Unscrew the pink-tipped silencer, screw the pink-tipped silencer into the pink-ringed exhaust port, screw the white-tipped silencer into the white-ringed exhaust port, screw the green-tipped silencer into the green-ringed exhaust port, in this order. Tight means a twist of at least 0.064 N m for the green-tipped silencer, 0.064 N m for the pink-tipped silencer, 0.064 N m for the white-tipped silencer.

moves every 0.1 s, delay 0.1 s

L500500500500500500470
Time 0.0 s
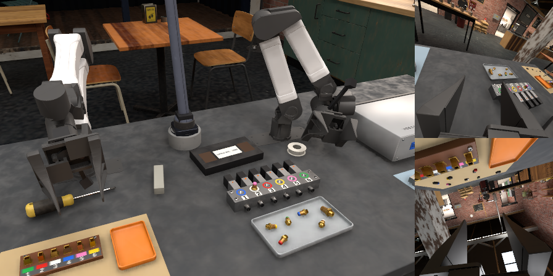C530 R445608373542527413591491541075 L590610446496521402403476499075

L499499498503503495500
L497498495508507487500
L496497491514512474500
L494496488520518462500
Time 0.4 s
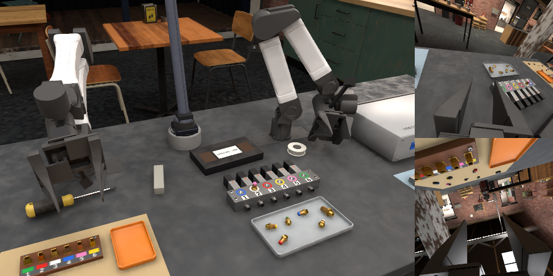C530 R445608373542527413591491541075 L589610445493528404401486503045

L493495486523521453500
L493495486522522448500
L494493485519521448500
L497490485515519450500
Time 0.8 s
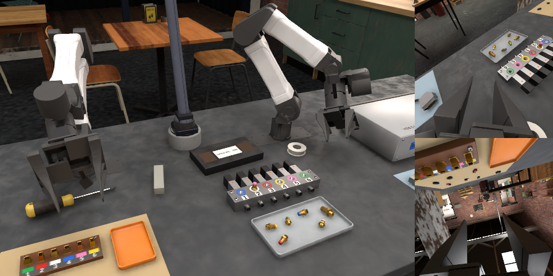C530 R445608373542527413591491541075 L585609440494557418414538534045

L499487484511519449500
L498486483508518449500
L492488483507522453500
L483493485510528459500
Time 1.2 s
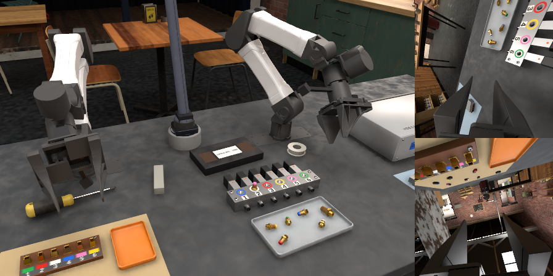C530 R445608373542527413591491541075 L583607435514568428463571559045

L475497487512535465500
L467497489514541470500
L460498492515546473500
L457498494515548474485
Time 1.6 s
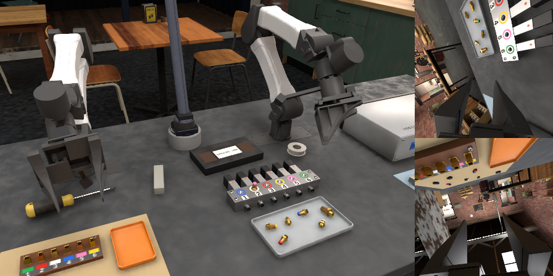C530 R445608373542527413591491541075 L572607431511573432528563572045

L458499494514549475500
L460501492515550475500
L464503490516548477500
L466506489518546480500
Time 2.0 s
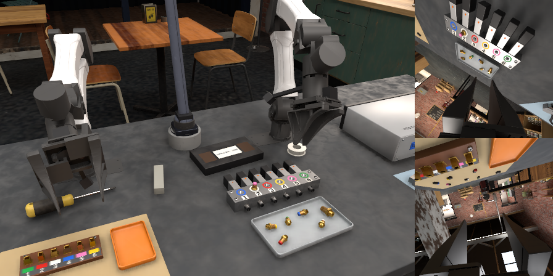C530 R445608373542527413591491541075 L556607428496584445584533543030

L468508487520545482500
L468510486521547483500
L467510485522550483500
L467509487523550484500
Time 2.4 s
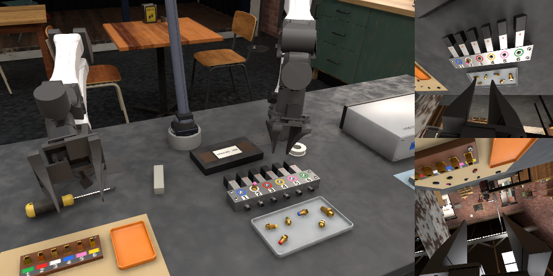C530 R445608373542527413591491541075 L544610423492596472599506490030

L471507489520544487500
L478506492516534490500
L487504496510521494500
L493502498505510497500
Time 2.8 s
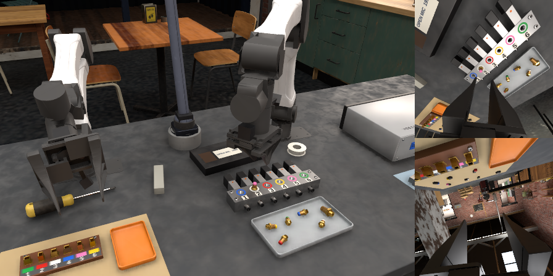C530 R445608373542527413591491541075 L534612420499600498582499442030

hold
hold
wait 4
L500509499502499500500
L500518499503497500500
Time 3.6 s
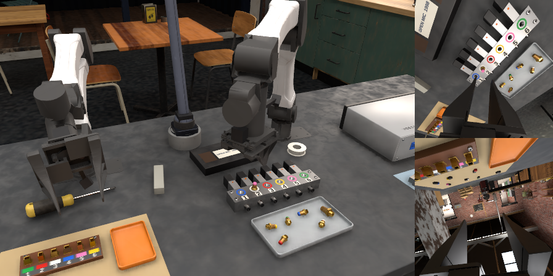C530 R445608373542527413591491541075 L533612419500600500579500439030

L499529499503496501500
L499535498503495501497
L499533498503496500500
L499529499503497500500
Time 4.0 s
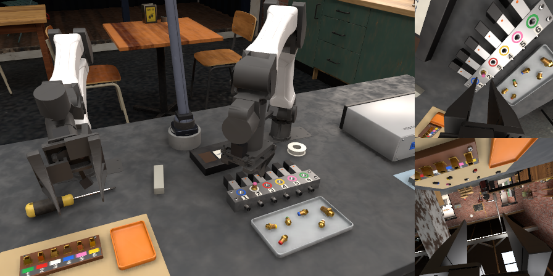C530 R445608373542527413591491541075 L532621418499600502582502442027

L500522500
L500518501
L500512501
hold
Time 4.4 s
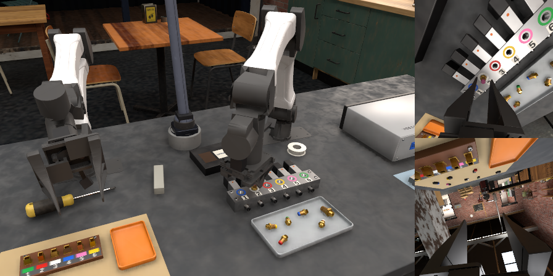C530 R445608373542527413591491541075 L532627418499600503582502443027

hold
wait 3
L498508502501499500496
L496510503501500500500
L496511503
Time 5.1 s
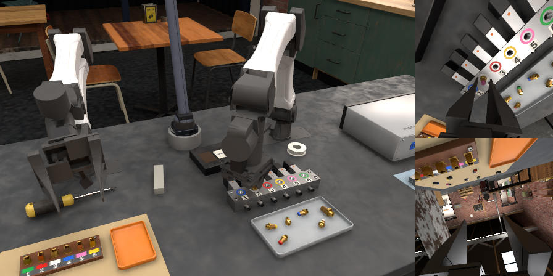C530 R445608373542527413591491541075 L532628418499600503582502443023

L496510503
hold
hold
hold
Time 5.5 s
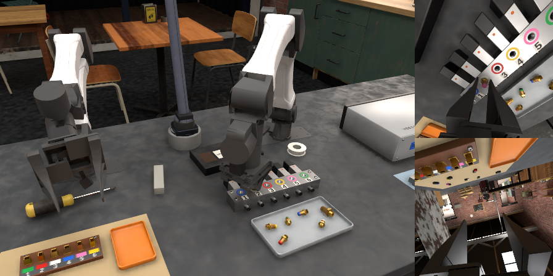C530 R445608373542527413591491541075 L531630418499600503582502443023

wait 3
L498506502501500501486
hold
L498506502501500500500
hold
L497504502501492501500
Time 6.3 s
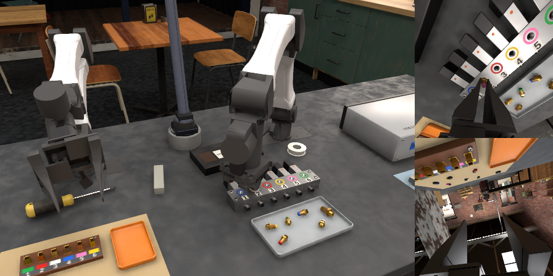C530 R445608373542527413591491541075 L532630418499600503582502443012

L498501499501479501497
L498500498500464500505
L498498498500451500500
L498498498500443501500
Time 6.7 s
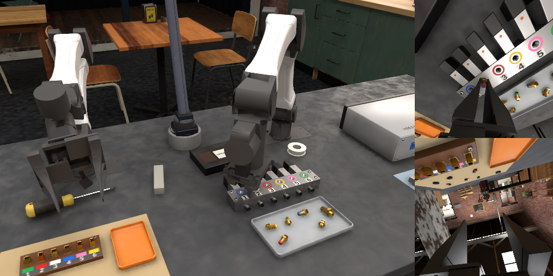C530 R445608373542527413591491541075 L532630418499600502593502462012

L499498498500439501500
L500498498500439500500
L501499498500440500500
L502499499500440500500
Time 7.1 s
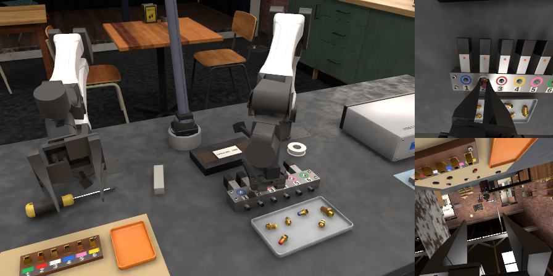C530 R445608373542527413591491541075 L532630418499600503593500536012

L503499499500440500500
L504500500500440499500
L505500500501440499500
L504500501501444499500
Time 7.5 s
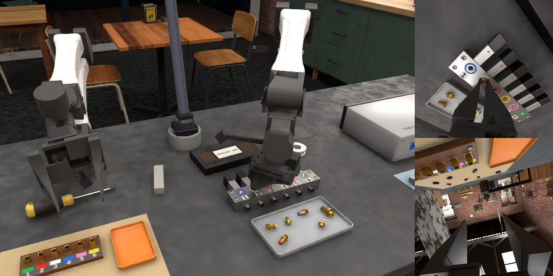C530 R445608373542527413591491541075 L532630417498600502541499591012

L501500503501454499500
L500500503500468498500
L502500503500484498500
L501500503500494499500
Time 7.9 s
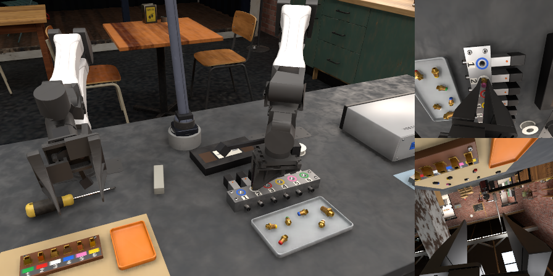C530 R445608373542527413591491541075 L532630417497600502481498598012

hold
hold
L501500503500500499511
hold
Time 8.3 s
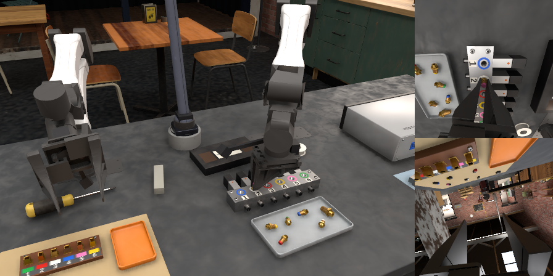C530 R445608373542527413591491541075 L532630418497600502476498597012

hold
hold
L502500502501507499500
L504500500501520500500
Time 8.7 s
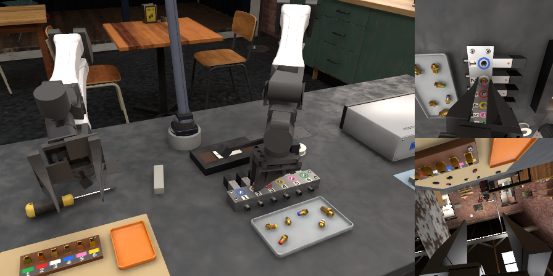C530 R445608373542527413591491541075 L532630418497600502477498597023

L502500499501537500500
L500500497500551501500
L498500498499559502500
L499500498499562502500
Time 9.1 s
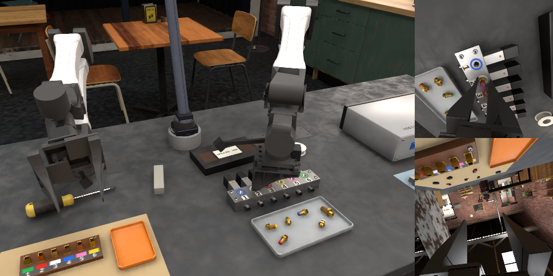C530 R445608373542527413591491541075 L532630418498600503518497598023

L499500499499563502500
L497500500499563501500
L497500501499563501500
L497501500500563501500
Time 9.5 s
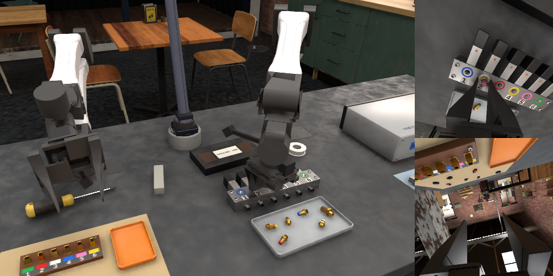C530 R445608373542527413591491541075 L531629418498600503584500554023

L498502500500563501500
L498503500500563501500
L499502501499563501500
L500500501498563501500
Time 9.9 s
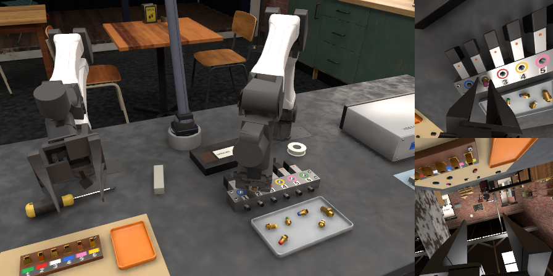C530 R445608373542527413591491541075 L531630418498600503597502475023

L501500502498563501500
L501500503498563501500
L501501502498563501500
L500501500498564502500
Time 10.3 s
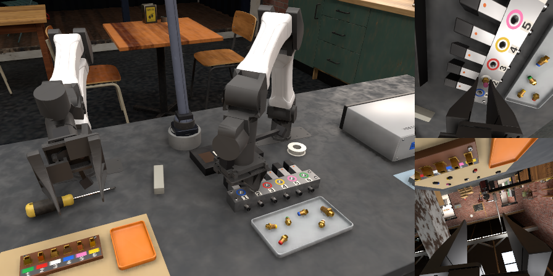C530 R445608373542527413591491541075 L531630419499600503548503413023

L500501500498563502500
L500501500499563502500
L501502501499557502500
L503502501499548501500
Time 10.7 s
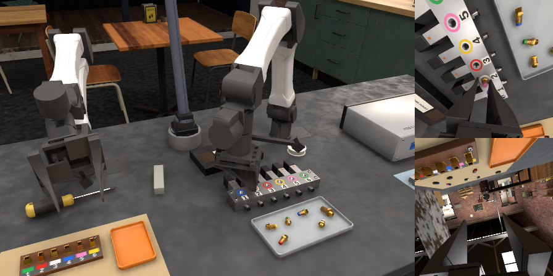C530 R445608373542527413591491541075 L532630419500600502468502405023

L503501501499534501487
L503501501500517500500
hold
L504501501500501500497
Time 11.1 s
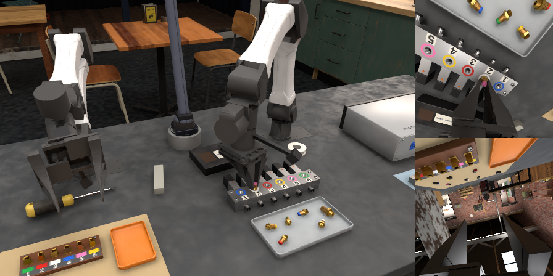C530 R445608373542527413591491541075 L532630419499600502428501430012

L503501501500493499500
L501502502501479498497
L500502501502462498500
L501501500503448497500
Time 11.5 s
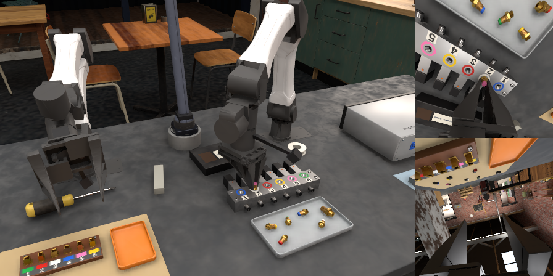C530 R445608373542527413591491541075 L532630419499600502435500424012

L502501500502440497500
L501500500502437497500
L500500499502436498500
L500500499502437498500
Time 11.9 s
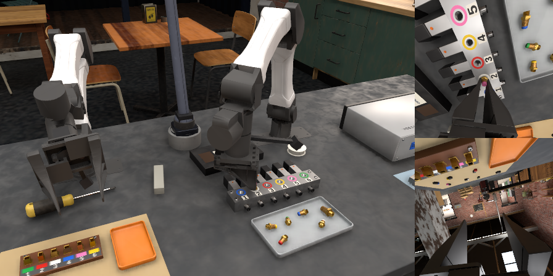C530 R445608373542527413591491541075 L532630418499600502502502400012

L500500500502437498500
L499500500502438498500
L499499500502438499500
L500499500502437499500
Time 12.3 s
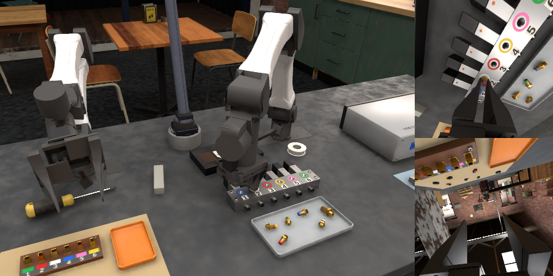C530 R445608373542527413591491541075 L532630418499600502574502433012

L500499501502436499500
L501498501502437500500
L501498502501437500500
L501498502501437500500
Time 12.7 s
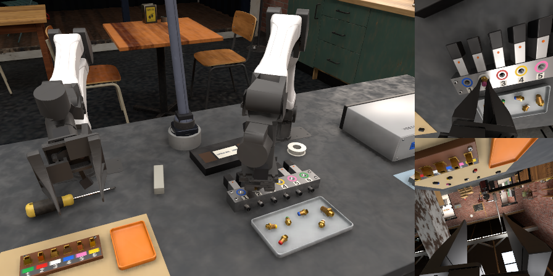C530 R445608373542527413591491541075 L532630417499600502600501509012

L502499502501437500500
L502499502502438500500
L502499502502438500500
L502499502501437500500
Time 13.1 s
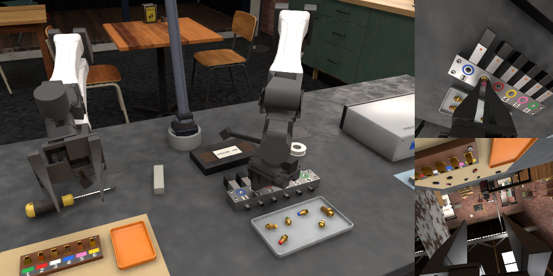C530 R445608373542527413591491541075 L532630417499600502561500579012

L501499503501442499500
L499499503501452500500
L498499503501467500500
L499499503500482500500
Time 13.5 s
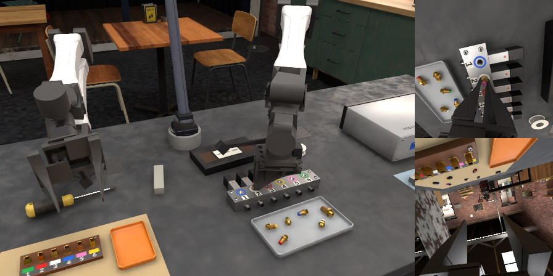C530 R445608373542527413591491541075 L532630418498600503492497600012

hold
hold
L498499502500500500511
hold
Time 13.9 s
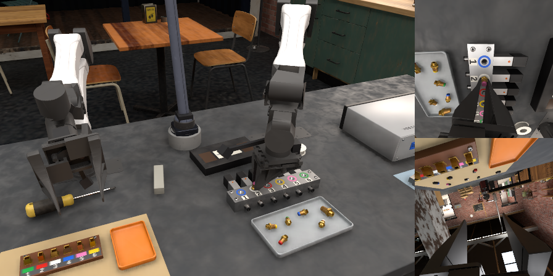C530 R445608373542527413591491541075 L532630418498600503476497597012

L499499502
hold
L500499501500502500500
L501499500500513500500
L501499499500528501500
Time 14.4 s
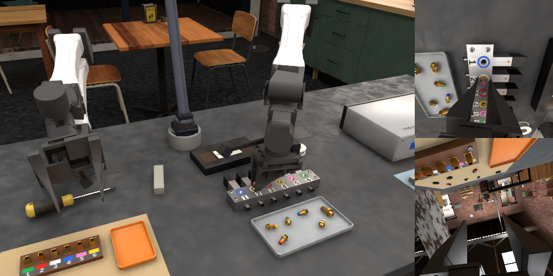C530 R445608373542527413591491541075 L533630418498600503478497598023

L499500497500545501500
L498501497500556502500
L498501498500561502500
L499500499499562502500
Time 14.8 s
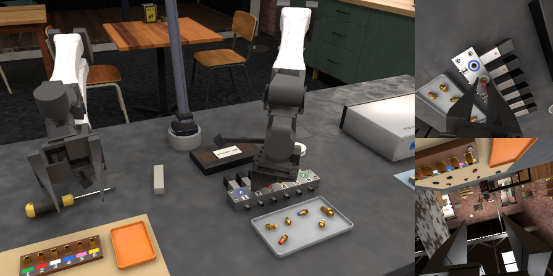C530 R445608373542527413591491541075 L532630418498600503538498592023

L497500500499562502500
L496501500500562502500
L496502500500563502500
L498502501500563502500
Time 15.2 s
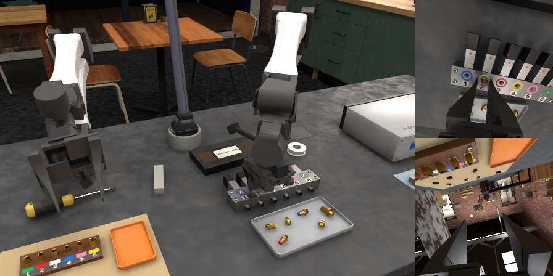C530 R445608373542527413591491541075 L531629418498600503593501536023

L498501501499563502500
L498501501499563502500
L498500502499563501500
L499500502499563501500
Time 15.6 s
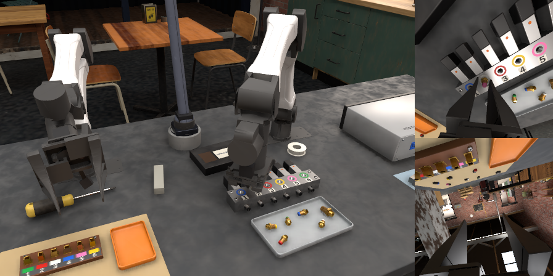C530 R445608373542527413591491541075 L531630418498600502590503456023

L500499503499562501500
L501499503498562502500
L501499501498562502500
L501500500498563502500
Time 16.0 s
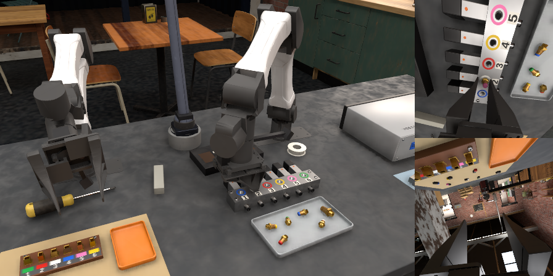C530 R445608373542527413591491541075 L532630419499600503529503404023

L500500500498563502500
L500500500499561502500
L501500500499553502500
L502500500499541501486
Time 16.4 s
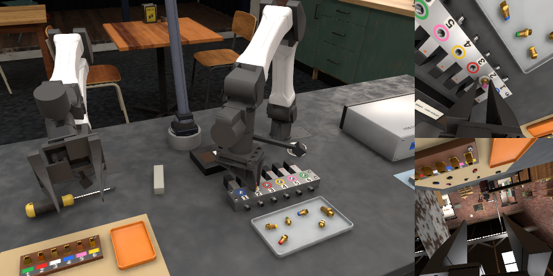C530 R445608373542527413591491541075 L533630418500600503451502413023

L501499501499525501500
hold
hold
L502499502500498500500
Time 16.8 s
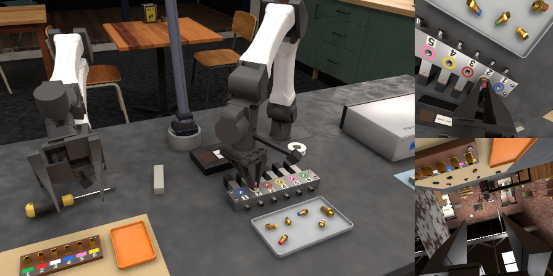C530 R445608373542527413591491541075 L533630418500600502428501431012

L499500502501487500500
L497501502501472499500
L499501501502455498500
L500501500502443498500
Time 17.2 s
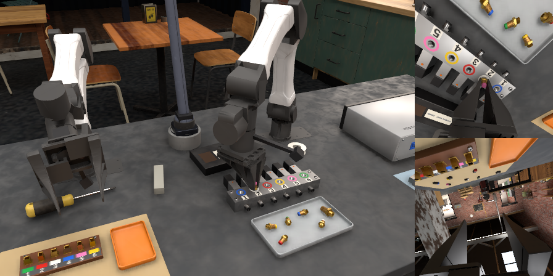C530 R445608373542527413591491541075 L532630418499600502446501416012

L500501499502438498500
L499500499501437498500
L499500499501438498500
L498500498501437499500
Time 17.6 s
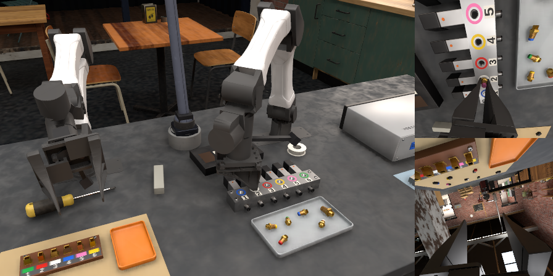C530 R445608373542527413591491541075 L532630418500600503522503402012

L498500497502437499500
L498500497502436499500
L499500497501436499500
L499500497500437499500
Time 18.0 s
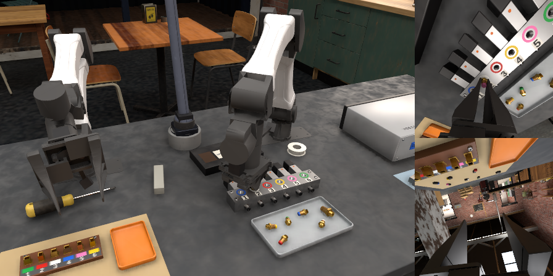C530 R445608373542527413591491541075 L532630418499600503587502450012

L500499498500438500500
L500499498500437500500
L501499499500437500500
L502499499500437499500
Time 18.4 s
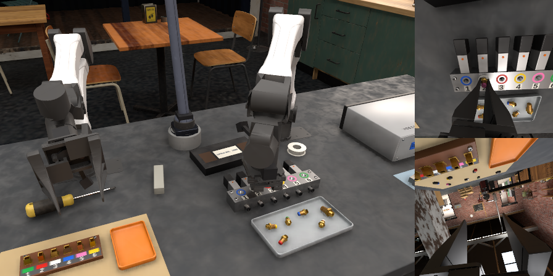C530 R445608373542527413591491541075 L532630417498600503596501529012

L503500499500436499500
L503500499500437499500
L503500500500437499500
L503500501501438499500
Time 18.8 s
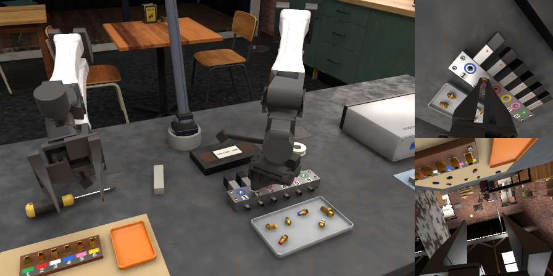C530 R445608373542527413591491541075 L532630417498600502544499590012

L501500501501447499500
L500500502501458499500
L500500502500474499500
hold
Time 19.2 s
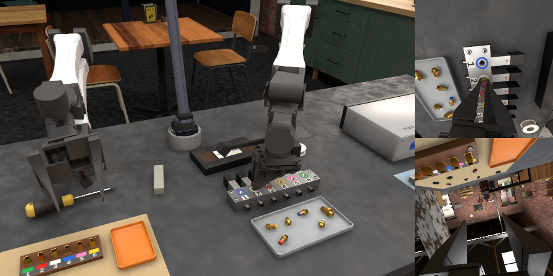C530 R445608373542527413591491541075 L532630418498600502481497598012

hold
hold
L500500501500500500511
hold
hold
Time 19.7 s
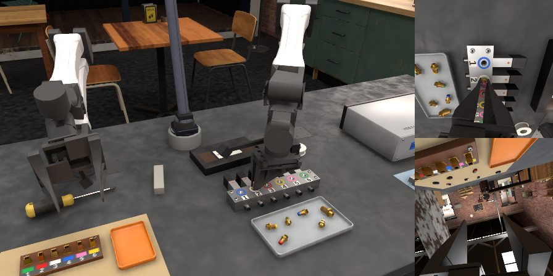C530 R445608373542527413591491541075 L532630418498600502477497597020

hold
L501500500500507500500
L503500499501520500500
L502500498501537500500
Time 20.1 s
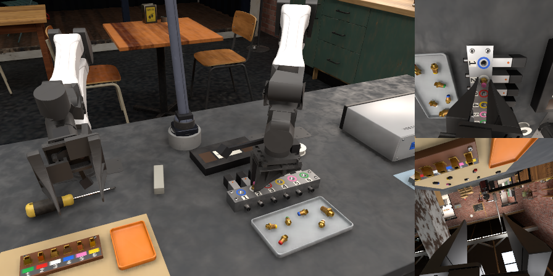C530 R445608373542527413591491541075 L532630418498600502479497598023

L499500497500551501500
L498501498499559502500
L499501499499562502500
L498501500499563502500
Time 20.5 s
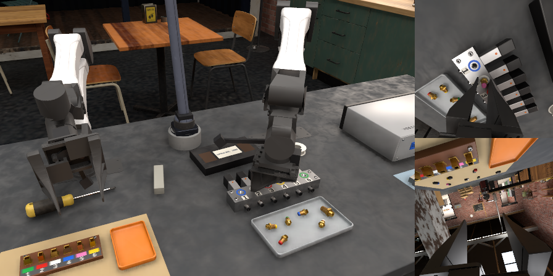C530 R445608373542527413591491541075 L531630418498600503537498593023

L497500500499564502500
L497500500499564502500
L498501500499563501500
L498501501500563501500
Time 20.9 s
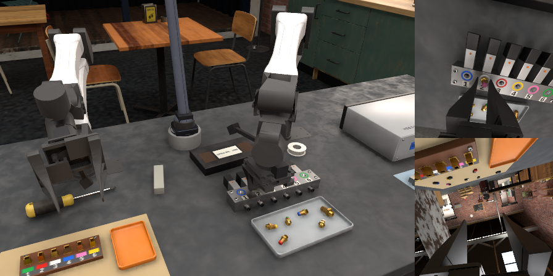C530 R445608373542527413591491541075 L531629418498600503593501536023

L498502501500563501500
L499501501499562501500
L500500501498563501500
L501500502498562501500
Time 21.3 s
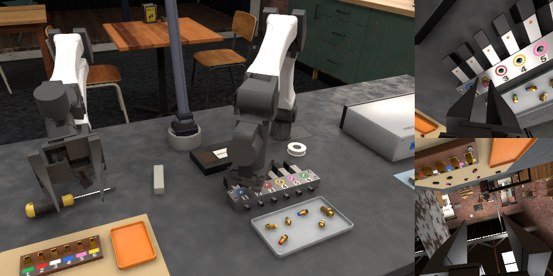C530 R445608373542527413591491541075 L531630418498600503590503456023

L502500503498563501500
L501500501498562502500
L501501500498563502500
L501501500498563502500
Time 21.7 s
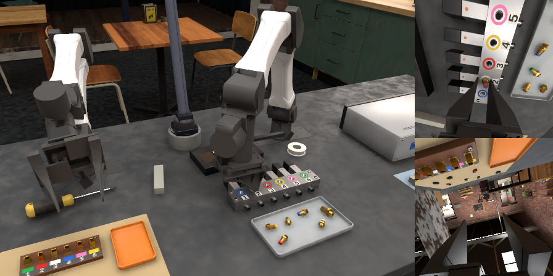C530 R445608373542527413591491541075 L532630419499600503529503404023

L500502500498563502500
L500502500499558501500
L502501500499548501500
L504501500499534501486
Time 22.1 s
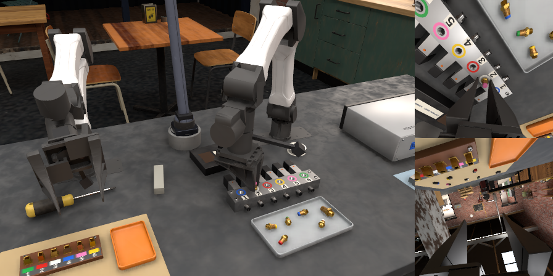C530 R445608373542527413591491541075 L532630419499600503452502412023

hold
L504501500500506500500
L504501500500501499500
L502501500500493499500
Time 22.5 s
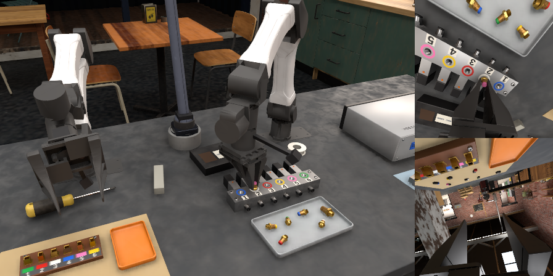C530 R445608373542527413591491541075 L532630419499600502428501431012

L500501501501479498500
L499501500502462498500
L501501499502448497500
L502500499501441497500
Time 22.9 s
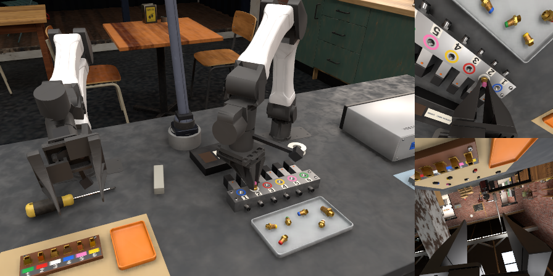C530 R445608373542527413591491541075 L532630419499600503446502416012

L501500499501438497500
L500500499502437498500
L500499499502437498500
L500500499502437498500
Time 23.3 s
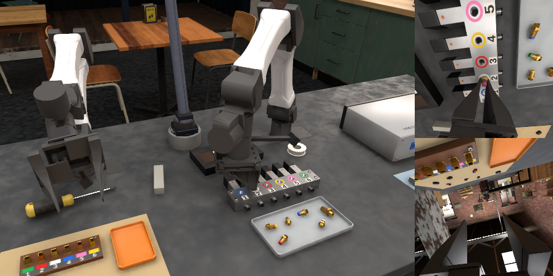C530 R445608373542527413591491541075 L532630418499600503522503402012

L500500498502437498500
L500500499502437498500
L500500499502437498500
L500500500501437499500
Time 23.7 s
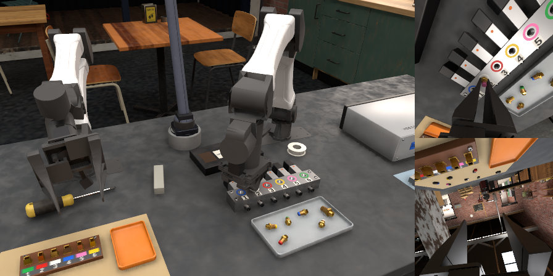C530 R445608373542527413591491541075 L532630418499600503586502449012

L501499500501437500500
L501498501501436500500
L502498501501437499500
L502499502501437499500
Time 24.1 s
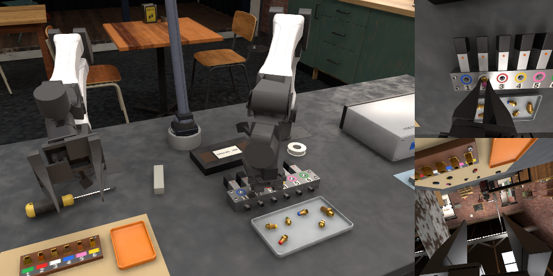C530 R445608373542527413591491541075 L532630417498600502596501529012

L502499502501437499500
L502499502501437500500
L502500502501437499500
L501500502501443499500
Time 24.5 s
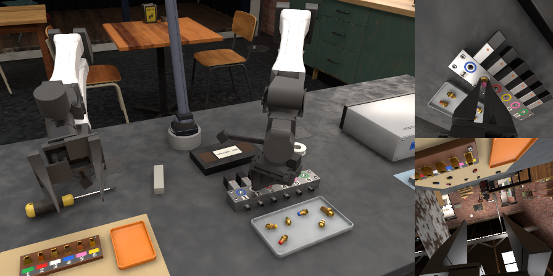C530 R445608373542527413591491541075 L533630417498600502543499590012

L499500502501452500500
L498500502500467500500
L499500501500483499500
hold
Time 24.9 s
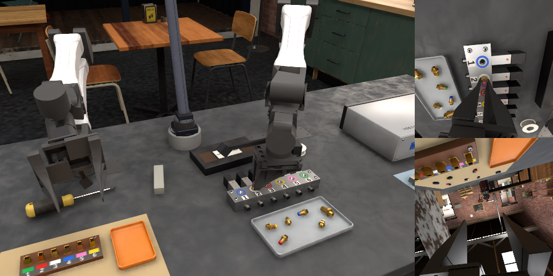C530 R445608373542527413591491541075 L532630418498600503482497598012

hold
L498500501499499500511
hold
hold
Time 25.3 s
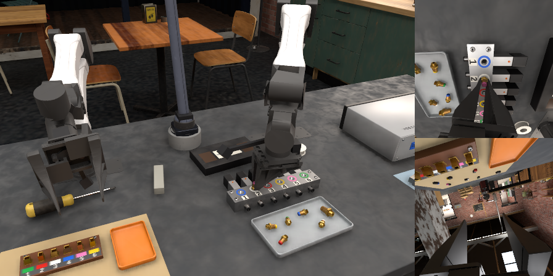C530 R445608373542527413591491541075 L532630418498600503476497597018

hold
L499499500499502500500
L500500499500514501500
L501500498500529501500
L499500497500545502500
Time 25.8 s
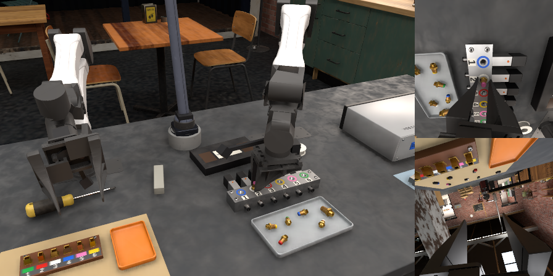C530 R445608373542527413591491541075 L533630418498600503482497598023

L497500497499555502500
L497500498499560502500
L498500499499563502500
L497500500500563502500
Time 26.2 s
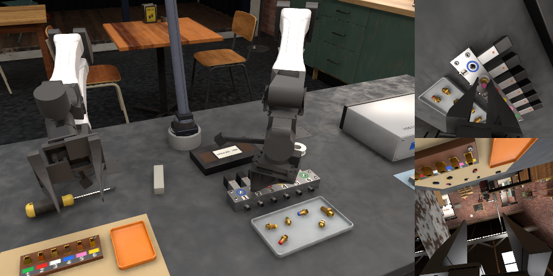C530 R445608373542527413591491541075 L532630417498600503546498589023

L497500501500563502500
L497501500500563502500
L498501500499563502500
L498501501499563502500
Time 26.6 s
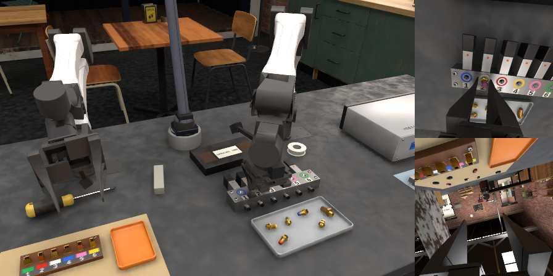C530 R445608373542527413591491541075 L531629418498600503596501526023

L498501501500563502500
L499501501499563501500
L499500501498563502500
L500500503498563501500
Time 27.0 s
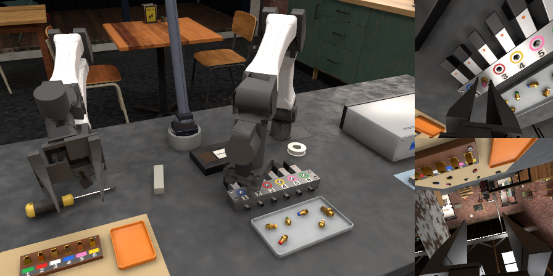C530 R445608373542527413591491541075 L531629418498600503585503447023

L501499504499563501500
L501500503499563501500
L501500502499563501500
L502500502499562501500
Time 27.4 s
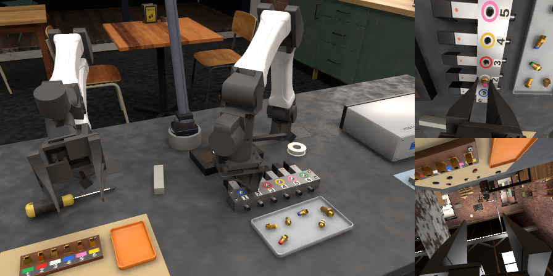C530 R445608373542527413591491541075 L531630418499600503519503402023

L503500502499560501500
L504500501499553501500
L504499501499541500486
L503499500499525500500
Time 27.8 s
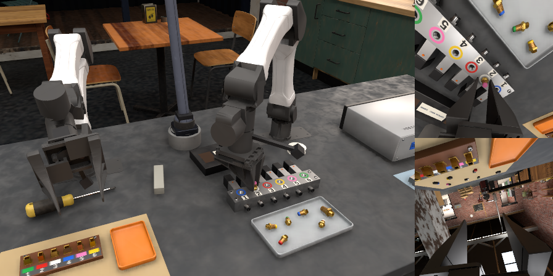C530 R445608373542527413591491541075 L532630419499600503445502417023

hold
hold
L503499501499498500500
L501500501500487499500
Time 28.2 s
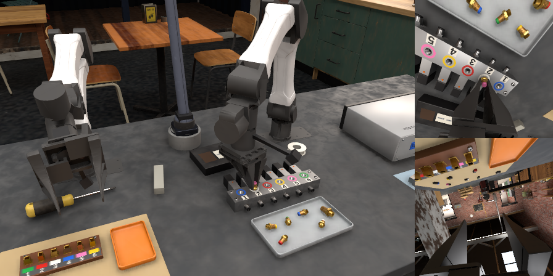C530 R445608373542527413591491541075 L532630419499600503428501431012

L499501501501472498500
L501500500502455498500
L502500499502443497500
L501500499502437497500
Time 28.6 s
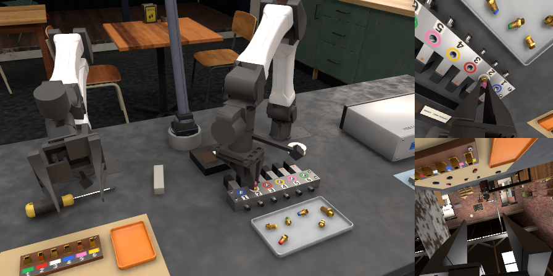C530 R445608373542527413591491541075 L532630419499600503453502412012

L501500499501436498500
L501500499501437498500
L500500498502437498500
L500500499502437498500
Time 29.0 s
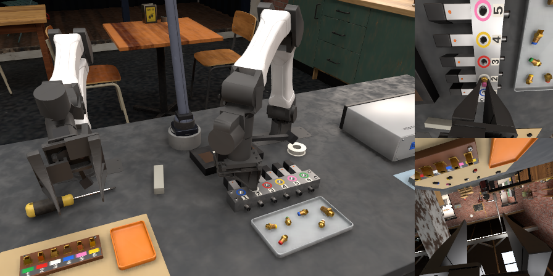C530 R445608373542527413591491541075 L532630418499600502532503405012

L500499499502437498500
L500500500502437498500
L500500500502437499500
L500499500501437499500
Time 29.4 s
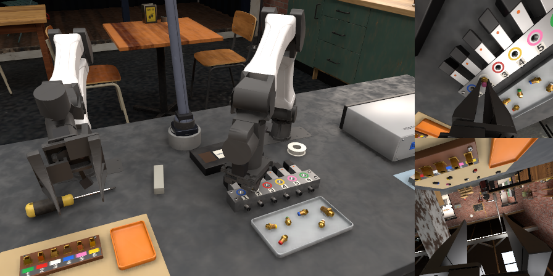C530 R445608373542527413591491541075 L532630417499600502591502459012

L501498501501437500500
L502498502501436500500
L502498502501436500500
L502499502501437500500
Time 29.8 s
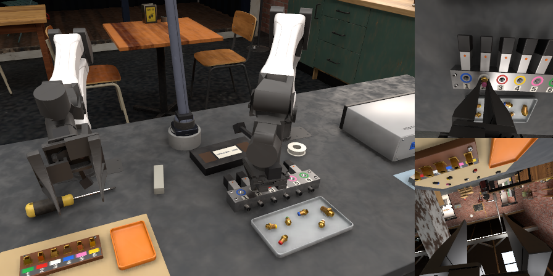C530 R445608373542527413591491541075 L532629417498600502592501539012

L502499502501437500500
L502499502502438500500
L501499502502439499500
L500499502501447499500
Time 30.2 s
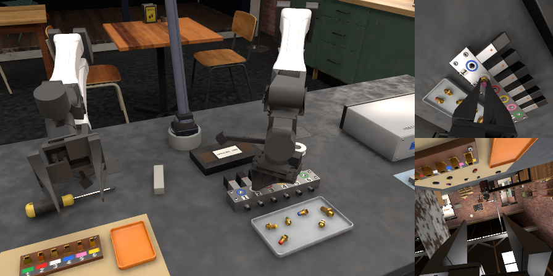C530 R445608373542527413591491541075 L533630417498600502534499594012

L499499502500458500500
L499499502500475500500
hold
hold
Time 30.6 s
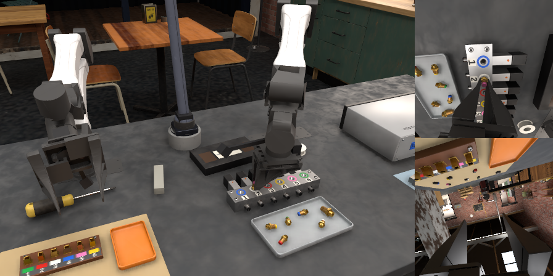C530 R445608373542527413591491541075 L532630418498600503479497598012

L498498501499499500500
hold
hold
L499499501499499501511
hold
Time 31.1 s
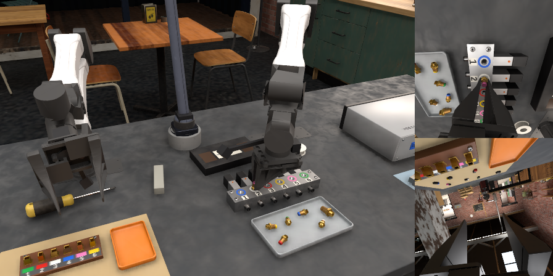C530 R445608373542527413591491541075 L532630418499600503477497597013

hold
L498498500
L499498500499502501500
L500498499500513501500
L500498498500528501500
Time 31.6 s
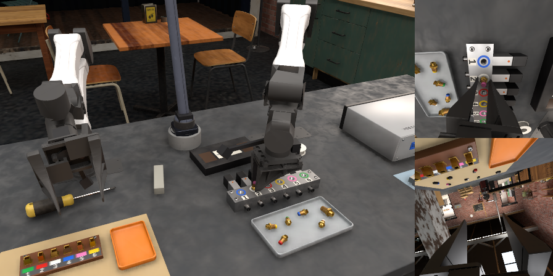C530 R445608373542527413591491541075 L533630418499600503477497597023

L499498496500544502500
L498500497500555503500
L497501498500561503500
L498501499499562502500
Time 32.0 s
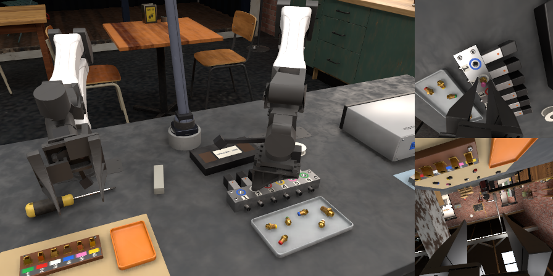C530 R445608373542527413591491541075 L532629418498600503528497596023

L497501499499563502500
L496501500499563502500
L497501500500563502500
L498500501500563502500
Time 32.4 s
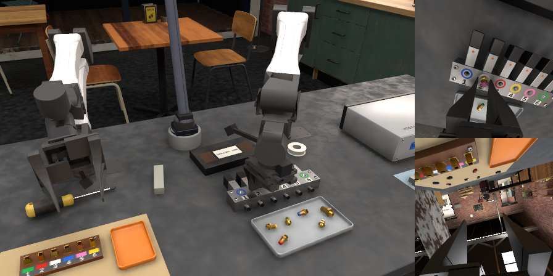C530 R445608373542527413591491541075 L531629417498600503589500545023

L498500501500563502500
L497500501499563502500
L498500502499563502500
L499500502498563502500
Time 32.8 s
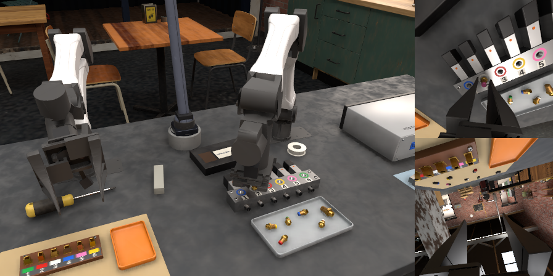C530 R445608373542527413591491541075 L531629418498600503594503466023

L500501503498563501500
L500499504498563501500
L500499502499562502500
L501500501499562501500
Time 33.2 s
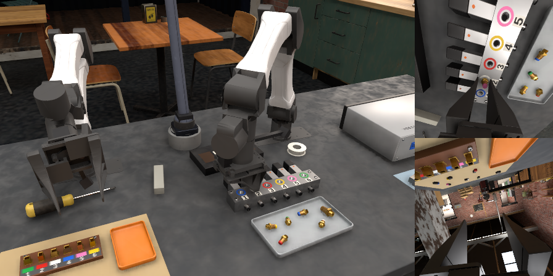C530 R445608373542527413591491541075 L531630419499600502538503408023

L502500500499563502500
L501500501499561502500
L501500501499554502500
L502500501499542501486
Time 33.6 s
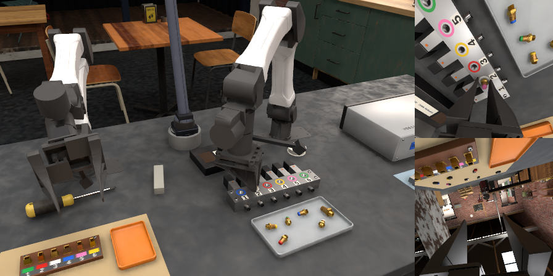C530 R445608373542527413591491541075 L533630418500600503460503409023

L501499501499525501500
hold
hold
L502499503501498500500
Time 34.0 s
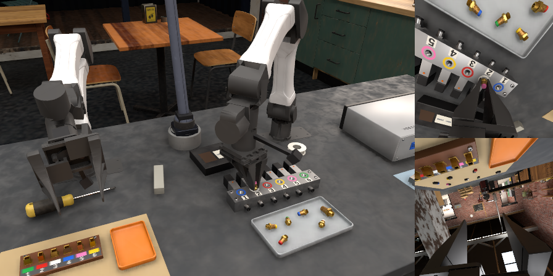C530 R445608373542527413591491541075 L533630418500600502428501431012

L499500503501487500500
L497500503502472499500
L499500502502454498500
L500499501502443498500
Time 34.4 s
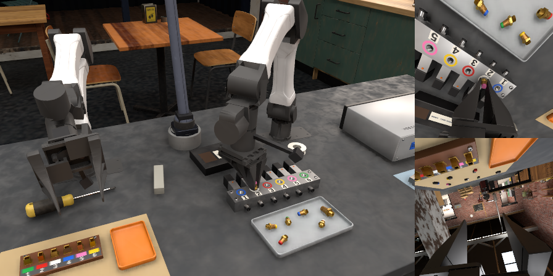C530 R445608373542527413591491541075 L532630418499600502439501420012

L499499500502438498500
L497499500502437498500
L497499499501437499500
L497499499501438499500
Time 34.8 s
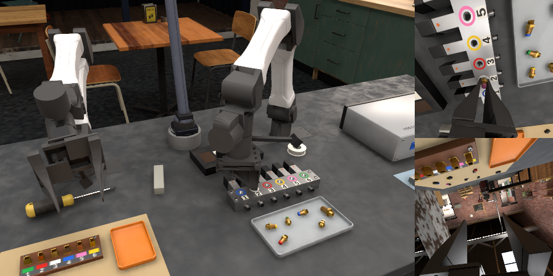C530 R445608373542527413591491541075 L532630418500600503513503401012

L497498498501438499500
L497498498501437499500
L497498498501437499500
L497498498501437500500
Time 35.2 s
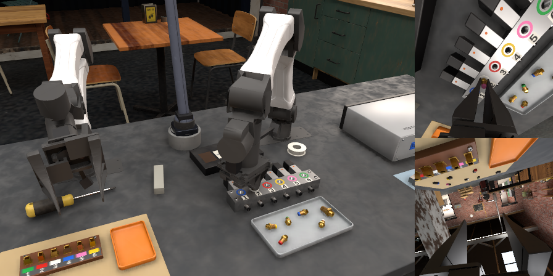C530 R445608373542527413591491541075 L532630418500600503581502441012

L498498498500437500500
L499497498500437500500
L500497499499437500500
L501498499500437500500
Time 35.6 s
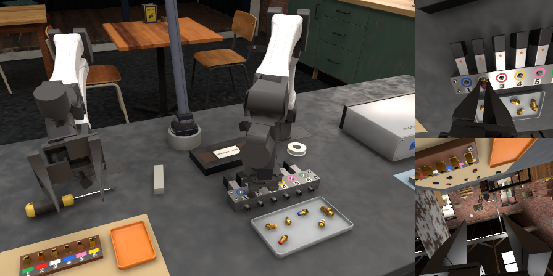C530 R445608373542527413591491541075 L532629418499600503598500520012

L502498499500437500500
L502498499500438499500
L503498499500437499500
L503498500501439499500
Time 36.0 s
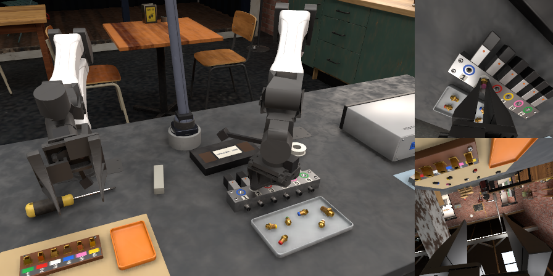C530 R445608373542527413591491541075 L532630417498600503553499585012

L502498501500446499500
L500499502500458499500
L500498502500474499500
hold
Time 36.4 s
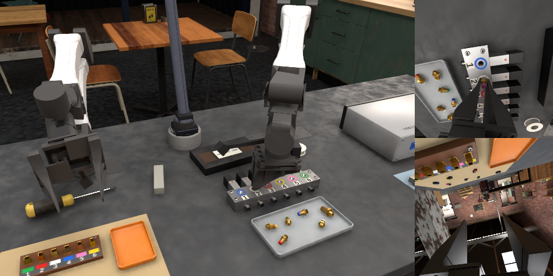C530 R445608373542527413591491541075 L532630417498600502486497599012

L500498502
hold
L500498502499499500511
hold
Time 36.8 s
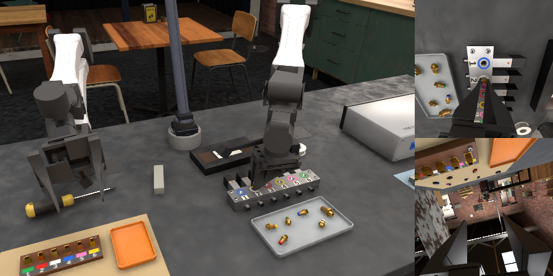C530 R445608373542527413591491541075 L532630418498600503477497597012

hold
hold
L500498501500502500500
L502498500500513500500
L503499498500528500500
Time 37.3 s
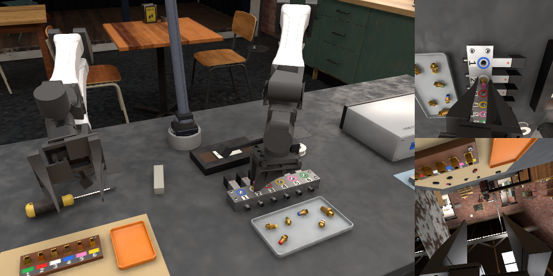C530 R445608373542527413591491541075 L532630418498600503477497597023

L501499496500545501500
L499500497500556502500
L499500499499561502500
L500500500499563502500
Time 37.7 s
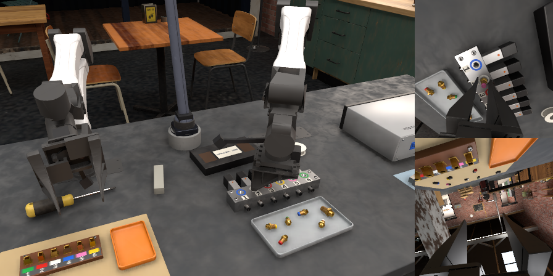C530 R445608373542527413591491541075 L531629418498600503528498596023

L498501500499562502500
L496502500499563501500
L497501501499563501500
L498501501500562501500
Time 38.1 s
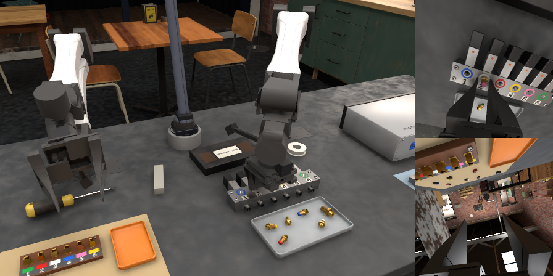C530 R445608373542527413591491541075 L531629418498600503589501545023

L499501500500562501500
L499502500500562501500
L499501501499563501500
L500499501498563501500
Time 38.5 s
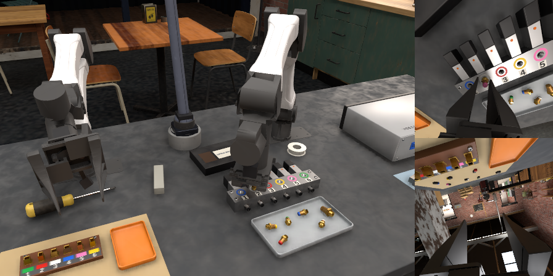C530 R445608373542527413591491541075 L531629418498600503594503465023

L501499503498562501500
L502498504498563501500
L502498502498562501500
L502498500498563501500
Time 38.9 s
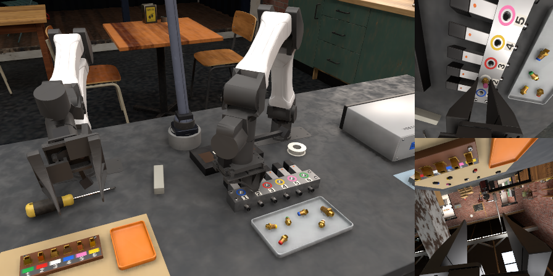C530 R445608373542527413591491541075 L531630419499600503539504408023

L501499500498562501500
L501499501498561502500
L502499500498553502500
L503499499498542501486
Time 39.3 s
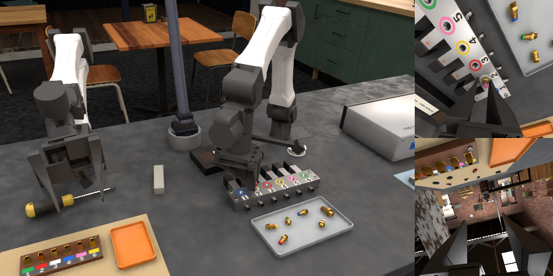C530 R445608373542527413591491541075 L532630419499600503460503409023

L502499499499525501500
hold
hold
L503498500499498499500
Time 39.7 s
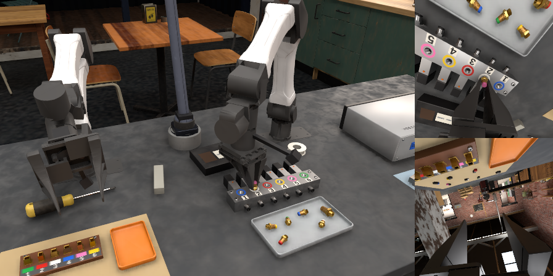C530 R445608373542527413591491541075 L532630419499600503428501431012

L501499501500486499500
L499499501501472498500
L500499499502455497500
L502498498501443497500
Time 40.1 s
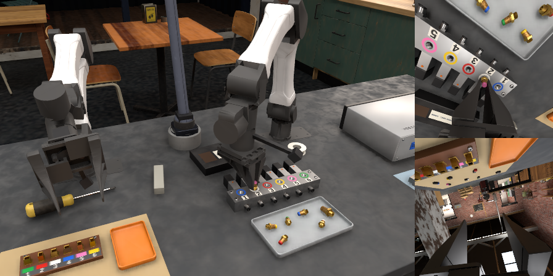C530 R445608373542527413591491541075 L532630419498600503440501420012

L502498498501438497500
L501498498501437497500
L501498498501436497500
L501498499501436497500
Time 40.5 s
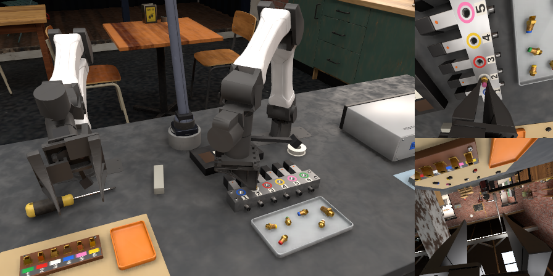C530 R445608373542527413591491541075 L532630418499600503511503401012

L500498499502437498500
L500498499502438498500
L500498500502437498500
L500497500502437498500
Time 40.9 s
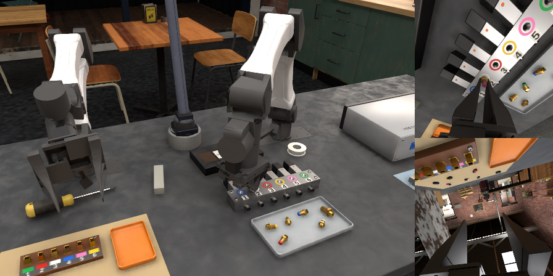C530 R445608373542527413591491541075 L532630418498600503581503441012

L501497500502437499500
L501496501501437500500
L501496501500437500500
L501496502501437499500
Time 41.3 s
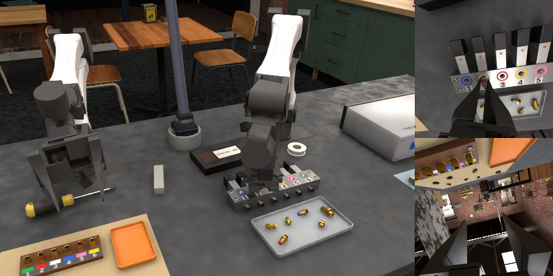C530 R445608373542527413591491541075 L532629417498600502598501519012

L501497502501437499500
L501497502501437500500
L502498502501437500500
L501498502501439500500
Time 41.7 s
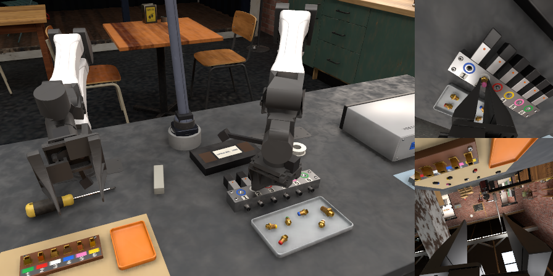C530 R445608373542527413591491541075 L533630417499600502553499585012

L499498502501447499500
L498498502500458500500
L498497501499475500500
L498497501499489500500
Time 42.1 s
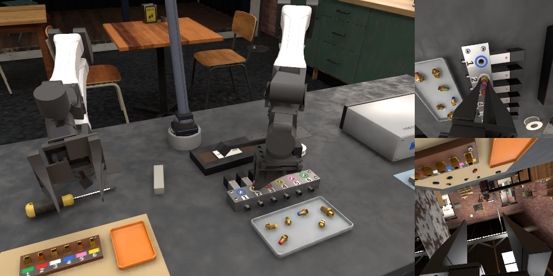C530 R445608373542527413591491541075 L533630418499600503486497599012

hold
hold
L498497500499500501511
hold
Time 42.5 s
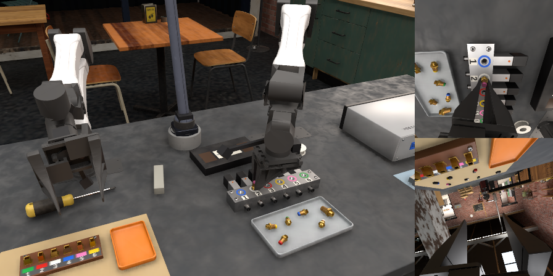C530 R445608373542527413591491541075 L533630418499600503476497597012

hold
hold
L498497500499502501500
L500497499499513501500
L501496498500528502500
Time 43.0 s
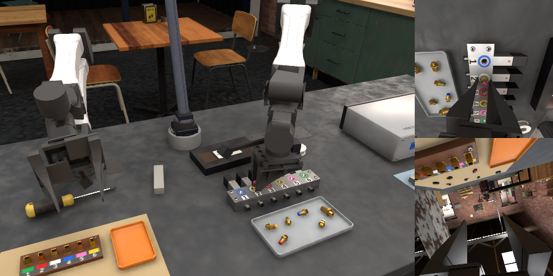C530 R445608373542527413591491541075 L533630418499600503477496597023

L499496496500545502500
L497498496500556502500
L497500499499561503500
L498501500500562503500
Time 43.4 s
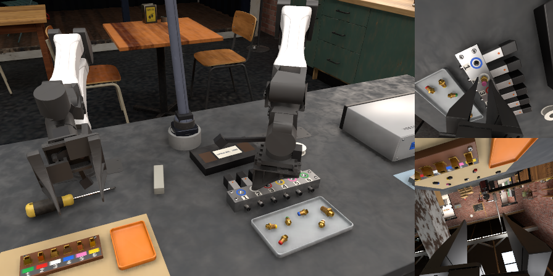C530 R445608373542527413591491541075 L532628417499600503528497596023

L496501501500563502500
L495501501499564502500
L496501501499564502500
L498501501500563502500
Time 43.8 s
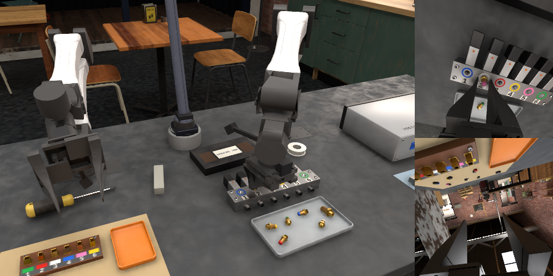C530 R445608373542527413591491541075 L531628418498600503589500545023

L498502500500562502500
L498502501500562502500
L498501502499563502500
L498500503498563502500
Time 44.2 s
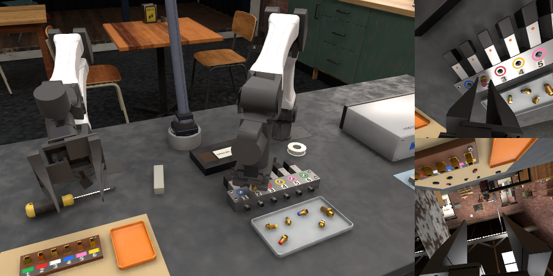C530 R445608373542527413591491541075 L531629418498600503594503466023

L499500504498563501500
L500499504499563501500
L500497501498562502500
L501497499498562502500
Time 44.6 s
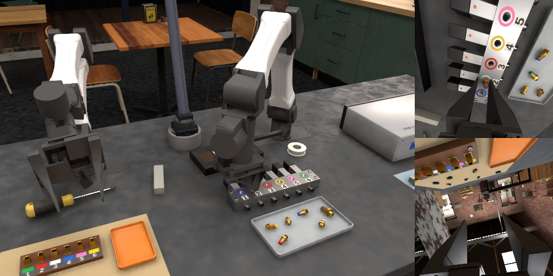C530 R445608373542527413591491541075 L531630419499600504538504408023

L501498500498562502500
L501499500498561502500
L503499500498553501500
L503498499498542501486
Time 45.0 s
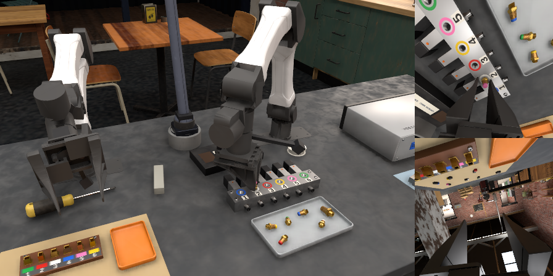C530 R445608373542527413591491541075 L532630419499600503460503408023

L502498499499525501500
hold
hold
L503498500499498500500
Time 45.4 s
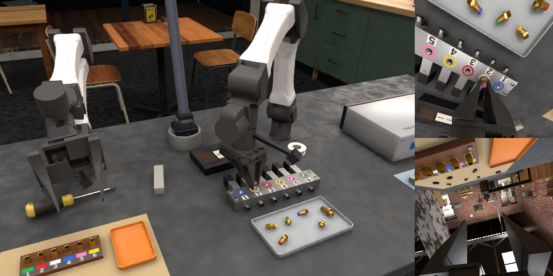C530 R445608373542527413591491541075 L532630418499600503428501431012

L500498501500487499500
L498498501501472498500
L500498500501454498500
L501498499501443498500
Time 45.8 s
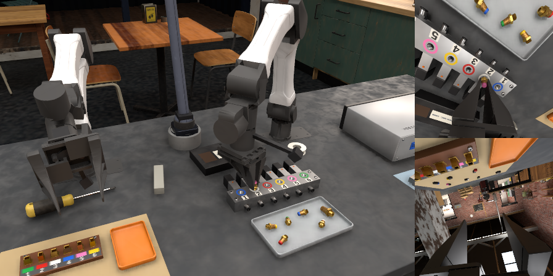C530 R445608373542527413591491541075 L532630419499600503439502420012

L500498499501438497500
L500498499501437497500
L499498499501437498500
L499498499501437498500
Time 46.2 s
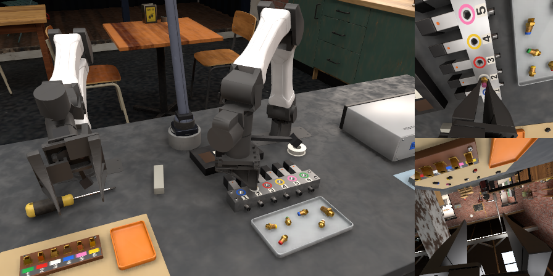C530 R445608373542527413591491541075 L532629418499600503512503401012

L499498499501437498500
L499498499501437499500
L500498499502437499500
L500498499502437499500
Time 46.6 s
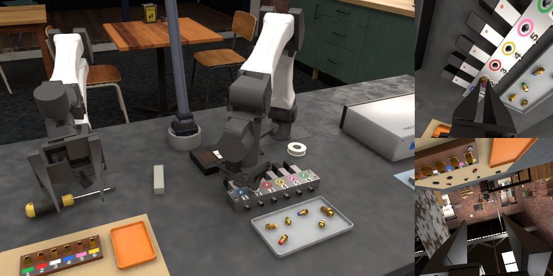C530 R445608373542527413591491541075 L532629418499600502581502441012

L501498499501437499500
L501497500501437500500
L501497501500436500500
L502497501501437499500
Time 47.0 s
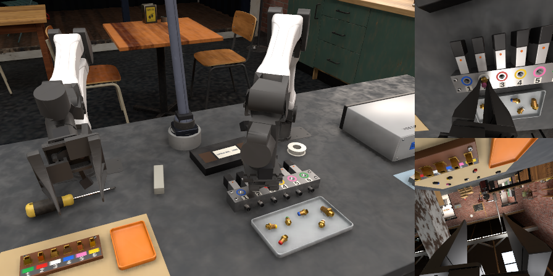C530 R445608373542527413591491541075 L532629417498600502598501520012

L502497501501437499500
L502497501501437499500
L503497502501438499500
L502498502501439499500
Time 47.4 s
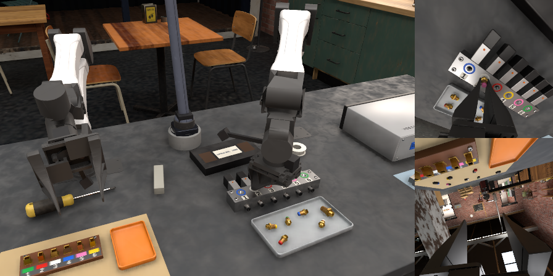C530 R445608373542527413591491541075 L532629417498600503552499585012

L501498502500447499500
L499498502500457499500
L500498502500474500500
hold
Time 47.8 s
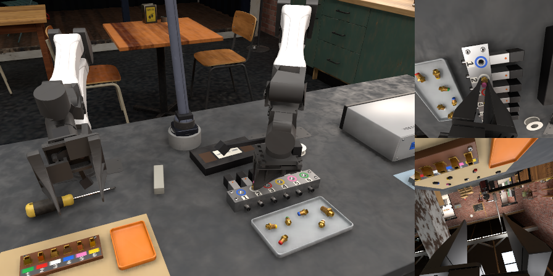C530 R445608373542527413591491541075 L532629418498600503486497599012

hold
L499498501499499500511
hold
hold
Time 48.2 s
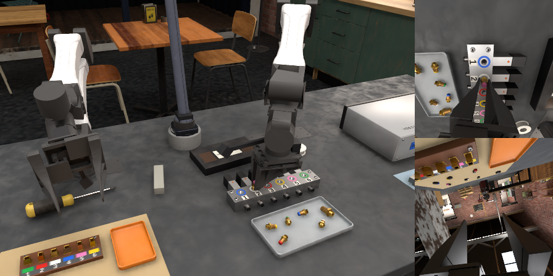C530 R445608373542527413591491541075 L532629418498600503477497597023

hold
L500497500499502500500
L501498499500513500500
L501498498500528501500
L500498497500545502500
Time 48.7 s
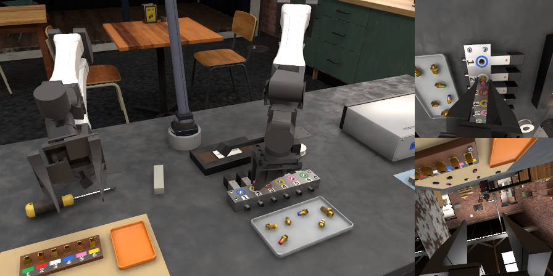C530 R445608373542527413591491541075 L532629418498600503486496599023

L499499497499556502500
L498500499499561502500
L498500500499562502500
L497500501500563502500
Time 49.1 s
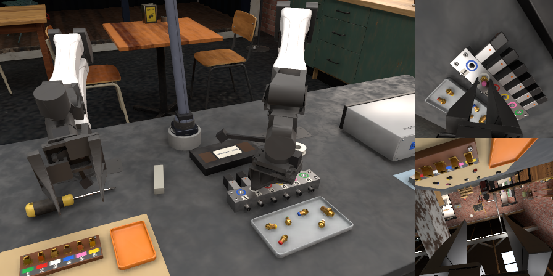C530 R445608373542527413591491541075 L532628417498600503555499583023

L496500501500563502500
L497501500499563502500
L498501500499563502500
L499501501500563501500
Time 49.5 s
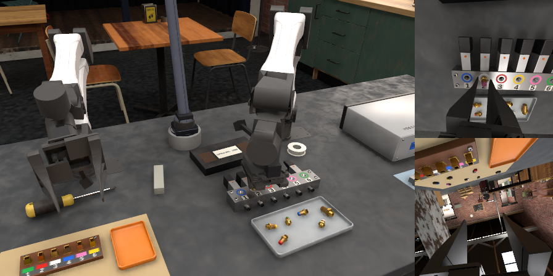C530 R445608373542527413591491541075 L531628418498600503599502516023

L498501501500563501500
L498501501499563502500
L499500501498562502500
L500500502498562501500
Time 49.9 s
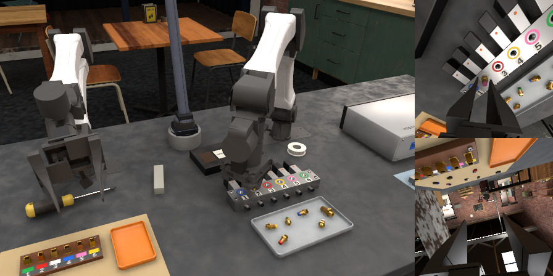C530 R445608373542527413591491541075 L531628418498600503579503438023

L501499504498563501500
L501497502498563502500
L501497501498562502500
L501498500498563502500
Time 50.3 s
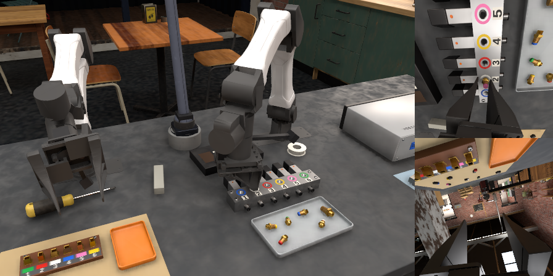C530 R445608373542527413591491541075 L532629419499600503509504400023

L502499501498561501500
L503499501498553501500
L503499500498541501486
L502499500499525501500
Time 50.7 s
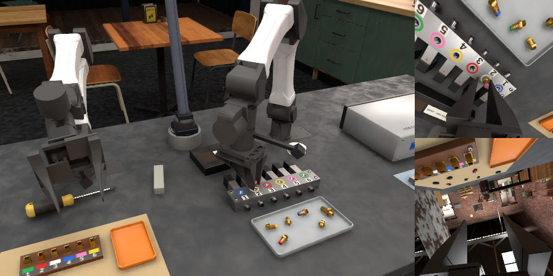C530 R445608373542527413591491541075 L533629419499600503439502420023

hold
hold
L503498502500498499500
L501499502501487499500
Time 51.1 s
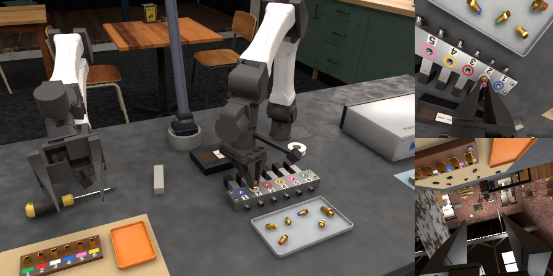C530 R445608373542527413591491541075 L532629419499600502428501430012

L499499502502472498500
L500498500502454497500
L502498499502444497500
L501498499501438497500
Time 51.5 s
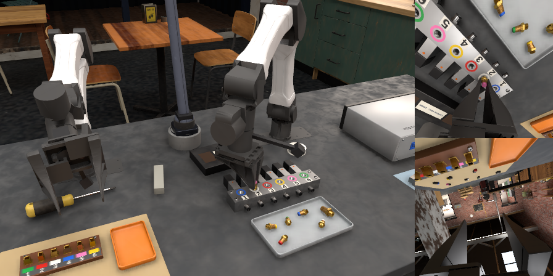C530 R445608373542527413591491541075 L532629419499600503462503407012

L500498499501437497500
L499498499501437498500
L499498498501437498500
L499498498502438498500
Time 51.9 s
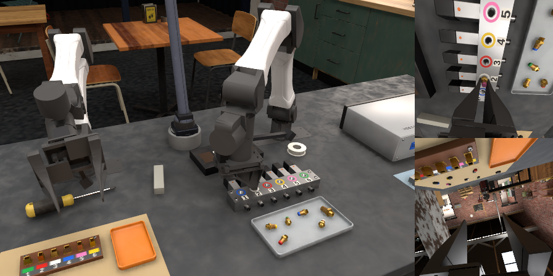C530 R445608373542527413591491541075 L532629418499600503542503409012

L499497499502437498500
L499493498501437499500
L499488498500437499500
L500486500501436499500
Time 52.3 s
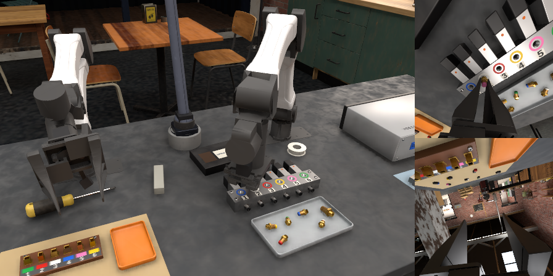C530 R445608373542527413591491541075 L532629418499600503595502468012

L501485502501437499500
L501485502500437499500
L501486500499437500500
L501486500499437500500
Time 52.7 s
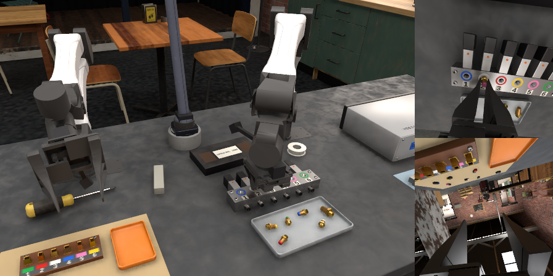C530 R445608373542527413591491541075 L532628417499600504588499548012

L501489501499437500500
L502496504501437499500
L502501504502439499500
L500501503502447499500
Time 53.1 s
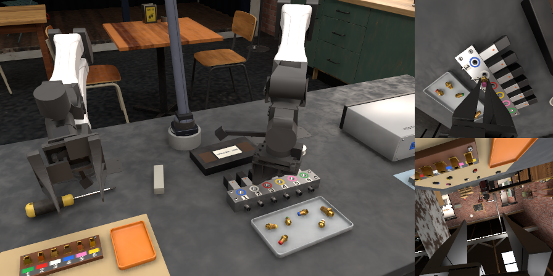C530 R445608373542527413591491541075 L532625417498600502525498597012

L499499502500458500500
L498498500499475500500
hold
L497498500
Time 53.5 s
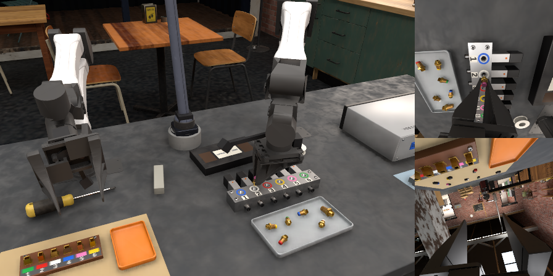C530 R445608373542527413591491541075 L533626418499600503477496597012

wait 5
L507497502499496501500
L517496505499492500500
L529496512500488500500
L537496517500485500500
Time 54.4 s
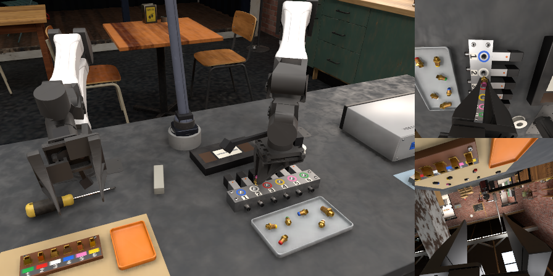C530 R445608373542527413591491541075 L535626419499600503473496596012

L539497520500485500500
L536499518499487500500
L532501516499488500500
L528503514499489500500
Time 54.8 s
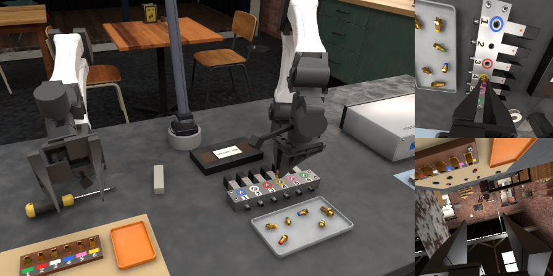C530 R445608373542527413591491541075 L549625424498600503456497590012

L520503510499492500500
L512503506
hold
hold
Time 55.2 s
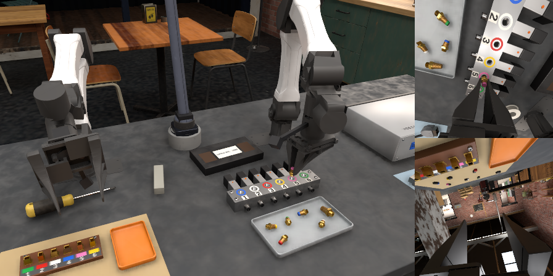C530 R445608373542527413591491541075 L557627428498600502446497584012

L501500500
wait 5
L501502501500500500500
L501504501
L501507502501500500500
L501509502502500501500
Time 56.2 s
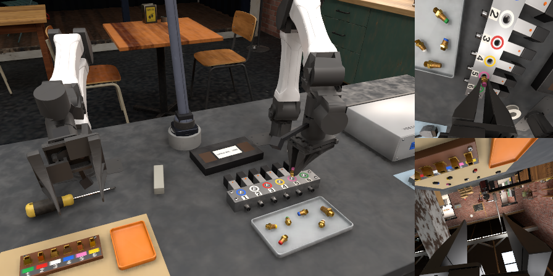C530 R445608373542527413591491541075 L557627428498600503446497584012

L502509502
L502509501
L501508501
L501506501501501500500
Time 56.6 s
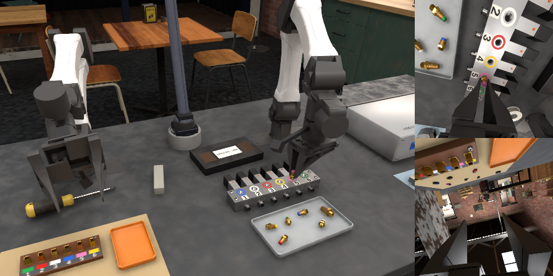C530 R445608373542527413591491541075 L557629428497600504446495584012

L501504498500506500500
L501502495498510500500
L501501494498509500500
hold
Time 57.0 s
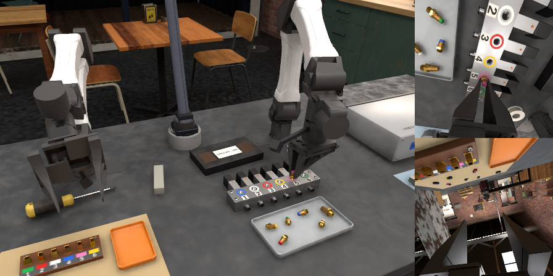C530 R445608373542527413591491541075 L557629428497600503451496587012

hold
hold
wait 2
L502502495499515500500
L501502495498530501500
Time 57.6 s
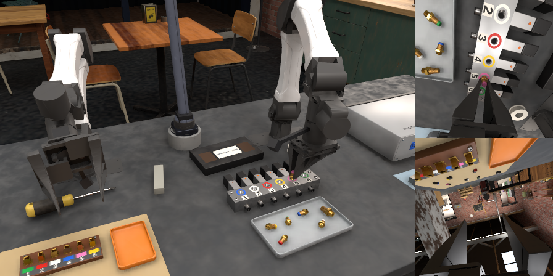C530 R445608373542527413591491541075 L557629428497600503455496589012

L499502496498547501500
L496501497498557502500
L497501498499563502500
L497501499499564502500
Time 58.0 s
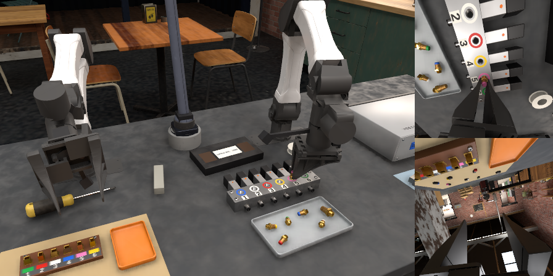C530 R445608373542527413591491541075 L557629428498600503506497600012

L497501499499565502500
L497501499499564502500
L496501500499564502500
L496501500499564502500
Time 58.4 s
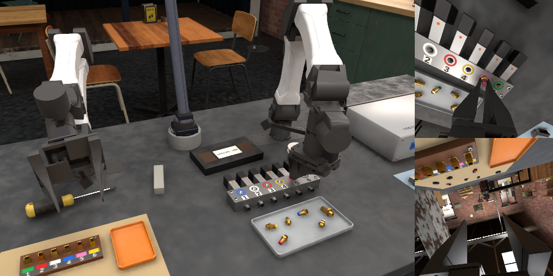C530 R445608373542527413591491541075 L556629428498600503578500563012

L497500502500564502500
L497499503500564502500
L498500502499564502500
L498500502499564502500
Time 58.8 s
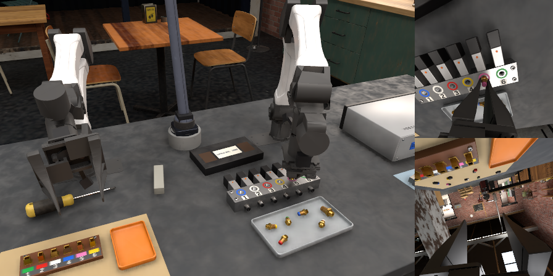C530 R445608373542527413591491541075 L556629428498600502599502484012

L499498504499565502500
L500496506500565502500
L500494506500563502500
L500492505499563502500
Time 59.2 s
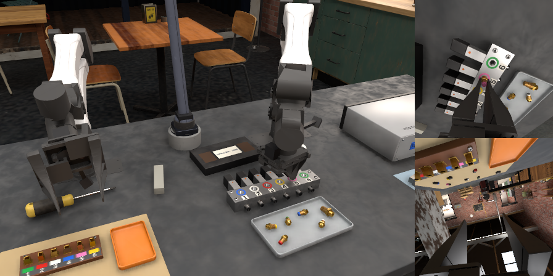C530 R445608373542527413591491541075 L556629429498600504554504416012

L500492504499563503500
L501493503498562503500
L502493503498554502500
L503493503498543502500
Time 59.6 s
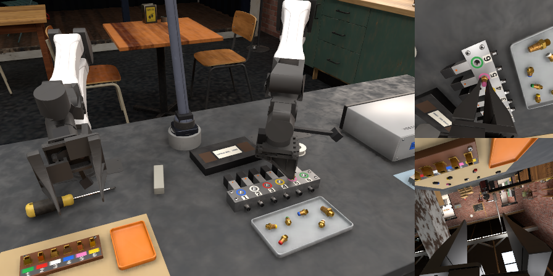C530 R445608373542527413591491541075 L556629429498600505475505403012

L502493503499526501500
hold
hold
L502500501
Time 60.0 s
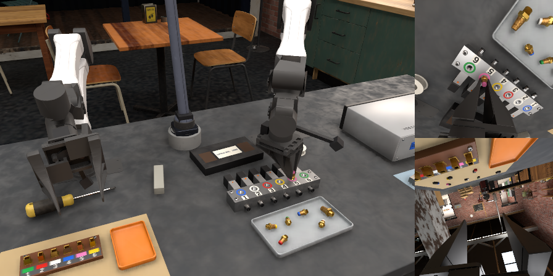C530 R445608373542527413591491541075 L556630430499600505440503420012

L502507501500500500511
L502508501
hold
hold
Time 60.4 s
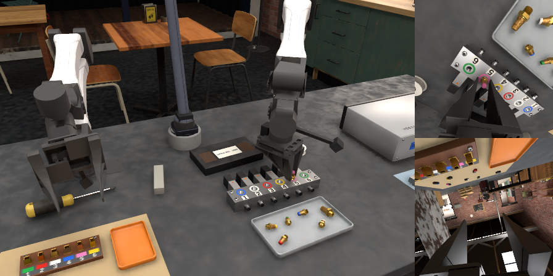C530 R445608373542527413591491541075 L557630429499600504440503420023

L501504502501498500500
L499502499500487500500
L497500497499472499500
L497499496500455498500
L497499496501445498500
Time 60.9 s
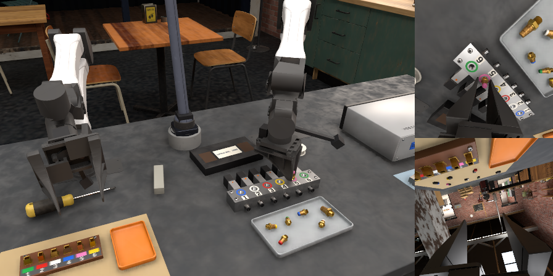C530 R445608373542527413591491541075 L556630429498600504460503409023

L500498497501439497500
L502498498501437497500
L502498498502436497500
L503499497502436498500
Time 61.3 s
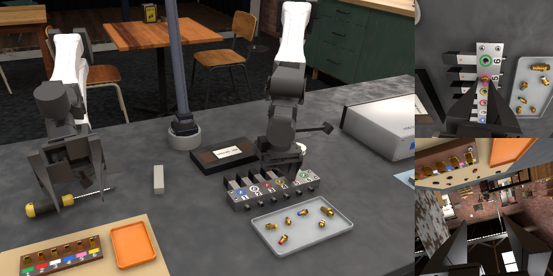C530 R445608373542527413591491541075 L556630429498600504536504407023

L502499497502436498500
L501499497501437498500
L501499497501437498500
L501499498502437498500
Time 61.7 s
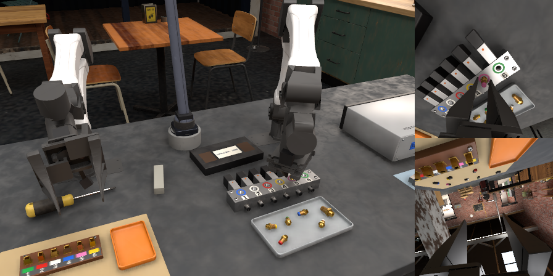C530 R445608373542527413591491541075 L556629428498600503593503464023

L501499499502437498500
L501498500501438498500
L502499500501438498500
L503499501501437498500
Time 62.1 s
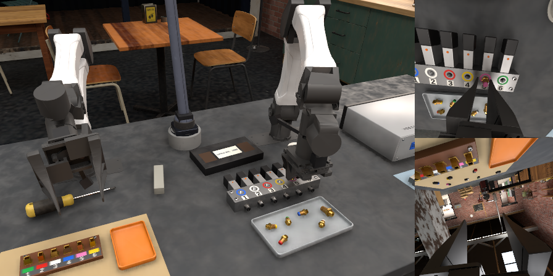C530 R445608373542527413591491541075 L556629428497600503590501544023

L503499500500437498500
L504499500500437497500
L504499500500437497500
L503500501500439497500
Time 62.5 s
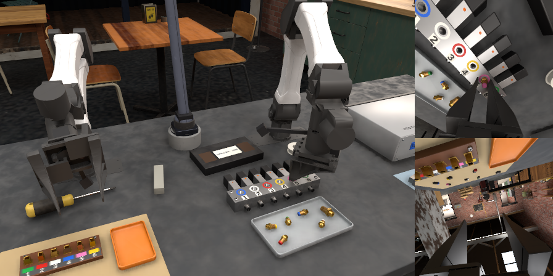C530 R445608373542527413591491541075 L557629428498600503529498596023

L502501501500447498500
L501501501500459498486
L501501500500475498500
L501500500
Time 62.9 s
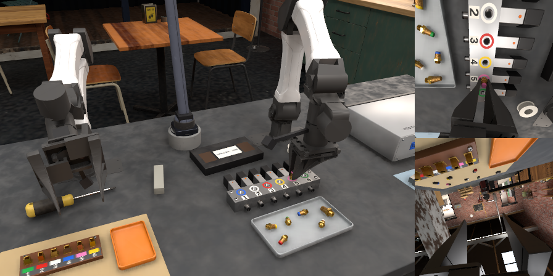C530 R445608373542527413591491541075 L557630428498600503466497594012

hold
L501500499499501499500
L503500497499513500500
L503500495499528500500
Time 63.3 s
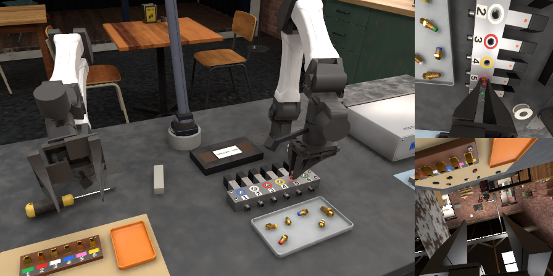C530 R445608373542527413591491541075 L557630428498600503463496593012

L501499496499545501500
L499499498499556502500
L499499498499561502500
L499499498499562502500
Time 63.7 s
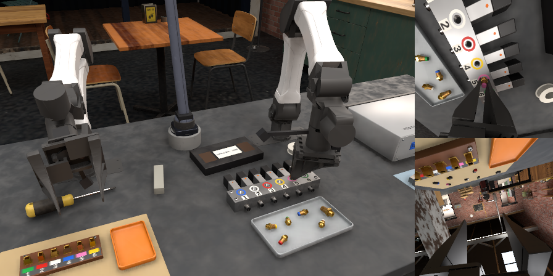C530 R445608373542527413591491541075 L556629428497600504522497597012

L499500499498563502500
L498500499498563502500
L498500499499563502500
L498500500499564502500
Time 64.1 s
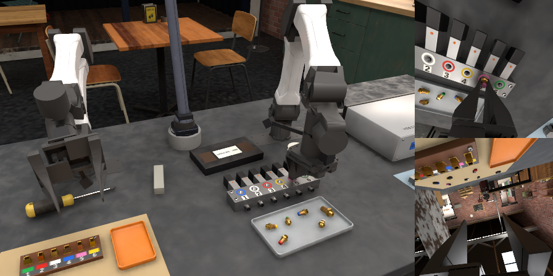C530 R445608373542527413591491541075 L556629428498600503586501550012

L499500501499563502500
L500500503499563502500
L500500501498563502500
L500500501498563502500
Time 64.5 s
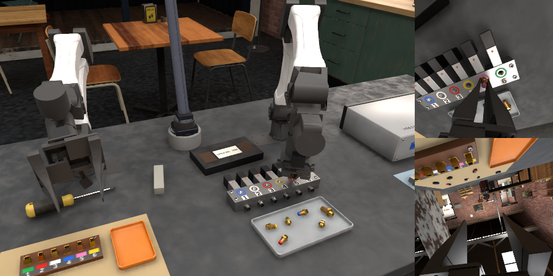C530 R445608373542527413591491541075 L556629428498600503596503471012

L500500501498563502500
L500500501498563502500
L500500501498563502500
L500501501498563502500
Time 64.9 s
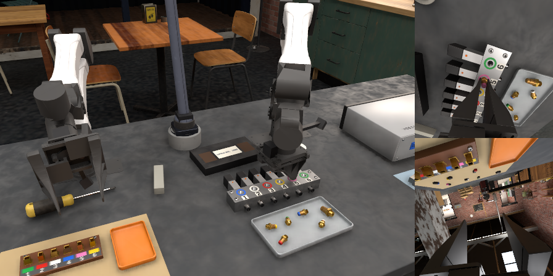C530 R445608373542527413591491541075 L556630429498600503543504410012

L501501501498562502500
L502501501498559502500
L502501501498552502500
L501501501499542501500
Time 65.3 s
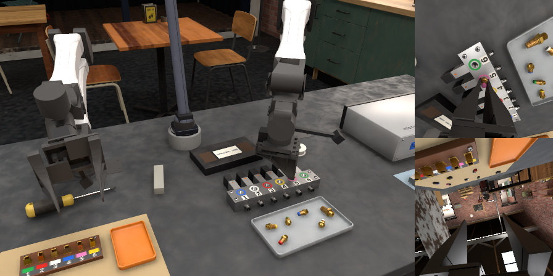C530 R445608373542527413591491541075 L557630429498600503466503406012

L501500501499526501500
L501500501
hold
hold
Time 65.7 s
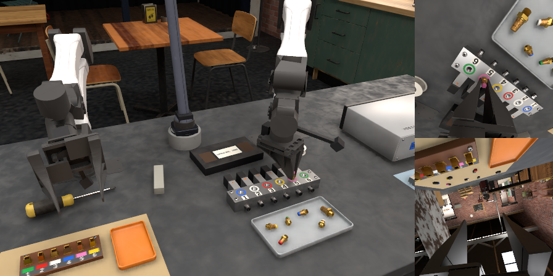C530 R445608373542527413591491541075 L557630429498600504439502420012

L501500501500500500511
hold
hold
hold
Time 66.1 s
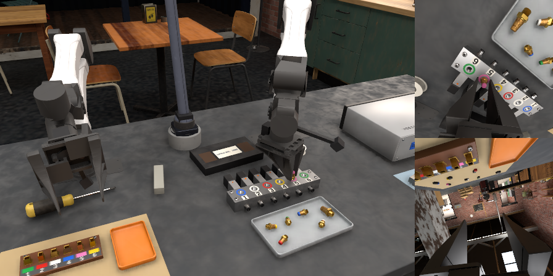C530 R445608373542527413591491541075 L557630429498600504439502420023

L500500500500493500500
L498500498500480499500
L497500497501463499500
L496499495501450498500
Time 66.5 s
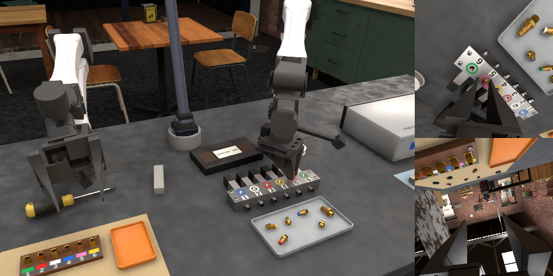C530 R445608373542527413591491541075 L557630430498600504454503411023

L498498497501442498500
L500498499501438498500
L501499499501437498500
L501500499502436498500
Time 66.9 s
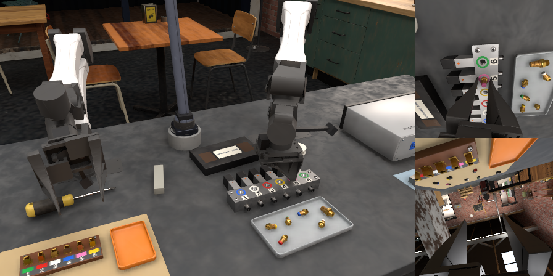C530 R445608373542527413591491541075 L556630429498600504527504404023

L500500498502437498500
L500499498502437498500
L500499497501437498500
L500499497501438498500
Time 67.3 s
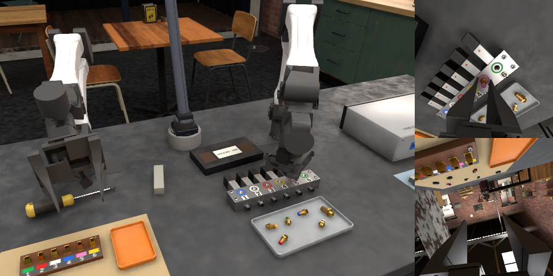C530 R445608373542527413591491541075 L556629429498600503589503455023

L500499498502437498500
L500499500501437499500
L501499500501437498500
L501498501501438498500
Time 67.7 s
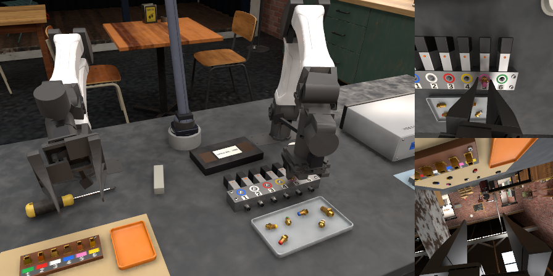C530 R445608373542527413591491541075 L556629428498600503594501535023

L502498500500438498500
L503498500500438498500
L503499501500437498500
L503500500501437497500
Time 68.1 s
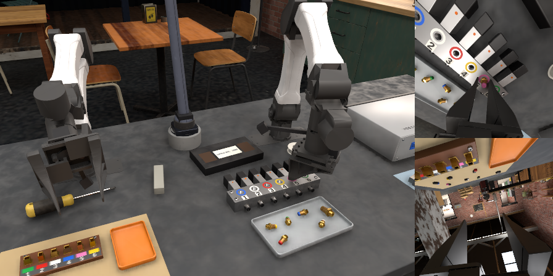C530 R445608373542527413591491541075 L556629428498600503538498592023

L502500500501443497500
L500500500500452498500
L500500502500466498486
hold
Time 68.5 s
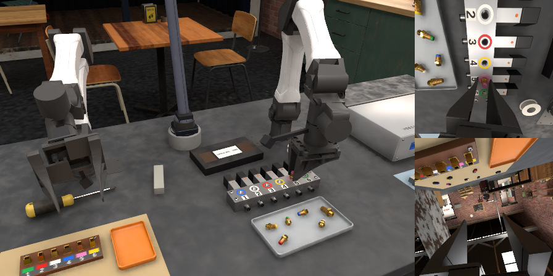C530 R445608373542527413591491541075 L556629428498600503470497595023

hold
hold
L501500499499506500500
L502500496499520500500
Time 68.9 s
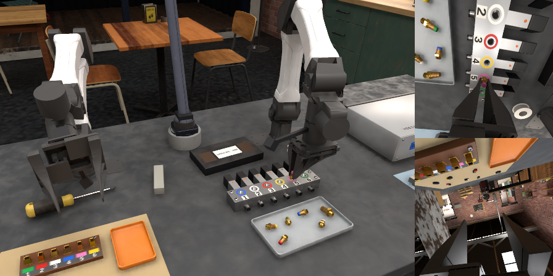C530 R445608373542527413591491541075 L557629428498600503462496593012

L501500496499537501500
L499500497500552502500
L497500498499560503500
L498500499499562503500
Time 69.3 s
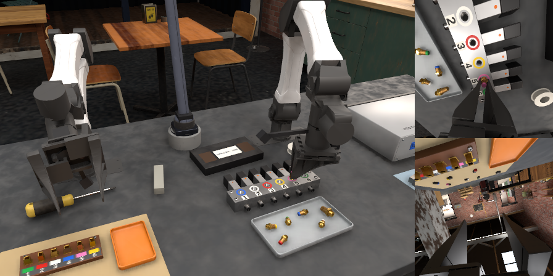C530 R445608373542527413591491541075 L556629428498600503512497599012

L498500499499563502500
L498500499499563502500
L497501500499563503500
L498501500499563503500
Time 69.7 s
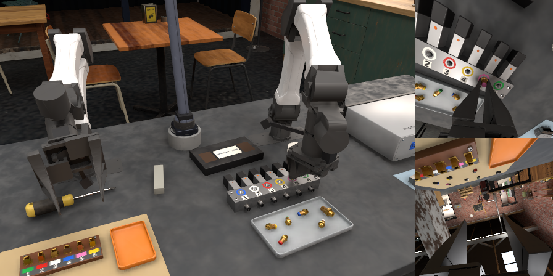C530 R445608373542527413591491541075 L556629428498600503581500559012

L498501501499563503500
L498501503499563502500
L498501504499563502500
L498501503499564502500
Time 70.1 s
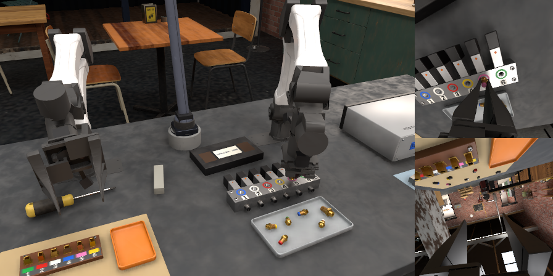C530 R445608373542527413591491541075 L556629428498600502598502481012

L499501502499563502500
L499501502499563502500
L499501502499563502500
L499502502499563502500
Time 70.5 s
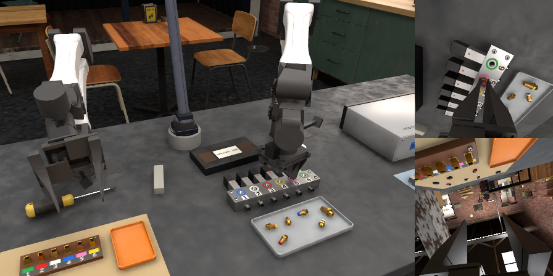C530 R445608373542527413591491541075 L556629429499600503553503415012

L500502502499563502500
L502502502499562503500
L502502502499556503500
L501502502499549502500
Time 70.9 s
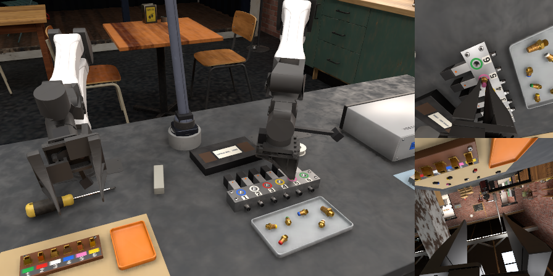C530 R445608373542527413591491541075 L557630429498600503475503403012

L501502502499534501500
L500502502500517501500
hold
hold
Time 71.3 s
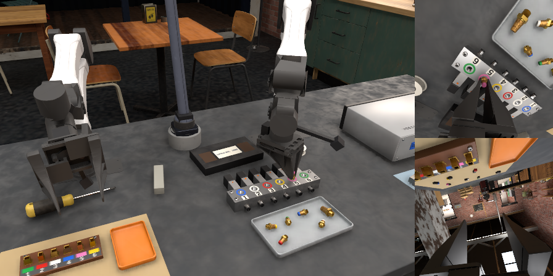C530 R445608373542527413591491541075 L557630429498600503440502420012

L501501502500501500511
hold
hold
L500501501
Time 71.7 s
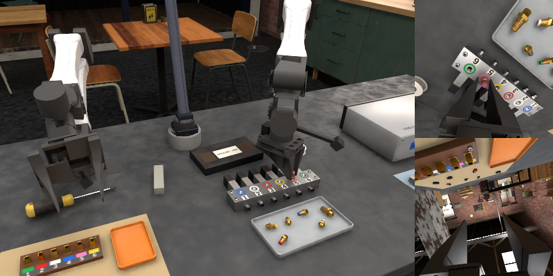C530 R445608373542527413591491541075 L557630429499600503440502420023

L500501501500498501500
L498502498500487500500
L496502496500472499500
L496501494501456499500
L496500495501445499500
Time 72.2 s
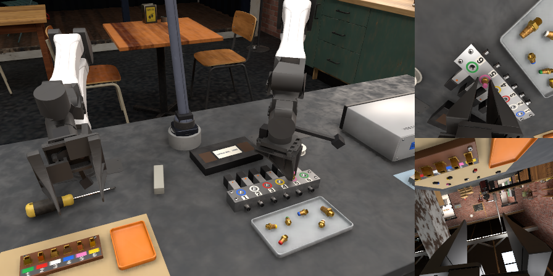C530 R445608373542527413591491541075 L556630429499600504460503409023

L499499497501439498500
L501499499501436498500
L501499499502437498500
L501499499502436498500
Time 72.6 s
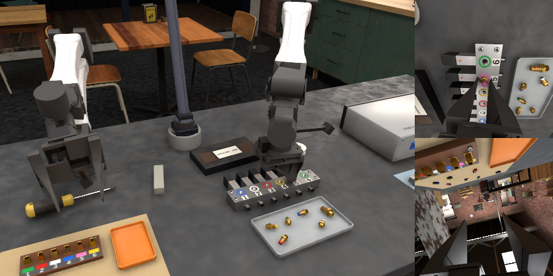C530 R445608373542527413591491541075 L556630429498600504537504407023

L500499498502437498500
L500500498501437498500
L500500498501437498500
L500499498502437498500
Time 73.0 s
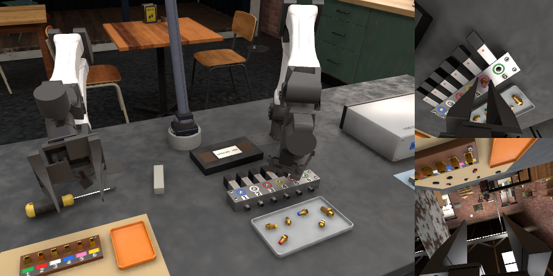C530 R445608373542527413591491541075 L556630429498600503593503464023

L501499498501437498500
L501499499500437498500
L502499500500438498500
L502499500500438498500
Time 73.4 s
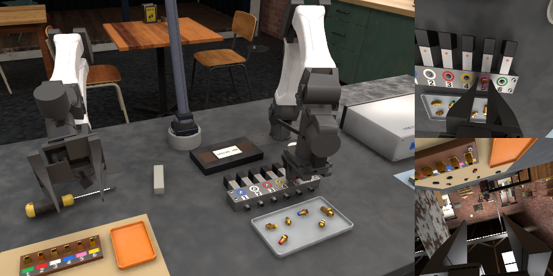C530 R445608373542527413591491541075 L556630428498600503590501544023

L503498500500437498500
L503499500501438498500
L504499500501437498500
L504500500501439497500
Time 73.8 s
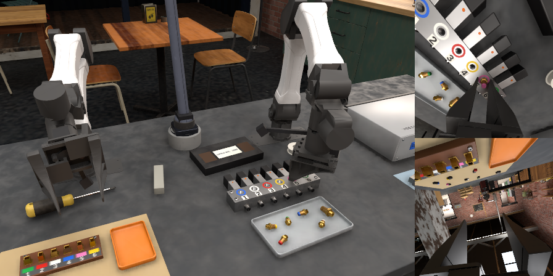C530 R445608373542527413591491541075 L556630428497600503529498596023

L502501501500447497500
L500501501500458498486
L500500501500474498500
hold
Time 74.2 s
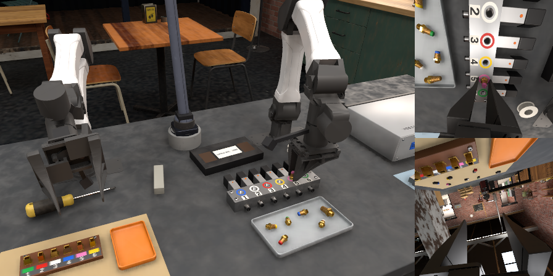C530 R445608373542527413591491541075 L557630428498600503466496594013

hold
L500500499499502500500
L502499497499513500500
L503499495498528501500
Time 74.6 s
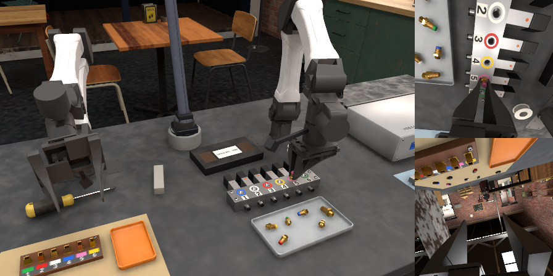C530 R445608373542527413591491541075 L557630428499600503463496593012

L500499496499546502500
L498499498499556502500
L497499499499562503500
L498499500499563503500
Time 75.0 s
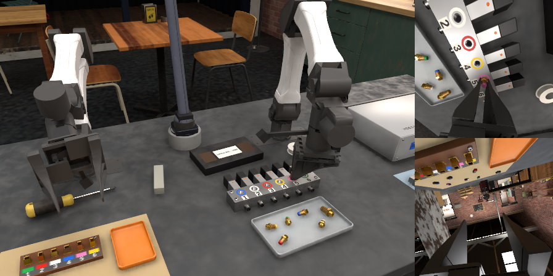C530 R445608373542527413591491541075 L556630428498600503522497598012

L498499500499563503500
L497500501499564502500
L498500501499563502500
L498500501500564502500
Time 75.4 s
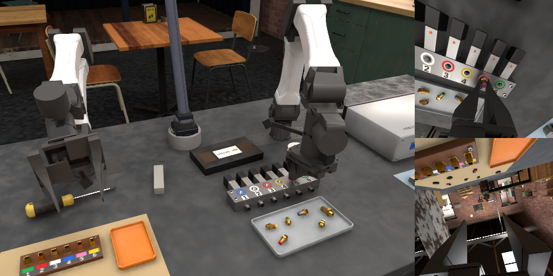C530 R445608373542527413591491541075 L556630428498600502586500551012

L498500503500564502500
L498500504500564502500
L499500503499563502500
L499500502499562502500
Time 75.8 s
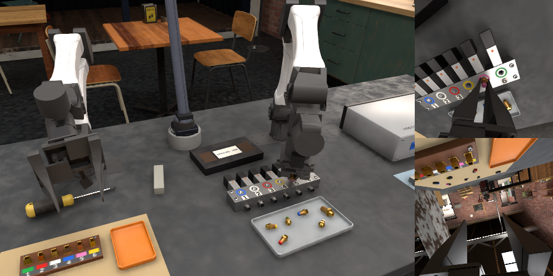C530 R445608373542527413591491541075 L556630428498600502595503470012

L499500503499563502500
L500500503499564502500
L500500502498563502500
L501500502498563502500
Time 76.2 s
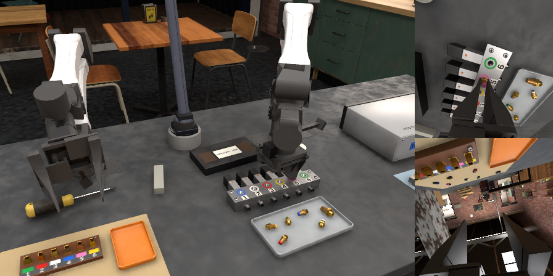C530 R445608373542527413591491541075 L556630429498600503544504410012

L502500502498563501500
L503501502499560501500
L503501502499553501500
L502501502499542501500
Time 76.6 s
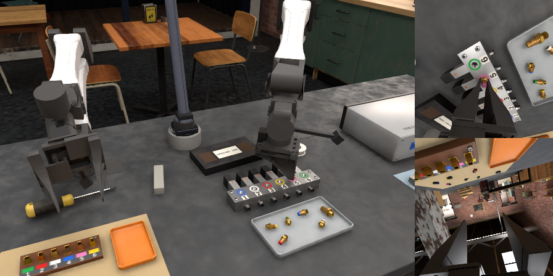C530 R445608373542527413591491541075 L557630429498600503466503406012

L502501501499525501500
L502501501500511500500
hold
hold
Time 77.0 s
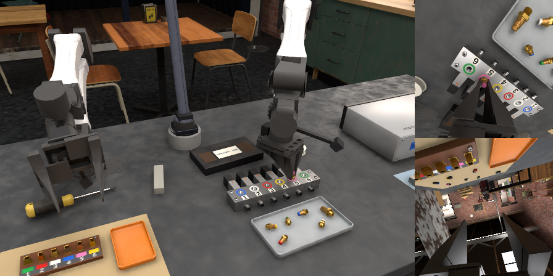C530 R445608373542527413591491541075 L557630429498600503440502420012

L502500501500500500511
hold
hold
hold
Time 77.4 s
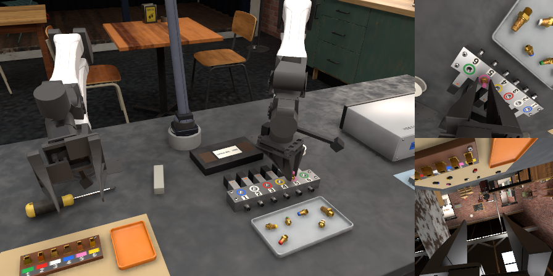C530 R445608373542527413591491541075 L557630429498600504440502420023

L500500500500493500500
L498499499500480499500
L497499497501464499500
L497499496501451498500
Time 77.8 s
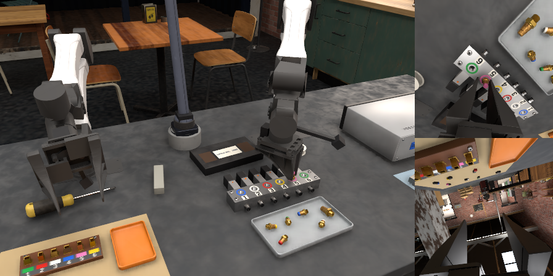C530 R445608373542527413591491541075 L557630430498600504454502411023

L498499498502442498500
L500499499502438498500
L500499499501437498500
L501499498501437498500
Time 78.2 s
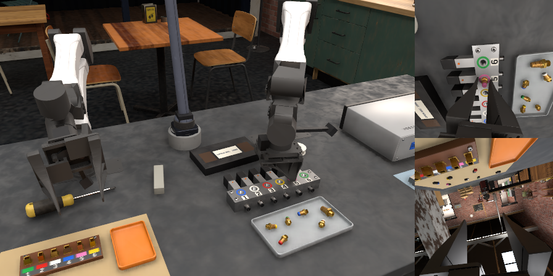C530 R445608373542527413591491541075 L556630429498600504527504404023

L500499498502437498500
L500500497502436498500
L500500497502437498500
L500499497502437498500
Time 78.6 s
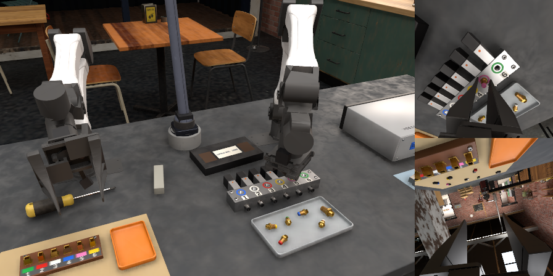C530 R445608373542527413591491541075 L556630429498600504589504455023

L501499498501437498500
L501499499500438498500
L501499500500438498500
L502498501500438498500
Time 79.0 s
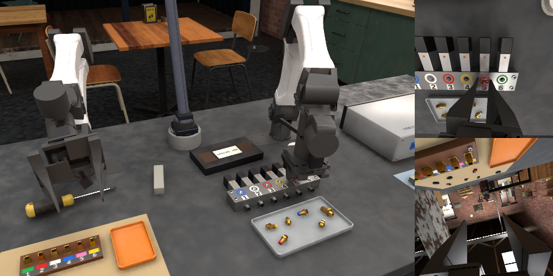C530 R445608373542527413591491541075 L556630428498600503594501535023

L503498500500438498500
L503498499500437498500
L503499499500436498500
L504500500501437497500
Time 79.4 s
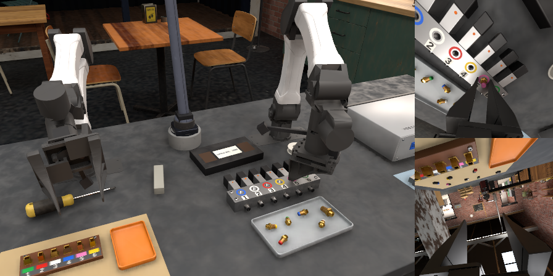C530 R445608373542527413591491541075 L556629428497600503538498592023

L503500500501443497500
L501500501500453497500
L500500501500467498486
L500500501500482499500
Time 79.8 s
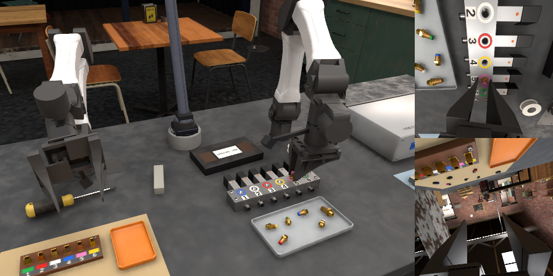C530 R445608373542527413591491541075 L557630428498600503470497595021

L500500500
hold
L501500499499507499500
L502500497499520500500
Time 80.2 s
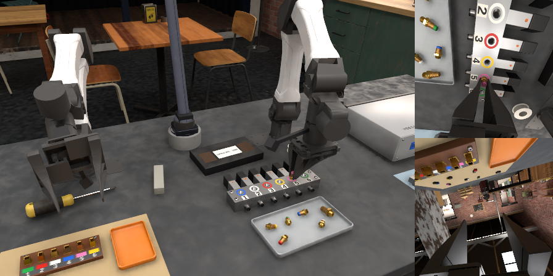C530 R445608373542527413591491541075 L557630428498600503462496592012

L501500496499537501500
L498501497499552502500
L497501498499560502500
L498501500499563502500
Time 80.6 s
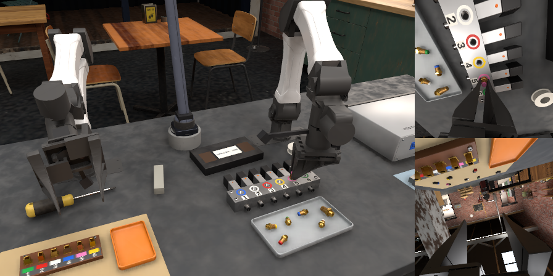C530 R445608373542527413591491541075 L556629428498600503512497599012

L498501500499563502500
L497501500499564502500
L497501501500563502500
L497501501500563502500
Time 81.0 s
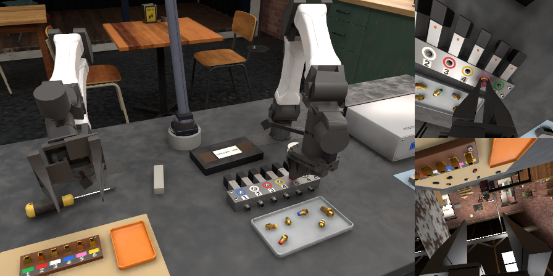C530 R445608373542527413591491541075 L556629428498600502581500558012

L498501502500563502500
L498501504500563502500
L498501505500563502500
L499501504499563502500
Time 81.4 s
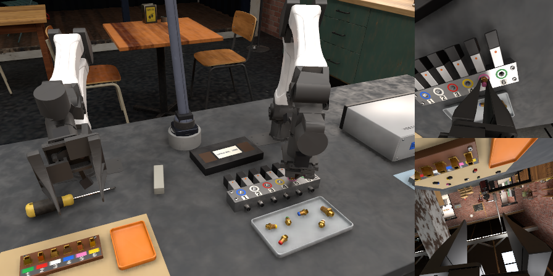C530 R445608373542527413591491541075 L556629428498600502598502481012

L499501504499563502500
L500501503499562502500
L500501503499562501500
L500502503499563501500
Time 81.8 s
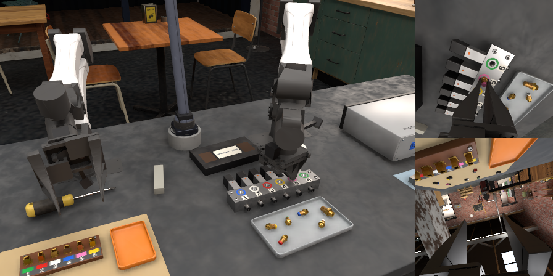C530 R445608373542527413591491541075 L556630429498600502553503415012

L501502503499563501500
L502502502499562502500
L502502502499557502500
L502502502499548501500
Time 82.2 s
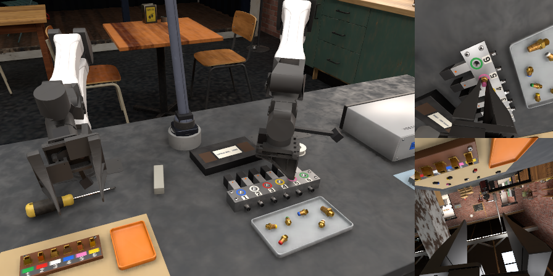C530 R445608373542527413591491541075 L556630429498600503475502403012

L502502502500534501500
L501502502500517500500
L501501502500506500500
hold
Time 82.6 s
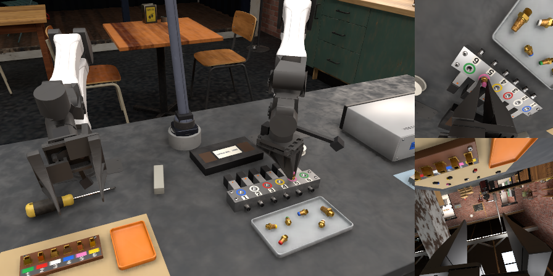C530 R445608373542527413591491541075 L557630429498600503440501420012

hold
L501501502500501500511
hold
hold
hold
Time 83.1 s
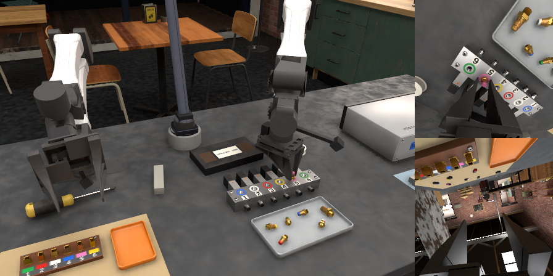C530 R445608373542527413591491541075 L557630429498600503440502420023

L500501500500493500500
L498502497500480499500
L497502496501464499500
L496500495501450498500
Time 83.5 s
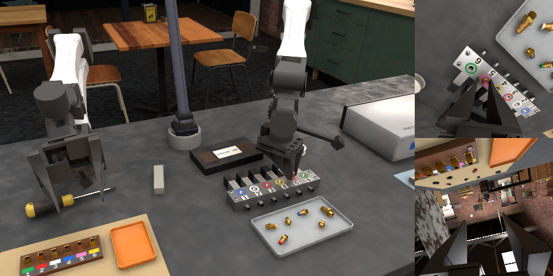C530 R445608373542527413591491541075 L557630430498600504448502414023

L499500497501441498500
L501500499501437498500
L501500500502437498500
L501500499502436498500
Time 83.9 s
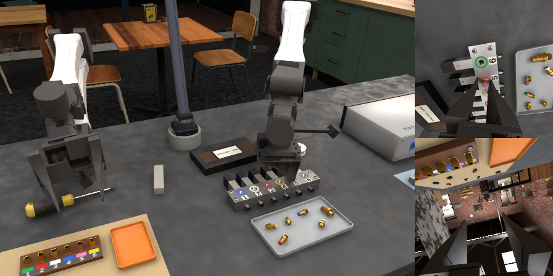C530 R445608373542527413591491541075 L556630429498600504517504402023

L500500498502436498500
L500500498502437498500
L500500498502438498500
L500500499502438498500
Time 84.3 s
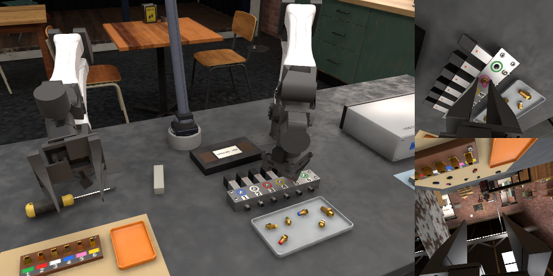C530 R445608373542527413591491541075 L556630429498600503584504446023

L500500500502436498500
L501499501502437498500
L502499501502437499500
L502499502502437499500
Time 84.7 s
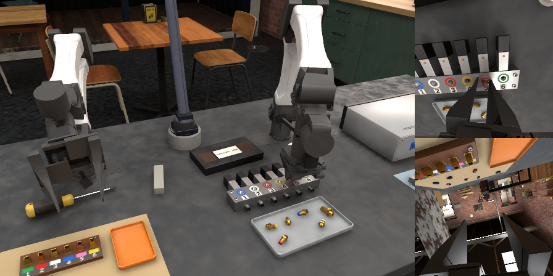C530 R445608373542527413591491541075 L556630428498600502597502525023

L503499503502437498500
L502500502502437498500
L503500502501437498500
L503500502501437498500
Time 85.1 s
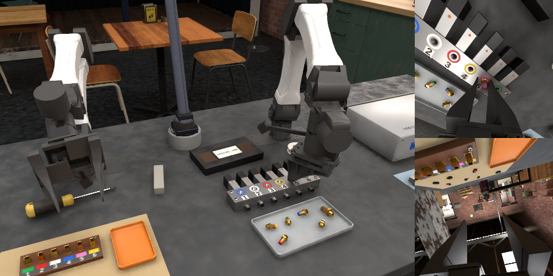C530 R445608373542527413591491541075 L556630428498600503548499588023

L503500503501443498500
L501500502501452497500
L500500502500467498486
L501500502500482499500
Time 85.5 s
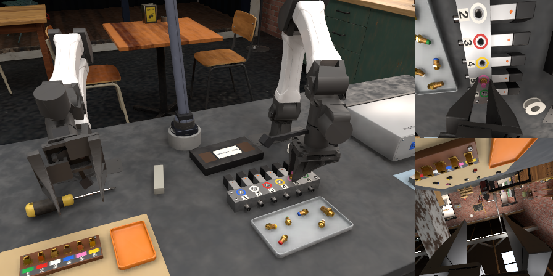C530 R445608373542527413591491541075 L556630428498600503476497597023

L500500502
hold
L501500500500507499500
L503500498499520500500
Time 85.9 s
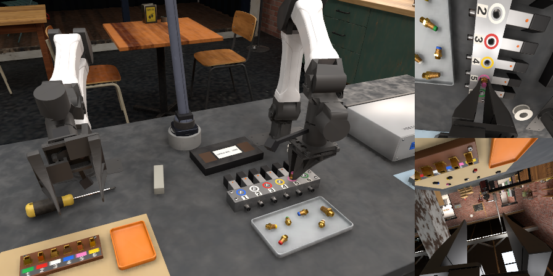C530 R445608373542527413591491541075 L557630428498600503461497592012

L502500497500537501500
L498500499500552501500
L497500500500560502500
L498500500499562502500
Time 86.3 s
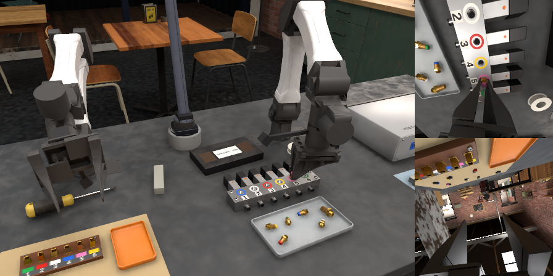C530 R445608373542527413591491541075 L556630428498600503503497600012

L498500500499563502500
L498500500499564502500
L498500500500564502500
L498500500500563502500
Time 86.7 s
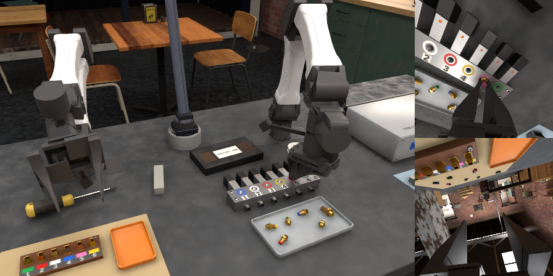C530 R445608373542527413591491541075 L556630428498600502574500567012

L498501502500563502500
L498501504499563502500
L498500504499564502500
L499501504499563502500
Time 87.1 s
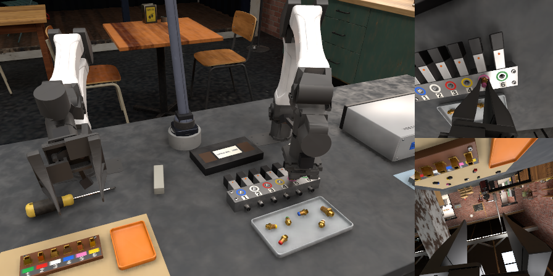C530 R445608373542527413591491541075 L556630428498600502600502491012

L500501503499562502500
L500501503499563502500
L500501503499564501500
L501501503499563501500
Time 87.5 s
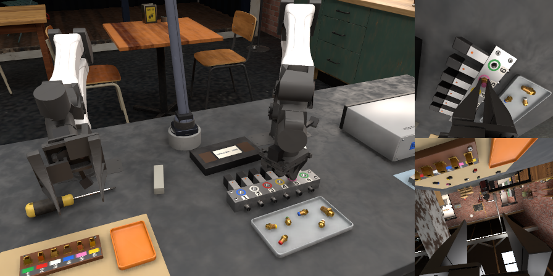C530 R445608373542527413591491541075 L556630429498600503561504421012

L501502503499562502500
L502501503499562502500
L503502502499557502500
L502502502499549501500
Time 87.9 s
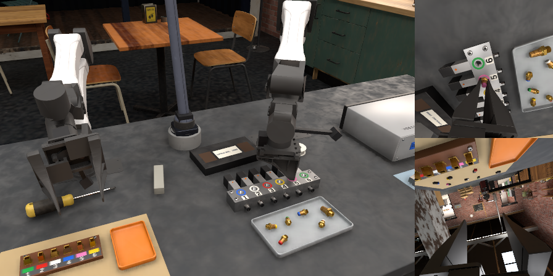C530 R445608373542527413591491541075 L556630429498600503485503401012

L502502502499534500500
L502502502500517500500
hold
hold
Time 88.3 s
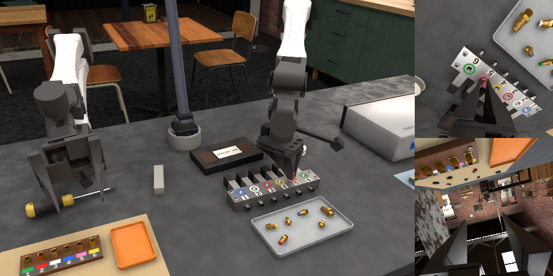C530 R445608373542527413591491541075 L557630429498600503440501420012

L502501502500501500511
hold
L501501502500500500500
hold
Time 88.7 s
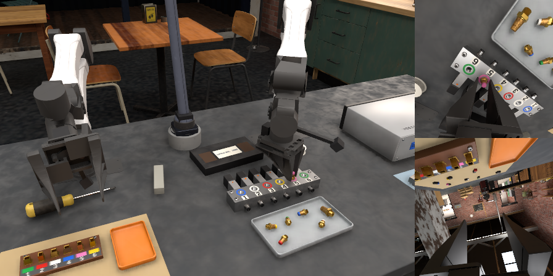C530 R445608373542527413591491541075 L557630429498600503439501421023

L501502501500497500500
L499502500500486500500
L497502498501472499500
L497502498502456498500
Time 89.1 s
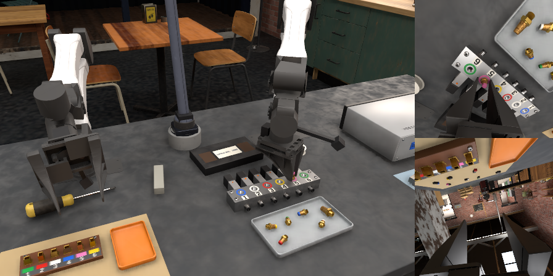C530 R445608373542527413591491541075 L557630429498600502448501414023

L496501499502445498500
L498501501502439499500
L499501501502437499500
L498501500502437499500
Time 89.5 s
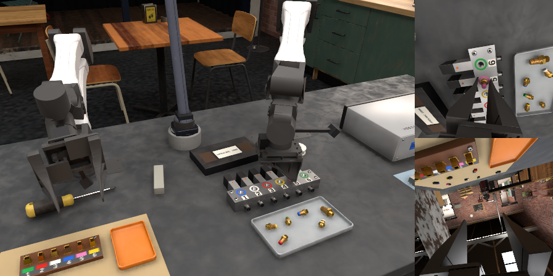C530 R445608373542527413591491541075 L557630429500600503517503402023

L498501498502437500500
L498501497501437500500
L499501497502437499500
L499501498502437498500
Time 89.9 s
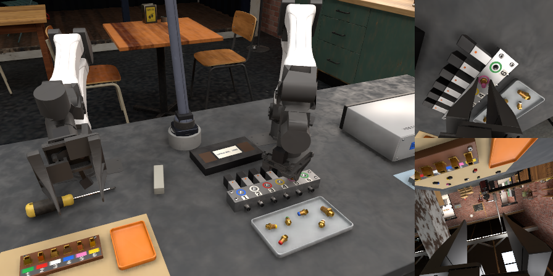C530 R445608373542527413591491541075 L556630429498600503584503446023

L499500498502437499500
L500500501502438499500
L502499501501437499500
L502500502501438499500
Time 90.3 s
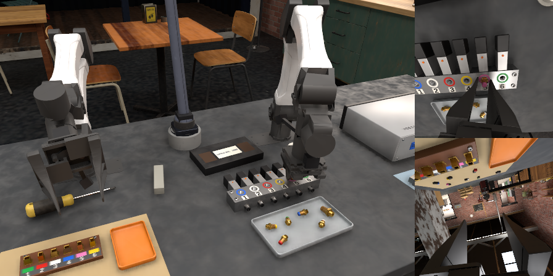C530 R445608373542527413591491541075 L556630428498600502597502525023

L502500503501437499500
L502500503502437499500
L502500503502438499500
L502500503502438498500
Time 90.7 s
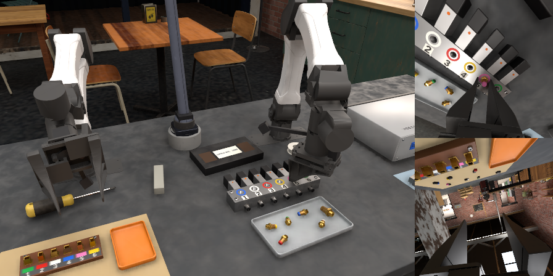C530 R445608373542527413591491541075 L557630428498600502548500588023

L502500504502439498500
L501500503501447498500
L500500503501458498486
L500500503501474499500
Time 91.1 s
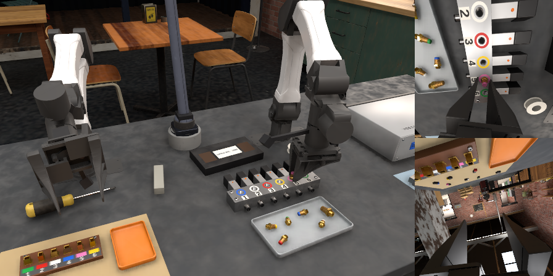C530 R445608373542527413591491541075 L557630428498600502476498597023

hold
hold
L501500501499502499500
L501500498499513500500
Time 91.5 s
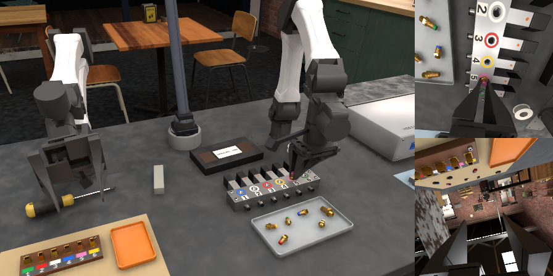C530 R445608373542527413591491541075 L557630428498600503462497592012

L501500497499528500500
L498500497500545501500
L496500499500556502500
L496500500500562503500
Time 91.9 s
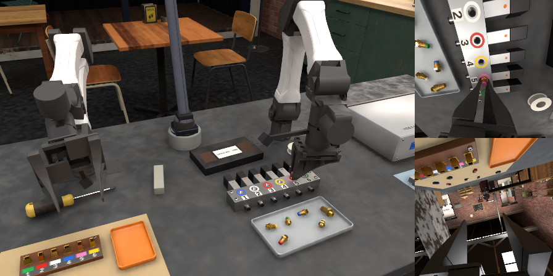C530 R445608373542527413591491541075 L557630428498600503501497600012

L496500500500564503500
L496500501500564503500
L496500501500564503500
L496501501500564503500
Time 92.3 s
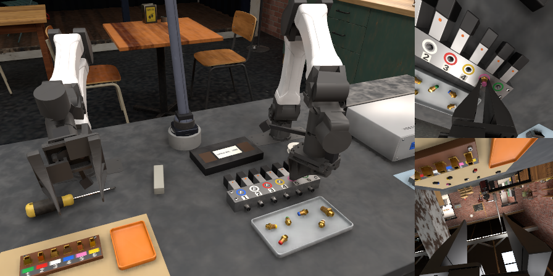C530 R445608373542527413591491541075 L556630428498600503574499567012

L496501502500563503500
L497501505500563503500
L497501507500563502500
L498501506500562502500
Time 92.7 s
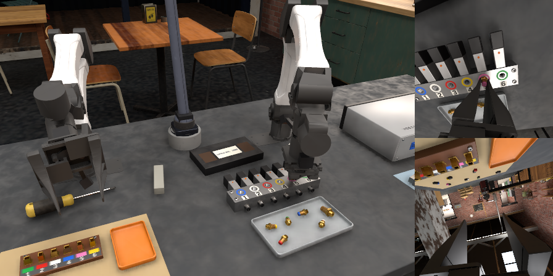C530 R445608373542527413591491541075 L556630428498600502600502490012

L498501506500562502500
L499501505500563502500
L500501505500563502500
L501501504499563501500
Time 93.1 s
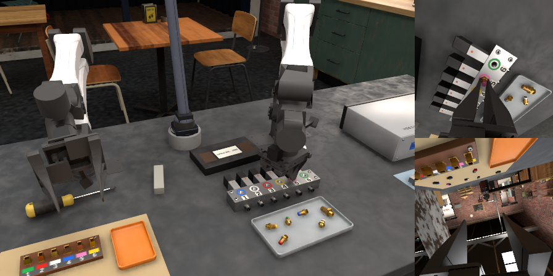C530 R445608373542527413591491541075 L556630428498600502561503421012

L501501504499563501500
L502501503499562501500
L504501502499560501500
L504501502499553501500
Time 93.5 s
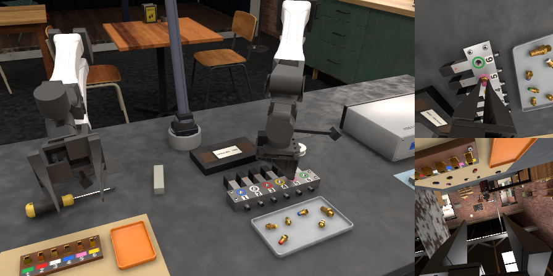C530 R445608373542527413591491541075 L556630429498600503484502401012

L503500502500542501500
L502500501500525500500
L502500501
hold
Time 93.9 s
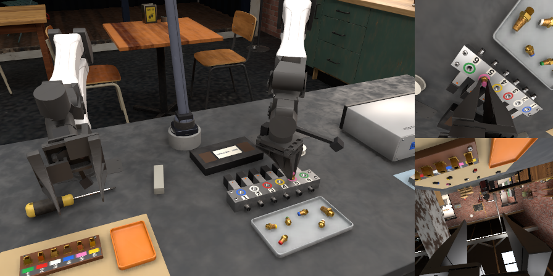C530 R445608373542527413591491541075 L556630429498600504440502420012

hold
L502500501500501500511
hold
L502500501499500500500
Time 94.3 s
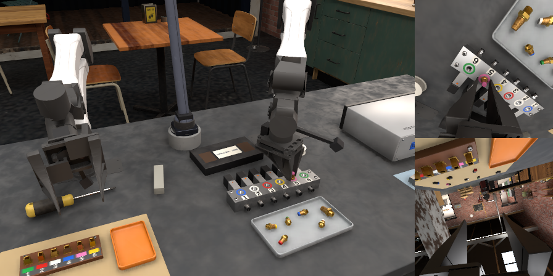C530 R445608373542527413591491541075 L557630429498600504440502420023

hold
L500500500500493500500
L498500497500480499500
L497500495501463499500
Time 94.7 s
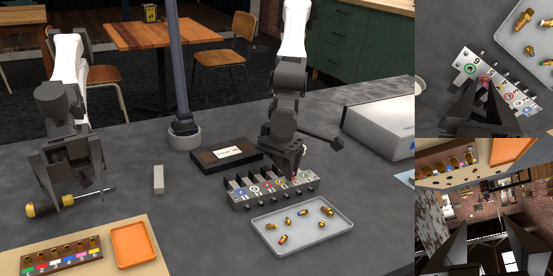C530 R445608373542527413591491541075 L557630430498600503444502417023

L496500496501450498500
L498500498501442498500
L501500500502437498500
L501500499502437498500
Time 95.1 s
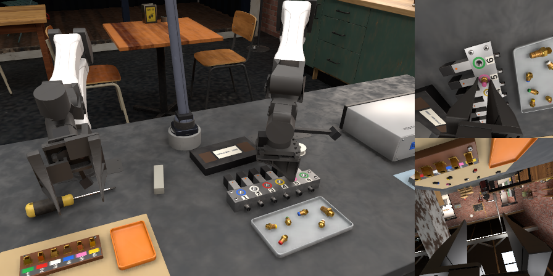C530 R445608373542527413591491541075 L556630429498600504507504400023

L502500498502436498500
L501500499502437498500
L500500499502436498500
L500500499502437498500
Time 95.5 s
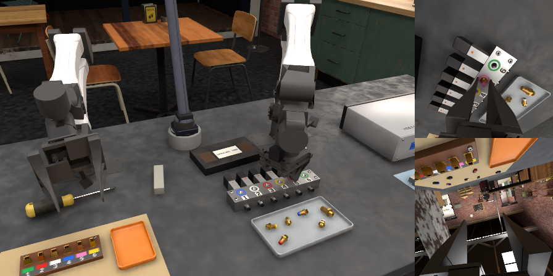C530 R445608373542527413591491541075 L556630429498600503578504438023

L500500499503438498500
L501500500502437498500
L501499501502437498500
L502499502501437498500
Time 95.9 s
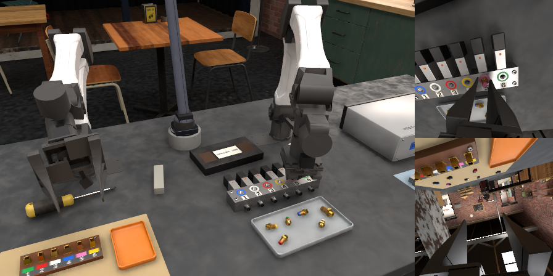C530 R445608373542527413591491541075 L556630428497600502599502515023

L502499503501437498500
L502499504501437498500
L503500502502437498500
L503500501501437498500
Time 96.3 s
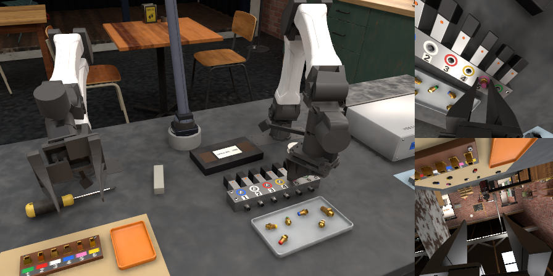C530 R445608373542527413591491541075 L556630428498600502557499582023

L503500501501437498500
L502501502501442498500
L501501501501451498500
L500500501500466498486
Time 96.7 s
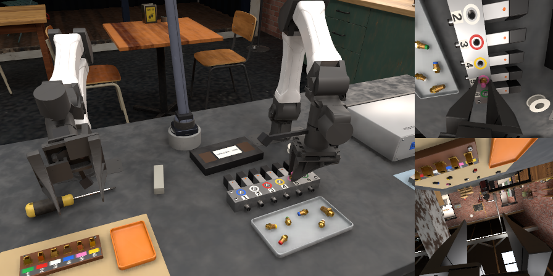C530 R445608373542527413591491541075 L556630428498600503483497598023

L500500501500482498500
hold
hold
L501500500500508500500
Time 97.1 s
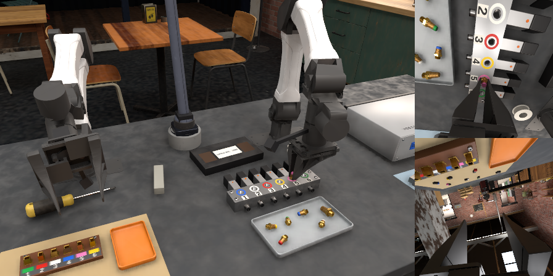C530 R445608373542527413591491541075 L557630428498600503461497592012

L503500498499521500500
L502500497500537501500
L498500498500551502500
L496499499500559502500
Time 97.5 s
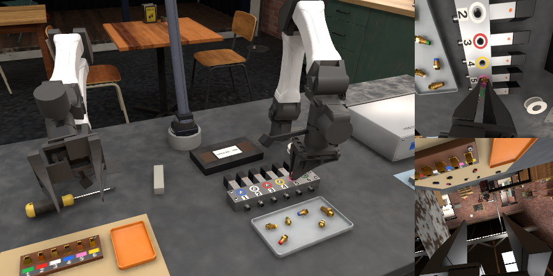C530 R445608373542527413591491541075 L557630428498600503493497600012

L497499499499562502500
L497500500499564502500
L497500500499564503500
L497500500499564503500
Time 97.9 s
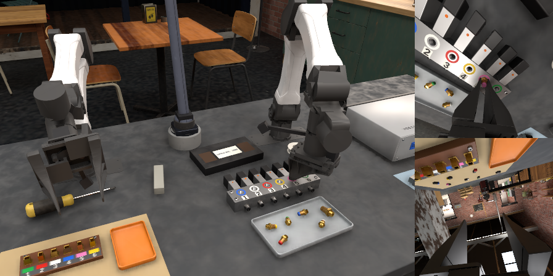C530 R445608373542527413591491541075 L556630428498600503567499574012

L497501500499563503500
L497501501499564503500
L497501503500564502500
L497501504500563502500
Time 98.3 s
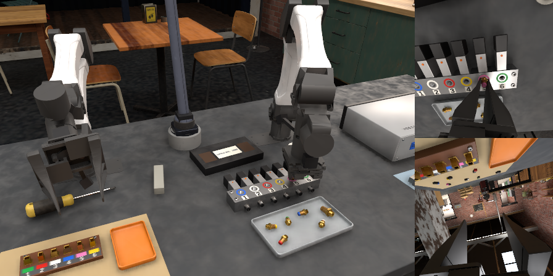C530 R445608373542527413591491541075 L556630428498600502600502501012

L497501502499563502500
L498501502499563503500
L498501503499563503500
L499501503499563502500
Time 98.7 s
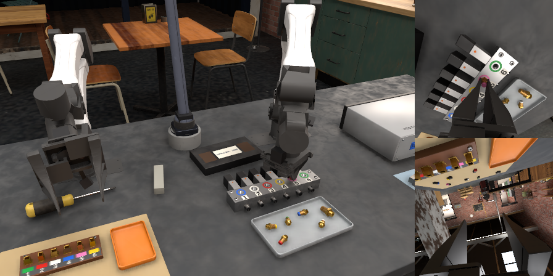C530 R445608373542527413591491541075 L556630429498600503569503428012

L499501502498563502500
L500501502499563502500
L502502502499562502500
L502502502499556502500
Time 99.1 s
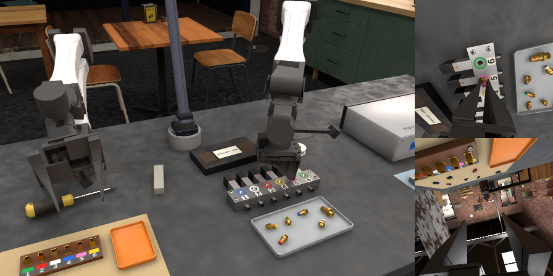C530 R445608373542527413591491541075 L556630429499600503494503400012

L502501503499548502500
L502501503500533502500
L502501503500517501500
hold
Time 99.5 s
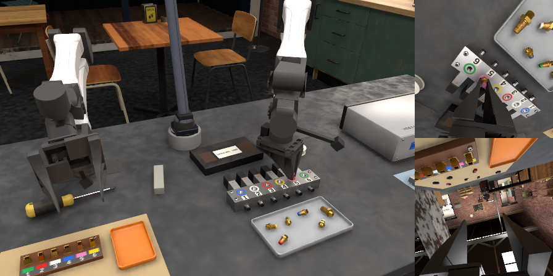C530 R445608373542527413591491541075 L557630429498600503442501419012

hold
L501501503501500500511
hold
hold
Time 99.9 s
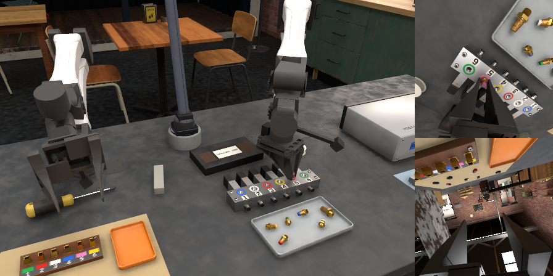C530 R445608373542527413591491541075 L557630429498600503440501420023

hold
L501501502501498500500
L499500500501487500500
L497500498501473499500
L497500497502457499500
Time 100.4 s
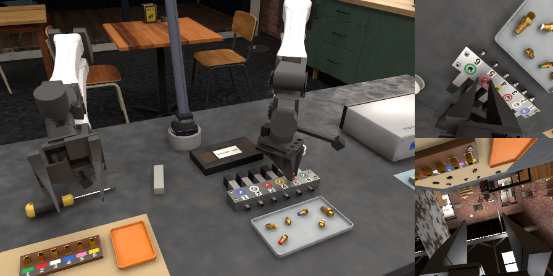C530 R445608373542527413591491541075 L557630429498600503448501414023

L496500499502446498500
L498499501502440498500
L499500501502439498500
L500500500502438499500
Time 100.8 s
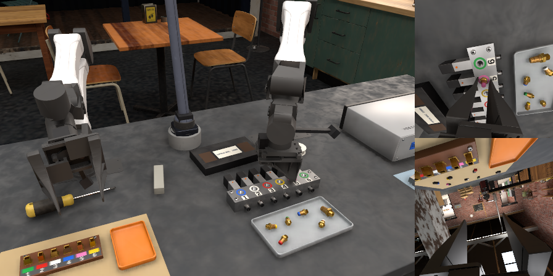C530 R445608373542527413591491541075 L556630429499600503516503401023

L500500499502438499500
L500500499502438498500
L500501499502440498500
L500501499502448499500
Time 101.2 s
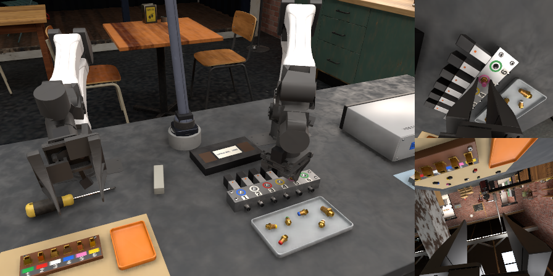C530 R445608373542527413591491541075 L556630429498600503582503443023

L501501500502457499500
L501501500502474499500
hold
hold
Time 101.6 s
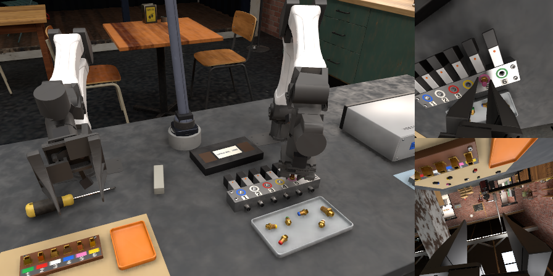C530 R445608373542527413591491541075 L556630428498600502599503487023

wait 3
L501500502
L501500502502499499500
L501502503
L502503504502499499500
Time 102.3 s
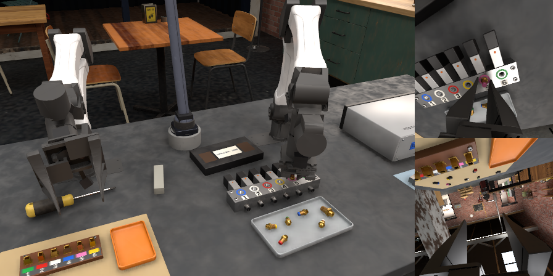C530 R445608373542527413591491541075 L556630428498600503599502488023

L502504505
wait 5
L502504504502499499486
hold
hold
hold
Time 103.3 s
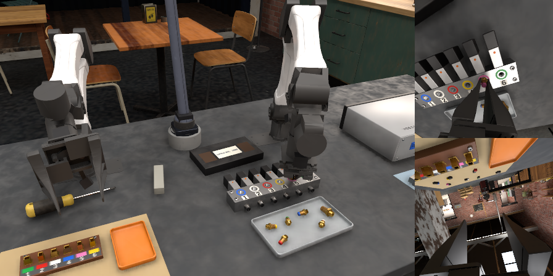C530 R445608373542527413591491541075 L556630428498600503599502488012

L501503504502505499500
L500503504501515499497
L500502504500526500497
L500500504500534500497
L500499504500539500497
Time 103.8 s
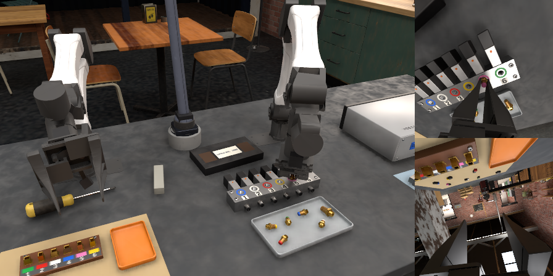C530 R445608373542527413591491541075 L556630428498600502596502472012

L500499503499541500497
L500500502499541501505
L500500502500541501500
L501500503500541500500
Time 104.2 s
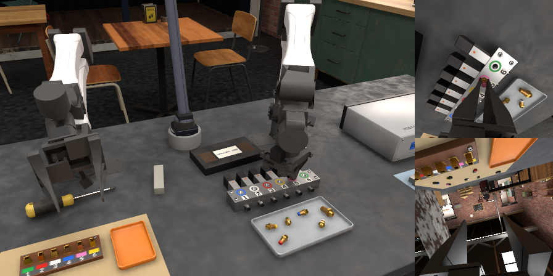C530 R445608373542527413591491541075 L556630429499600502570502428012

L501500503500542500500
L500500503500540501500
L499500503500535501500
L499500502500526501500
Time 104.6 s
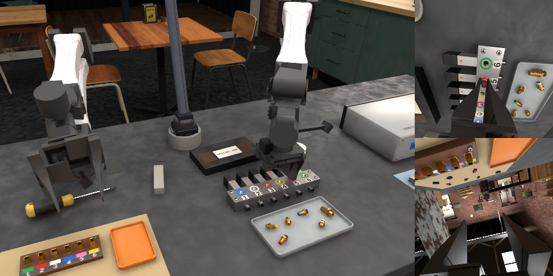C530 R445608373542527413591491541075 L556630429499600503528503404013

L498500502500516500500
hold
hold
L498500503501504500510
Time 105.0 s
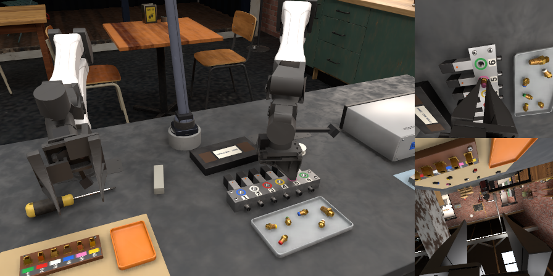C530 R445608373542527413591491541075 L557630429499600502508502400013

hold
hold
L499500502500503501500
hold
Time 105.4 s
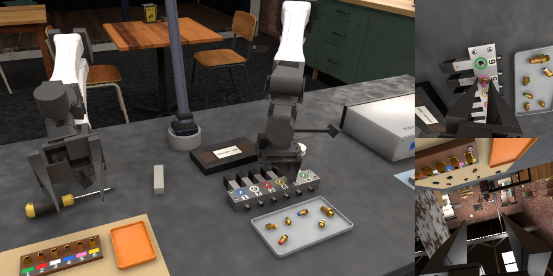C530 R445608373542527413591491541075 L556630429499600502507503400023

hold
L499493501500501500500
L499486499499500501500
L499477496498497502500
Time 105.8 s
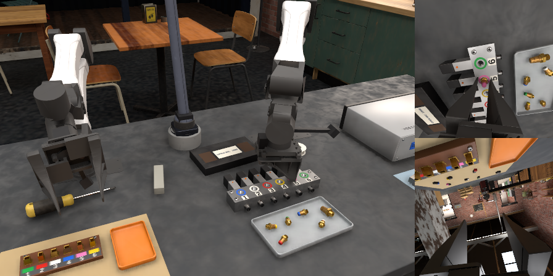C530 R445608373542527413591491541075 L556630429499600503506503400023

L500473490497491504503
L503479475496479510500
L508488460495466516500
L513498451496458521500
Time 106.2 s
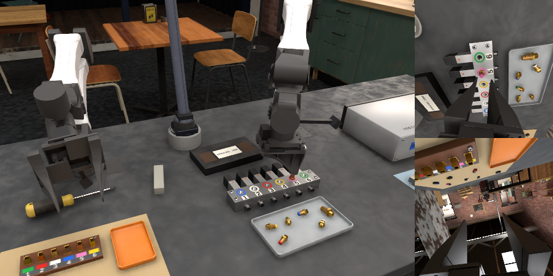C530 R445608373542527413591491541075 L556623426494600500517501402026

L516502448497455523500
L517501447497455525500
L516498446496457525500
L516501451496462523500
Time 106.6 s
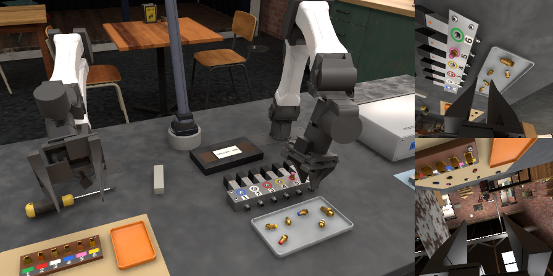C530 R445608373542527413591491541075 L561622408469594486566510425026

L514507460497470519500
L509518476500481513500
L504525490501490507500
L502524498501496503500
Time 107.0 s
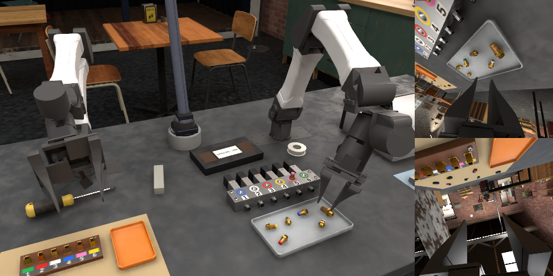C530 R445608373542527413591491541075 L565624394457584468586527456026

L499520502
hold
L499509502
hold
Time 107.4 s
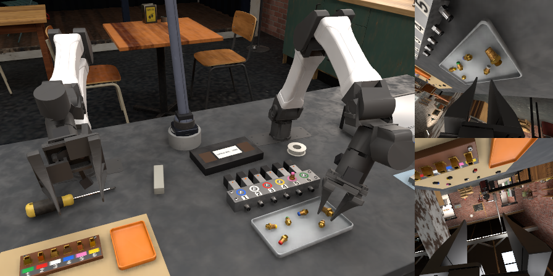C530 R445608373542527413591491541075 L566629393457584466586528458026

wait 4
L499509502502500502500
L498512502501501501500
L496517502501503501500
L496519502501503501500
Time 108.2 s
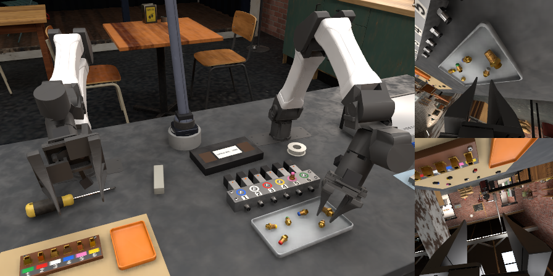C530 R445608373542527413591491541075 L566631393456584467586528458026

L496517501501503501500
L497513502
L497509501
hold
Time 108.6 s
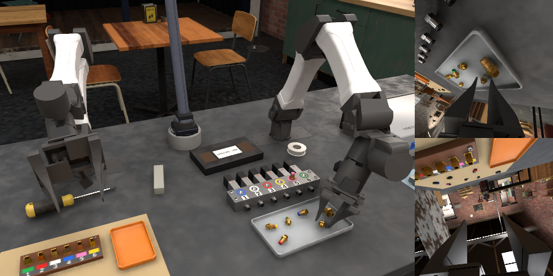C530 R445608373542527413591491541075 L565635393456584468585529456026

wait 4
L497508501500502501484
hold
hold
L497508502501501501500
hold
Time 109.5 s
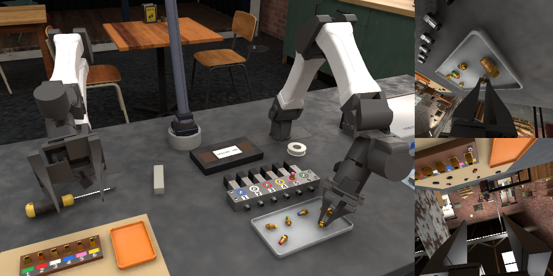C530 R445608373542527413591491541075 L565635393455583468585529455013

L497508502501501501497
hold
hold
hold
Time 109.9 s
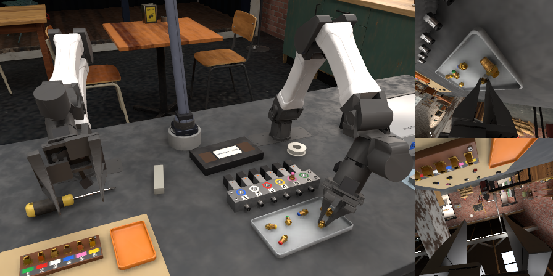C530 R445608373542527413591491541075 L565635393455583468585529456013

L498495500500501501500
L499483499499500500500
L501473500501497500500
L506467502503491499500
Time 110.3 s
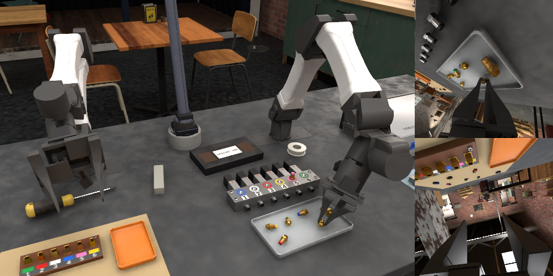C530 R445608373542527413591491541075 L565634393455584469585530456012

L506470510510478500500
L506479521518466501500
L507487528523456501500
L509493532525451500500
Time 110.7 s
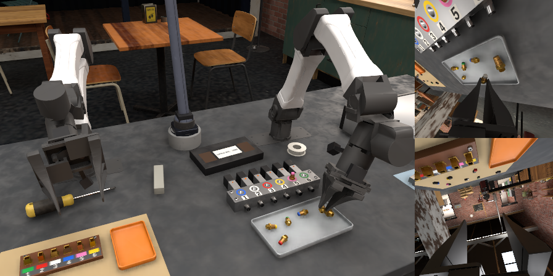C530 R445608373542527413591491541075 L566626398461588472592535483012

L508497536525448499500
L508499538524446498500
L508499539522443496500
L508498539520440494500
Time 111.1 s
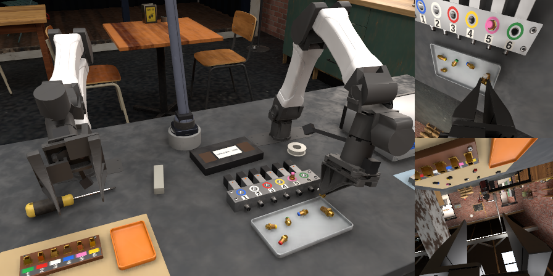C530 R445608373542527413591491541075 L569626410478596481580529553012

L508497538517441492500
L508497538515444491500
L507498537512445490500
L506499536510449488500
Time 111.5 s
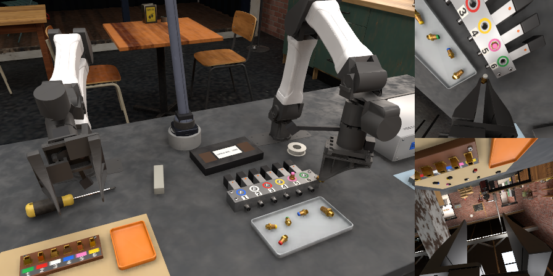C530 R445608373542527413591491541075 L572625423497600495521506598012

L506503531508457489500
L505506524506467491500
L502509513503481494500
L499510506
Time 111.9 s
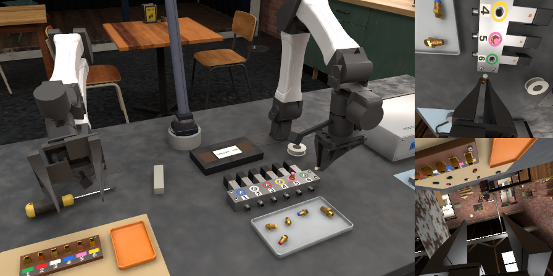C530 R445608373542527413591491541075 L575626433510599507464497593012

L499507503501498499500
hold
hold
L500502501500500499496
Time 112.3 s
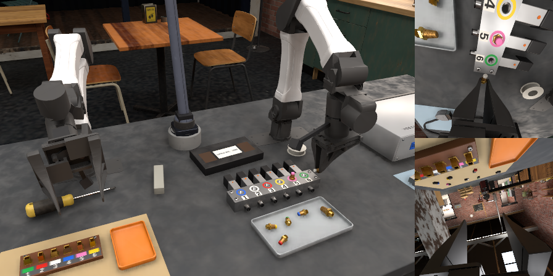C530 R445608373542527413591491541075 L575628435511599509458496591012

L500502501500500499509
hold
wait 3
L501505501
L502509502501499499500
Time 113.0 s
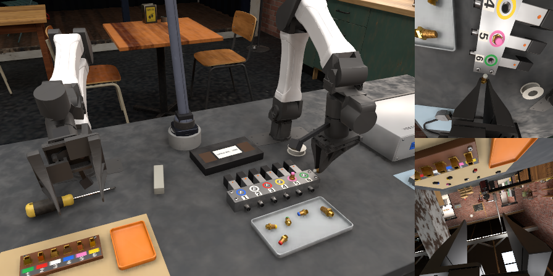C530 R445608373542527413591491541075 L575629435512599509458496591012

L501511502502500497500
L500510501503500494500
L500510501504500492500
L499509501504500493500
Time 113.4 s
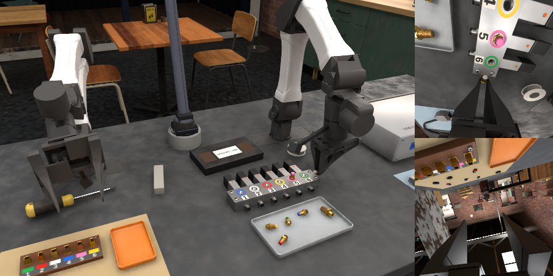C530 R445608373542527413591491541075 L575631435515598510458497591013

L499508502503500496500
L499506501502500498500
L498505501
hold
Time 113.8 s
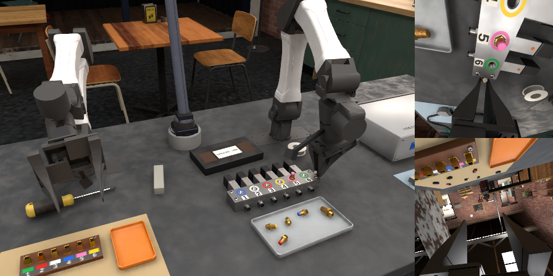C530 R445608373542527413591491541075 L575632435521597513458497591012

L498504500501500500500
L498502498502500498500
L497500496502500495500
L496499495503500493500
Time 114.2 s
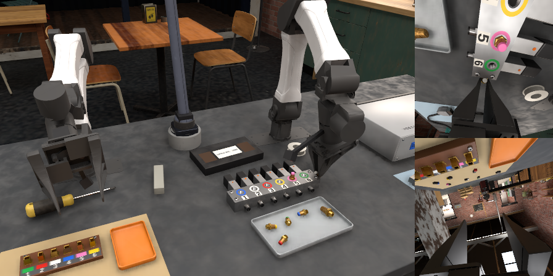C530 R445608373542527413591491541075 L575633435523596514458497591012

L495500494502500492500
L494501493502500493500
L493502493501501495500
L491502493501501497500
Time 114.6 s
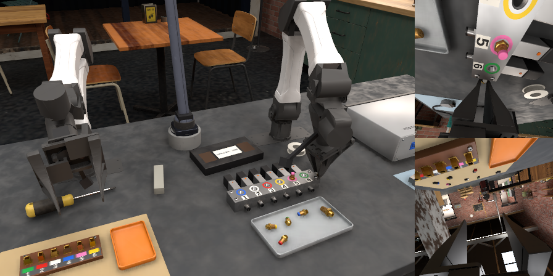C530 R445608373542527413591491541075 L575633436535592519457497590012

L490503493500500499500
hold
hold
L490502492
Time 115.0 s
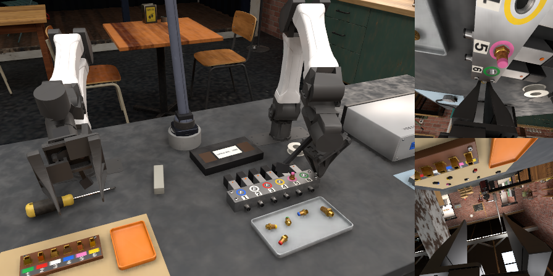C530 R445608373542527413591491541075 L575633436541588522458497591012

L490502492498500504500
hold
hold
L488506492
L485510493
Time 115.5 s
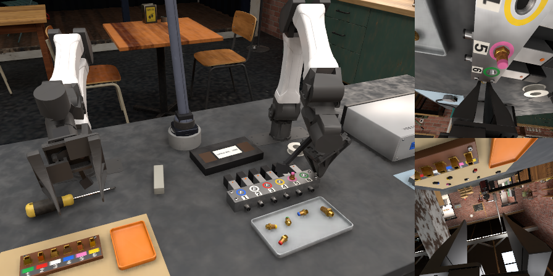C530 R445608373542527413591491541075 L575633436541588522458497591012

L485510494498500505500
hold
hold
L485509494
L483511493
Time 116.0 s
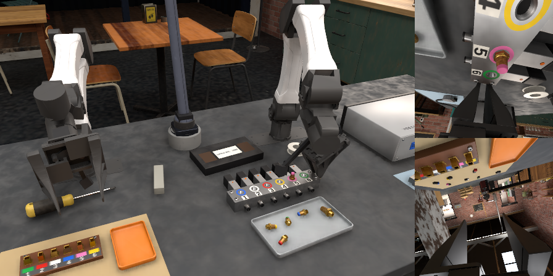C530 R445608373542527413591491541075 L575634435542588522457497590012

hold
hold
L494500497498499504505
L503489500499499501500
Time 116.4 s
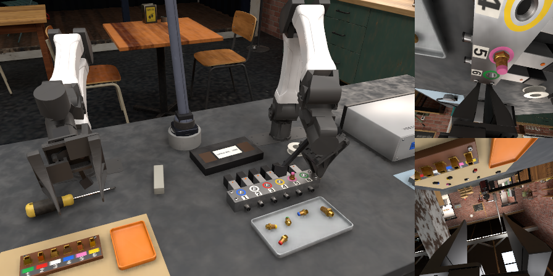C530 R445608373542527413591491541075 L575634435543587522458498591012

L507477500
L505468496
L497464492495500503500
L483467489494500507500
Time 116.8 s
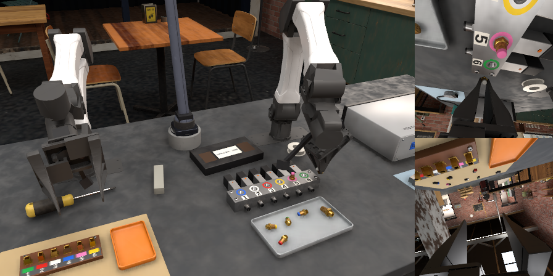C530 R445608373542527413591491541075 L577628436543587524457497590012

L464479484491501514500
L445491476488503520500
L431499471487504526500
L425501469488504530500
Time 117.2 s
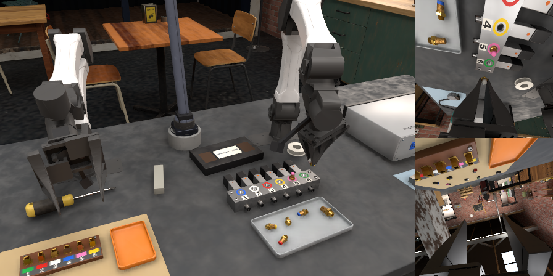C530 R445608373542527413591491541075 L566621431529594515459499591012

L428502471490505530500
L435504475492506528500
L450508481495505521500
L466512489498503514500
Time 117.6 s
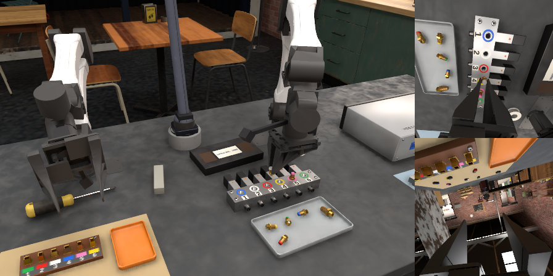C530 R445608373542527413591491541075 L539621421492600501466496594012

L482515496500501507500
L493515500
L497513501
L497510500
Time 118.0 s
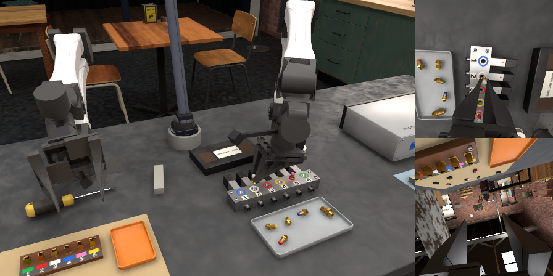C530 R445608373542527413591491541075 L531625418481598499469495595012

L498507500501500501500
L498505501
hold
hold
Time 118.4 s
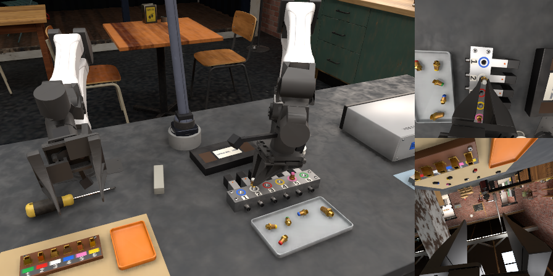C530 R445608373542527413591491541075 L531627418480598499469495595012

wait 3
L500501500499499503500
L502499499497498505500
L503498499496497508500
L503497498495496509500
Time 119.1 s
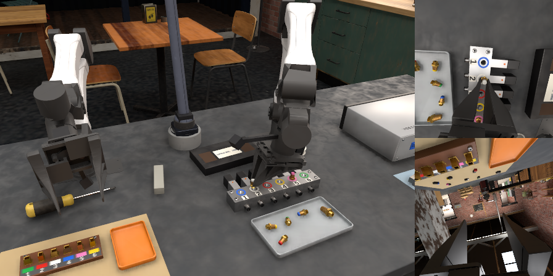C530 R445608373542527413591491541075 L532628418477597498467495594012

L502498498496497507500
L500501499497499504500
L500502499
L500503501500501502500
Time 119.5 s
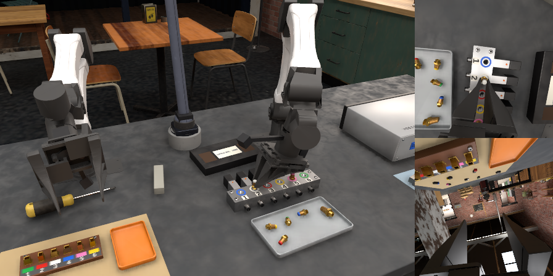C530 R445608373542527413591491541075 L532628417471595494465495593012

L500501499500506502500
L500501498500510502500
L500501498501509501500
hold
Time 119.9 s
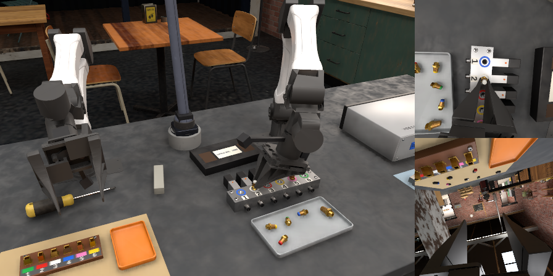C530 R445608373542527413591491541075 L532628417469595496472495596012

hold
hold
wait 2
L499502499501514495500
L498503500501529489500
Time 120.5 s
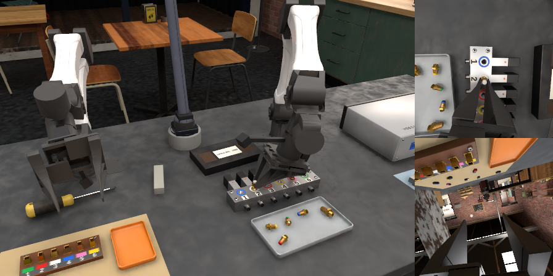C530 R445608373542527413591491541075 L532628417469595497476495597012

L499503500499544485500
L499503501496553485500
L499503501494558486500
L499503501493560487500
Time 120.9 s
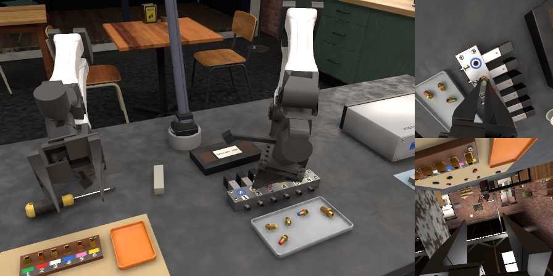C530 R445608373542527413591491541075 L532628417487599506531498595012

L499503500495560492500
L499502500498560497500
L499502500500560501500
L499502501500559501500
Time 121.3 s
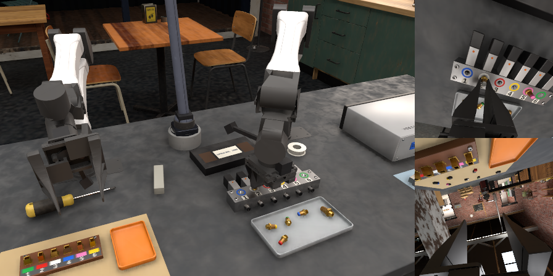C530 R445608373542527413591491541075 L532628418499600503589500546012

L499502501500560501500
L498502501500560501500
L499501502500559501500
L500499503499560501500
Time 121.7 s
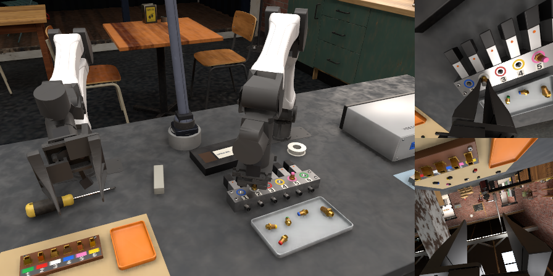C530 R445608373542527413591491541075 L531628418499600503596502471012

L500499503499559501500
L500499503499559501500
L500497503499559501500
L500495503499559501500
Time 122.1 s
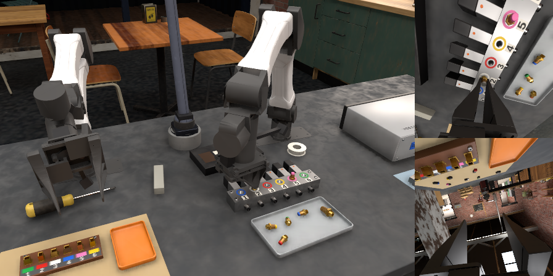C530 R445608373542527413591491541075 L531628418499600503548503413012

L501493503499559501500
L501491502499559501500
L502491501499558501500
L503492499498556502500
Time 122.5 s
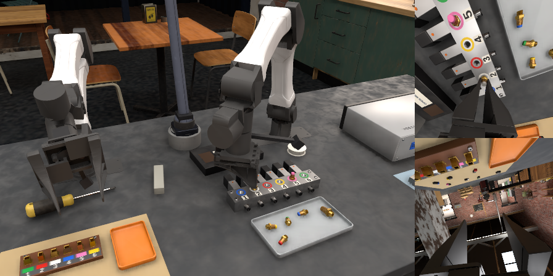C530 R445608373542527413591491541075 L532628418500600504474504404012

L504492499498550502500
L503492500498540501500
L503491500498524501500
hold
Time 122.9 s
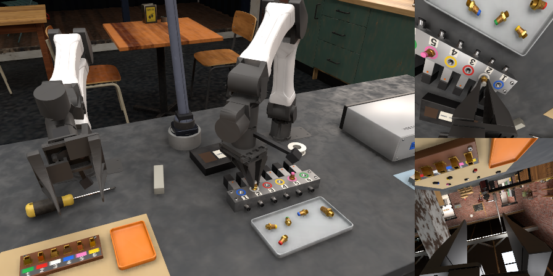C530 R445608373542527413591491541075 L533628418500600504424503435012

hold
hold
L503499500499500500500
L504505501500500499511
L504506501
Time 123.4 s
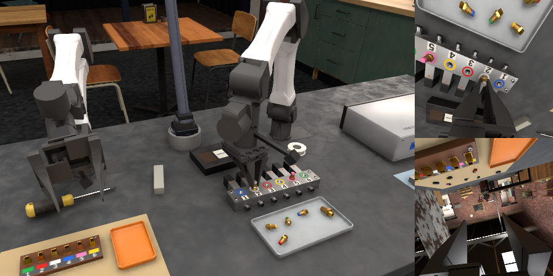C530 R445608373542527413591491541075 L533629418500600505421503439012

hold
hold
L503502500500498499500
L500500500500486499500
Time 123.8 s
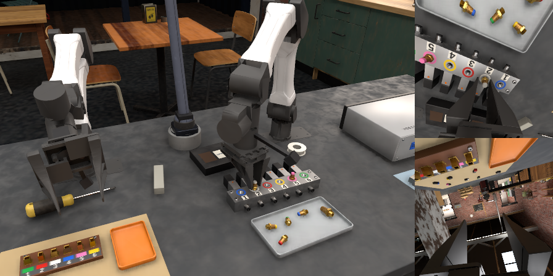C530 R445608373542527413591491541075 L533630419500600505421503439023

L497499499499472498500
L497498498499456498500
L496498498499446498500
L499499498500440498500
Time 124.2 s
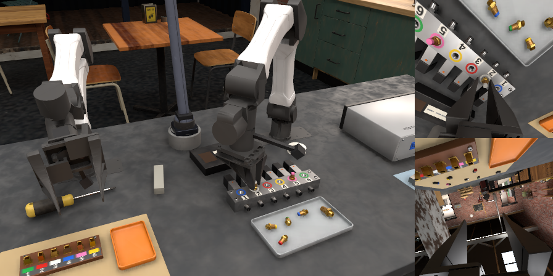C530 R445608373542527413591491541075 L533629419500600504452503412023

L500500498500437497500
L500500499501436498500
L500500498501436498500
L500500498501437498500
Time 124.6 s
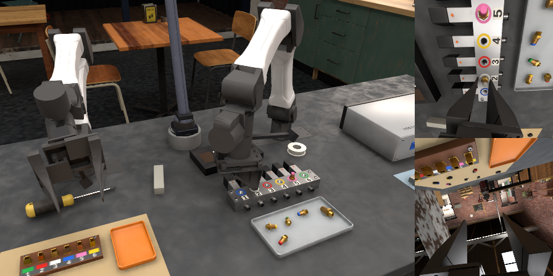C530 R445608373542527413591491541075 L532629419499600503531503405023

L500501497501437498500
L500501497501438498500
L501501497501437498500
L501500498501438498500
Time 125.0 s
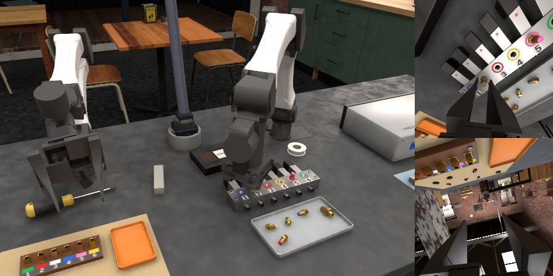C530 R445608373542527413591491541075 L532629418499600503591502459023

L502500499500437499500
L502500501500437498500
L503499502500437498500
L502497500500437498500
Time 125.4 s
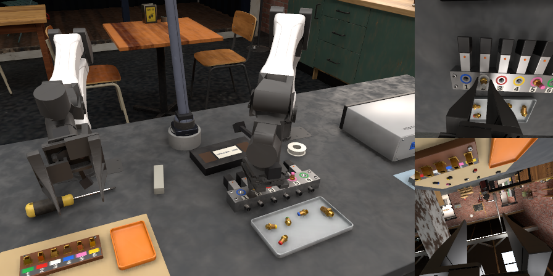C530 R445608373542527413591491541075 L532629418499600503592500538023

L502496498499437499500
L503497498499437499500
L502498498499439498500
L500498499500447499500
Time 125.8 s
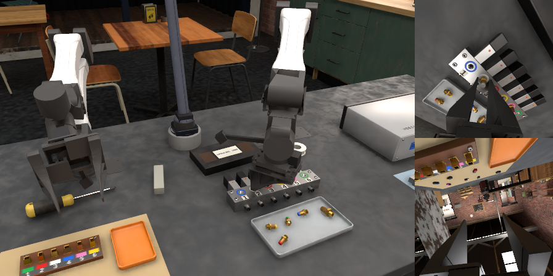C530 R445608373542527413591491541075 L532629418499600503535498593023

L499498499499458499487
L499499500499475500500
L499499500499489500500
L499498500499497500497
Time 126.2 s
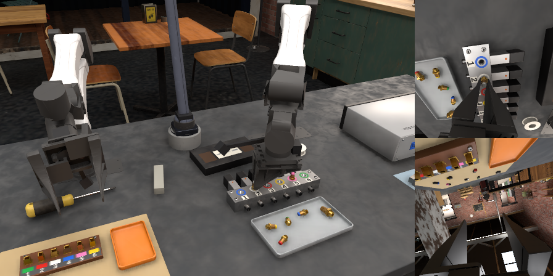C530 R445608373542527413591491541075 L532629418499600503488497599012

hold
L499498500499499500497
L499499499499502500500
L500500499499513500500
L501501498500528501500
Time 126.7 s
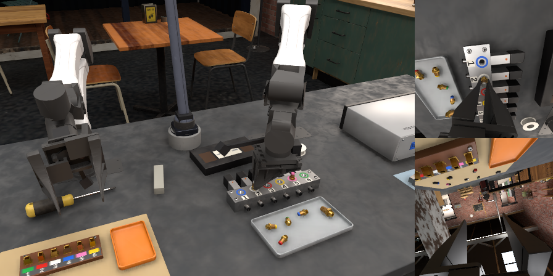C530 R445608373542527413591491541075 L532629418499600503488497599012

L499501499501545501500
L497501500501557502500
L497501500500561502500
L498501501500563502500
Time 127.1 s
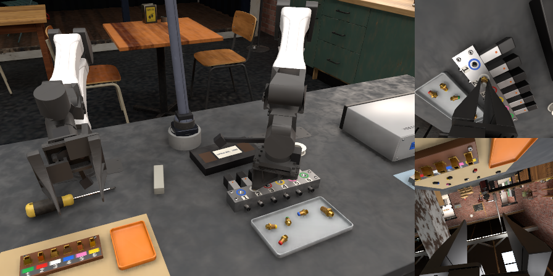C530 R445608373542527413591491541075 L532629417499600503537497593012

L498501501500563502500
L498501501500564502500
L498501501501563502500
L498502501501563502500
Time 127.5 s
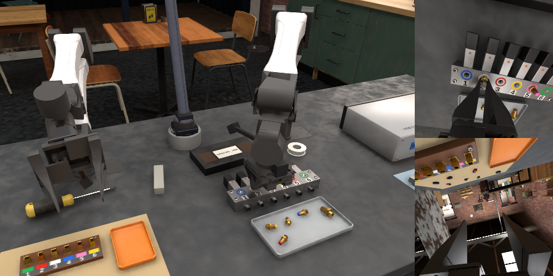C530 R445608373542527413591491541075 L531629418499600503593500536012

L499502503500562502500
L500502504500563502500
L500501504500564502500
L500501503499563501500
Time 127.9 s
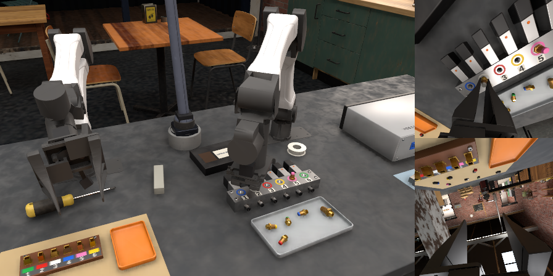C530 R445608373542527413591491541075 L531629418499600502590502456012

L500501503499562501500
L501502502499562501500
L501501502500564501500
L502501502500564501500
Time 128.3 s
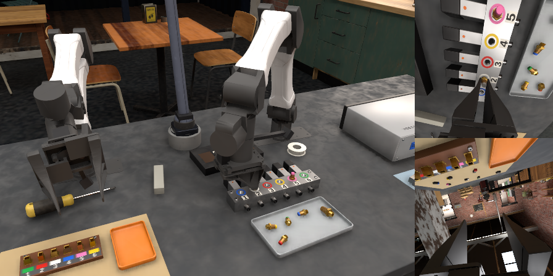C530 R445608373542527413591491541075 L532629418499600502529502404012

L503501501500562501500
L504501501499561501500
L504501500499553501500
L504501500499541501500
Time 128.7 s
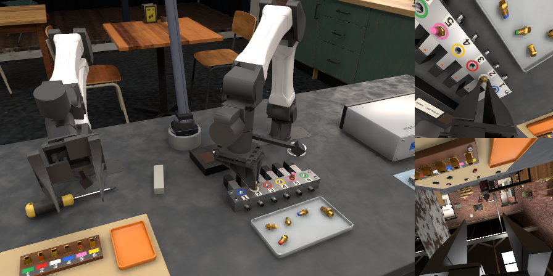C530 R445608373542527413591491541075 L532629418499600503450502414012

L504501500500524500500
L504501500500511500500
hold
hold
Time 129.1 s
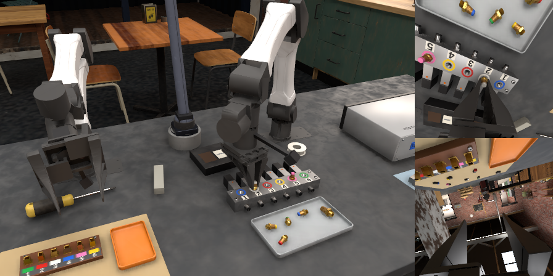C530 R445608373542527413591491541075 L533630418499600503421502439012

L504500500499500499511
hold
L503500499
hold
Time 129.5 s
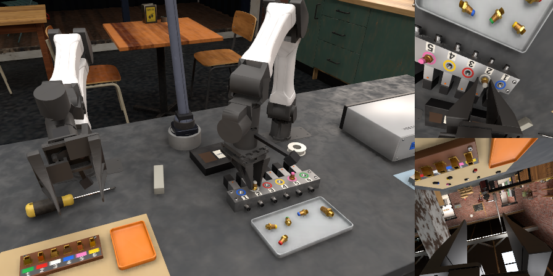C530 R445608373542527413591491541075 L533630419500600503421502439023

L502499499499497500500
L500500499500486499500
L498500500500472498500
L497500498500456498500
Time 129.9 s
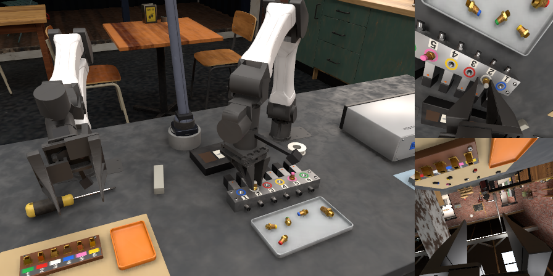C530 R445608373542527413591491541075 L533630419500600504428503431023

L496500498500446498500
L498500498501440498500
L500500499501437498500
L500500499501436498500
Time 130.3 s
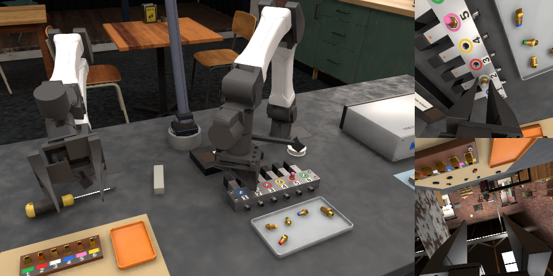C530 R445608373542527413591491541075 L532630419500600504490504401023

L501501499501436498500
L500501498501437498500
L500501498501438498500
L499500498501438498500
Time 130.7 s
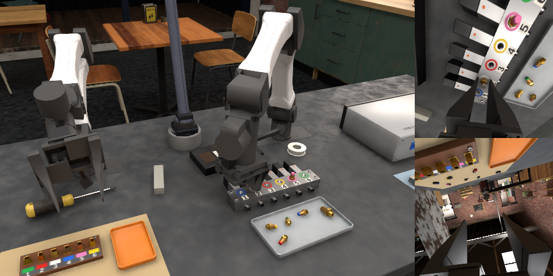C530 R445608373542527413591491541075 L532629418499600503567503426023

L499500498501437498500
L500499499501437499500
L501498499500437499500
L502498500500438499500
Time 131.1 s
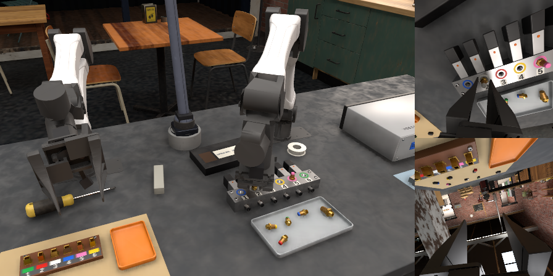C530 R445608373542527413591491541075 L532629417499600503600501498023

L503497501500437498500
L503496500499438498500
L502497499499437498500
L502498498499437499500
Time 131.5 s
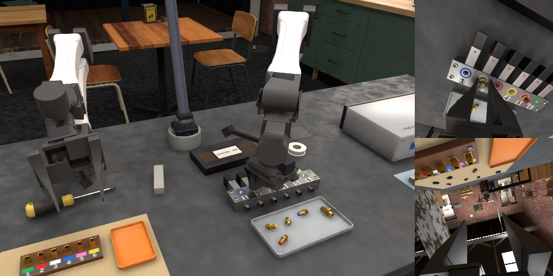C530 R445608373542527413591491541075 L532629418499600503569498572023

L502498498499439499500
L500499499499446499500
L498499500500458499486
L499499500499475499500
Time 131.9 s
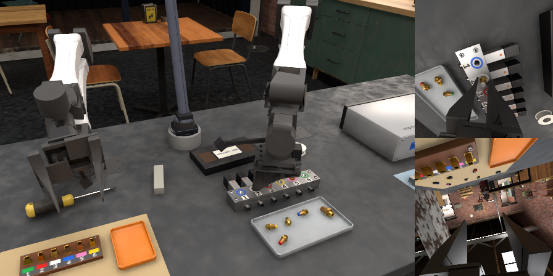C530 R445608373542527413591491541075 L532629418499600503502497600023

L498498500499490500500
hold
L498498501499502500500
L500499500500513501500
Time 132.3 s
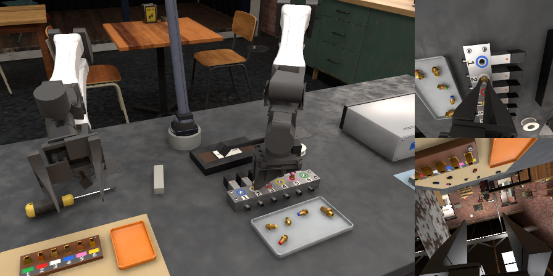C530 R445608373542527413591491541075 L532629418499600503488497599012

L501500499500528501500
L499500499501545501500
L496500501501557502500
L497500501501562502500
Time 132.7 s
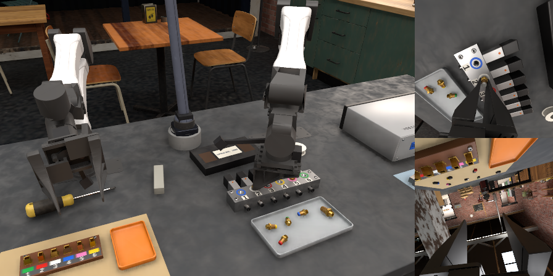C530 R445608373542527413591491541075 L532629417500600503528497596012

L497500502501563502500
L497500502501563502500
L497500502501563502500
L497501502501563502500
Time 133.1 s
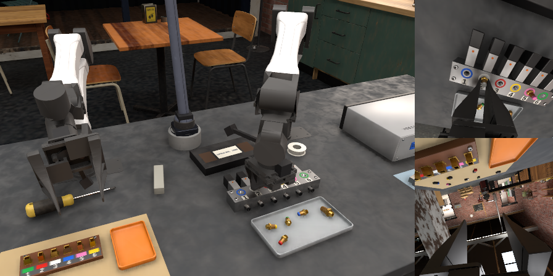C530 R445608373542527413591491541075 L532629417499600503589499545012

L498501503501563502500
L498501504501564502500
L499500505500564502500
L499500505500563501500
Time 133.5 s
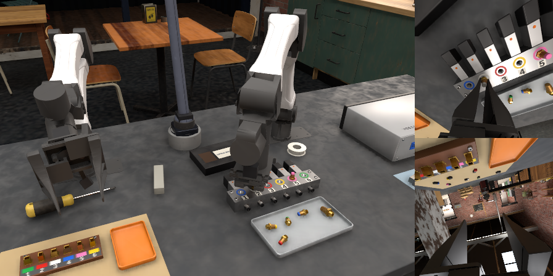C530 R445608373542527413591491541075 L531629418499600502594502465012

L500499504500562501500
L500499504500563501500
L501499504500562501500
L502500504500563501500
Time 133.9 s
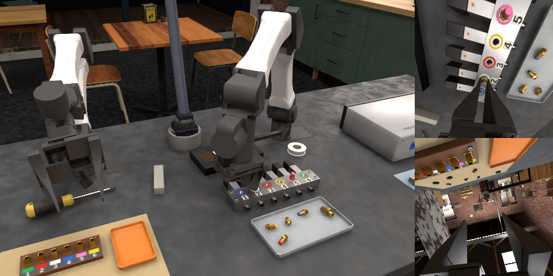C530 R445608373542527413591491541075 L531629418499600502538502408012

L502500503500562501500
L503500502500563501500
L504501501500560501500
L504500500500552501500
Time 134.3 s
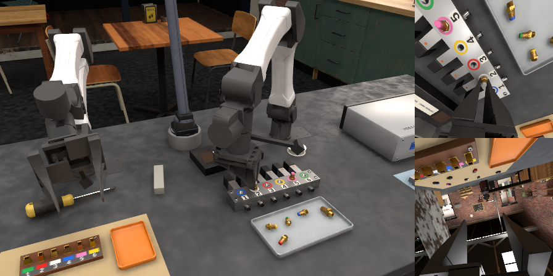C530 R445608373542527413591491541075 L532630418499600503458502409012

L504500500499541501500
L504500500499525501500
L504500499499511500500
hold
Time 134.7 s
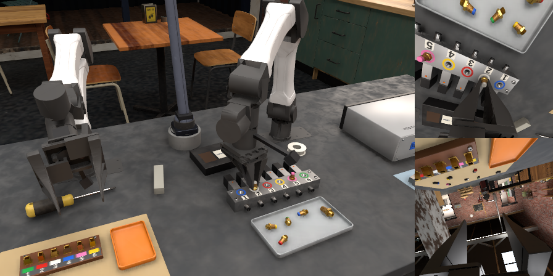C530 R445608373542527413591491541075 L532630418499600503421501438012

hold
L503499499499500500511
hold
hold
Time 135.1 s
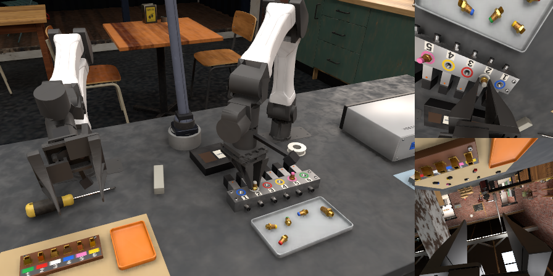C530 R445608373542527413591491541075 L532630418500600503421502439023

hold
L503500499499497500500
L501500500500486499500
L499501501501472498500
L498501499501457497500
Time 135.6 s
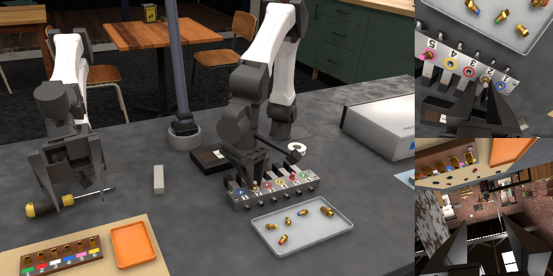C530 R445608373542527413591491541075 L533630419500600504428502431023

L497501498500445497500
L499500498500439498500
L501500498500437498500
L500500498501437498500
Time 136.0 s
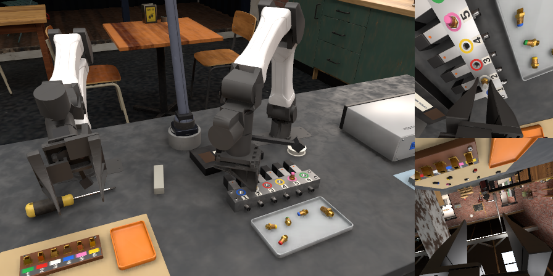C530 R445608373542527413591491541075 L532630419500600504491503400023

L500500498501437498500
L500500498501437498500
L499501498501437498500
L499501498501437498500
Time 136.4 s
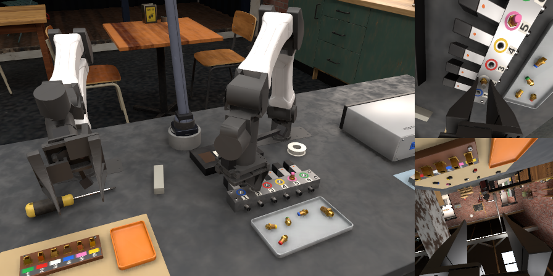C530 R445608373542527413591491541075 L532630418499600503567503426023

L500501499501437498500
L501499499501438498500
L501498499500438499500
L502498500500437499500
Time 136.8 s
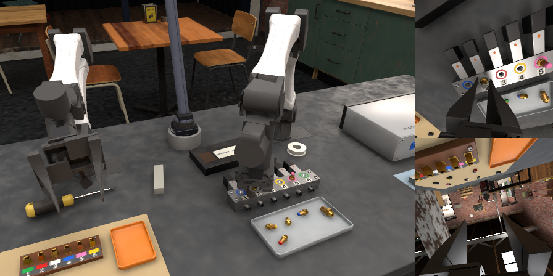C530 R445608373542527413591491541075 L532630418499600503600501498023

L503497501500437498500
L503497501500437498500
L502497499500437498500
L502497498500437499500
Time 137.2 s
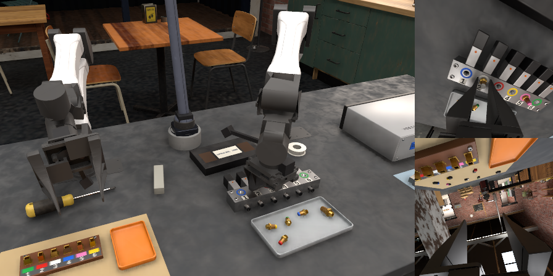C530 R445608373542527413591491541075 L532630418499600503570498572023

L502498498499438499500
L501498500499446499500
L499498501499458499486
L499498500499475499500
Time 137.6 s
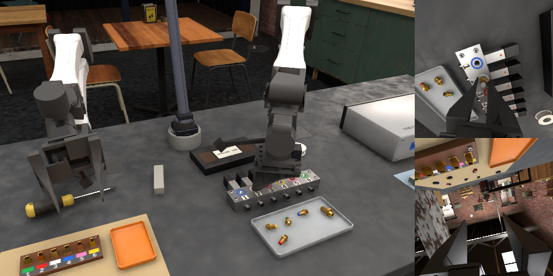C530 R445608373542527413591491541075 L532629418499600503502497600021

L499499501499490500500
hold
L499499501499502500500
L500500500500513500500
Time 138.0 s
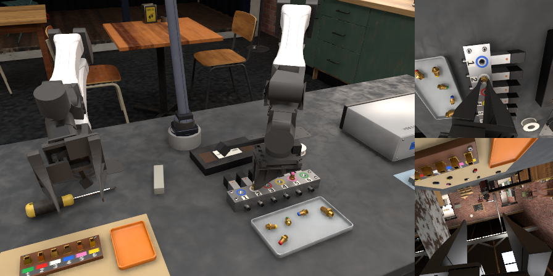C530 R445608373542527413591491541075 L532629418499600503488497599012

L501501499501528501500
L499501500501545501500
L496501501501557502500
L497501502501562502500
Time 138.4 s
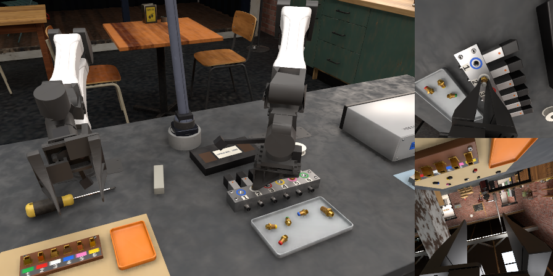C530 R445608373542527413591491541075 L532629417499600502528498596012

L497502502501563502500
L498502503501563502500
L498502503501563502500
L498502503501564501500
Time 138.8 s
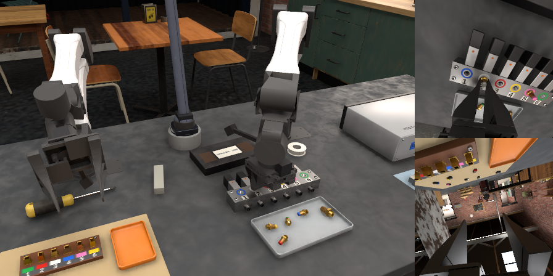C530 R445608373542527413591491541075 L532629417499600502589500545012

L498502503501563501500
L499502505501563501500
L500502506501563501500
L500501505501564501500
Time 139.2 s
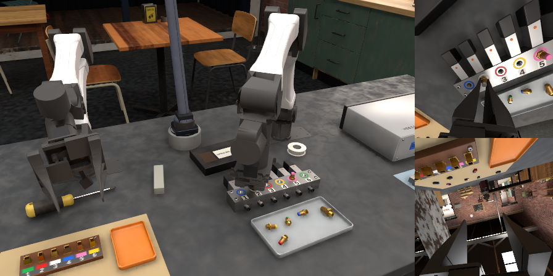C530 R445608373542527413591491541075 L531629418498600501594502466012

L500501505501564501500
L501501505500563501500
L501501504500562501500
L502501503500562500500
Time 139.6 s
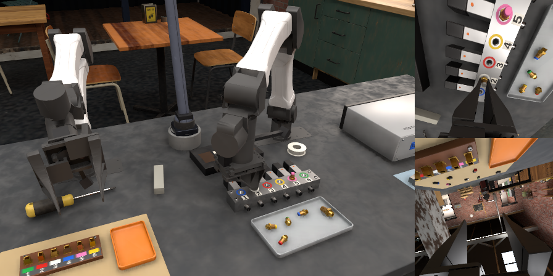C530 R445608373542527413591491541075 L531629418498600502538502407012

L503500503500562500500
L504500502500563501500
L504500501500561501500
L504500501499553500500
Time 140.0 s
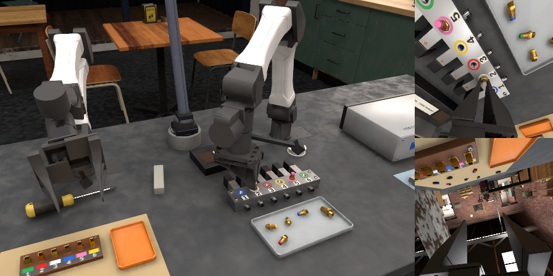C530 R445608373542527413591491541075 L532630418499600503459502409012

L505500500499542500500
L504500500499525500500
hold
hold
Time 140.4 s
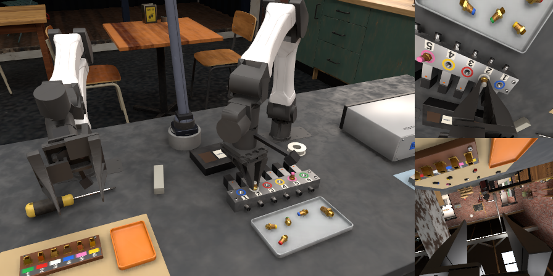C530 R445608373542527413591491541075 L532630418499600503421501439012

L504500500500500499511
hold
hold
hold
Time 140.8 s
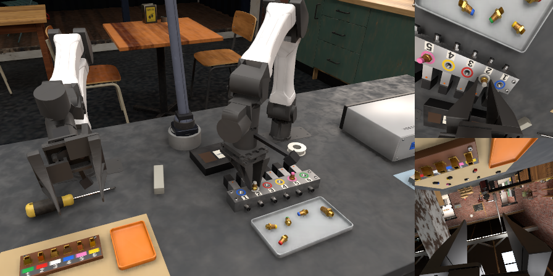C530 R445608373542527413591491541075 L533630418499600503421501439023

L503500500500498499500
L501501500500487499500
L499501500501472498500
L498501499501456497500
L496501499501446497500
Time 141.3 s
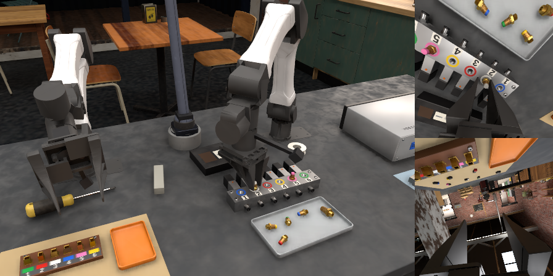C530 R445608373542527413591491541075 L533630419500600504437503422023

L498500499500439497500
L501500499500437497500
L501500499501437498500
L502500498501436498500
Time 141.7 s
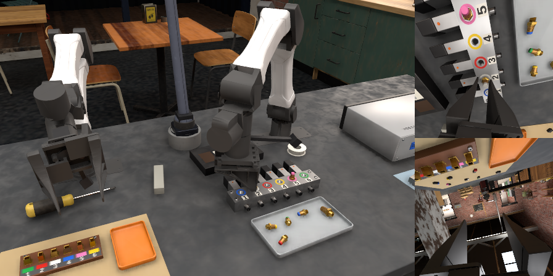C530 R445608373542527413591491541075 L532630419499600503511503401023

L501500498501437498500
L499500498501437498500
L499501498501438498500
L500501498501437498500
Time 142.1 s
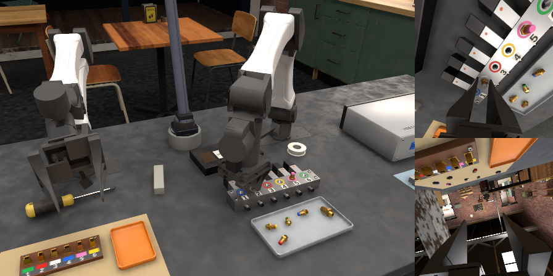C530 R445608373542527413591491541075 L532630418499600503580503441023

L501500498501437498500
L501498498500437498500
L502498499500436498500
L503498501500437498500
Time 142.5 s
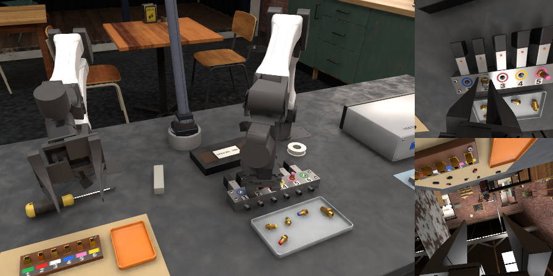C530 R445608373542527413591491541075 L532630417499600503598501519023

L503498501500437498500
L502498500500438498500
L503498499500438499500
L503498498499439499500
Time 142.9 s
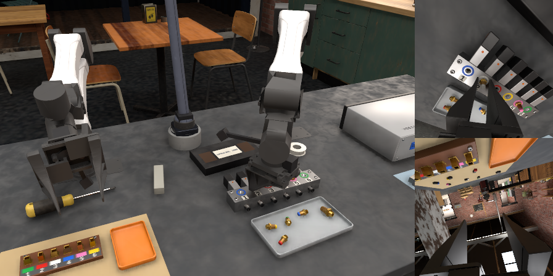C530 R445608373542527413591491541075 L532630418499600503553498585023

L501498499499447499500
L499498500499458499486
L500499500499474499500
hold
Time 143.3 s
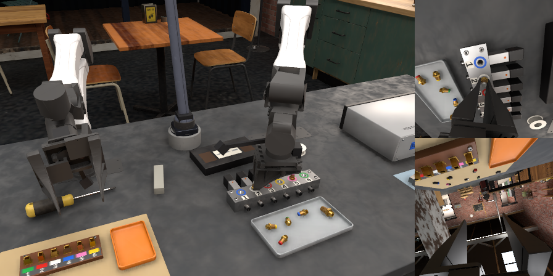C530 R445608373542527413591491541075 L532630418499600503492497600012

hold
L499499501499502500500
L500500500500513500500
L501501499501528501500
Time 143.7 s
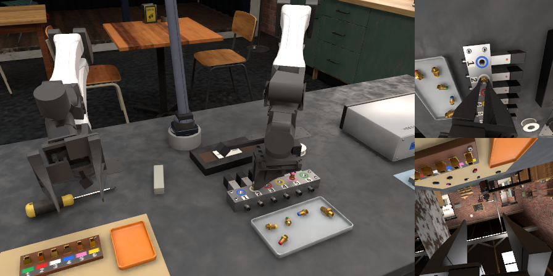C530 R445608373542527413591491541075 L532630418499600503489497599012

L499501499501545501500
L497501500501557502500
L498500500501562502500
L498500501500563502500
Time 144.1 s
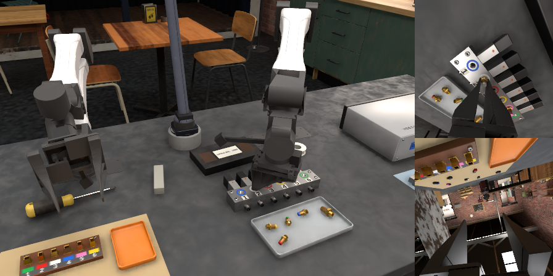C530 R445608373542527413591491541075 L532630417499600503547498588012

L498501501500563502500
L498501501500562502500
L498501502501562502500
L498501502501563502500
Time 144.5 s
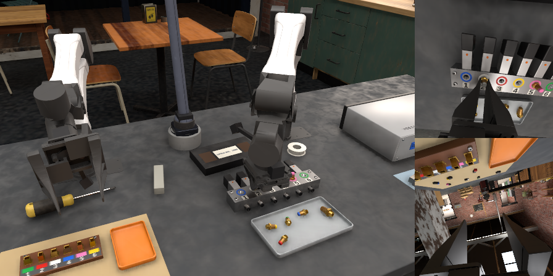C530 R445608373542527413591491541075 L531629418499600502597500526012

L499501504501563502500
L500501505500563502500
L500501504500563501500
L500500504500563501500
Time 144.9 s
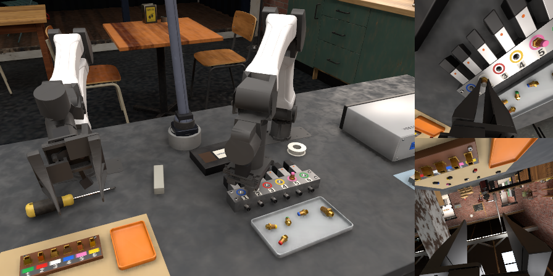C530 R445608373542527413591491541075 L531629418498600502585502447012

L501500504500564501500
L501500504499563501500
L502500503499563501500
L502501503500563501500
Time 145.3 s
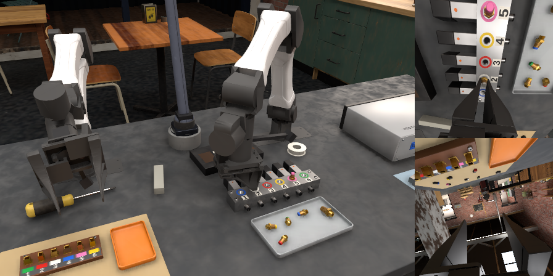C530 R445608373542527413591491541075 L531630418499600502519502402012

L504501502500563501500
L505501501500560501500
L504500501499553500500
L505500500499541500500
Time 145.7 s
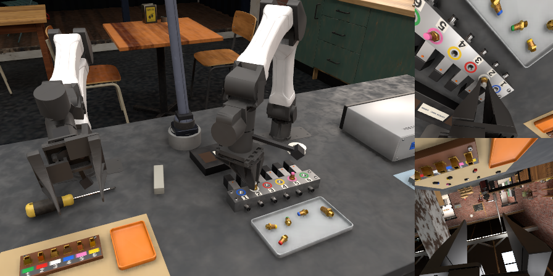C530 R445608373542527413591491541075 L532630418499600503442502419012

L504500500499524500500
L504500499499511499500
hold
hold
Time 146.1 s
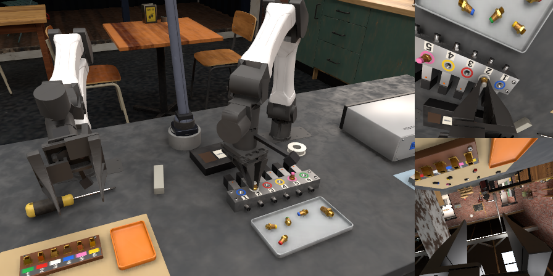C530 R445608373542527413591491541075 L532630418499600503421501439012

L504500499499500500511
hold
hold
L503499499
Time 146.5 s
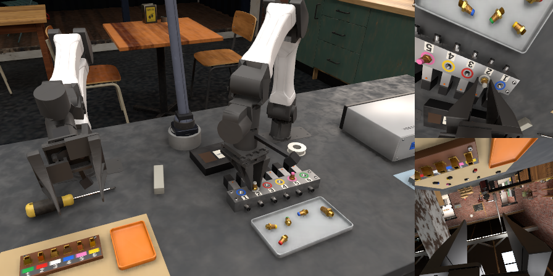C530 R445608373542527413591491541075 L533630418499600503421501439023

L502499500499498499500
L500500500500487498500
L498501501501472498500
L496501499501456497500
L496501498500446497500
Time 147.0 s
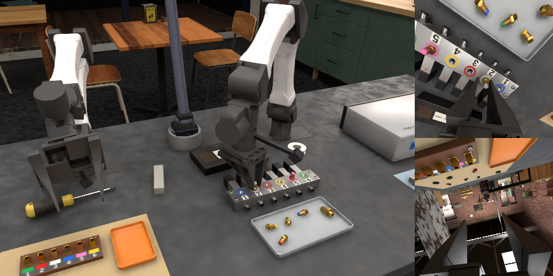C530 R445608373542527413591491541075 L533630419500600504437503422023

L499500498500439497500
L501500498501437497500
L501500499501436498500
L502500498501437498500
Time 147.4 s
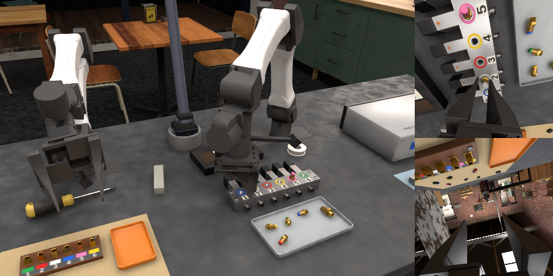C530 R445608373542527413591491541075 L532630418500600504511504401023

L501500499501437498500
L500500498501438498500
L500500499501437497500
L500500498501437498500
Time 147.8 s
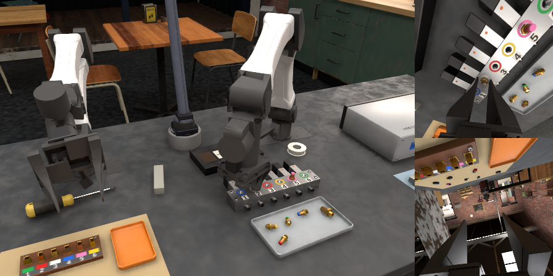C530 R445608373542527413591491541075 L532629418499600503581503441023

L501499498501437498500
L502499499500437498500
L502499499500437498500
L502498500500437498500
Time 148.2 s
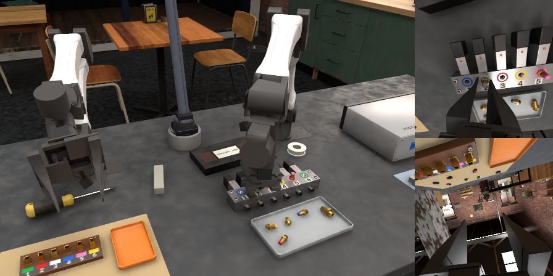C530 R445608373542527413591491541075 L532630417499600503598501518023

L503498500500437498500
L503498500500437498500
L503498499499437498500
L503498498499439498500
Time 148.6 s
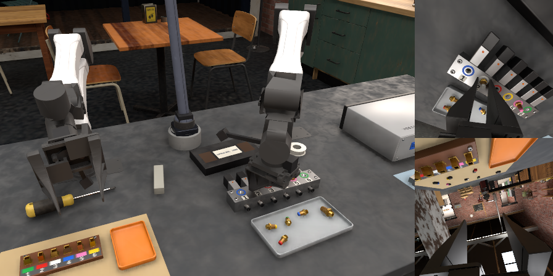C530 R445608373542527413591491541075 L532630418499600504553497585023

L501498499499447499500
L500498500499458499487
L500499500499475499500
hold
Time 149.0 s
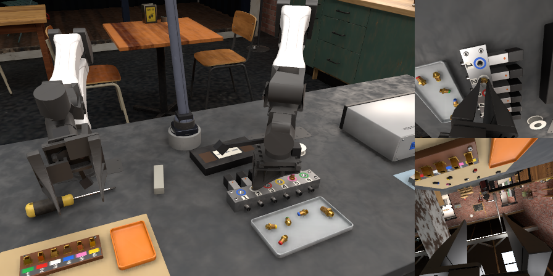C530 R445608373542527413591491541075 L532630417499600503492497600012

L500498501499497500497
L500498501499499500497
hold
L500498500499502500500
L501499500500513500500
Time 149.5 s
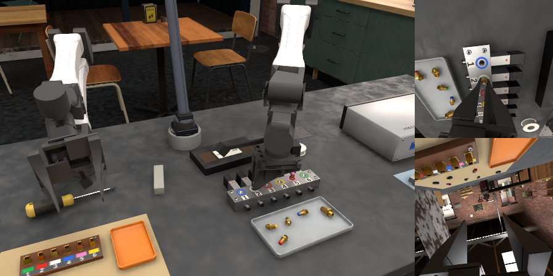C530 R445608373542527413591491541075 L532630418499600503487497599012

L502500499501528500500
L499500500501545501500
L497500501501556502500
L498501502500562502500
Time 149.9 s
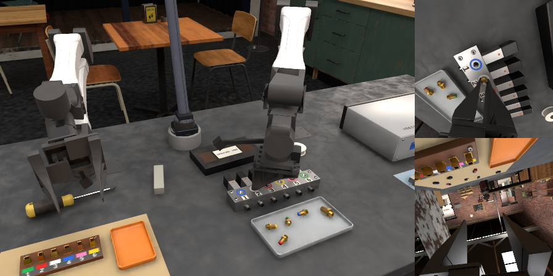C530 R445608373542527413591491541075 L532630418499600503528497596012

L498501501500564502500
L498502501500564502500
L498502502501563502500
L498502502501562502500
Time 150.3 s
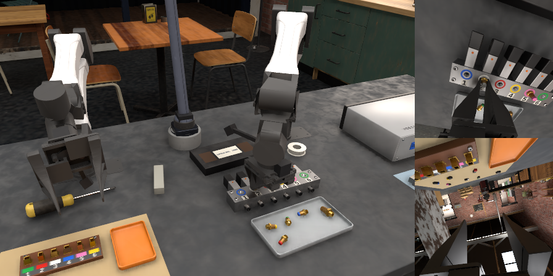C530 R445608373542527413591491541075 L531629418499600502590500545012

L499502502501563502500
L499502503500563502500
L499501504500564502500
L499501504500563501500
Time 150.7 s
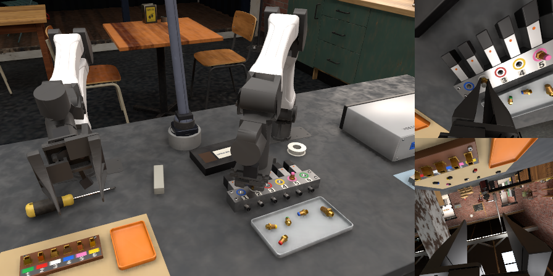C530 R445608373542527413591491541075 L531629418499600502594502465012

L500500503500563501500
L500500503500562501500
L500500503500562501500
L501500503499563502500
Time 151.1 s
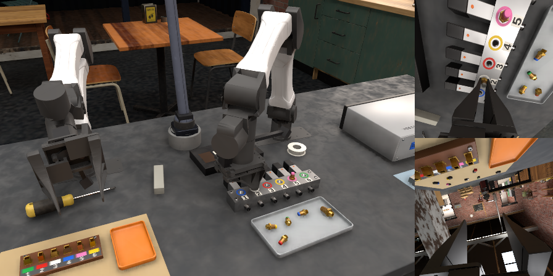C530 R445608373542527413591491541075 L532630418499600503538503408012

L501501503500563502500
L502501502500563501500
L503501501500560501500
L504500502500553501500
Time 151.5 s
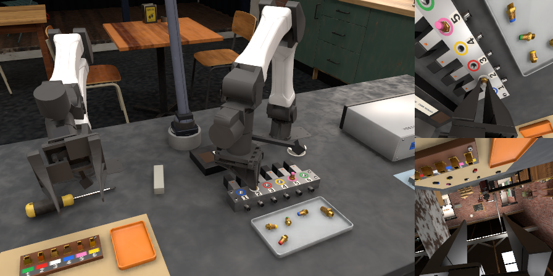C530 R445608373542527413591491541075 L532630418499600503459502409012

L503500502500542501500
L503500502500525500500
L503500502500511500500
hold
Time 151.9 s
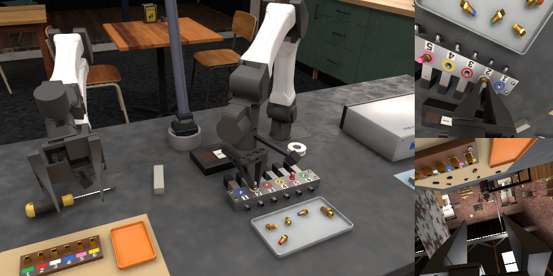C530 R445608373542527413591491541075 L533630418500600503422501438012

hold
L503500502500500500511
hold
hold
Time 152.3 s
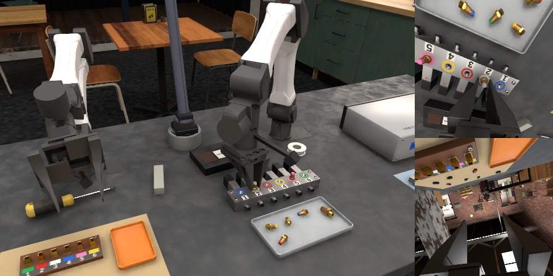C530 R445608373542527413591491541075 L533630418500600503421501439023

hold
L501499501500493499500
L498501501501480499500
L498501500501464498500
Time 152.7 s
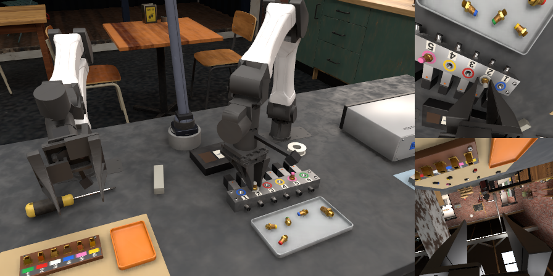C530 R445608373542527413591491541075 L533630419500600503425502434023

L496501498501450498500
L497500499501442498500
L500500499501438498500
L500501499501437498500
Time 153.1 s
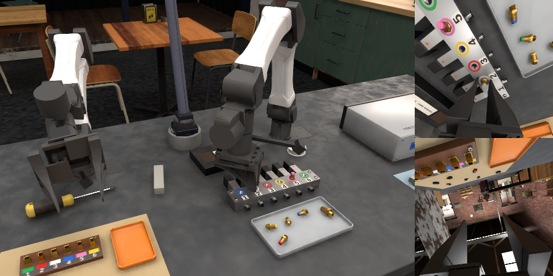C530 R445608373542527413591491541075 L533630419500600504480504402023

L500501498501436498500
L500500497501436498500
L499501498501436498500
L499501499501437498500
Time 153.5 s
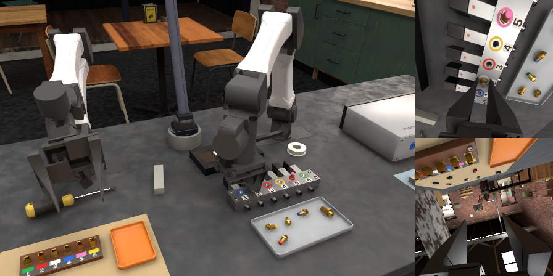C530 R445608373542527413591491541075 L532630418499600503559503419023

L499501499501438498500
L500500498501438498500
L501499498500437499500
L501498498499437499500
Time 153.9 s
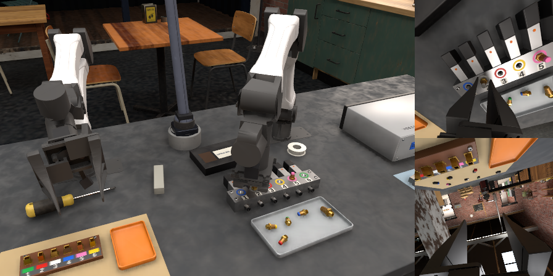C530 R445608373542527413591491541075 L532630418499600503599501488023

L501498500500437498500
L501498499500437498500
L502498498499436498500
L504499498499436498500
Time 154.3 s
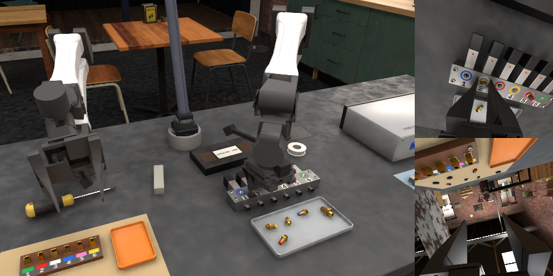C530 R445608373542527413591491541075 L532630418499600504577498564023

L504499498499437498500
L503498498499442498500
L501498499499452498500
L500498500499467499486
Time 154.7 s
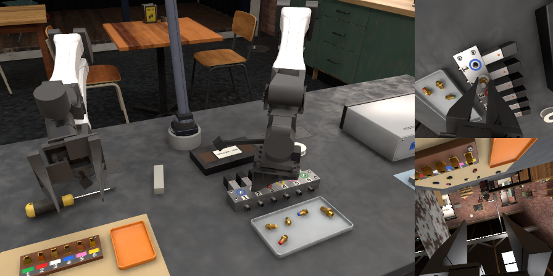C530 R445608373542527413591491541075 L532630418499600503509497600023

L501499500499482499500
hold
hold
hold
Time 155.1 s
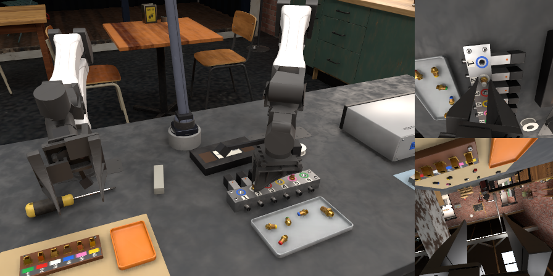C530 R445608373542527413591491541075 L532630418499600504487496599023

hold
hold
hold
L500499500499508500500
L502500499500521500500
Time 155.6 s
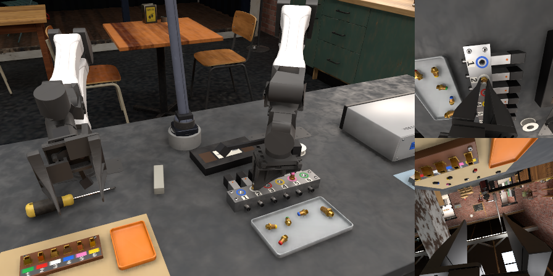C530 R445608373542527413591491541075 L532630418499600504487496599012

L501500499500537501500
L498500500501551501500
L496500501500560502500
L498501501500563502500
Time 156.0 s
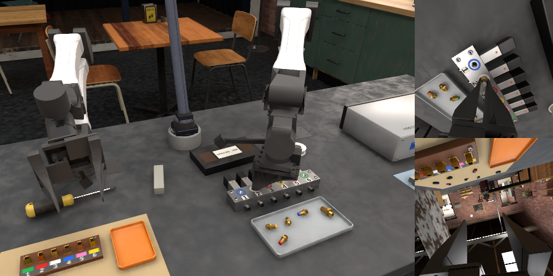C530 R445608373542527413591491541075 L532630418499600503538497593012

L498501502500563502500
L498501502501564502500
L498502502501564502500
L498502502501563502500
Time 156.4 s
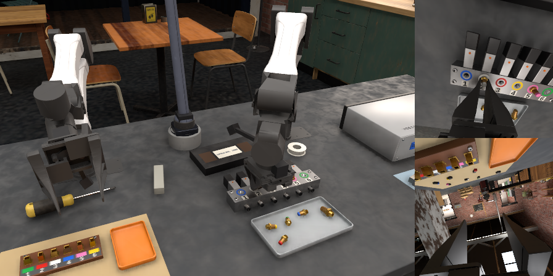C530 R445608373542527413591491541075 L532630418499600502593500536012

L498502503501563502500
L499501504501563501500
L499501504500563501500
L499500503500563501500
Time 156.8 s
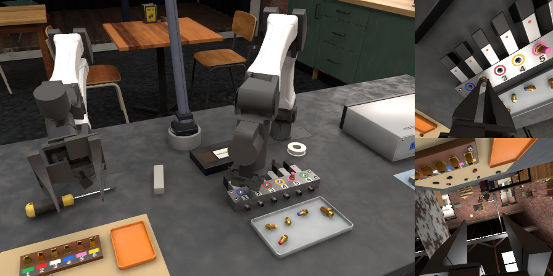C530 R445608373542527413591491541075 L531630418499600502590502456012

L500500503500564501500
L501500503500564501500
L502500503500563501500
L502501502500562501500
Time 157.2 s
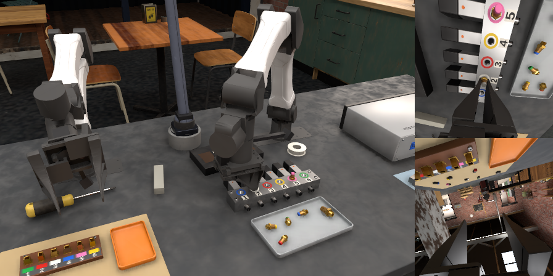C530 R445608373542527413591491541075 L531630418499600503528503404012

L503501502500562501500
L504501501499561502500
L504501501499557501500
L504501500499549501500
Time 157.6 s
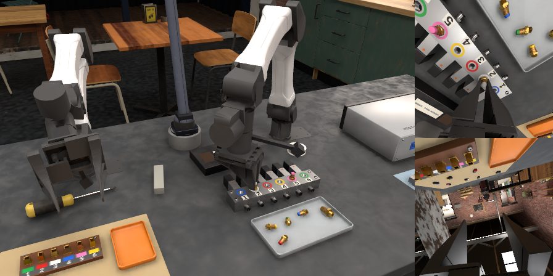C530 R445608373542527413591491541075 L532630418499600503450502413012

L504501500500534500500
L504500500500517500500
hold
hold
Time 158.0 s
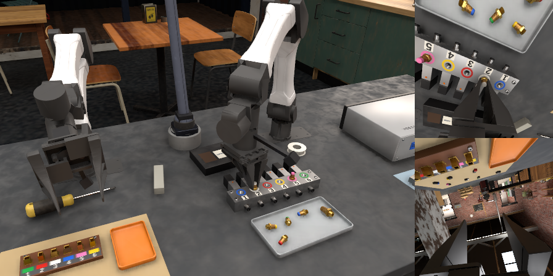C530 R445608373542527413591491541075 L532630418499600503421502439012

L504500500499500500511
hold
hold
hold
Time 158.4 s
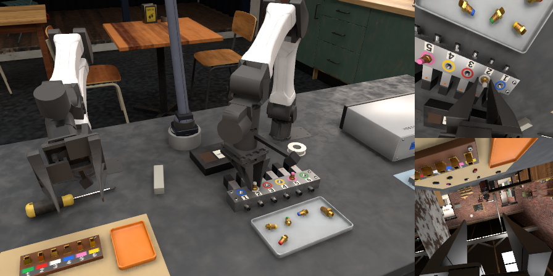C530 R445608373542527413591491541075 L533630418499600503421501439023

L502500500499498499500
L500501500500487498500
L498502500501472498500
L497501498501456497500
L497501498501446497500
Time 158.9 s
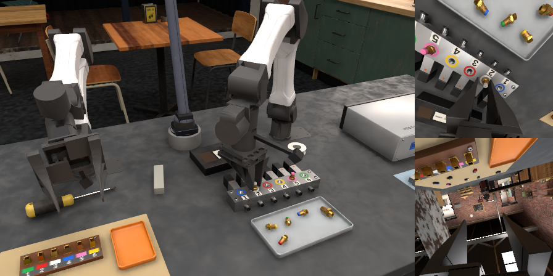C530 R445608373542527413591491541075 L533630419500600504437503422023

L500501499501439497500
L502501500500437497500
L502501500501437498500
L501501499501437498500
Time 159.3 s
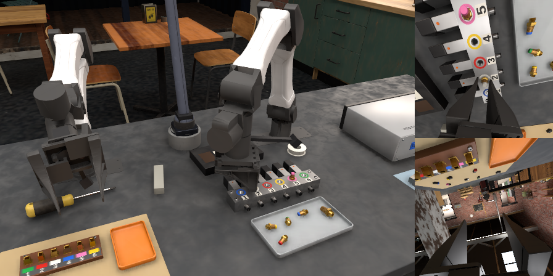C530 R445608373542527413591491541075 L532630419499600503512503401023

L500500498501437498500
L500500498501437497500
L500500498502438497500
L500500498501437498500
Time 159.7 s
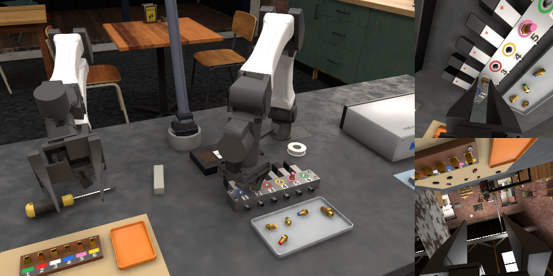C530 R445608373542527413591491541075 L532630418499600503580503441023

L501499498500437498500
L502498499499436498500
L503499500500436498500
L503498501500437498500
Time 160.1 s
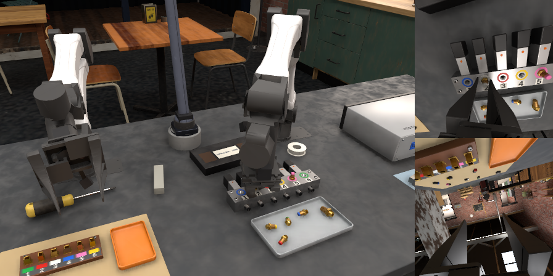C530 R445608373542527413591491541075 L532630417499600502598501519023

L503498500500437498500
L503498500500438498500
L503499499500438498500
L503499499499439498500
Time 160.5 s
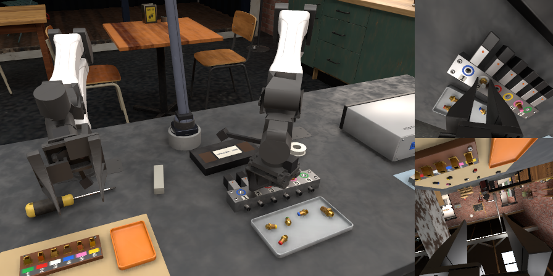C530 R445608373542527413591491541075 L532630418499600503553498585023

L501499499499446498500
L500498500499458499486
L500499499499475499500
L500499500499489499500
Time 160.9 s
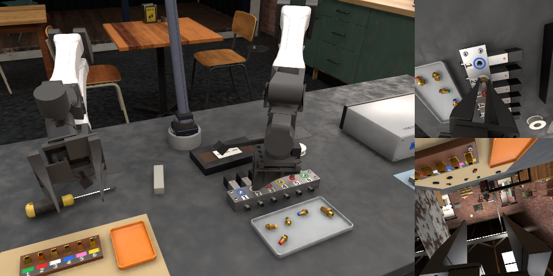C530 R445608373542527413591491541075 L532630417499600503492497600012

hold
L500499500499502500500
L501499500500513500500
L503500499500528500500
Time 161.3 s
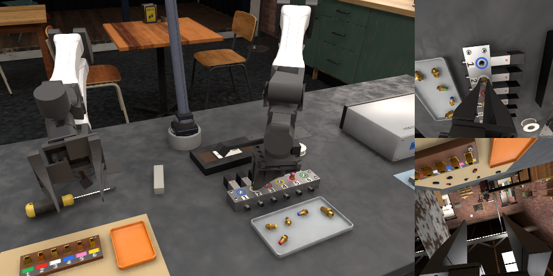C530 R445608373542527413591491541075 L532630418499600503489497599012

L500501500501545501500
L498501501501557502500
L498502501501562502500
L499502501500563502500
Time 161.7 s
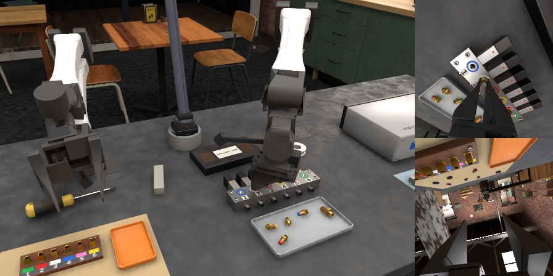C530 R445608373542527413591491541075 L532630418499600503547498588012

L499502501500562502500
L499502501500563501500
L499502502501564501500
L499502502501564502500
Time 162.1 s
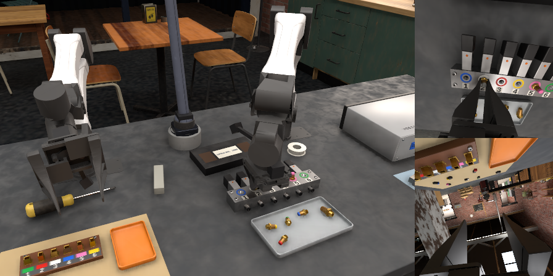C530 R445608373542527413591491541075 L531630418499600503597500526012

L499502503501563502500
L499501504500563502500
L499501504500563501500
L499500503499563501500
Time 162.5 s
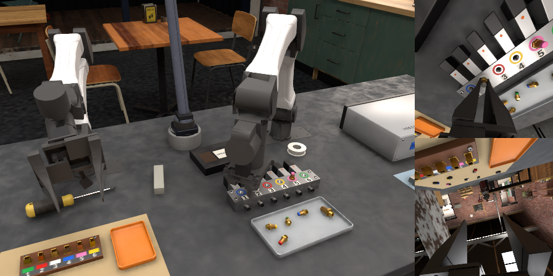C530 R445608373542527413591491541075 L531630418499600502585502447012

L499501503499563501500
L499501503500563502500
L499501502500563501500
L500501502500563501500
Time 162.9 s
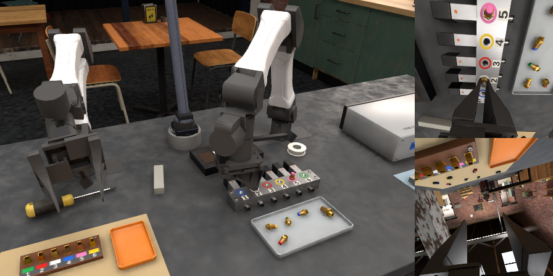C530 R445608373542527413591491541075 L532630418499600503519503402012

L501501501500563502500
L502501501500561502500
L502501500500553501500
L503501500499542501500
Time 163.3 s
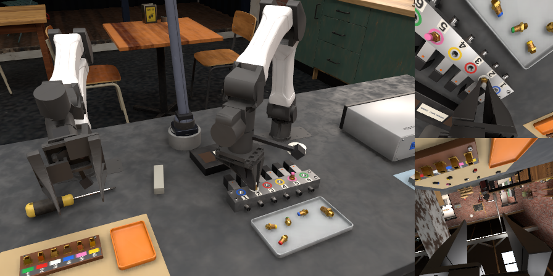C530 R445608373542527413591491541075 L533630418500600503443502418012

L502501500500525501500
hold
hold
hold
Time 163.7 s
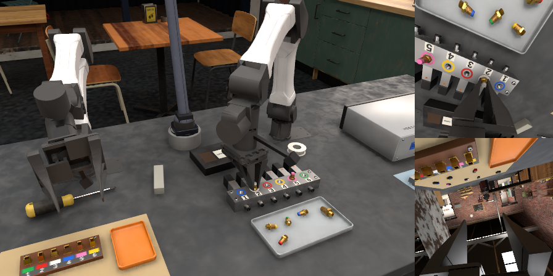C530 R445608373542527413591491541075 L533630418500600503421502439012

L502501500499501500511
hold
L502501500
hold
L500501500500493500500
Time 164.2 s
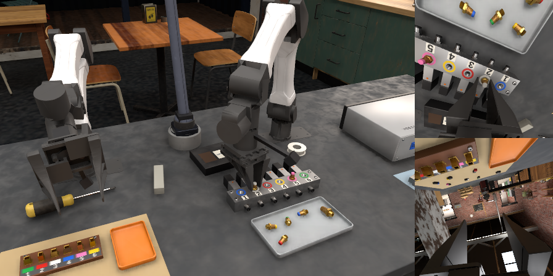C530 R445608373542527413591491541075 L533630418501600503421502439023

L498502500501480499500
L496502499501464499500
L495501498500451498500
L497500499500443498500
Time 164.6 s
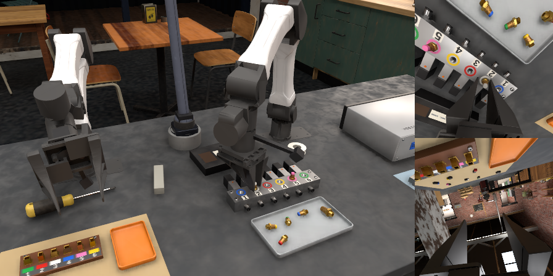C530 R445608373542527413591491541075 L533630419500600504444503417023

L499500499500439498500
L500500499501438498500
L500500499501438498500
L500500498501438498500
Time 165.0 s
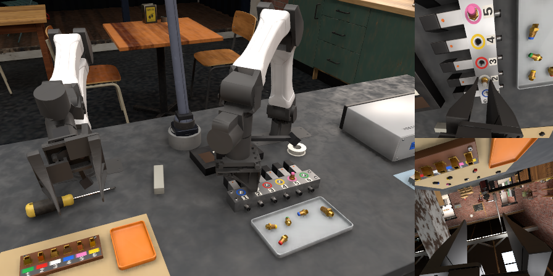C530 R445608373542527413591491541075 L532630418500600504519504402023

L500501498500438498500
L500501498501442499500
L500501499501452499500
L500501499501466499500
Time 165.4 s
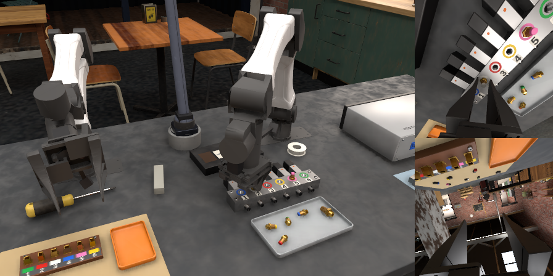C530 R445608373542527413591491541075 L532630418499600503582503443023

L500501499501482499500
hold
hold
hold
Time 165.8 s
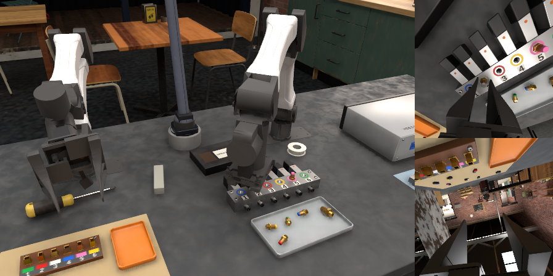C530 R445608373542527413591491541075 L532630418499600503593502462023

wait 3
L500501499501499500486
hold
L501501499
hold
L500502501501504500497
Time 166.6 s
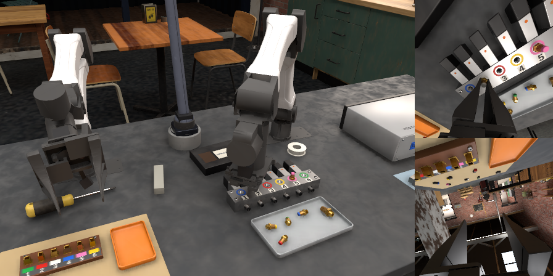C530 R445608373542527413591491541075 L532630418499600503593502462012

L498502503501514500497
L499502503500524501505
L499500502499533501500
L499500502499538501500
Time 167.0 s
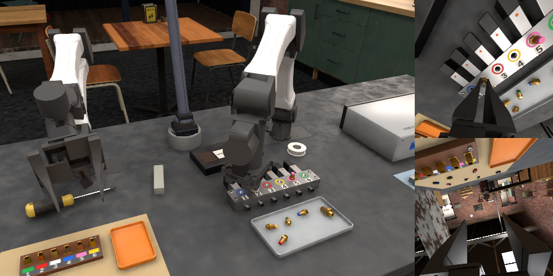C530 R445608373542527413591491541075 L532630418499600503583503444012

L499499501499540501500
L499499502499539502500
L499499502499540502500
L499499502499540501500
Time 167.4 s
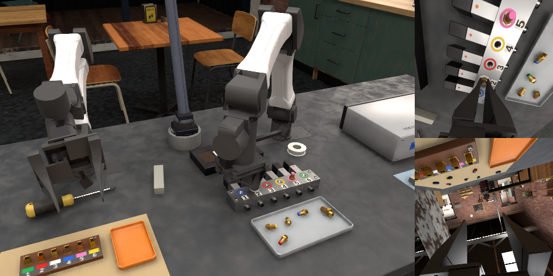C530 R445608373542527413591491541075 L532630418499600503547503412012

L499499502499540501500
L499499503500538501500
L498500503500534501500
L498500502500525501500
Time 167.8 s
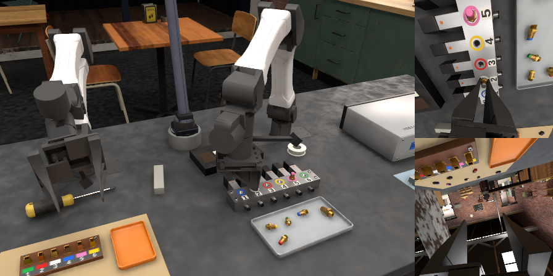C530 R445608373542527413591491541075 L532630418499600503503503400013

L498500503500516501500
hold
L498500503500505500500
hold
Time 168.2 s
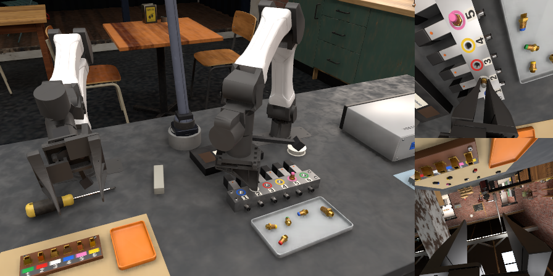C530 R445608373542527413591491541075 L532630418499600502488502401013

L498499503500504500510
hold
hold
hold
hold
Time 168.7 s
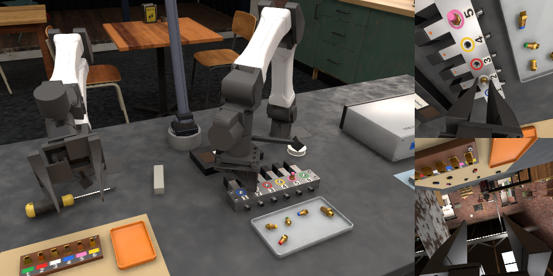C530 R445608373542527413591491541075 L532630418499600502486502401023

hold
L498492501
L498484499499500501500
L499475496498496502500
L502472493497489504503
L506479486497475507500
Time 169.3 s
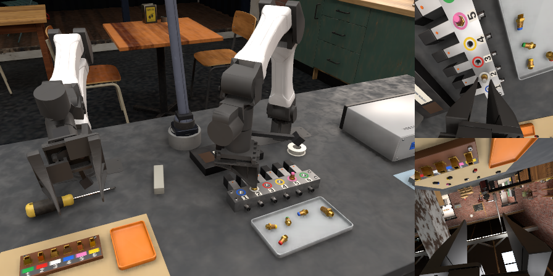C530 R445608373542527413591491541075 L532626418499600503489503401025

L512489479496461509500
L516496474497451511500
L517500472498446513500
L517502472498446514500
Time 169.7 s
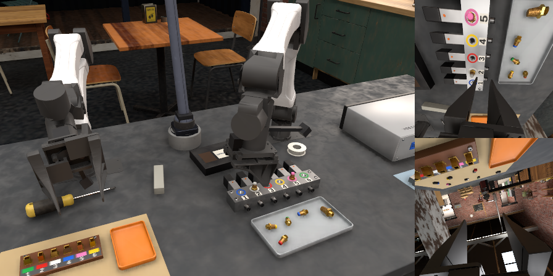C530 R445608373542527413591491541075 L537621411488599495539500408026

L517502473498448514500
L517500472499449516500
L518500470499448517500
L517505473500452516500
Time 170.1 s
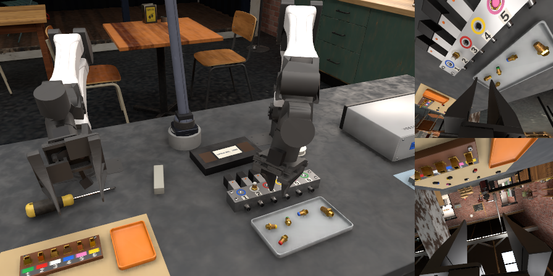C530 R445608373542527413591491541075 L543622402477596482587512453026

L515512479501460514500
L510521488502474510500
L505527496502487506500
L503526500502495503500
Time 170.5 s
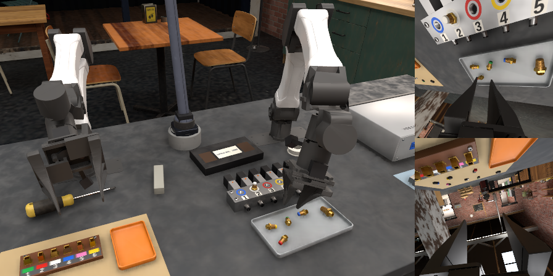C530 R445608373542527413591491541075 L548625395474592470596526495026

L500521501
hold
L500509501
hold
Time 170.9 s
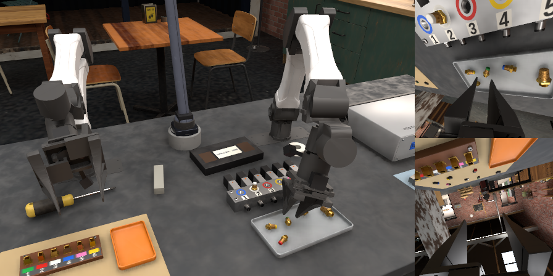C530 R445608373542527413591491541075 L548630394474592470596527497026

hold
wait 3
L500508502
L500512502501500501500
L499515502501501501500
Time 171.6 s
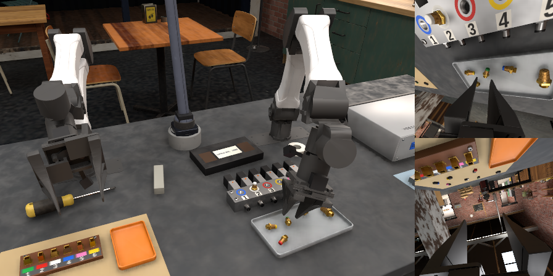C530 R445608373542527413591491541075 L548631395474592470596527497026

L499516502
L500514501500501501500
L499512501
hold
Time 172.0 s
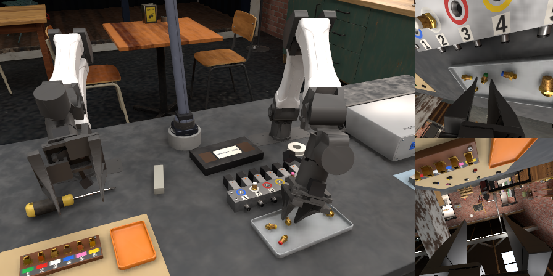C530 R445608373542527413591491541075 L548635395473591470596527496026

L500507501501501501500
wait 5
L499504500501501500500
L499502498
L500501498
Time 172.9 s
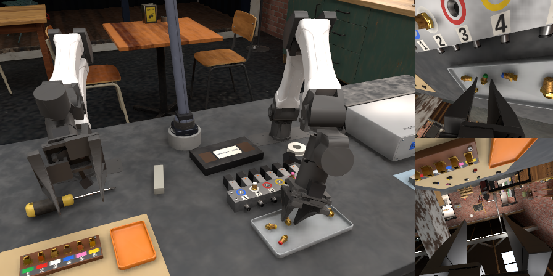C530 R445608373542527413591491541075 L548635395473591470596527495026

hold
L500502498
hold
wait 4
L500501499500501500484
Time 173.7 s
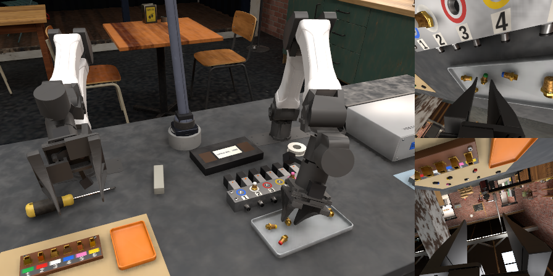C530 R445608373542527413591491541075 L548635394473591470596527496026

hold
hold
L500502499
hold
L500502499500500500497
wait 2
L500493499
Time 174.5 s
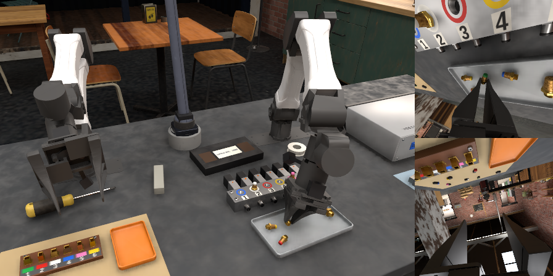C530 R445608373542527413591491541075 L547635394472591470596528495012

L501483499499500500500
L503475501500496500500
L506471505501489500500
L513475515507476500500
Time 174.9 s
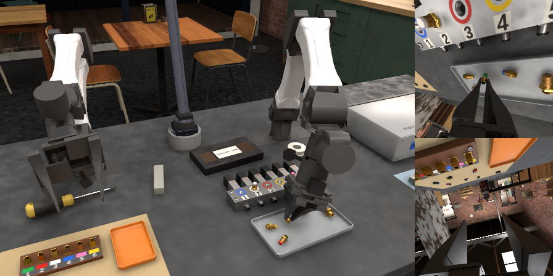C530 R445608373542527413591491541075 L548632395473592471596528497012

L521482527512462501500
L526489535516451501500
L527494541517446501500
L525497540516447500500
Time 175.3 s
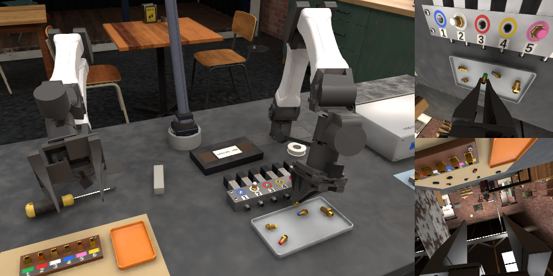C530 R445608373542527413591491541075 L554626403483595475587526541012

L524498539515448499500
L525498540514447497500
L527498542513446496500
L527498543511445494500
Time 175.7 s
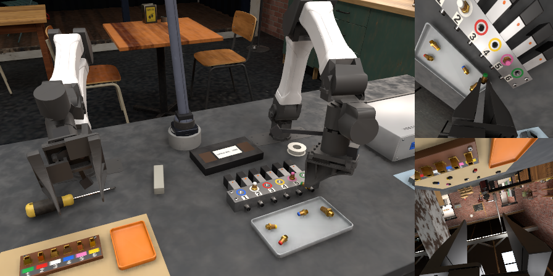C530 R445608373542527413591491541075 L564626417498599488540512591012

L526498541510446493500
L521502536509454493500
L516506528507465494500
L509509517504479496500
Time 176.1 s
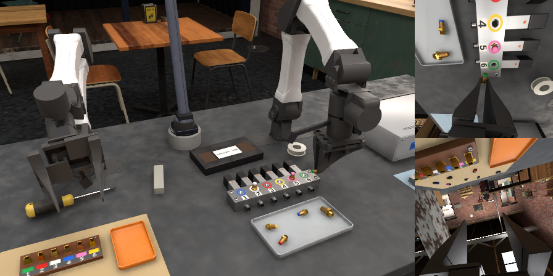C530 R445608373542527413591491541075 L573626430509600504474499597012

L504509508
L502506503
L502503502
hold
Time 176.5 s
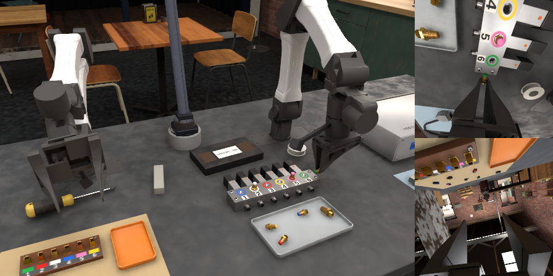C530 R445608373542527413591491541075 L575629434511599509457497590012

hold
L502501501500499499496
L502501501500499499509
hold
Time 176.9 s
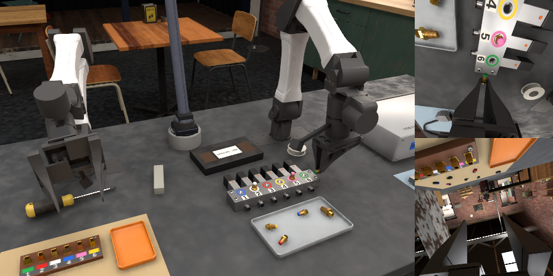C530 R445608373542527413591491541075 L575629434511599509457497590012

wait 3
L501502501499499500500
L501503501499500499500
L500506501502500496500
L500508501504501492500
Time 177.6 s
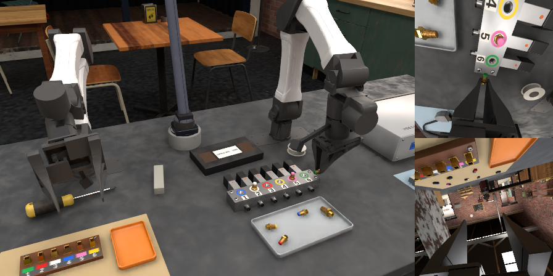C530 R445608373542527413591491541075 L575629435511599509457497590012

L500509501506501488500
L499509499507500487500
L497507498506500489500
L497505497505500491500
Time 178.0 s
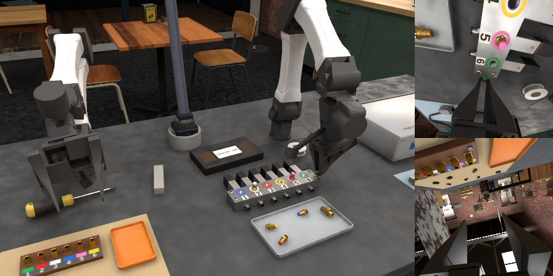C530 R445608373542527413591491541075 L575631435524596514458497591013

L496504496503500492500
L494504496503500493500
L493504496502500495500
L492505495502500498500
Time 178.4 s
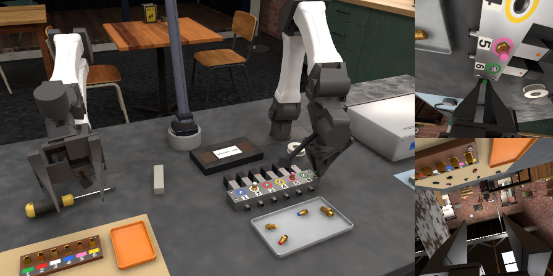C530 R445608373542527413591491541075 L575632435536591519458498591013

hold
L492504495
hold
hold
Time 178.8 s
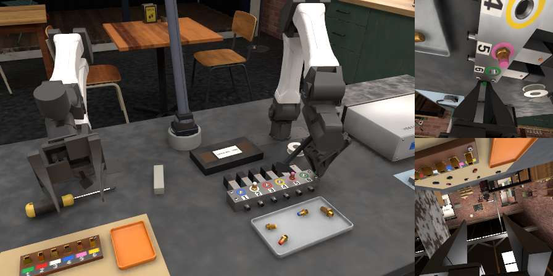C530 R445608373542527413591491541075 L575632435540589522458497591012

L491506494
L489509493498500503500
L489508494
hold
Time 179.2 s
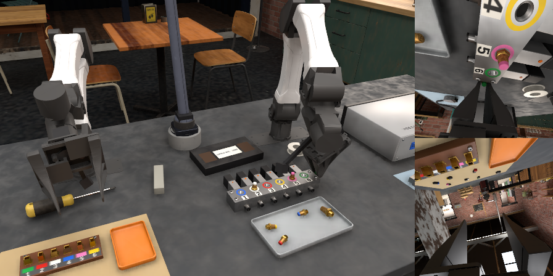C530 R445608373542527413591491541075 L575633434540589521458497591013

hold
L498498498499500502505
L504489500499499501500
L504479500497498503500
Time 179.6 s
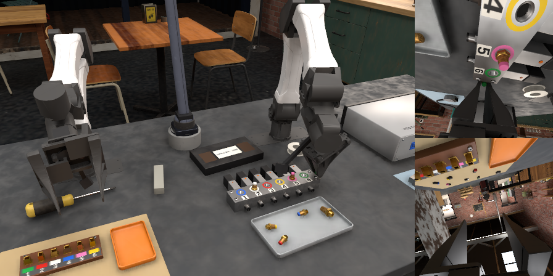C530 R445608373542527413591491541075 L575632435541588522458497591012

L499473497494495507500
L491478495487488516500
L483487494481480525500
L477492493475475534500
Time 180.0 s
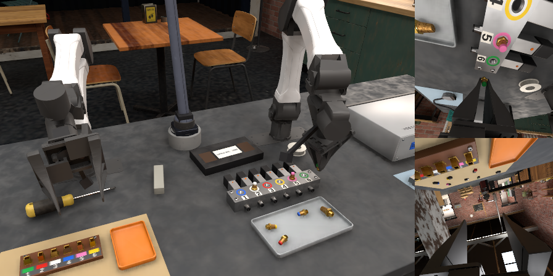C530 R445608373542527413591491541075 L575626435531593519452498587012

L475495493472475536500
L480499494477482528500
L488502496485489518500
L495506497493494509500
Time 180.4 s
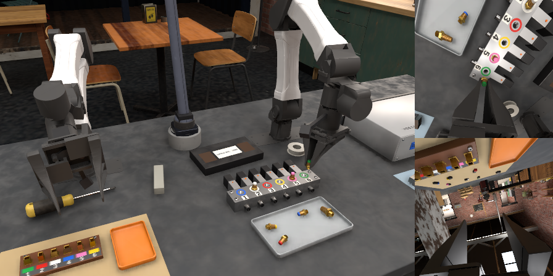C530 R445608373542527413591491541075 L566624433488599492429497570012

L498507500498497504500
hold
hold
hold
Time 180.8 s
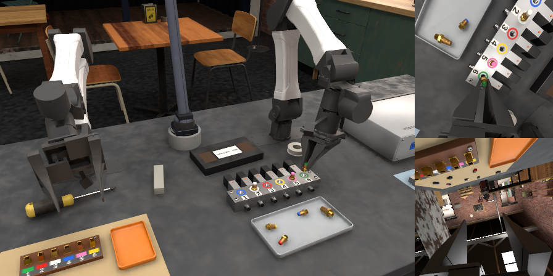C530 R445608373542527413591491541075 L565626432481597486426495567012

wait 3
L499501500502501499500
L499500499504503497500
L500501499507505494500
L500501497508506492500
L501502497508507491500
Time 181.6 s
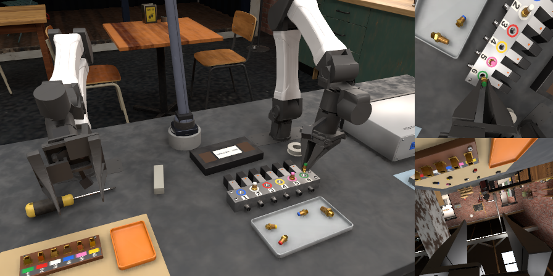C530 R445608373542527413591491541075 L564627433484598491428494569012

L501503498507506492500
L501504498505504494500
L500506498
L500506499
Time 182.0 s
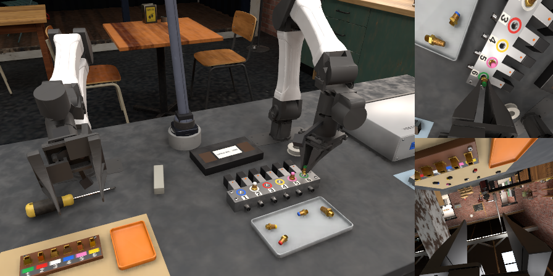C530 R445608373542527413591491541075 L565628432493600500434495575012

L500504501501502500500
L501502499500506500500
L503501496499511500500
L503500496499510500500
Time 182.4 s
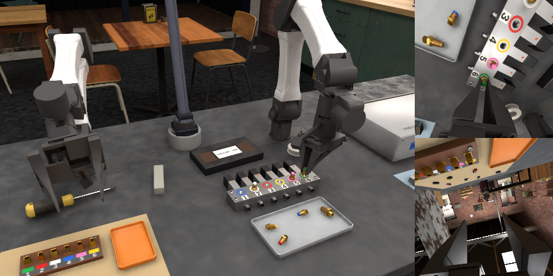C530 R445608373542527413591491541075 L565629432494600501435496576012

hold
hold
hold
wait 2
L502501497500513499500
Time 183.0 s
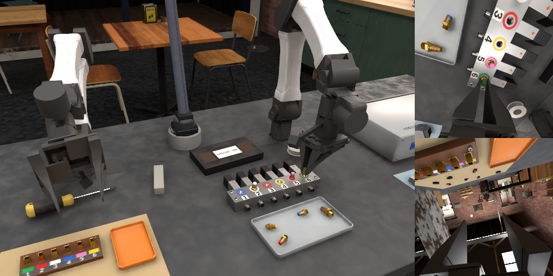C530 R445608373542527413591491541075 L565629432494600501442496581012

L501502498500528499500
L499502499500543499500
L499502500500553499500
L499502500499557499500
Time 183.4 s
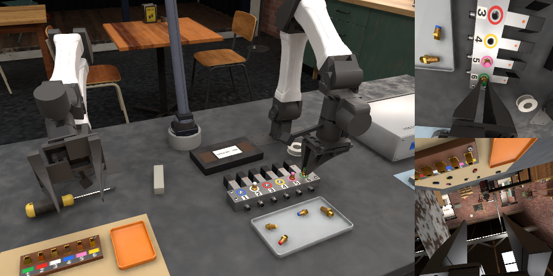C530 R445608373542527413591491541075 L565629432495600503469496595012

L499501500499559499500
L499501500499559500500
L499502500500559501500
L499501500500559501500
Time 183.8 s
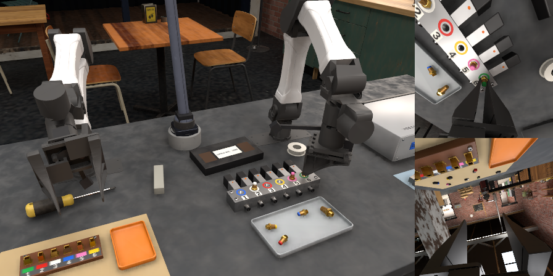C530 R445608373542527413591491541075 L564629431498600502543499591012

L499501501500559501500
L498501501500559502500
L499501501500559502500
L499500503500559502500
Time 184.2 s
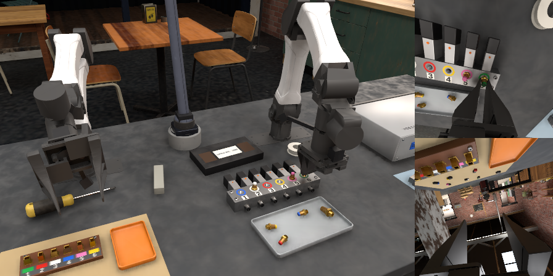C530 R445608373542527413591491541075 L564629432498600502593501536012

L499499505500559502500
L499500504499559501500
L499500503498558501500
L499497504499559502500
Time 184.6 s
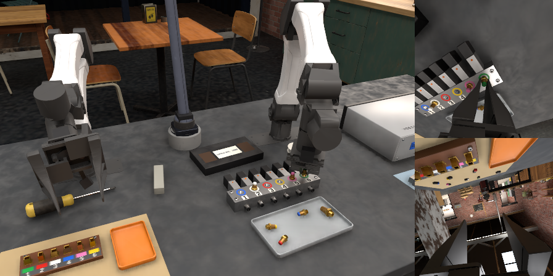C530 R445608373542527413591491541075 L564629432498600503592503461012

L499495506501559502500
L500493505500559502500
L500492505500559502500
L501491504499558502500
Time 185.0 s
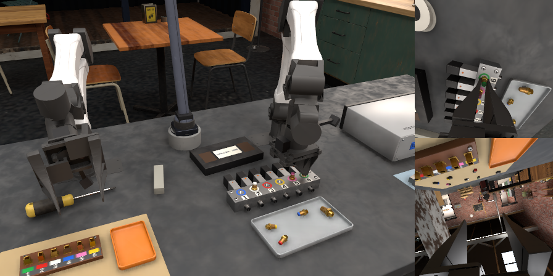C530 R445608373542527413591491541075 L564629433498600504539505408012

L502491504499556502500
L502492504498549502500
L501491504498539501500
L501491504499524500500
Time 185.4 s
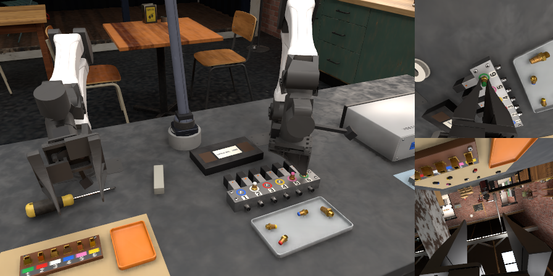C530 R445608373542527413591491541075 L565629433498600505469504405012

hold
L501491503499503500500
hold
hold
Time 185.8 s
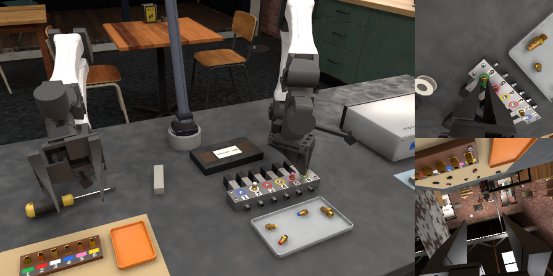C530 R445608373542527413591491541075 L565629433498600505450504414012

L501498502500500500500
L500504501500500500511
L500505502
L501505503
hold
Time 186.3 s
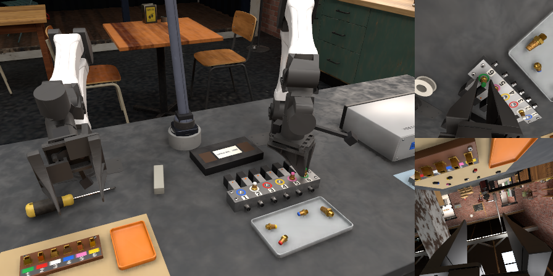C530 R445608373542527413591491541075 L565630433498600504449503414023

L500502501500498500500
L499499498500486499500
L498497495499472499500
L497497493499456498500
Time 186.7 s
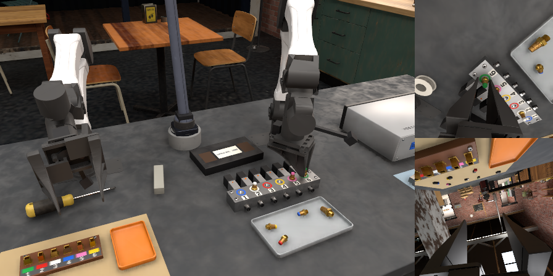C530 R445608373542527413591491541075 L565630433498600505455503411023

L497497494499446498500
L499499495500439498500
L501499496500437498500
L502500497501437498500
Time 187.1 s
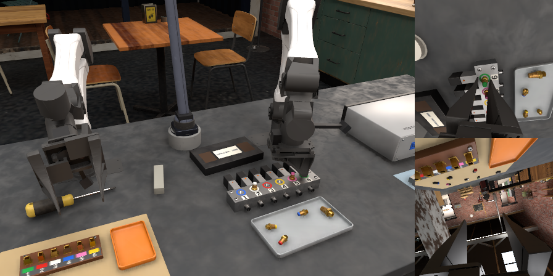C530 R445608373542527413591491541075 L564629433498600504519504402023

L502500498501437498500
L501500498501437498500
L500500497501437497500
L500500497501437498500
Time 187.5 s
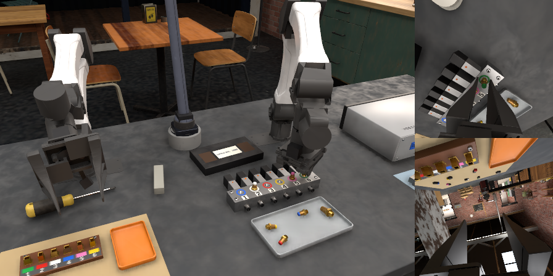C530 R445608373542527413591491541075 L565629433498600504585504448023

L501500497501437498500
L501500498500438498500
L501499498500438498500
L501500499500438498500
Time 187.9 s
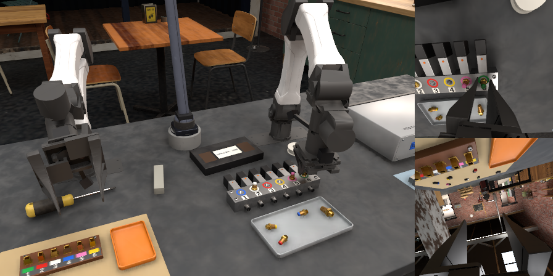C530 R445608373542527413591491541075 L564629432498600503596501527023

L502500500500438497500
L502499500500437497500
L503499500499437497500
L503499500500437498500
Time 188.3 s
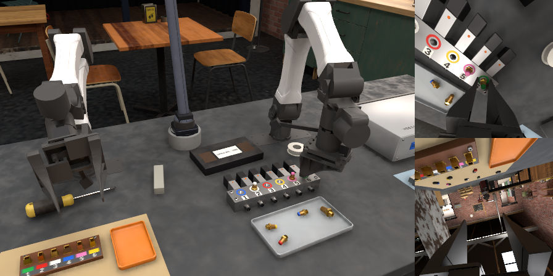C530 R445608373542527413591491541075 L564629432498600503546498589023

L503500500500439498500
L502500500501447498500
L500500502501459498487
L500500502501475499500
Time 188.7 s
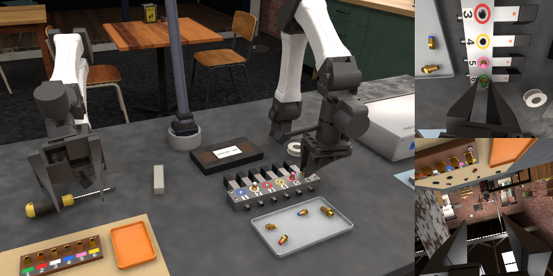C530 R445608373542527413591491541075 L565629432498600502471497596023

L500500501500488499500
L500500501500497499497
L500500501500499499497
hold
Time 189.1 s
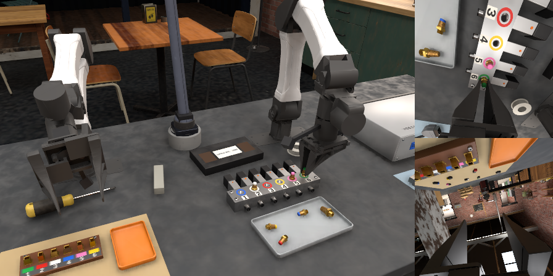C530 R445608373542527413591491541075 L565629432498600503451496587012

L500500501499502499500
L502500498499514500500
L503501496499528500500
L501501496499545501500
L499501497498556501500
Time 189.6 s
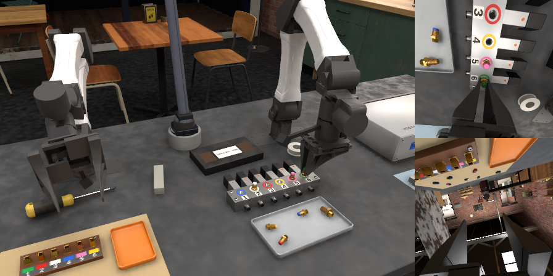C530 R445608373542527413591491541075 L565629431498600503473497596012

L499501498499561502500
L498500499499562502500
L498500500500564502500
L498501500499564502500
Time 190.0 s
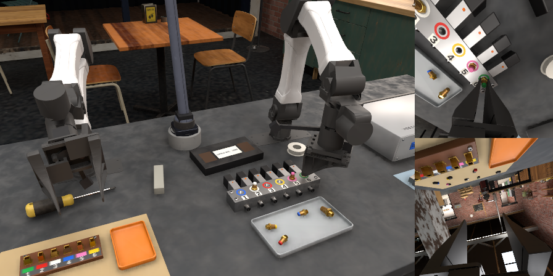C530 R445608373542527413591491541075 L564629432498600503549499587012

L499501500499563502500
L498501501499563502500
L498501503500563502500
L498501504500563502500
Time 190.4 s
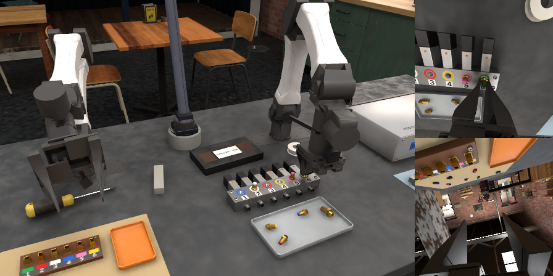C530 R445608373542527413591491541075 L564629432498600502597501523012

L498501503499563502500
L498501502499563502500
L499501502499564502500
L499501502499564502500
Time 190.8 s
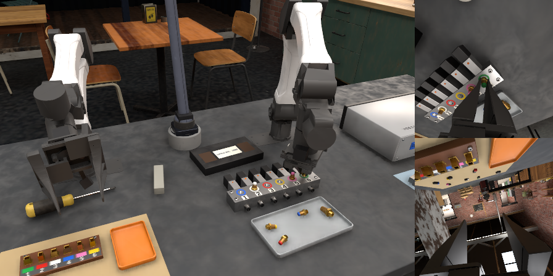C530 R445608373542527413591491541075 L564629432498600503583503445012

L499501503499562502500
L499501503498563502500
L500501503499563502500
L501501504500561502500
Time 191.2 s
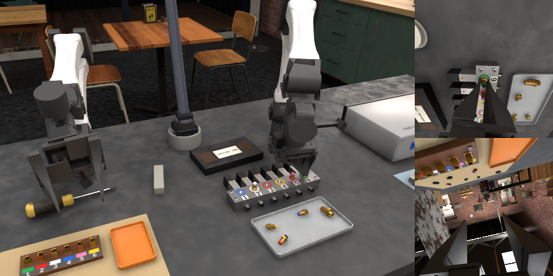C530 R445608373542527413591491541075 L564629432498600502516503401012

L502502505500552502500
L501502505501542502500
L501502505501525501500
hold
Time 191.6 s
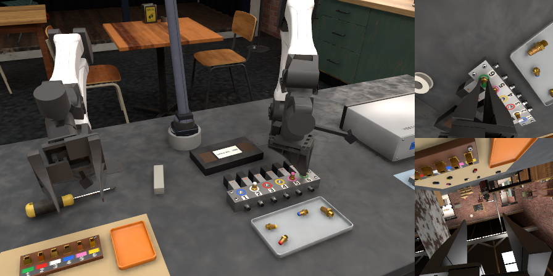C530 R445608373542527413591491541075 L565630433498600503454502411012

hold
hold
L501502506502500500511
hold
hold
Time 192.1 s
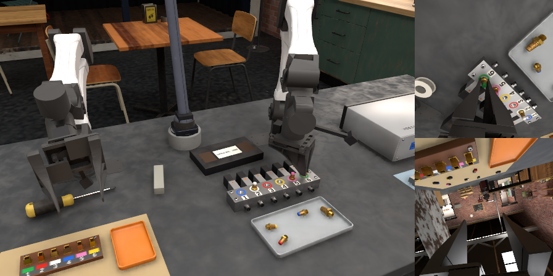C530 R445608373542527413591491541075 L565630433498600503450502414014

hold
L499502503501493500500
L497502499501480500500
L497501496501464499500
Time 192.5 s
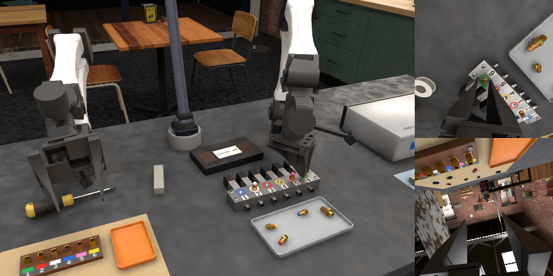C530 R445608373542527413591491541075 L565630433498600503452502412023

L496500493500450499500
L497499494500442499500
L499499496501437499500
L500499497501436498500
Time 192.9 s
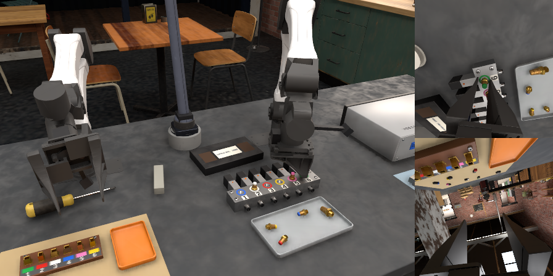C530 R445608373542527413591491541075 L565630433498600504508504400023

L501499498501437498500
L501499499502437498500
L500499498502437498500
L500500497502437498500
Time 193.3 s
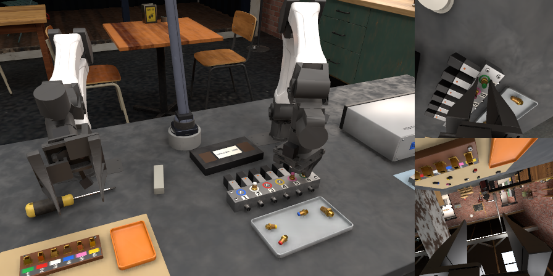C530 R445608373542527413591491541075 L564630433498600504579504439023

L500499497501438498500
L501499498501438498500
L502499500501437498500
L502499500500437498500
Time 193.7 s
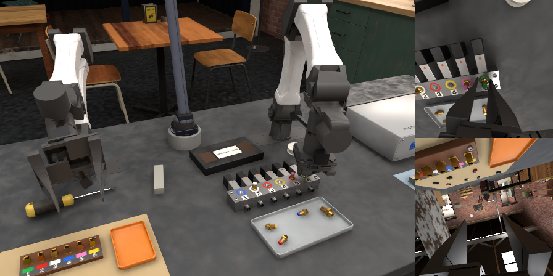C530 R445608373542527413591491541075 L564630432498600503599502516023

L501499500500437498500
L501499500500438498500
L503499500500437498500
L504499501500438497500
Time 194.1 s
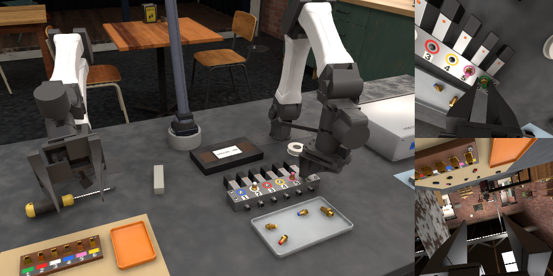C530 R445608373542527413591491541075 L564630431498600502555499584023

L504499500501438497500
L503500501501443498500
L501501503501451498500
L500501504501467499486
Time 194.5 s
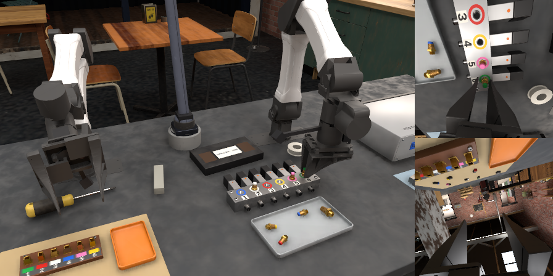C530 R445608373542527413591491541075 L565629431498600502479498598023

L501500503501483499500
L500500503
L500500502500498499500
L501500500499506500500
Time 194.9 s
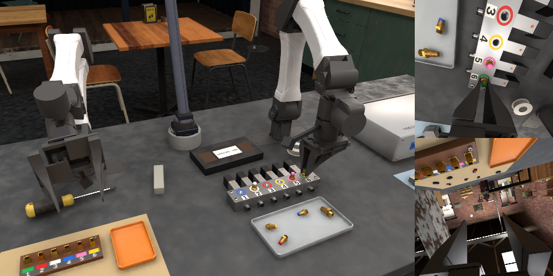C530 R445608373542527413591491541075 L565630432498600503451497587012

L503500497499520500500
L501500496499537500500
L499500495499551501500
L498499496499559502500
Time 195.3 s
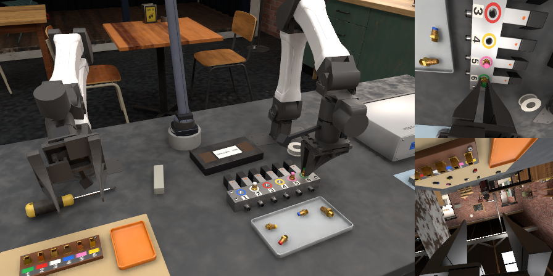C530 R445608373542527413591491541075 L565630432499600502473497596012

L498499498499563502500
L498500500499563502500
L498500500499563502500
L498500501499563503500
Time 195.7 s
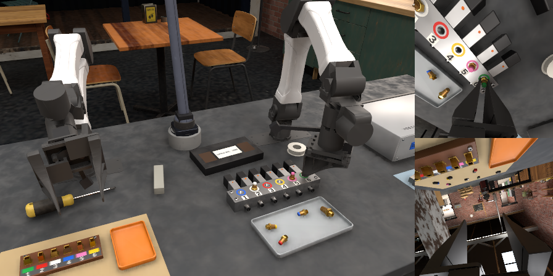C530 R445608373542527413591491541075 L564629432498600503549499587012

L498500501500563503500
L498500503500563502500
L498500505500563502500
L499500506500563502500
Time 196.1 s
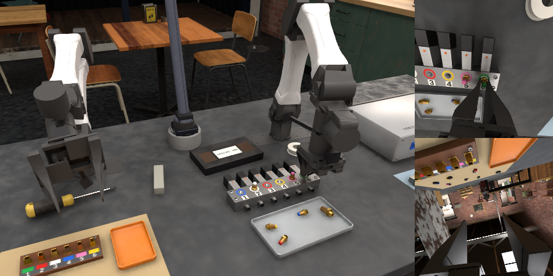C530 R445608373542527413591491541075 L564629432498600502597502523012

L499500505499563502500
L499500504499563502500
L500500504499563501500
L500501503499563501500
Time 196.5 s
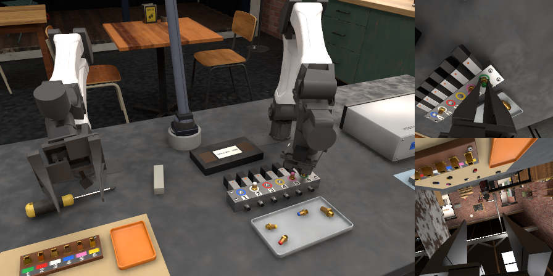C530 R445608373542527413591491541075 L564630432497600502583503445012

L500501503499563501500
L500501503499563501500
L501501504499562502500
L502501504500557502500
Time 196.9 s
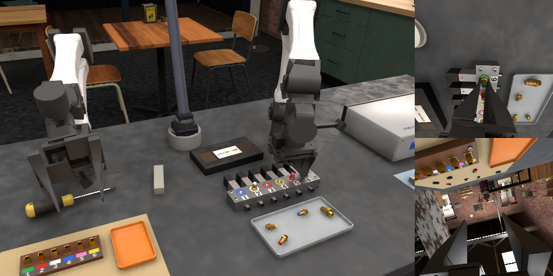C530 R445608373542527413591491541075 L564630432498600503516503401012

L502501505501548501500
L502500505501534501500
L502500505501518500500
hold
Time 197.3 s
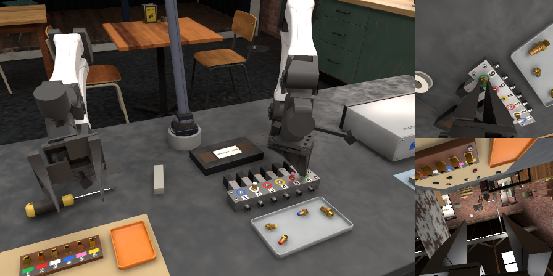C530 R445608373542527413591491541075 L565630433498600504454502411012

hold
L502500504501501500511
hold
hold
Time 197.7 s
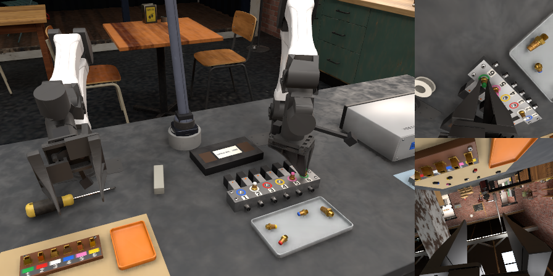C530 R445608373542527413591491541075 L565630433498600504450502414014

L501500505
L501500504501498500500
L499500501501486499500
L497500497501471499500
L497499494501456499500
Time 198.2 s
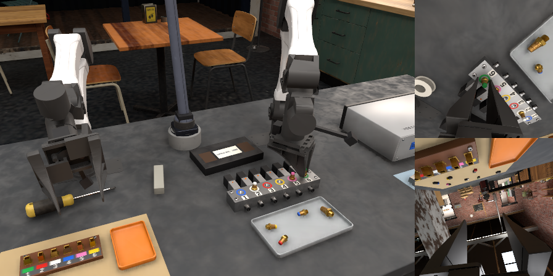C530 R445608373542527413591491541075 L565630433498600504454502411023

L497498494500446498500
L498498496500439498500
L499499498501437498500
L500499498501437498500
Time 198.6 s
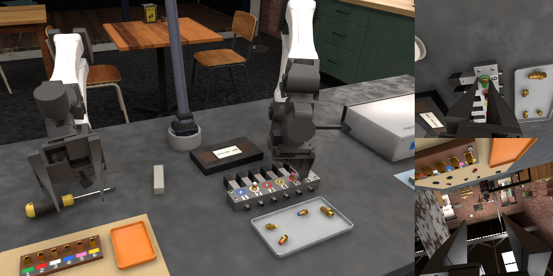C530 R445608373542527413591491541075 L564630433498600504519504402023

L501499498501437498500
L500499498501437498500
L500500498502437498500
L500500498502437498500
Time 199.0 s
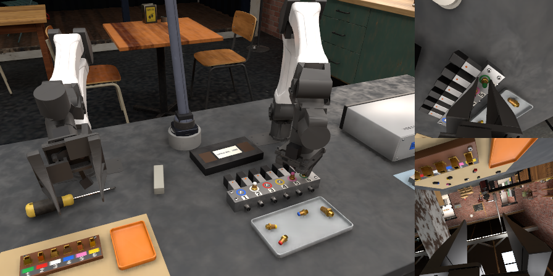C530 R445608373542527413591491541075 L564629433498600503585504447023

L501500498502437498500
L501499499501436498500
L502499500500436498500
L502499500500438498500
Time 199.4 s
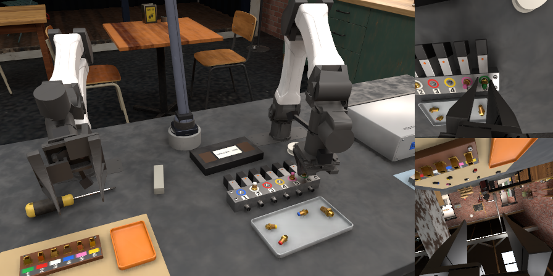C530 R445608373542527413591491541075 L564629432498600503596502527023

L502499500500438498500
L503499498500438498500
L503499499500437497500
L503499500501438497500
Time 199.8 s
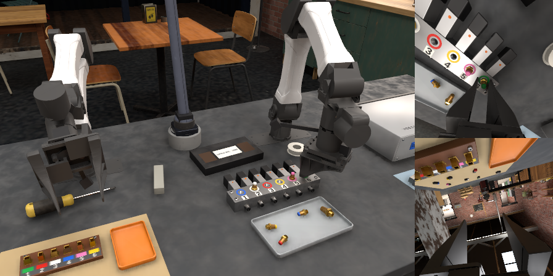C530 R445608373542527413591491541075 L564630432497600502546499589023

L503500501501440498500
L502500501501447498500
L500501503501458498486
L500500503501475499500
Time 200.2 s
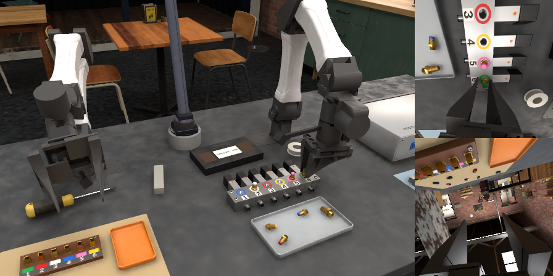C530 R445608373542527413591491541075 L565630431498600502471497596023

L499500503501489499500
L500500501500497499500
L500500500499501499500
L501500498499513500500
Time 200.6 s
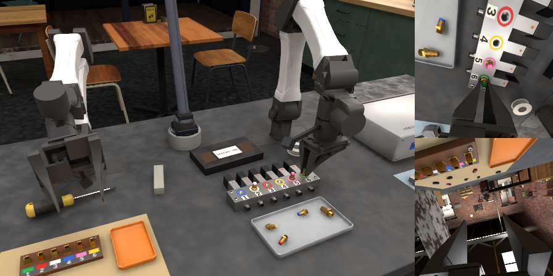C530 R445608373542527413591491541075 L565630432498600503451496587012

L503499496499528500500
L500499495499545501500
L498500496498557502500
L498500497498562502500
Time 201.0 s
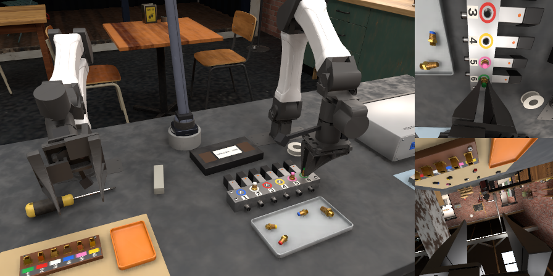C530 R445608373542527413591491541075 L565630432498600503481497598012

L498500499499563502500
L498500500499563503500
L498500500499564503500
L498500500499563503500
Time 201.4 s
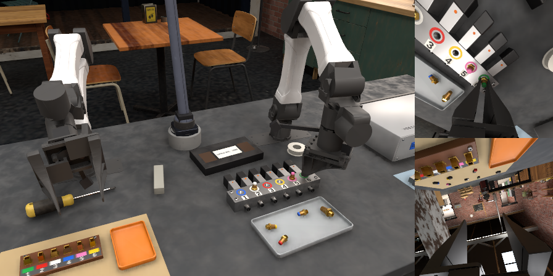C530 R445608373542527413591491541075 L564629432498600503557499582012

L498500501499563502500
L498500503500563502500
L498500505500563502500
L498500504500563502500
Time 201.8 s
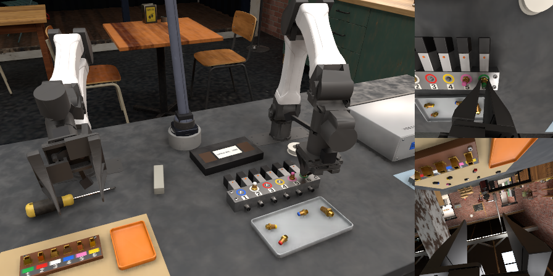C530 R445608373542527413591491541075 L564629432498600502599502514012

L499500503499563502500
L499500503499563502500
L499501503499564502500
L499501503499562502500
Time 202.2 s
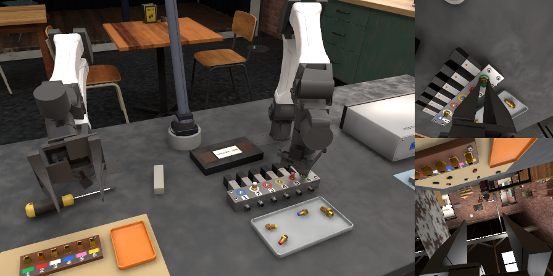C530 R445608373542527413591491541075 L564630432498600503577503436012

L499501503499562502500
L500501503499562502500
L501501504499561502500
L501501505500553502500
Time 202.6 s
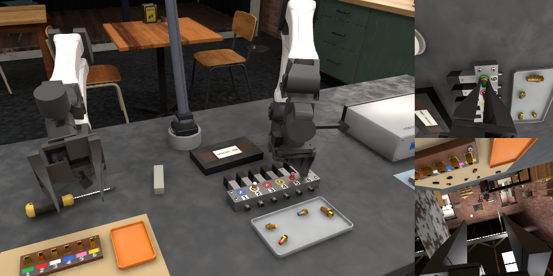C530 R445608373542527413591491541075 L564630433498600503506503400012

L501501505501543501500
L500501505501525501500
L500501505501511501500
hold
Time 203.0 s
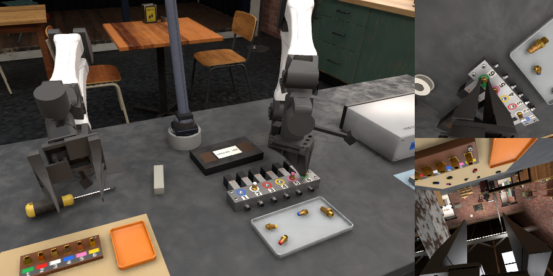C530 R445608373542527413591491541075 L565630433499600503452502413012

hold
L500501505501500500511
hold
hold
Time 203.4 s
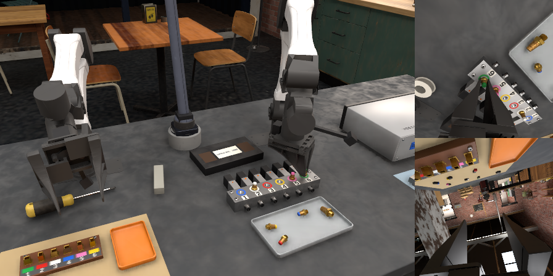C530 R445608373542527413591491541075 L565630433499600503450502414022

L501500504501500501500
L499500502501493500500
L497499499500480500500
L496499496500464499500
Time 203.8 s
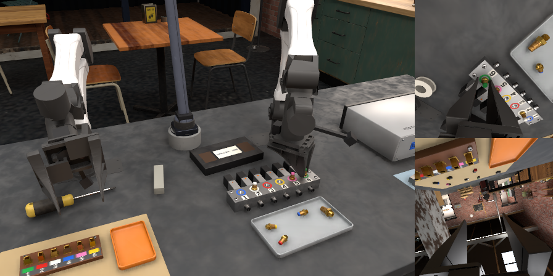C530 R445608373542527413591491541075 L565630433498600504452503412023

L496499493500450499500
L497500493500442499500
L499499496501437498500
L500499498501437498500
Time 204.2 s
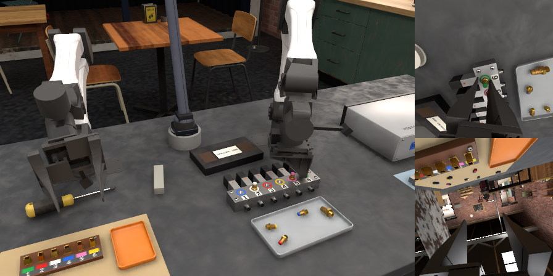C530 R445608373542527413591491541075 L564630433498600504509504400023

L501499498501437498500
L500499498501437498500
L500499497502437498500
L501500497502437498500
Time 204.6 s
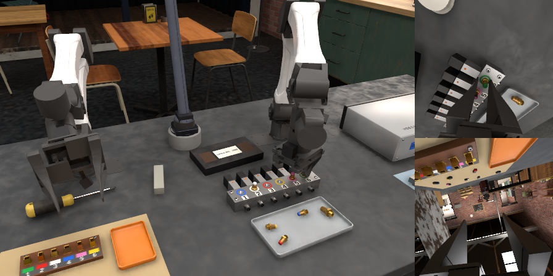C530 R445608373542527413591491541075 L564630433498600504579504439023

L502500498501437498500
L501499499501437498500
L501499499500437498500
L501499499500437498500
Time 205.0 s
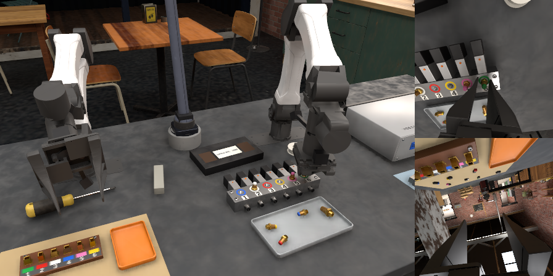C530 R445608373542527413591491541075 L564630432498600504599502516023

L502499499500437498500
L502499499500437498500
L503499499500438498500
L503499500500437497500
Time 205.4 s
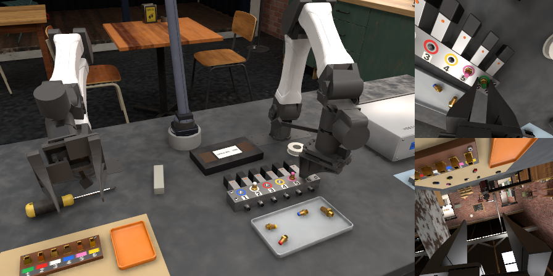C530 R445608373542527413591491541075 L564630432498600503555499583023

L503499500500437497500
L502500501500443498500
L501501502501452498500
L501501502501466498486
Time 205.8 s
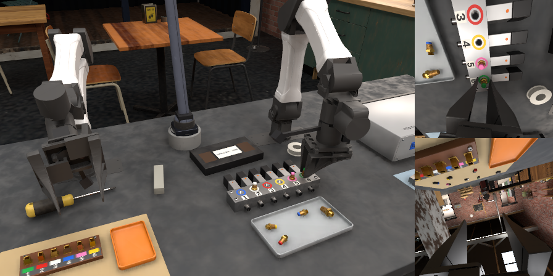C530 R445608373542527413591491541075 L565630432498600502479497598023

L501500502500482499500
hold
hold
L501500500500507500500
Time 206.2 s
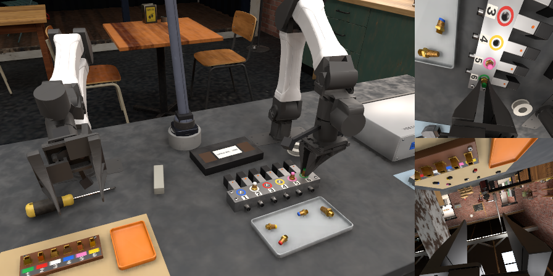C530 R445608373542527413591491541075 L565630432498600502451497587012

L503500497499520500500
L501499495499537501500
L499500495499552501500
L498500496498560502500
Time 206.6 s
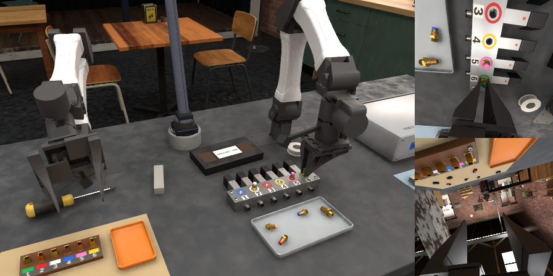C530 R445608373542527413591491541075 L565630432498600502473497596012

L498500498498562502500
L498500500499563502500
L498500500499564502500
L497500500500563503500
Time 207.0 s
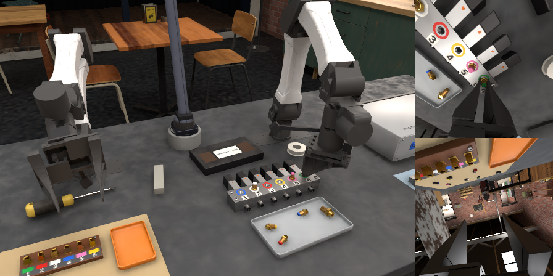C530 R445608373542527413591491541075 L564630432498600503549499587012

L497500500500563503500
L498500502499563503500
L498500504499563503500
L498501504499563502500
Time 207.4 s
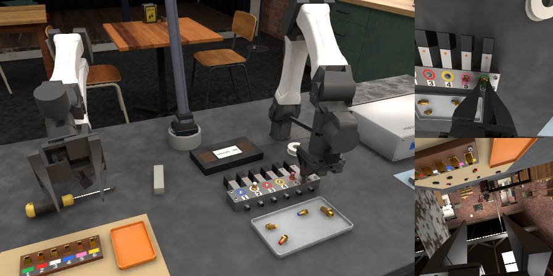C530 R445608373542527413591491541075 L564630432498600503597502524012

L499501502499563502500
L499501503498563502500
L499501503498563502500
L500501503498563501500
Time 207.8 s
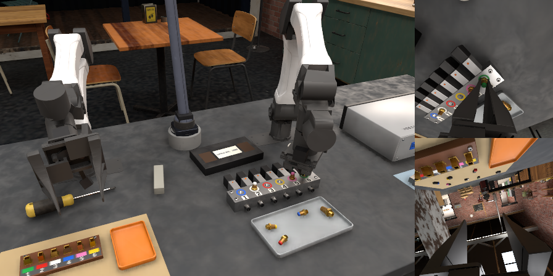C530 R445608373542527413591491541075 L564630432498600503583503444012

L500501503499563501500
L500501503499562502500
L501501504500561502500
L502501504500556501500
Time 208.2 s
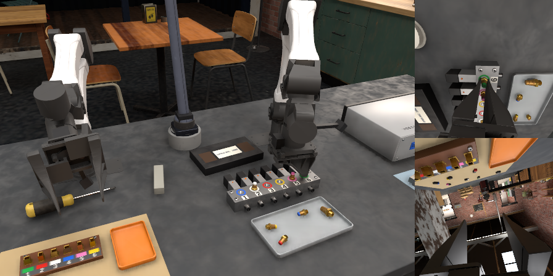C530 R445608373542527413591491541075 L564630432498600503515503401012

L502501506500548501500
L502501506501534501500
L501501506501518500500
hold
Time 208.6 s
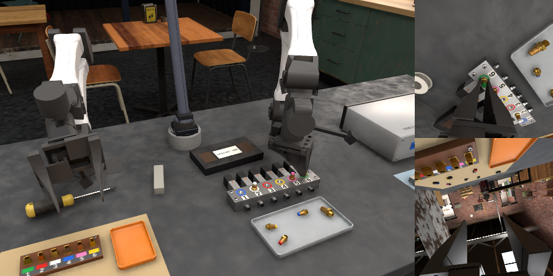C530 R445608373542527413591491541075 L565630433498600503454502411012

hold
L502500506502500500511
hold
hold
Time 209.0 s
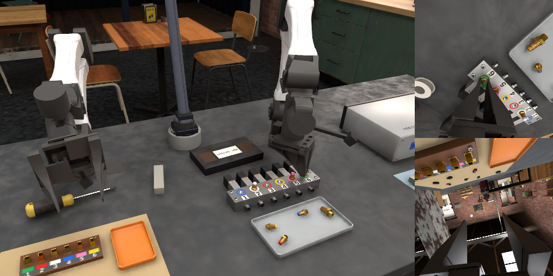C530 R445608373542527413591491541075 L565630433498600503450502414012

hold
L501500504501498500500
L499501501501487500500
L498501498501472499500
L498501495501455499500
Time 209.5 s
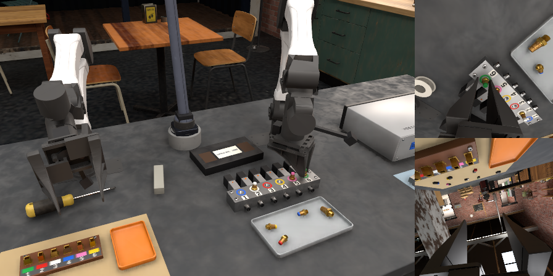C530 R445608373542527413591491541075 L565630433498600503454502411023

L498501494501445498500
L499501496501439498500
L500501498501436498500
L501500499502437498500
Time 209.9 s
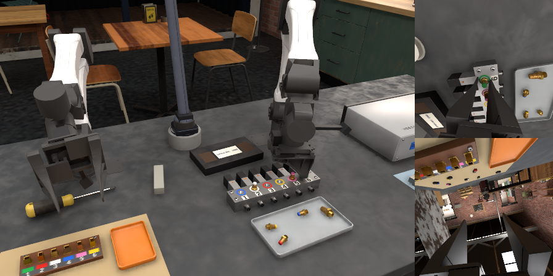C530 R445608373542527413591491541075 L564630433498600504519504402023

L502500499502437498500
L502500499502437497500
L501500499502437497500
L501500499502438498500
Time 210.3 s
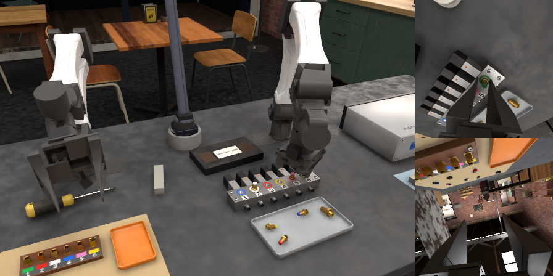C530 R445608373542527413591491541075 L564630433497600503585504448023

L502500499502437498500
L503500500502437498500
L502499500501437498500
L502500500501438498500
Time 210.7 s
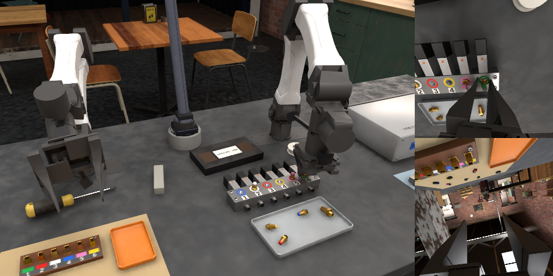C530 R445608373542527413591491541075 L564630432497600502596502527023

L502500500501437498500
L502500501501437498500
L502500502501438498500
L502500502501437498500
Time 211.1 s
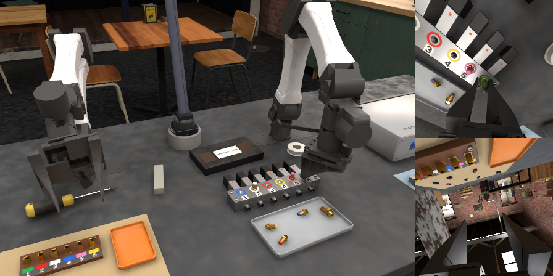C530 R445608373542527413591491541075 L565630431498600502546500589023

L503500502501438498500
L502499502501447498500
L500500503501459498486
L500500504501475499500
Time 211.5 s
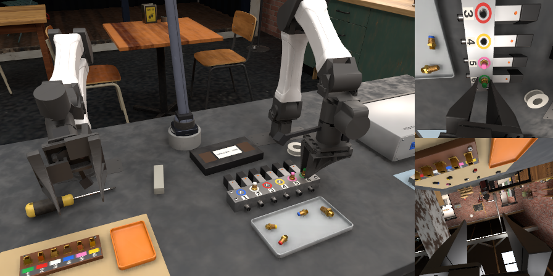C530 R445608373542527413591491541075 L565630431498600502471498596023

hold
hold
L500500502500502499500
L502500499500513499500
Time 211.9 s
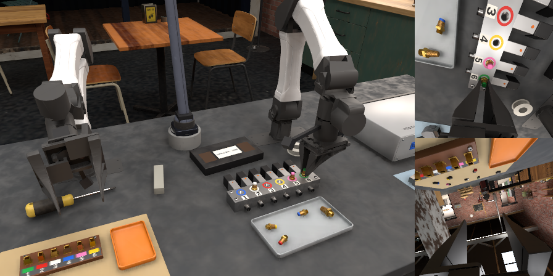C530 R445608373542527413591491541075 L565630432498600502451497587012

L503500497499528500500
L500499496499545501500
L498499496499556501500
L499499498499561502500
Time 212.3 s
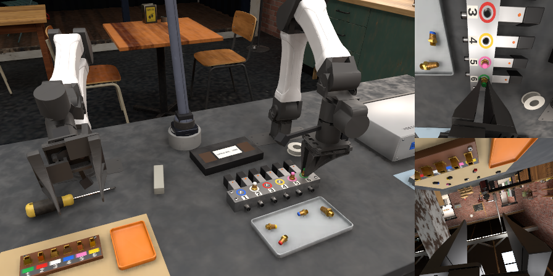C530 R445608373542527413591491541075 L565630432498600502481498598012

L498499500499563502500
L498500500499564502500
L498500500499563502500
L498500501500562502500
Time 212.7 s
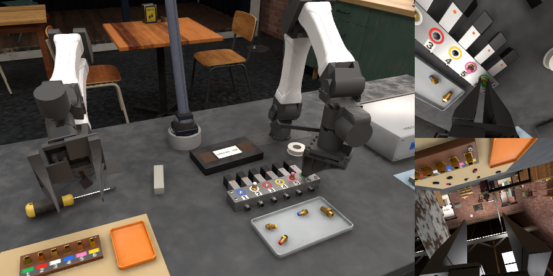C530 R445608373542527413591491541075 L564630432498600502558500581012

L498501502500563502500
L498500504500563502500
L498500506500564502500
L499500505500563502500
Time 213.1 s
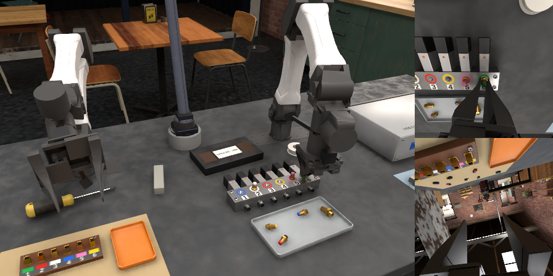C530 R445608373542527413591491541075 L564630432498600502599502514012

L499500504499563502500
L499501504499563502500
L499501503499563501500
L500501503499563501500
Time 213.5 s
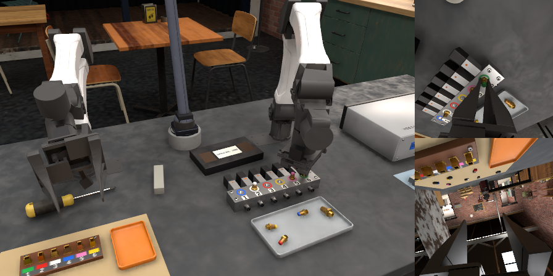C530 R445608373542527413591491541075 L564630432497600502577503437012

L500502503499562502500
L501502503499562502500
L502502503500560501500
L503502504500552501500
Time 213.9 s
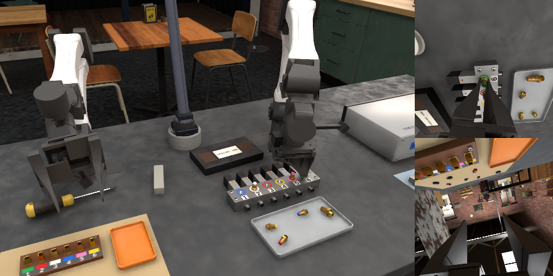C530 R445608373542527413591491541075 L564630432498600503506503400012

L502502505501542501500
L502502505501526501500
hold
L502501505501503500500
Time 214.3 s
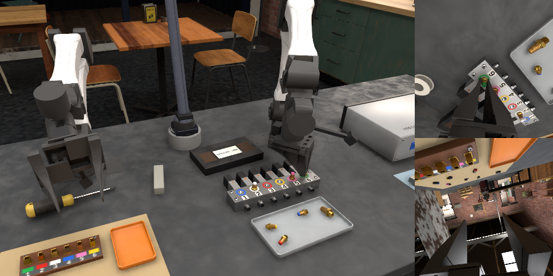C530 R445608373542527413591491541075 L565630433498600504452502413012

hold
hold
L501501505501500500511
hold
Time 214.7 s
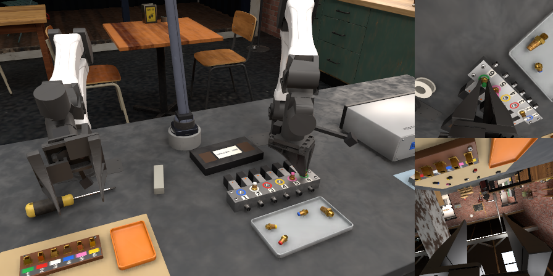C530 R445608373542527413591491541075 L565630433498600503449502414012

hold
hold
L501501503501497500500
L499501500500486499500
L497501496500471499500
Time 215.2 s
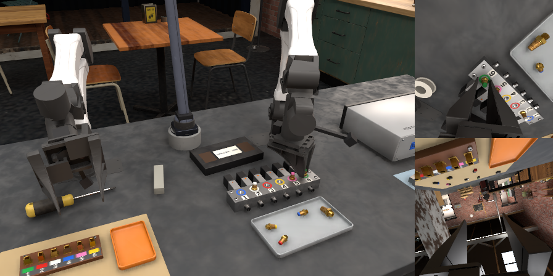C530 R445608373542527413591491541075 L565630433498600504450502414023

L497501495501456499500
L497500496501445499500
L498500498502440498500
L500501499502437498500
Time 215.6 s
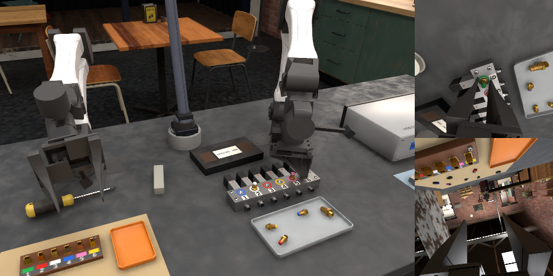C530 R445608373542527413591491541075 L565630432498600503499503400023

L500500499502437498500
L501500501502436498500
L501500500502436498500
L500500499502436498500
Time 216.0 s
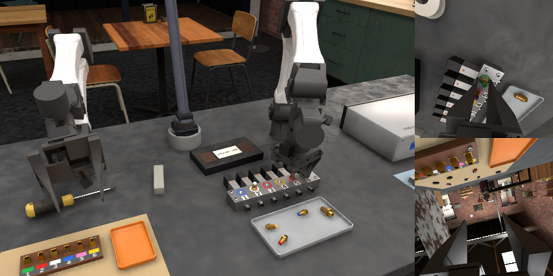C530 R445608373542527413591491541075 L564630432498600503572504431023

L500500499502438498500
L501500499502438498500
L501500501502437498500
L502499502501437498500
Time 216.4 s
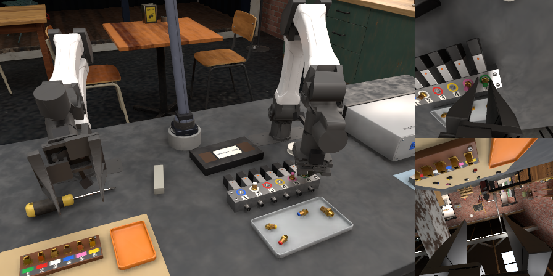C530 R445608373542527413591491541075 L564630432498600502600502506023

L502499502501438498500
L502500502501437499500
L503500502501437498500
L503500502501438498500
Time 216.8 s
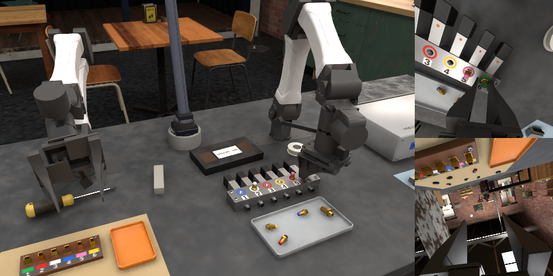C530 R445608373542527413591491541075 L564630431498600502563500578023

L503500502501437498500
L503500501501439498500
L501500502501447498500
L500500503501458498486
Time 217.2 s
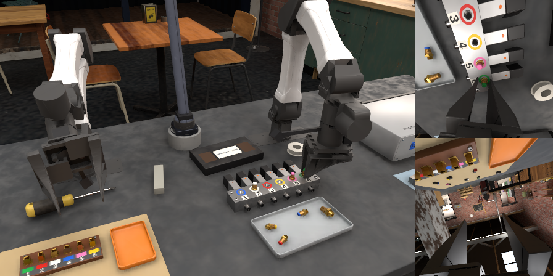C530 R445608373542527413591491541075 L565630431498600502487498599023

L500500503501475499500
L500500503
hold
L499500504
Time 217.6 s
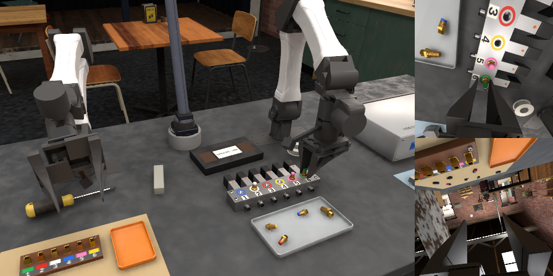C530 R445608373542527413591491541075 L565630431498600502451497587023

hold
L500500502500499499500
hold
L500500501500502499500
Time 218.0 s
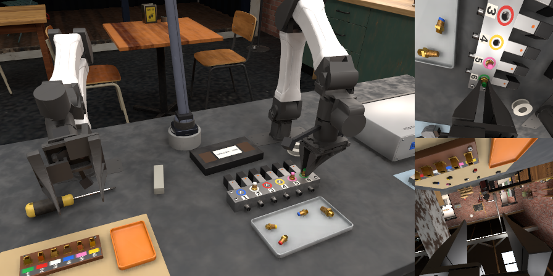C530 R445608373542527413591491541075 L565630432498600503451497587012

L502500498499514500500
L503500496499529500500
L501500496499545501500
L498500496499556502500
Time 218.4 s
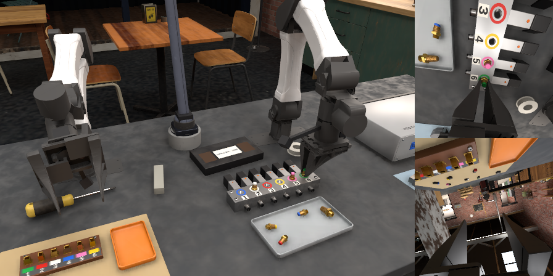C530 R445608373542527413591491541075 L565630432498600502466497594012

L498500498499562502500
L498500499499563502500
L497501500499563502500
L498501500499562502500
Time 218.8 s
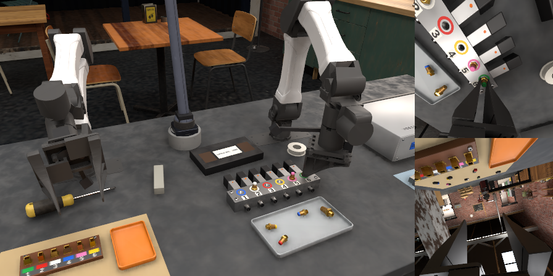C530 R445608373542527413591491541075 L564630431498600503540498591012

L498501501500562503500
L498501502500563503500
L498501504500564502500
L499500506499564502500
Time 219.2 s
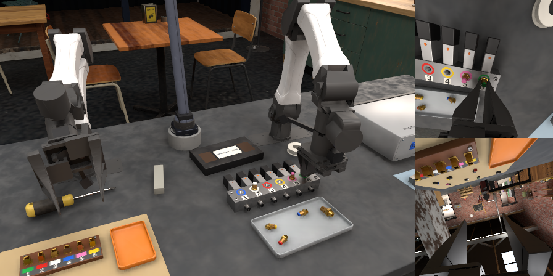C530 R445608373542527413591491541075 L564630432498600503594501534012

L499500505499564502500
L499501504499562502500
L499501504499562501500
L500501503499563501500
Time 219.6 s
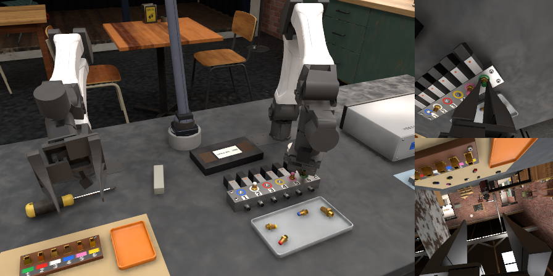C530 R445608373542527413591491541075 L564630432497600502589503454012

L500501503499563501500
L500501503499563501500
L501502503499562502500
L502502504500560502500
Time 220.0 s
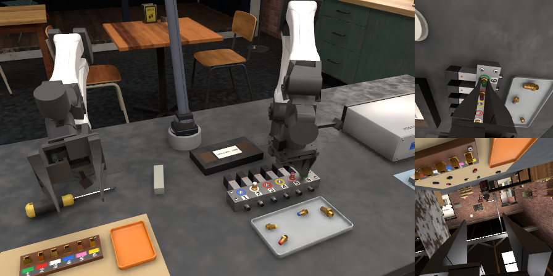C530 R445608373542527413591491541075 L564630432498600502525503403012

L502502505500553501500
L502502505501542501500
L502501505501525501500
L501501505501511500500
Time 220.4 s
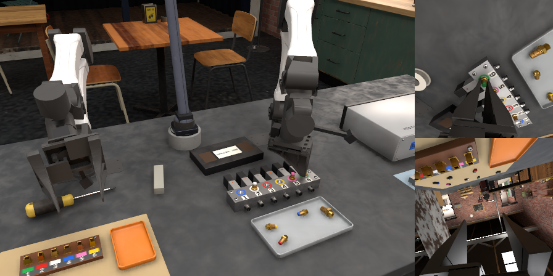C530 R445608373542527413591491541075 L565630433498600503458502409012

hold
hold
L502501505502500500511
hold
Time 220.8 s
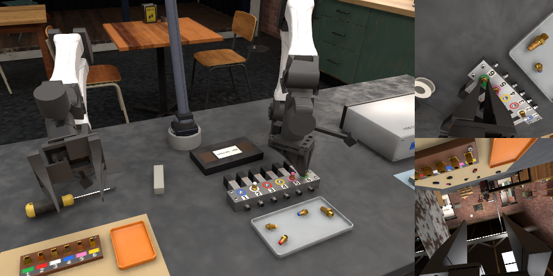C530 R445608373542527413591491541075 L565630433498600503449502414012

hold
hold
L500501502501493499500
L499501498501480499500
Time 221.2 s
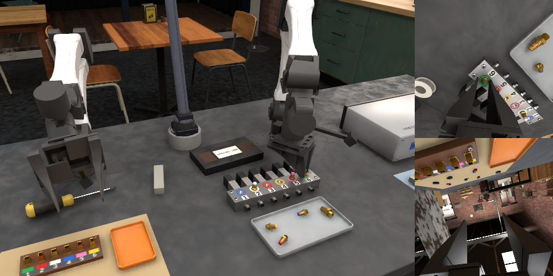C530 R445608373542527413591491541075 L565630433498600504449502414023

L499502496501463499500
L498501495501450498500
L499501497501441498500
L501501499501437497500
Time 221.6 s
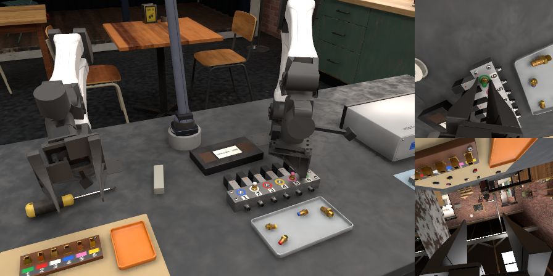C530 R445608373542527413591491541075 L564630433497600504488503401023

L502501500502437497500
L503500500502437497500
L503500500503437497500
L502500500503437497500
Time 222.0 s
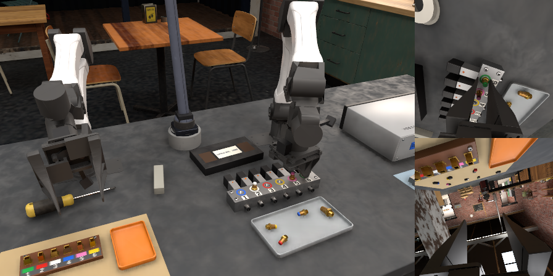C530 R445608373542527413591491541075 L564630433497600503565504424023

L502500499502437497500
L502501499502437497500
L502500500502437498500
L501499501502437498500
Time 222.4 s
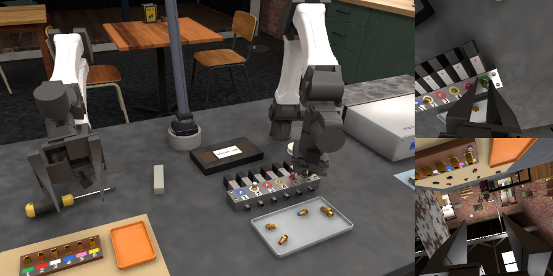C530 R445608373542527413591491541075 L564630432498600502600503496023

L502499501502437498500
L502499501501437498500
L502499502501438498500
L502499502501437498500
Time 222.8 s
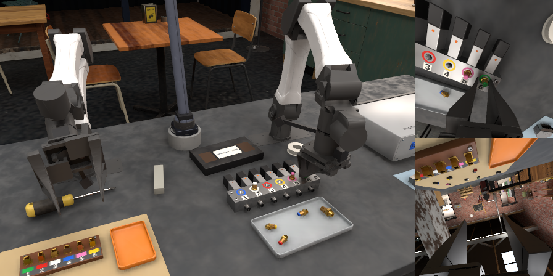C530 R445608373542527413591491541075 L564630431498600502571500570023

L503499501501437498500
L504499501501437498500
L503500502501443498500
L500500503501452498500
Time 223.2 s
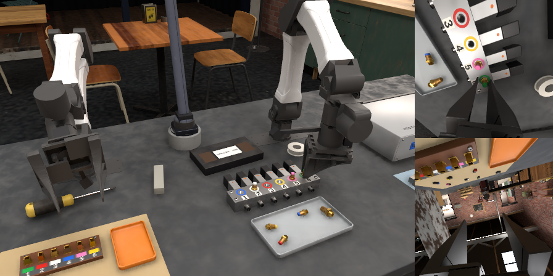C530 R445608373542527413591491541075 L565630431498600502497498600023

L499500504501466498486
L500500504501482499500
hold
hold
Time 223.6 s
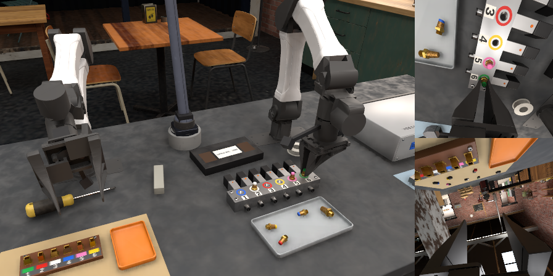C530 R445608373542527413591491541075 L565630432498600502451497587012

L501500500500507499500
L503500497500520500500
L502500496499537501500
L499500496499552501500
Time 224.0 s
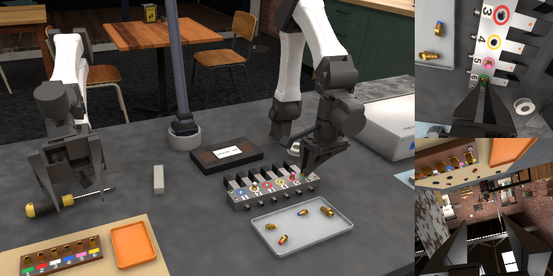C530 R445608373542527413591491541075 L565630432498600502460497591012

L498500497498560502500
L499500499499562502500
L498500501499563502500
L498500501499563502500
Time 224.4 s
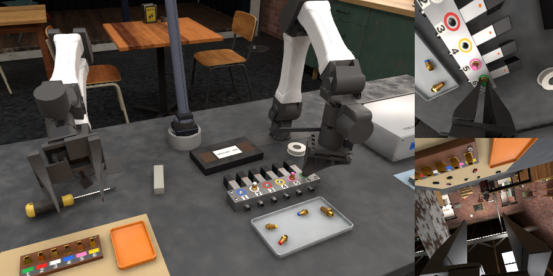C530 R445608373542527413591491541075 L564630431498600502531498595012

L498500501500563502500
L498500501500563502500
L499501502500564502500
L499501504500563502500
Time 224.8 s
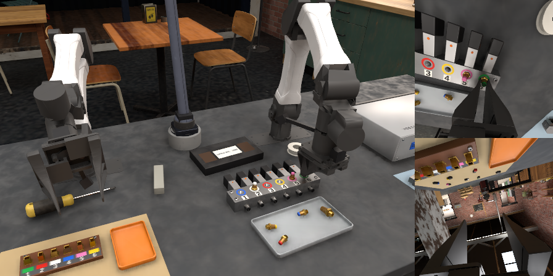C530 R445608373542527413591491541075 L564629432498600503590501543012

L499501504500563502500
L499501503499563502500
L499501503499563502500
L499502503499563501500
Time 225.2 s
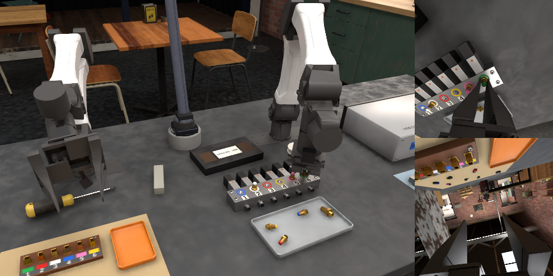C530 R445608373542527413591491541075 L564630432498600502593503463012

L499502503499562501500
L499502503499563502500
L500502503499562502500
L501502503499563502500
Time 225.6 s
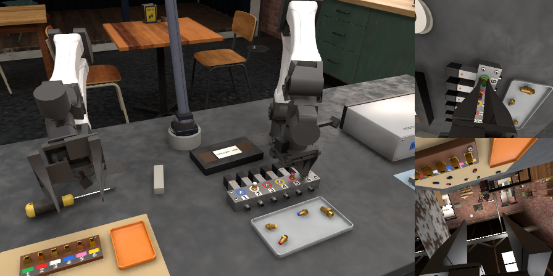C530 R445608373542527413591491541075 L564630432498600503536503407012

L502502504500557502500
L502502505501548501500
L501502505501534501500
L501502505501518501500
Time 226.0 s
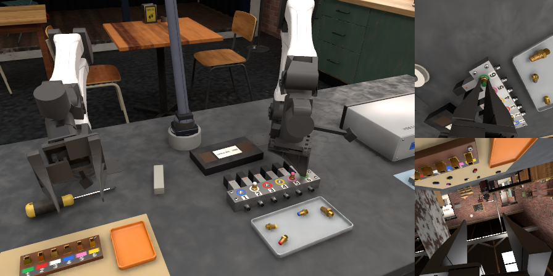C530 R445608373542527413591491541075 L565630433498600503463502407012

hold
hold
L501501505501500500511
hold
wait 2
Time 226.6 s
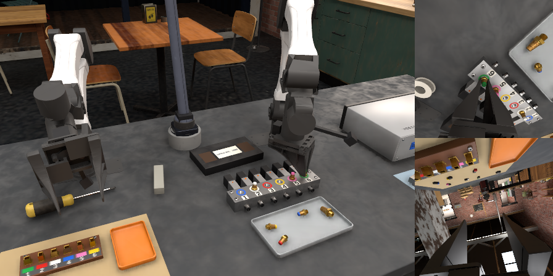C530 R445608373542527413591491541075 L565630433498600503449502414012

hold
hold
L501501505502498500500
L499501502502487500500
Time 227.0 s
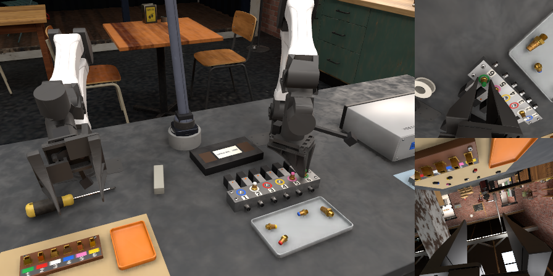C530 R445608373542527413591491541075 L565630433498600503449502414023

L498501499501472499500
L497501496501457499500
L497501495501446499500
L499500496501440498500
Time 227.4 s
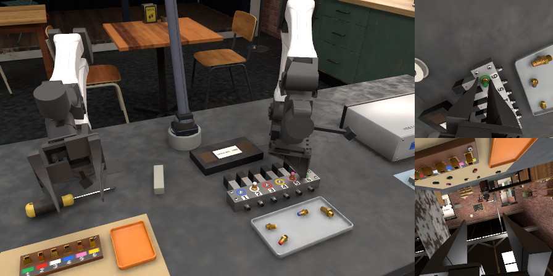C530 R445608373542527413591491541075 L564630433498600504488504401023

L500500498501438498500
L501500499502438498500
L502500499502438498500
L501500498502439498500
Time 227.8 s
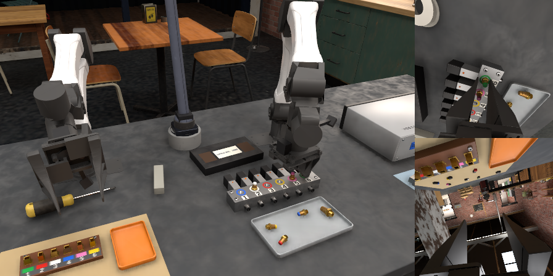C530 R445608373542527413591491541075 L564630433497600504563505423023

L501500498502440498500
L501500498502447498500
L501500498501458498500
L501500499501474499500
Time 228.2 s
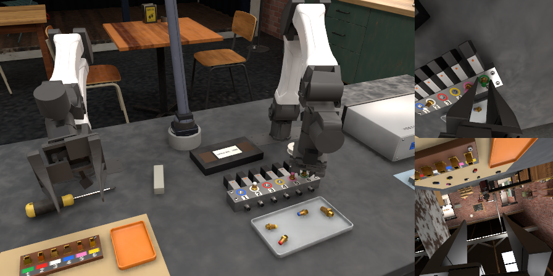C530 R445608373542527413591491541075 L564630432497600503599503485023

L501500500
hold
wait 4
L501500500501499500486
hold
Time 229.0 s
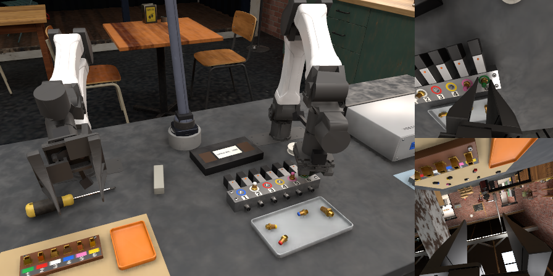C530 R445608373542527413591491541075 L564630432497600503600503499023

hold
L501500499
L500500500501504500500
L499500502501514500497
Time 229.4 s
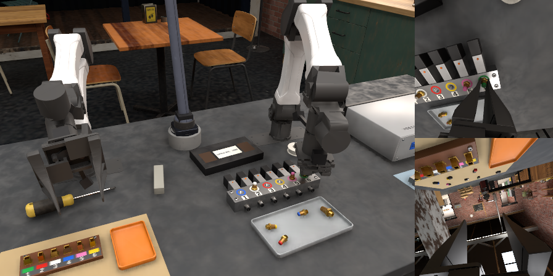C530 R445608373542527413591491541075 L564630432497600503600503499012

L499500503501525500497
L499500503500534501497
L499499502499538501497
L500499502498540501497
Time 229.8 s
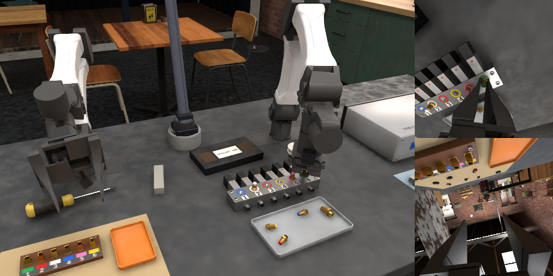C530 R445608373542527413591491541075 L564630432498600504594503467012

L500499501498540501497
L500499501498540501505
L499499501499541501500
L499499501499542501500
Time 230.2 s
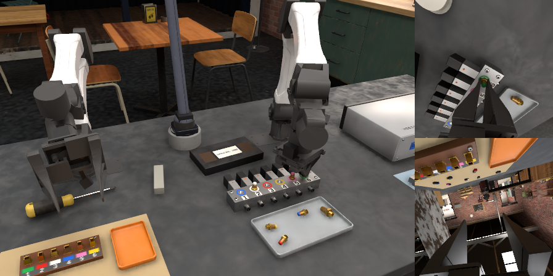C530 R445608373542527413591491541075 L564630432498600503566504425012

L499500501499539501500
L499500501499534501500
L499500501499526501500
hold
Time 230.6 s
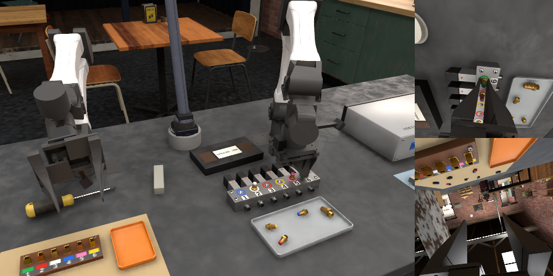C530 R445608373542527413591491541075 L564630432498600503529503404013

hold
hold
L498500501500504500510
hold
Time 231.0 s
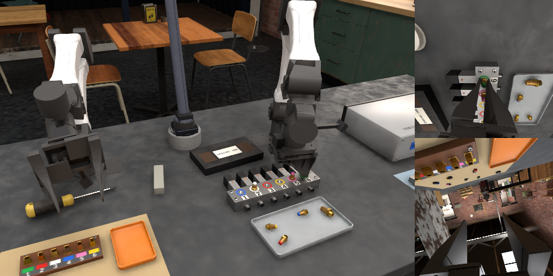C530 R445608373542527413591491541075 L565630432498600503524503403013

hold
hold
L499500502500503500500
hold
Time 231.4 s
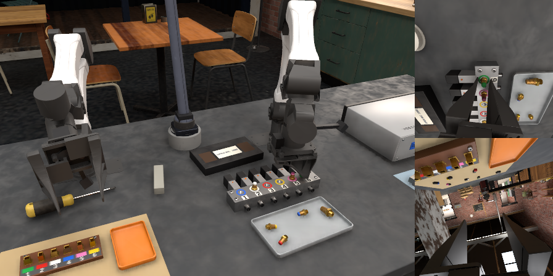C530 R445608373542527413591491541075 L564630432498600503522503402023

hold
L499491500499501500500
L499482498498500500516
L499471496495497500500
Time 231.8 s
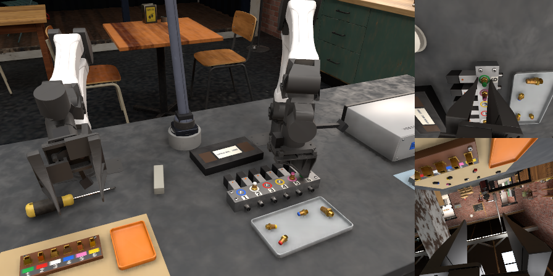C530 R445608373542527413591491541075 L564629433498600503521504402025

L499464495490492499500
L500463495481485499500
L501466495474478500500
L501468495469474502500
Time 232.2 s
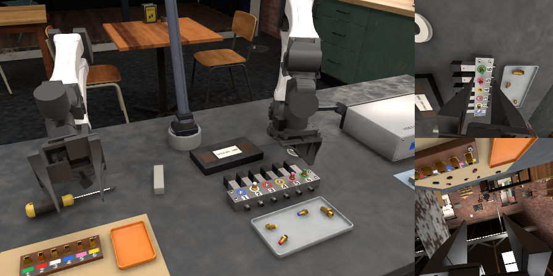C530 R445608373542527413591491541075 L564618431499599487534488407039

L500470496468471505500
L500470497467471508500
L500470497468473510500
L500475498474479510500
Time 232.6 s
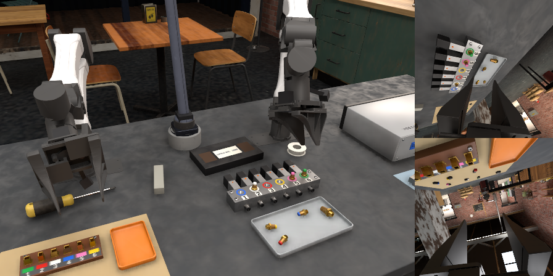C530 R445608373542527413591491541075 L564606429503585448566459437039

L501482498481485508500
L501492499490492504500
hold
hold
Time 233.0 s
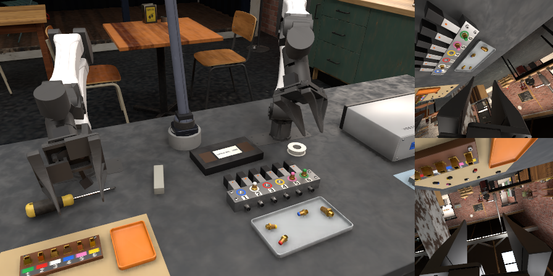C530 R445608373542527413591491541075 L564599428506573432579455459039

L500500500499499500500
hold
hold
hold
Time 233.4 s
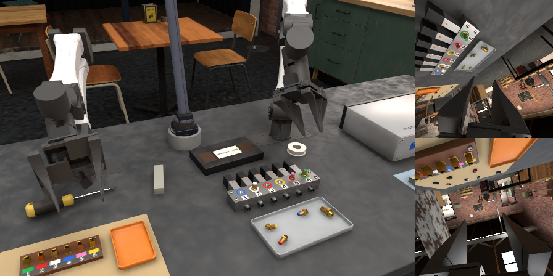C530 R445608373542527413591491541075 L564599428506573431579455459039

hold
hold
hold
hold
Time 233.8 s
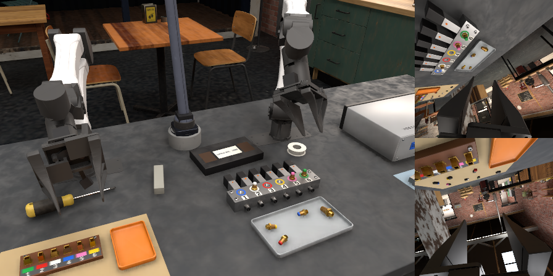C530 R445608373542527413591491541075 L564599428506573431579455459039

done
